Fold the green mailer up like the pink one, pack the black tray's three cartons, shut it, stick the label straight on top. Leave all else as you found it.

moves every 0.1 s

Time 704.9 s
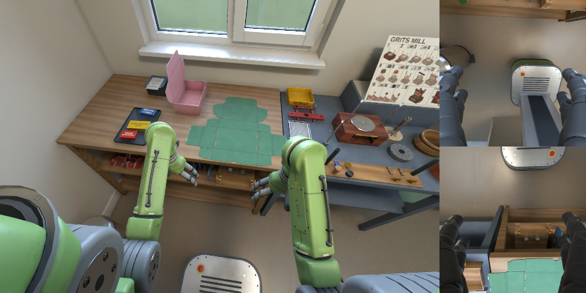C554 R547650307500600500401500513126t518426647i518574647m482574647r482426647e549615235 L457662331500600500599500487126t518574647i518426647m482426647r482574647e452618256

R500500499 L500499499
hold
R503501499500499499500
R507502499500498496500
R511504499500496494500
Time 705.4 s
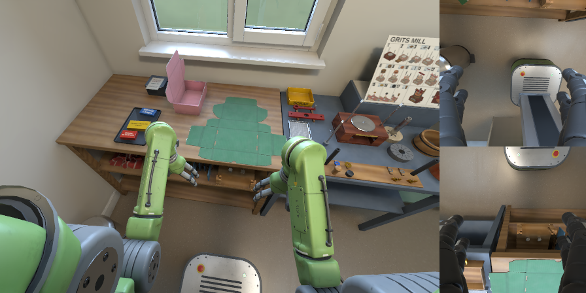C554 R549651307503600500401503511126t518426647i518574647m482574647r482426647e549615235 L457662331500600500599500487126t518574647i518426647m482426647r482574647e452618256

R515506499500495491500
R520507500500493488500
R524507500500491486500
R528506501499489484500
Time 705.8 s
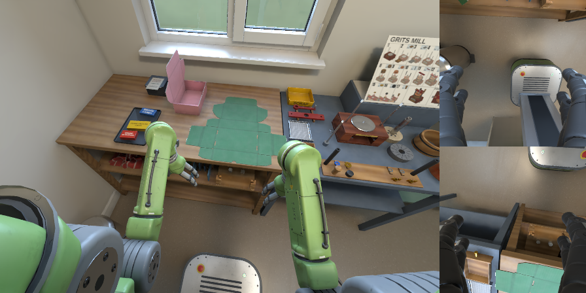C554 R558654307520598501402520500126t518426647i518574647m482574647r482426647e549617234 L457662331500600500599500487126t518574647i518426647m482426647r482574647e452618256

R532505501498488481500
R535503503498486478500
R536500504497484476500
R537496506496482474500
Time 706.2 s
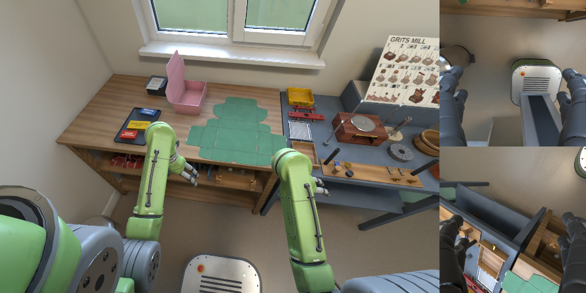C554 R574654309549587504415549479126t518426647i518574647m482574647r482426647e550619233 L457662331500600500599500487126t518574647i518426647m482426647r482574647e452618256

R537492509495479472500
R535487512494477470500 L500500499
R531481516492476467500
R525476520490475465500
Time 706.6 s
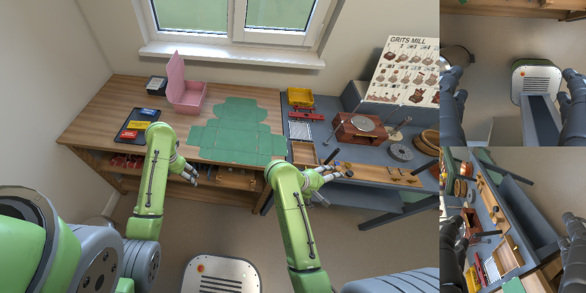C554 R587649314575564515449572453126t518426647i518574647m482574647r482426647e550622230 L457662331500600500599500487126t518574647i518426647m482426647r482574647e452618256

R518473524489473463500
R508470528488472462500
R496469531486471461500
R484469535485470459500
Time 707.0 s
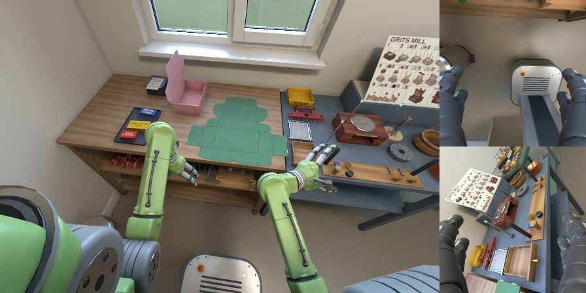C554 R591634329587519544521568430126t518426647i518574647m482574647r482426647e551624226 L457662331500600500599500487126t518574647i518426647m482426647r482574647e452618256

R473472537485470458500
R461475539485470458500e503507492
R451479539485471457500
R445485538486471458500
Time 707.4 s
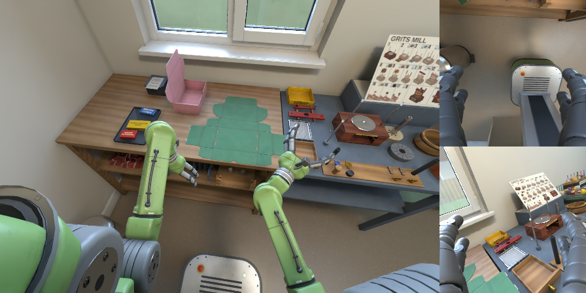C554 R573623346563486576577521440126t518426647i518574647m482574647r482426647e553626224 L457661331500600500599500487126t518574647i518426647m482426647r482574647e452617256

R440489536486472459500
R438495533487473460500
R437499531488474460500
R439504527489475461500
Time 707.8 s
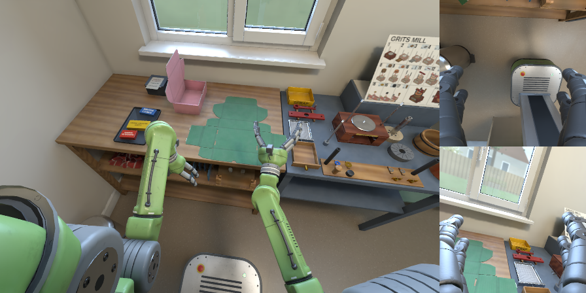C554 R547621361520478596589463473126t518426647i518574647m482574647r482426647e552627226 L457661331500600500599500487126t518574647i518426647m482426647r482574647e452617256

R441506524490476462500
R444510520491477462500
R448512515491478462500
R454515510492478463500
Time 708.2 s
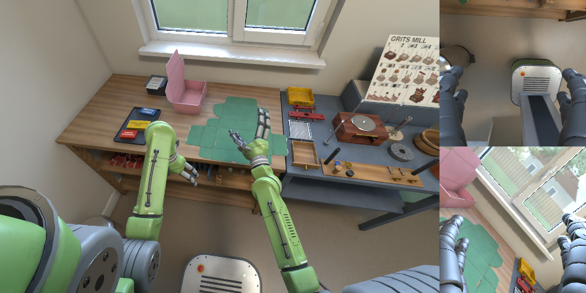C554 R525626368484489598565424502126t518426647i518574647m482574647r482426647e550629231 L457661331500600500599500487126t518574647i518426647m482426647r482574647e452617256

R461518507492479464500e497509516 Le500501500
R467521504493480464500
R474523500493480464500
R483527497493481465500
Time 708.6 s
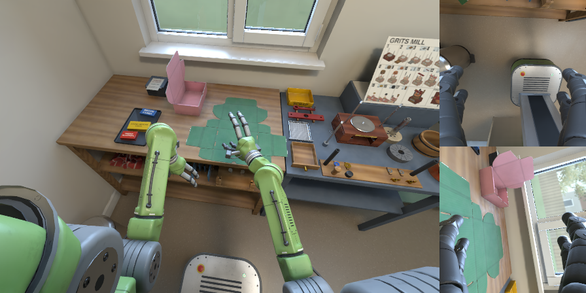C554 R511638370458514590515404523126t518426647i518574647m482574647r482426647e549634238 L457663330500600500599500487126t518574647i518426647m482426647r482574647e452619256

R492526495493483466500e498502518
R500528493492484466500e498503518 Le500498500
R507526493492485467500e498501518
R513524492492485469500e499497517
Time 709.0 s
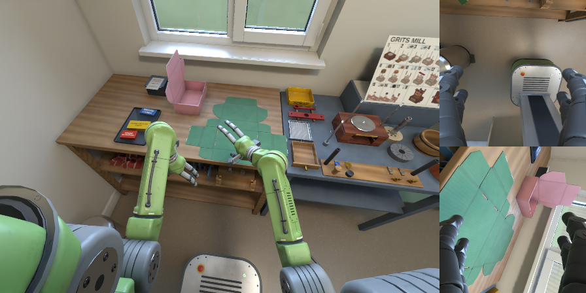C554 R510649368453545576463412529126t518426647i518574647m482574647r482426647e548633244 L457662331500600500599500487126t518574647i518426647m482426647r482574647e452618256

R518524490491486471500e499498516
R522521489491487472500e499499516
R526517490491489473500
R528513490492490475500
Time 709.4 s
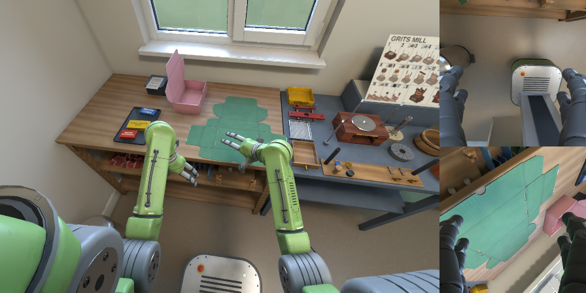C554 R519658363464571561426438528126t518426647i518574647m482574647r482426647e548632250 L457661330500600500599500487126t518574647i518426647m482426647r482574647e452617256

R529510489492490477500
R530508489491491478500
R529504490492492480500
R528503490492494482500
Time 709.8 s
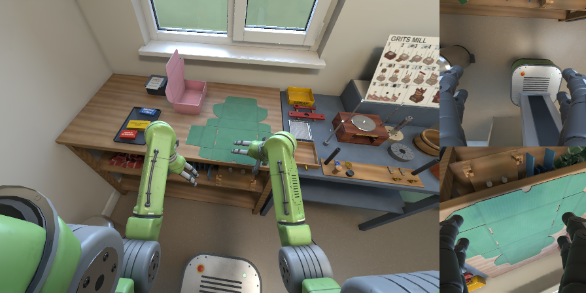C554 R533662358483587547407471521126t518426647i518574647m482574647r482426647e548629254 L457661330500600500599500487126t518574647i518426647m482426647r482574647e452617256

R526501491493495484500
R524499492493495486500
R521498493494495488500
R518498493495496490500
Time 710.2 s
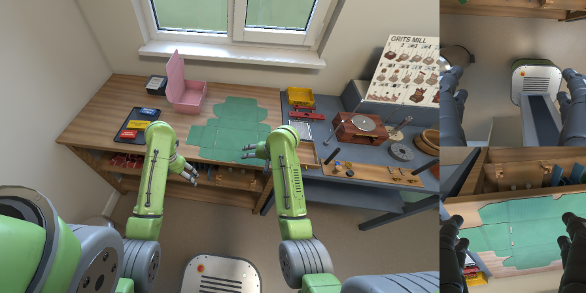C554 R543662355498593538402491515126t518426647i518574647m482574647r482426647e548627257 L457661330500600500599500487126t518574647i518426647m482426647r482574647e452617256

R514498494496498492500
R511497495497498494500
R507498497498499496500
R504499498499499497500
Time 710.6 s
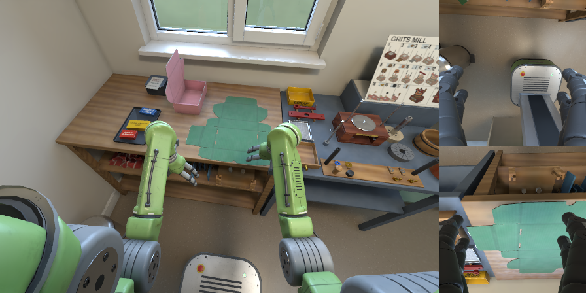C554 R548662353504594534401499513126t518426647i518574647m482574647r482426647e548626258 L457661330500600500599500487126t518574647i518426647m482426647r482574647e452617256

hold
R500499499500500500500
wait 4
R500500498
R500499498
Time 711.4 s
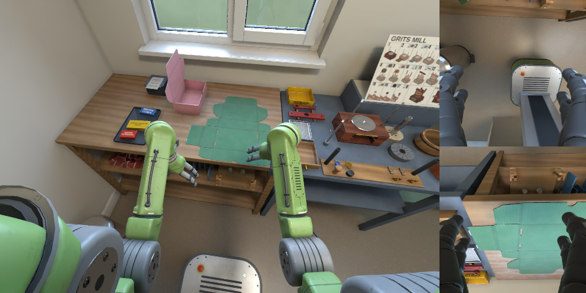C554 R548662353504594534401500513126t518426647i518574647m482574647r482426647e548626258 L457661330500600500599500487126t518574647i518426647m482426647r482574647e452617256

hold
hold
hold
L503499505501516498500
L505499511502532497500
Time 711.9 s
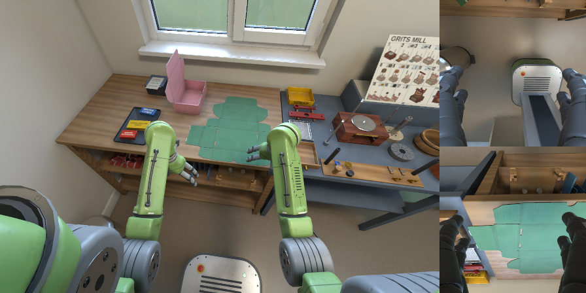C554 R548661353504594534401500513126t518426647i518574647m482574647r482426647e548626258 L457661331501600500598499479126t518574647i518426647m482426647r482574647e452618257

L506500513503539496500
L506500513503540496500
Re500499500 L507499513503540496500e500510515
L507499513504540496500
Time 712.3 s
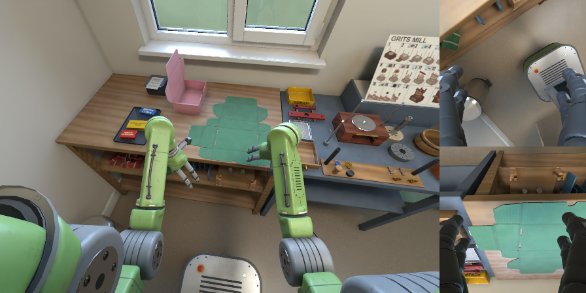C554 R548661353504594534401500513126t518426647i518574647m482574647r482426647e548626258 L460661336506600502575496434126t518574647i518426647m482426647r482574647e452621262

L507500513505539496500
L506499513506539496500
L506499513506539497500
L507499513507539497500
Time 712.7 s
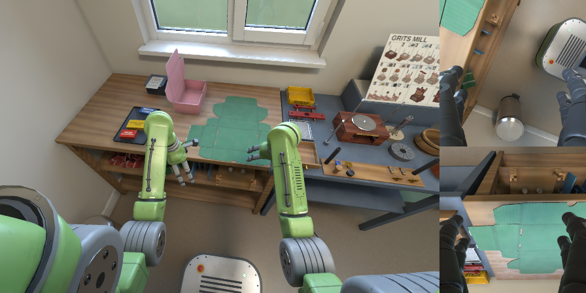C554 R548661353504594534401500513126t518426647i518574647m482574647r482426647e548625258 L463661342514599503528499404126t518574647i518426647m482426647r482574647e452623268

L507500513508539497500
L507500513509539497500
L507499513509538497500
L507499513509538497500
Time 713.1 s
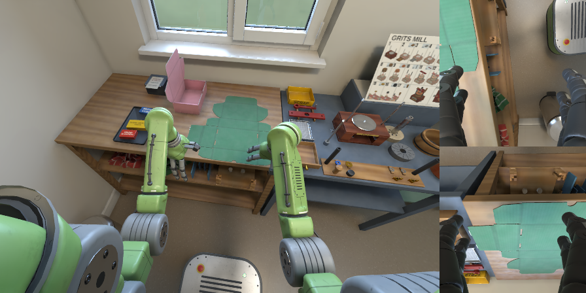C554 R548661353504594534401500513126t518426647i518574647m482574647r482426647e548625258 L466661349521598505466512407126t518574647i518426647m482426647r482574647e452626273

L507499513510539498500
L506500513511539498500
L506500513512538498500
L507499513512538498500
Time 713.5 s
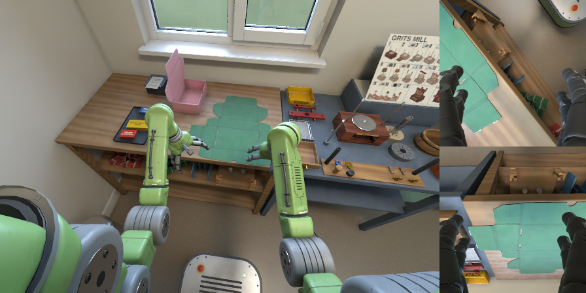C554 R548661353504594534401500513126t518426647i518574647m482574647r482426647e548625258 L469661355527596506422525442126t518574647i518426647m482426647r482574647e452628279

L507499512513537498500
L506499512514537498500
L506500513514537499500
L507499512513535499500
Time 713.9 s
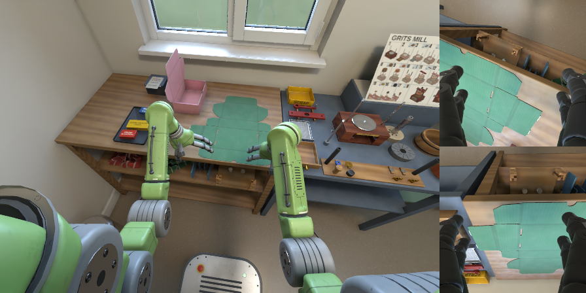C554 R548661353504594534401500513126t518426647i518574647m482574647r482426647e548625258 L472661361533594508406534496126t518574647i518426647m482426647r482574647e451630284

L505499507509522499500
hold
L500499499501501500500
hold
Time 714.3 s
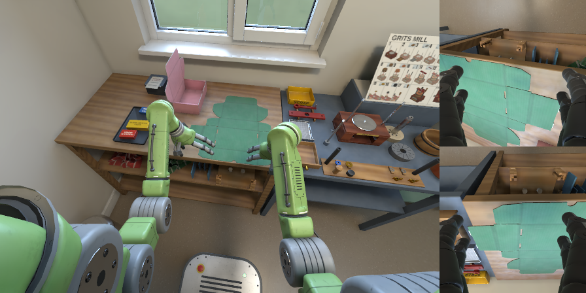C554 R548661353504594534401500513126t518426647i518574647m482574647r482426647e548625258 L474661363536593508407534517126t518574647i518426647m482426647r482574647e451630285

hold
hold
hold
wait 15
B501501500
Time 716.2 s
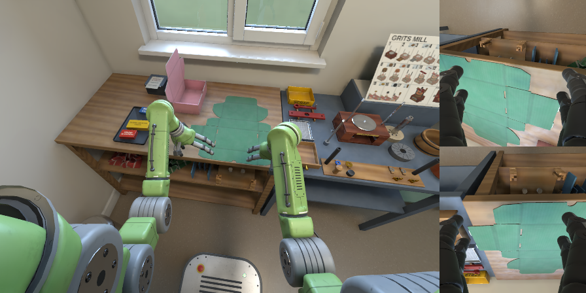C554 R548661353504594534401500513126t518426647i518574647m482574647r482426647e548625258 L473661363535593508407534517126t518574647i518426647m482426647r482574647e451630286

B505509499
B512521498
B518532497
B520534497
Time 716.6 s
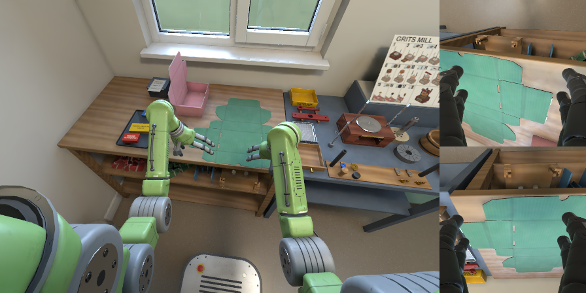C554 R547661354504594534401499513126t518426647i518574647m482574647r482426647e548625258 L472660364535593509407533517126t518574647i518426647m482426647r482574647e451630286

B516527498
hold
hold
L509494492
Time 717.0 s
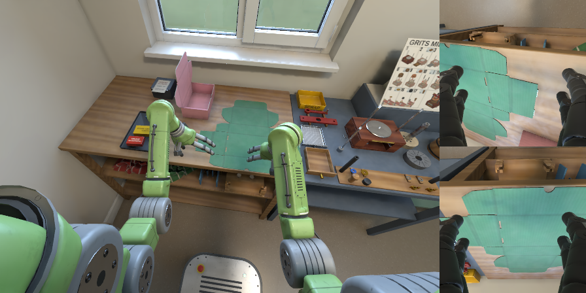C554 R549661352505594534401500513126t518426647i518574647m482574647r482426647e550625256 L475661362536593508407534517126t518574647i518426647m482426647r482574647e453630284

hold
hold
hold
hold
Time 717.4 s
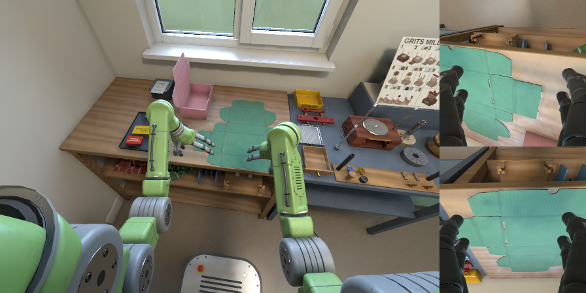C554 R548661353504594534401500513126t518426647i518574647m482574647r482426647e548625258 L473661363535593508407534517126t518574647i518426647m482426647r482574647e451630286

hold
hold
hold
R501499501499500500500e500493504 L501499496500500500500t500499500i500501500m500501500r500499500
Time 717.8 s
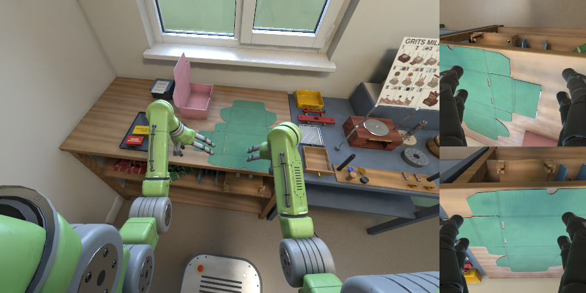C554 R547661353504594534401500513126t518426647i518574647m482574647r482426647e548625258 L473661363535593508407534517126t518574647i518426647m482426647r482574647e451630286

R500500514492500501500t500506500i500494500m500494500r500506500e500486529 L499505486497500497500t500494500i500506500m500506500r500494500
R500499527485500502500t500512500i500488500m500488500r500512500e500475553 L497511474494501495500t500488500i500512500m500512500r500488500e498501492
R501498534482500503500t500511500i500489500m500489500r500511500e500483538 L497515467493501494500t500489500i500512500m500512500r500488500e496506478
R501501533482501502500t500509499i500489499m500489499r500511499 L497514467493501494500t500491500i500511500m500511500r500489500
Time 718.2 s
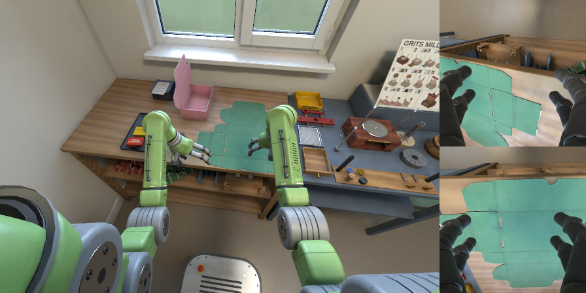C554 R548664363502599515401500513109t518438647i518562647m482562647r482438647e549619275 L473668352542591501410541515108t518562647i518438647m482438647r482562647e450634279

R501518528484501502500t500506500i500489500m500489500r500511500e501471557 L498513464493501493500t500494500i500511500m500511500r500489500e498502487
R501533522489500502500t500505500i500489500m500489500r500511500 L498512467493501494500t500495500i500511500m500511500r500489500e498505481
R501529510495500501500t500506500i500488500m500488500r500512500 L499508478496501496500t500495500i500511500m500511500r500489500e499503488
R501510503t500507500i500489498m500489498r500511498 Lt500493500i500511498m500511498r500489498e499500498
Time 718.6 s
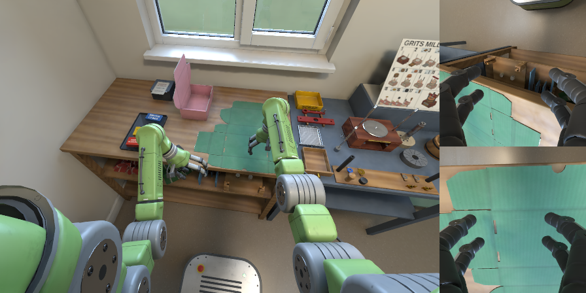C554 R548673370500600499401500514088t518445647i518549647m482549647r482451647e549611293 L472671341548587494413548512088t518555647i518451647m482451647r482549647e449635270

Rt500508500i500490496m500490496r500510496 L500499498t500492499i500511493m500511493r500489493
Rt500508500i500495497m500495497r500505497 Lt500491499i500512488m500512488r500488488
Rt500509498i500498497m500498497r500502497 Lt500491498i500512486m500512486r500488486
Rt500503498i500499499m500499499r500501499 Lt500491494i500511490m500511490r500489490
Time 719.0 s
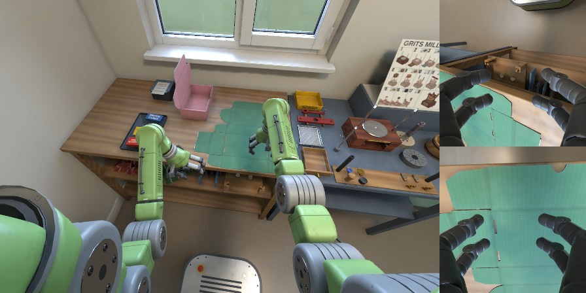C554 R548673370500600500401500514070t518456646i518541643m482541643r482459643e549611293 L472672341548587493413549512061t518544645i518467634m482467634r482533634e449635271

R500500500t500505500i500488498m500488498r500512498 Lt500491491i500504495m500504495r500496495
R500500501t500503498i500501500m500501500r500499500 Lt500490488i500503498m500503498r500497498
Ri500502500m500502500r500498500 Lt500489489
R500499499t500501497 L500499499t500492498i500505499m500505499r500495499
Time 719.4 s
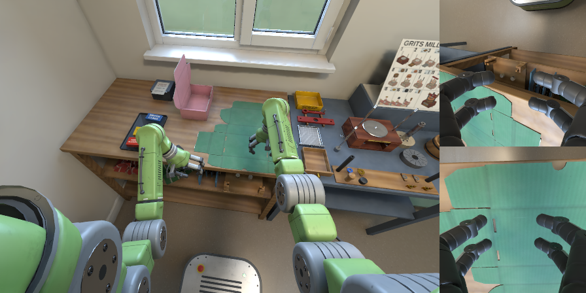C554 R548674371500600500401500514064t518459644i518539643m482539643r482461642e549611293 L472672341548587493413548512043t518531632i518471630m482471630r482529630e449635271

Lt500495504i500514495m500514495r500486495
Lt500505503i500501500m500501500r500499500
Lt500501496i500497501m500497501r500503501
R500508501 Lt500500495
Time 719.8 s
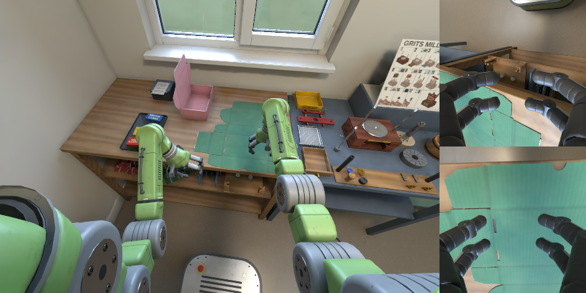C554 R548674371500600500401500514066t518459642i518541642m482541642r482459642e549611293 L472671341548587493413548512040t518531633i518475630m482475630r482525630e449635271

R500523504 Lt500497496
R500532504500499500500
R500528502
R500518500 Lt500499500
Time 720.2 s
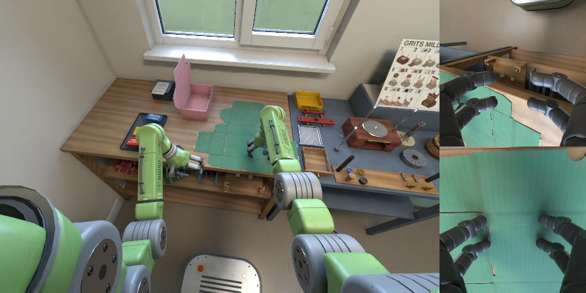C554 R548684373500600500401500513066t518459642i518540642m482540642r482459642e549613296 L472672341548587493413548512040t518529631i518473630m482473630r482527630e449635271

R500511498
R500509497r500500501
R500508497i500501501m500501501
R500508495
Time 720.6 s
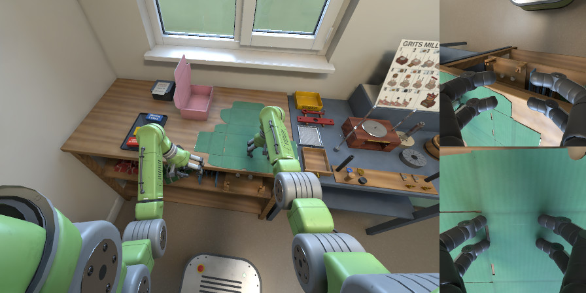C554 R548684374500600501401500513065t518459642i518540642m482540642r482459642e549613297 L472672342548587493413549513039t518528631i518473630m482473630r482527630e450635272

R499508490t500500501i500502502
R496507483m500502501
R489507476r500500502
R485508472m500502501
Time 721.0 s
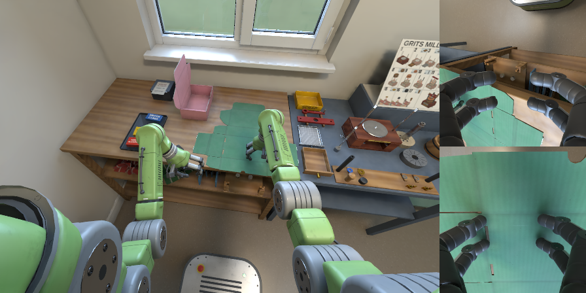C554 R545684368500600501401500513065t518459643i518540642m482541643r482458643e548616291 L472672341548587493413548512039t518528631i518473630m482473630r482527630e449635271

R483508471
R484507472r500502501
R484508472498500500500i500503502
R484508473t500501499
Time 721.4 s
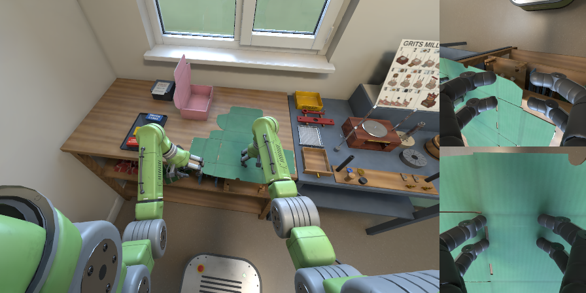C554 R540684360500600502401500514066t518459643i518540643m482541643r482458643e546620282 L472671341548587493413549513039t518528631i518473630m482473630r482527630e449635271

R484508472m500501500r500503500
R484508471498500500500
R484508470497500500500i500504501
R487507476r500500499
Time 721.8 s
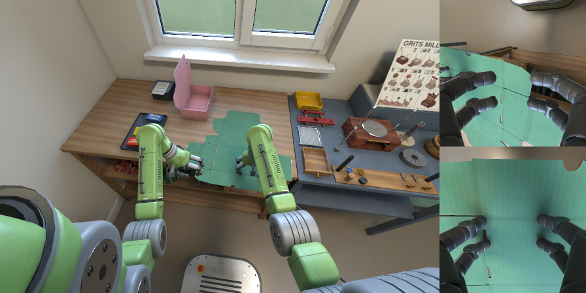C554 R533684350499600501401499514064t518459642i518539643m482542643r482460643e544623273 L472671341548587493413549513039t518528631i518473630m482473630r482527630e449635271

R494507487i500505501r500499500
R499507495t500499501i500505501r500499500
Ri500506501m500500501
hold
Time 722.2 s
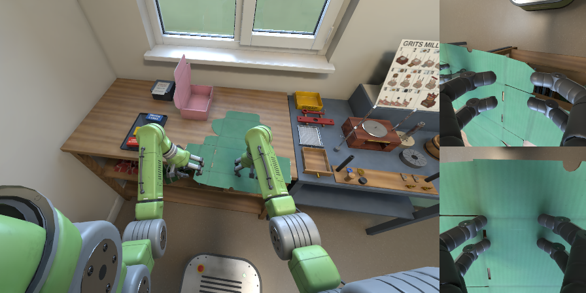C554 R532684348499600500401499514065t518460643i518541643m482542642r482459643e544623272 L472671342548587493413549513039t518528631i518473630m482473630r482527630e449635272

hold
Rm500499501 L500520507500502500500
Rr500499500 L500540512499504500500
Ri500504500 L500545510500504500500
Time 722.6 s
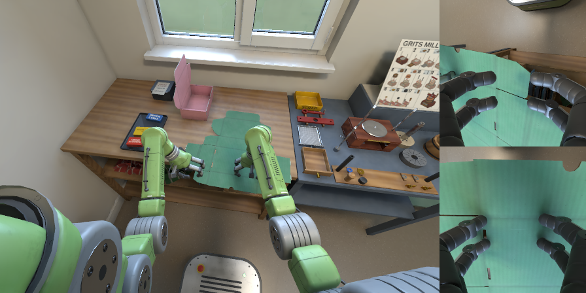C554 R531684348499600500401499514066t518460643i518542643m482542642r482459643e544623272 L472682345548587490414549515039t518528631i518473630m482473630r482527630e449637274

L502537503
L516522497
Rt500499500i500502500 L528506494
L522490495
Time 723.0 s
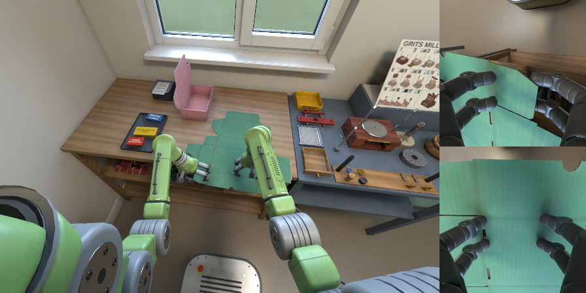C554 R532684348499600500401499514068t518459643i518543643m482541642r482459643e544623272 L479689344548587491414549516039t518528631i518473630m482473630r482527630e451640273

Ri500501500 L510481497500500501500
L506475499500500501500
Ri500499500 L510473498500500502500
Rm500499502 L517475497501500504500
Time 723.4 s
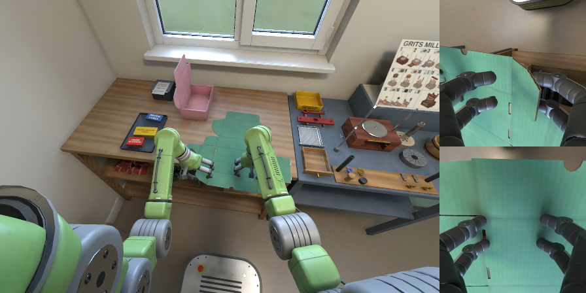C554 R532684348499600500401499514068t519459642i518543642m482541642r482459643e544623272 L483679343545589492413546516039t518528631i518473630m482473630r482528631e452638273

Rm500499502 L523479496501500506500
Rt500499501 L529487495501500507500
Ri500499501 L531494494501500507500t500499499
L530502494501500506500
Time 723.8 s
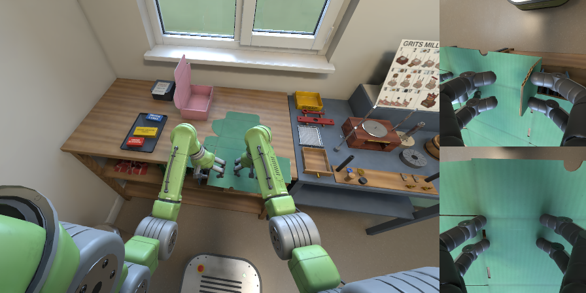C554 R531684348499600500401499514068t519459643i518543643m482541643r482459643e544623272 L494675341536593493409537517040t518528631i518473630m482473630r482528631e456637273

Ri500498500 L527508494501500506500
L523513495501500506500
L519516496501500505500
L515518497501500505500
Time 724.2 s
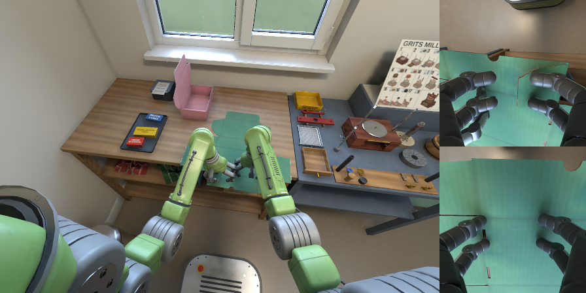C554 R531684348499600500401499514066t519459643i518541643m482541643r482459643e544623272 L502679339529595494406530518039t518527630i518473630m482473630r482528631e459637272

Rt500499500 L510518498501500504500
L507516499
Ri500502500 L504513500
L502510500m500499501
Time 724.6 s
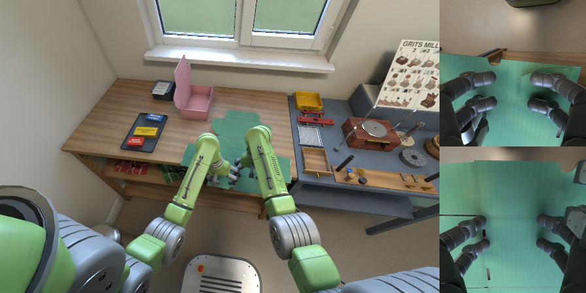C554 R532684348499600500401499514065t519458643i518539643m482541642r482458643e544623272 L505685339526596496405526518039t518527630i518473630m482472630r482527629e461639272

L501505500m500500501r500500502
Rt500501500i500503499r500501500 L495490501498500498500
Ri500503499 L488475504497500495500r500501503
L481468512498500494500m500501500
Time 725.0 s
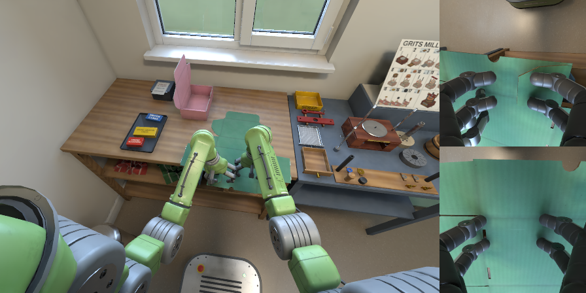C554 R531684348499600500401499514067t519459643i518542642m482542643r482459643e544623272 L502679340530595495407531518039t518527630i518473630m482472631r482528631e459638272

L477472519498500493500
R501507497 L474481530500500493500
Ri500499500 L472488540503500493500r500500499e492495527
R501507497498500499500 L474494547505500494500
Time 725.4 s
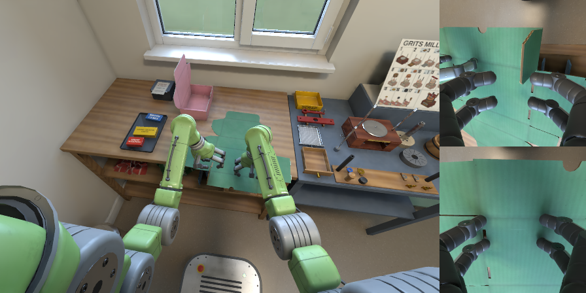C554 R531683348499600500401499514067t519459643i518542642m482542643r482459643e544622272 L491671354540592496410540519039t518527630i518473630m482472631r482528631e457633281

L479498549506500494500
L484501550506500494500
L486505551506500493500
Rm500498501 L488508552506500494500
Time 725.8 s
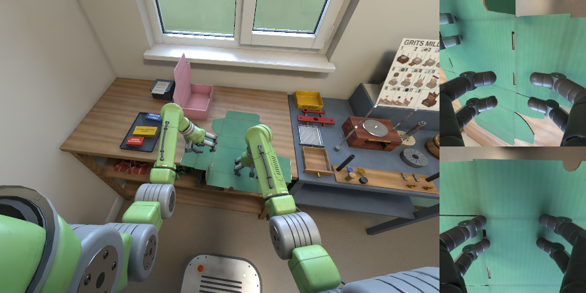C554 R531683348499600500401499514067t519459643i518542642m482541643r482459643e544622272 L485672375549587502415547522039t518527630i518473630m482472631r482528630e453629295

L490511551507500494500
L492515550508500495500
L494519546508500496500
L497513529
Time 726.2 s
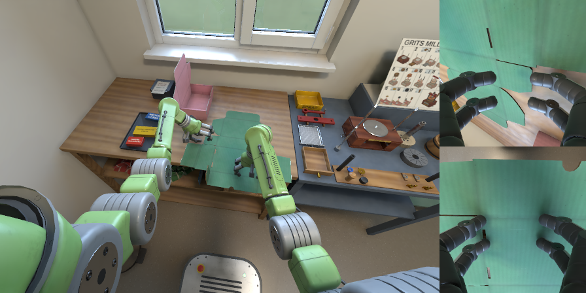C554 R532683348499600500401499514067t519458643i518542642m482541642r482459643e544622272 L482678393555583508418551527039t518527630i518473630m482472631r482528630e450619311

Rt499501500
L501501500
hold
R501507497499500499500 L501500500501500500500
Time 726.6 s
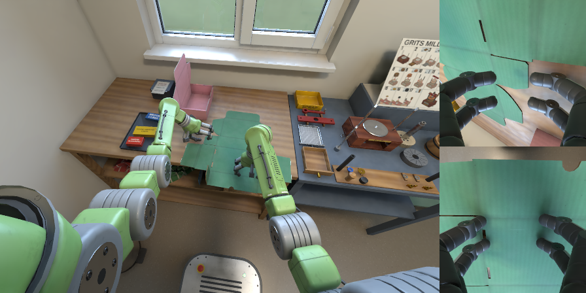C554 R531683348499600500401499514067t518459642i518542642m482541642r482459643e544622272 L482679396555583510418551528039t518527630i518473630m482472631r482528630e450618313

R501507496501500499500 L502498500503500500500
R501508496505500498500t500502501 L502496499506499500500
R501508496508500498500 L502496497509499500500
R501509495510500498500 L501496496511500499500
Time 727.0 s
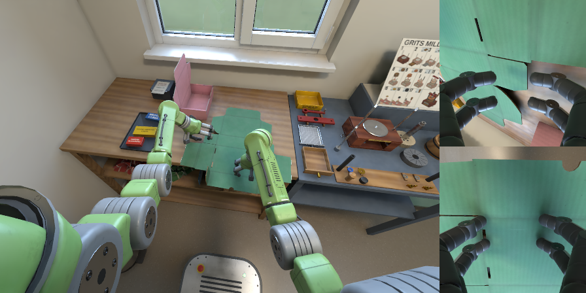C554 R531683347501600509401499514067t518459643i518542642m482541642r482459643e544625267 L482678396555581519418548532039t518527630i518473630m482472631r482528630e450622308

R501509496510500498500 L501497496512500498500
R501509496510500498500t501502500 L500497497512500498500
R501509497510500498500 L500500498511500498500
R501509497509500498500 L501500499510500499500
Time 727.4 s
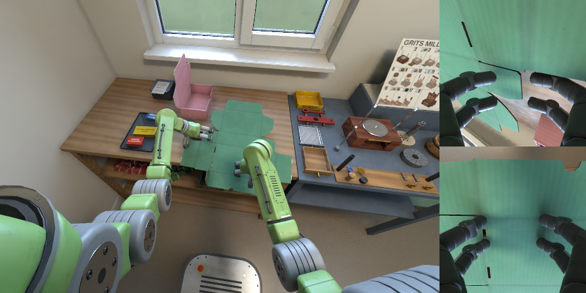C554 R531684347503597525401499513066t518459643i518542642m482541642r482459643e545629258 L482677395557576532419544540039t518527630i518473630m482472631r482528630e450630300

R501509498507500498500 L501501500507500499500
R501508498504500499500t500501500 L500500500505500499500
R501508499502501500500 L500500500503500499500
R502507499500501500500 L503501500
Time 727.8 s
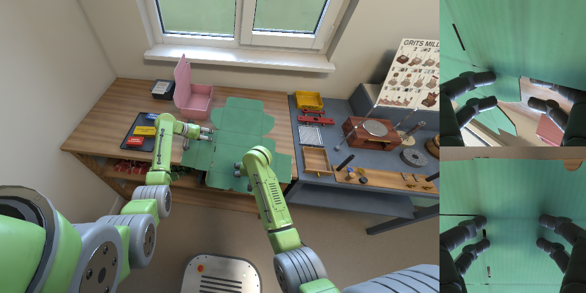C554 R531684347504595532401500513066t518459642i518541642m482541643r482459643e546631253 L482676396558573537420542543039t518527630i518472630m482472631r482528630e450632296

L516503498
L529504496
R501507500496500500500i500499501 L524498495498499502500
R501507500493500501500 L514492494496499503500r500495499
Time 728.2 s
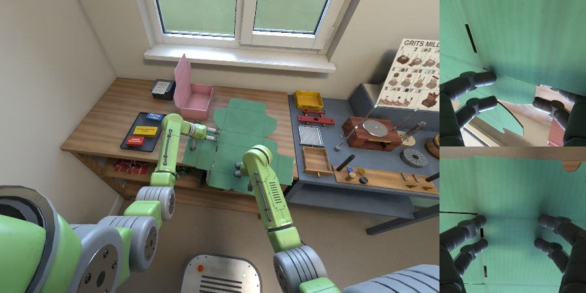C554 R532684347504595530401500514066t519459643i518540642m482538642r482456643e546631254 L489676395557574536419542542040t518529631i518473630m482472631r482535631e453633295

R501505501491500501500 L511490495494498505500t500499500i500499501r500491499
R501505502488500501500i500501501m500503503r500505500 L515491495493497506500r500489499
R500505502486500502500i500502501m500505503r500507500 L522493496492497507500t500498500r500488499
R501505502485500502500i500503501m500507503r500509500 L529497498490497508500i500501499m500502499r500492499
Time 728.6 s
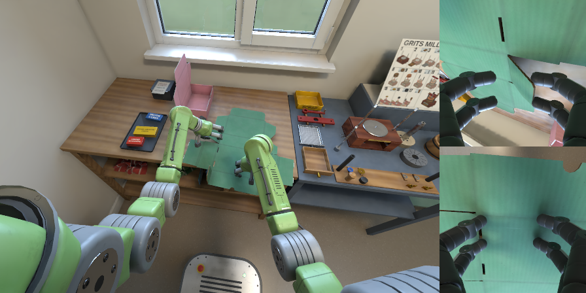C554 R532683347501599513401500514064t519459642i518539642m482537643r482457643e545627262 L495672394548582531414538534040t518528631i518472631m482472631r482531631e456630298

R501506501486500502500m500507501r500508499 L533501499490498508500t500497499i500505499m500505498r500493499
R501506501487500501500i500504501r500506500 L533501500491498508500t500500499i500499500m500500499r500498500
Rm500507501 L530504498495498507500t500501500i500499500m500498500
R499507498496500500500t500499500 L527506496499498506500
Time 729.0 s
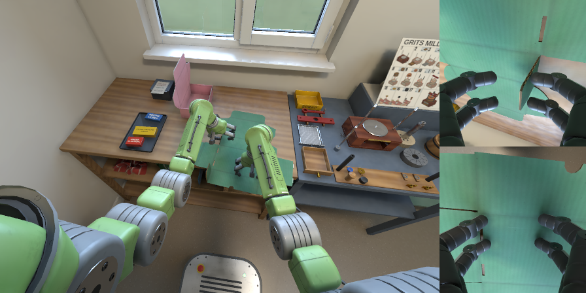C554 R532683348499600500401499514065t519460643i518541643m482539643r482460642e544622271 L507674392538589523409531528039t518528630i518473630m482473630r482527630e464624303

R499507496t500499500i500502500m500507501 L523511495501498506500i500499500
Rt500498500 L519515496501498505500r500501500
Rt500499500m500508501r500502501 L514517497501498505500t500499500
Rt500499500 L509518498501499504500
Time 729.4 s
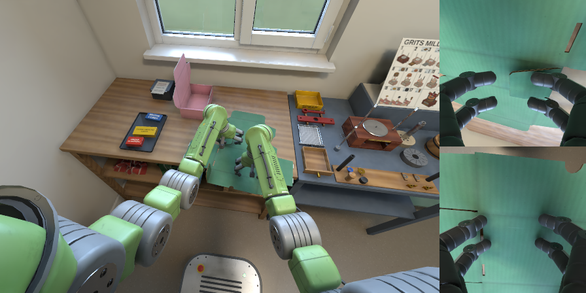C554 R532683348499600500401499514066t519460643i518541643m482539643r482461642e544622272 L514680391530592525406524526040t518528631i518472630m482472630r482528630e469624302

Rm500508501r500501501 L505515499501499502500
Rm500508501 L503512499
Rm500508501r500500501 L502510498
L500508498
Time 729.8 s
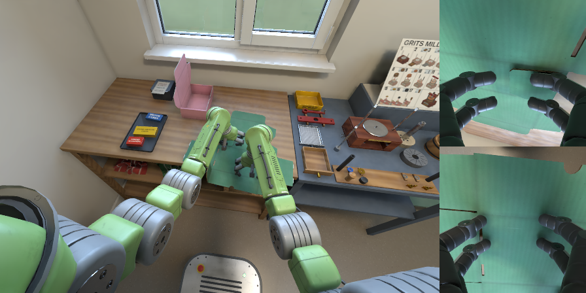C554 R532683348500600500401500514066t519459643i518541643m482541643r482460642e544622272 L515682392528592527406522525038t518527628i518472630m482472630r482528630e471624303

Rm500507501 L494493499499501497500t500500503
L486477500498502494500t500501504
Rr500500501 L476467502498502494500t500501503
L468469500497501497500t500501501
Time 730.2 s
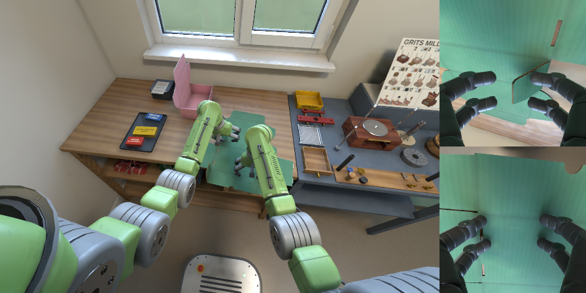C554 R531683348499600500401499514067t519459643i518542643m482542643r482461642e543622272 L510675391534591524408527527039t518528632i518472630m482472630r482528630e467624303

Ri500500501m500505501r500499501 L465474496494499503500t500500499
Ri500499500 L468478493492498508500
Rr500498501 L480486495494498507500
Rm500505501 L492494498
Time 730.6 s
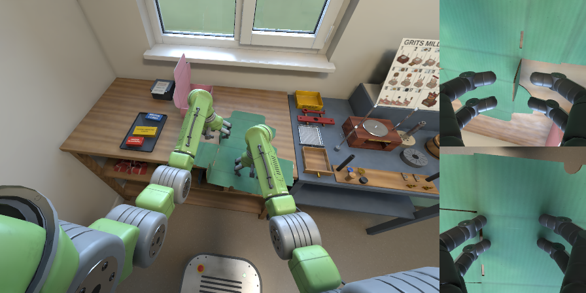C554 R532683348499600500401499514067t519459643i518542643m482542643r482460642e544622272 L498667389527595517405523522039t518528631i518472630m482472630r482528630e464621305

hold
Rm500504501r500498502
hold
R500505497t500502497i500497496m500499497r500502497 L501500496500500501500t500503500i500497500m500497500r500503500
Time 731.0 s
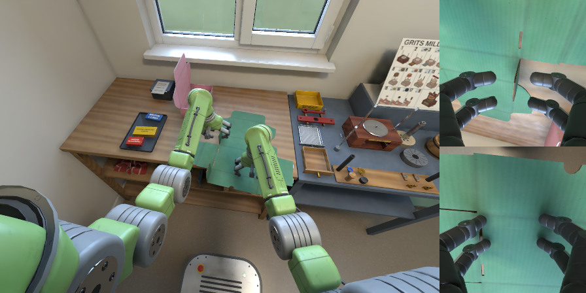C554 R532683348500600500401500514067t519459643i518541643m482542643r482460642e544622272 L498666389527595517405523522039t518528631i518472630m482472630r482528630e464621305

R500493497t500506492i500491489m500491489r500508489 L509503481497500506500t500507504i500491506m500492506r500508506
R502480499499500501500t500512489i500488489m500487489r500512489 L518506463493500511500t500510509i500491510m500491510r500509510
R513477512504500506500t500510491i500490492m500489491 L523506453491499513500t500509510i500491510m500491510r500509510
R526486522507500510500i500497497m500496496r500503497 L523506451491499513500t500506507i500494507m500494507r500506507
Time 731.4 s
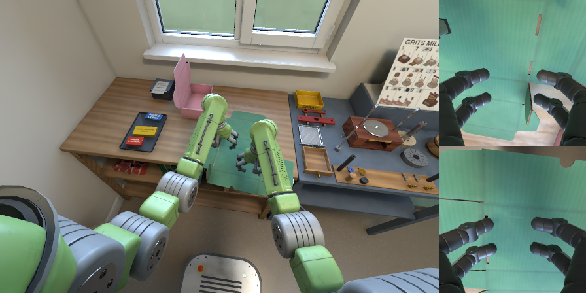C554 R533677348497600501401497514044t519470632i518530632m482530632r482470632e545620271 L503668376514599509403512520059t518538639i518463639m482463639r482538639e469622299

R533492529509499513500t500502498i500498499m500498499r500502499 L521510452492499512500t500505504
R533494532510499514500t500501504i500493498m500493498r500507498 L517516455493499511500t500502502
R532495532510500514500t500504504i500482493m500482493r500517493 L507525459495499507500
R531495531510500513500t500497502i500501500m500499500r500499500 L498531464t500498499
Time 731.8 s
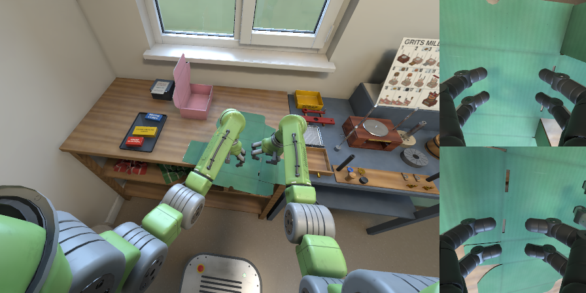C554 R546675362477596513404476511034t519473634i518522629m482523629r482477629e553620277 L509675358500600501402499518066t518541643i518459642m482459642r482541643e473625290

R531499530510499513500t500500497i500505502m500505502 L495527476
R531503531510499513500t500499496r500491503 L497518490t500500499
R532510531510500513500r500496501 L500510498t500501500
R531514529510500512500i500502500 L500506501
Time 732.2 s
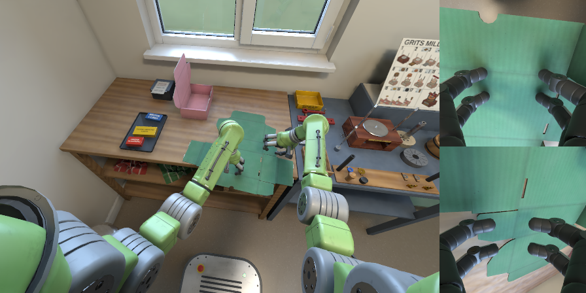C554 R561677377457586526411454505039t519472631i518527631m482527631r482473630e564618286 L508683352500600500402500518065t518540642i518460642m482460642r482541643e471630285

R520511518507500508500 L500507500
R507504507 L499508499
L498508498i500499501m500499501
Lm500498501
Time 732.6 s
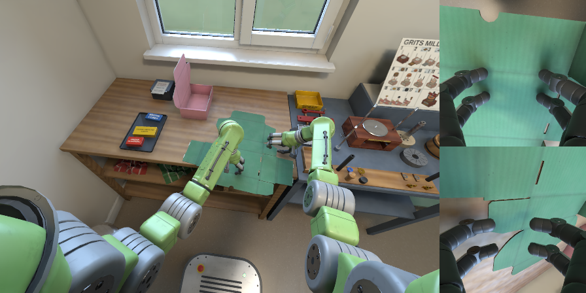C554 R564679381453583530414450503040t519472630i518528631m482528631r482473630e568617290 L508683353500600501402500518064t518541642i518460642m482460642r482542642e471630286

Li500498502r500498501
Lt500501501m500498501
hold
Lm500498501
R499500500 Li500498501
R498500500 Lr500498501
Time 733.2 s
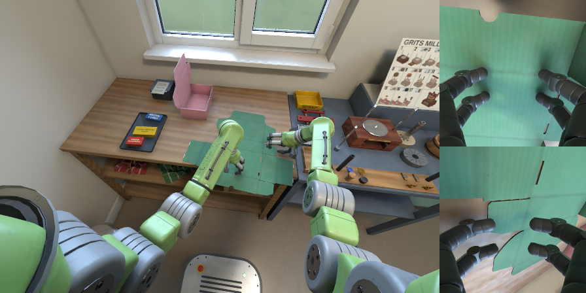C554 R564679381453583530414450503040t519472630i518528631m482528631r482473630e568617290 L508683353500600501402500518065t518540643i518460642m482460642r482541642e471630286

Lt500501500m500497501
Li500497501
hold
Li500497502
R503500497500502500500 L499509498500500500500
R509499492502506500500 L499509497503500500500t500501500
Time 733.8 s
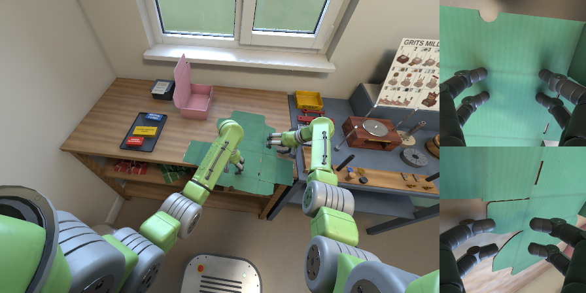C554 R564679381453583530414450503040t519472630i518528631m482528631r482473630e568617290 L508683353500600501402500518065t518541643i518459642m482459643r482541642e471630286

R511498490505507500500 L499509497507500500500
R506498492509504499500 L499509496510500499500
R501499495511501499500 L499509497511500499500m500497501
R499500497512500499500 L498510497511500499500
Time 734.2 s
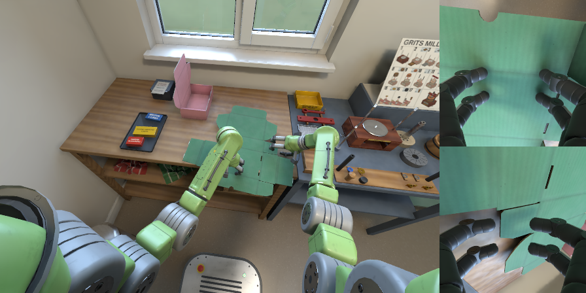C554 R567678378456579543413450503040t519472630i518528631m482528631r482473630e566624280 L508683353503599514402500518066t518542643i518459643m482459643r482541643e468634279

R499501499512500499500 L499510497510500499500t500499500r500498501
R499502500511500498500 L499510498510500500500i500497501
R499503500508500498500 L499510498508500500500
R500503500506500499500 L499510499506500500500m500498500
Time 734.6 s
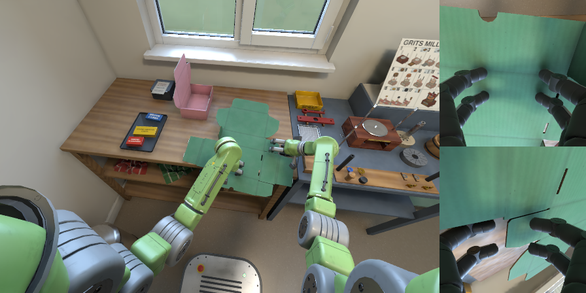C554 R567678378458573554412452496040t519472630i518528631m482528631r482473630e564629273 L508683353505596529402499518066t518541643i518459643m482459643r482541643e465638271

R500502501504500500500 L499509500503500500500i500497501
hold
R492501503 L500509500500500501500r500499501
R477503507
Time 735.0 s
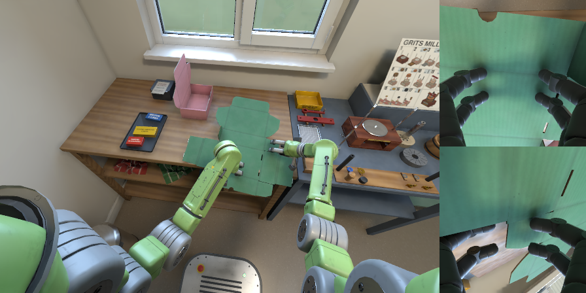C554 R567679378458571557412453494040t519472630i518528630m482528631r482473630e563630272 L508683353505595532402499518066t518541643i518459642m482458643r482541643e464639269

R473500507499501499500 L500509501498500501500m500499500
R482494503497501499500i500500501 L499509501495500501500
R488489500494502498500r500506499 L499508502492500501500i500495502
R487486501491503496500r500510499 L500508502489501501500
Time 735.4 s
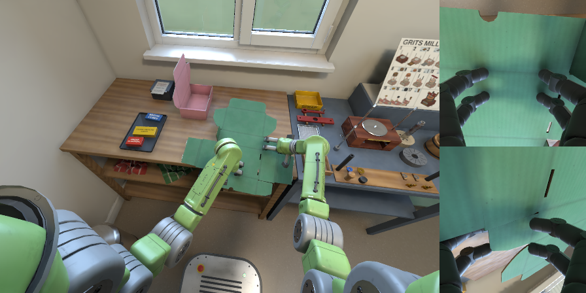C554 R559676380461574555411454498041t519471631i518528631m482528631r482464631e560629273 L508683353503596528402499518064t518541643i518461642m482459642r482543643e464638272

R481488504489503495500r500512498 L500508502487501502500i500494502
R475492509488502495500r500514498 L499508502486500502500i500493502r500496501
R474494513488503495500r500509498 L499508502485500502500i500493502r500496501
R472497514488503495500r500506499 L499508501486501502500i500493502r500496501
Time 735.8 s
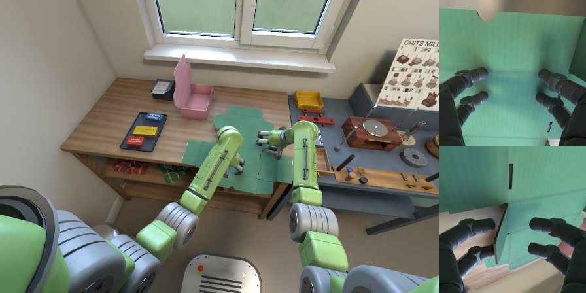C554 R551673382468584543408461509040t519472630i518528631m482528631r482475630e557623280 L508683353501600510402500518065t518541643i518460643m482457643r482541642e470633282

R472501512491502494500 L500508500489501502500m500501501
R473504509495502494500r500502499
R475509506497502494500r500499500 Li500493502m500502501
R479513505498502495500r500496501 Lm500502500
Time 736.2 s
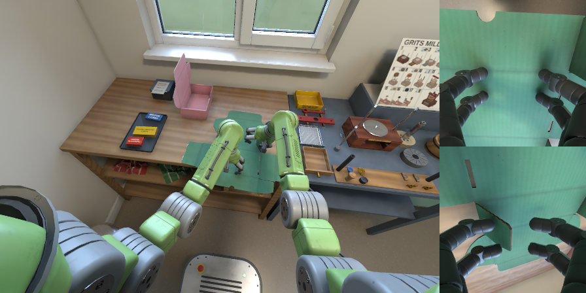C554 R540675386477590536406470515040t519472631i518528631m482528631r482478629e551619287 L508683353500600501402500519065t518541643i518460643m482457643r482541643e471630286

R484517504499501495500r500495501 Li500493501
R489519503499501496500r500496501 Lm500503500
R493516502500501497500 Li500493501
R496514501 Lm500502500
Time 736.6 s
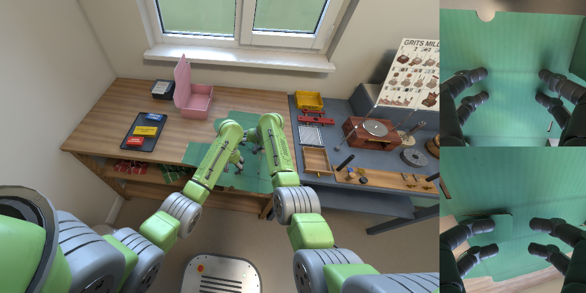C554 R536681388483592535404476517040t519472630i518528631m482528631r482473630e548619289 L508683353500600501402500519065t518541643i518459643m482458643r482541643e471630286

R497511500
R498511500t500500503 Li500492501m500502500
R502502498500500502500
R508485496501499505500 Lr500496500
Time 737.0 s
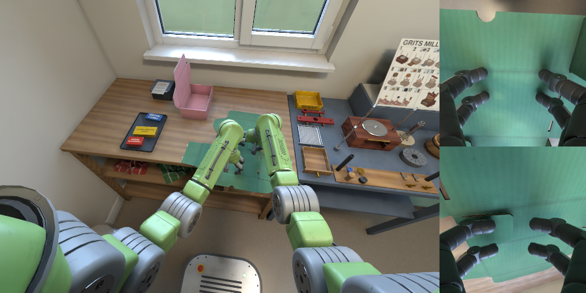C554 R535682388484592535404477517038t519473629i518528631m482528631r482473631e548619290 L508683354500600501402500519065t518541643i518459643m482459643r482541643e471630287

R518473493501498506500t499499504
R526467490500499506500t499499502 Lm500502500
R530472484496500502500t500499500
R529475480491501497500 L500508497t500501500
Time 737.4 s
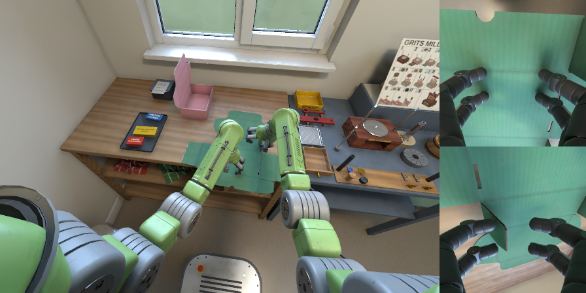C554 R543672384478591534406471516040t518472633i518528631m482528631r482473631e553618286 L508683353500600501402500519066t518541643i518459642m482458643r482541642e471630286

R522481483490502496500t501500498
R511490491494501497500
Lm500503500
Lr500497501
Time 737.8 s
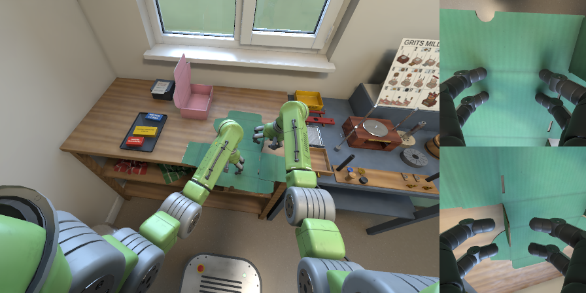C554 R550666379482595526405477520040t519472631i518528631m482528631r482473631e554615286 L508683353500600501402500519066t518541643i518459642m482459643r482541642e471630286

hold
Li500493502r500498501
hold
Lm500501500
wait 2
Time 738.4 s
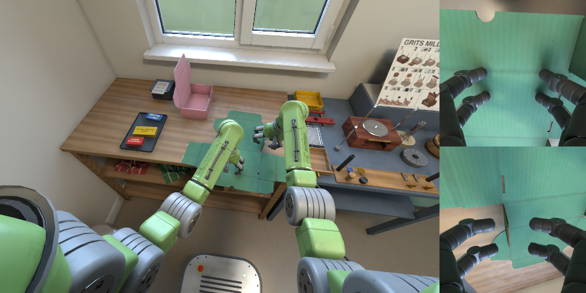C554 R550666379482595525405477520040t519472631i518528631m482528631r482473631e554615286 L508683353500600501402500519066t518541643i518459643m482460643r482541643e471630286

R501502480498499504500 L501498500
R502505461496497508500 L502489506m500499500
R502506450495496509500 L505486524500501500500
R502504450496496509500 L507490537500502500500i500504499r500501500
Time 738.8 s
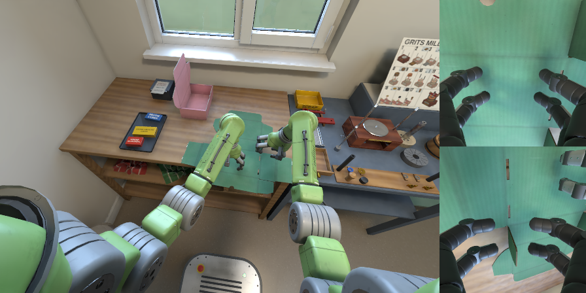C554 R550668363472594520407469518040t519472631i518528631m482528631r482473631e555618276 L509679359500600499402500520073t518541643i518452644m482460642r482539643e473627290

R503507451495497509500 L504500528i500506498m500499500r500502499
R504511453495497509500 L500508511
R506514453495498509500 L499511501i500503499
R507517453496499509500 L499509499
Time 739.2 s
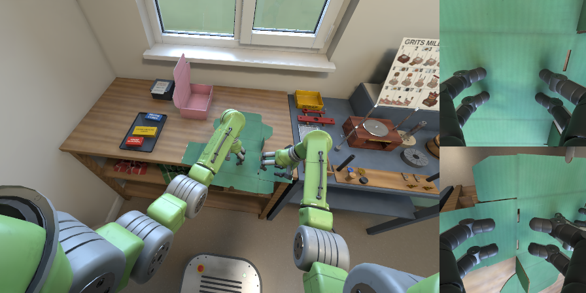C554 R552673343460591514411458517040t519472631i518528631m482528631r482473631e556622262 L510683365500600499402500521067t518541643i518458642m482459642r482541642e475623296

R508518454496499508500 L499509498
R508517457496499507500 L500512498
R505511473497499505500 L499516498r500500501
L499520498t500499500
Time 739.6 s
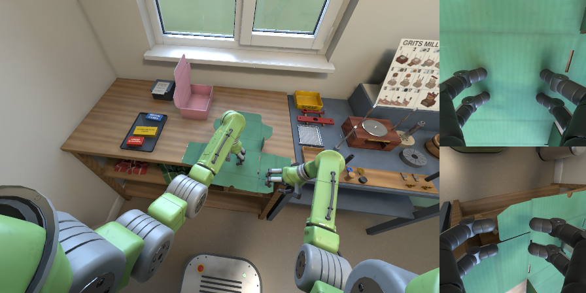C553 R555678331452587511415451518040t519472631i518528631m482528631r482473631e556624254 L511684367500600501402500521067t518542642i518459641m482460642r482542642e476624299

L498521499m500498501
Lt500498501i500500502
L498521498m500498502
Li500500503m500498502r500498502
Lt500497501m500497502
hold
R500502504 Li500500503m500496502
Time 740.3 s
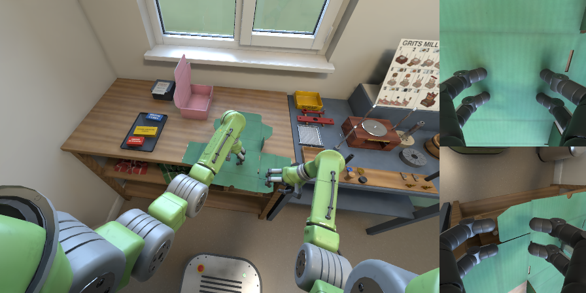C553 R555678331452587510414451518040t519472631i518528631m482528631r482473631e556624255 L511683367500600501402500521067t519542642i518459642m482460642r482542642e476623299

R501503506 Lt500496501r500498502
Lm500496502
Li500500503m500496502r500498502
hold
Lm500495502
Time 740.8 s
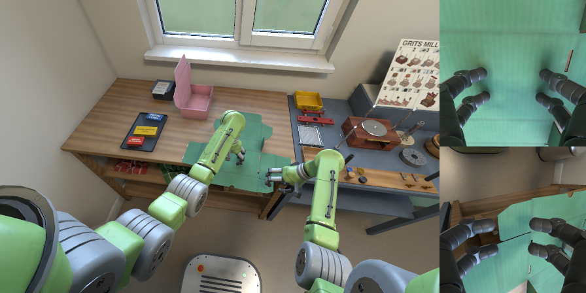C553 R555678332452587510414451518040t519472631i518528631m482528631r482473631e556624255 L511683367500600501402500521067t519542643i518459642m482460643r482541643e476623299

Lt499496501
R500510504
R500521504
R500527503
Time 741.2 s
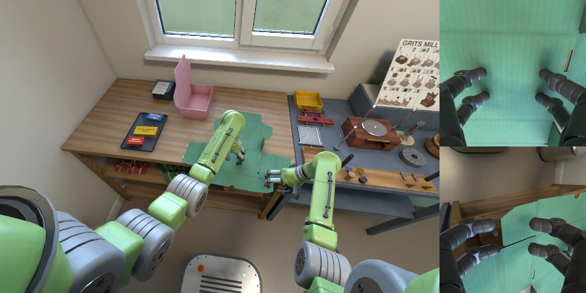C553 R555683332452587510415451518040t519472631i518528631m482528631r482473631e556625256 L511683367500600501402500521067t518541643i518459643m482460643r482541643e476623299

R500526503 Lm500495501
R489519505
R474508509 Lt500496500m500494501
R475495508 Li500501502
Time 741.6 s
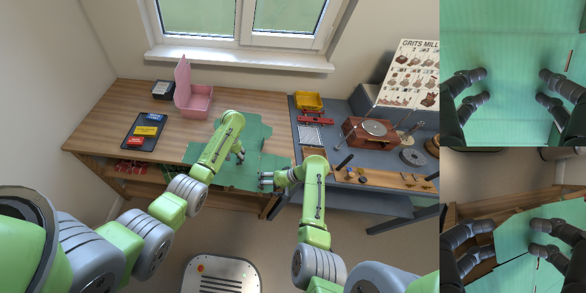C553 R550689333452587510414451518040t519472631i518528631m482528631r482473631e555628256 L511683367500600501402500521067t518541643i518459643m482460643r482541643e476623299

R487485505500501499500
R495478504
R493475505499500499500 Lt499496500m500494501r500499501
R486476506498500497500 Lt499496499
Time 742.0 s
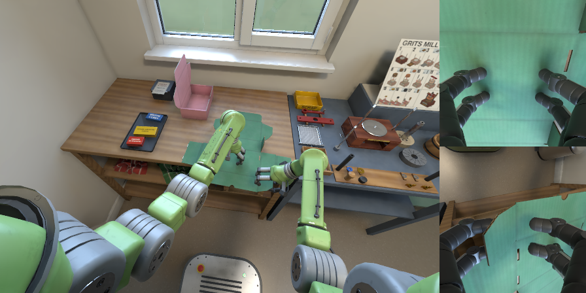C553 R545679334454588510413453518040t519472631i518528631m482528631r482472631e554625255 L511683367500600501402500521066t518541643i518458643m482460643r482541643e476623299

R479480508498500495500
R474487509498500494500t499501500
R471493509498500493500 Lm500493501
R471501509498500493500 L499522498t500498500
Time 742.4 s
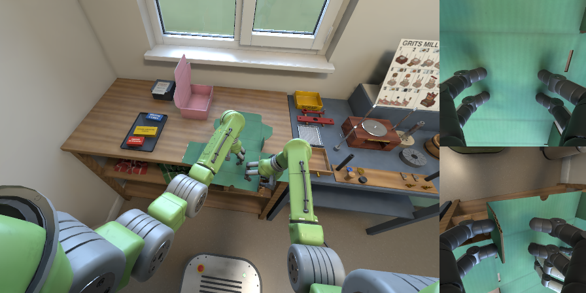C553 R534674336463593508409462519040t518472631i518528631m482528631r482472631e551623256 L511683367501600501402501521065t518539642i518459643m482460643r482541642e476623299

R472508509498500494500
R476515508498500495500 Lt501499501
R481518507498500495500 Lm500493501
R486520506499500495500e495508506 Le499504497
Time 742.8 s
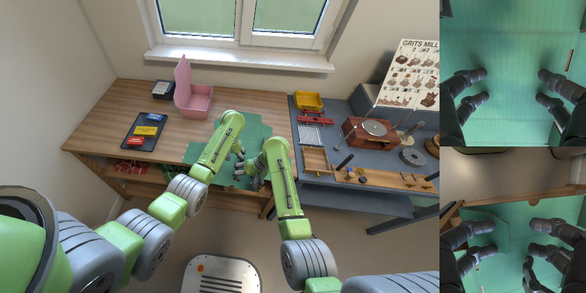C553 R525678338470595506407470520039t518472631i518528631m482528631r482472631e548623259 L511683367501600501402501521065t518540642i518459643m482458643r482541642e476623299

R490519505499500496500t501500500 Lt500500501i500501502
R494518504499500497500
R496516503
R498512503
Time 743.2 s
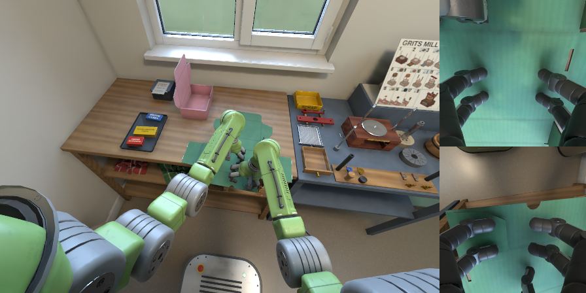C553 R522684339476597506405475521039t519472631i518528631m482528631r482473627e547625261 L511683368501600501402500521064t519540643i518459642m482458643r482541642e476623300

R498511502r500499503
Rr500498504 Lt500501500m500495500
Rr500498505
Rt499499500r500498506 Li500500502
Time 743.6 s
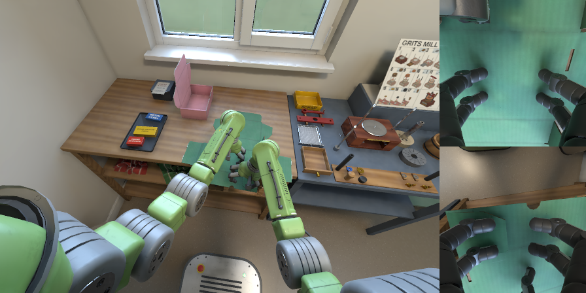C553 R522685340476597507405476521039t519473631i518528631m482528631r482473627e547626260 L511683368501600501402500521065t519540642i518460642m482457643r482542642e476623300

Rr500497507 Lm500497501
Rt500501500i500499500m500499500 Lr500497502
R502498495499499504500t500505500i500495500m500495500r500502504 Lt500500501i500499503m500499501
R507483485499499507500 Lm500500501
R512476474500499508500t500504500i500495500m500495500r500504501 Li500498503
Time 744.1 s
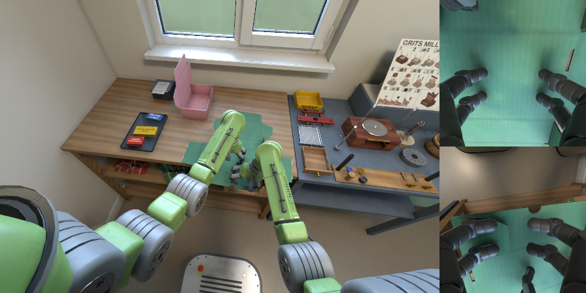C553 R523681336473596507406472521033t518476631i518524631m482524631r482474631e548625256 L511683367501600501402500521065t519540642i518460642m482455643r482542642e476623299

R516477466500499508500t500503500i500495500m500495500r500505500 Lm500501500r500497502
R515487463i500495500m500495500r500505500 Lt500501501m500502500
R513494465t500502500i500495500m500495500r500505500 Li500498502m500503500
R512502477499500496500t500503500i500495500m500495500r500505500 Lt500501501m500503500
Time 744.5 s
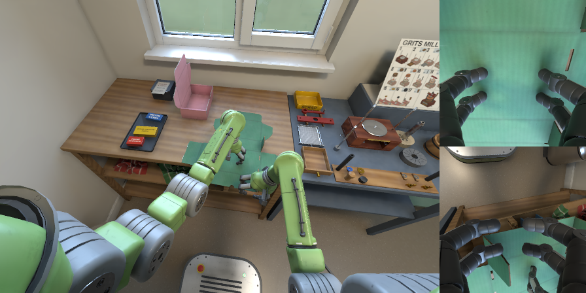C553 R529674321466594508408465520024t518479631i518519631m482519631r482480631e549623240 L511683367500600501402500521065t519540643i518460642m482456643r482542643e476623300

R512507491498500490500t500503500i500495500m500495500r500505500 Lm500504500
R512510501497500485500t500504500i500495500m500495500r500505500
R512511503497500483500t500504500i500495500m500495500r500505500 Lt499502500i500497502m500505500
R512511503497500483500t500504500i500495500m500495500r500505500 Lm500505501r500496502
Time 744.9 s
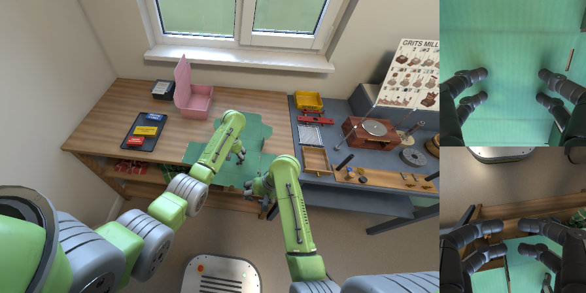C553 R534677318484599506404483521015t518483631i518513631m482513631r482486631e549623239 L511683367500600501402500521065t519540643i518460642m482457642r482542643e476623299

R512510503498500484500t500504500i500495500m500495500r500505500
R509507505498500488500t500504500i500495500m500495500r500505500 Lm500505501
R505504508t500504500i500495500m500495500r500505500 Lt500501501i500496503m500506501
R503498512t500505500i500495500m500495500r500506500
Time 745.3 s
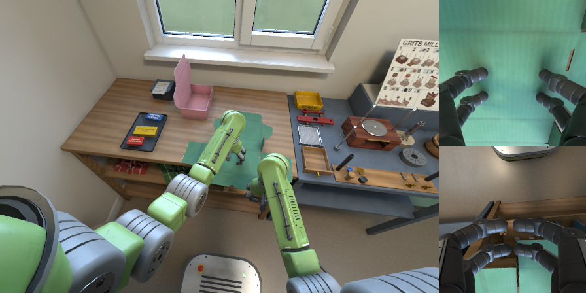C553 R539680319501600503402500521004t518488631i518508631m482508631r482491631e549624242 L511683367500600501402500521065t518541643i518460642m482457643r482542643e476623299

R503493516t500505500
R503488519t500505500 Lm500506500r500495501
R504486520t500505500r500503499 Li500495502m500507500
R504486523497501501500t500503498i500494497m500494497r500507496 Lr500494501
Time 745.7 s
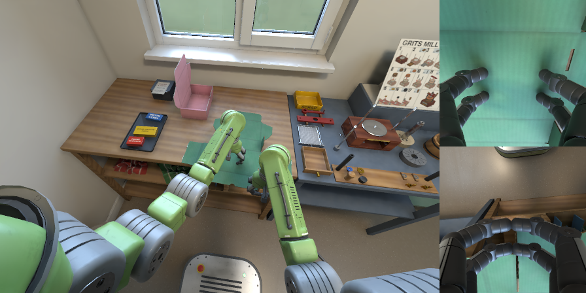C553 R540676324501600503402500521000t518492631i518505631m482506631r482493632e548622248 L511683368500600501402500521065t518541643i518460643m482459643r482542643e476623300

R504486526492501502500i500495497m500495498r500506497 Li500495502
R505489528489500502500 Li500495502m500503500
R506492530488500502500 Lt501502500i500494502
R506497530487500503500m500497499r500505497 Lm500502500
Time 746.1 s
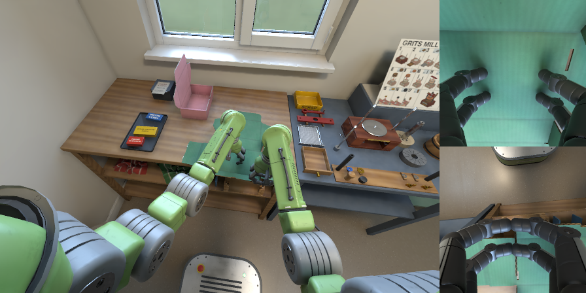C553 R542669333498600491402500521000t518492631i518505631m482505630r482493632e548615264 L511683368500600501402500520065t518541643i518460642m482461643r482541643e476623300

R507501530486500503500t500502499i500497498
R506505528487500503500 Lm500501500
R506508526488501502500t500501499 Lr500495501
R503504512494501501500m500498500r500504498 Lt500502501m500501500
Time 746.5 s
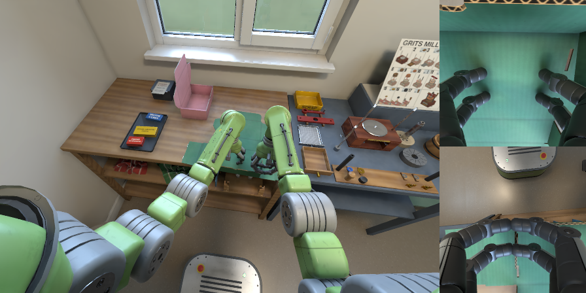C553 R544668344494596474402500521000t518492631i518505631m482505629r482493631e549607284 L511683367500600501402500521066t519541642i518459642m482460643r482541642e476623299

R499497494502500500500
R496490480507500499500m500498499 Lm500501500
R495486476508500498500 Li500495503
R496489483505500499500e498504472 Lm500500501
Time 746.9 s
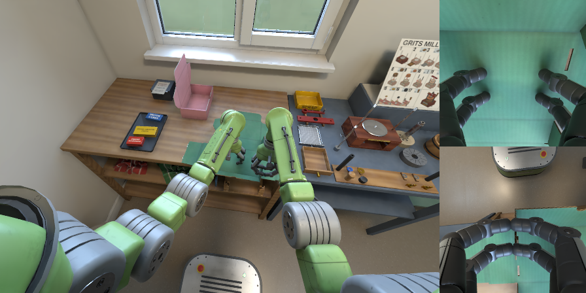C553 R543664338496598481402500521000t518492631i518505631m482506630r482493631e548608274 L511683367500600501402500521066t519541642i518459642m482460642r482541642e476623299

Re499502488
R499501501 Lt499503501
R500502502r500503497 Lm500499500
hold
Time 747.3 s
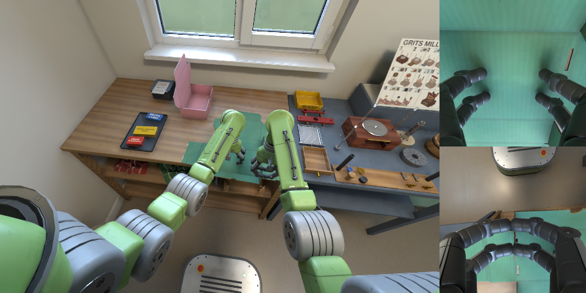C553 R542663335496598482402500521000t518492631i518505631m482506630r482493631e548608271 L511683367500600501402500521066t519541643i518459642m482461642r482541642e476623299

Ri500498498m500498499r500503498 Lm500498500
R503499517504500499500t500498499i500502499m500502499r500499499
R507494536510500498500t500489502i500513501m500513501r500488501 Lt500501501m500498501
R510494549513500497500t500482501i500522501m500523501r500478501 Lm500498501
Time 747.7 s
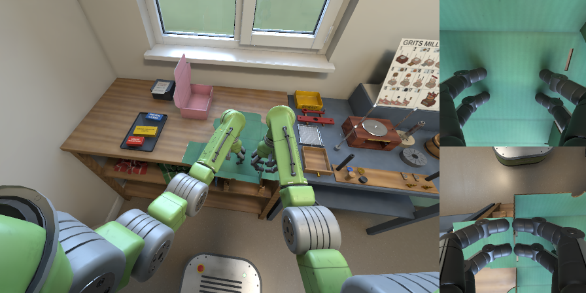C553 R544661344498600491402500521009t518486631i518511631m482512630r482488631e548609274 L511683367500600501402500521067t518542643i518459642m482460642r482541642e476623299

R511498552514499497500t500482501i500522500m500522501r500479500 Lr500496502
R511501553515499497500i500514500m500514500 Lm500498501
R511503553516500496500r500494499 Li500495503
R511507552516500496500i500502500m500501500r500499500
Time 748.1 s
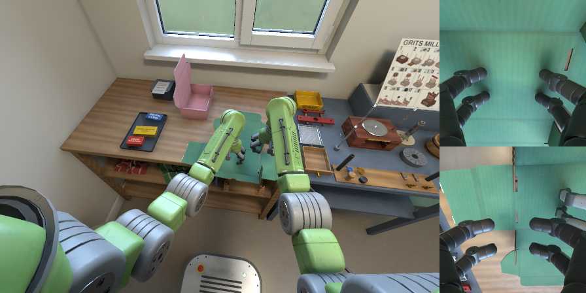C553 R549661366503599511402500521041t518471632i518528631m482529631r482471630e549612283 L511683367500600501402500521067t518541643i518459642m482460643r482541643e476623299

R510512550515499497500 Lm500497501
R509520545514499497500t500501499 Lr500497501
R508529539512500497500m500499500
R505534526509500498500
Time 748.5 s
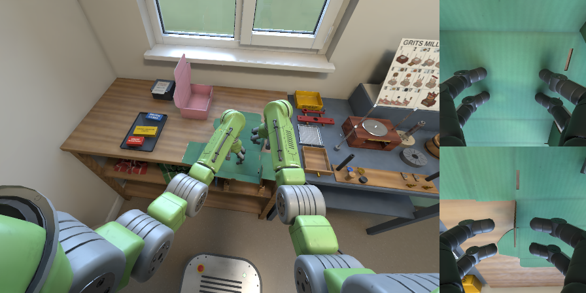C553 R552668381506596526402501520041t518471631i518528631m482529631r482471631e549615289 L511683367500600501402500521067t518541643i518459642m482460643r482540643e476623299

R503534512i500499500m500499500r500501500 Lt500501501
R501525503
R501512502
R500504502
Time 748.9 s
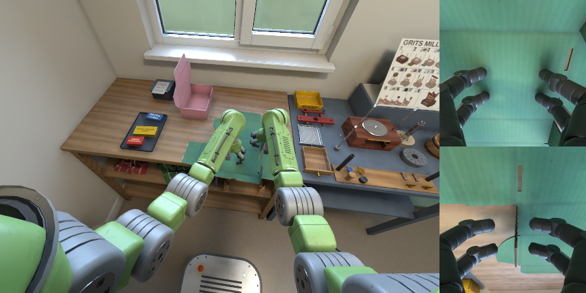C553 R553677384506595530402501520040t518472631i518528631m482528631r482472631e549618289 L511683367500600501402500521067t518541643i518459643m482460643r482540643e476623299

Lm500496501
Lr500498502
Lm500496500r500498501
hold
R500503501 Li500496503
hold
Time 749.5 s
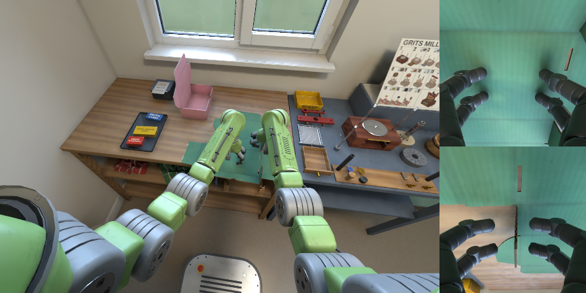C553 R553678384506595530402500520040t518472631i518528631m482528631r482472631e549619289 L511683367500600500402500521067t518541643i518459643m482457642r482541642e476622299

hold
Rm500496502r500504502 Lr500499502
Rm500494503r500506503 Lt500500501m500499501
Rm500493502r500507502 Lt499500500m500500501
Rm500487495r500513495
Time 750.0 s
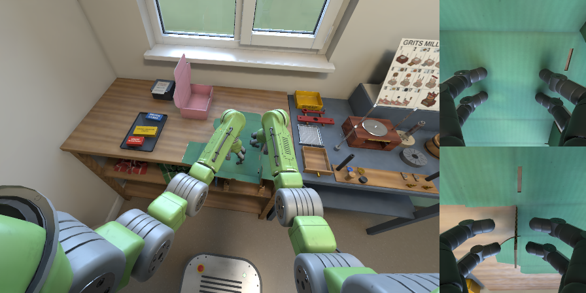C553 R553678384506595530402500520040t518472631i518528631m482524633r482477633e549619289 L511683367500600500402500521066t518542643i518459643m482457643r482541643e476622299

Rm500487494r500513494
Rm500488494r500512494 Lt500499500m500501500
Rm500489493r500511493 Lr500499501
Rm500489493r500511493
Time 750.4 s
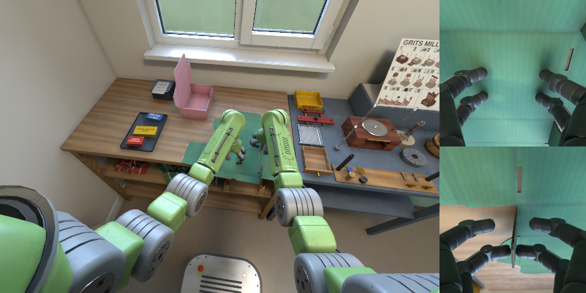C553 R553678384506595530402500520040t518472631i518528631m482509626r482491626e549619289 L511683367501600501402500521066t518542643i518459643m482457643r482541643e476623299

Rm500490494r500510494 Lm500502500
Rm500490492r500510492 L498522496499500501500t501499500
Li500495502
Lm500503500
Lt500498501
Li500495503
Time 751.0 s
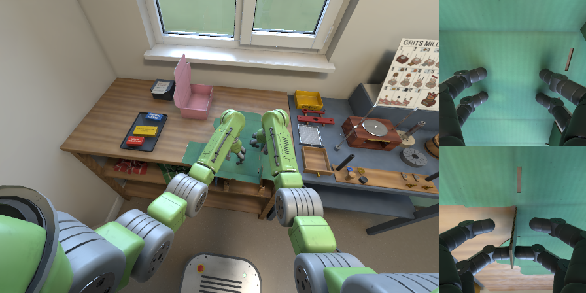C553 R552678384506595530402500520040t518472631i518528631m482509625r482492625e549619289 L511683367501600501402501521067t519541642i518459642m482457642r482541642e476623299

Lm500504501r500499502
hold
R501500501
R500498499498500501500
R499496496497500501500 Lm500505501
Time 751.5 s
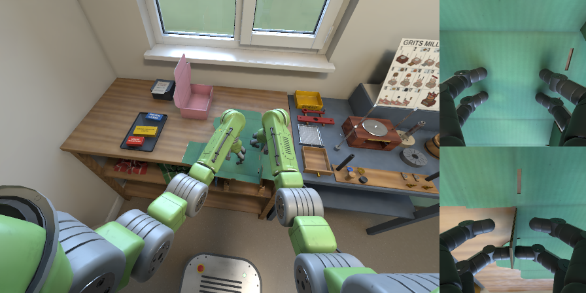C553 R552677383506596529402500520040t518472631i518528631m482509625r482493624e549618289 L511683367500600501402500521066t519542643i518459642m482457643r482541642e476623299

R498494491496500501500 Lm500505500
R497493485494500501500 Li500494503
R496495481493500502500 Lm500506500
R496498479492500502500
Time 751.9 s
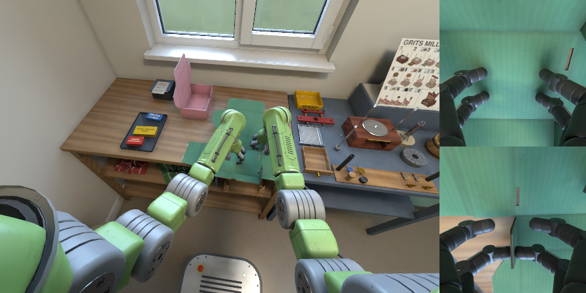C554 R551674376504598521402499520040t518472631i518528631m482509624r482492625e549617287 L511683367500600501402500521066t519541643i518459642m482459643r482541642e476623299

R496501478491500501500 Lt500497500
R496504478491500501500
R496508479492500501500
R497511480492500502500 Lm500503500
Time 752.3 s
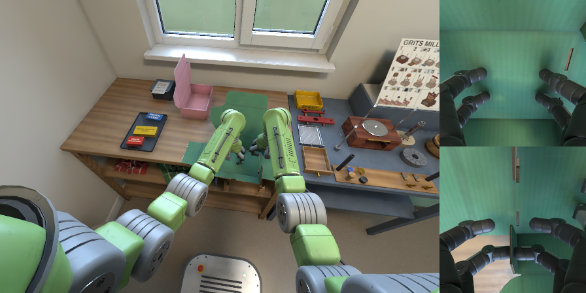C554 R549674369502599512402500520040t518472631i518528631m482508623r482491625e549617285 L511683367501600501402500521066t519541643i518459642m482460643r482541642e476623299

R497513482492500502500e500505496 Lr500499502e499505496
R498514484492501501500
R498515488493501501500 Lm500502500
R499514491495500501500 Lm500501500r500500502
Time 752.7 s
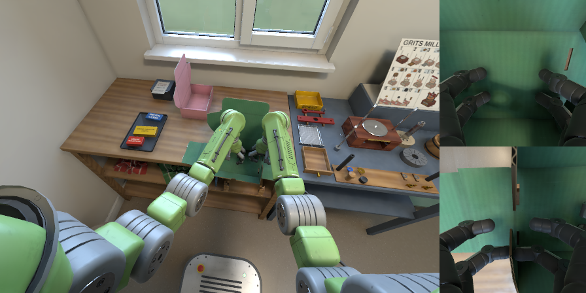C553 R548678362501600503402500520040t518472631i518528631m482508622r482491626e549618284 L511683367500600501402500521066t519541643i518458642m482461643r482540642e476622299

R500511495497500501500
hold
Lm500499500
hold
L499521496r500501502
L499516496
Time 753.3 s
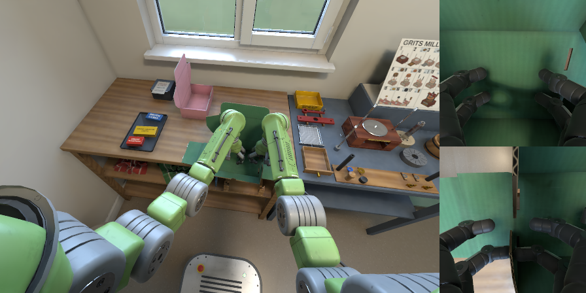C553 R548680361500600502402500519040t518472631i518528631m482508621r482490626e549618284 L511683367500600501402500521066t519541643i518458642m482461642r482540642e476622299

Re500500500 L499510496i500496503m500498501e499508496
L499503496m500498500
L499494495t500501500m500499500
L499474493t500502500i500496501r500502501
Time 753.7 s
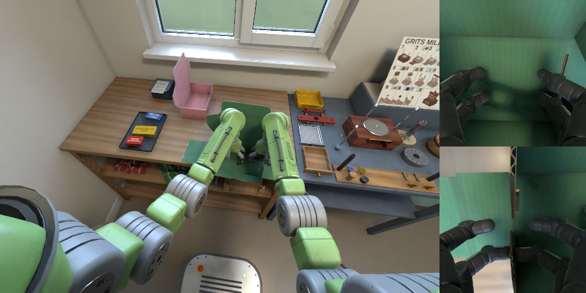C554 R548679360500600501402500519040t518472631i518528631m482508621r482491624e549617281 L510680364500600499402500521068t519539643i518455645m482459643r482541644e475623296

L498453492i500500499r500500499
L495445490i500503498
L489450488i500504498
L473466486r500500499
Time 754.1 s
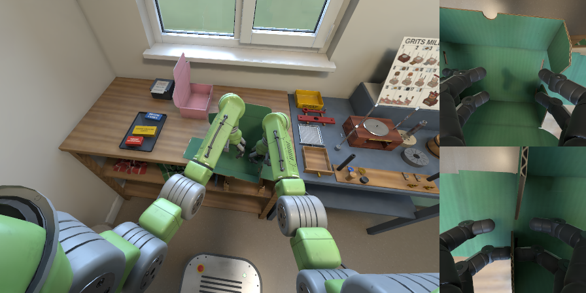C554 R548679360500600501402500520040t518472631i518528631m482508621r482491624e548617281 L507659361500600501402500521066t519541643i518458643m482459643r482541643e474618294

L460482484
L468494488
R499503497499500500500 L486498494
hold
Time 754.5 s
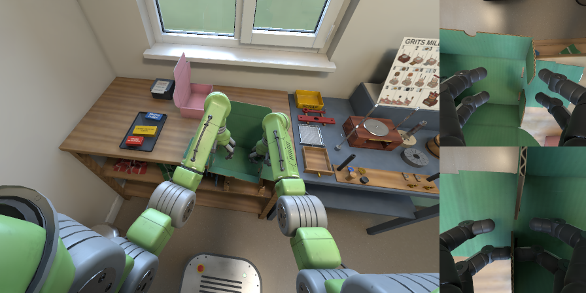C554 R548679360500600501402500520040t518472631i518528631m482508621r482491624e549617282 L497657357500600500402500521066t519541643i518459643m482459643r482541643e469618289

hold
L485510498500503500500t500498497i500503496m500503496r500497496e493501495
R500502499 L472521497500505500500t500494492i500508489m500508489r500492489
L475531497500505500500t500489488i500512488m500511488r500488488
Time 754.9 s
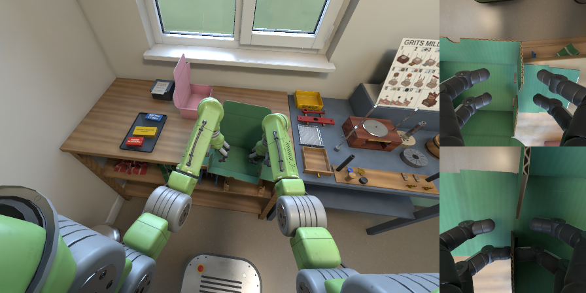C554 R548680360500600501402500520040t518472631i518528631m482508622r482491624e549618282 L490664356500600500403500525055t519536638i518465636m482465636r482535636e465620287

R499502498 L487535498t500490491i500509492m500509492r500491492
R500501498 L496531500i500503497m500503497r500497497
L499524500t500498499i500501499m500501499r500499499
L500513499t500500505i500509497m500508497r500492497
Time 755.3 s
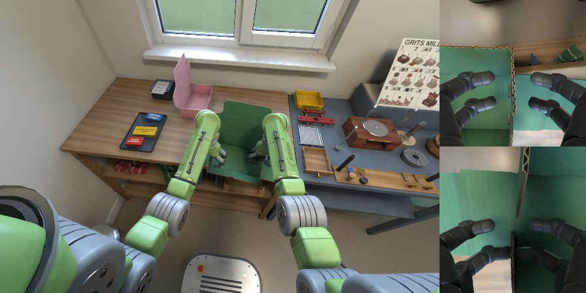C554 R548680359500600500402500520040t518472631i518528631m482508622r482491624e549617281 L488675356500600499404500527041t519528631i518471631m482471631r482529631e464626285

Lt500508506i500501500m500501500r500499500
Lt500499498
Li500497501
hold
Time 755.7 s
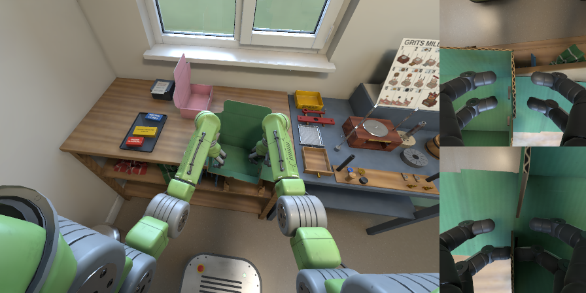C554 R548680359500600500402500520040t518472631i518528631m482508622r482491624e549617282 L488676356500600500404500527039t519528631i518473631m482472631r482527631e464627284

Lt500499499
hold
L500499498
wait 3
Lm500506503r500494503
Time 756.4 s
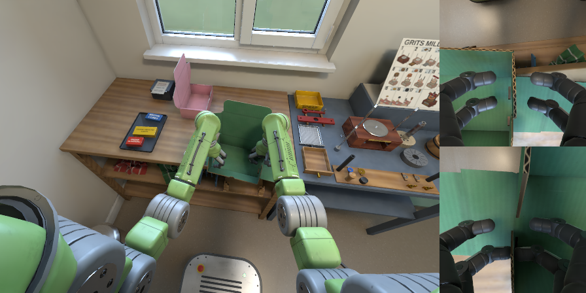C554 R548680359500600500402500520040t518472631i518528631m482508622r482491624e549617282 L488676356500600500404500527039t519528631i518472631m482472631r482528631e463627284

hold
Lm500512495r500488495
Lm500513495r500487495
Lm500512494r500488494
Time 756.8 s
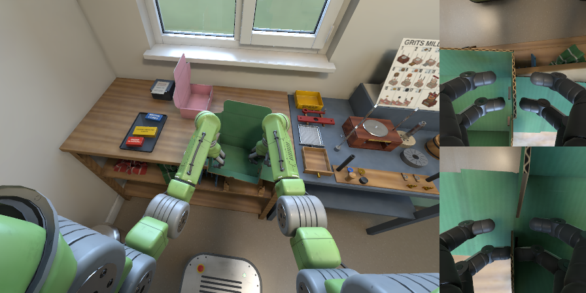C554 R548680359500600500402500520040t518472631i518528631m482508622r482491624e549617282 L488676356500600500404500527039t519528631i518472631m482485628r482515628e463627284

Lm500511494r500489494
Lm500511493r500489493
Lm500510494r500490494
Lm500509494r500491494
Lm500510493r500490493
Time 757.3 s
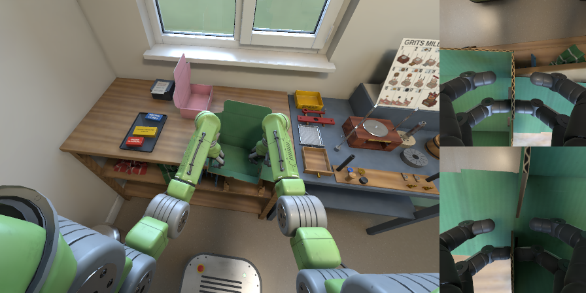C554 R548680359500600500402500520040t518472631i518528631m482508622r482491624e549617282 L488676356500600500404500527039t519528631i518472631m482492624r482508624e463627284

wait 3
L500500500
L500501501
L501503502
L502504506
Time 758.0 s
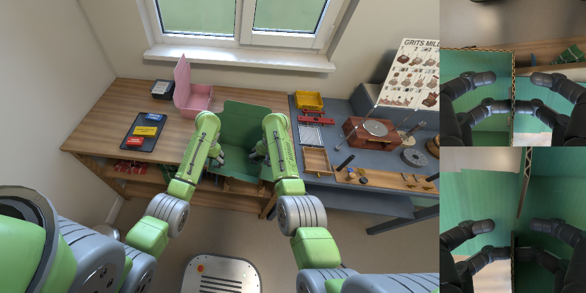C554 R548680359500600500402500520040t518472631i518528631m482508622r482491624e549617282 L488676356500600500404500527039t519528631i518472631m482492624r482508624e464627285

L503507510
L504509513
L504511513
L503512512
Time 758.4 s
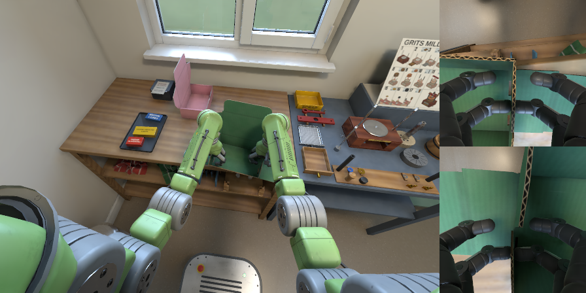C554 R548680359500600500402500520040t518472631i518528631m482508622r482491624e549618282 L490680362500600500404500527039t519528631i518472631m482492624r482508624e465626290

L503512509
R499501499 L502511507
L502509505
L501506502
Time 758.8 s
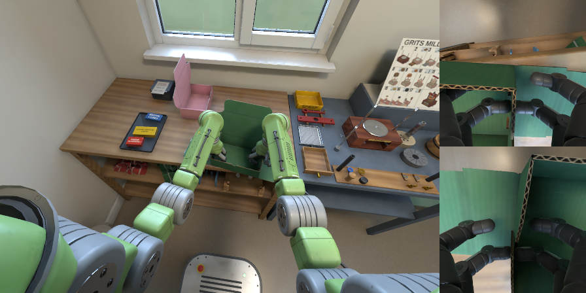C554 R548680359500600500402500520040t518472631i518528631m482507622r482491625e549617282 L491684365500600500404500527039t519528631i518472631m482492624r482508623e466626293

hold
hold
Rt500498507i500494503
Rt500511505
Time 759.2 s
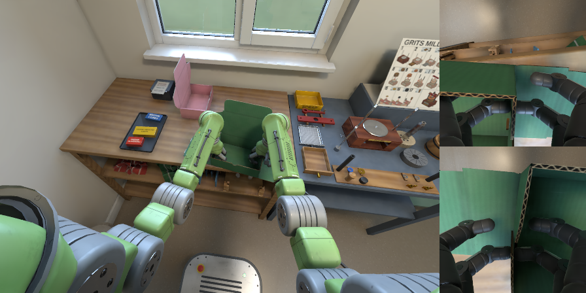C554 R548680359500600500402500520039t518471634i518526632m482507622r482491625e549617282 L491684366500600500404500527039t519528631i518472631m482492624r482508623e466626293

Rt500509507i500493502
Rt500519498i500491500
Rt500520495i500490498
Rt500521493i500490498
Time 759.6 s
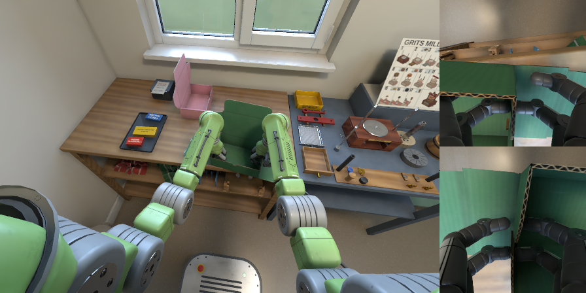C554 R548680359500600500402500520006t518494634i518515633m482507622r482491625e549617282 L491684366500600500404500527039t519528631i518472631m482492624r482508623e466626293

Rt500519493i500490498
Rt500518492i500491498
Rt501519487i500490497
Rt501519486i500488496
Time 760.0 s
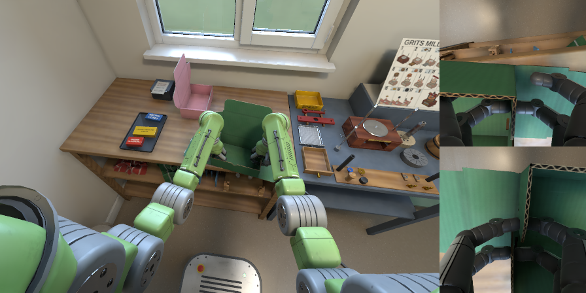C554 R548680359500600500402500520000t518504633i518517634m482507622r482491625e549617282 L491684366500600500404500527039t519528631i518472631m482492624r482508623e466626293

hold
Rt500512492
Rt499511493
hold
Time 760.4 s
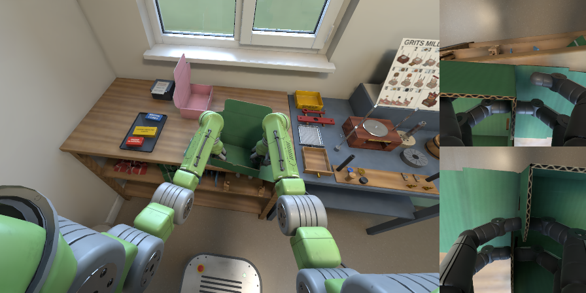C554 R548680359500600500402500520000t519506633i518519635m482507622r482491625e549617282 L491684366500600500404500527039t519528631i518472631m482492624r482508623e466626293

hold
Rt500512491i500484494 L500500498
R499502498500498500500e500504500 L500500494500499500500
R499502497500496500500e500505499 L500500490500497500500
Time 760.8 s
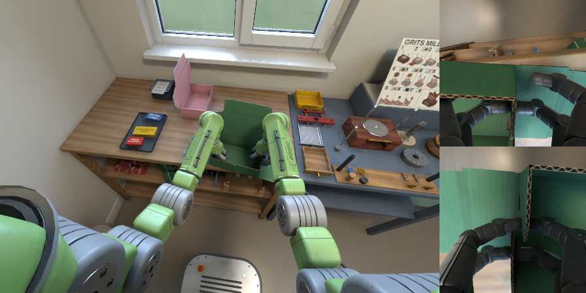C554 R548680359500600500402500519000t518506634i518519635m482507622r482491625e549617282 L491684364500600500403500526039t519528631i518472631m482492624r482508623e466626292

R500502496500494500500e500505499 L500500486500494500500
R500502495500493500500 L500500483500493500500
R500502495500492500500 L500500482500493500500
R499502496500493500500 L500500482500493500500
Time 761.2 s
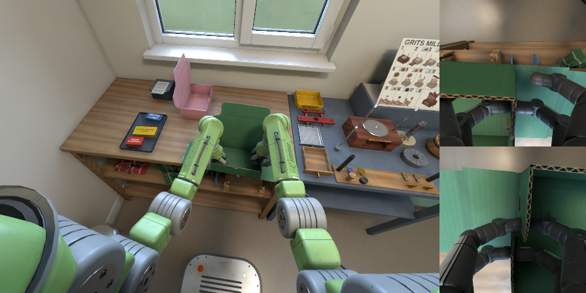C554 R548680358499600500400499509000t518506634i518519635m482507622r482491625e549619281 L490684358500600500401500516039t519528631i518472631m482492624r482508624e465628286

R499502496500494500500 L501500485500494500500
R499502496500494499500 L501499488499495500500
R500501497 L500499492
L500500497500499500500
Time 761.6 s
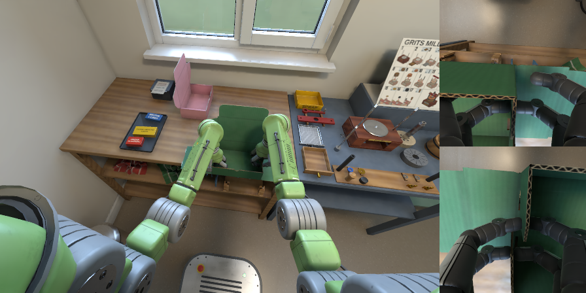C554 R548680358500600500400500503000t518506634i518519635m482507622r482491625e549619280 L490684354500600500401500511039t519528631i518472631m482492624r482508624e464629282

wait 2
Lm500508495r500492495
Lm500503499r500497499
R500503498 Lt500500501m500499500r500501500
L500497499
R500504498 L500483499t500499499
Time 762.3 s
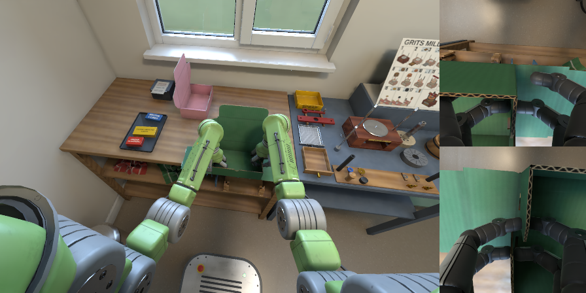C554 R548680358500600501400500503000t518506634i518519635m482507622r482491625e549619280 L491684354500600500401500511039t519528632i518472631m482491624r482509624e464629282

L500468500
L499461501500500499500t500497497
L498465501499500498500t500496498
L495476504498501492500m500497501r500502501
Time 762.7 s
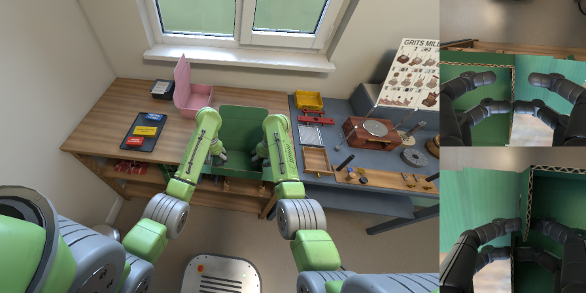C554 R548680358500600501400500503000t518506634i518519635m482507622r482491625e549619280 L490670354502600500401502511037t519525629i518472631m482491624r482509624e464624284

L491488508498501486500t500500501m500489504r500511504
R499504498 L488494510498501482500t500503501m500484505r500516505
L488495511497501481500m500485505r500515505
L489496511497502481500t500503501r500510503
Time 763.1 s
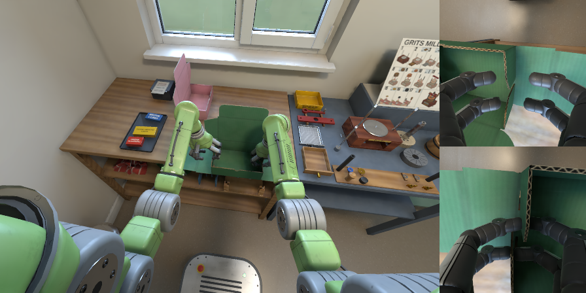C554 R548680358500600501400500503000t518506634i518519635m482507622r482491625e549620280 L487666359528596496405528512038t519526630i518472631m482476630r482524629e458623287

L487497509498502483500r500505502
L476505501499501488500m500498501
L464513493500500493500
L456520487500500496500m500499500
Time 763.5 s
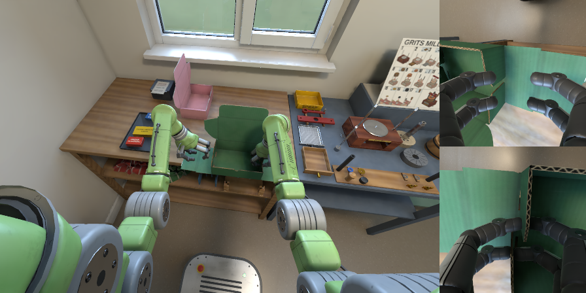C554 R548680358500600501400500503000t518506634i518519635m482507622r482491625e549620280 L475669359543590494411543513039t519528630i518472631m482473631r482527630e451623287

Re500500501 L453521487500500498500e484513489
L452522486499500499500
L456521487499500499500
L472513491
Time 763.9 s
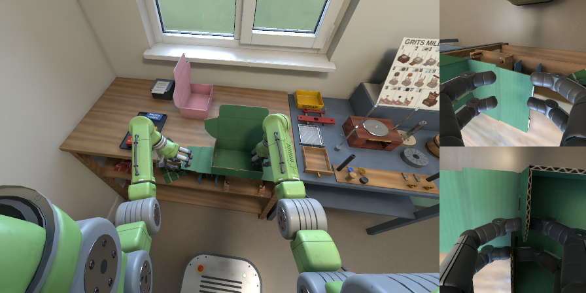C554 R548679358500600501400500503000t518506634i518519635m482507622r482491625e549619280 L458676354545589493412546512039t519528630i518472631m482472630r482527630e445627283

L490505496
hold
hold
hold
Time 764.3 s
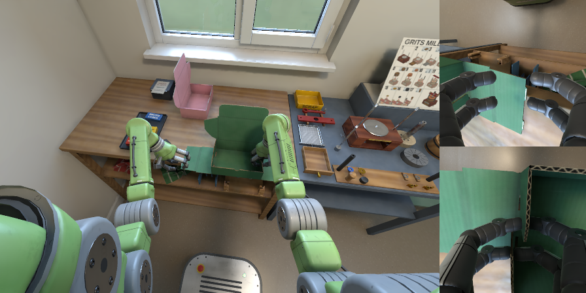C554 R548679358500600501400500503000t518506634i518519635m482507622r482491625e549619280 L456678353545589493412546512039t519528630i518472631m482472630r482527630e444628282

hold
L502511500501499500500
L503522500501499499500
L503526499
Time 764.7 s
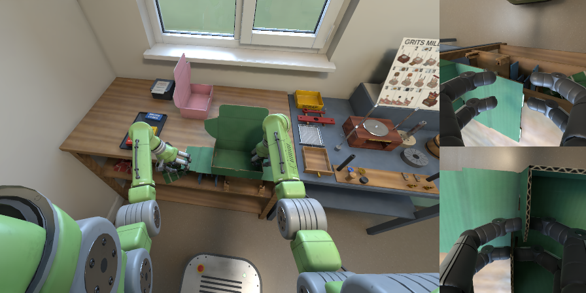C554 R548679358500600501400500503000t518506634i518519635m482507622r482491625e549619280 L457684353546589494412546512039t519528630i518472631m482472630r482527630e444630282

L504522499
L510514498
L517505497
L519499497
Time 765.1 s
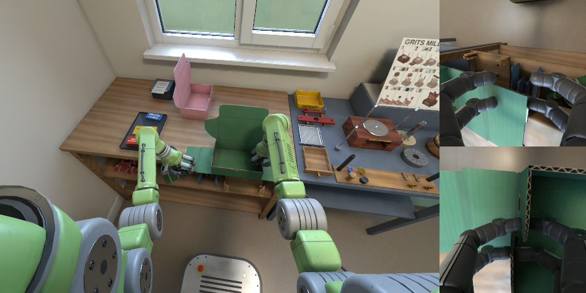C554 R548679358500600501400500503000t518506634i518519635m482507622r482491625e549619280 L460688353546589494412546512039t519528630i518472631m482473630r482527630e446632281

L517497497
L510492498m500499501
L505486499
L503479501
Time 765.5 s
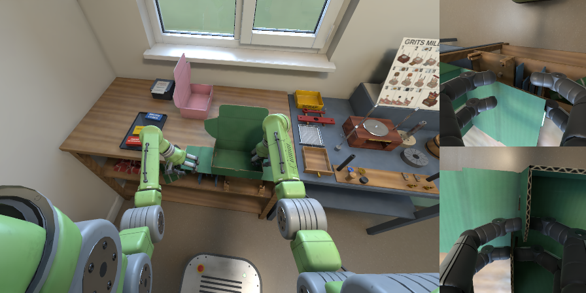C554 R548679358500600501400500503000t518506634i518519635m482507622r482491625e549619280 L465684352546589494412546512039t519528630i518472631m482472631r482528631e447632279

L505473503
L508470505
L513468507500500501500
L519467512500500503500
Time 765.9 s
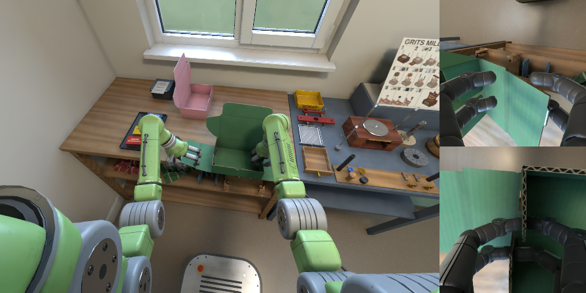C554 R548679358500600501400500504000t518506634i518519635m482507622r482491625e549619280 L469672355545589495411545512039t519528630i518472631m482472631r482528631e448627281

L523468516500500503500
L528471517500500503500
L531474515
L535477513501500502500
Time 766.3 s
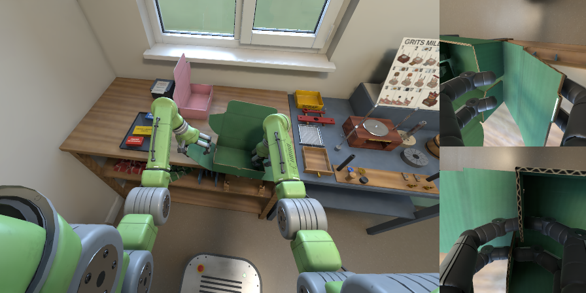C554 R548679358500600501400500504000t518506634i518519635m482507621r482490625e549619280 L479662361541591495410542512040t519528631i518472631m482472631r482528631e452620289

Re499500500 L537481511501500503500e516492516
L539487505501500503500
L538492499
L532493495499500494500t500499500
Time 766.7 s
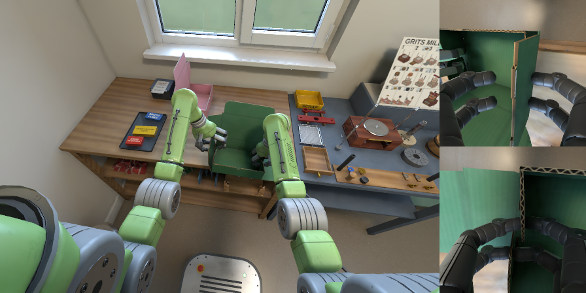C554 R548679358500600501400500504000t518506634i518519635m482507621r482490625e549618280 L494656363538593495408538512040t519528631i518472631m482472631r482528631e459617293

L524494496498500486500
L515499497498500482500
L508505498498500482500
L504508498498501482500t499498500
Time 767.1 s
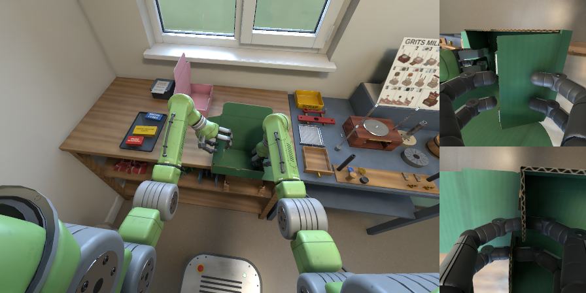C554 R548679358500600501400500504000t518506634i518519635m482507621r482491625e549618280 L503655362559580493420560510040t519528631i518472631m482472631r482529630e457619292

L502508499498500483500
L501507499498500486500
L499507499498500489500t500501500r500498500
L494509500499500494500
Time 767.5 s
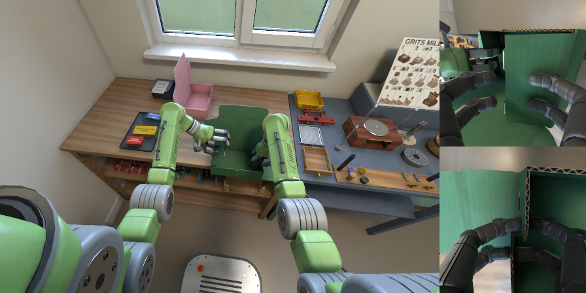C554 R548679358500600501400500503000t518506634i518519635m482507622r482491624e549618280 L503657362572569491432573509037t518526630i518472631m482472631r482527630e454622292

L489512500500500499500r500500501
L486512501501500506500
L485512501501500512500t501503501r500502501
L485514501502500512500r500503501
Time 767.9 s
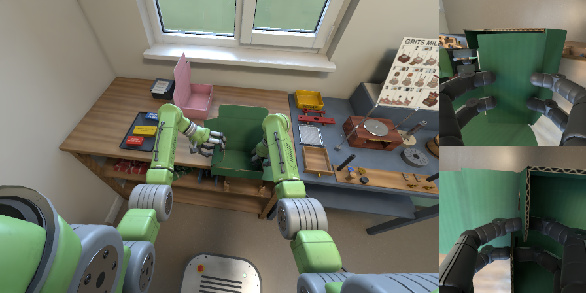C554 R548679358500600501400500503000t518506634i518519635m482507622r482491624e549618280 L497662363566575491426567510040t518528631i518472631m482472631r482527631e453623292

L486516501502500511500t501500500
L491517500502500514500t500499500r500501500
L498515500502500518500m500501500
L503515499502500520500
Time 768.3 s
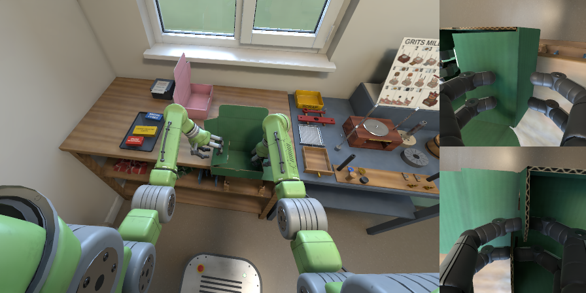C554 R548679358500600501400500503000t518506634i518519635m482507622r482491624e549618280 L493669364550587494414550511040t519528631i518472630m482472630r482528631e455623291

L506516498502500520500
L506517498503500520500
L507518498503500520500
L506519498503500520500
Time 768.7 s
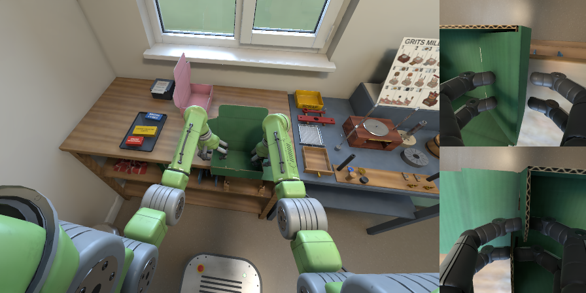C554 R548679358500600501400500503000t518506634i518519635m482507622r482491625e549618280 L494675364527596497405528513040t519528631i518472630m482472630r482528631e461624291

L504519498503500520500
L503518499503500520500
L503516499503500518500i500501501
L502510499502500511500m500500501
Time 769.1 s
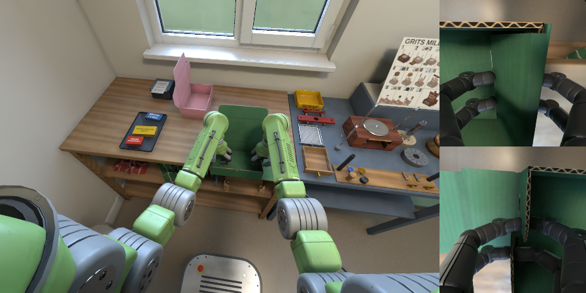C554 R548679358500600501400500503000t518506634i518519635m482507622r482491625e549618280 L495683363498600500401498514040t519528631i518472631m482472630r482528631e467624291

L500503499
L499499500500500501500
Li500501500
Lm500501500
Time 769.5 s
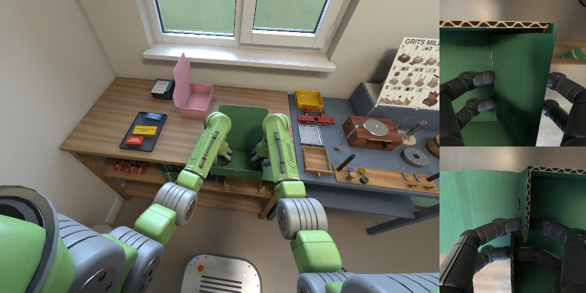C554 R548679358500600501400500503000t518506634i518519635m482507622r482491625e549618280 L495683363496600501401496513040t519528631i518471631m482472631r482528631e469624292

L500500499t500497500r500497500
L499500500t500495500i500501499r500495500
L498500500500500499500r500495500
L498501500t500502500r500495500
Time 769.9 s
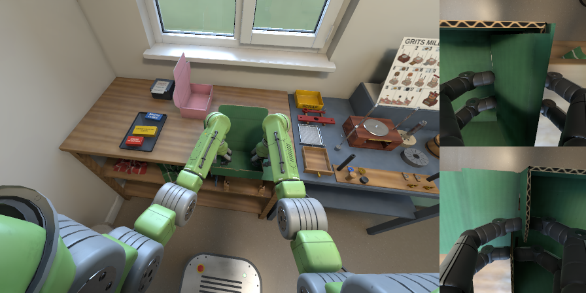C554 R548679358500600501400500503000t518506634i518519635m482507622r482491625e549618280 L494683363497600501401497514036t519523631i518471631m482472631r482524631e468624291

L498501500t500503500i500502499m500502499r500499500
L498500500500500499500t500496497i500512495m500512495r500490495
L498500500t500487494i500522490m500522489r500481490
L498500501t500483492i500527485m500527485r500476485
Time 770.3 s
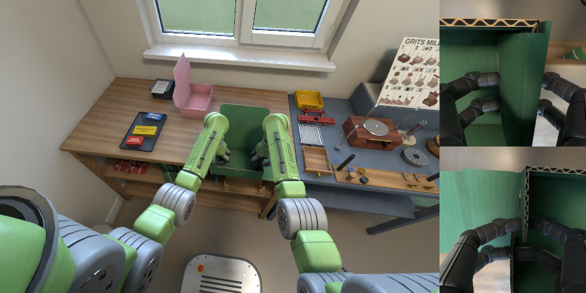C554 R548679358500600501400500503000t518506634i518519635m482507622r482491625e549618280 L494684364497600500401497513022t519518627i518480628m482481628r482518627e468625291

L499499500500500499500t500489495i500521488m500521488r500480489
L500499500t500490497i500518491m500518490r500480491
L500499500500500499500t500493499i500513495m500513494r500483495
hold
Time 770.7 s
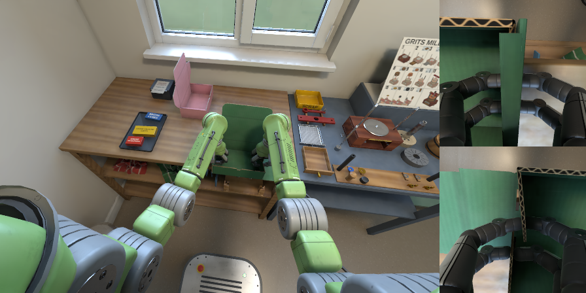C554 R548679358500600501400500503000t518506634i518519635m482507622r482490625e549618280 L493684364498600500401498512005t519511626i518490626m482490626r482511625e467625291

L499499500500501498500t500493497i500513493r500483492
L499499501i500513491m500514491
L498499501t500494495i500514490m500514490r500483490
hold
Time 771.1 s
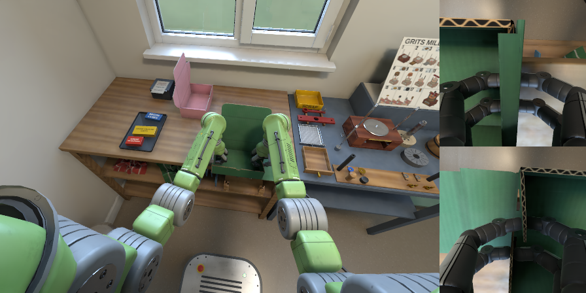C554 R548679358500600501400500504000t518506634i518519635m482507622r482490625e549618280 L493684364500600501401499513004t519510626i518490626m482490626r482511626e467625291

hold
R499504498
hold
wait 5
L499497499507500498500t499497498i500509494m500510494r500487493
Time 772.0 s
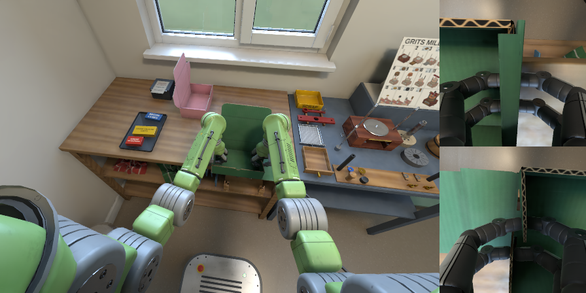C554 R548679358500600501400500504000t518506634i518519635m482507622r482490625e549618280 L492684364499600502401499513005t519511626i518490626m482490627r482511626e466625291

L498496499514500497500t499500500i500505497m500506497r500491496
L499496498518501496500t499502501i500502499m500503497r500494497
L499496499519501496500t500503502i500500501m500502497r500496498
L499497498520501497500t500503502i500498502m500500498r500497497
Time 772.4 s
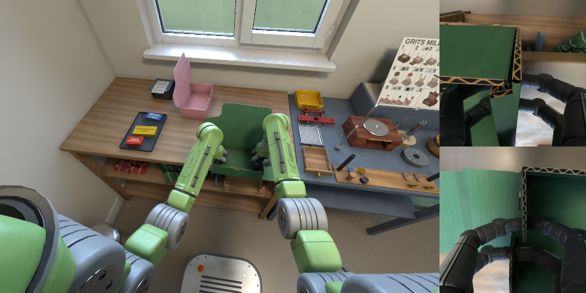C554 R548679358500600501400500504000t518506634i518519635m482507622r482490624e549618280 L492683365504596526401501513007t518513627i518490626m482489627r482511628e463632279

L499498499520500497500t500503502i500497502m500498500r500499499
L500498499520500497500i500496502m500498500r500501500
L500499498520500497500t500496500i500503501m500504500r500495500
L500499497516500498500t500496500i500503500m500504500r500495500
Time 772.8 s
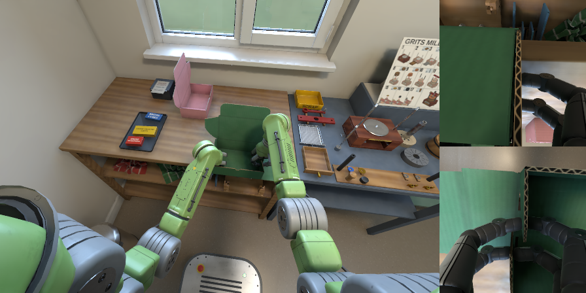C554 R548679358500600501400500503000t518506634i518519635m482507622r482490624e549618280 L492682365507587549401501514012t518514628i518487628m482487628r482511628e458638264

L500499498509500499500i500503500r500496500
Lr500496499
hold
R500500499500500500500
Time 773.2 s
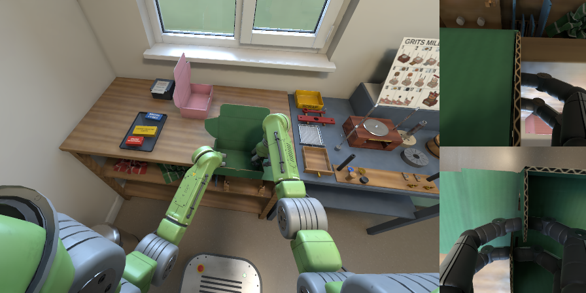C554 R548679358500600501400500503000t518506634i518519635m482507622r482490624e549618280 L492682365508583555401501514007t518511629i518488628m482488629r482511630e456639261

hold
hold
R500500499 Lr500495497
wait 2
R500502499t500507495i500490497m500495498r500507496 L501499498504500500500
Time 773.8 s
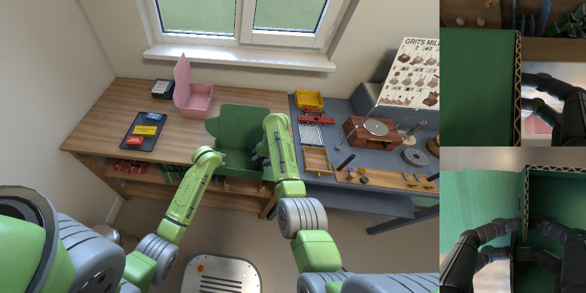C554 R548679358500600500400500503000t518506634i518519636m482507622r482491625e549618280 L492682365508583555401501514007t518511629i518488628m482488629r482511630e456639260

R500503499 L501499498510500500500
L501503498510500500500
L502507500i500501500
L502511501m500502499
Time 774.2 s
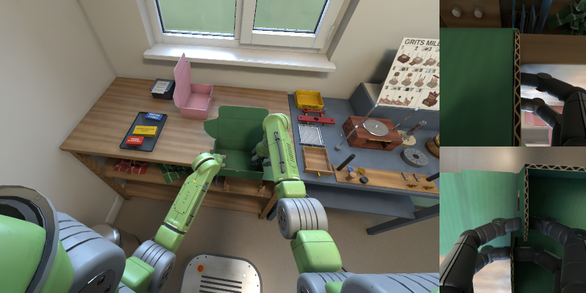C554 R548679358500600501400500503000t518506635i518520636m482507622r482491624e549618281 L493682366509577563401500513007t518511629i518488628m482489629r482511630e455641257

L502515502
L501519502r500496499
L501523503
L501524503
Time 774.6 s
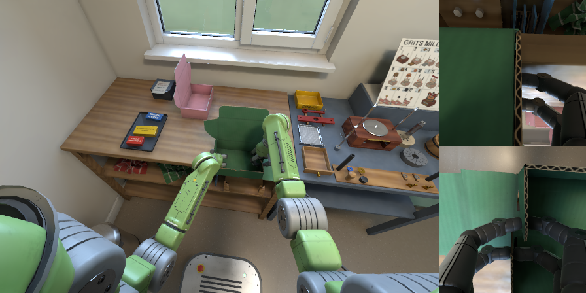C553 R548679359500600501400500504000t518506635i518520636m482507622r482491625e549618283 L493683368510577563401501514007t518511628i518489627m482489628r482511629e455641260

Li500501501
hold
hold
L500517501
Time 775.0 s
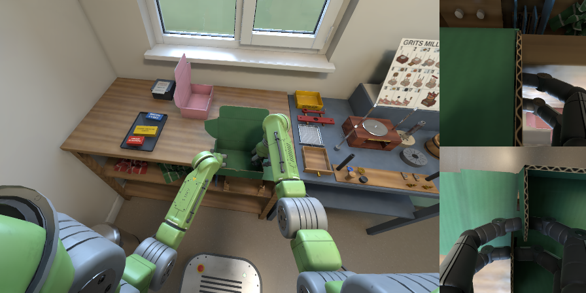C553 R548679359500600501400500504000t518506635i518520636m482507622r482491625e549618283 L493683368510578562401501515007t518512629i518489627m482489628r482511629e456641260

L500511500m500501500
L500505499
R499503501 L499500498
R493503501 L493499499
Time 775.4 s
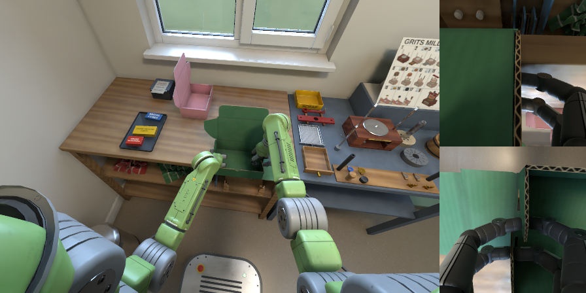C554 R548679358500600501400500503000t518506634i518520636m482507622r482491625e549618281 L493682366509579561401500514007t518512629i518488629m482489629r482511630e455640258

R486503502 L487499501m500502499
R479503502 L480499503
R476503502 L476500504
R477503501 L477500504
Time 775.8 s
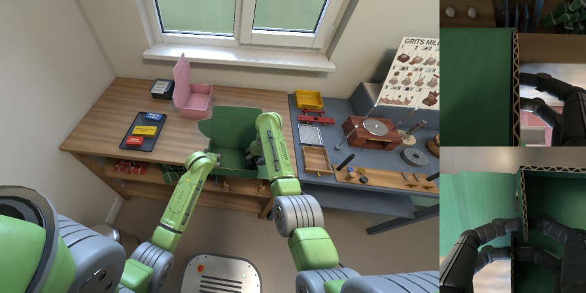C554 R540679360500600501400500504000t518506634i518520636m482507622r482491625e546617282 L485682367508578563401500513007t518511629i518488629m482489629r482511630e453641256

R481503501500501500500 L481500503
R489503500 L489500502
hold
hold
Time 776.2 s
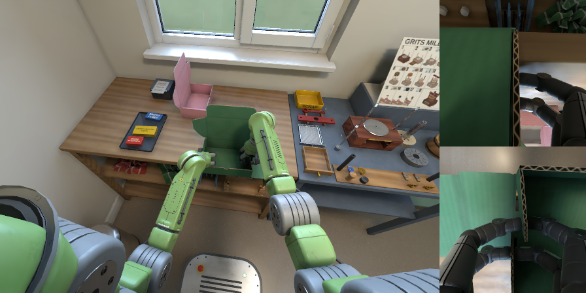C554 R536679360500600501400500505000t518506634i518520636m482507622r482491625e544616283 L480682368508577563401500513007t518511629i518488629m482488629r482511630e453641255

L500500499
Rt500506496i500492498m500496498r500505497
Rt500502499i500497499m500499499r500502499 L500503499502501499500
Rt500499500i500501500m500501500r500499500 L500506500
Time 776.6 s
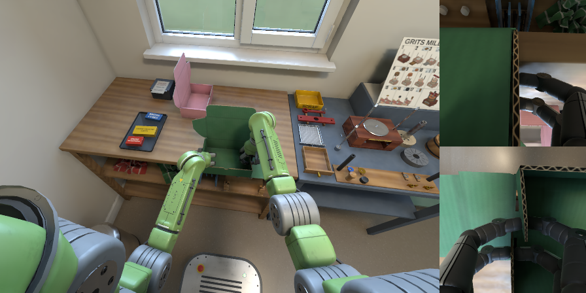C554 R536679360500600501400500505000t518506635i518520636m482507622r482491624e544616283 L480682368509577564401500514007t518511628i518488629m482488629r482511630e453641255

Rt500498500i500501500 L500509499
R500501499t500498500i500501500m500502501r500498501 L499512499501501500500
R500486500t500497500i500502499m500503500r500497500
R500471500t500491500i500504498m500507502r500493501 L499512499
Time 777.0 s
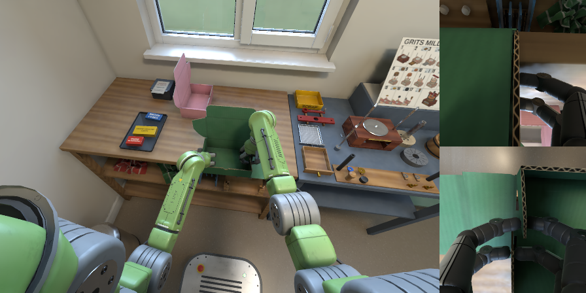C554 R536675361500600501400500504004t518503635i518522635m482510623r482488625e544616284 L480682369510577564401501514007t518511628i518488628m482489629r482510630e453641255

R501469499500500503500t501480499i500506497m500515505r500486504
R503476497500501507500t501479497i500509496m500521509r500481508
R507485494500503512500t501478498m500519510r500482509
R509492492500504515500t500485499i500503498m500512505r500489504
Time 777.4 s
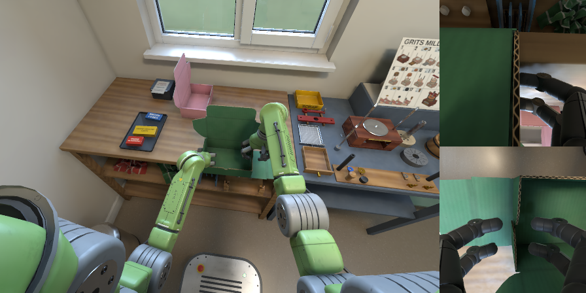C554 R537667359490600502401490506033t519481633i518530632m482528631r482471632e547612282 L481682369510577563401501514007t518511628i518488628m482489629r482510630e453641256

R510496491501504517500t500491500i500499499m500504500r500496499
R510496491501503517500i500497500m500499498r500501497
R509496491501503517500t500500498m500497498r500503498
R511498490501503516500t500500498i500498500m500496499r500504499
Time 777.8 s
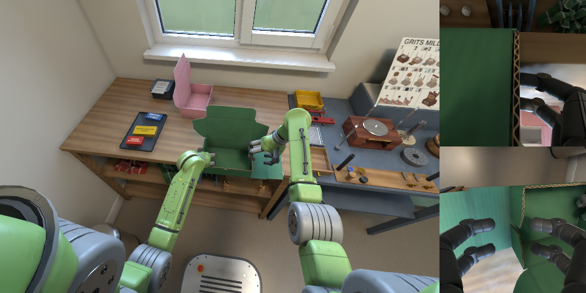C554 R541664355464593505408464511040t519472632i518528631m482531631r482469631e553613276 L480682369510577563401501514007t518511628i518488628m482489629r482510630e453641256

R522507485501503511500
R533516480500501505500
R539522476500500502500
R540522475500500502500r500501500
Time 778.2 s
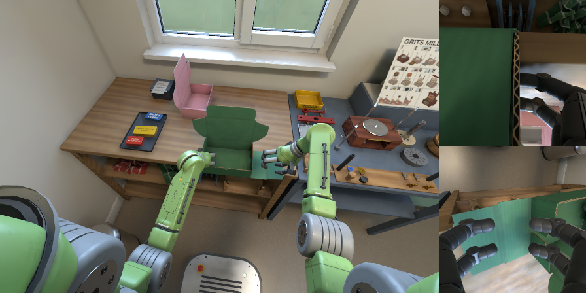C554 R552669347457590507411456512040t519472631i518528631m482528631r482471631e558617269 L480682369510577563401501514007t518511628i518488628m482489629r482510630e453641256

R540522475
R537520478
R523513486500500500500
R508505495
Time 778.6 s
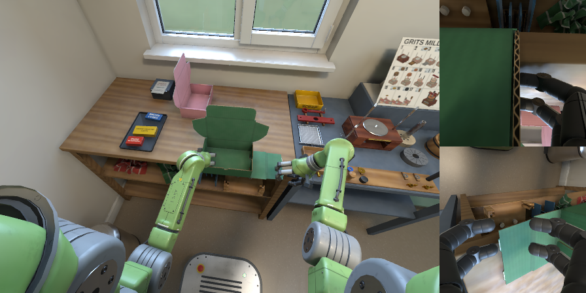C554 R566677338455589507412454512040t519472631i518528631m482528631r482472631e562620264 L480682369510577563401501514007t518511628i518488628m482489629r482511630e453641256

hold
hold
R499500501
hold
R499499500
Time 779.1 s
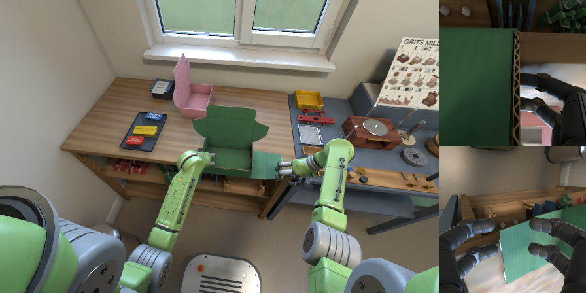C554 R567677338455589507412455512040t519472631i518528631m482528631r482472631e562620264 L480682369510577563401501514007t518511628i518488628m482489629r482510630e453641256

hold
R499499500
hold
hold
R501513501499498501500
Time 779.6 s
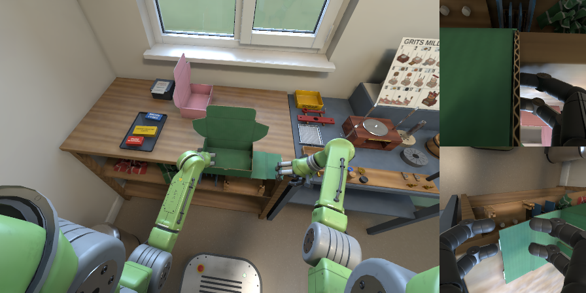C554 R566677338455589507412455512040t519472631i518528631m482528631r482472631e562620264 L480682369510577563401501514007t518511628i518488628m482489629r482510630e453641256

R502525502499496502500
R501528503
R497523502
R490514502
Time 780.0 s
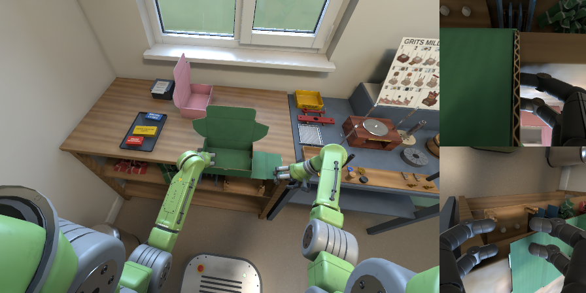C554 R566687338453588504412453510040t519472631i518528631m482528631r482472631e563623267 L480682368510577563401501514007t518511628i518488628m482489629r482511630e452641256

R483505502
R481500502
R482498502
R489492502
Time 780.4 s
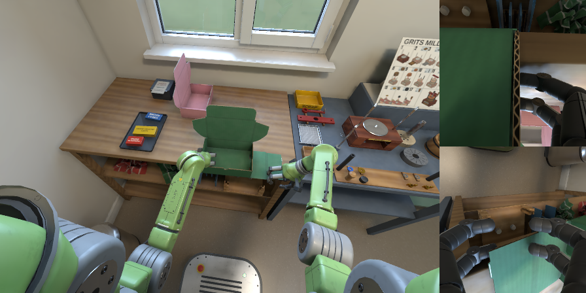C554 R560688339454588505412453510040t519472631i518528631m482528630r482472631e560624265 L480682369510577563401501514007t518511628i518488628m482489629r482510630e453641256

R495487502
R498479503
R496474505
R493470509
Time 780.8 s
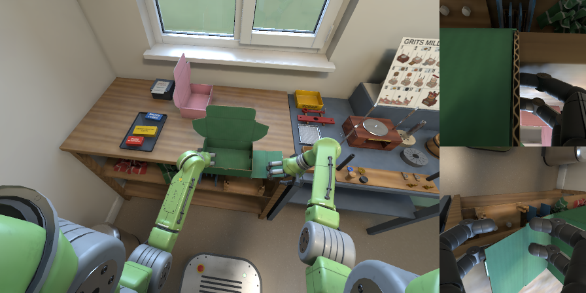C554 R558678340454588505412453510040t519472631i518528631m482528630r482472631e560621265 L480682369510577563401501514007t518511628i518488628m482489629r482511630e453641256

R489469513499499498500
R485468520499499497500
R481469525499500497500
R477471526500500498500r500502499e495487521
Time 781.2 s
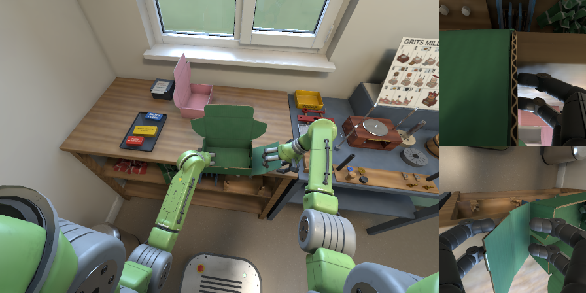C554 R553667347457590504411456510040t519472631i518528631m482528630r482471631e559615271 L480682369510577563401501514007t518511629i518488628m482489628r482512630e453641256

R474475525500500498500e493488520
R470479525500500497500t500501500e491488521
R466482524500500497500e488488520 Lr500495498
R463488517500500497500t500502500e486492513
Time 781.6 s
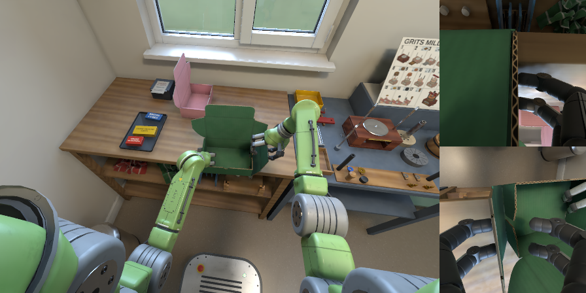C554 R541657357460592504409460510040t519471631i518528631m482528630r482472630e555609280 L480682369510577563401501514007t518511629i518488628m482490628r482512630e453641256

R462492509e486496506
R467494504501500506500e493500501
R475495502501500514500r500499500e501503498
R485500502502500518500e506507498
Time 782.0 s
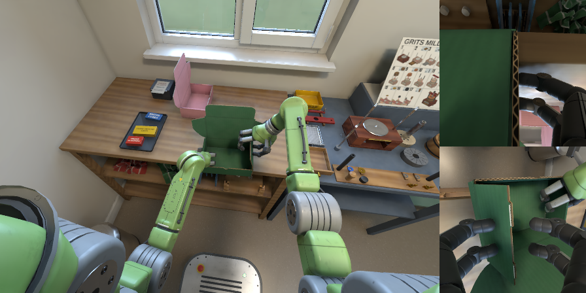C554 R526654360451587505413451509040t519472631i518528631m482528631r482472630e552609281 L480682369510577563401501514007t518511629i518488628m482489628r482512630e453641256

R492506502502500518500t500501499e508510497 Le499503495
R496508501502500518500
R498508500502500517500r500500501
R500509500501500514500
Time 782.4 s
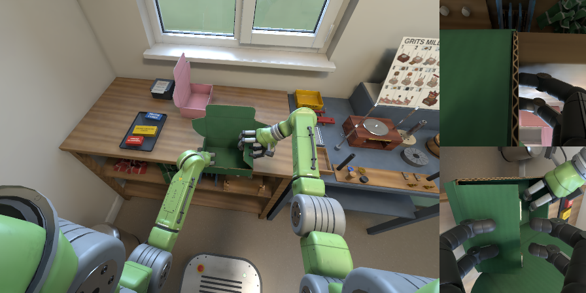C554 R524656360431572507428431508039t519473630i518528631m482528631r482474629e555612280 L480682369510577563401501514007t518511629i518488628m482489628r482512630e453641256

R501509500501500511500
R506510499t500499500
R511512498500500501500t500499501r500496503
R514513498499500494500
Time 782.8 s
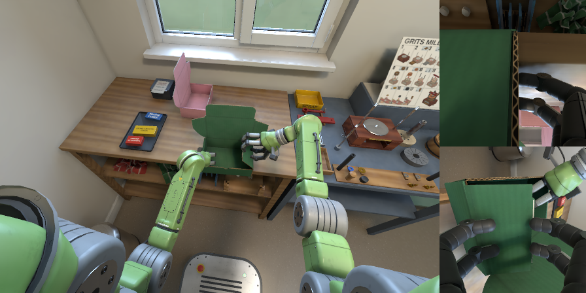C554 R528659360427568508433426507039t519473630i518528631m482531631r482474630e558614280 L480682369510577563401501514007t518511629i518488628m482489628r482512630e453641256

R514514498498500488500t500499501r500495503
R515517498497500487500m500495499
R514521497497500489500m500494498r500494503
R509517500498500487500m500496499r500500499
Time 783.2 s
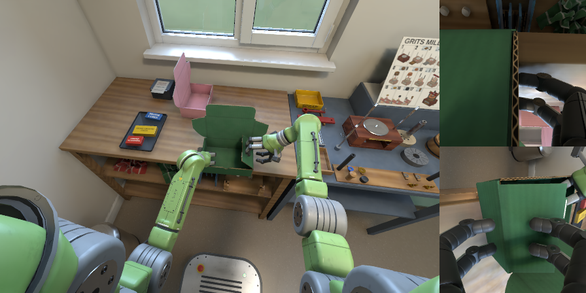C554 R534665359439579506422439509040t519472631i518528631m482528630r482470632e558614280 L480682369510577563401501514007t518511629i518488628m482489628r482512630e453641256

R503516500498500482500
R497515501498500480500r500502499
R494517500497500479500m500499501r500501499
R493519500497500479500
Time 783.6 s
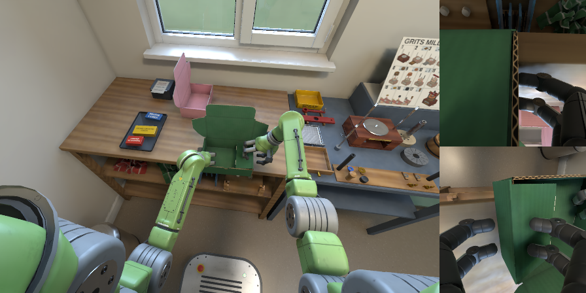C554 R534671360463593504408462510040t519472631i518528631m482526629r482472631e553615281 L480682369510577563401501514007t518511629i518488628m482489628r482511630e453641256

R493520500497500479500m500500502
R495521500497500480500
R496521500497500480500m500500502
R497519500498500481500
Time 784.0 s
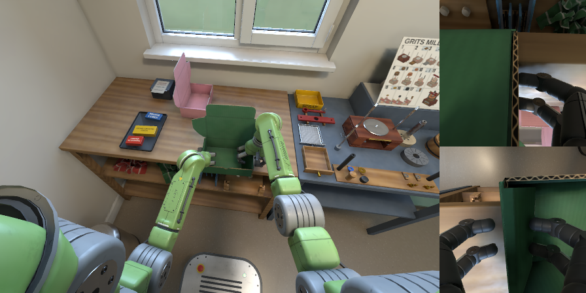C554 R533679359489599500401489511040t519472631i518528631m482529631r482472630e546616283 L480682369510577563401501514007t518511629i518488628m482489628r482511630e453640256

R497517501498500482500
R498510501499500488500
R499504500m500498500
hold
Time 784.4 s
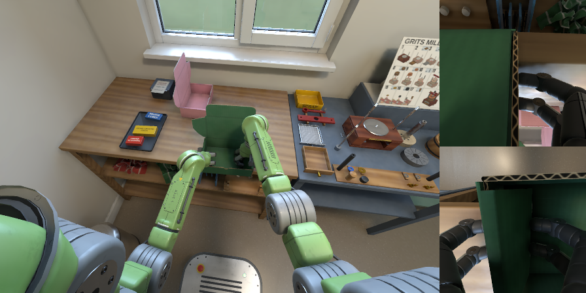C554 R532683359503600499401503511040t519472631i518528631m482528631r482472630e542616284 L481682369510577563401501514007t518511629i518488628m482489628r482511630e453641256

hold
R502501500t500503500i500497500r500503500
R502501501t500505500i500495500r500505501
R502501501i500499500r500505501
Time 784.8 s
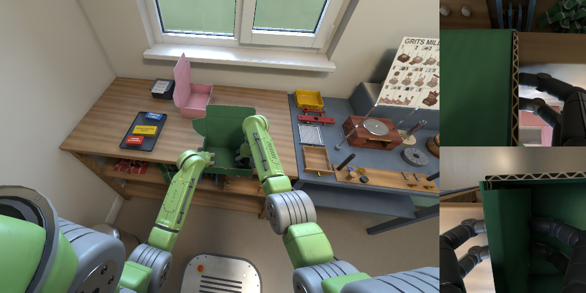C554 R533683360503600499401503511035t519475631i518526631m482527631r482475631e542616284 L480682369510577563401501514007t518511629i518488628m482489628r482511630e453641256

R502500501t500503500r500505500
R503500501500500501500t500502499i500501499r500506499
R503501501m500500499r500506499
Rt500502500r500505500
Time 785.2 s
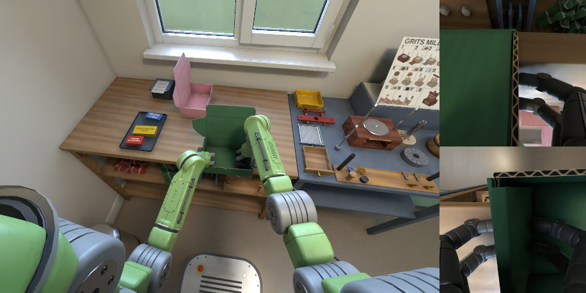C554 R534683360502600499401502511034t519478630i518527631m482528631r482480630e543616284 L480682369510577563401501514007t518511629i518488628m482489628r482511630e453641256

R502500501501500501500t500502500r500505500
R503500501t500502500r500505500
R503501501t500502500m500499500r500505500
R503501501t500502500i500499500m500499500r500505500
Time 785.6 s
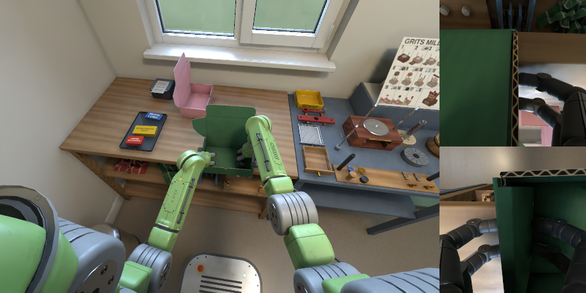C554 R534683360501600500401501511033t519480630i518529631m482530631r482486631e543617284 L481682369510577563401501514007t518511629i518488628m482489628r482511630e453641256

R503501501t500502500i500499500m500499500r500505500
R503501501500501501500t500502500i500499500r500499500
R503501501i500499500m500499500r500499500
Rt500502501m500501500
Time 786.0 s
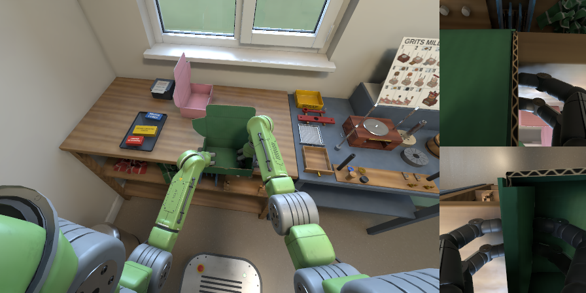C554 R535683360500600500401500511033t519482630i518531631m482532631r482487631e544617284 L481682369510577563401501514007t518511629i518488628m482489628r482511630e453641256

Rt500502501i500499500
Rt500502500
Ri500501500
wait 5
Rt500498499i500495499m500494499r500505498
Rt500503496i500486495m500485495r500513493
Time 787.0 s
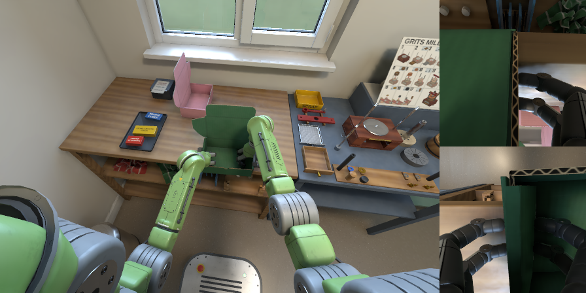C554 R535683360500600500401500511033t519484630i518533631m482533631r482488631e544617284 L480682369510577563401501514007t518511629i518488628m482489628r482511630e453641256

Rt500510493i500476490m500476490r500520487
Rt500513492i500473487m500472487r500521484
Rt500509495m500475488
Rt500504499i500485493m500484492r500518488
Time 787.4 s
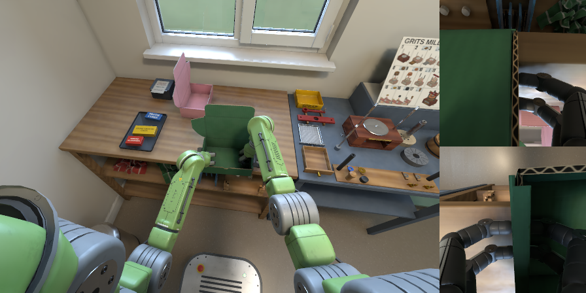C554 R536684360501600500401501512007t519494624i518516625m482517626r482495626e544617284 L480681369510577563401501514007t518511629i518488628m482489628r482512630e453641256

Rt500507499i500488495m500487494r500521488
hold
hold
R497499501t500506496i500487492m500486491r500520485
Ri500486492m500485491
Rr500520484
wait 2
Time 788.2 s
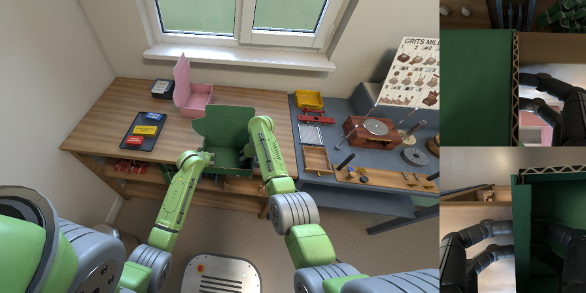C554 R536684360501600500401501512005t519495625i518517627m482517628r482496628e544617284 L480682369510577563401501514007t518511629i518489628m482489628r482512630e453641256

R496499501508499500500t500502498i500491495m500490494r500516489
R496498501516499499500t500499500i500496498m500495497r500512492
R496497500520500498500t500498501i500499500m500498498r500509494
R497497500520500498500t500497502i500502502m500501500r500508494
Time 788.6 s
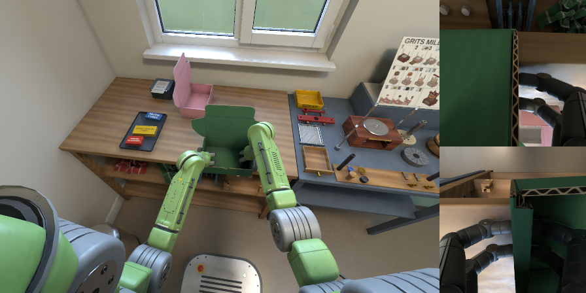C554 R536683360502599513401500511006t519494625i518516627m482517628r482496629e544622274 L480681368510577563401501514007t518511629i518489628m482489628r482512630e453641255

R497497500520499498500t500497502i500504503m500502500r500507495
R497497499520499498500t500496503i500502501r500505497
R497497499520499498500t500497502i500502500m500501500r500504497
R497498499520500498500i500502500m500501500r500503497
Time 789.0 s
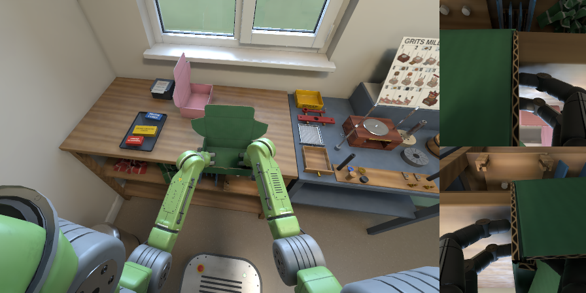C554 R536682361505590542401500511013t519490628i518518628m482519628r482495630e545629259 L480681369510577563401501514007t518511629i518489628m482489628r482512630e453641256

R498498500517500498500t500499500i500503501m500502500r500503497
Rt500503500i500499501m500498500r500507497
Rt500503500
hold
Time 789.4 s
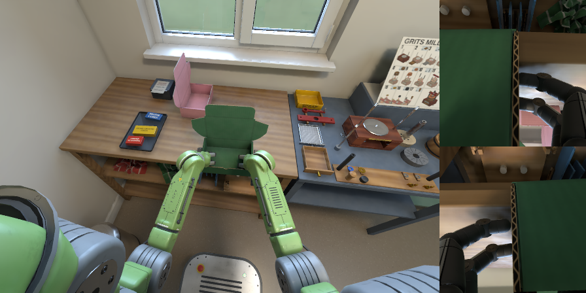C554 R536681361507583555401500512012t519491628i518519628m482519628r482495630e546632251 L480681369510577563401501514007t518511629i518489628m482489628r482511630e453641256

R499500501500500500500m500499500r500506497 L500501501500500500500
hold
L500501501
hold
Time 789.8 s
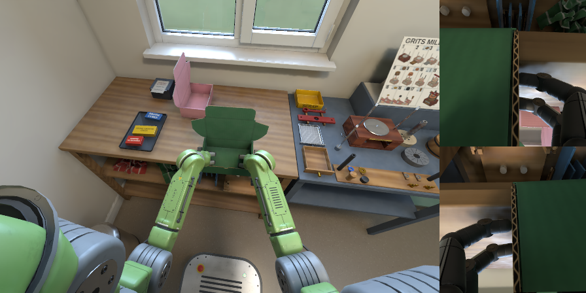C554 R536682360507583555401500512010t519492628i518518628m482519629r482496631e547632250 L480681368510577562401501514007t518511629i518488629m482489629r482511630e453640255

Li500502499
hold
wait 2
R500500499
hold
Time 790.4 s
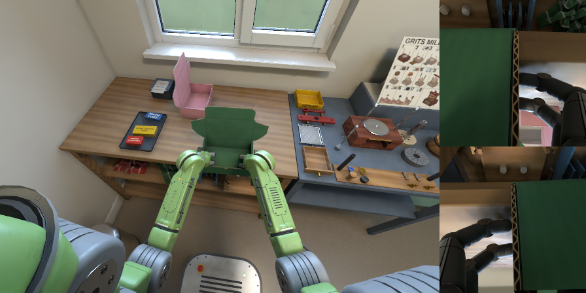C554 R536682360506583555401500512010t519492628i518519628m482519629r482496630e547632250 L480681368510577563401501514007t518511629i518488628m482489629r482511630e453640255

R499500499501500500500e500495498 L500503499e500493499
R498498498507499499500 L500508498501500501500e499494497
R497498498511499498500 L501512497502500501500
R497504498509499499500 L501513497t500500501
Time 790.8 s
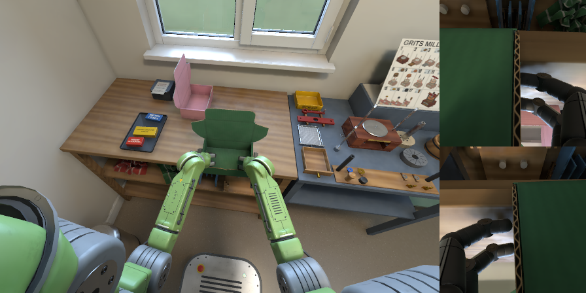C554 R536683360507580560401500511010t519492628i518518628m482519629r482496631e547634246 L480683369510576564401501514007t518511629i518488628m482489628r482511630e453640255

R497507502 Li500501501
R498513502
R498517503
R499520503 Lt500499499
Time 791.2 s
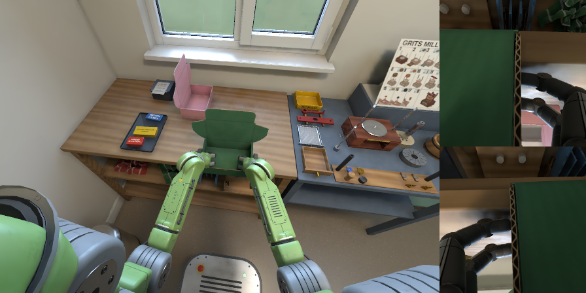C553 R536684362506577564401498511009t519492628i518517626m482518629r482494630e547635247 L480683370510576564401501515007t518512630i518489627m482489628r482512630e453640256

R499522503i500501503
R500523502500500497500
L500513499
hold
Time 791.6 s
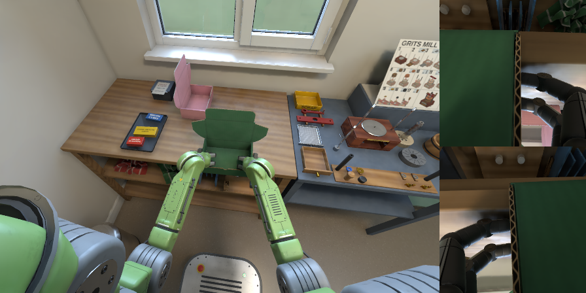C553 R536684363505577563401497511009t519492628i518517625m482518629r482493630e547635249 L480683370510576564401501515007t518512629i518489627m482489629r482512630e453641258

hold
R500516500 L501510497501499501500
R499510499 L501507495501498501500
R499504498 L502504494501497501500
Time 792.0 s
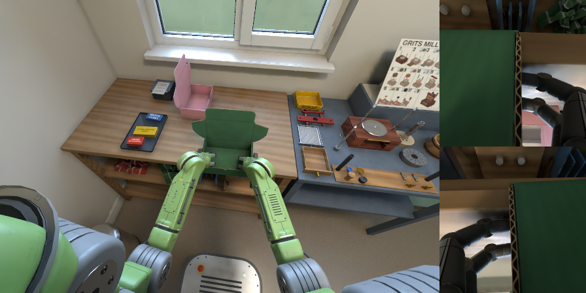C554 R536684362505578563401498511009t519492629i518517625m482518629r482494631e547634248 L480683369509577563401501514007t518512629i518489628m482489629r482512630e453640256

R499498498 L503502495
R498498504 L502501503
R497498513502501498500 L501501512m500501500
R496499521 L501501522501500501500
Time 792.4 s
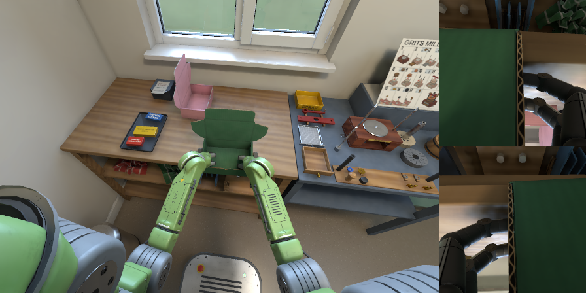C554 R536683363507577563401499511010t519492629i518517627m482518629r482494631e547634248 L480683369508577564401500512007t518512629i518490628m482490628r482512630e453640256

R496500526501501499500 L501502528501501501500
R496500528501502499500 L500502531501501500500
R496501528 L500503530501501500500
R495501524501501499500 L500504527501501500500
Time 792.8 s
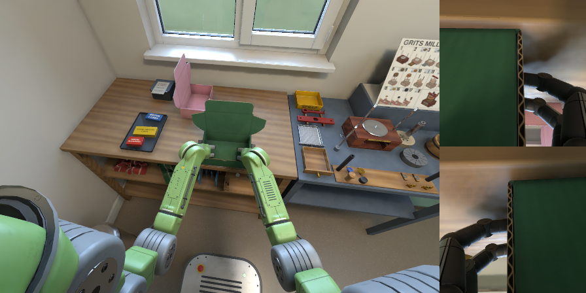C554 R535683374508577563401500513010t519492629i518517628m482518629r482494632e545633259 L480682381509577564401500513007t518512629i518490628m482490629r482512630e456639267

R496501519 L501503521
R497501511 L501503512
hold
hold
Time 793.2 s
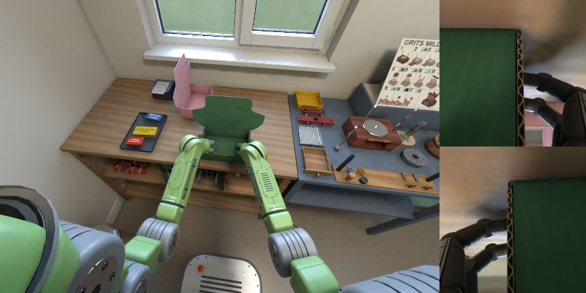C554 R534683379508577563401500514010t519492629i518517628m482518629r482494632e544631264 L479683386509577563401500514007t518512629i518490628m482490629r482512630e456638272

hold
R498499500r500506497 L503501501r500496498
R498497500i500500501r500502499 L503499501t500499500r500498499
R498494500t500499500i500501500m500501500r500499500 L503496501t500501500i500499500m500499500r500501500
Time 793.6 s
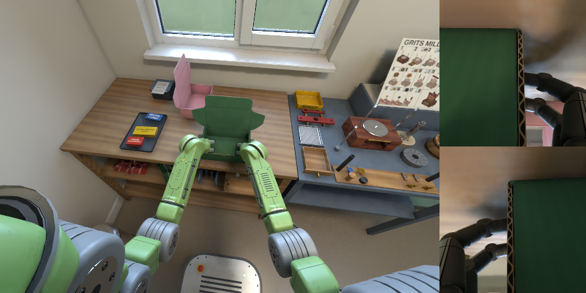C554 R534682379509577563401500514010t519492629i518517628m482518629r482494632e544631263 L479682386509577563401500514007t518513630i518489628m482490629r482513630e456638272

R498489500t500498500m500502500 L502491500t500502500m500498500r500501500
R498477499499500500500t500498500i500503500m500503500r500499499 L502478499499500501500t500502500i500498500m500497500r500502500
R499466499496500500500t500497500i500503500m500503500r500498499 L501466499496500501500t500502500i500497500m500497500r500502500
R500462499493500501500t500492502i500507501m500506501r500494499 L501461500493500501500t500506500i500493500m500494500r500505499
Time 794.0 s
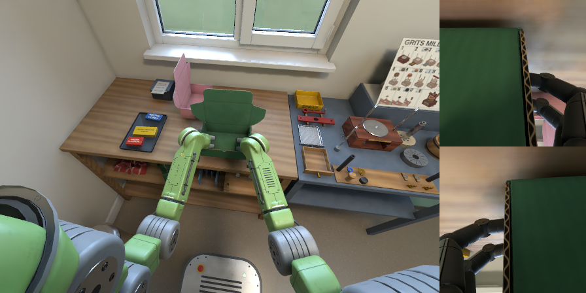C554 R534672379508579561401500513016t519488629i518520628m482521629r482490632e544629264 L480673386509579561401500514012t518516630i518487628m482487629r482516631e457636273

R500464500491500501500t500487502i500511501m500510501r500483498 L501463501491500501500t500511501i500489501m500489501r500510499
R501467501489501501500i500509502m500508502 L501465501489500501500t500508501i500490502
R501471501488501502500i500505501m500504501r500489499 L500470501488500502500m500493501r500506500
R501481500491500501500i500500501m500499501r500496500 L500481500r500501500
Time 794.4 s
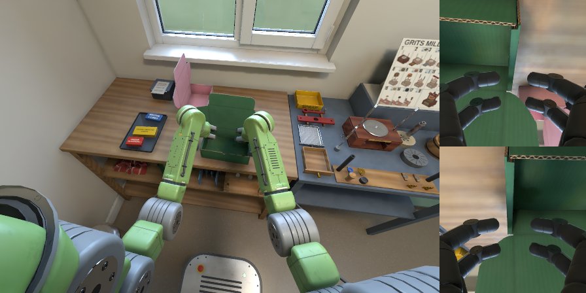C554 R534659379507587548401500514037t519476631i518529630m482529630r482475630e543621273 L480660386507587548401500514032t518525631i518477630m482477630r482525630e459629283

R500492499i500498500m500497500 L500492499497500501500m500498501
Ri500496500m500496500
Ri500496501 L500498499
hold
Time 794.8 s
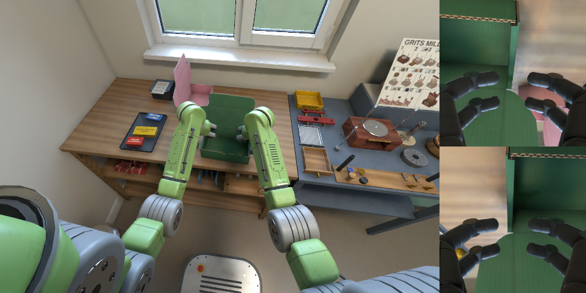C554 R534659378507588546401500514034t519476631i518526630m482526630r482475631e543619275 L480659386506588547401500514032t518525631i518476630m482476631r482524630e459627284

hold
R501500499 L501500500
R501500498t500499500
hold
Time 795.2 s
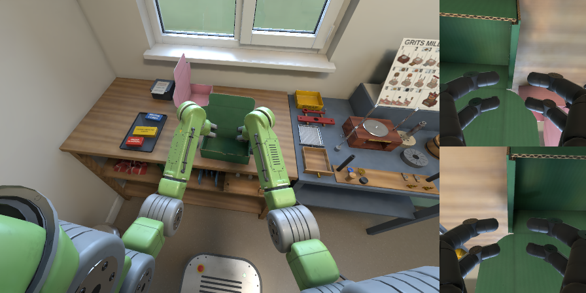C554 R534659378507588546401501514033t519476631i518524631m482525630r482475631e543619274 L480659386506588547401500514032t518525631i518476630m482476631r482524630e460627285

R500499498
hold
hold
L501500499t500502502i500497503m500498502r500502503
Lt500512510i500487511m500488510r500512511
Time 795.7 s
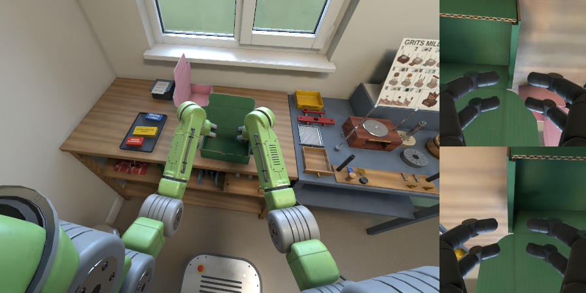C554 R534659378507588546401501514033t519475631i518524631m482525630r482475631e543619274 L480659386506588547401500514033t518525631i518476631m482475631r482525631e460627285

Lt500528516i500469517m500470517r500530517
Lt500537514i500462514m500462514r500538514
Lt500534506i500467506m500467506r500533506
Lt500522500i500478500m500478500r500522500
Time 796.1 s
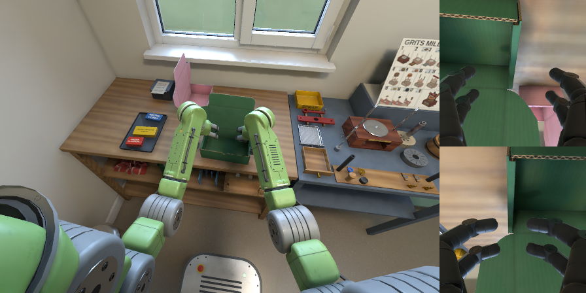C554 R534659378507588546401501514033t519475631i518524631m482525630r482475631e543619274 L480660386506588547401500514099t518557648i518442648m482443648r482558648e460627285

Lt500512499m500488499r500512499
Lt500505499i500495499r500506499
hold
Rt500499502i500502502m500501502r500499502
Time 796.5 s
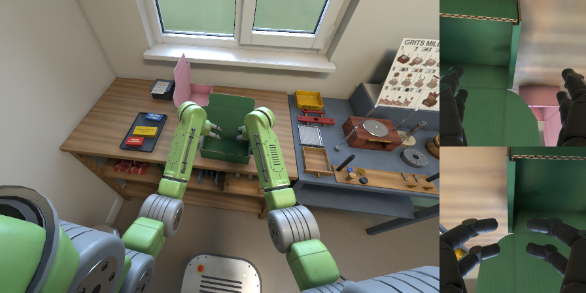C554 R534659378507588546401501514033t519475631i518524631m482525630r482475631e543619274 L480660386506588547401500514126t518574647i518427647m482426647r482574647e460627285

Rt500489509i500512510m500512511r500488511
Rt500473516i500530517m500530517r500470517
Rt500461514i500538514m500538514r500462514
Rt500464506i500533506m500533506r500467506
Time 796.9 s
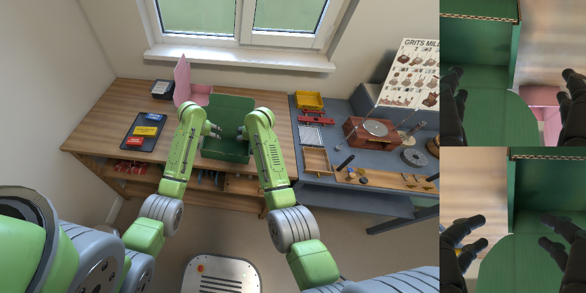C554 R534659378507588546401501514071t519457644i518544645m482544645r482455645e543619274 L480660386506588547401500514126t518574647i518426647m482426647r482574647e460627285

Rt500477500i500523500m500522500r500478500
hold
Rt500496499i500505499m500505499r500495499
hold
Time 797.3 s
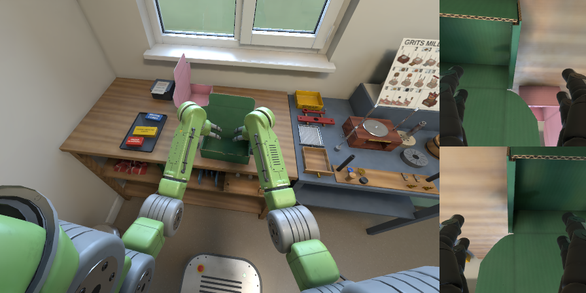C554 R534659378507588546401501514126t519427647i518574647m482573647r482426647e543619274 L480660386506588547401500514126t518574647i518426647m482426647r482574647e460627285

hold
L500499498 B500501499
R501499499 B500503498
R501499499500499500500 L501499497 B501505497
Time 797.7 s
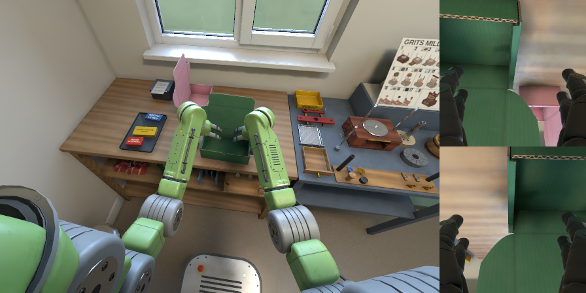C554 R534659378507588546401500514126t519426646i518574647m482574646r482426647e542619274 L480659386506588547401500514126t518574647i518426647m482426647r482574647e459627284

R501499498 L501499497500499500500 B501506496
R501500499500499500500 L500500497 B501507495
R502500499 L501500497500498500500 B501508494
R503499498500499500500 L502499496 B501510493
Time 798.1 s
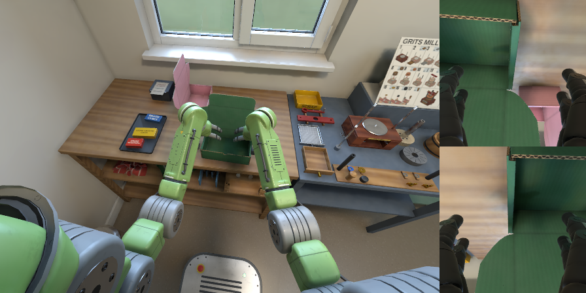C554 R535659378506588546401500512126t519426646i518574647m482574646r482426647e543619274 L481660385506588547401500512126t518574647i518426647m482426647r482574647e460627284

R503499498500498500500 L503499495500499500500 B501511492
R502499498500498500500 L502499494500498499500 B501512492
R502499498501498500500 L502499494 B502513491
R503500498500498500500 L503499495500498500500 B502514490
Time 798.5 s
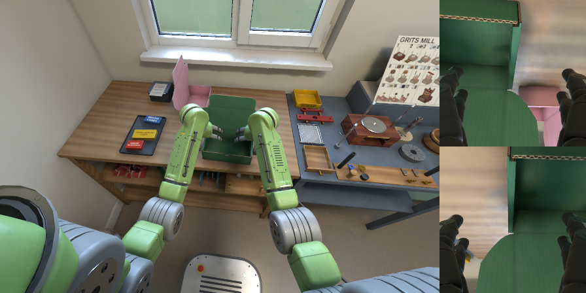C554 R536659378505588547400500510126t519426646i518574647m482574646r482426647e544620273 L482659383505588547401500510126t518574647i518426647m482426647r482574647e460628282

R503500498500498500500 L503500495500498500500 B502515489
R504499499500498500500 L503500494500498500500 B502516489
R504499498500498500500 L503499494500498500500 B502517489
R504499498500498500500 L503499494500497500500 B502517489
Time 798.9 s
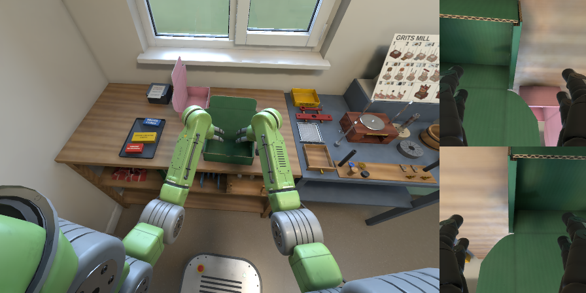C554 R537659377503588547400500507126t519426646i518574647m482574646r482426647e544620273 L483660381504588548400500508126t518574647i518426647m482426647r482574647e460628281

R503499498500497500500 L503499494500497500500 B502517488
R504499498500497500500 L504499493500498500500 B502517488
R504499499500498500500 L504499494500498500500 B502517488
R504500499500498500500 L504500494500498500500 B502517488
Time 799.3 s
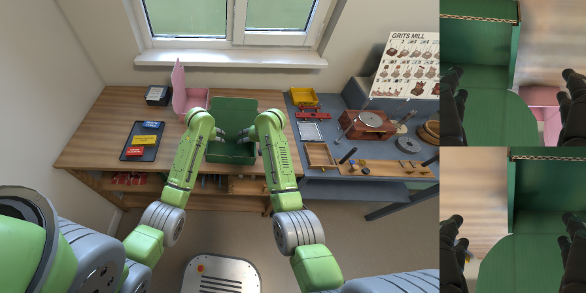C554 R539659377502588547400500503126t519426646i518574647m482574646r482426647e546620272 L484659379502588548400500504126t518574647i518426647m482426647r482574647e461628279

R504499498500497500500 L504500494500497500500 B502517488
R504500498 L504499494500497500500 B502517488
R504499498501498500500 L504499494500498500500 B502517488
R504499498501498500500 L504500494500498500500 B502516489
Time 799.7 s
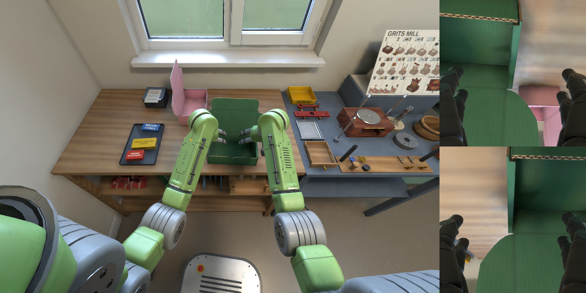C554 R541659377500588547400500500126t519426646i518574647m482574646r482426647e546621272 L486659377500588548400500500126t518574647i518426647m482426647r482574647e462629278

R504499499500498500500 L504500494500498500500 B502515489
R503499499500498500500 L503499494500498500500 B502514490
R504500499500498500500 L503499495500498500500 B502514490
R503500499500498500500 L503499496500498500500 B501512491
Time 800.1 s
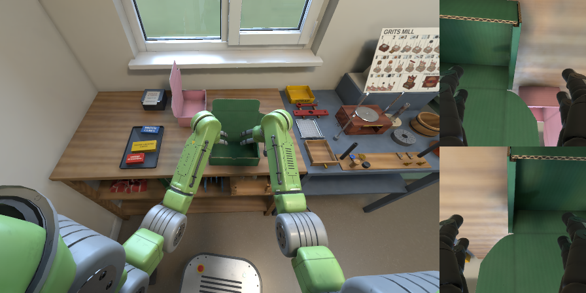C554 R542659376499588547400500497126t519426646i518574647m482574646r482426647e547621272 L487660375498588547400500497126t518574647i518426647m482426647r482574647e462629277

R503499499500498500500 L503499496 B501511492
L503499496500499500500 B501510493
R502499498500499500500 L503499496500499500500 B501509494
R502499499500499500500 L502499497500499500500 B501508495
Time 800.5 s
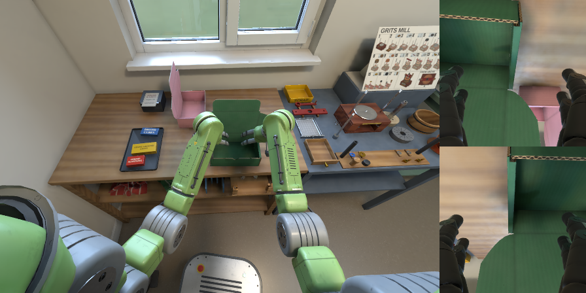C554 R543659376498588547400500494126t519426646i518574647m482574646r482426647e548621272 L489659374498588547400500495126t518574647i518426647m482426647r482574647e462629276

R502499499500499500500 L501500497500499500500 B501507496
L501499498 B501505496
R501499499 L501500498 B500503497
hold
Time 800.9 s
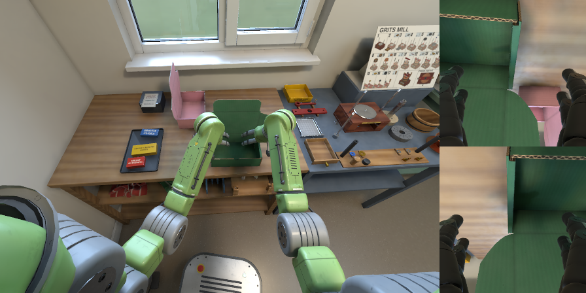C554 R544659376497588547400500494126t519426646i518574647m482574646r482426647e548621271 L489660373497588547400500494126t518574647i518426647m482426647r482574647e463629276

hold
hold
L500499499
hold
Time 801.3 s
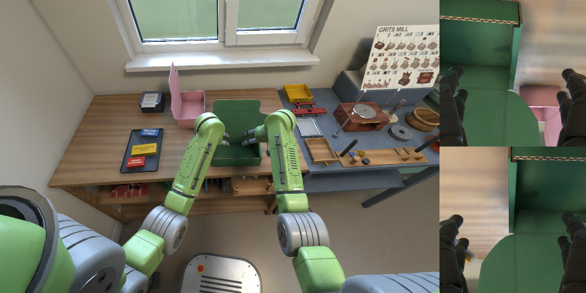C554 R544659376497588547400500494126t519426646i518574647m482574646r482426647e548621272 L489659373497588547400500494126t518574647i518426647m482426647r482574647e462629276

hold
hold
R500498499e500502502 Le501502502
Re500505503 L500498499e501506503
Re500508503 Le502509504
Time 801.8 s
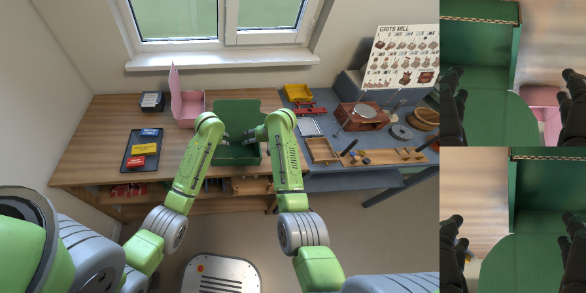C554 R544657376497588547400500494126t519426646i518574647m482574646r482426647e548620272 L489658373497588547400500494126t518574647i518426647m482426647r482574647e463629276

Re499510504 Le502510505
Re499510504 Le502510505
Re499509504 Le502509505
Re499507504 L500499499e502508505
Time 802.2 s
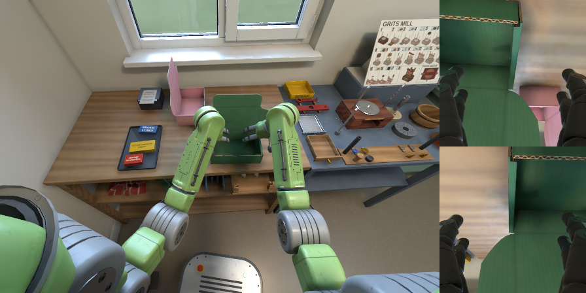C554 R544652376497588547400500494126t519426646i518574647m482574646r482426647e548620273 L489653373497588547400500494126t518574647i518426647m482426647r482574647e463628278

Re499506504 Le502507504
R500499499e499505503 Le502505504
Re500504503 Le501504503
Re500504503 Le501503503
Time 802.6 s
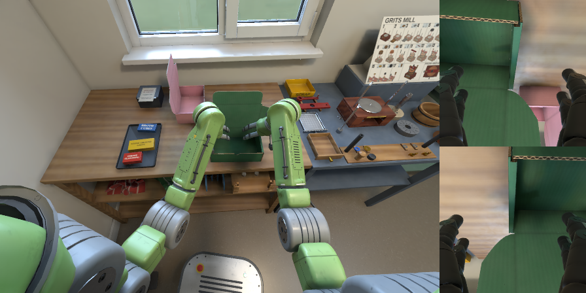C554 R544648376497588547400500494126t519426646i518574647m482574646r482426647e548618274 L489649373497588547400500494126t518574647i518426647m482426647r482574647e464626279

R500500499e499503502 Le501503502
Re499502502 L500500499e501503502
Re499502502 Le501502502
Re499502502 Le501502502
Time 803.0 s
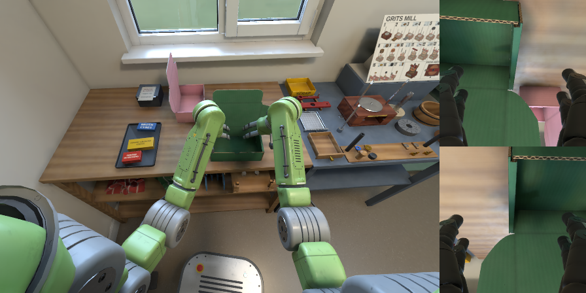C554 R544647376497588547400500494126t519426646i518574647m482574646r482426647e548618274 L489648373497588547400500494126t518574647i518426647m482426647r482574647e464626279

hold
Re499501502 Le501501502
hold
hold
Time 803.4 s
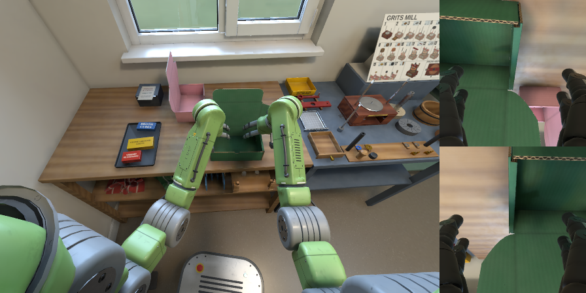C554 R544646376497588547400500494126t519426646i518574647m482574646r482426647e548618274 L489647373497588547400500494126t518574647i518426647m482426647r482574647e464626280

R504494498500491499500t500504500i500497500m500497500r500503500 L479499496497499500500t500497500i500503500m500503500r500497500
R508489496500482498500t500509500i500492500m500491500r500508500 L457500493493499499500t500491500i500508500m500509500r500491500
R510485496501478497500t500512500i500488500m500488500r500512500 L446500492492499499500t500488500i500512500m500511500r500488500
R509485496501477497500t500511500i500489500m500488500r500511500 L447500492492499499500t500489500i500511500m500510500r500489500
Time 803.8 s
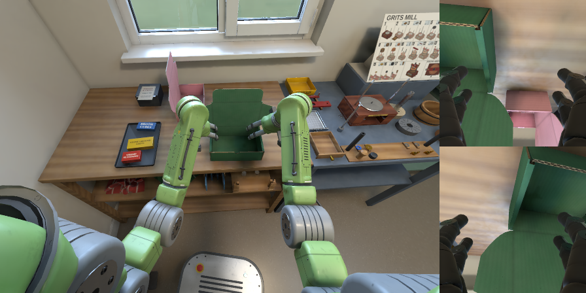C554 R546643375490588546404503473115t519435647i518566647m482565647r482434647e550616275 L475647371498591541400501493115t518566647i518434647m482434647r482566647e459625279

R510486497500478498500t500508500i500489500m500489500r500511500 L448501492491498499500t500492500i500511500m500510500r500489500
R510487497500478498500t500506500i500489500m500489500r500511500 L448501492491498500500t500495500i500504500m500509500r500496500
R510488497500478497500t500504500i500489500m500488500r500511500 L448500492491498500500t500496500i500504500m500503500r500496500
R510490496500478497500t500505500i500489500m500488500r500511500 L448500492492499500500t500496500i500503500m500503500r500497500
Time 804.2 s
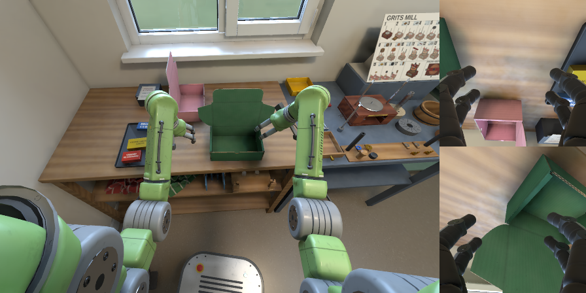C554 R550638374480589542415506447095t519443647i518554647m482554647r482446647e555613278 L456648368498595530400501491098t518557647i518443647m482444647r482557647e452622280

R510493496500478497500t500507500i500489500m500488500r500511500 L448500492492499500500t500502500i500506500m500504500r500494500
R510496496500478498500t500508500i500489500m500488500r500511500 L448500492491498500500t500502500i500501500m500500499r500499500
R510497496500478498500t500509500i500489500m500488500r500511500 L448499492491498500500t500502500i500501500m500499500
R510497497500478497500t500509500i500488500m500488500r500512500 L448500492492498500500t500495500i500506500m500505500r500494500
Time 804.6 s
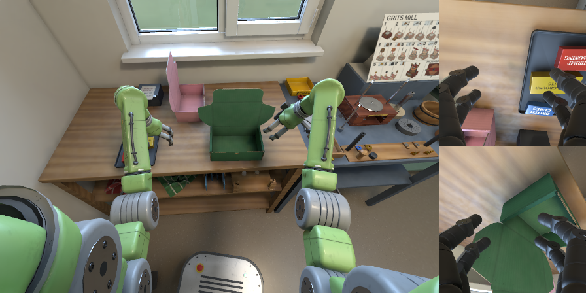C554 R554635373470590533440509421071t519453647i518540647m482538647r482460647e559609282 L432648364499599517401501489095t518557647i518446647m482445647r482554647e445617284

R510497497500478497500t500509500i500488500m500488500r500512500 L448500492492498500500t500497500i500500499m500501500r500500499
R510497496500478497500t500509500i500489500m500495500r500512500 L448500492492499499500t500496500i500503500m500504500r500496500
R510497496500478498500t500511500i500494500m500495500r500506500e505495508 L449500492492499499500t500500499i500496500m500498500r500503500e477480515
R510497497500478498500t500512500i500496500m500496500r500505500e508489514 L452500493492499500500e487488508
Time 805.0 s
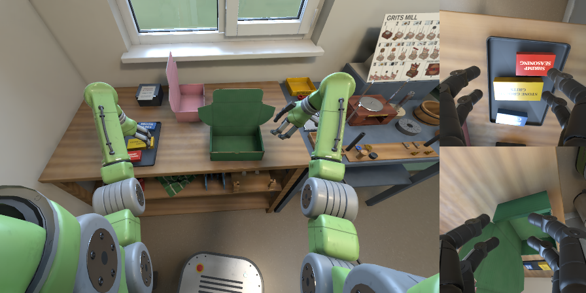C554 R558635371465591522469511406047t519464647i518527647m482529647r482473647e562606287 L410649361501600505401501487089t518553647i518449647m482448647r482551647e436611289

R510497497500477497500t500501499i500496499m500496499r500503499 L470499495495499501500t500501500
R509498497500479497500t500504499i500491498m500491498r500509498 L489499497i500499500
R506498497500487499500t500505500i500499500m500499500r500501500
Rt500505499i500497499m500497499r500503499
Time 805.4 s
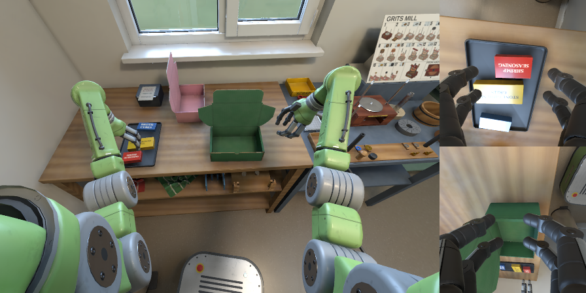C554 R561635370462592512496511401034t519471646i518521646m482522646r482479646e565601292 L402649359500600500401500486092t518554647i518446647m482447647r482554647e432609292

Rt500500501i500504501m500503501r500496501
Rt499500500i500501500m500501500r500499500
R500499499t500501501i500503501m500503501r500497501
hold
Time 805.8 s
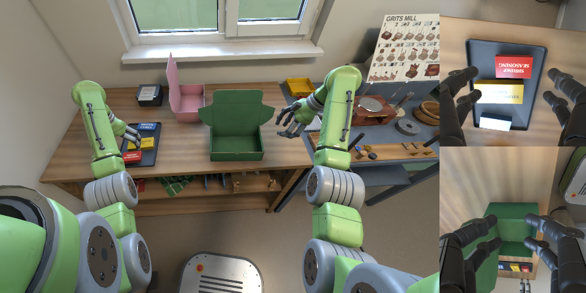C554 R561635370462592512497511401035t518473647i518523646m482523646r482477646e565601292 L402649359500600500401500486092t518554647i518446647m482446647r482554647e432609292

Rt500502500 L500508500
Ri500501500 L500522500
L499532499
L499534499500499500500
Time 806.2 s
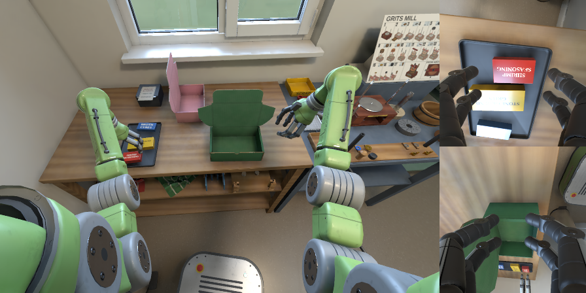C554 R561635370462592512496511401034t518475647i518525647m482525647r482475647e565601292 L402657360500600500401500486092t518554647i518446647m482446647r482554647e432614291

L499530499
L499522499
L500513499
L501505499
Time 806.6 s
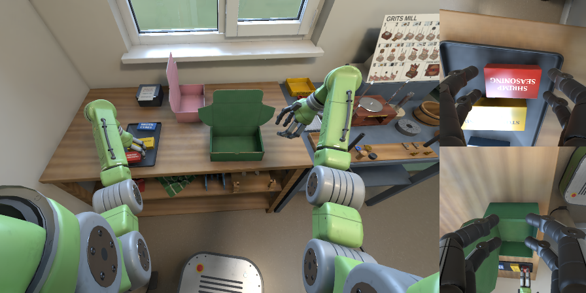C554 R561635370462592512496511401034t518475647i518525647m482525647r482475647e565601292 L401667360500600500401500485092t518554647i518446647m482446647r482554647e433619290

L501501499
hold
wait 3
L501498498
hold
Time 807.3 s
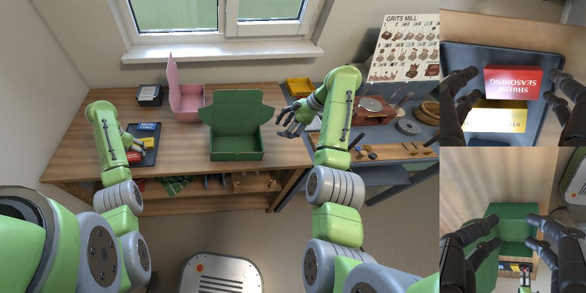C554 R561635370462592512496511401034t518475647i518525647m482525647r482475647e565601292 L401668360500600500401500485092t518554647i518446647m482446647r482554647e433619290

hold
hold
L500501499t500494500i500505500m500504500r500496500
L500502499
L500503499500501500500r500496500
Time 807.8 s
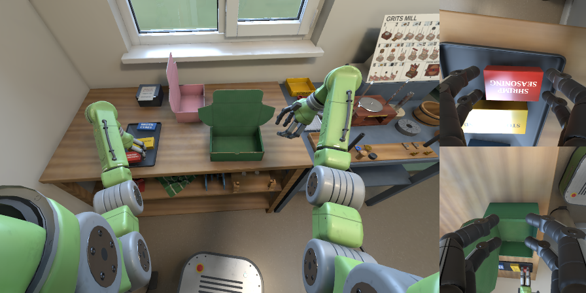C554 R561635370462592512496511401034t518475647i518525647m482525647r482475647e565601292 L401668359500600500401500485085t518550647i518449647m482449647r482551647e433619290

L500502499t500501500m500501500
L500501499t500498500i500507500m500507500r500493500
L500500499t500499500i500501500m500502500r500498500
Li500505500m500504500r500495500
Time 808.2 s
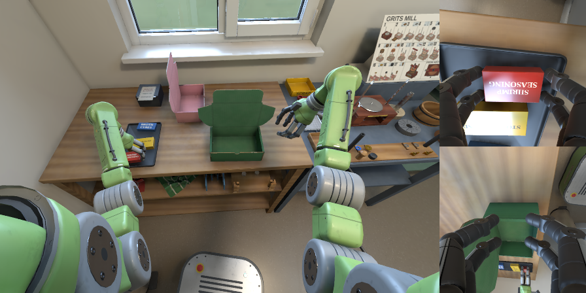C554 R561635370462592512496511401034t518475647i518525647m482525647r482475647e565601292 L401669360500600500401500486078t518548647i518454647m482453647r482547647e433620290

Li500498500m500499500r500502500
Lt500499500i500502500m500502500r500498500
Lt500496500i500505500m500504500r500500499
Lt500495500i500505500r500500499
Li500500499m500499500r500501500
Lt500498500i500504500m500504500r500494501
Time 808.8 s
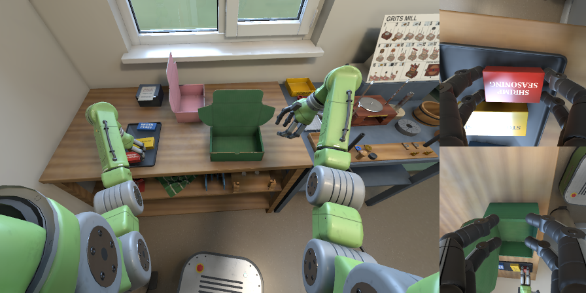C554 R561635370462592512496511401034t518475647i518525647m482525647r482475647e565601292 L401669360500600500401500486075t518546647i518454646m482454647r482547646e433620290

Lt500494499i500510499m500510499r500488500
Li500512500m500512499r500488500
Lt500494499
Lt500494500
Lm500509499
hold
L500497499e499504503
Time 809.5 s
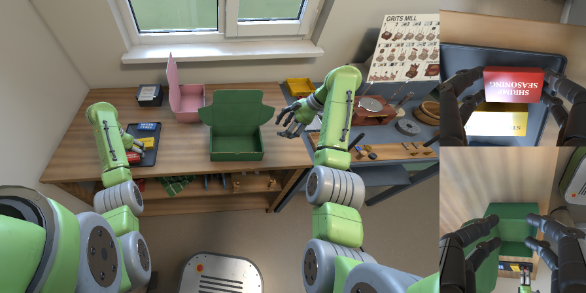C554 R561635370462592512496511401034t518475647i518525647m482525647r482475647e565601292 L401669360500600500401500486073t518546647i518456647m482456647r482545647e433620290

L500487499
L500475499
L501462499
L506459499
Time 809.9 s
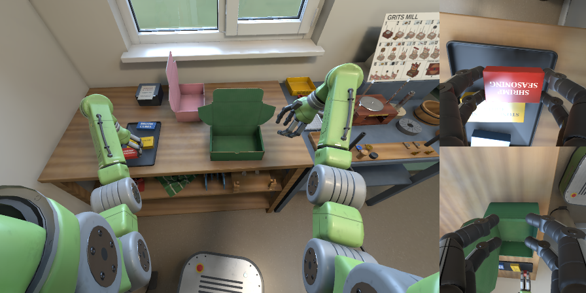C554 R561633370462592512496511401034t518475647i518525647m482525647r482475647e565600292 L401659359500600500401500486073t518546647i518456647m482456646r482545647e432615291

L524469501500501500500
L543485502
L554494503500502500500
L555495503500502500500
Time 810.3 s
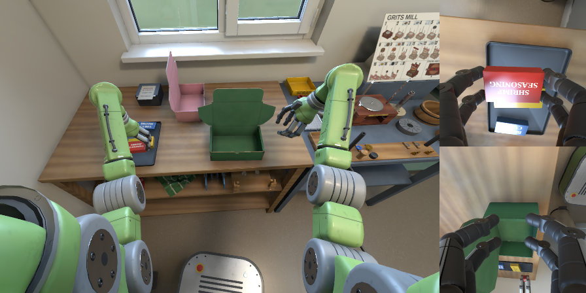C554 R561633370462592512496511401034t518475647i518525647m482525647r482475647e565600292 L416651361500600500401500488073t518546647i518456647m482456646r482545647e439611290

L555495503500502499500
L554495503500502499500
L554495503500502499500
L554496503499502499500
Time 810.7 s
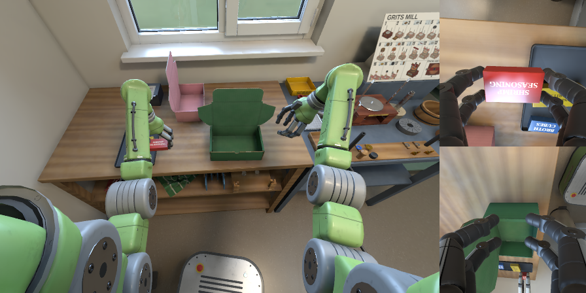C554 R561633370462592512496511401034t518475647i518525647m482525647r482475647e565600292 L439649362500600500400500490073t518546647i518456647m482456646r482545647e447609288

L554495503500502499500
L554495503500503500500
L554495503
L553495503500502499500
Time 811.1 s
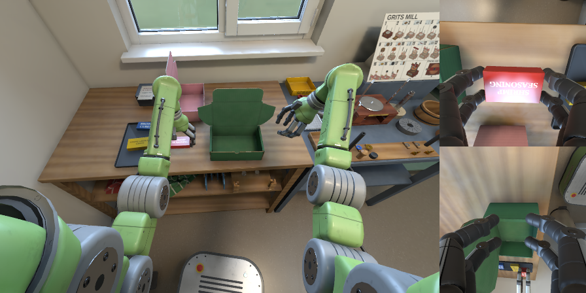C554 R561633370462592512496511401034t518475647i518525647m482525647r482475647e565600292 L461647364499600500400499494073t518546647i518456647m482456646r482545647e455606290

L553495503500502499500
L553495503500502499500
L554495503501502499500
L553495503501502499500
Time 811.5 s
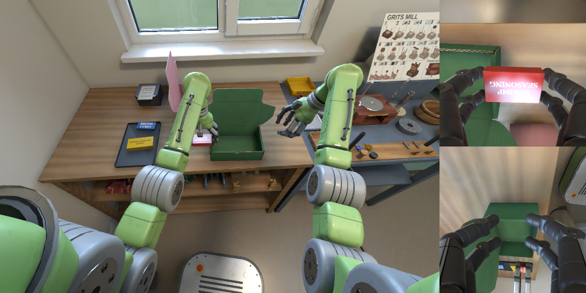C554 R561633370462592512496511401034t518475647i518525647m482525647r482475647e565600292 L481646365499600500400499496073t518546647i518456647m482456646r482545647e464602293

L553498502500502499500
L553501502
L552508501
L548514500
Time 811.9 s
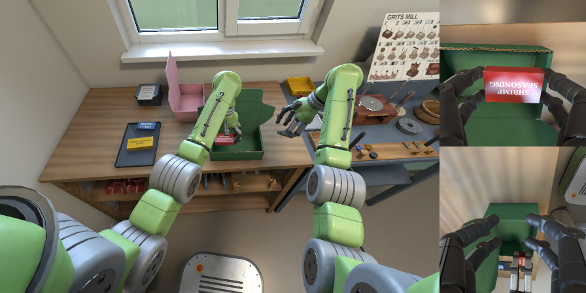C554 R561633370462592512496511401034t518475647i518525647m482525647r482475647e565600292 L506647367500600499400500498073t518546647i518456647m482456646r482545647e474599298

Re500499502 L534523499e518511506
L519530499501501499500
L506536499
L500535500
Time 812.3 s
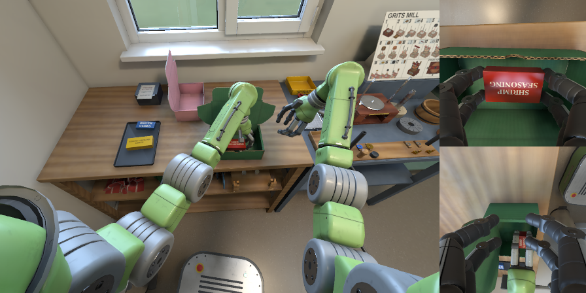C554 R561632370462592512496511401034t518475647i518525647m482525647r482475647e564599292 L516655367500600499400500499073t518546647i518456647m482456646r482545647e479603300

L498529499
L498519499
L499509499
hold
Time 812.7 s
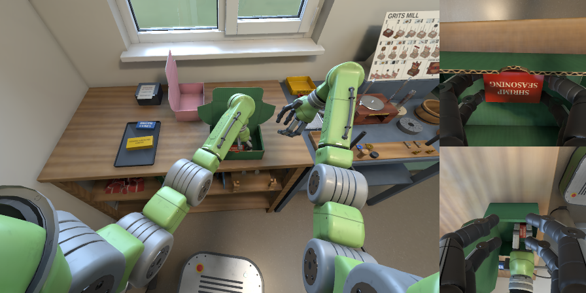C554 R561632370462592512496511401034t518475647i518525647m482525647r482475647e565599292 L517667367500600500400500499073t518546647i518456647m482456646r482545647e479607299

hold
hold
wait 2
L498499499
hold
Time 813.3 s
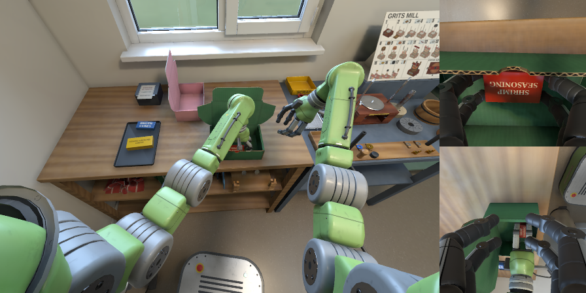C554 R561632370462592512496511401034t518475647i518525647m482525647r482475647e565599292 L516667367500600500400500499073t518546647i518456647m482456646r482545647e479607299

L498500499
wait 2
Lt500495500i500507499m500507500r500492499
Lt500498500i500503500m500502500r500497500
L499498499t500501500i500499500m500499500r500501500
Li500499500m500499500r500501500
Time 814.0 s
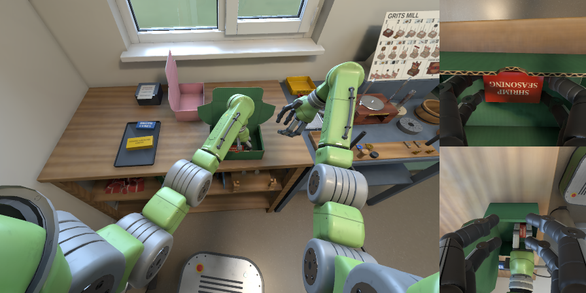C554 R561632370462592512496511401034t518475647i518525647m482525647r482475647e565599292 L516667367500600500400500499075t518546647i518455647m482455647r482546647e479607299

Lt500502500i500498500m500498500r500502500
Lt500503500i500498500m500498500r500502500
Lt500506500i500493500m500494500r500506500
Lt500510500i500488500m500489500r500511500
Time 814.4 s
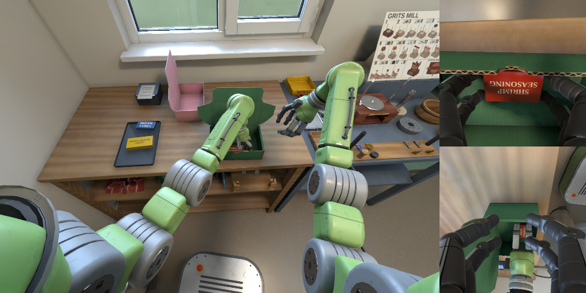C554 R561632370462592512496511401034t518475647i518525647m482525647r482475647e565599292 L516667367500600500400500499079t518549647i518453647m482453647r482548647e479607299

Lt500510500i500488500m500488500r500511500
hold
Li500496500
hold
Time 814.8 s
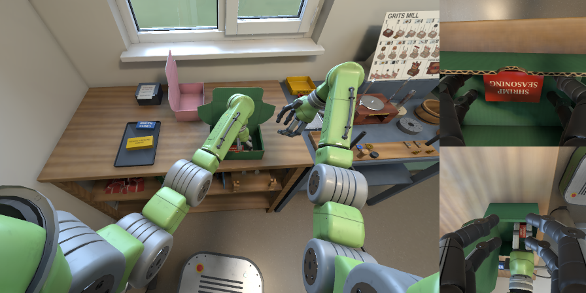C554 R561632370462592512496511401034t518475647i518525647m482525647r482475647e565599292 L516667367500600500400500499102t518560647i518441647m482441647r482559647e479607299

hold
hold
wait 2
L499497499
L499490499
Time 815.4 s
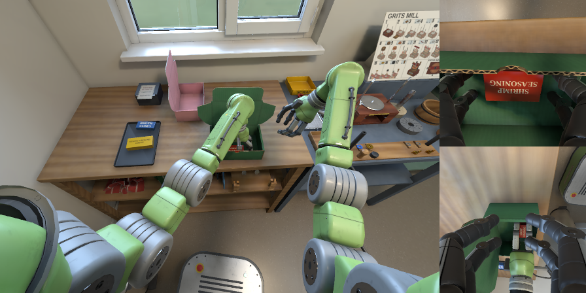C554 R561632370462592512496511401034t518475647i518525647m482525647r482475647e565599292 L516666367500600500400500499103t518560647i518440647m482441647r482559647e479607299

L499481499
L500473499
L499468499
L499463499
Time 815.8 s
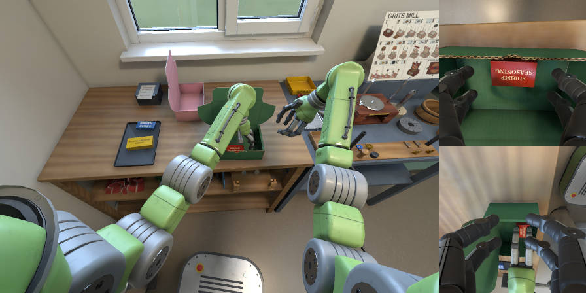C554 R561632370462592512496511401034t518475647i518525647m482525647r482475647e565599292 L516655367500600500400500499103t518560647i518440647m482441647r482559647e479603299

L496463499
L478474500502500500500
L458488501504500501500
L446496502504500500500
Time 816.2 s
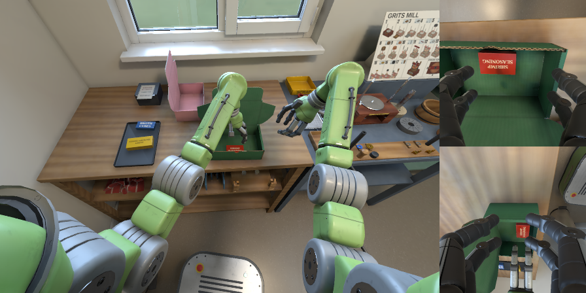C554 R561632370462592512496511401034t518475647i518525647m482525647r482475647e564599292 L505646367500600504400500499103t518560647i518440647m482441647r482559647e474599297

L445496503505500500500
L445496503505501501500
L446496502505501501500
L447496502504500500500
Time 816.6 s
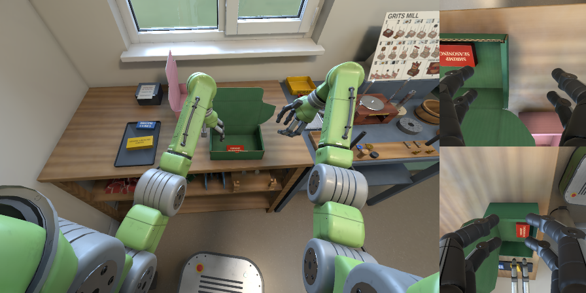C554 R561632370462592512496511401034t518475647i518525647m482525647r482475647e565599292 L483644369501599511400501500103t518560647i518440647m482441647r482559647e464604291

L446496503505500501500
L446496503505500501500
L447496503505501501500
L448497505505501500500
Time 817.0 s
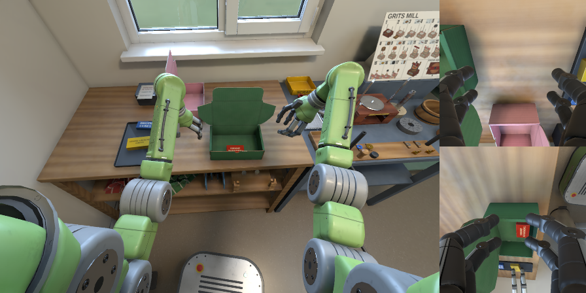C554 R561632370462592512496511401034t518475647i518525647m482525647r482475647e565599292 L460643371501598518400500501103t518560647i518440647m482441647r482559647e455608288

L448499508504500500500
L449501513504500501500
L450501517504501501500
L453502521504502501500
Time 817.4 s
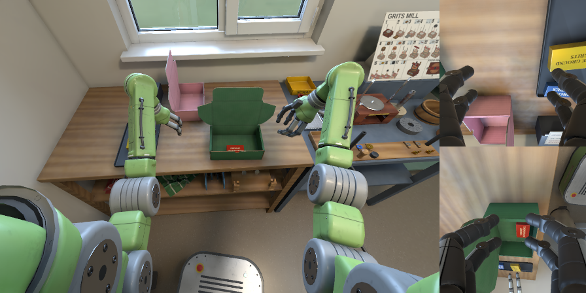C554 R561632370462592512496511401034t518475647i518525647m482525647r482475647e565599292 L439643378501597523400500502103t518560647i518440647m482441647r482559647e448609290

L455502525504501501500
L459501531504501501500
L463500536503501500500
L465500539503500500500
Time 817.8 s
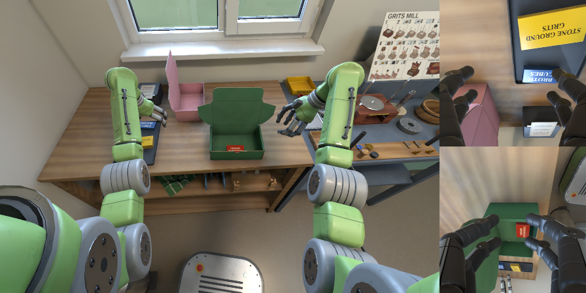C554 R561632370462592512496512401034t518475647i518525647m482525647r482475647e565599292 L422644392502596527400501504103t518560647i518440647m482441647r482559647e440606301

L466500539503500501500
L466500539504501501500
L468500536
L480499523
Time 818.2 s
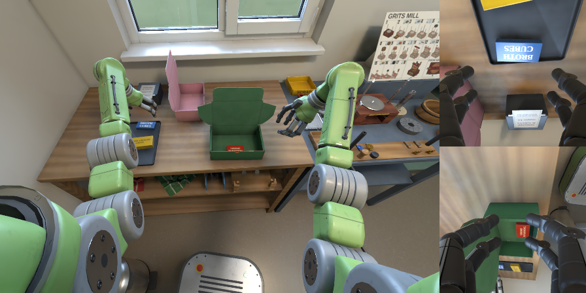C554 R561632370462592512496511401034t518475647i518525647m482525647r482475647e565599291 L408645407502596530400500505103t518560647i518440647m482441647r482559647e431597314

hold
hold
Le502508500
hold
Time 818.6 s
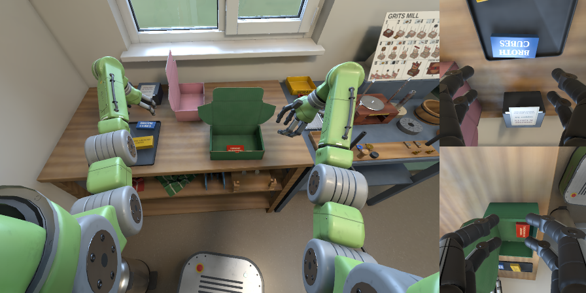C554 R561632370462592512496511401034t518475647i518525647m482525647r482475647e565599292 L408644408501595531400500505103t518560647i518440647m482441647r482559647e430596316

hold
L499517501501500500500
L498533501
L498539500
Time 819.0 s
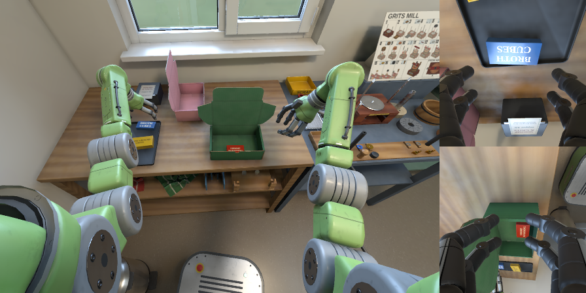C554 R561632370462592512496511401034t518475647i518525647m482525647r482475647e565599292 L407654409501595531400500505103t518560647i518440647m482441647r482559647e430599315

L499534501
L500527500
L501520499
L501510498
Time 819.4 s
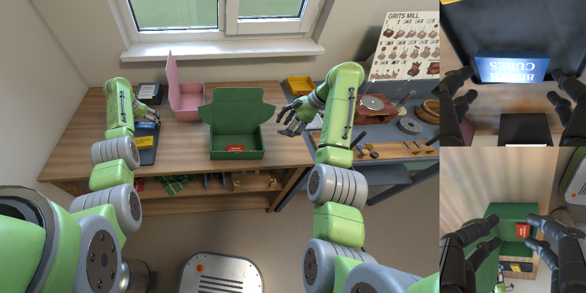C554 R561632370462592512496511401034t518475647i518525647m482525647r482475647e565599291 L407665409502595531400500505103t518560647i518440647m482441647r482559647e430602316

hold
hold
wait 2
L502499499
hold
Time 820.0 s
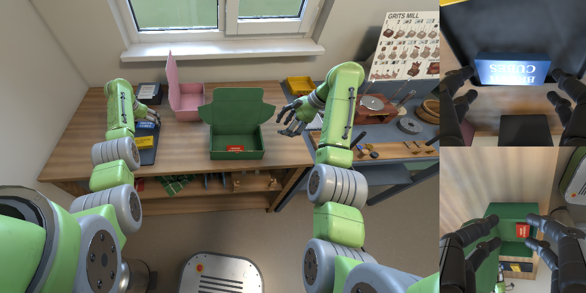C554 R561632370462592512496511401034t518475647i518525647m482525647r482475647e565599292 L407665409501595531400500505103t518560647i518441647m482441647r482559647e430603315

L502498499
hold
Li500498499
L501499498
Lt500494500i500504500m500505500r500495500
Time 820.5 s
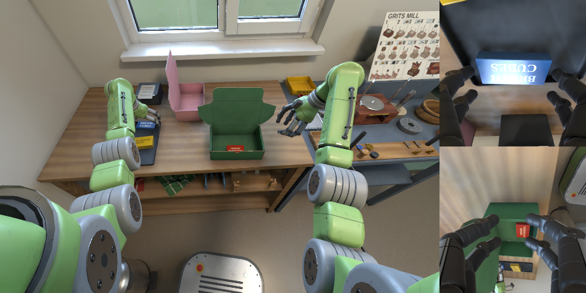C554 R561632370462592512496511401034t518475647i518525647m482525647r482475647e565599292 L408665409501595531400500505103t518560647i518441647m482441647r482559647e430603315

L500500498i500505500
Lm500505500
L499499498i500505501m500504501r500496501
L500499498t500502500i500501500m500501500r500499500
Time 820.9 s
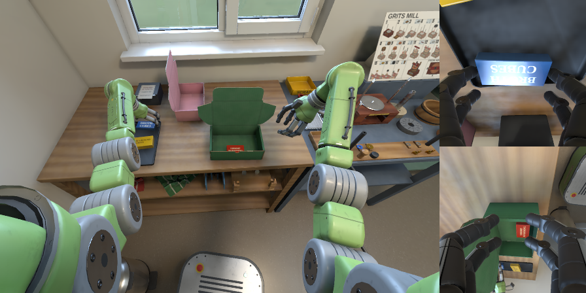C554 R561632370462592512496511401034t518475647i518525647m482525647r482475647e565599292 L407665409501595531400500505092t518554647i518446647m482446647r482554647e430603315

L500499498t500501500i500503500m500503500r500497500
Lt500495500i500510500m500510500r500490500
Lt500498500i500502500m500502500r500498500
Li500497500m500497500r500503500
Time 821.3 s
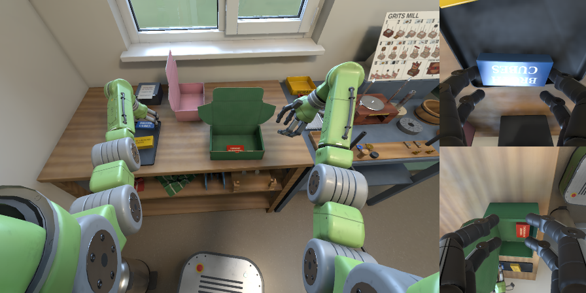C554 R561632370462592512496511401034t518475647i518525647m482525647r482475647e565599292 L407665409501595531400500505087t518553647i518450647m482452647r482548647e430603315

Lt500501500i500495500
Lt500499500i500507500
Lt500489501i500507501
Li500506501
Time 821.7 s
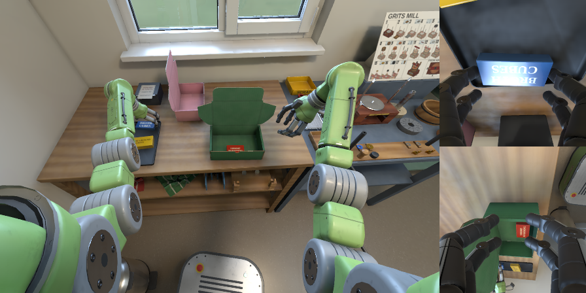C554 R561632370462592512496511401034t518475647i518525647m482525647r482475647e565599292 L407665409501595531400500505087t518553647i518450647m482447647r482554647e430603315

Li500505501
Lt501493501i500508501
Lt501495501i500510501
hold
Lt500495500
Li500508500
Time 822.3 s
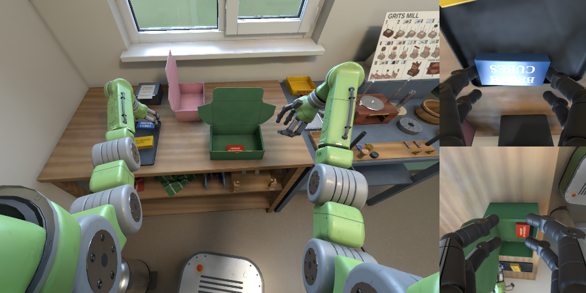C554 R561632370462592512496511401034t518475647i518525647m482525647r482475647e565599292 L407665409501595531400500505085t519550648i518448648m482447647r482554647e430603315

hold
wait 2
L501487498
L501474498
L504463494500500500500
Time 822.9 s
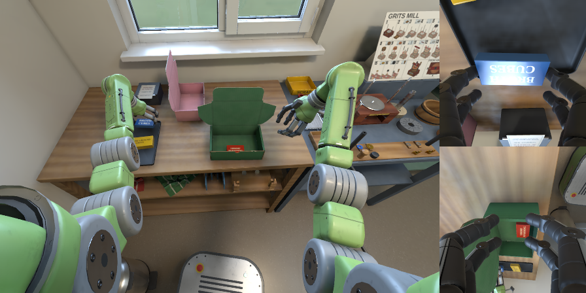C554 R561632370462592512496511401034t518475647i518525647m482525647r482475647e565599291 L407658408501595531400500505085t519550648i518448648m482447647r482554647e430602315

L511462487499500499500e505497494
L523470475498499500500e512510486
L532481464497499500500
L538489458
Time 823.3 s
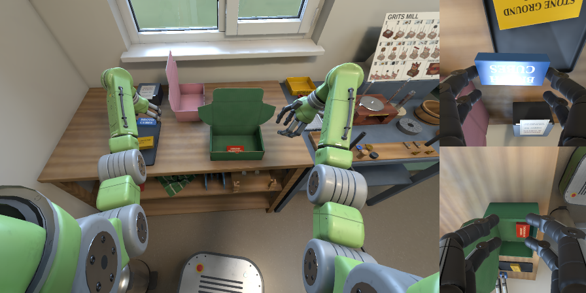C554 R561633370462592512496511401034t518475647i518525647m482525647r482475647e565599291 L417648397501596529400500504085t519550648i518448648m482446647r482554647e435607308

L539489457497500500500
L539489457497499500500
L539489459496499499500
L544492466495499499500
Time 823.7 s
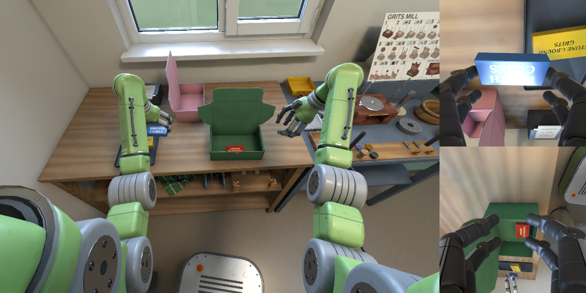C554 R561633370462592512496511401034t518475647i518525647m482525647r482475647e565599292 L433644381501596526400500502085t519550648i518448648m482446647r482554647e443612294

L550495474495499499500
L553497478495499500500
L554497481495499500500
L555497493498499499500
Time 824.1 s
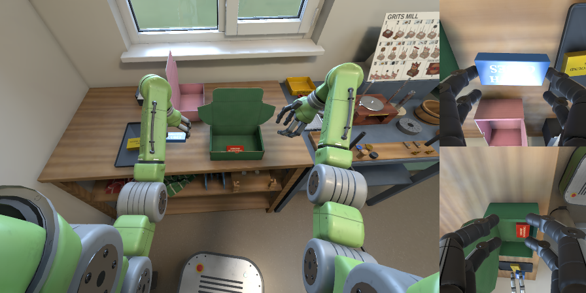C554 R561633370462592512496511401034t518475647i518525647m482525647r482475647e565599292 L455643372500598521400500501085t519550648i518448648m482446647r482554647e452612288

L556498506501499499500
L555498513503499500500
L555498514504500500500
L555498514504500499500
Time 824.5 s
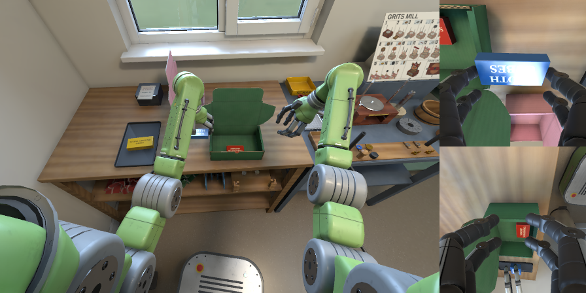C554 R561633370462592512496511401034t518475647i518525647m482525647r482475647e565599292 L475642377499597524400499499085t519550648i518448648m482446647r482554647e461610291

L555498514504500499500
Re500499501 L555499513504499499500e525498514
L554501511504499499500
L554507507503500500500
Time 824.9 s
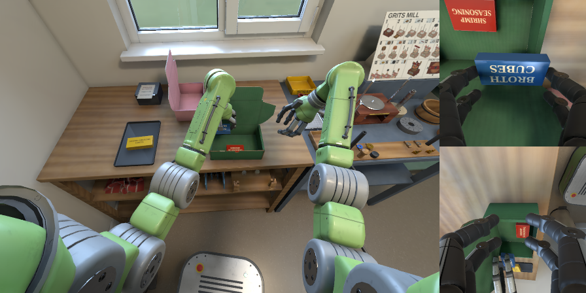C554 R561632370462592512496511401034t518475647i518525647m482525647r482475647e565598292 L501642383499596529400500498085t519550648i518448648m482446647r482554647e471607297

L552513502
L540523499
L525529499
L510536499
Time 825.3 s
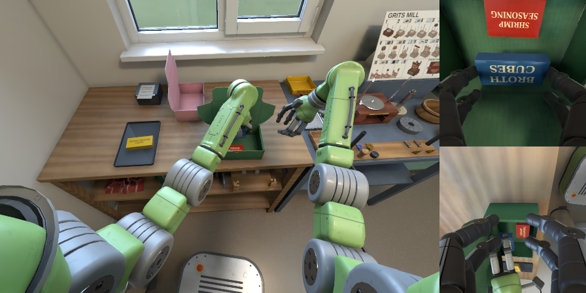C554 R561632370462592512496511401034t518475647i518525647m482525647r482475647e564598292 L516652384499595530400499498085t519550648i518448648m482446647r482554647e479607299

L501539499
L498532499
L498521499
L499510499
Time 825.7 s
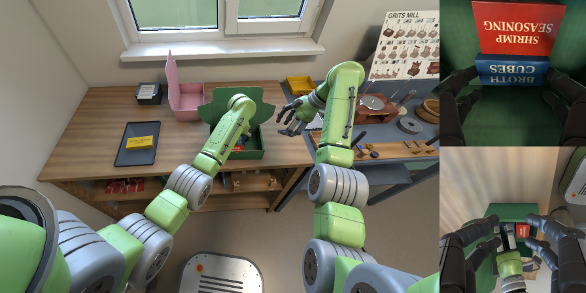C554 R561632370462592512496511401034t518475647i518525647m482525647r482475647e565598291 L516664384499595530400500499085t519550648i518448648m482446647r482554647e479612298

hold
hold
hold
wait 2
L497500499
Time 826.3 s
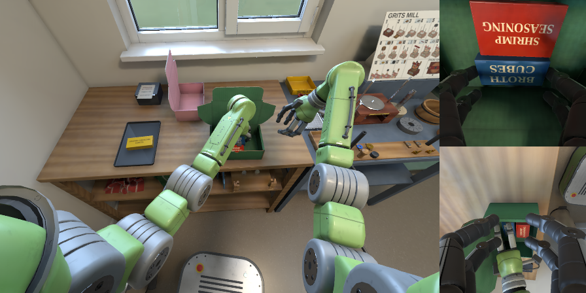C554 R561632370462592512496511401034t518475647i518525647m482525647r482475647e565598292 L516664384499595530400500499085t519550648i518448648m482446647r482554647e479612298

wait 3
Lt500496500i500506500
Lt500499500i500502500
Lt500501500i500499500
Lt500501500i500499500m500498500r500502500
Lt500502500i500498500m500497500r500503500
Lt500503500i500498500m500496500r500504500
Lt500507500i500494500m500494500r500506500
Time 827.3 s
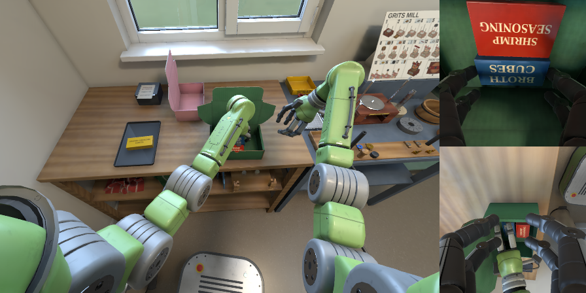C554 R561632370462592512496511401034t518475647i518525647m482525647r482475647e565598292 L516665384499595530400500499090t519552648i518446647m482444647r482556647e478612298

Lt500513500i500488500m500489500r500511500
Lt500516500i500483500m500485500r500515500
Lt500512499i500487499
Lt500508498
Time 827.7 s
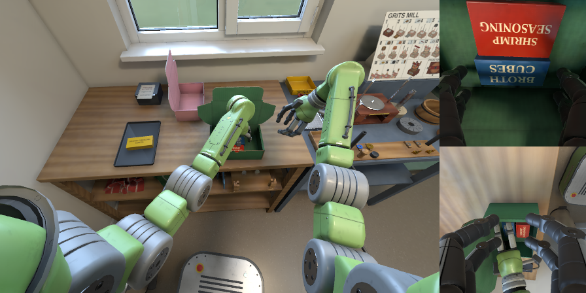C554 R561632370462592512496511401034t518475647i518525647m482525647r482475647e565598292 L516665384499595530400500499123t519569648i518429647m482429647r482571647e478612298

Lt500504499
hold
hold
L499498499
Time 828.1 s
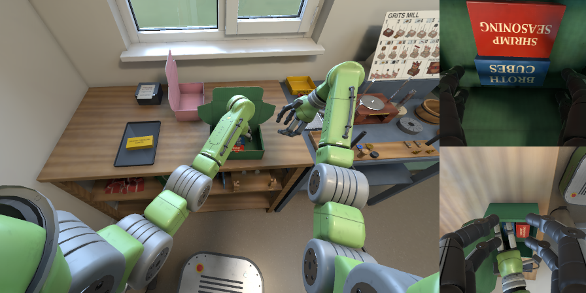C554 R561632370462592512496511401034t518475647i518525647m482525647r482475647e565598292 L516665384499595530400500499126t519573647i518428647m482427647r482573647e478612298

hold
L499496499
L499486499
L499473500
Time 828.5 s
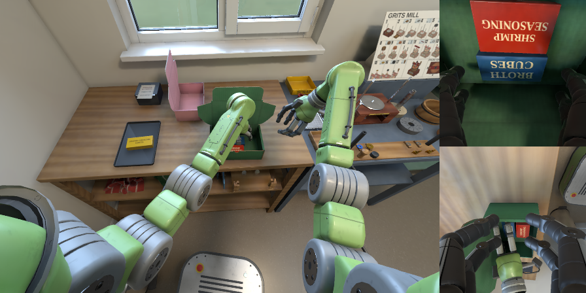C554 R561632370462592512496511401034t518475647i518525647m482525647r482475647e565598292 L516661384499595530400500499126t519573647i518428647m482427647r482573647e478612298

L500459500
L496454498
L478466494498499499500
L458485491496499499500
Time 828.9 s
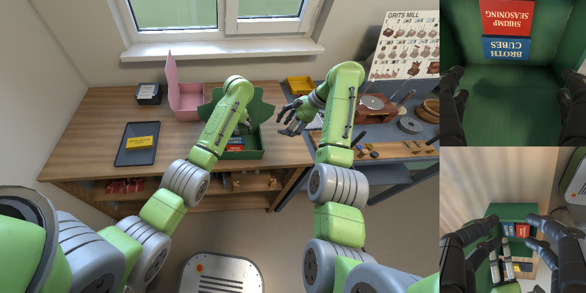C554 R561632370462592512496511401034t518475647i518525647m482525647r482475647e564598292 L510646383500596529400501498126t519573647i518428647m482427647r482573647e477606298

L448495490495499500500
L446497489495499500500
L446496489495499500500
L446497489495499500500
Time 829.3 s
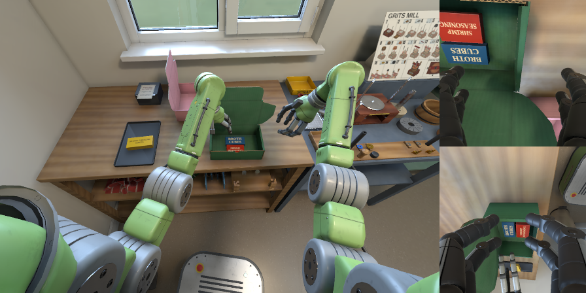C554 R561632370462592512496511401034t518475647i518525647m482525647r482475647e565598292 L489644379500597523400501497126t519573647i518428647m482427647r482573647e467608294

L446496489495499500500
L447497488495498500500
L447496488495498501500
L447497489495499501500
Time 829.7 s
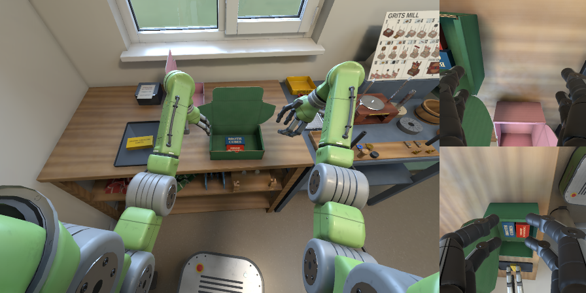C554 R561632370462592512496511401034t518475647i518525647m482525647r482475647e565598292 L467643374500599517400501495126t519573647i518428647m482427647r482573647e458607291

L448497492496499500500
L448498496497498500500
L448500502497497500500
L448501507498497501500
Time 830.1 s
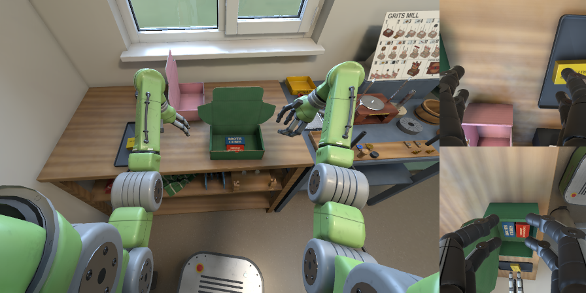C554 R561632370462592512496511401034t518475647i518525647m482525647r482475647e565598292 L445642374500599512400501492126t519573647i518428647m482427647r482573647e450605292

L448502510499497501500
L448502510500497501500
L448502510500497500500
L448501510500497500500
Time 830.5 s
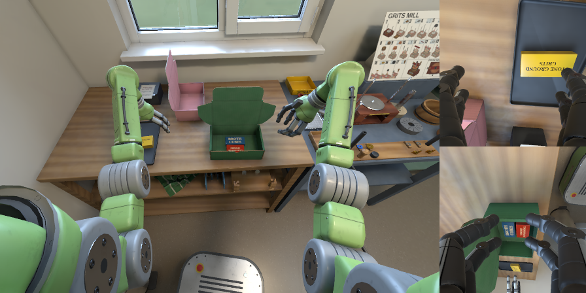C554 R561632370462592512496511401034t518475647i518525647m482525647r482475647e565598292 L423644378500599511401501488126t519573647i518428647m482427647r482573647e441603298

L448501509500497501500
L452501509500497501500
L470501505
L489500501
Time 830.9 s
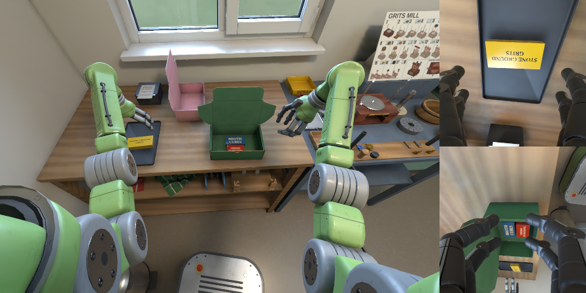C554 R561632370462592512496511401034t518475647i518525647m482525647r482475647e565598291 L407644381500600510401501485126t519573647i518428647m482427647r482573647e432600304

L500499499
hold
hold
hold
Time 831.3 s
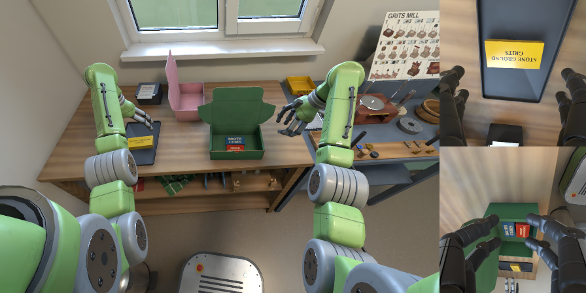C554 R561632370462592512496511401034t518475647i518525647m482525647r482475647e565598292 L407644381499599510401501485126t519573647i518428647m482427647r482573647e432601304

L502499500
hold
L502499499
hold
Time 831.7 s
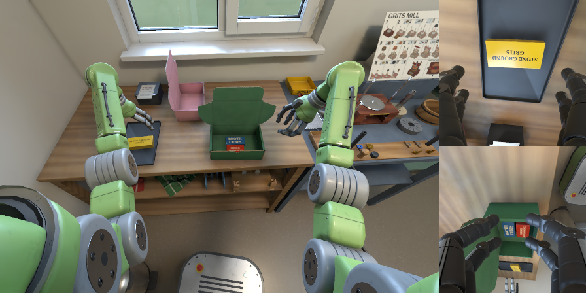C554 R561632370462592512496511401034t518475647i518525647m482525647r482475647e565598292 L407645381499599510401501485126t519573647i518428647m482427647r482573647e432601304

hold
hold
L499516499
L498533499500500501500
L497539499
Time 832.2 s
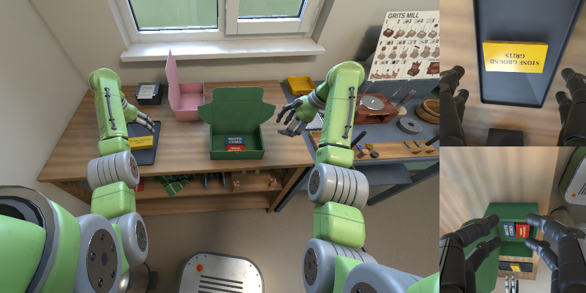C554 R561632370462592512496511401034t518475647i518525647m482525647r482475647e565598292 L407651381499599510401500485126t519573647i518428647m482427647r482573647e432604303

L498533499
L499527498
L500520498
L501511499
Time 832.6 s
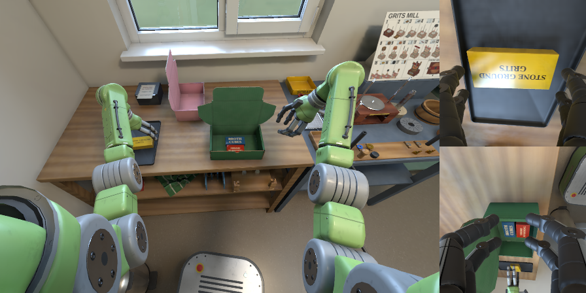C554 R561632370462592512496511401034t518475647i518525647m482525647r482475647e565598291 L406663381498599510401500485126t519573647i518428647m482427647r482573647e433609302

hold
hold
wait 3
L500498498
hold
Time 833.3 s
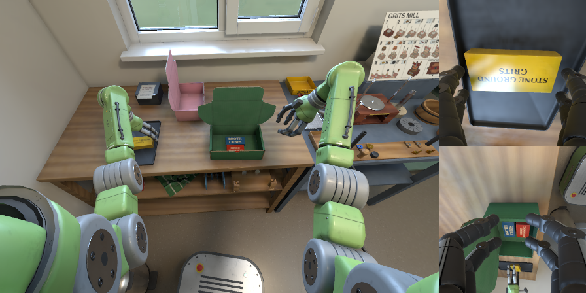C554 R561632370462592512496511401034t518475647i518525647m482525647r482475647e565598292 L406664381498599510401500485126t519573647i518428647m482427647r482573647e433610302

hold
hold
L500500499500501500500t500495500i500505500m500504500r500496500
L500501499
L500502499i500505500m500504500
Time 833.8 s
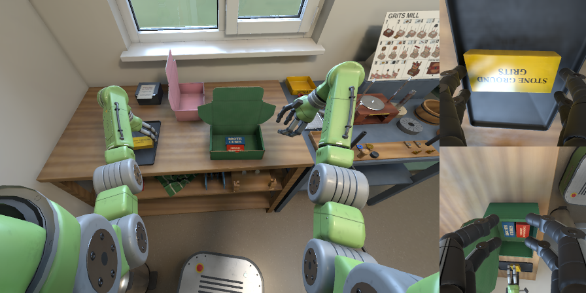C554 R561632370462592512496511401034t518475647i518525647m482525647r482475647e565598292 L406665381498599510401500485122t519569647i518431647m482431647r482569647e433610302

L501502499i500501500m500501500r500499500
Lt500497501i500507502m500505501r500495501
Lt500493502i500514504m500512503r500488503
Lt500488503i500522504m500519504r500481504
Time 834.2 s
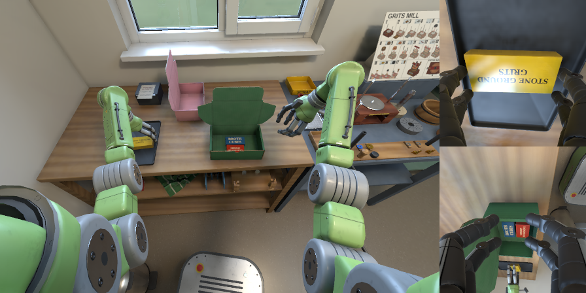C554 R561632370462592512496511401034t518475647i518525647m482525647r482475647e565598292 L406665382499599510401501486117t519565648i518432647m482436648r482564648e432610302

Lt500489501m500517502r500483502
Lt500504498i500500499
Lt500494501r501498500
Lt500489502r501505499
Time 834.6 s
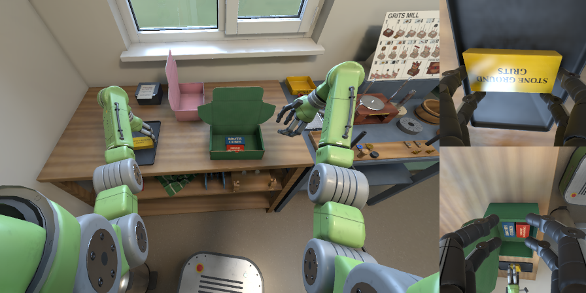C554 R561632370462592512496511401034t518475647i518525647m482525647r482475647e565598292 L406665381499599510401500485113t519563648i518434647m482452650r482549650e432610302

L500500499t499489502r500498500
Lt499489502
Lt499489502
Lt499489502i500503501
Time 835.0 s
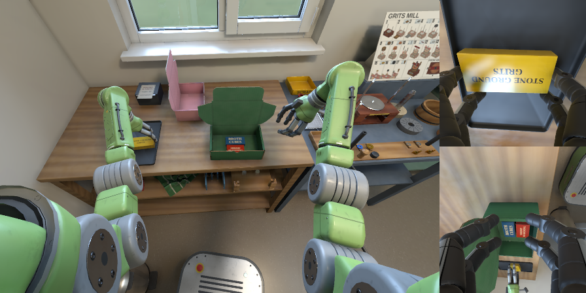C554 R561632370462592512496511401034t518475647i518525647m482525647r482475647e565598292 L406665381498599510401500486111t518556649i518429645m482452650r482549650e433610302

Lt499489501r499500500
Lt500490501i500504501r499502500
hold
hold
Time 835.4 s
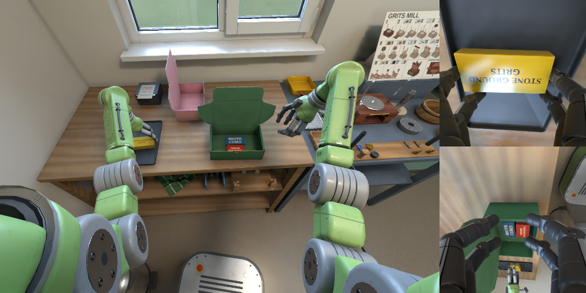C554 R561632370462592512496511401034t518475647i518525647m482525647r482475647e565598292 L406665381498599510401499486111t518553650i518426644m482452650r482550650e433610302

Li500505501
L501493499i500505501
L501482499i500504501
L502469499
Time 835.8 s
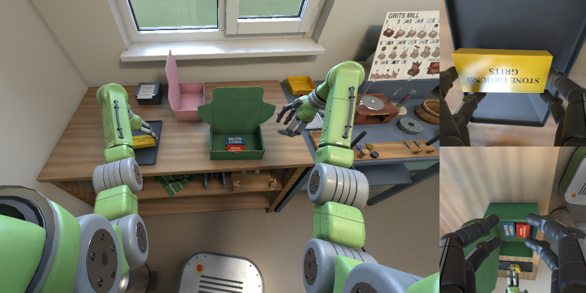C554 R561632370462592512496511401034t518475647i518525647m482525647r482475647e565598291 L407661381498599510401500485111t518551650i518424643m482452650r482550650e433609302

L504460498
L517463495501501500500t500493501
L536476491501502500500
L549487489500503500500
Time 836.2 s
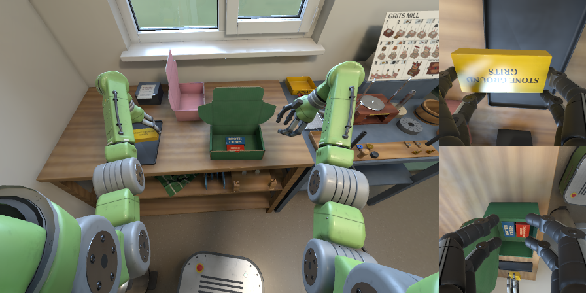C554 R561632370462592512496511401034t518475647i518525647m482525647r482475647e565598292 L416649379498599512401499487111t518550651i518423642m482452650r482550650e436605300

L553490488500503500500
L554490488500503499500
L554491488500503499500
L554490488500503499500
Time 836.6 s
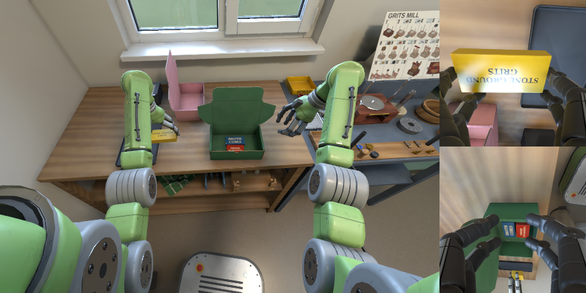C554 R561632370462592512496511401034t518475647i518525647m482525647r482475647e565598292 L438645375498599513400500491111t518550651i518423642m482452650r482550650e446605294

L553491488500503500500
L554492492500503500500
L554495497
L554497502499502499500
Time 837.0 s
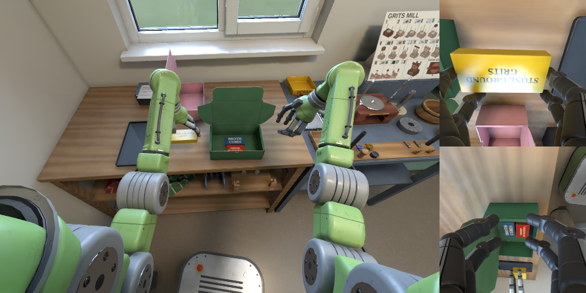C554 R561632370462592512496511401034t518475647i518525647m482525647r482475647e565598292 L460642373498599513400499495111t518550651i518423642m482452650r482550650e454604291

L553498507499502499500
L554498509499502499500
L553499508499502499500
L553498508
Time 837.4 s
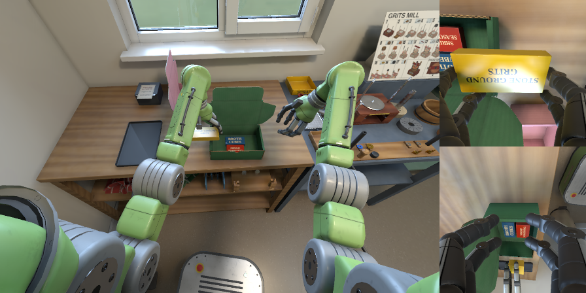C554 R561632370462592512496511401034t518475647i518525647m482525647r482475647e565598292 L480642376499599511400499497111t518550651i518423642m482452650r482550650e463600296

L553498508500502499500
L553501506
L552507504
L550513501
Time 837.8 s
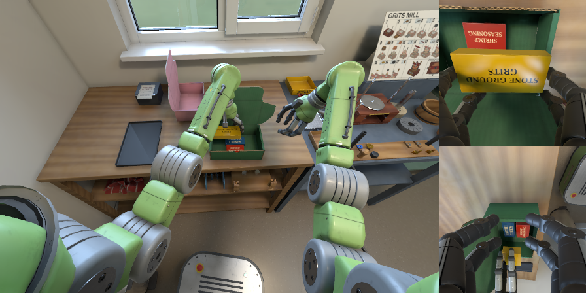C554 R561632370462592512496511401034t518475647i518525647m482525647r482475647e565598291 L502643379499599510400499499111t518550651i518423642m482452650r482550650e473596302

L545517500
L532523499
L514531499
L502532499
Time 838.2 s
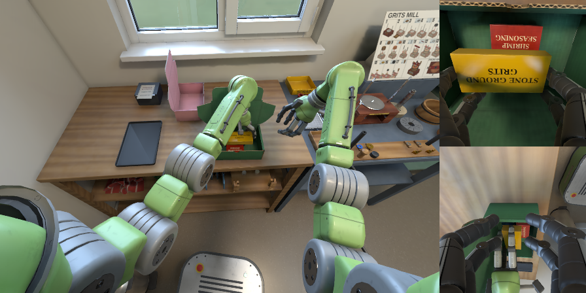C554 R561632370462592512496511401034t518475647i518525647m482525647r482475647e564598291 L516655379499599510400499499111t518550651i518423642m482452650r482550650e480597304

L497525499
L497514499
L498506499
L499501499
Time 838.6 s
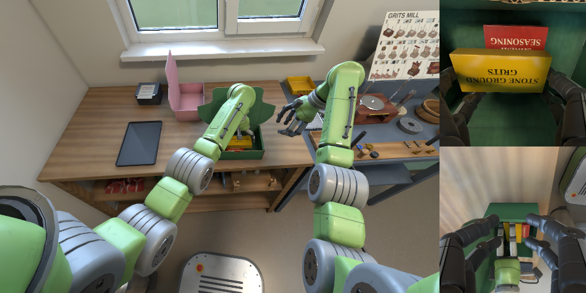C554 R561632370462592512496511401034t518475647i518525647m482525647r482475647e565598291 L516660379500599511400500499111t518550651i518423642m482452650r482550650e480601304

hold
hold
R492486510504499496500 Lt500497500i500503501
R485473520507498493500 Lt500501500i500500501
R482467525508498493500 L499499499i500499500m500499500r500501500
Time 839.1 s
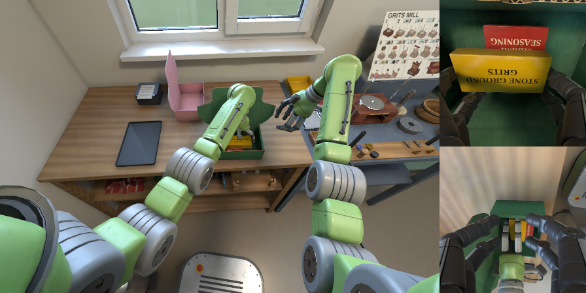C554 R558627374466593516499516401034t518475647i518525647m482525647r482475647e563596294 L516661379499599511400499499112t518550651i518422642m482452650r482550650e480601304

R483472526508499494500 L499496499t500502500i500499500m500498500r500502500
R489485533506499495500 L499488499t500502500i500498499m500497500r500503500
R495498536 L499479499t500503501i500497500m500496501r500504501
R499503524502500499500 L499470500t500514499i500499502m500486500r500514500
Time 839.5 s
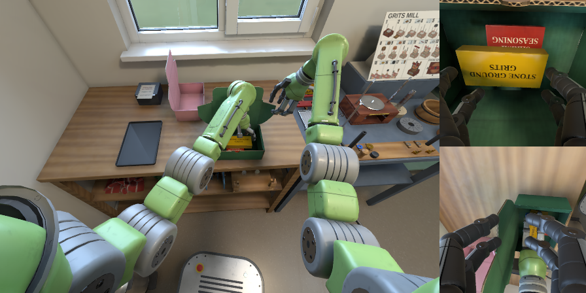C554 R554620388472594522502523403034t518475647i518525647m482525647r482475647e560590304 L516656379500599511400500499117t518553651i518420642m482450650r482553650e480599304

R500502508 L497465499500502500500t500516497i500503503m500482498r500516498
R500500499 L484470493501507500500t501514496i500506504m500484497r500514497
L469482488503513500500t501508497i500506503m500489497r500508497
L460488486504517499500i500505502m500494498r500505498
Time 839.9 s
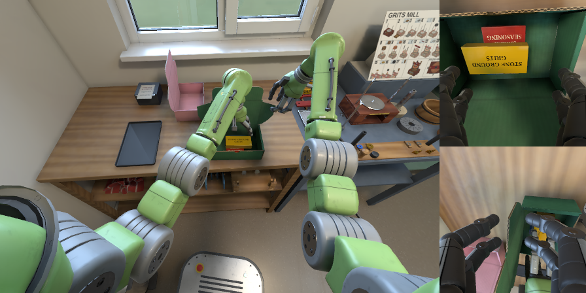C554 R554621390472593523502525403034t518475647i518525647m482525647r482475647e560590304 L510645377501599513400500509126t518570648i518423645m482432648r482569648e476597300

L458488487505518499500t500502499i500504502
L458488487505519500500t500501499i500503501m500498499r500502499
L458488487505519500500
L458487487504518500500
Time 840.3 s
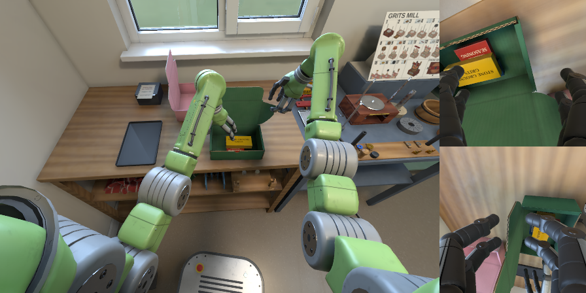C554 R555621391472593523501525403034t518475647i518525647m482525647r482475647e560590305 L496641373506598519405500532126t519572647i518427647m482428647r482571647e466604290

L459487487504518500500
L461488488504519500500
L466488491505518500500
L479488498505518500500
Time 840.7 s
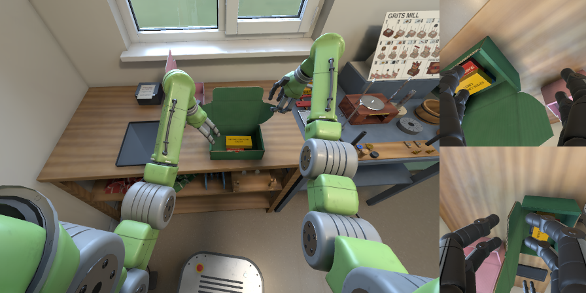C554 R555621391472593523501525403034t518475647i518525647m482525647r482475647e560590305 L478635368514596524419497558126t519572647i518428647m482428647r482572647e457606284

L492489505505518500500
L499489509504518500500
L500489509505518500500
L500488509505518500500
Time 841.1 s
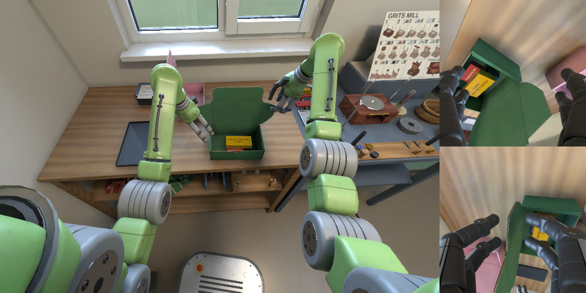C554 R555621391472593523501525403034t518475647i518525647m482525647r482475647e560590305 L476630371521594526437493577126t519572647i518428647m482428647r482572647e455606286

L499488508505518499500
L499488508505518499500
L500489509505518499500
L500489509505518500500
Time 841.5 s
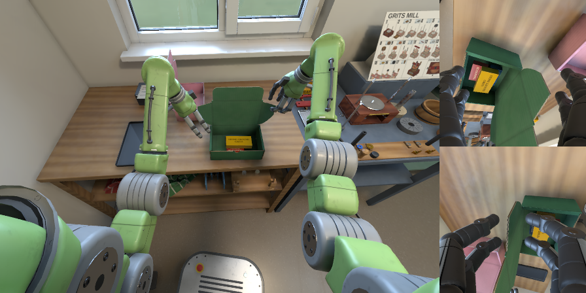C554 R555621391472593523501525403034t518475647i518525647m482525647r482475647e560590305 L476625376529592526459487590126t519572647i518428647m482428647r482572647e454604291

Re500498501 L500489509505518500500e496498516
L499490511506518499500
L499492515506518499500
L499498524505518499500
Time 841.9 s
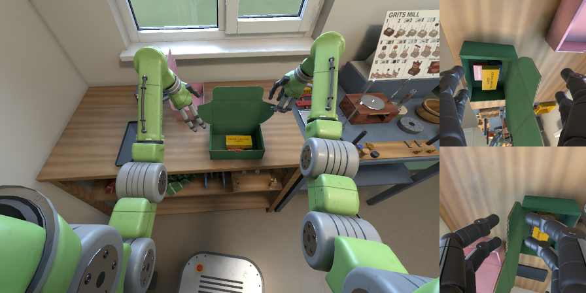C554 R555620391472593523501525403034t518475647i518525647m482525647r482475647e560589304 L476621381536590524484480597126t519572647i518428647m482428647r482572647e452602298

L499503531505516499500
L499503523503510500500
hold
L500499499501500500500
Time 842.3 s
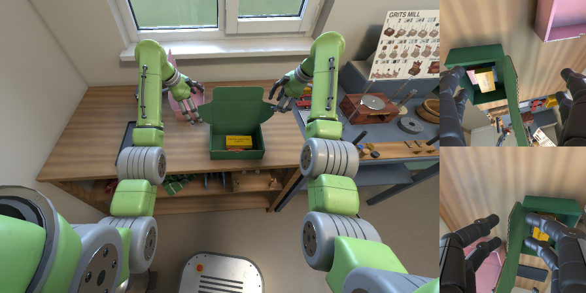C554 R555620390472593523501525403034t518475647i518525647m482525647r482475647e560589304 L476622390540589521500477597126t519572647i518428647m482428647r482572647e451599306

hold
hold
hold
hold
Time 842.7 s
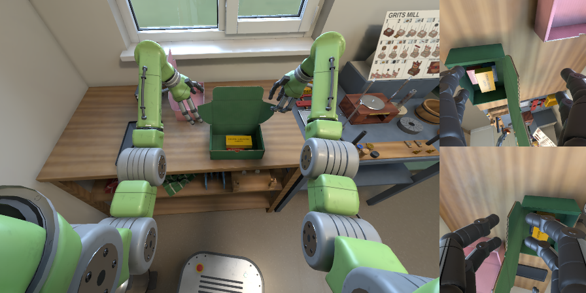C554 R555620391472593523501525403034t518475647i518525647m482525647r482475647e560589305 L476622390540589522499476597126t519572647i518428647m482428647r482572647e451600306

L500501500
hold
hold
hold
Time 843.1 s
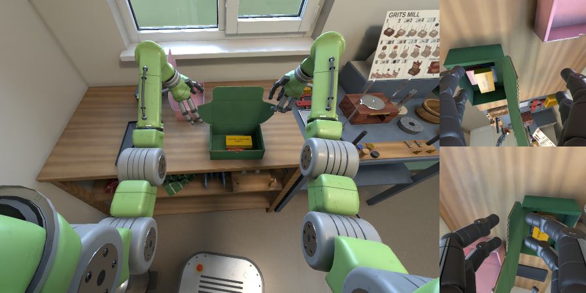C554 R555620390472593523501525403034t518475647i518525647m482525647r482475647e560589304 L476622390540589522499476597126t519572647i518428647m482428647r482572647e451600306

hold
L500500499
R499504500500500502500 L501503500500501496500t500494500i500505500m500505500r500495500
R498512502499499506500 L501508501500502490500t500489500i500511500m500511500r500489500
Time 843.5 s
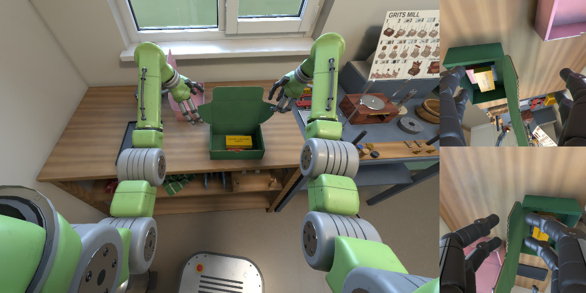C554 R554622391470593523501524403034t518475647i518525647m482525647r482475647e560590304 L476623390544587522499476597122t519569647i518431647m482431647r482569647e451600306

R497518503499498509500 L500512501501503486500t500489500i500512500m500511500r500489500
R496518504500498509500 L500513502501504484500t500491500i500511500m500510500r500490500
R496517503500498508500 L502513502501504483500t500494500i500511500m500510500r500490500
R496515502500498506500 L504512502500504483500t500495500i500511500m500511500r500489500
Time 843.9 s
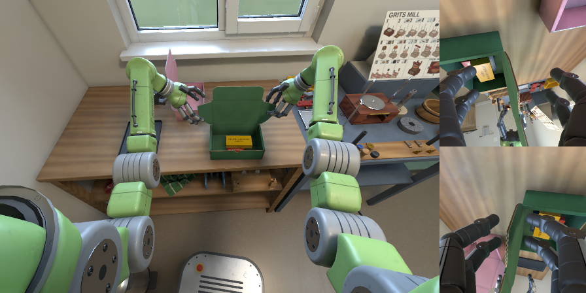C554 R552629393459589521501523403034t518475647i518525647m482525647r482475647e563592306 L478629391564575519499476597096t519557647i518445647m482444647r482556647e446605305

R496511501500499504500 L506513502500504483500t500495500i500511500m500511500r500490500
R498504500501500502500 L507512502501504483500t500494500i500511500m500511500r500489500
R499500499 L506509501501502487500t500493500i500511500m500511500r500489500
L503504500500501494500t500492500i500511500m500511500r500489500
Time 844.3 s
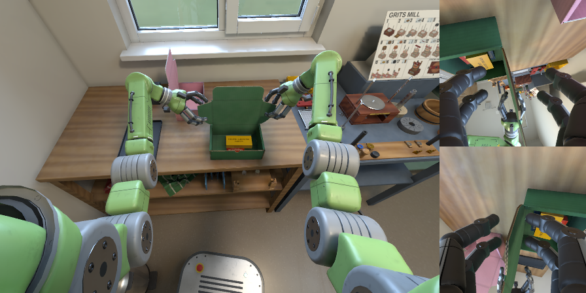C554 R551631393456587521501524403034t518475647i518525647m482525647r482475647e564593306 L480633392578561516499476597078t519551647i518457647m482456647r482544647e443608306

Lt500492500i500512500m500511500r500489500
Lt500491500i500512500m500512500r500488500
Lt500491500i500512500m500512500r500488500
Lt500490500i500506500m500506500r500494500
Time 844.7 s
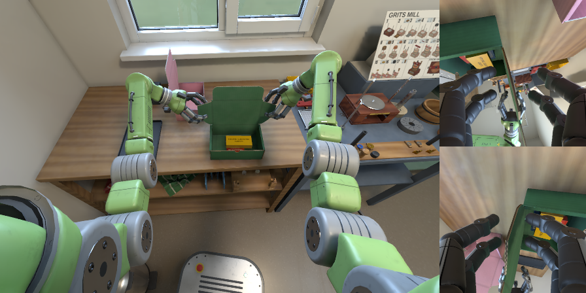C554 R551631393456587521501524403034t518475647i518525647m482525647r482475647e564593306 L481633392578560516499476597051t519539647i518472647m482471647r482530647e443608307

Lt500488500i500505500m500506500r500494500
R500499498 L500498498t500488500
R500498498 Lt500497499i500507498m500508498r500492498
Lt500498500i500501500m500501500r500499500
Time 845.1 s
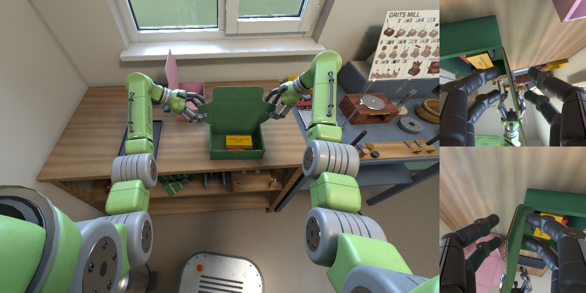C554 R551631393456587521501524403034t518475647i518525647m482525647r482475647e564593306 L481633392578560516499476597035t519528647i518477646m482477646r482524646e443608307

R500499498 Lt500498500
Lr500502500
Rt500503500i500497500m500497500r500503500 Li500503500m500503500r500497500
Rt500505500i500495500m500495500r500506500 Lt500494500i500506500m500506500r500494500
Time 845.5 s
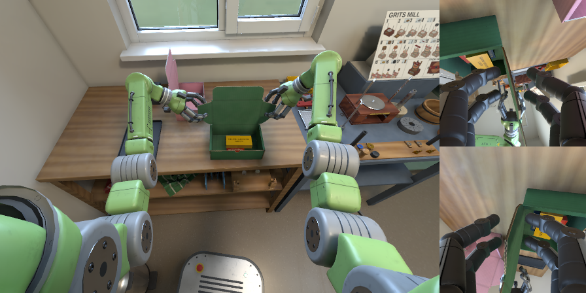C554 R551631393456587521501524403032t518476647i518524647m482524647r482476647e564593305 L481633392578560516499476597032t519525647i518477647m482477647r482524647e443608307

Rt500505500i500495500m500495500 Lr500495500
Rt500505500i500495500m500495500r500506500 Lt500494500i500505500m500506500r500495500
Rt500505500i500495500m500495500r500506500 Lt500494500i500505500m500506500r500495500
Rt500505500i500495500m500495500r500506500 Lt500494500i500505500m500506500r500495500
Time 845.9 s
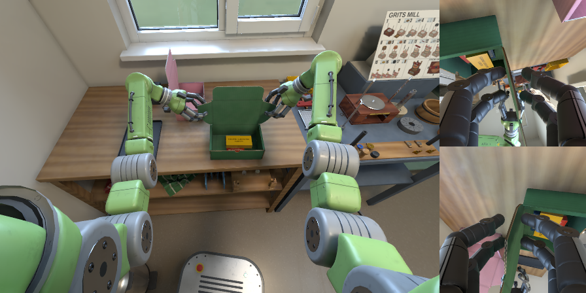C554 R551631393456587521501524403019t518483647i518518647m482518647r482483647e564593306 L481633392578560516499476597018t519517647i518483647m482484647r482517647e443608307

Rt500505500i500495500m500495500r500506500 Lt500494500i500505500m500506500r500495500
Rt500505500i500495500m500495500r500506500 Lt500494500i500506500m500506500r500495500
Rt500505500i500495500m500495500r500506500 Lt500494500i500506500m500506500r500495500
Rt500505500i500495500m500495500r500506500 Lt500494500i500506500m500506500r500495500
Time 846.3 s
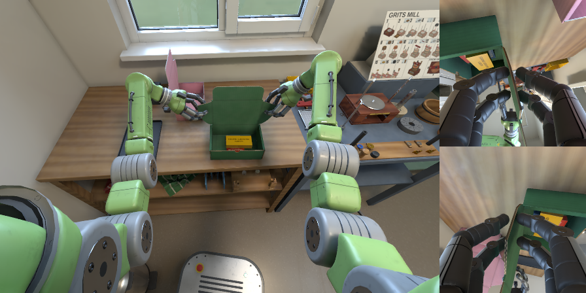C554 R551631393456587521501524403008t518489647i518513647m482512647r482490647e564593306 L481633392578560516499476597006t519510647i518488647m482490647r482513647e443608307

Rt500505500i500494500m500495500r500506500 Lt500494500i500500499m500506500r500499500
Rt500505500i500499500m500495500r500501499 Lt500499500i500503499m500502499r500497499
Rt500505500m500495500 Lt500497498i500509497m500506497r500492497
Rt500502499i500494498m500496498r500507497 Lt500493495i500516493m500512493r500485493
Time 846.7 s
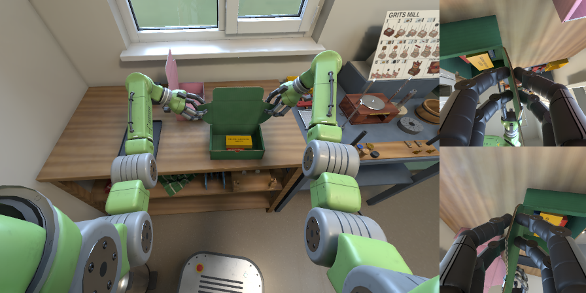C554 R551631393456587521501524403002t518494647i518512647m482508647r482491647e564593306 L481633392578560516499476597001t519506646i518490647m482495646r482511647e443608307

Rt500506496i500486494m500489494r500515494 Lt500488493i500522489m500518490r500479490
Rt500510494i500479490m500482490r500521490
Rt500512493i500479489m500481489r500522489
Ri500480490m500481490r500521490 Li500519491
Rm500482491
hold
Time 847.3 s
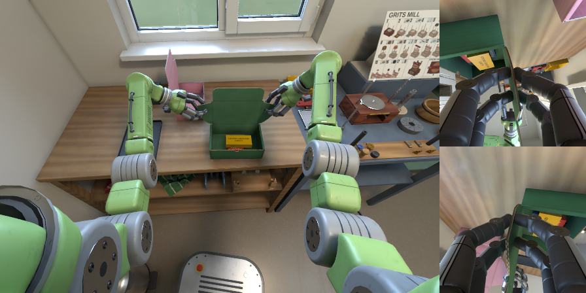C554 R551631393456587521501524403000t518495645i518509646m482507646r482494647e564593306 L481633392578560516499476597000t519506645i518491646m482496645r482510646e443608307

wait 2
R501499498500501500500 L500499498501499499500
R500499494500507502500 L500500494501492498500
R500500490500514504500 L500500490500486496500
R500500487500518505500 L501500486500482495500
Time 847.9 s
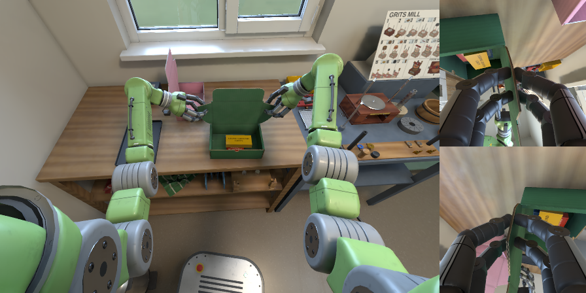C554 R551631391456586525491523403000t518494645i518508646m482507646r482494647e563597302 L481633390578558524488476596000t519506645i518492646m482496645r482509646e443613300

R499500486500518505500 L502500486501482495500
R498501487500518505500 L503501487501482495500
R497501489500518505500i500482491m500480489r500519490 L503502489500482495500
R497502490500518505500 L504502489500481494500
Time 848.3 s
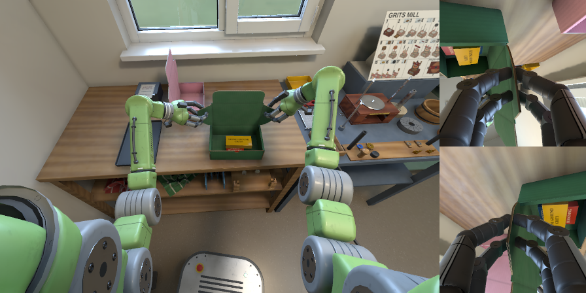C554 R551632387459584537464522409000t518494646i518507646m482508646r482495647e562605293 L481633387572553544462477590000t519507646i518493646m482495646r482509646e446622286

R496501490501518505500 L505502489500481494500i500516492r500483491
R496501490500518505500i500484492 L506502489500482494500
R495501490500519506500 L506502490500482494500
R494501492500518506500 L506502491501482494500
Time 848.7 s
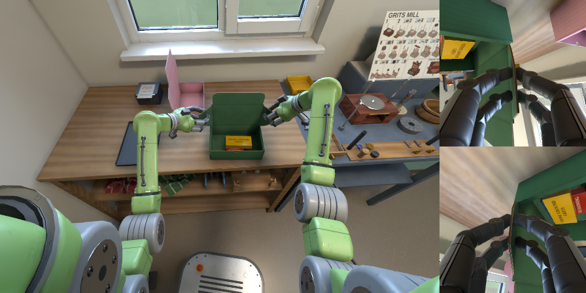C554 R550632384465581547440519422000t518494645i518507646m482508647r482495647e559612285 L483634383561549562438480576000t519507646i518494646m482495646r482508646e450628271

R493501493500518506500 L507502492501481495500
R493501494501518505500 L507501493500481495500
R493501495501518505500 L507501494500482494500
R493501495500518506500 L508501495501482494500
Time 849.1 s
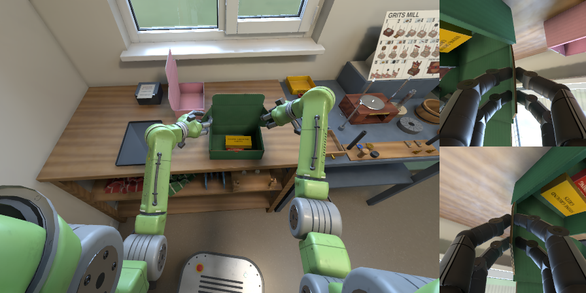C554 R548633382473579555421515441000t518494645i518507646m482508647r482495647e555616278 L485634381545545577419485557000t519507646i518494646m482494646r482508646e452631260

R493501495500519506500 L508501495501481494500
R493500496501519505500 L509501495500481494500t500488495i500515493m500519490
R493500496501518505500 L509501496500482494500
R493500496501518505500 L509501496501482495500
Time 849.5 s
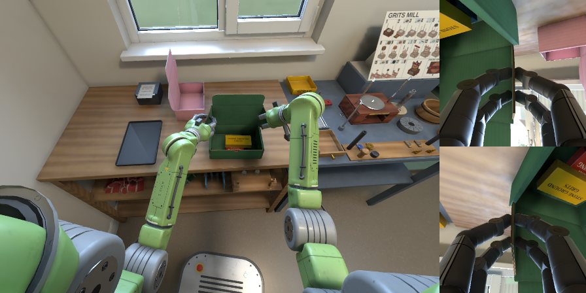C554 R546633381484577561407509464000t518494645i518507646m482508647r482495647e552619273 L487635380526543587406491533000t519507646i518493646m482494646r482508646e453631254

R493500496500518505500 L508501496501482495500
R492500497500518505500e492506495 L508501497501481495500e502500501
R493501496501518505500 L508502497501481495500
R493503495504517505500i500484493m500478488 L508503495503483495500
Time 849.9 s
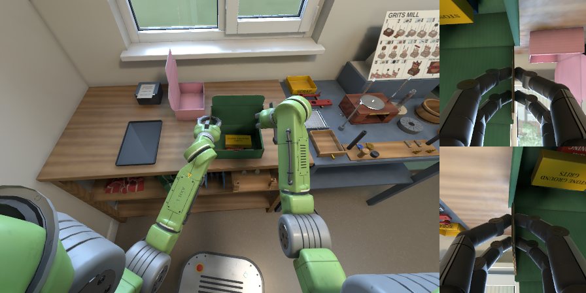C554 R543634379495577564401502490000t518494645i518507646m482509647r482495646e548621270 L490635379505541591400497507000t519507646i518493646m482494646r482508646e454631255

R494504493507515505500 L507505493506485495500
R495508490511510504500 L505508491512489496500
R497511487515506503500 L502511489516493497500
R499513486518503501500 L501513489518497499500
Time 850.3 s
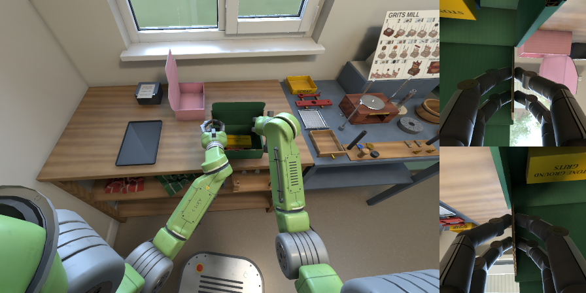C554 R541636376502566575400496506000t518494645i518508646m482508646r482495646e547627260 L492638376491527596400502490000t518507646i518493646m482494646r482508646e454634253

R500514488519501500500 L500514490519499499500
R500515489519500500500 L500515491520500500500
R500515490518500500500 L500515492518501500500
R500510493512500500500 L500510495512501500500
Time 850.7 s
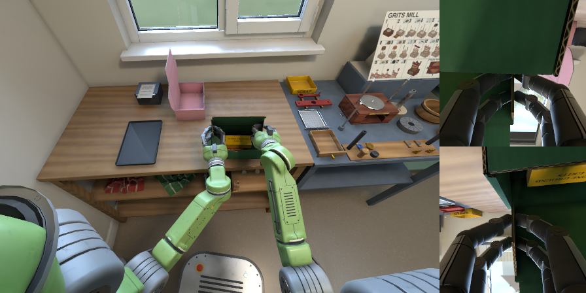C554 R541641372503545589400495506000t518494645i518508646m482508646r482495646e548635243 L492643372491501600401505491000t518507646i518493646m482494646r482508646e451640249

hold
L500501499
Lt500488494m500520489r500485493
hold
hold
R500500500
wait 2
R500500500t500506498i500491497m500489495r500509496
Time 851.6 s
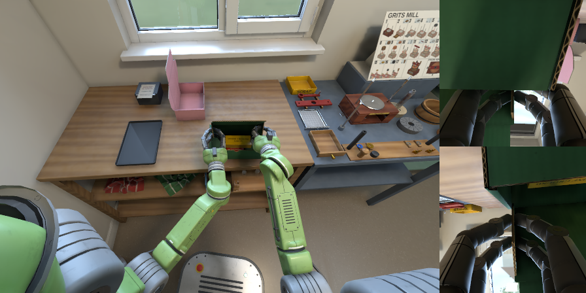C554 R541642372503541591400494505000t518494645i518508646m482508646r482495646e549636241 L492644372491496600400505491000t518507646i518493646m482494646r482508646e451641249

Rt500501500i500499500m500499500r500501500
Rt500499500i500501500m500501500r500499500
Rt500499500i500502500m500501500r500499500
Rt500498499i500502499m500502499r500498499
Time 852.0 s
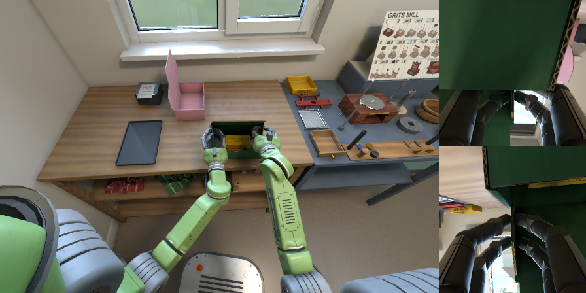C554 R541642372503541591400494505002t518492646i518509647m482511647r482493647e549636241 L492644372491496600400505491000t518507646i518493646m482494646r482508646e450641249

Rt500498499i500503499m500502499r500497499
Rt500491500i500508500m500508500r500488500
Rt500483500i500513500m500513500r500483500
Rt501478499i500516500m500515500r500482500
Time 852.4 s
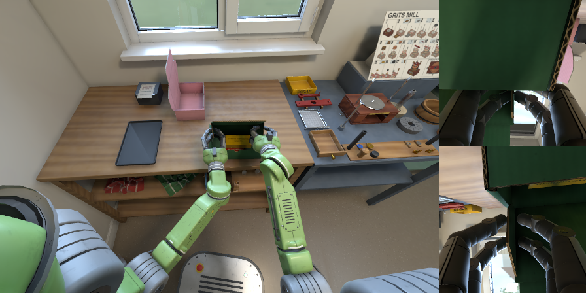C554 R541643372503541591400494505018t518482646i518516646m482517646r482484646e549636241 L492644372491496600400505491000t518507646i518493646m482494646r482508646e450641249

Rt501488500i500512500m500511500r500488500
Rt500497500
Rt500503501
R500499498
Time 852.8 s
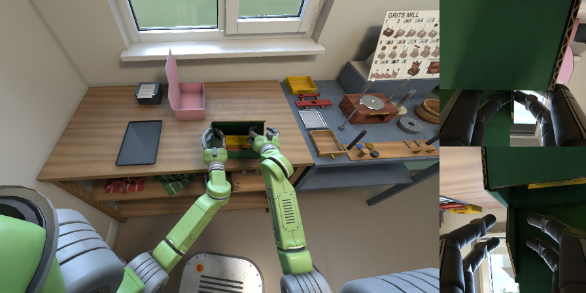C554 R541643372503541591400494505040t518471646i518527646m482527646r482473646e549636241 L492644372491496600400505491000t518507646i518493646m482494646r482508646e451641249

hold
hold
R500498498
R499494488
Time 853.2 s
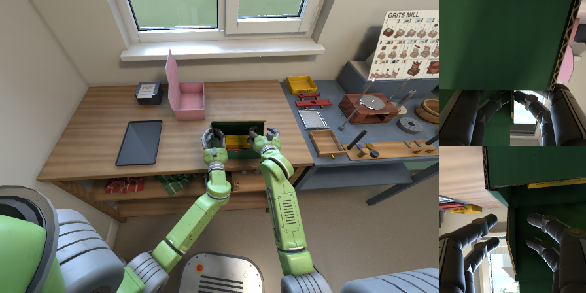C554 R541642371503541591400494505039t519472646i518528646m482528646r482472646e549636240 L492644372491496600400505491000t518507646i518493646m482494646r482508646e451641249

R499486470501499500500
R503482466499496497500
R509484477496492493500
R513487491494488490500
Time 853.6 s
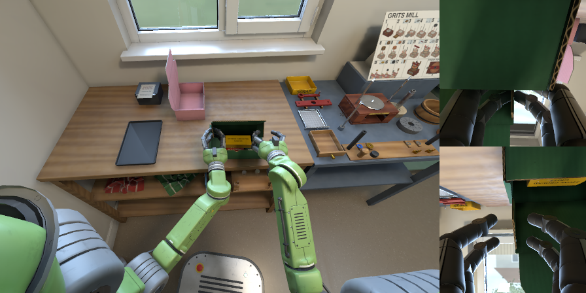C554 R543636361498544590400501498039t519472646i518528646m482528646r482472646e550635232 L492644372491496600400505492000t518507646i518493646m482494646r482508646e451641249

R515488496493487489500
R514487496493487488500
R512487497493486488500
R510486499492486488500
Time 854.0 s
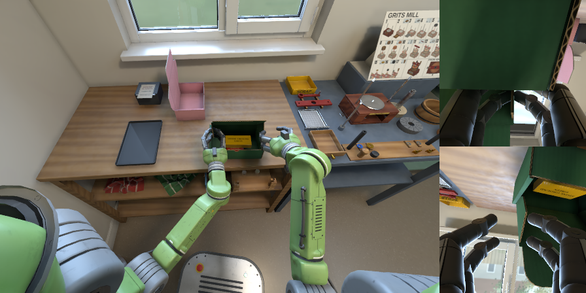C554 R549631359489554584404516477040t519472646i518528646m482528646r482472646e549632237 L492644372491496600400505491000t518507646i518493646m482494646r482508646e450641249

R508484501492487489500
R506483503493487489500
R506484503493486488500
R506484503493486488500
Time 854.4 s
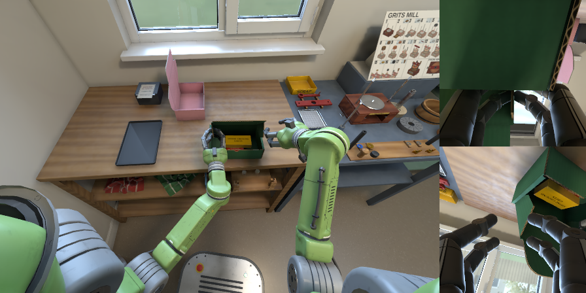C554 R551625360483564575415528456040t519472646i518528646m482528646r482472646e551627248 L492644372491496600400505491000t518507646i518493646m482494646r482508646e450641249

R506484503492487489500
R505484504492487489500
R505484503493487488500
R504484506493486488500
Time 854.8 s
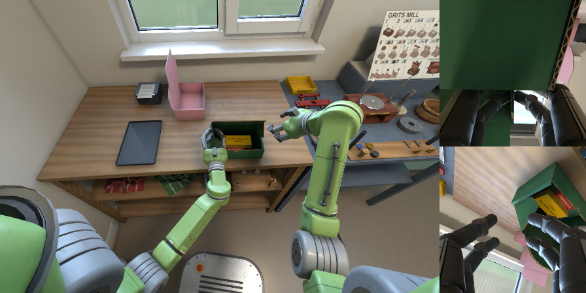C554 R554619362481575564430536438040t519472646i518528646m482528646r482472646e554620260 L492644372491496600400505491000t518507646i518493646m482494646r482508646e450641249

R501486510493486489500 Lm500521488r500486493
R499487514493487489500
R497489517493487488500
R496489518493486488500
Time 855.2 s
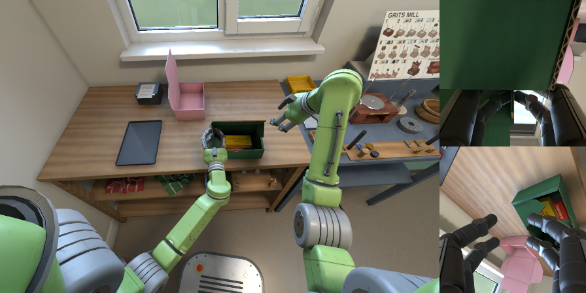C554 R553614368483584552451538422040t519472646i518528646m482528646r482472646e555610273 L492644372491497600400505491000t518507646i518493646m482494646r482508646e450641249

R495489518493487488500
R496490513495490491500
R498495506
hold
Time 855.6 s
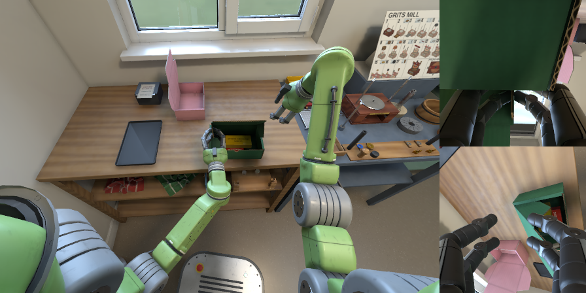C554 R552612372486589544464537414040t519472646i518528646m482528646r482472646e554602283 L492644372491497600400505491000t518507646i518493646m482494646r482508646e450641248

hold
R499499499500500500500
R499499499
hold
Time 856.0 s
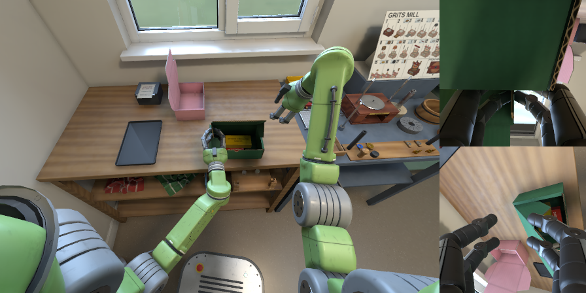C554 R552612372486589544464537414040t519472646i518528646m482528646r482472646e554602283 L492644372491497600400505491000t518507646i518493646m482494646r482508646e450641248

R499497503499497497500
R497492509497492493500
R489491512494488489500
R477493509493487488500
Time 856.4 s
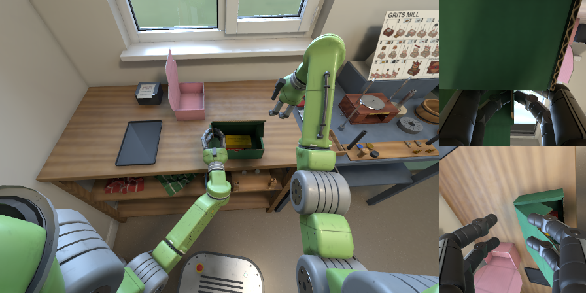C554 R549610376491592537479535409040t519472646i518528646m482528646r482472646e553597288 L492644372491497600400505491000t518507646i518493646m482494646r482508646e450641248

R467496504493486488500
R461498500494486488500
R457501499492489491500
R452505499488494495500 Lr500487494
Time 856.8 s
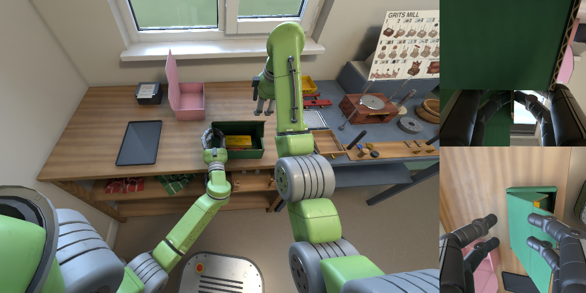C554 R533610376499597525500525403040t519472646i518528646m482528646r482472646e543590294 L492644372491497600400505491000t518507646i518493646m482494646r482508646e450641248

R460508495489497498500e480478509
R479509488e491491494 Le500497501
R495511483e500505486
R502513482e503511485
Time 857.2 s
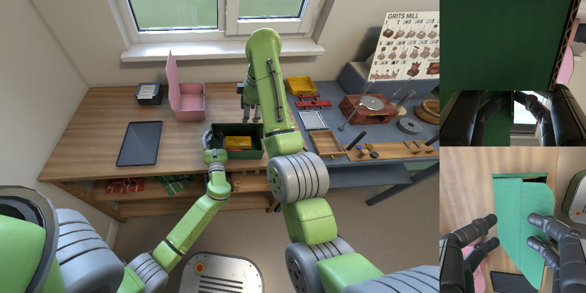C554 R525615371500598518502518402039t519472646i518528646m482527646r482472646e538586292 L492645372491497600400505492000t518507646i518493646m482494646r482508646e451641248

R502513485
R501515488501500500500
R500517490505500500500
R500518492511500500500
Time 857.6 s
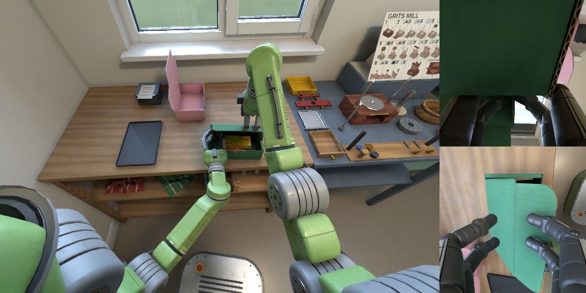C554 R525620367500598521502521402038t519472646i518526646m482525646r482472646e539593286 L492645371491496600400505492000t519507646i518493646m482495645r482508645e450642248

R501517494513500500500i500502501m500503501
R501517498510500500500m500505502
R500517503506500500500m500506502 Lt500486493i499514493
R500518506i500504501
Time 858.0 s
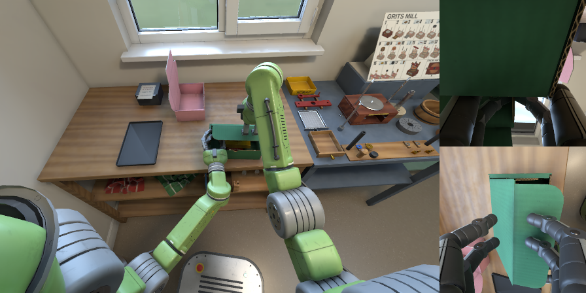C554 R525625368499594535502535406039t519472646i518527646m482526646r482472646e540604281 L492645372491496600400505492000t519507646i518494646m482495645r482508645e451642249

R500516509499500500500i500503501m500506502
R501514510495500499500i500503501m500506502
R501508505
R501504498501500500500 L500497499
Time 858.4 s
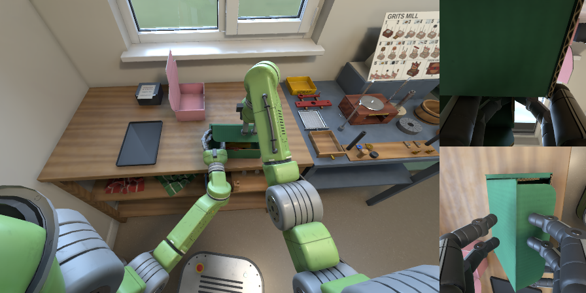C554 R525628370499595530502530405041t519472646i518529647m482528646r482472646e540602284 L492645372491496599400505491000t519507646i518494646m482495645r482509645e451642249

R501500493504500500500i500501501
R501496492m500504502
R500494493501500499500i500500501m500503502
Ri500499500m500502502
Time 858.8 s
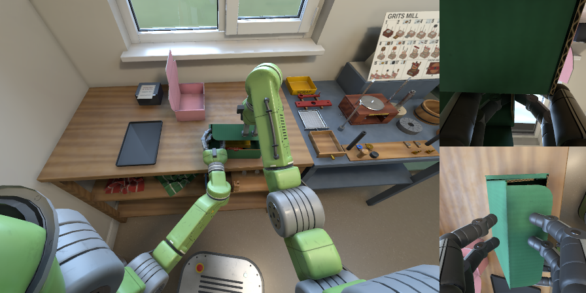C554 R525626367499595533502533406042t519472646i518530647m482530647r482472646e540603280 L492645372491496600400505491000t519507646i518494646m482495645r482509646e451642248

Ri500498499
Ri500498499m500501501
hold
Rm500501500 Lt500493497i500507497m500510495r500493498
L501499498t500499500i500501500m500501500r500499500
Rm500501500 Lt500501500i500499500m500499500r500501500
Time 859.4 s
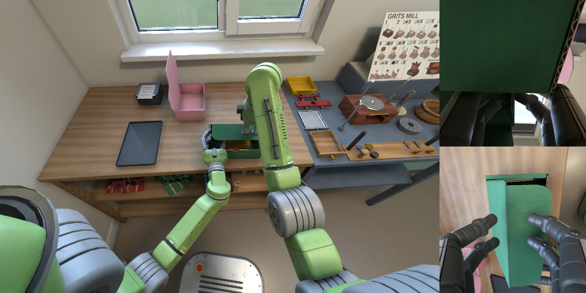C554 R525626367499595533502533405040t519472646i518528647m482529648r482472646e540603280 L492645372491496600401505491000t519508646i518493646m482495645r482509646e451642248

Rm500501500 Lt500502500i500498500m500499500r500501500
Lt500502499i500498499m500498499r500502499
Rm500501500 Lt500502499i500497499m500497499r500502499
L500500499t500508499i500491500m500490500r500509499
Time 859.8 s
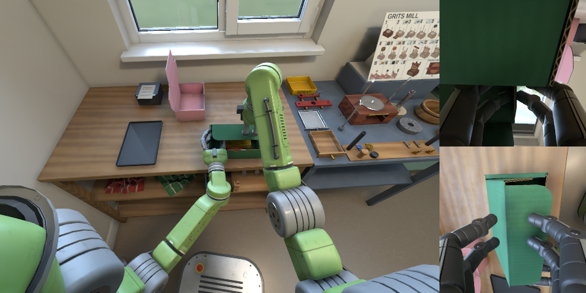C554 R525626367500595533502533405040t519472646i518528647m482529647r482472646e540603280 L492645372491496600401505491004t519511647i518491646m482493645r482512646e451642248

Lt500515499i500485501m500484501r500516500
Rm500500499 Lt500519499i500483501m500482502r500517501
Lr500510501
Lt500504501r500503501
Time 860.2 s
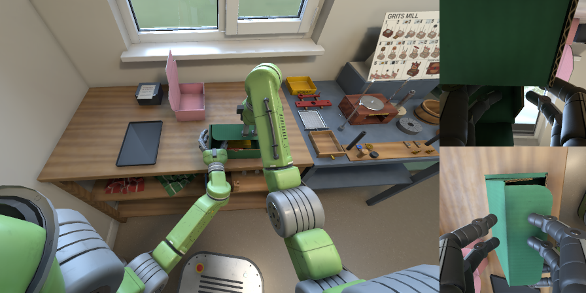C554 R525626367500595533502533405040t519472646i518528646m482529646r482472646e540603280 L492645372491496600400505492036t519529646i518477647m482477646r482527646e450642248

Lt500497501
Rm500499500 Lr500499500
hold
L500499498
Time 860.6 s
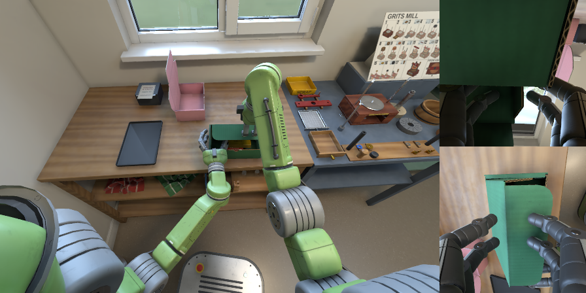C554 R525626367500595533502533405040t519472646i518528646m482528646r482472646e540603281 L492645372491496600401505492040t519528647i518472647m482473647r482528647e451642248

hold
L500500487
L498501468500501499500
L492501463496501500500
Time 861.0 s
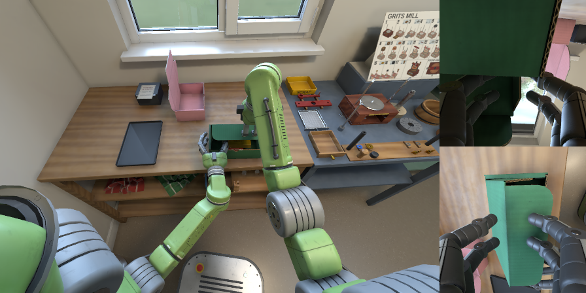C554 R525626367500595532502532405040t519472646i518528646m482528646r482472646e540603280 L492645368491497600400506492039t519528647i518472647m482473647r482528647e447641244

L484499477489500501500
Ri500499501 L479498492484499503500
Rm500501501 L477498498482498503500
Ri500500501 L476494499482499503500
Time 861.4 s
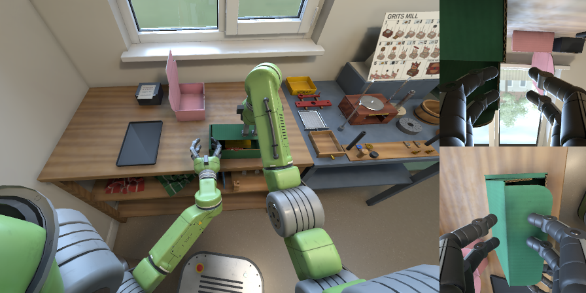C554 R525626367500595533502533405039t519472646i518528647m482528646r482472646e540603281 L484646360491517598400501490039t519528647i518472647m482473647r482528647e442637238

L475486501481500502500
L481485501485500501500
L491491500
L498498499498500500500
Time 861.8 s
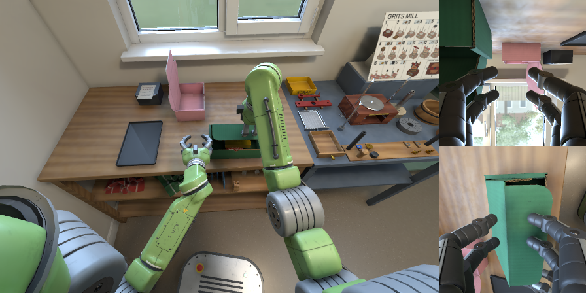C554 R525626367500595533502533405039t519472646i518528647m482528647r482472646e540603281 L476642360490535593400497491039t519528647i518472647m482473647r482528647e444632236

hold
hold
L489488501493501500500t500505500i500495500m500494500r500505500
L478477504485502499500t500511500i500489500m500489500r500511500
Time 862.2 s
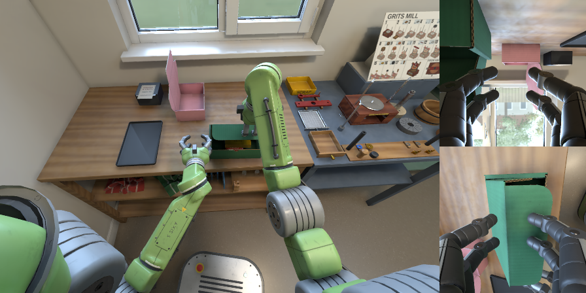C554 R525626367500595532502532405040t519472646i518528647m482528647r482472646e540603281 L474640360491539592400497491041t519528647i518471647m482472647r482528647e444631236

Rm500500499 L476473509482503498500t500516500i500484500m500484500r500516500
L480478514482504498500t500517500i500482500m500482500r500518500
R500503499499501501500i500500499 L488487524482505496500t500517500i500482500m500482500r500518500
R499505498498501501500 L495496534482505494500
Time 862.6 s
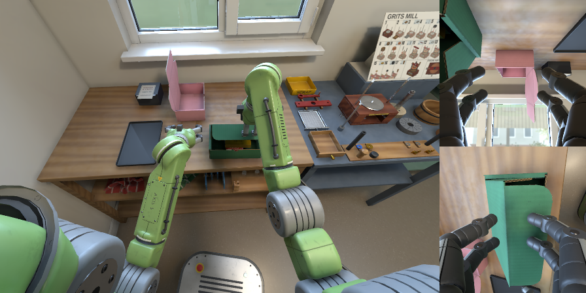C554 R525626367500595532501532405039t519472646i518527647m482528646r482472646e540603281 L466633366498561579400499497080t519548647i518452647m482453647r482547647e451625248

R499506497498500500500m500500501 L498500539483505493500
R498506497498500500500 L498500539483505493500
R498506496497501500500i500501501 L498500538483506493500
R498506496497501500500 L498500538484506493500
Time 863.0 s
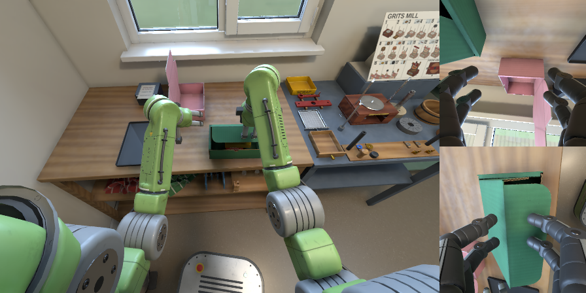C554 R525628366500596529501529404039t519472646i518527646m482528646r482472646e540603281 L465633380508577564400508503092t519554647i518446647m482446647r482554647e453616274

R498506496 L498501538484506493500
R498506497498500500500 L501502537484505493500
L515501530484504491500
L531501523485504490500
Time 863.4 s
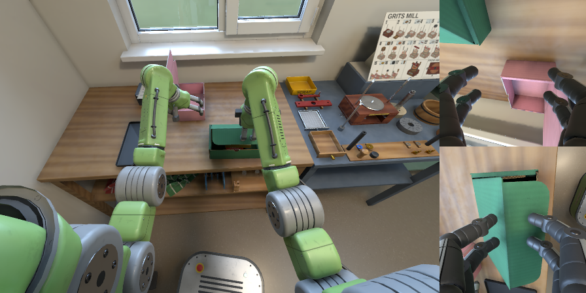C554 R524630365500597526501526403040t519472646i518528647m482528647r482472646e540603280 L466634395521588543402519508093t519554647i518446647m482446647r482554647e452602298

R500501498 L545501516486504489500
L552500512487503488500
L554501510487502487500e514477533
L554502510487502487500
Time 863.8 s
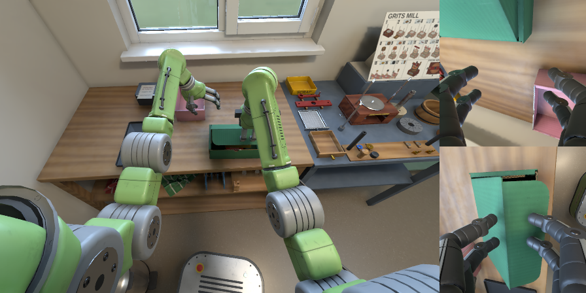C554 R524631364500597525501525403040t519472646i518528647m482528647r482472646e539603280 L484634402537590523407537508093t519554647i518446647m482446647r482554647e456590313

L551505510488503488500
L546509508490502489500
L534520503494501493500
L524529498
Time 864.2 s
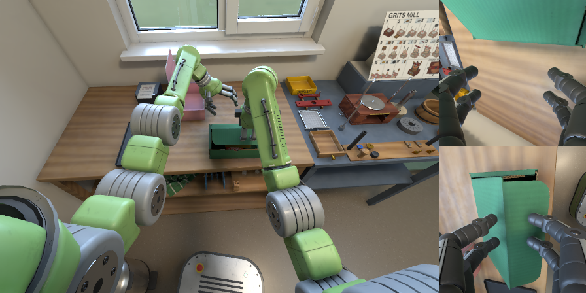C554 R524630364500597525501525403040t519472646i518528647m482528647r482472646e539603280 L505637405553585506415553503093t519554647i518446647m482446647r482554647e462581325

L518535496
L516534495
L513530495
L510525495
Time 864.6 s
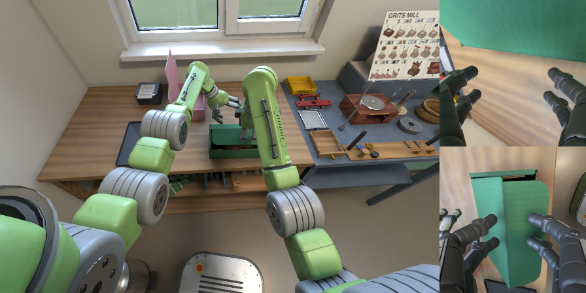C554 R524630364500597525501525403040t519472646i518528647m482528647r482472646e539603280 L512651404553585505415553503093t519554647i518446647m482446647r482554647e465587325

L505518494
L502512493
L500510492
L500508493
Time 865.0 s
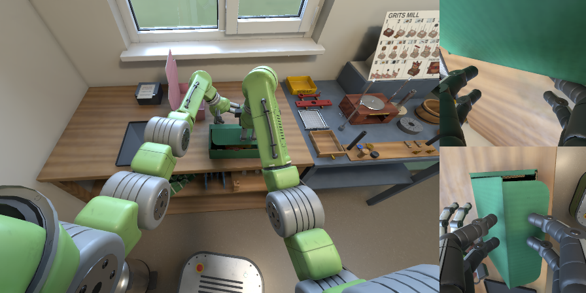C554 R524630364500597525501525403040t519472646i518528647m482528647r482472646e539603280 L513657402553585506415553503093t519554647i518446647m482446647r482554647e466592323

L500505495
hold
hold
R501501500506500500500
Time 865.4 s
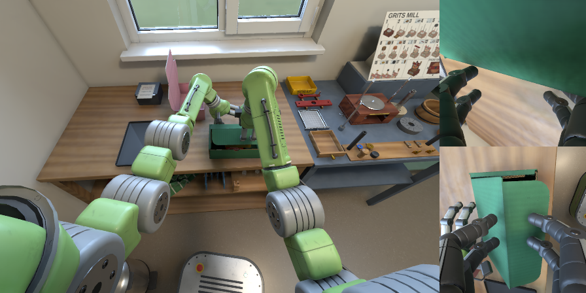C554 R524630364500597525500525403040t519472646i518528647m482528647r482472646e539603280 L513659401553585506415553503093t519554647i518446647m482446647r482554647e466593322

R502502500512500500500m500499500
R502504499514500500500
R502505499513499500500
R502507502 Lt499500500
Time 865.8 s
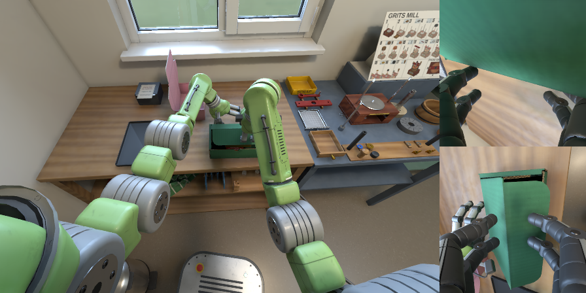C554 R525631365499591541501541409040t519472646i518528647m482529647r482472646e541611273 L513659401553585506415553503093t519554647i518446647m482446647r482554647e466593323

R501509506500500500500i500499500
R500512507497500500500m500497500
R500514506497500500500 Lt500500499i500500499
R500514503500500500500
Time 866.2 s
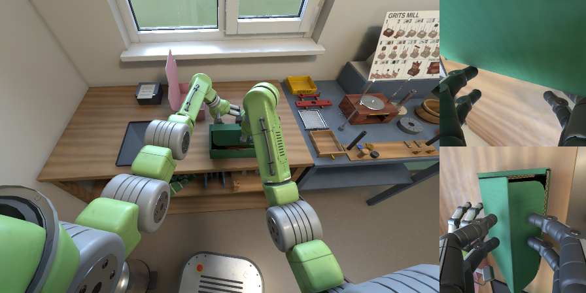C554 R525635367499592539501539408040t519472646i518528647m482529647r482472646e541612275 L513659401553585506415553503093t518554647i518445647m482446647r482554647e466593322

R501513501
R501513499503500500500
R500511498505501500500 Lt500500501
R500511497507500500500m500496499
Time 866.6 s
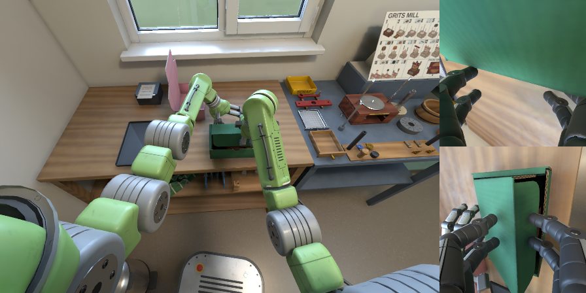C554 R525639367499591541501541409040t519472646i518528647m482529647r482472646e541615272 L513659401553585506415553503092t518554646i518446646m482446647r482554647e466593323

R500512496509500500500
R500511495509500500500 Li500501501
R500510495508500500500m500497500 Lt501500500
R500509495506500500500
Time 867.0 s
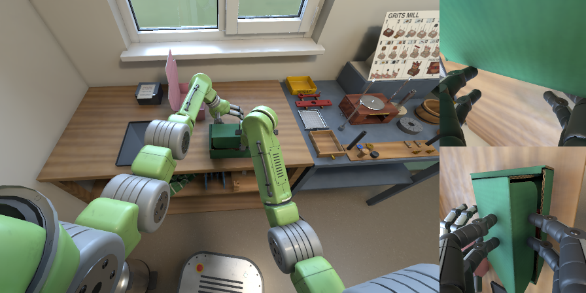C554 R525643366499586551501551414040t519472646i518528647m482527646r482472646e542622264 L513659401553585506415553503093t518554647i518445646m482446647r482554647e466593323

R500508493504500500500m500498501
R500502488i500499499
R500497483500500500500
R500502484498500500500m500499500
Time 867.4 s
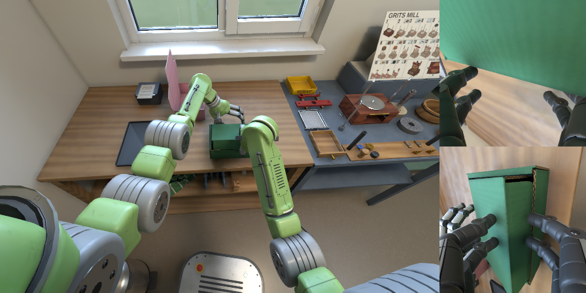C554 R525645361499584555501555416040t519471647i518527646m482526647r482471647e543624258 L513659401553584506415553503093t519554647i518445647m482446647r482554647e466593322

R500510489496500500500i500501501m500502500 Lt499500500
R500515493495500500500t500502500i500501501r500502500
R500516495495500500500r500503500
R500514497496500500500t500503500
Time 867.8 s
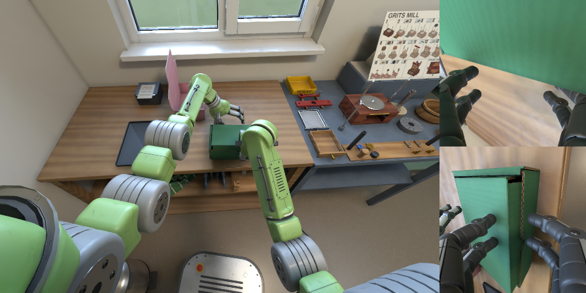C554 R525649358499586551501551414041t519471647i518528647m482527647r482470647e544625257 L513659401553585506415553503092t518554647i518446647m482446647r482554647e466593322

R500513498497500500500r500503500 Le499511498
R500510498r500503500 Le499511498
R500508498
R500506499r500504499
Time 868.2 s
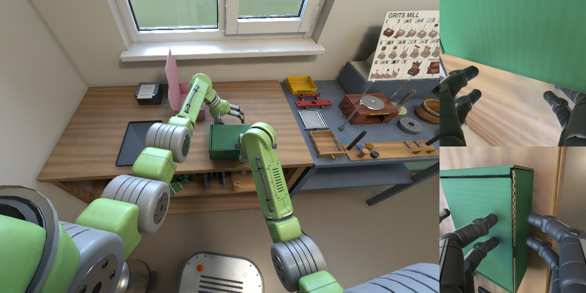C554 R525654357499588548501548412039t519473647i518528647m482527647r482471647e544625257 L513659401553585506415553503092t518554647i518446647m482446647r482554647e466595322

hold
Rt500501499
Rr500504499
hold
Rr500505499
R501498498t500502501i500497500m500497500r500505500 L499498499t500497500i500502500m500502500r500498500
R501487494t500504501i500495500m500495500 L496491501t500492500i500507500m500507500r500492500
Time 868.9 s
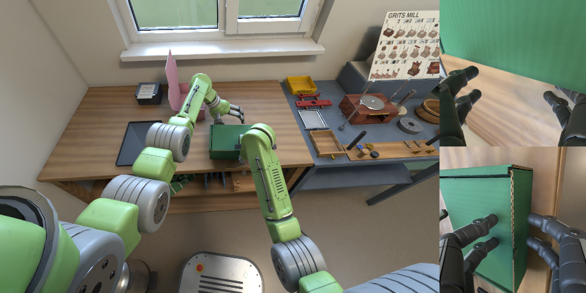C554 R525655357499588548501548412038t519474646i518527647m482527647r482472646e544626257 L513659401553585506415553503091t518554647i518447647m482446647r482554647e466595322

R501476491499501500500i500495500m500495500r500505500 L491483504t500488500i500511500m500511500r500489500
R503474495498506502500t500501500i500498500m500499500r500501500 L481474502i500511500m500511500r500489500
R506482501496512505500t500507498i500491498m500491498r500509498 L471469498t500494500i500511500m500511500r500489500
R509489507494516508500t500502500i500498500m500498500r500502500 L464467495502501501500t500496500i500512500m500512500r500488500
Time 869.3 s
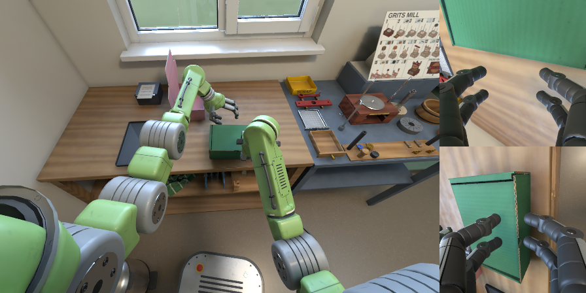C554 R526646356500589545492545411029t519478647i518522647m482522646r482477646e543622259 L506649402553585506415553503068t518542647i518458647m482458647r482542647e462592322

R510492510493519509500t500504499i500494499m500494499r500505499 L462471493505502502500t500496500i500512500m500512500r500488500e482507489
R511494511493520510500t500498501i500502501m500502501r500498501e500490513 L464483492511504504500t500493500i500512500m500512500r500488500e485520480
R512494511493520510500 L467495491518507506500t500489500i500512500m500512500r500488500
R513495511492520510500 L469501490521508507500t500488500i500506500m500506500r500494500
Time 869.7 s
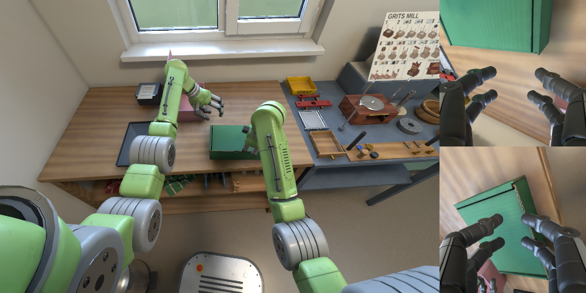C554 R531645360498593536462533414024t519480647i518520647m482520646r482480646e544616267 L491643400549585517413547516047t518535647i518472647m482472647r482528647e456601313

R512493511493520510500 L470501490521508508500t500488500i500505500m500506500r500494500
R512494511493520509500 L470501488520508509500t500496499i500507498m500507498r500493498
R512495511493521509500 L470501486520508511500t500498500i500502500m500502500r500498500
R512495511493521510500 L470501484520507512500t500497499i500504499m500504499r500496499
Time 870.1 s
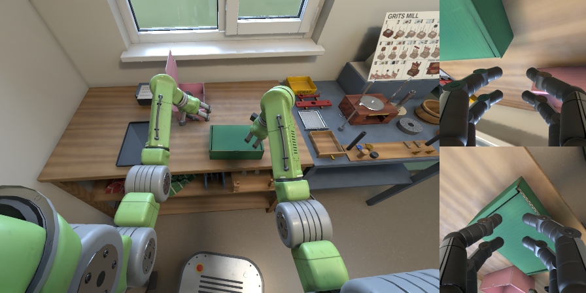C554 R536643365494596526434516426026t519479647i518521647m482521647r482479647e546609276 L478643396541583537411527537030t518526646i518479646m482479646r482521646e452614299

R513494510494520510500 L471501483519507512500t500491498i500508498m500508498r500492498
R513494510494520509500 L472501483518507513500t500499500i500501500m500501500r500499500
R512494510493520509500 L471501484517506515500t500501501i500497501m500497501r500503501
R512495511493520510500 L471502484517506516500t500503501
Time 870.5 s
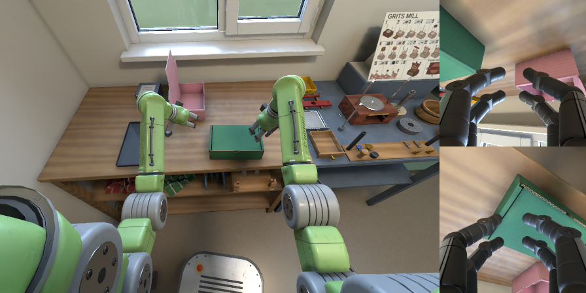C554 R540641369489597520416502445026t519479647i518521647m482521647r482479647e549602283 L467643391532578554413502549022t518521646i518482646m482482646r482517645e450624284

R512495511494520510500 L470502485517506516500
R512495511494520510500 L470502488516505517500r500502500
R513494510493520510500 L470502491515504518500
R513495510493520509500 L470502495515504519500
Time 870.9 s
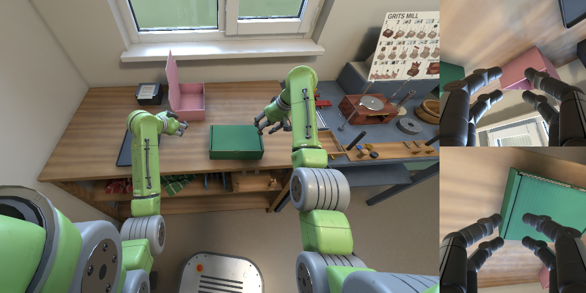C554 R545639374478597514405482476026t519479647i518521647m482521647r482479647e554595290 L452644386517568571422466552028t518523646i518478647m482478647r482522647e449632271

R512495510494519508500 L470502498514504520500
R507496506496512506500 L470502502513503520500
L469502506513502520500
L468501512512501521500
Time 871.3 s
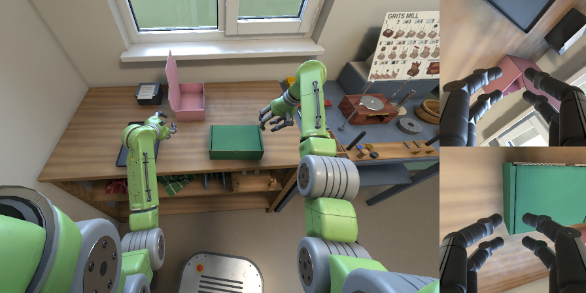C554 R548637377472595512404473495026t519479647i518521647m482521647r482479647e556591294 L439645387503556582438436546029t518523646i518478647m482478647r482523647e449636264

L468501517511500522500
L468502521510500522500
L468502525510499522500
L468502533509498523500
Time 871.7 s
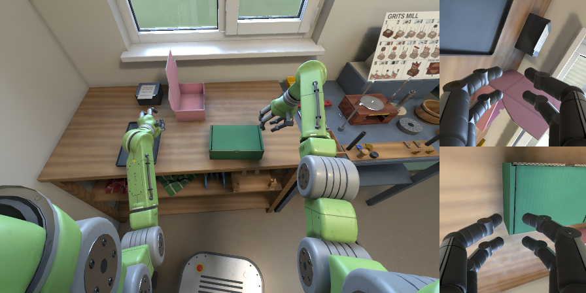C554 R548637377472595513404473495026t519479647i518521647m482521647r482479647e556591294 L427645395490544589459416537029t518523646i518478647m482478647r482523647e448639267

L468502539508497523500
L468502542507497522500
L469504542507497520500
L476513543506498513500
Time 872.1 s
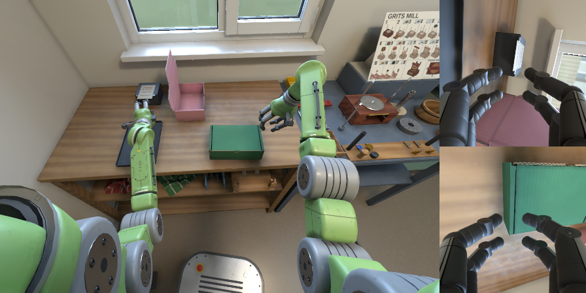C554 R548637377472595513404473495026t519479647i518521647m482521647r482479647e556591293 L412646411475528593487404526029t518523646i518478647m482478647r482523647e444637280

L483521541505499505500
L492516526503499501500
L498506509
R501499498
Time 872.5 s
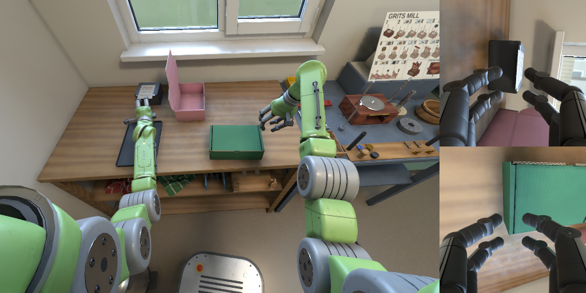C554 R548637377473595512404473495026t519479647i518521647m482521647r482479647e557591293 L406653425471521594495402520029t518523646i518478647m482478647r482523647e442633290

hold
hold
hold
L500500500
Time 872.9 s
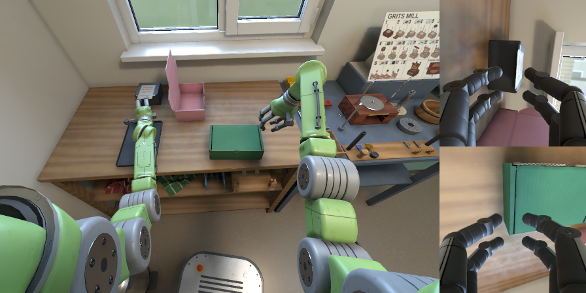C554 R548637377472595513404473495026t519479647i518521647m482521647r482479647e556591293 L406653425471521593495402520029t518523646i518478647m482478647r482523647e442633291

hold
hold
hold
L501498499
Re500504502 Le500505502
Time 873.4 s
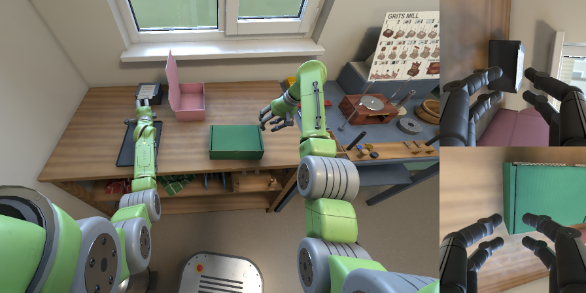C554 R548637377472595513404473495026t519479647i518521647m482521647r482479647e556591293 L406652425471521593495402520029t518523646i518478647m482478647r482523647e442633291

Re500506502 Le500510501
Re500506502 Le500512501
Re500504502 L500498499e499509501
Le499506501
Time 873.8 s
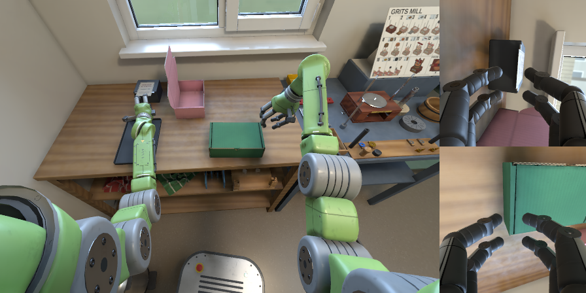C554 R548633377472595513404473495026t519479647i518521647m482521647r482479647e557588294 L406648425471521593495402520029t518523646i518478647m482478647r482523647e442633291

hold
hold
hold
hold
L497499512502500500500
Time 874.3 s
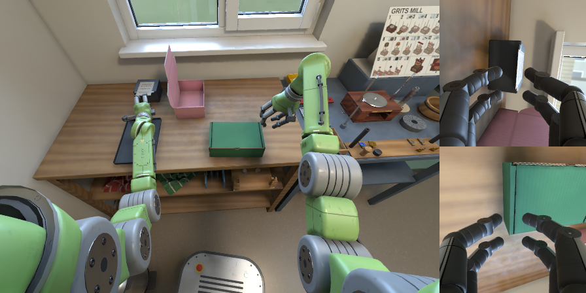C554 R548632377472595513404473495026t519479647i518521647m482521647r482479647e557588294 L406648425471521593495402520029t518523646i518478647m482478647r482523647e442633291

L494498524504500500500
L493498526
L494500520
L494500516
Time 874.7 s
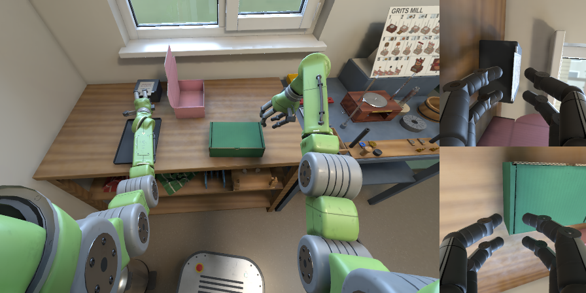C554 R548632377473595513404473495026t519479647i518521647m482521647r482479647e557588294 L404648434471517594495402517029t518523646i518478647m482478647r482523647e439627301

L495499513
L498498508
hold
hold
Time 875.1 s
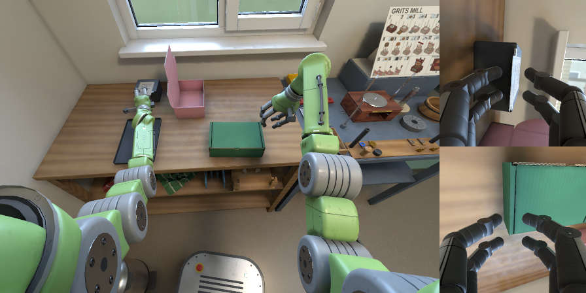C554 R548632377473595513404473495026t519479647i518521647m482521647r482479647e557588294 L402648439471518594495402517029t518523646i518478647m482478647r482523647e438623305

L500498498
Lt500498500i500503500m500503500r500497500
Lt500495500i500505500m500505500r500495500
Li500505500m500505500
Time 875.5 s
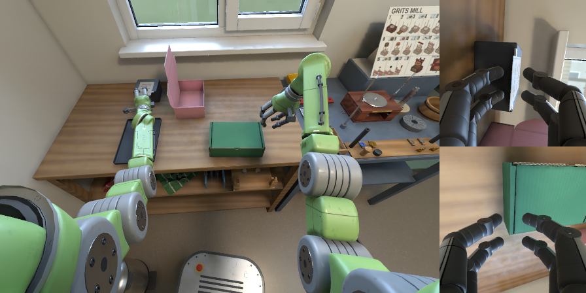C554 R548632377472595513404473495026t519479647i518521647m482521647r482479647e557588294 L402648439471518594495402517023t518520646i518481647m482481647r482520647e438623305

Lt500495500i500505500m500505500r500495500
Lt500495500i500505500m500505500r500495500
Lt500495500i500505500m500505500r500495500
Lt500495500i500506500m500506500r500495500
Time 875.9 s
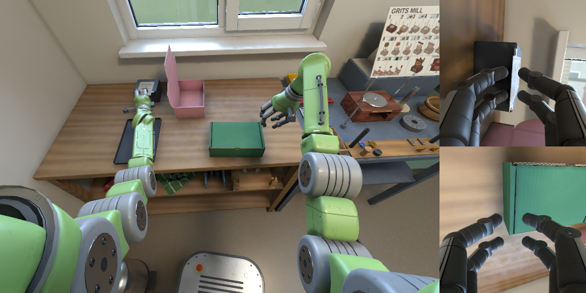C554 R548632377472595513404473495026t519479647i518521647m482521647r482479647e557588294 L402648439471518594495402517011t518514646i518486647m482486647r482514647e438623305

Lt500495500i500506500m500506500r500495500
Lt500495500i500506500m500506500r500495500
Lt500495500i500506500m500506500r500495500
Lt500495500i500505500m500505500r500495500
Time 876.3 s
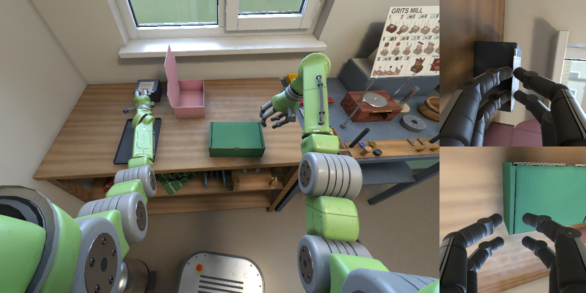C554 R548632377472595513404473495026t519479647i518521647m482521647r482479647e557588294 L402648439471518594495402517000t518508647i518493647m482493647r482509647e438623305

Lt500496500r500495500
Lt500498498i500505497m500505497r500496498
Lt500495497i500510495m500510495r500492496
Lt500492495i500515492m500514492r500488493
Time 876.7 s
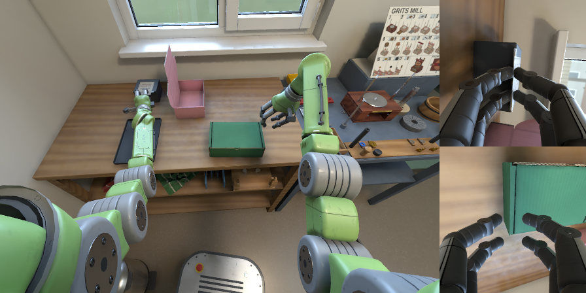C554 R548632377473595513404473495026t519479647i518521647m482521647r482479647e557588294 L402648439471518594495402517000t518507646i518495646m482495647r482507646e438623306

Li500513494m500513494
Li500512494
Lm500512494
hold
hold
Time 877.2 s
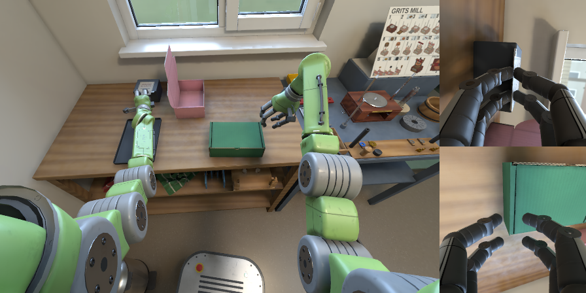C554 R548632377473595513404473495026t519479647i518521647m482521647r482479647e557588294 L402648439471518594495402517000t518507646i518495646m482495646r482507646e438623305

L500496496
L500493493
L501489491501500500500
L502484489
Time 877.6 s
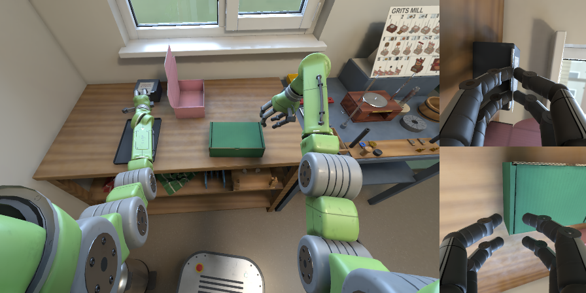C554 R548632377473595512404473495026t519479647i518521647m482521647r482479647e557588294 L402646437471517594495402516000t518507646i518495646m482495646r482507646e438625303

L504478485
L506473480
L509471475
L512473469500500500500
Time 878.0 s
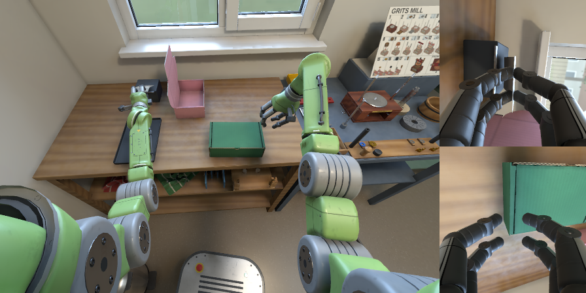C554 R548632377472595512404473495026t519479647i518521647m482521647r482479647e557588294 L405636430471517594495401516000t518507646i518495646m482495646r482507646e441629295

L515481461499499500500
L517489454499498500500
L518495450498498500500
L518499447498497500500
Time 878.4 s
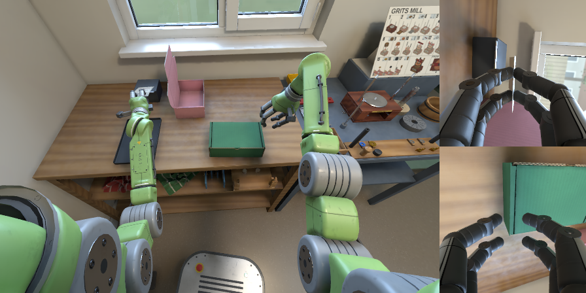C554 R548632377472595512404473495026t519479647i518521647m482521647r482479647e557588294 L411631412470519593494402519000t518507646i518495646m482495646r482507646e445635279

L518500446498497500500
L518501446498497500500
L518501446498497500500
L519501447498497500500
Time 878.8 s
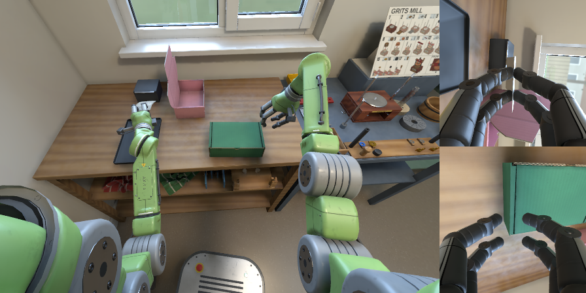C554 R548632377472595512404473495026t519479647i518521647m482521647r482479647e557588294 L419631390466523591493403522000t518507646i518495646m482495646r482507646e450640259

L523500449498497500500
L528500452498498499500
L533501454498499499500
L536501457499499500500
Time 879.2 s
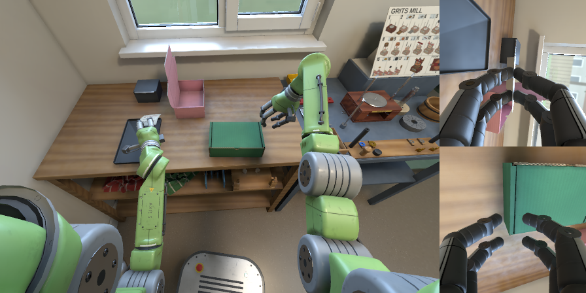C554 R548632377472595512404473495026t519479647i518521647m482521647r482479647e556588294 L428631372464526590492403524000t518507646i518495646m482495646r482507646e451639240

L542501467499499500500
L549501479
R500500499 L554501487
L556502491
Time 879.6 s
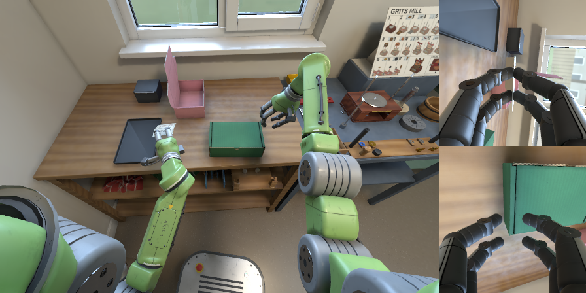C554 R548632378472595513404473495026t519479647i518521647m482521647r482479647e557588295 L449632359463527589492404526000t518507646i518495646m482495646r482507646e446639235

L557502497499502500500
L558501502499503500500
L558501504499504500500
L558501504499504500500
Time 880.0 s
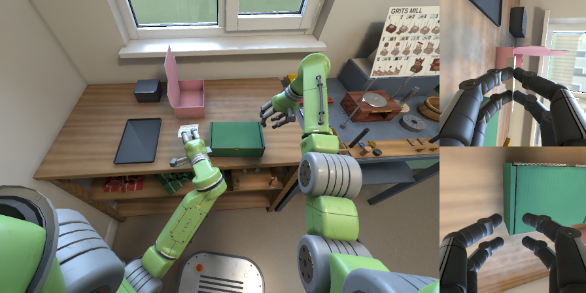C554 R548632377473595513404473495026t519479647i518521647m482521647r482479647e556588294 L473632359465528590493404527000t518507646i518495646m482495646r482507646e449640246

L557500504499504500500
L556500504499504499500
L556501504499505499500
L556501504499505500500e531498522
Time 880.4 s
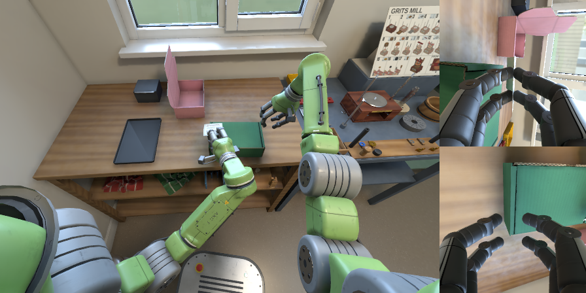C554 R548632377472595513404473495026t519479647i518521647m482521647r482479647e556588294 L496633361470529591494404528000t518507646i518495646m482495646r482507646e459639256

L555501504499504500500e533496521
L552500503499504499500e532494518
L533499501499503499500e520494511
Lt500492496m500511495e506498504
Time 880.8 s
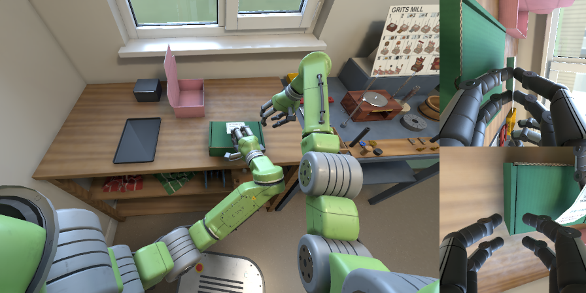C554 R548631377472595513404473495026t519479647i518521647m482521647r482479647e556588294 L516632362474530592495405529000t518507646i518495646m482495646r482507646e472636263

L500500499
hold
R495499500 L498501500499500500500
R479501503496501506500e497497510 L498508503495500500500
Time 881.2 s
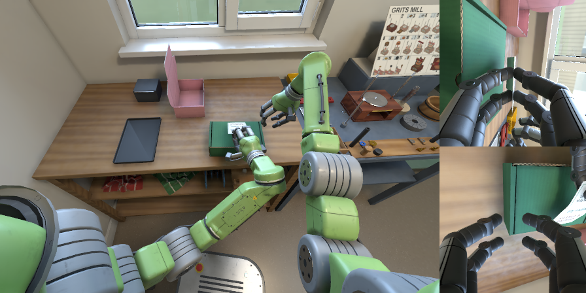C554 R548631377472595513404473495026t519479647i518521647m482521647r482479647e556588294 L517632362475530592495405530000t518507646i518495646m482495646r482507646e472636263

R461502506492501511500e494499521 L497515505491501500500e502497503
R451503508490500514500 L497517505487501500500
R450503508490500514500e491495525 L497515502485500500500e503496505
R453504507491501513500e490492522 L498511499484500500500
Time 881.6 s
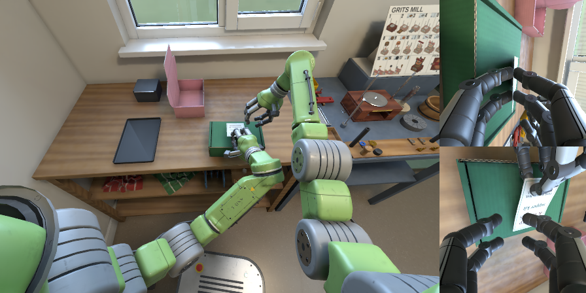C554 R530633380456590500410456501026t519479647i518521647m482521647r482479647e553586303 L516640364475545586496411546000t518507646i518495646m482495646r482507646e473635266

R457508505493501510500 L499509498485500500500
R463513502496500506500 L500505498490500500500
R471520499499500503500e489502504 Le504504506
R483518499e493501499
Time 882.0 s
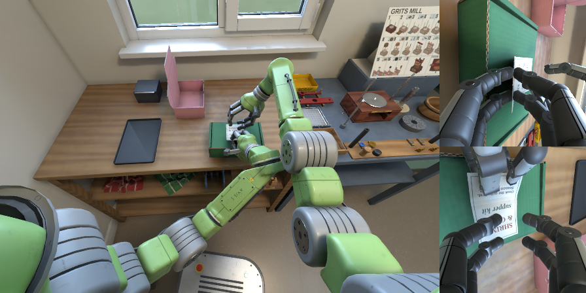C554 R515638382448585494415448504026t519479647i518521647m482521647r482479647e548586308 L516644363475557578496419558000t518507646i518495646m482495646r482507646e475633268

R494514498e498502500
R500509499e500501501
R501508498e500501503
R500506498t500499500e500501503
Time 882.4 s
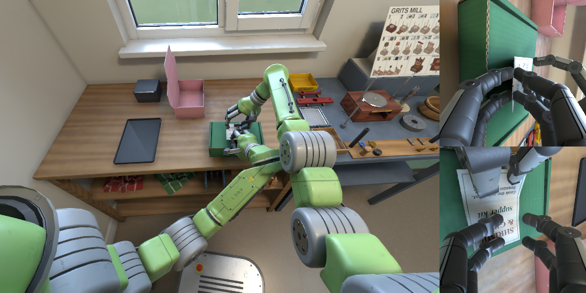C554 R512643382447585495415447504024t519481646i518521647m482521647r482481646e547586308 L516644364475557578496419558000t518507646i518495646m482495646r482507646e475633269

R499506499e500502502
R499506499t500496501
Rr500495502
Rt499494502r500494503
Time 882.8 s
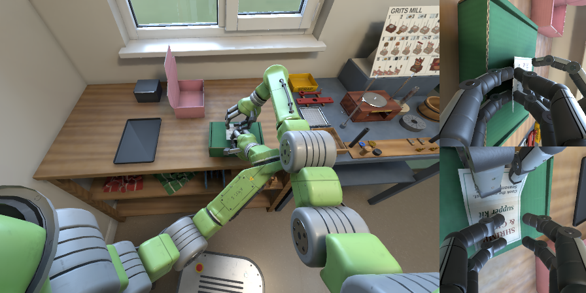C554 R513644382447585495415447504023t519482645i518521647m482521647r482483645e547585308 L516644364475557578496419558000t518507646i518495646m482495646r482507646e475633269

Rr500492503
Rt499493502 Lt500503499i500501500m500501500r500502500
Rt499493502r500491503 Li500501500m500501500
Rt500492502r500490503 Lt500503499i500501500r500503500
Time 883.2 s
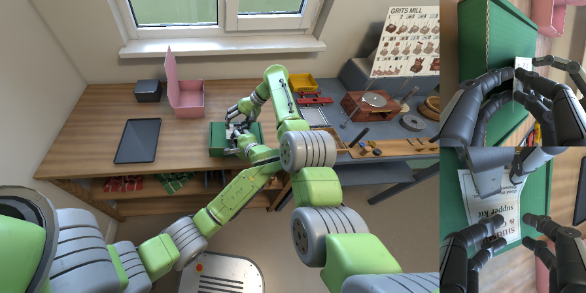C554 R513644382447585495415448504024t518481646i518521647m482521647r482483645e547585308 L516644364475557578496419558000t518509646i518495646m482495647r482508646e475633269

Rr500489503 Lt500504499i500500499m500501499
Rt500492502r500489503 Lt500504499r500503499
Rr500488503 Lt500504500
Lt500507501m500501500r500503500
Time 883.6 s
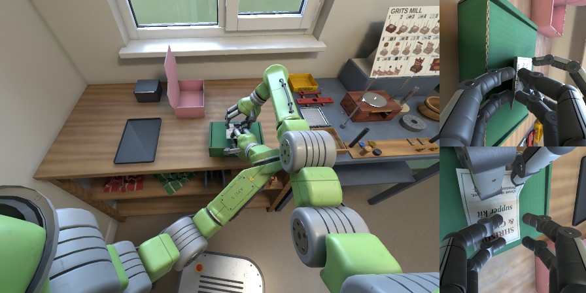C554 R512643383447585495415447504025t518480646i518521647m482521647r482482646e547585308 L516644364475557578496419558003t518514644i518495646m482494647r482511645e475633269

Rt500492503r500487504 Lt500507502i500500501r500503500
Lt500507501r500503500
Rr500487504 Lt500505501r500503500
Rr500487503 Lt500503500r500503500
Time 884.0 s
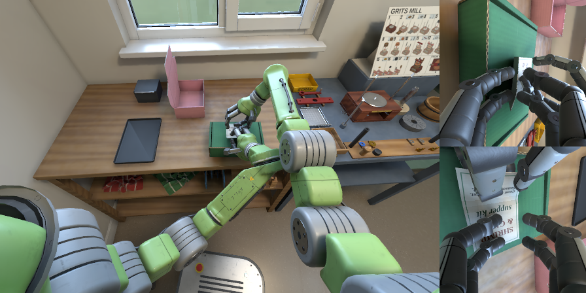C554 R512643383447585495415447504026t518479647i518521647m482521647r482481647e547585309 L516643364475557578496419558011t518522646i518495647m482494647r482514645e475633269

Lm500500499r500504500
Rr500486503 Lm500500499
Lm500500499r500504501
Lm500501500r500504501
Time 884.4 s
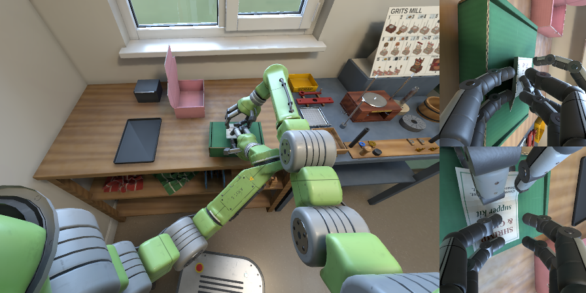C554 R512643383447585495415447504026t518479647i518521647m482521647r482480647e547585309 L516643364475557578496419558012t518523646i518495647m482493647r482518645e475633269

Rr500485503 Lr500504501
Rt500493501 Lm500501500r500504500
Rr500485502 L500500500
hold
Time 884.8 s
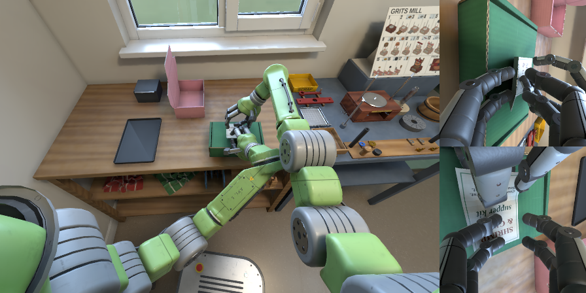C554 R512643383447585496415447504026t518479647i518521647m482521647r482480647e547585309 L516643364475557578496419558012t518523646i518495647m482494647r482522646e475633269

Rr500484503
Rr500484503
R500500500500500500500
hold
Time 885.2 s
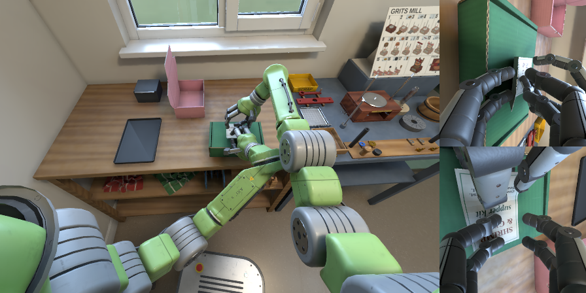C554 R512643383447585496415447504027t518478646i518521647m482521647r482480646e547585309 L516643364475557578496419558012t518523646i518495647m482494647r482523646e475633269

hold
Rt500498501
Rt500499501
Rt500499500r500490502
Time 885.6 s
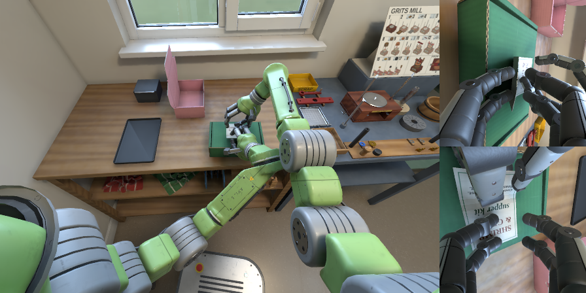C554 R512642383447585496415447504031t518474648i518521647m482521647r482476647e547585308 L516643364475557578496419558012t518523646i518495647m482494647r482523646e475633269

Rt500505498i500495498m500495498r500504499 L499500498500502500500
Rt500510497i500490497m500490497r500512497 L498500497500506500500
Ri500490497m500490497r500512497 L496499494500510500500
Rt500500501i500504501m500504501r500499500 L493499491500511500500
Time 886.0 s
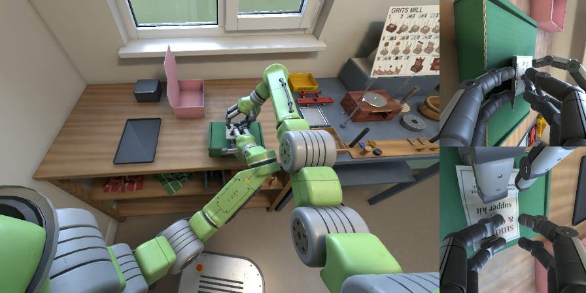C554 R512643382447585495415447504018t518481646i518515645m482515645r482482646e547585308 L515644363480558579499419559012t518523646i518495647m482494647r482523646e472634266

Rt500496501 L490499487500512500500
Rr500493502 L488499484500512500500
L485498482501511500500
L483498481501510500500
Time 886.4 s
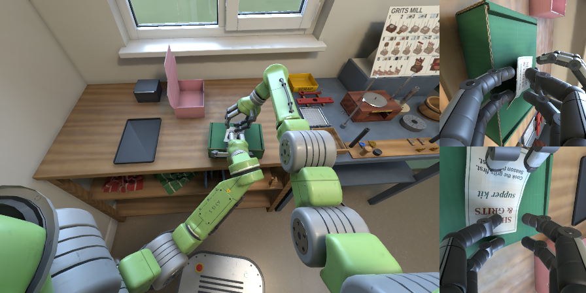C554 R512643383447585495415447504026t518479646i518520646m482520646r482480646e547585308 L511643357495557582510419558012t518523646i518495647m482494647r482523646e461637258

L476495481500508500500
Rr500498501 L467490483500506500500
L462485487
Rr500497501 L461482492500502500500
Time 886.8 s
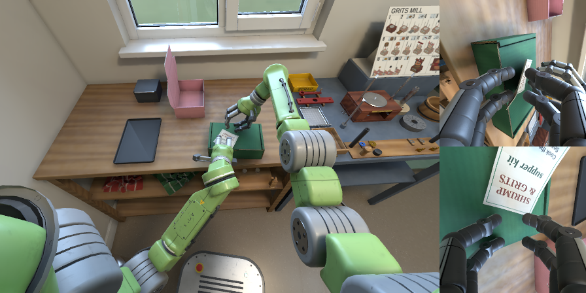C554 R512643383447585495415447504026t518479646i518521646m482521646r482480646e547585308 L499639350503557582515419556012t518523646i518495647m482494647r482523646e450638248

L461480497
Rr500497501 L462479501
L472483502
L486491500
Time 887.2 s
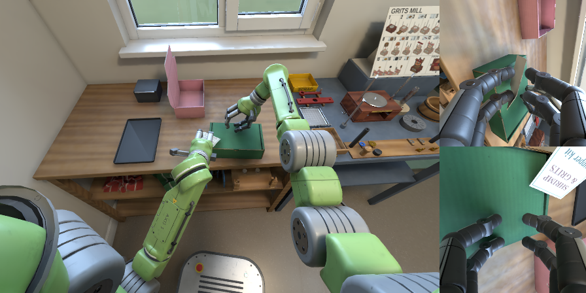C554 R512643383447585496415447504026t518479646i518521646m482521646r482480646e548585308 L484631350504558582516419556012t518523646i518495647m482494647r482523646e448636243

Rr500496501 L497498499
hold
hold
hold
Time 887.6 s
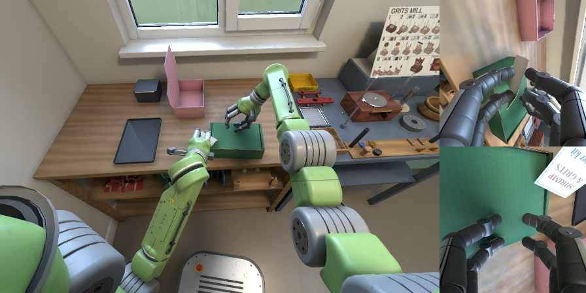C554 R512643383447585496415447504026t518479646i518521646m482521646r482480646e547585308 L483631350504558582516419556012t518523646i518495647m482494647r482523646e447636243

Rr500495501
hold
Lt500497502r500498501
Lt500494500r500494499
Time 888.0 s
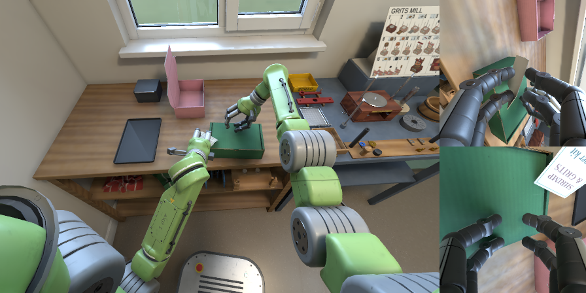C554 R512643383447585496415447504026t518479646i518521646m482521646r482480646e548585308 L483631350504558582516419556012t518523646i518495647m482494647r482523646e447636243

Lt500494500
Rr500495501 Lt500492498r500494498
Lt500493498r500494498
Rr500494501 Lt500493498r500494498
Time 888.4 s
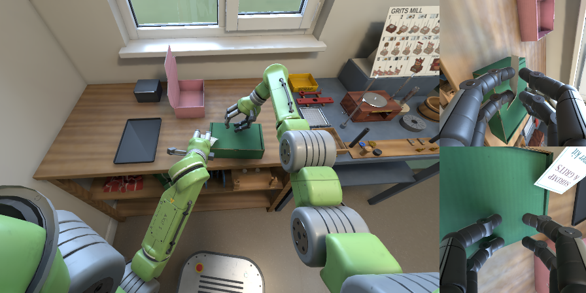C554 R512643383447585496415447504026t518479646i518521646m482521646r482480646e548585308 L483631350504557582516419556003t518514645i518495647m482494647r482516644e447636243

Lt500493498r500495498
Rr500494502 Lt500494499r500495499
Lt500494499r500496499
Rr500494502 Lr500496499
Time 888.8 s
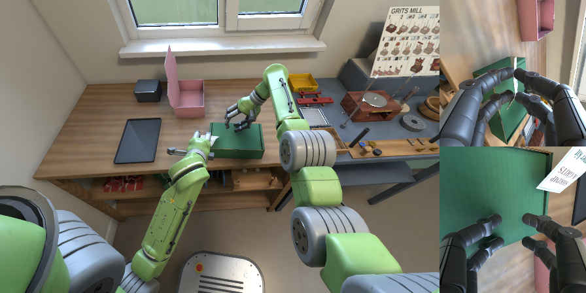C554 R512643383447585496415447504026t518479646i518521646m482521646r482479646e548585308 L483631350504557582516419556000t518508644i518494647m482494647r482510643e447636243

Lt501495499r500496499
Lt501495499r500495498
Lt501495499r500495498
Rr500493502 Lt501494498i500502499r500497499
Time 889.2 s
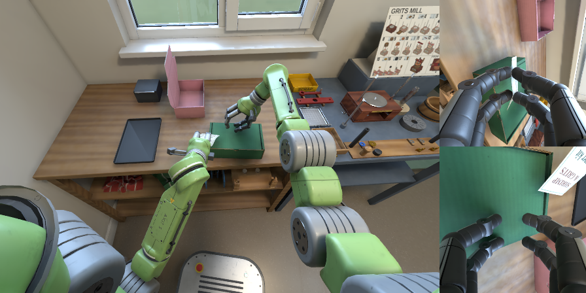C554 R512643383447585496415447504026t518479646i518521646m482521646r482479646e548585308 L483631350504557582516419556000t519505645i518492648m482493647r482507642e447636243

hold
Re500498501 L500500500e500498499
Re500496501 Le499494498
R501502498e500495501 Le497490495
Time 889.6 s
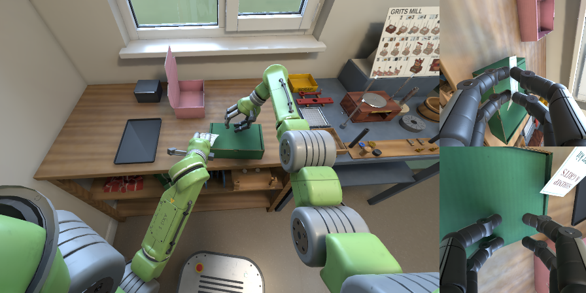C554 R512644383447585496415447504026t518479646i518521646m482521646r482479647e548585308 L483632350504557582516419556000t520503644i518490648m482493647r482507642e447636242

Re501494501 Le496488494
Re501493501 Le496488494
Re500494502 L501501499e497490495
R500502499e500495501 Le497492496
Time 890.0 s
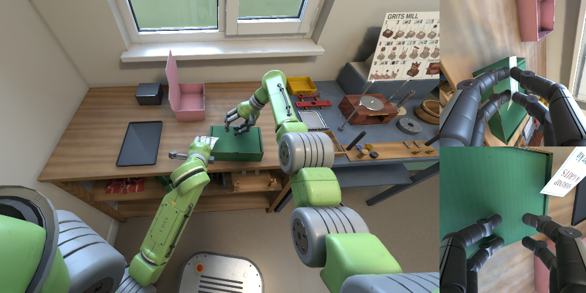C554 R512649383447585496415447504026t518479646i518521646m482521646r482479647e548587308 L483637350504557582516419556000t520503644i518490648m482493647r482507642e446636240

Re500496501 Le498493497
Rr500492502e500497501 Le498494498
Re501497501 Le499495498
Re501497501 Le499496498
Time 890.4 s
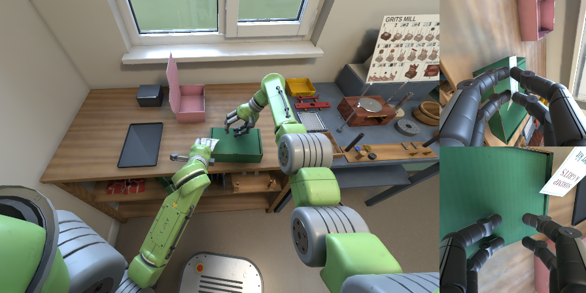C554 R512652383447585496415447504026t518479646i518521646m482521646r482480647e548588309 L483640350504557582516419556000t520503644i518490648m482493647r482507642e445636239

Re501498501 L500499499e499497499
Rr500491502e501499501 Le499498499
Re501499501 Le499498499
Le499493498
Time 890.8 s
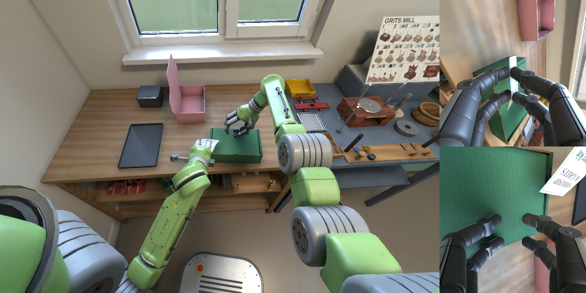C554 R512653383447585496415447504026t518479646i518521646m482521646r482480647e547589309 L483641350504557582516419556000t520503644i518490648m482493647r482507642e445636239

Re500493502 Le498489497
Le498488496
Rr500491502
hold
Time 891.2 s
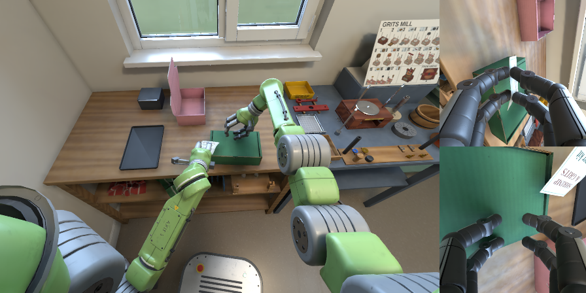C554 R512657383447585496415447504026t518479646i518521646m482521646r482480646e547590310 L484645350504557582516419556000t520503644i518490648m482493647r482507642e444635237

hold
Rr500490502
hold
hold
hold
Rr500489502
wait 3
Rr500489503
hold
hold
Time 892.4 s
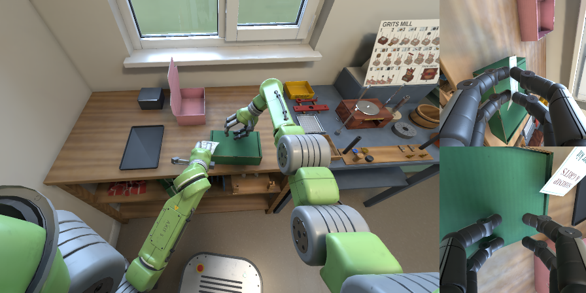C554 R512656383447585496415448504026t518479646i518521646m482521646r482479646e547590310 L483645350504557582516419556000t520503644i518490648m482493647r482507642e444635237

R505488498501500499500e501503495 L505500501505495499500
R512478496502500497500e504510490 L511499502509490498500e499505503
R528478491504501494500r500497500e508517481 L517499503511489498500e499501505
R544485485506501491500r500507498e506509488 L521497504510490498500e507505517
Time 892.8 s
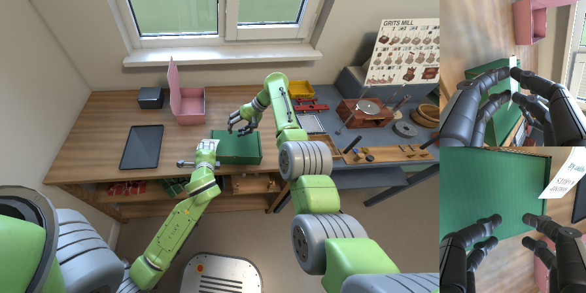C554 R518650381452587499413452503026t518479646i518521646m482521646r482470649e549594304 L487644351496549587508413549000t520503644i518490648m482493647r482507642e443636239

R553490482508501489500r500509498e514514472 L526500506508492499500e506507513
R555491482508501488500e513512471 L531502509507493499500e521507525
R555491483508502488500e512510473 L533503510506494499500e525505525
R551492485507502488500 L532503510505494499500e527505524
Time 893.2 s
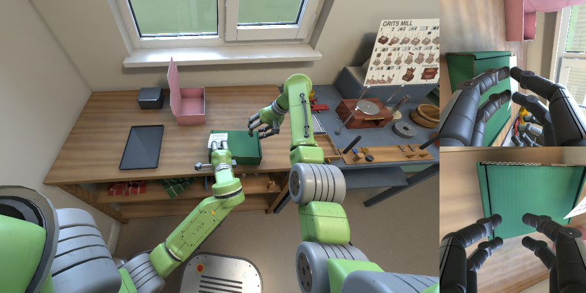C554 R540646375466594510406466500026t518479646i518521646m482521646r482478647e554599292 L498644355487539591502408540000t520503644i518490648m482493647r482507642e451638249

R532495490504501492500 L532503510505495499500
R512498495 L532503510505495499500
L531503510505495499500
L529503509505495499500
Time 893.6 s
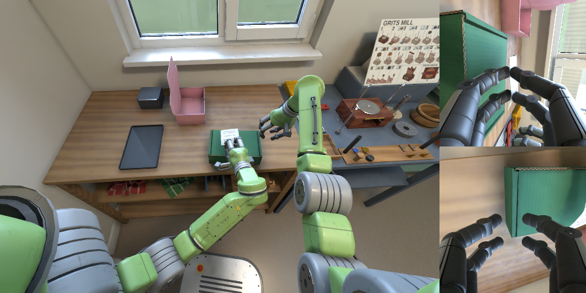C554 R549645373473595514404473500026t518479646i518521646m482521646r482478647e556600289 L512645360480533592498406533000t520503644i518490648m482493647r482507642e463638258

L518502505
L507500501
hold
hold
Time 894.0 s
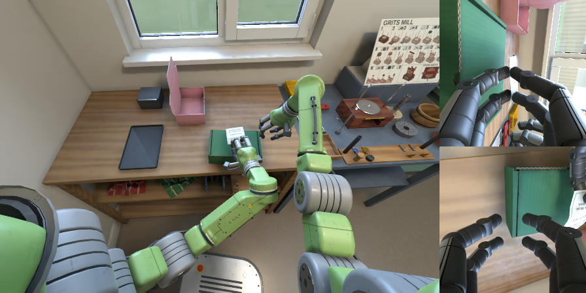C554 R549645372473595514404473500026t518479646i518521646m482521646r482478647e556600288 L516646361478530593497405530000t520503644i518490648m482493647r482507642e467637260

hold
hold
L499500499
L498500499
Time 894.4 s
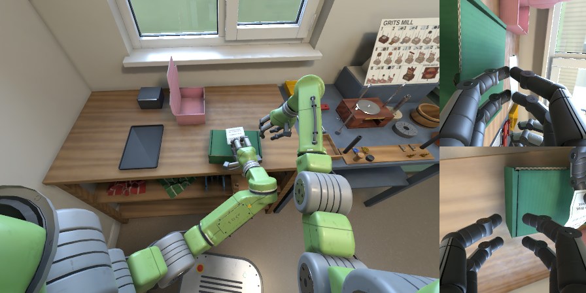C554 R549645372473595514404473500026t518479646i518521646m482521646r482478647e556600289 L516646361478531593497405531000t520503644i518490648m482493647r482507642e467637260

R499499499501500500500 L498500499
hold
hold
hold
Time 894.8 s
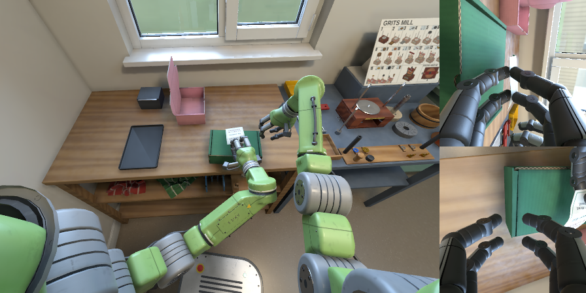C554 R549645373473595514404473499026t518479646i518521646m482521646r482478647e556600288 L516646361478530593497405531000t520503644i518490648m482493647r482507642e467638260

R481500504497500503500 L498508500496505500500
R462501509495499505500 L497515501491509500500
R452501511494499506500 L497517501487508501500
R452502511494500506500 L498514500486505501500
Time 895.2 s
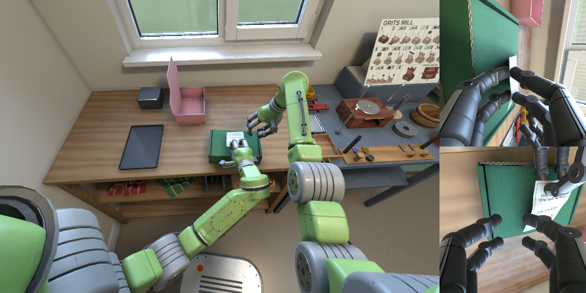C554 R536645376467594508405467500026t518478646i518521646m482521646r482478647e552597294 L516651362486540590501409541000t520503644i518490648m482493647r482507642e464638259

R453502511494500507500 L499512499484503502500
R457501510495500507500 L500510498485501502500
R472500506497500505500 L500505498490500501500
R489499501
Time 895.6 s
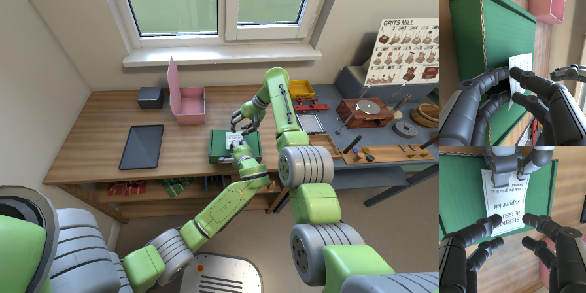C554 R519646380459591501409459503026t518478646i518521646m482521646r482478647e547592301 L516656361487557581504419558000t520503644i518490648m482494647r482507642e466636261

R499499498 Li500503499
Li500502499
hold
Li500502499
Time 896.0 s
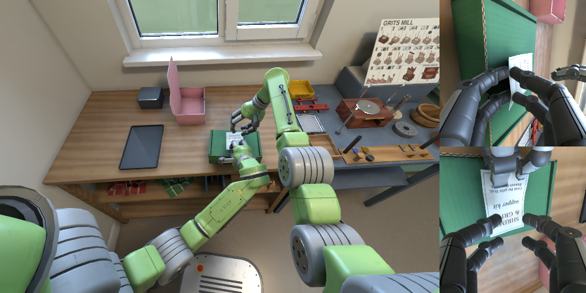C554 R519646380459591501409459503026t518478646i518521646m482521646r482478647e547592302 L516656361487557581504419558000t520503644i518490648m482494647r482507642e466636262

R497503500499500502500
R491508500497500506500 Li500501500
R486513500496501509500
R485515501496501511500
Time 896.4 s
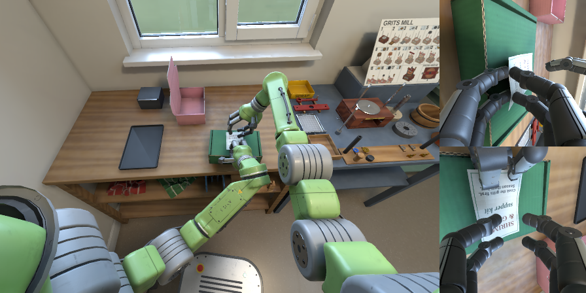C554 R515650380451587498413451506026t518478646i518521646m482521646r482478647e547592304 L516656361486557581504419558000t520502644i518489648m482494647r482507642e466636262

R488514500497500509500
R494513499
R498511499
R500509499
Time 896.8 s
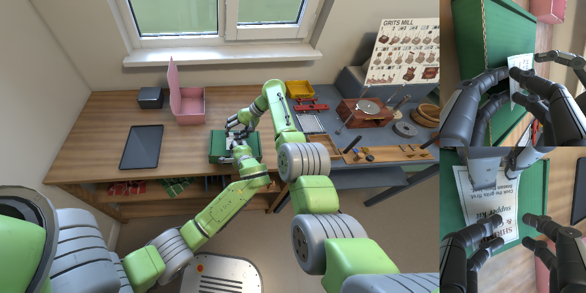C554 R512655380446584496416446507026t518479646i518521646m482521646r482480646e548594306 L516656361486557581504419558000t520502644i518489648m482494647r482507642e466636262

R500507499
R499508498t500499501
R499507498r500496501 Li500501500
R499506498t500497502r500494502 L500500499
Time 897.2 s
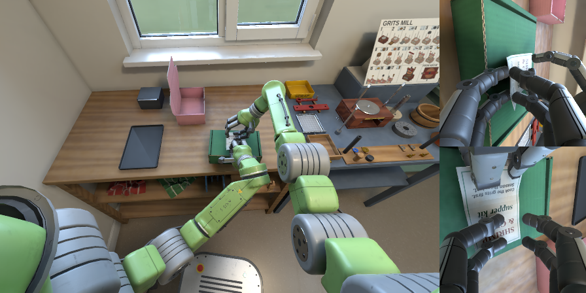C554 R513656381446584496416446506023t519482645i518521646m482521646r482483645e548595307 L515656362486557581504419558000t520502644i518489649m482493648r482507642e466636262

Rt500495502r500493502
Rr500492503
Rt499494502r500490503
Rt499493502 Lt500504500i500500499m500499500r500503500
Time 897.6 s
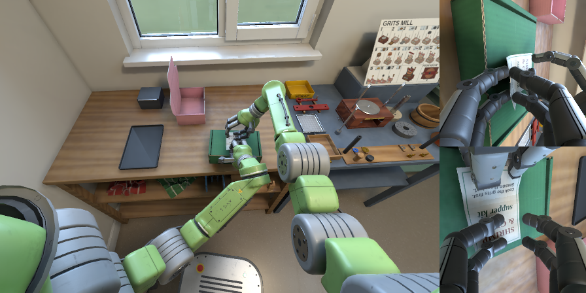C554 R513656381446584496416446506023t519482646i518521646m482521646r482483645e548595307 L516656362486557581504419558000t520502644i518489649m482493648r482507642e466636262

Rr500489503 Li500500499
Rt500492502r500488504 Li500499500m500499500
Rr500487504 Lt500504500i500499501m500499500r500502500
R499506498r500487504 Lt500505501r500502500
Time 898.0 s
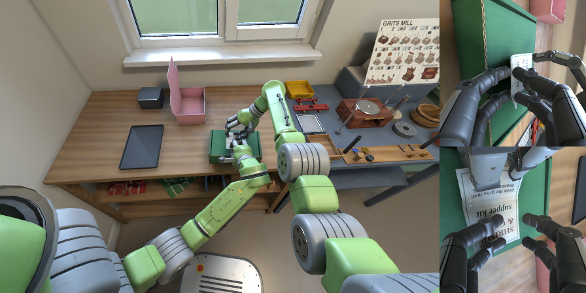C554 R513656381446584497416446506024t518481646i518521646m482521646r482482645e548595307 L516656362486557581504419558001t520507644i518489648m482494648r482510642e466636263

Rt500492502r500486504 Lt500506501r500502499
Rr500486504 Lt500507501r500502499
Rt500492502r500485504 Lt500506501m500499500r500503500
Rt500492503r500485504 Lt500507501r500504500
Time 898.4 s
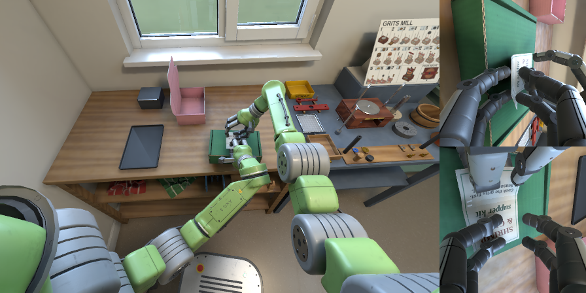C554 R513656381446584497416446506025t518480646i518521646m482521646r482482646e548595307 L516656362486557581504419558009t520515645i518489649m482494648r482512641e467636263

Rr500484504 Lt500507501r500504501
hold
hold
Rt499492502r500484503
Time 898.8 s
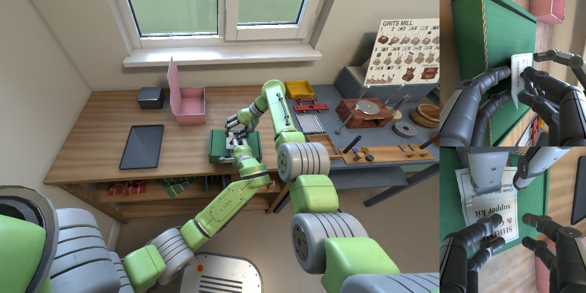C554 R512655381446584497416446506026t519479647i518521646m482521646r482481646e548594307 L516656362486557581504419558016t520521646i518489649m482494647r482516642e467636263

Rr500483503 L500500498500501500500
L499500495500503500500
L498500490500504500500
Rr500482503 L497499485500505500500
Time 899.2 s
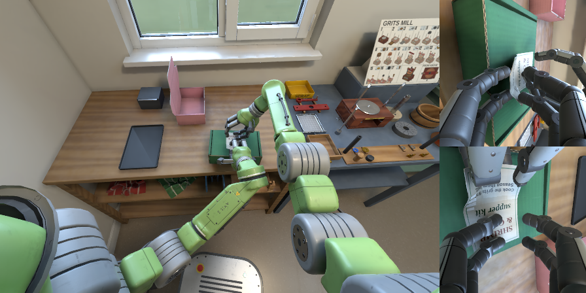C554 R512655381446584496416446506026t518479647i518521646m482521646r482481646e548594307 L515656360489557581505419558016t520521646i518489649m482494648r482516642e465636261

L496498480500507501500t500502500r500504500
L495497475500509501500
Rt500493501r500481503 L495496477500508500500
Rr500481503 L497497486r500504500
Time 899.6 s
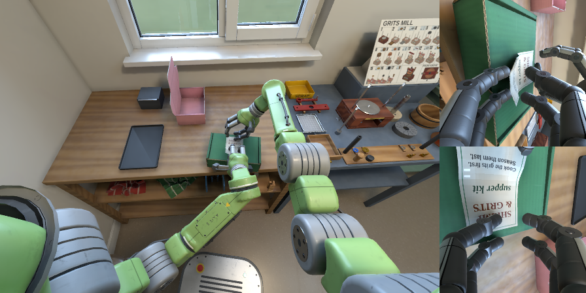C554 R513655381446584497416446506026t518479647i518521646m482521646r482479646e548594306 L514656353496557582511419557019t520523646i518489649m482492649r482519642e457637254

Rr500482503 L500498495r500504501
Rr500483504 Lr500504500
R500500500500500500500 L500500500r500504500
R500500500 Lr500502501
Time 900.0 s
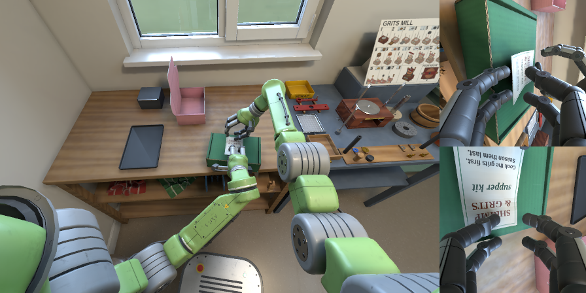C554 R512655382446584497416446506030t518475647i518521646m482521646r482474648e548594307 L513656352498557582512419557019t520523646i518489649m482493648r482524643e456637254

Rr500486503 Lt499501500m500499500r500499501
Rt500498501r500489502 L500499500
Rt500500501r500490502 Lr500498501
R501504498t500501500r500491501 Lr500498501
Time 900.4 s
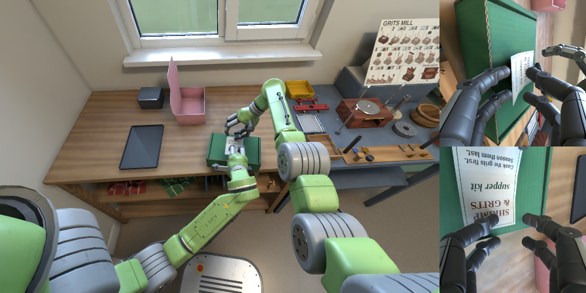C554 R512654382446584497416446506030t518475648i518521646m482521646r482474648e548594307 L513655352498557582512419557020t519524646i518489649m482492648r482523644e456637254

R501508497499500500500t500501500r500493501 L501500500r500499501
R501514495t500501499r500493501e501513499 L501499499r500500501e501499501
R500514494t500501500r500493502e500514498 L501499499e501499501
Re500510499 Lr500501501e501500501
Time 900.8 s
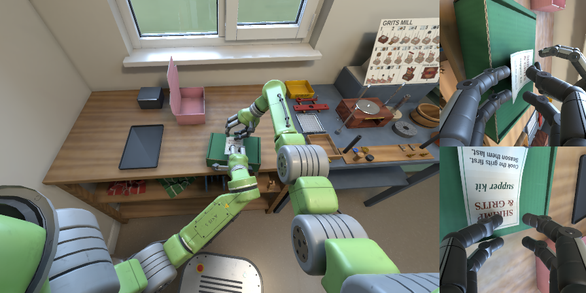C554 R513655382446584498416446506025t518480646i518521646m482521646r482479646e548596306 L514655352498557582512419557020t519524646i518489649m482492648r482523645e456637254

R498511495r500490503 L500500500r500501501
R497511495498500501500 Lr500501501
Rt500495502 Lr500501501
R497510495r500488503
R497505495t500494502 L499500491
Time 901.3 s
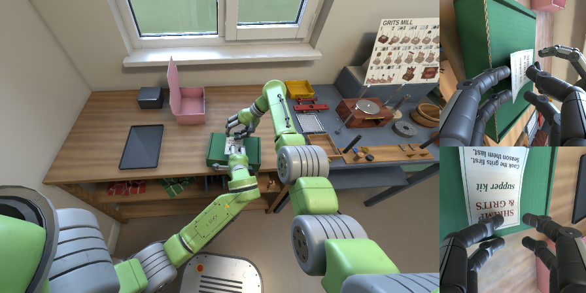C554 R513655382446584498416446506024t518481646i518521646m482521646r482480646e548596306 L514655352498557582512419557020t519524646i518489649m482492648r482524646e456637254

R497497495 L500501478
R504485496499499497500t501494502r500488503 L501505471
R514473497500499492500 L502511470
R515474499501500492500t500502499r500500499 L503519476
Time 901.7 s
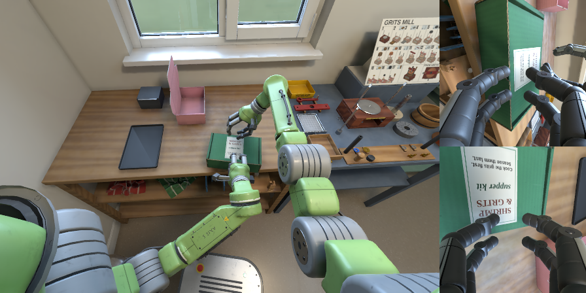C554 R516650380450587497413451506030t519475648i518521646m482521646r482469649e548593305 L515657341498557582512419557020t519524646i518489649m482492648r482524647e452637249

Rr500508498 L503527484
R502498498t500503499r500509498 L503530494
Rr500507498 L501527502
Rt500501500r500504499 L500518508
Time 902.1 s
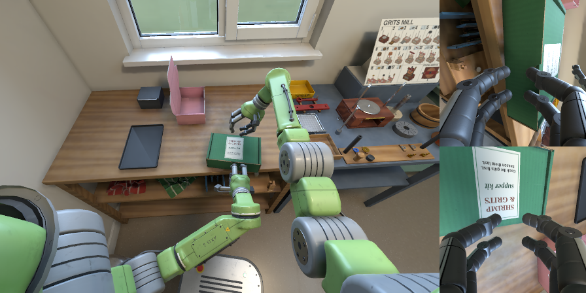C554 R518647380453588497412454506027t519478647i518521646m482521646r482477647e548592305 L515668338498557582512419557020t519524646i518489649m482492648r482524647e450638249

R499500499 L499508512
L499500514
L499499514
L498499515r500502500
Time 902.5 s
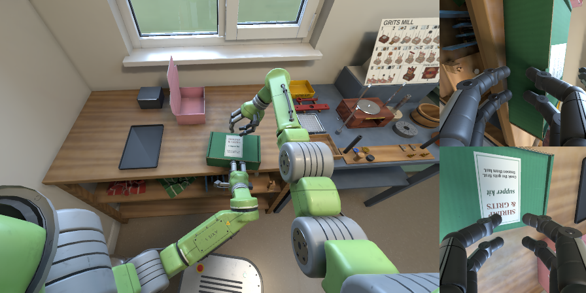C554 R518647380453588497412454506026t518478647i518521646m482521646r482479647e548592305 L515670343498557582512419557020t519524646i518489649m482492648r482523646e452639250

L499499515
L499500515r500504501
L499500515r500504501
R498499497501500498500 L499497503
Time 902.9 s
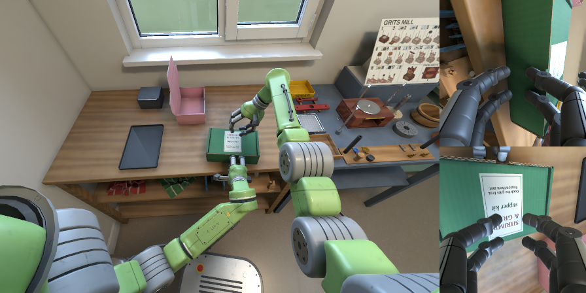C554 R518647380453588497412454506026t518478647i518521646m482521646r482479647e548592305 L515670350498557582512419557020t519524646i518489649m482492648r482525647e455639252

R495499495501499496500 L500494487
R492499494501499495500 L489486478r500499500
R492499494502500495500 L472476480
R492500494501500494500 L460470484
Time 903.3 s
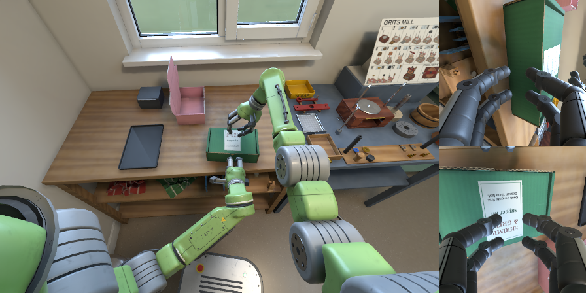C554 R515647379459591498409459504026t518478647i518521646m482521646r482479647e545593302 L510665344498557582512419557020t519524646i518489649m482492648r482526647e449638248

R491499494501499494500 L457470488r500498499
R492500495501499494500 L456471493
R493501494501500494500 L454473498
R493500494501500494500 L453473501
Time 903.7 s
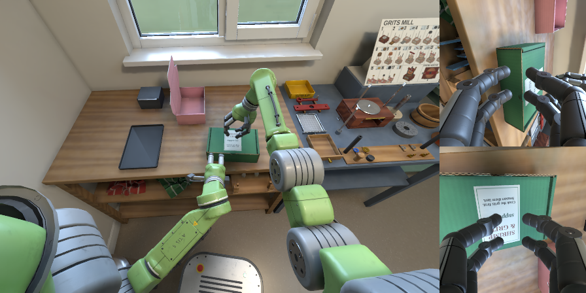C554 R512647377467594499406467503026t518478647i518521646m482521646r482479647e542594301 L491653341498558582512419557020t519524646i518489649m482492648r482524646e439634237

R493499494502499495500 L454474501
R495499496501499496500 L467481500
R498500497500500498500 L486491500
L498498500
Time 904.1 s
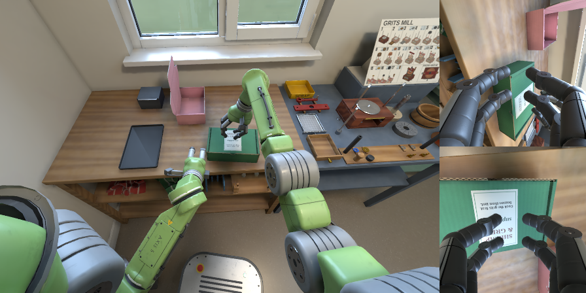C554 R510647376473596500404473502026t518478647i518521646m482521646r482479647e540594300 L478645342498558582512419557020t519524646i518489649m482492648r482524646e438631229

L501500500
hold
hold
hold
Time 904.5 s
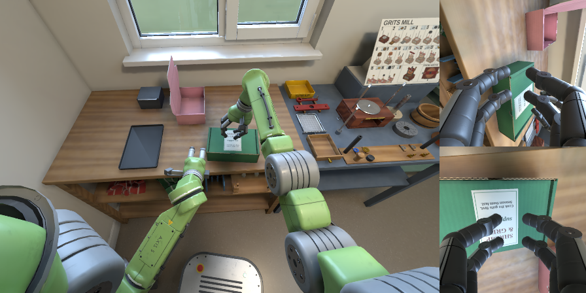C554 R510648375473596500404473502026t518478647i518521646m482521646r482479647e540594299 L478645342498557582512419557020t519524646i518489649m482492648r482524646e438631229

R501499498 L502499498
R501499498
hold
hold
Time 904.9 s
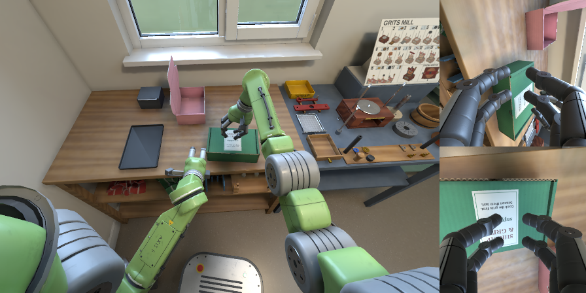C554 R511647375473596500404473502026t518478647i518521646m482521646r482479647e540594299 L478645342498557582512419557020t519524646i518489649m482492648r482524646e438631229

R498507492500502500500
R495515485501503501500
R496518486
R499515492
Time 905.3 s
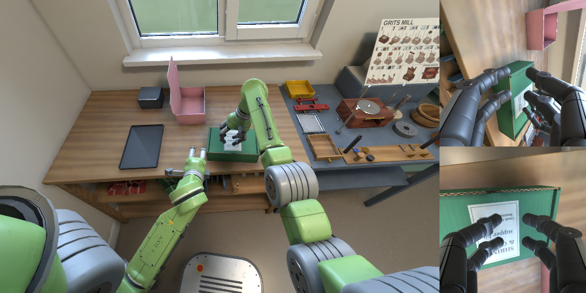C554 R509652371472596502404472505026t518478647i518521646m482521646r482479647e540599294 L478645342498557582512419557020t519524646i518489649m482492648r482524646e438631229

R500513497
R500513499
R500509500
R500506499
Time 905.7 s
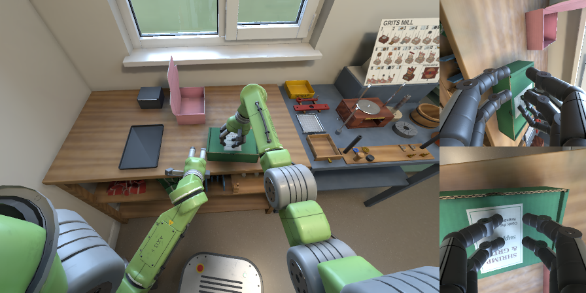C554 R509657371472596502404472505025t519480646i518521646m482521646r482480646e540601294 L478645342498557582512419557020t519524646i518489649m482492648r482524646e438631230

R500506498
Rr500498501
R499506499499500500500r500497501
Rt500497501
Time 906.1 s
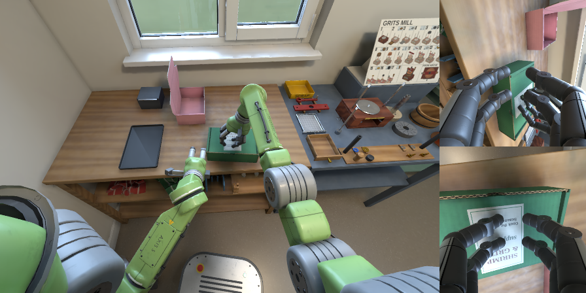C554 R509657372473596502404473505024t519481646i518521646m482521646r482481646e539601295 L478645342498557582512419557020t519524646i518489649m482492648r482524646e438631230

Rr500496501
R499504498t500493502i500503501m500503501r500492502 L497498500t500497501i500490498m500487499r500497501
R499496498t500486502i500509501m500509501r500485502 L480490501t500503501i500484498m500481499r500503501
R501486498t500479501i500513500m500513500r500478501 L466483501t500509500i500480498m500477499r500509500
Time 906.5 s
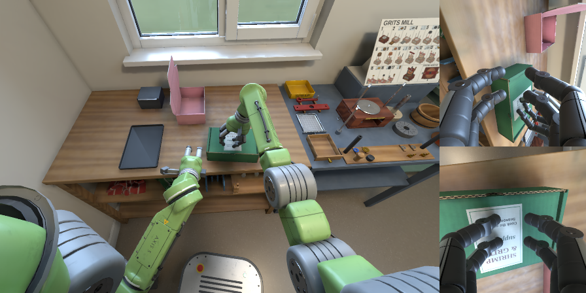C554 R509656371473596501404473505037t518473647i518525647m482525647r482474647e539601294 L473643342498558582512419557030t519525647i518479647m482480647r482525647e438630228

R509475497501500500500t500480500r500478500 L473485500t500511500i500484499m500482500r500511500
R519469495503500500500t500494499r500492499e508496493
R532475492504500499500t500503500m500503500r500502500 Lm500495500
R543483490505500499500t500506500r500506500 Li500498500
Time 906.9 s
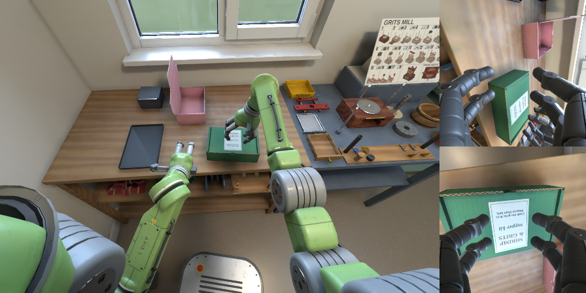C554 R519645369474596506404473504055t518463647i518534647m482534647r482462647e543599291 L468640342498557582512419557051t519534647i518466647m482466647r482534647e440629224

R548487490506500499500
R548488490506500498500 L500500499
R548488490506500498500
R548488490506500498500r500501500
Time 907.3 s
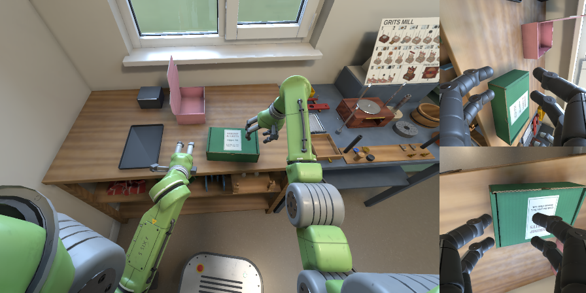C554 R539640366475596515403475501053t518465647i518534647m482534647r482465647e550601283 L468640342498557582512419557052t519534647i518466647m482466647r482534647e440629224

R547488490506500498500
R544489490506500498500
R528493493
R510497497
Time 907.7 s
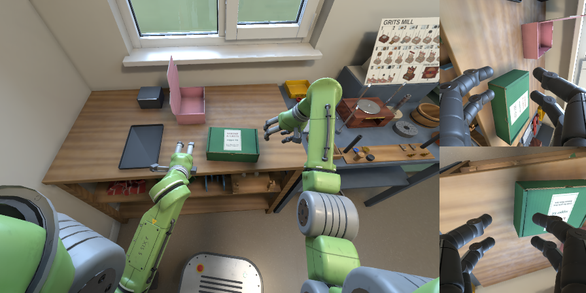C554 R553636363477595522403476500053t518465647i518534647m482534647r482465647e556603278 L468640342498557582512419557052t519534647i518466647m482466647r482534647e440629224

hold
hold
hold
hold
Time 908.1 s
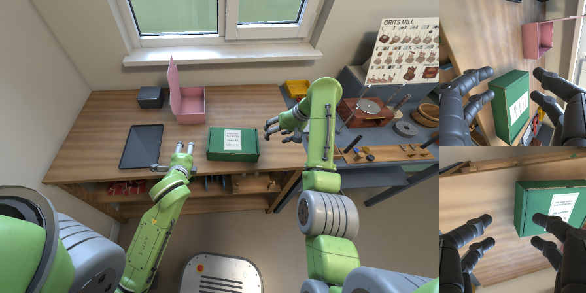C554 R554636363477595521403477500053t518465647i518534647m482534647r482465647e556603278 L468640342498557582512419557052t519534647i518466647m482466647r482534647e440629224

hold
hold
hold
hold
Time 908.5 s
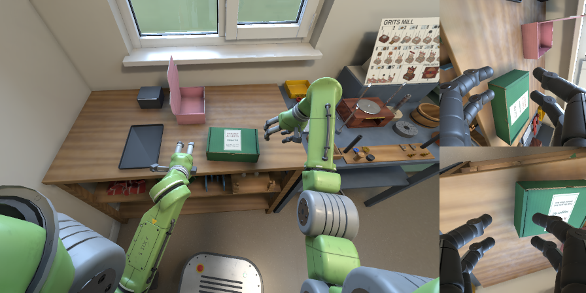C554 R554636363477595521403477500053t518465647i518534647m482534647r482465647e556603278 L468640342498557582512419557052t519534647i518466647m482466647r482534647e440629224

hold
hold
hold
hold
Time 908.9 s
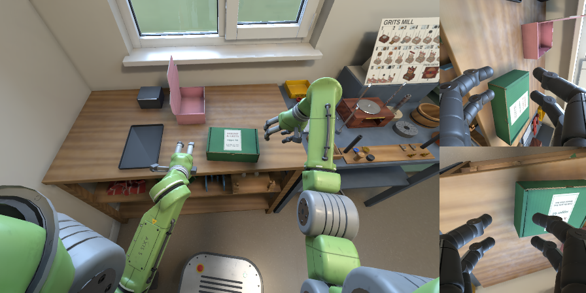C554 R554636363477595521403477500053t518465647i518534647m482534647r482465647e556603278 L468640342498557582512419557052t519534647i518466647m482466647r482534647e440629224

done
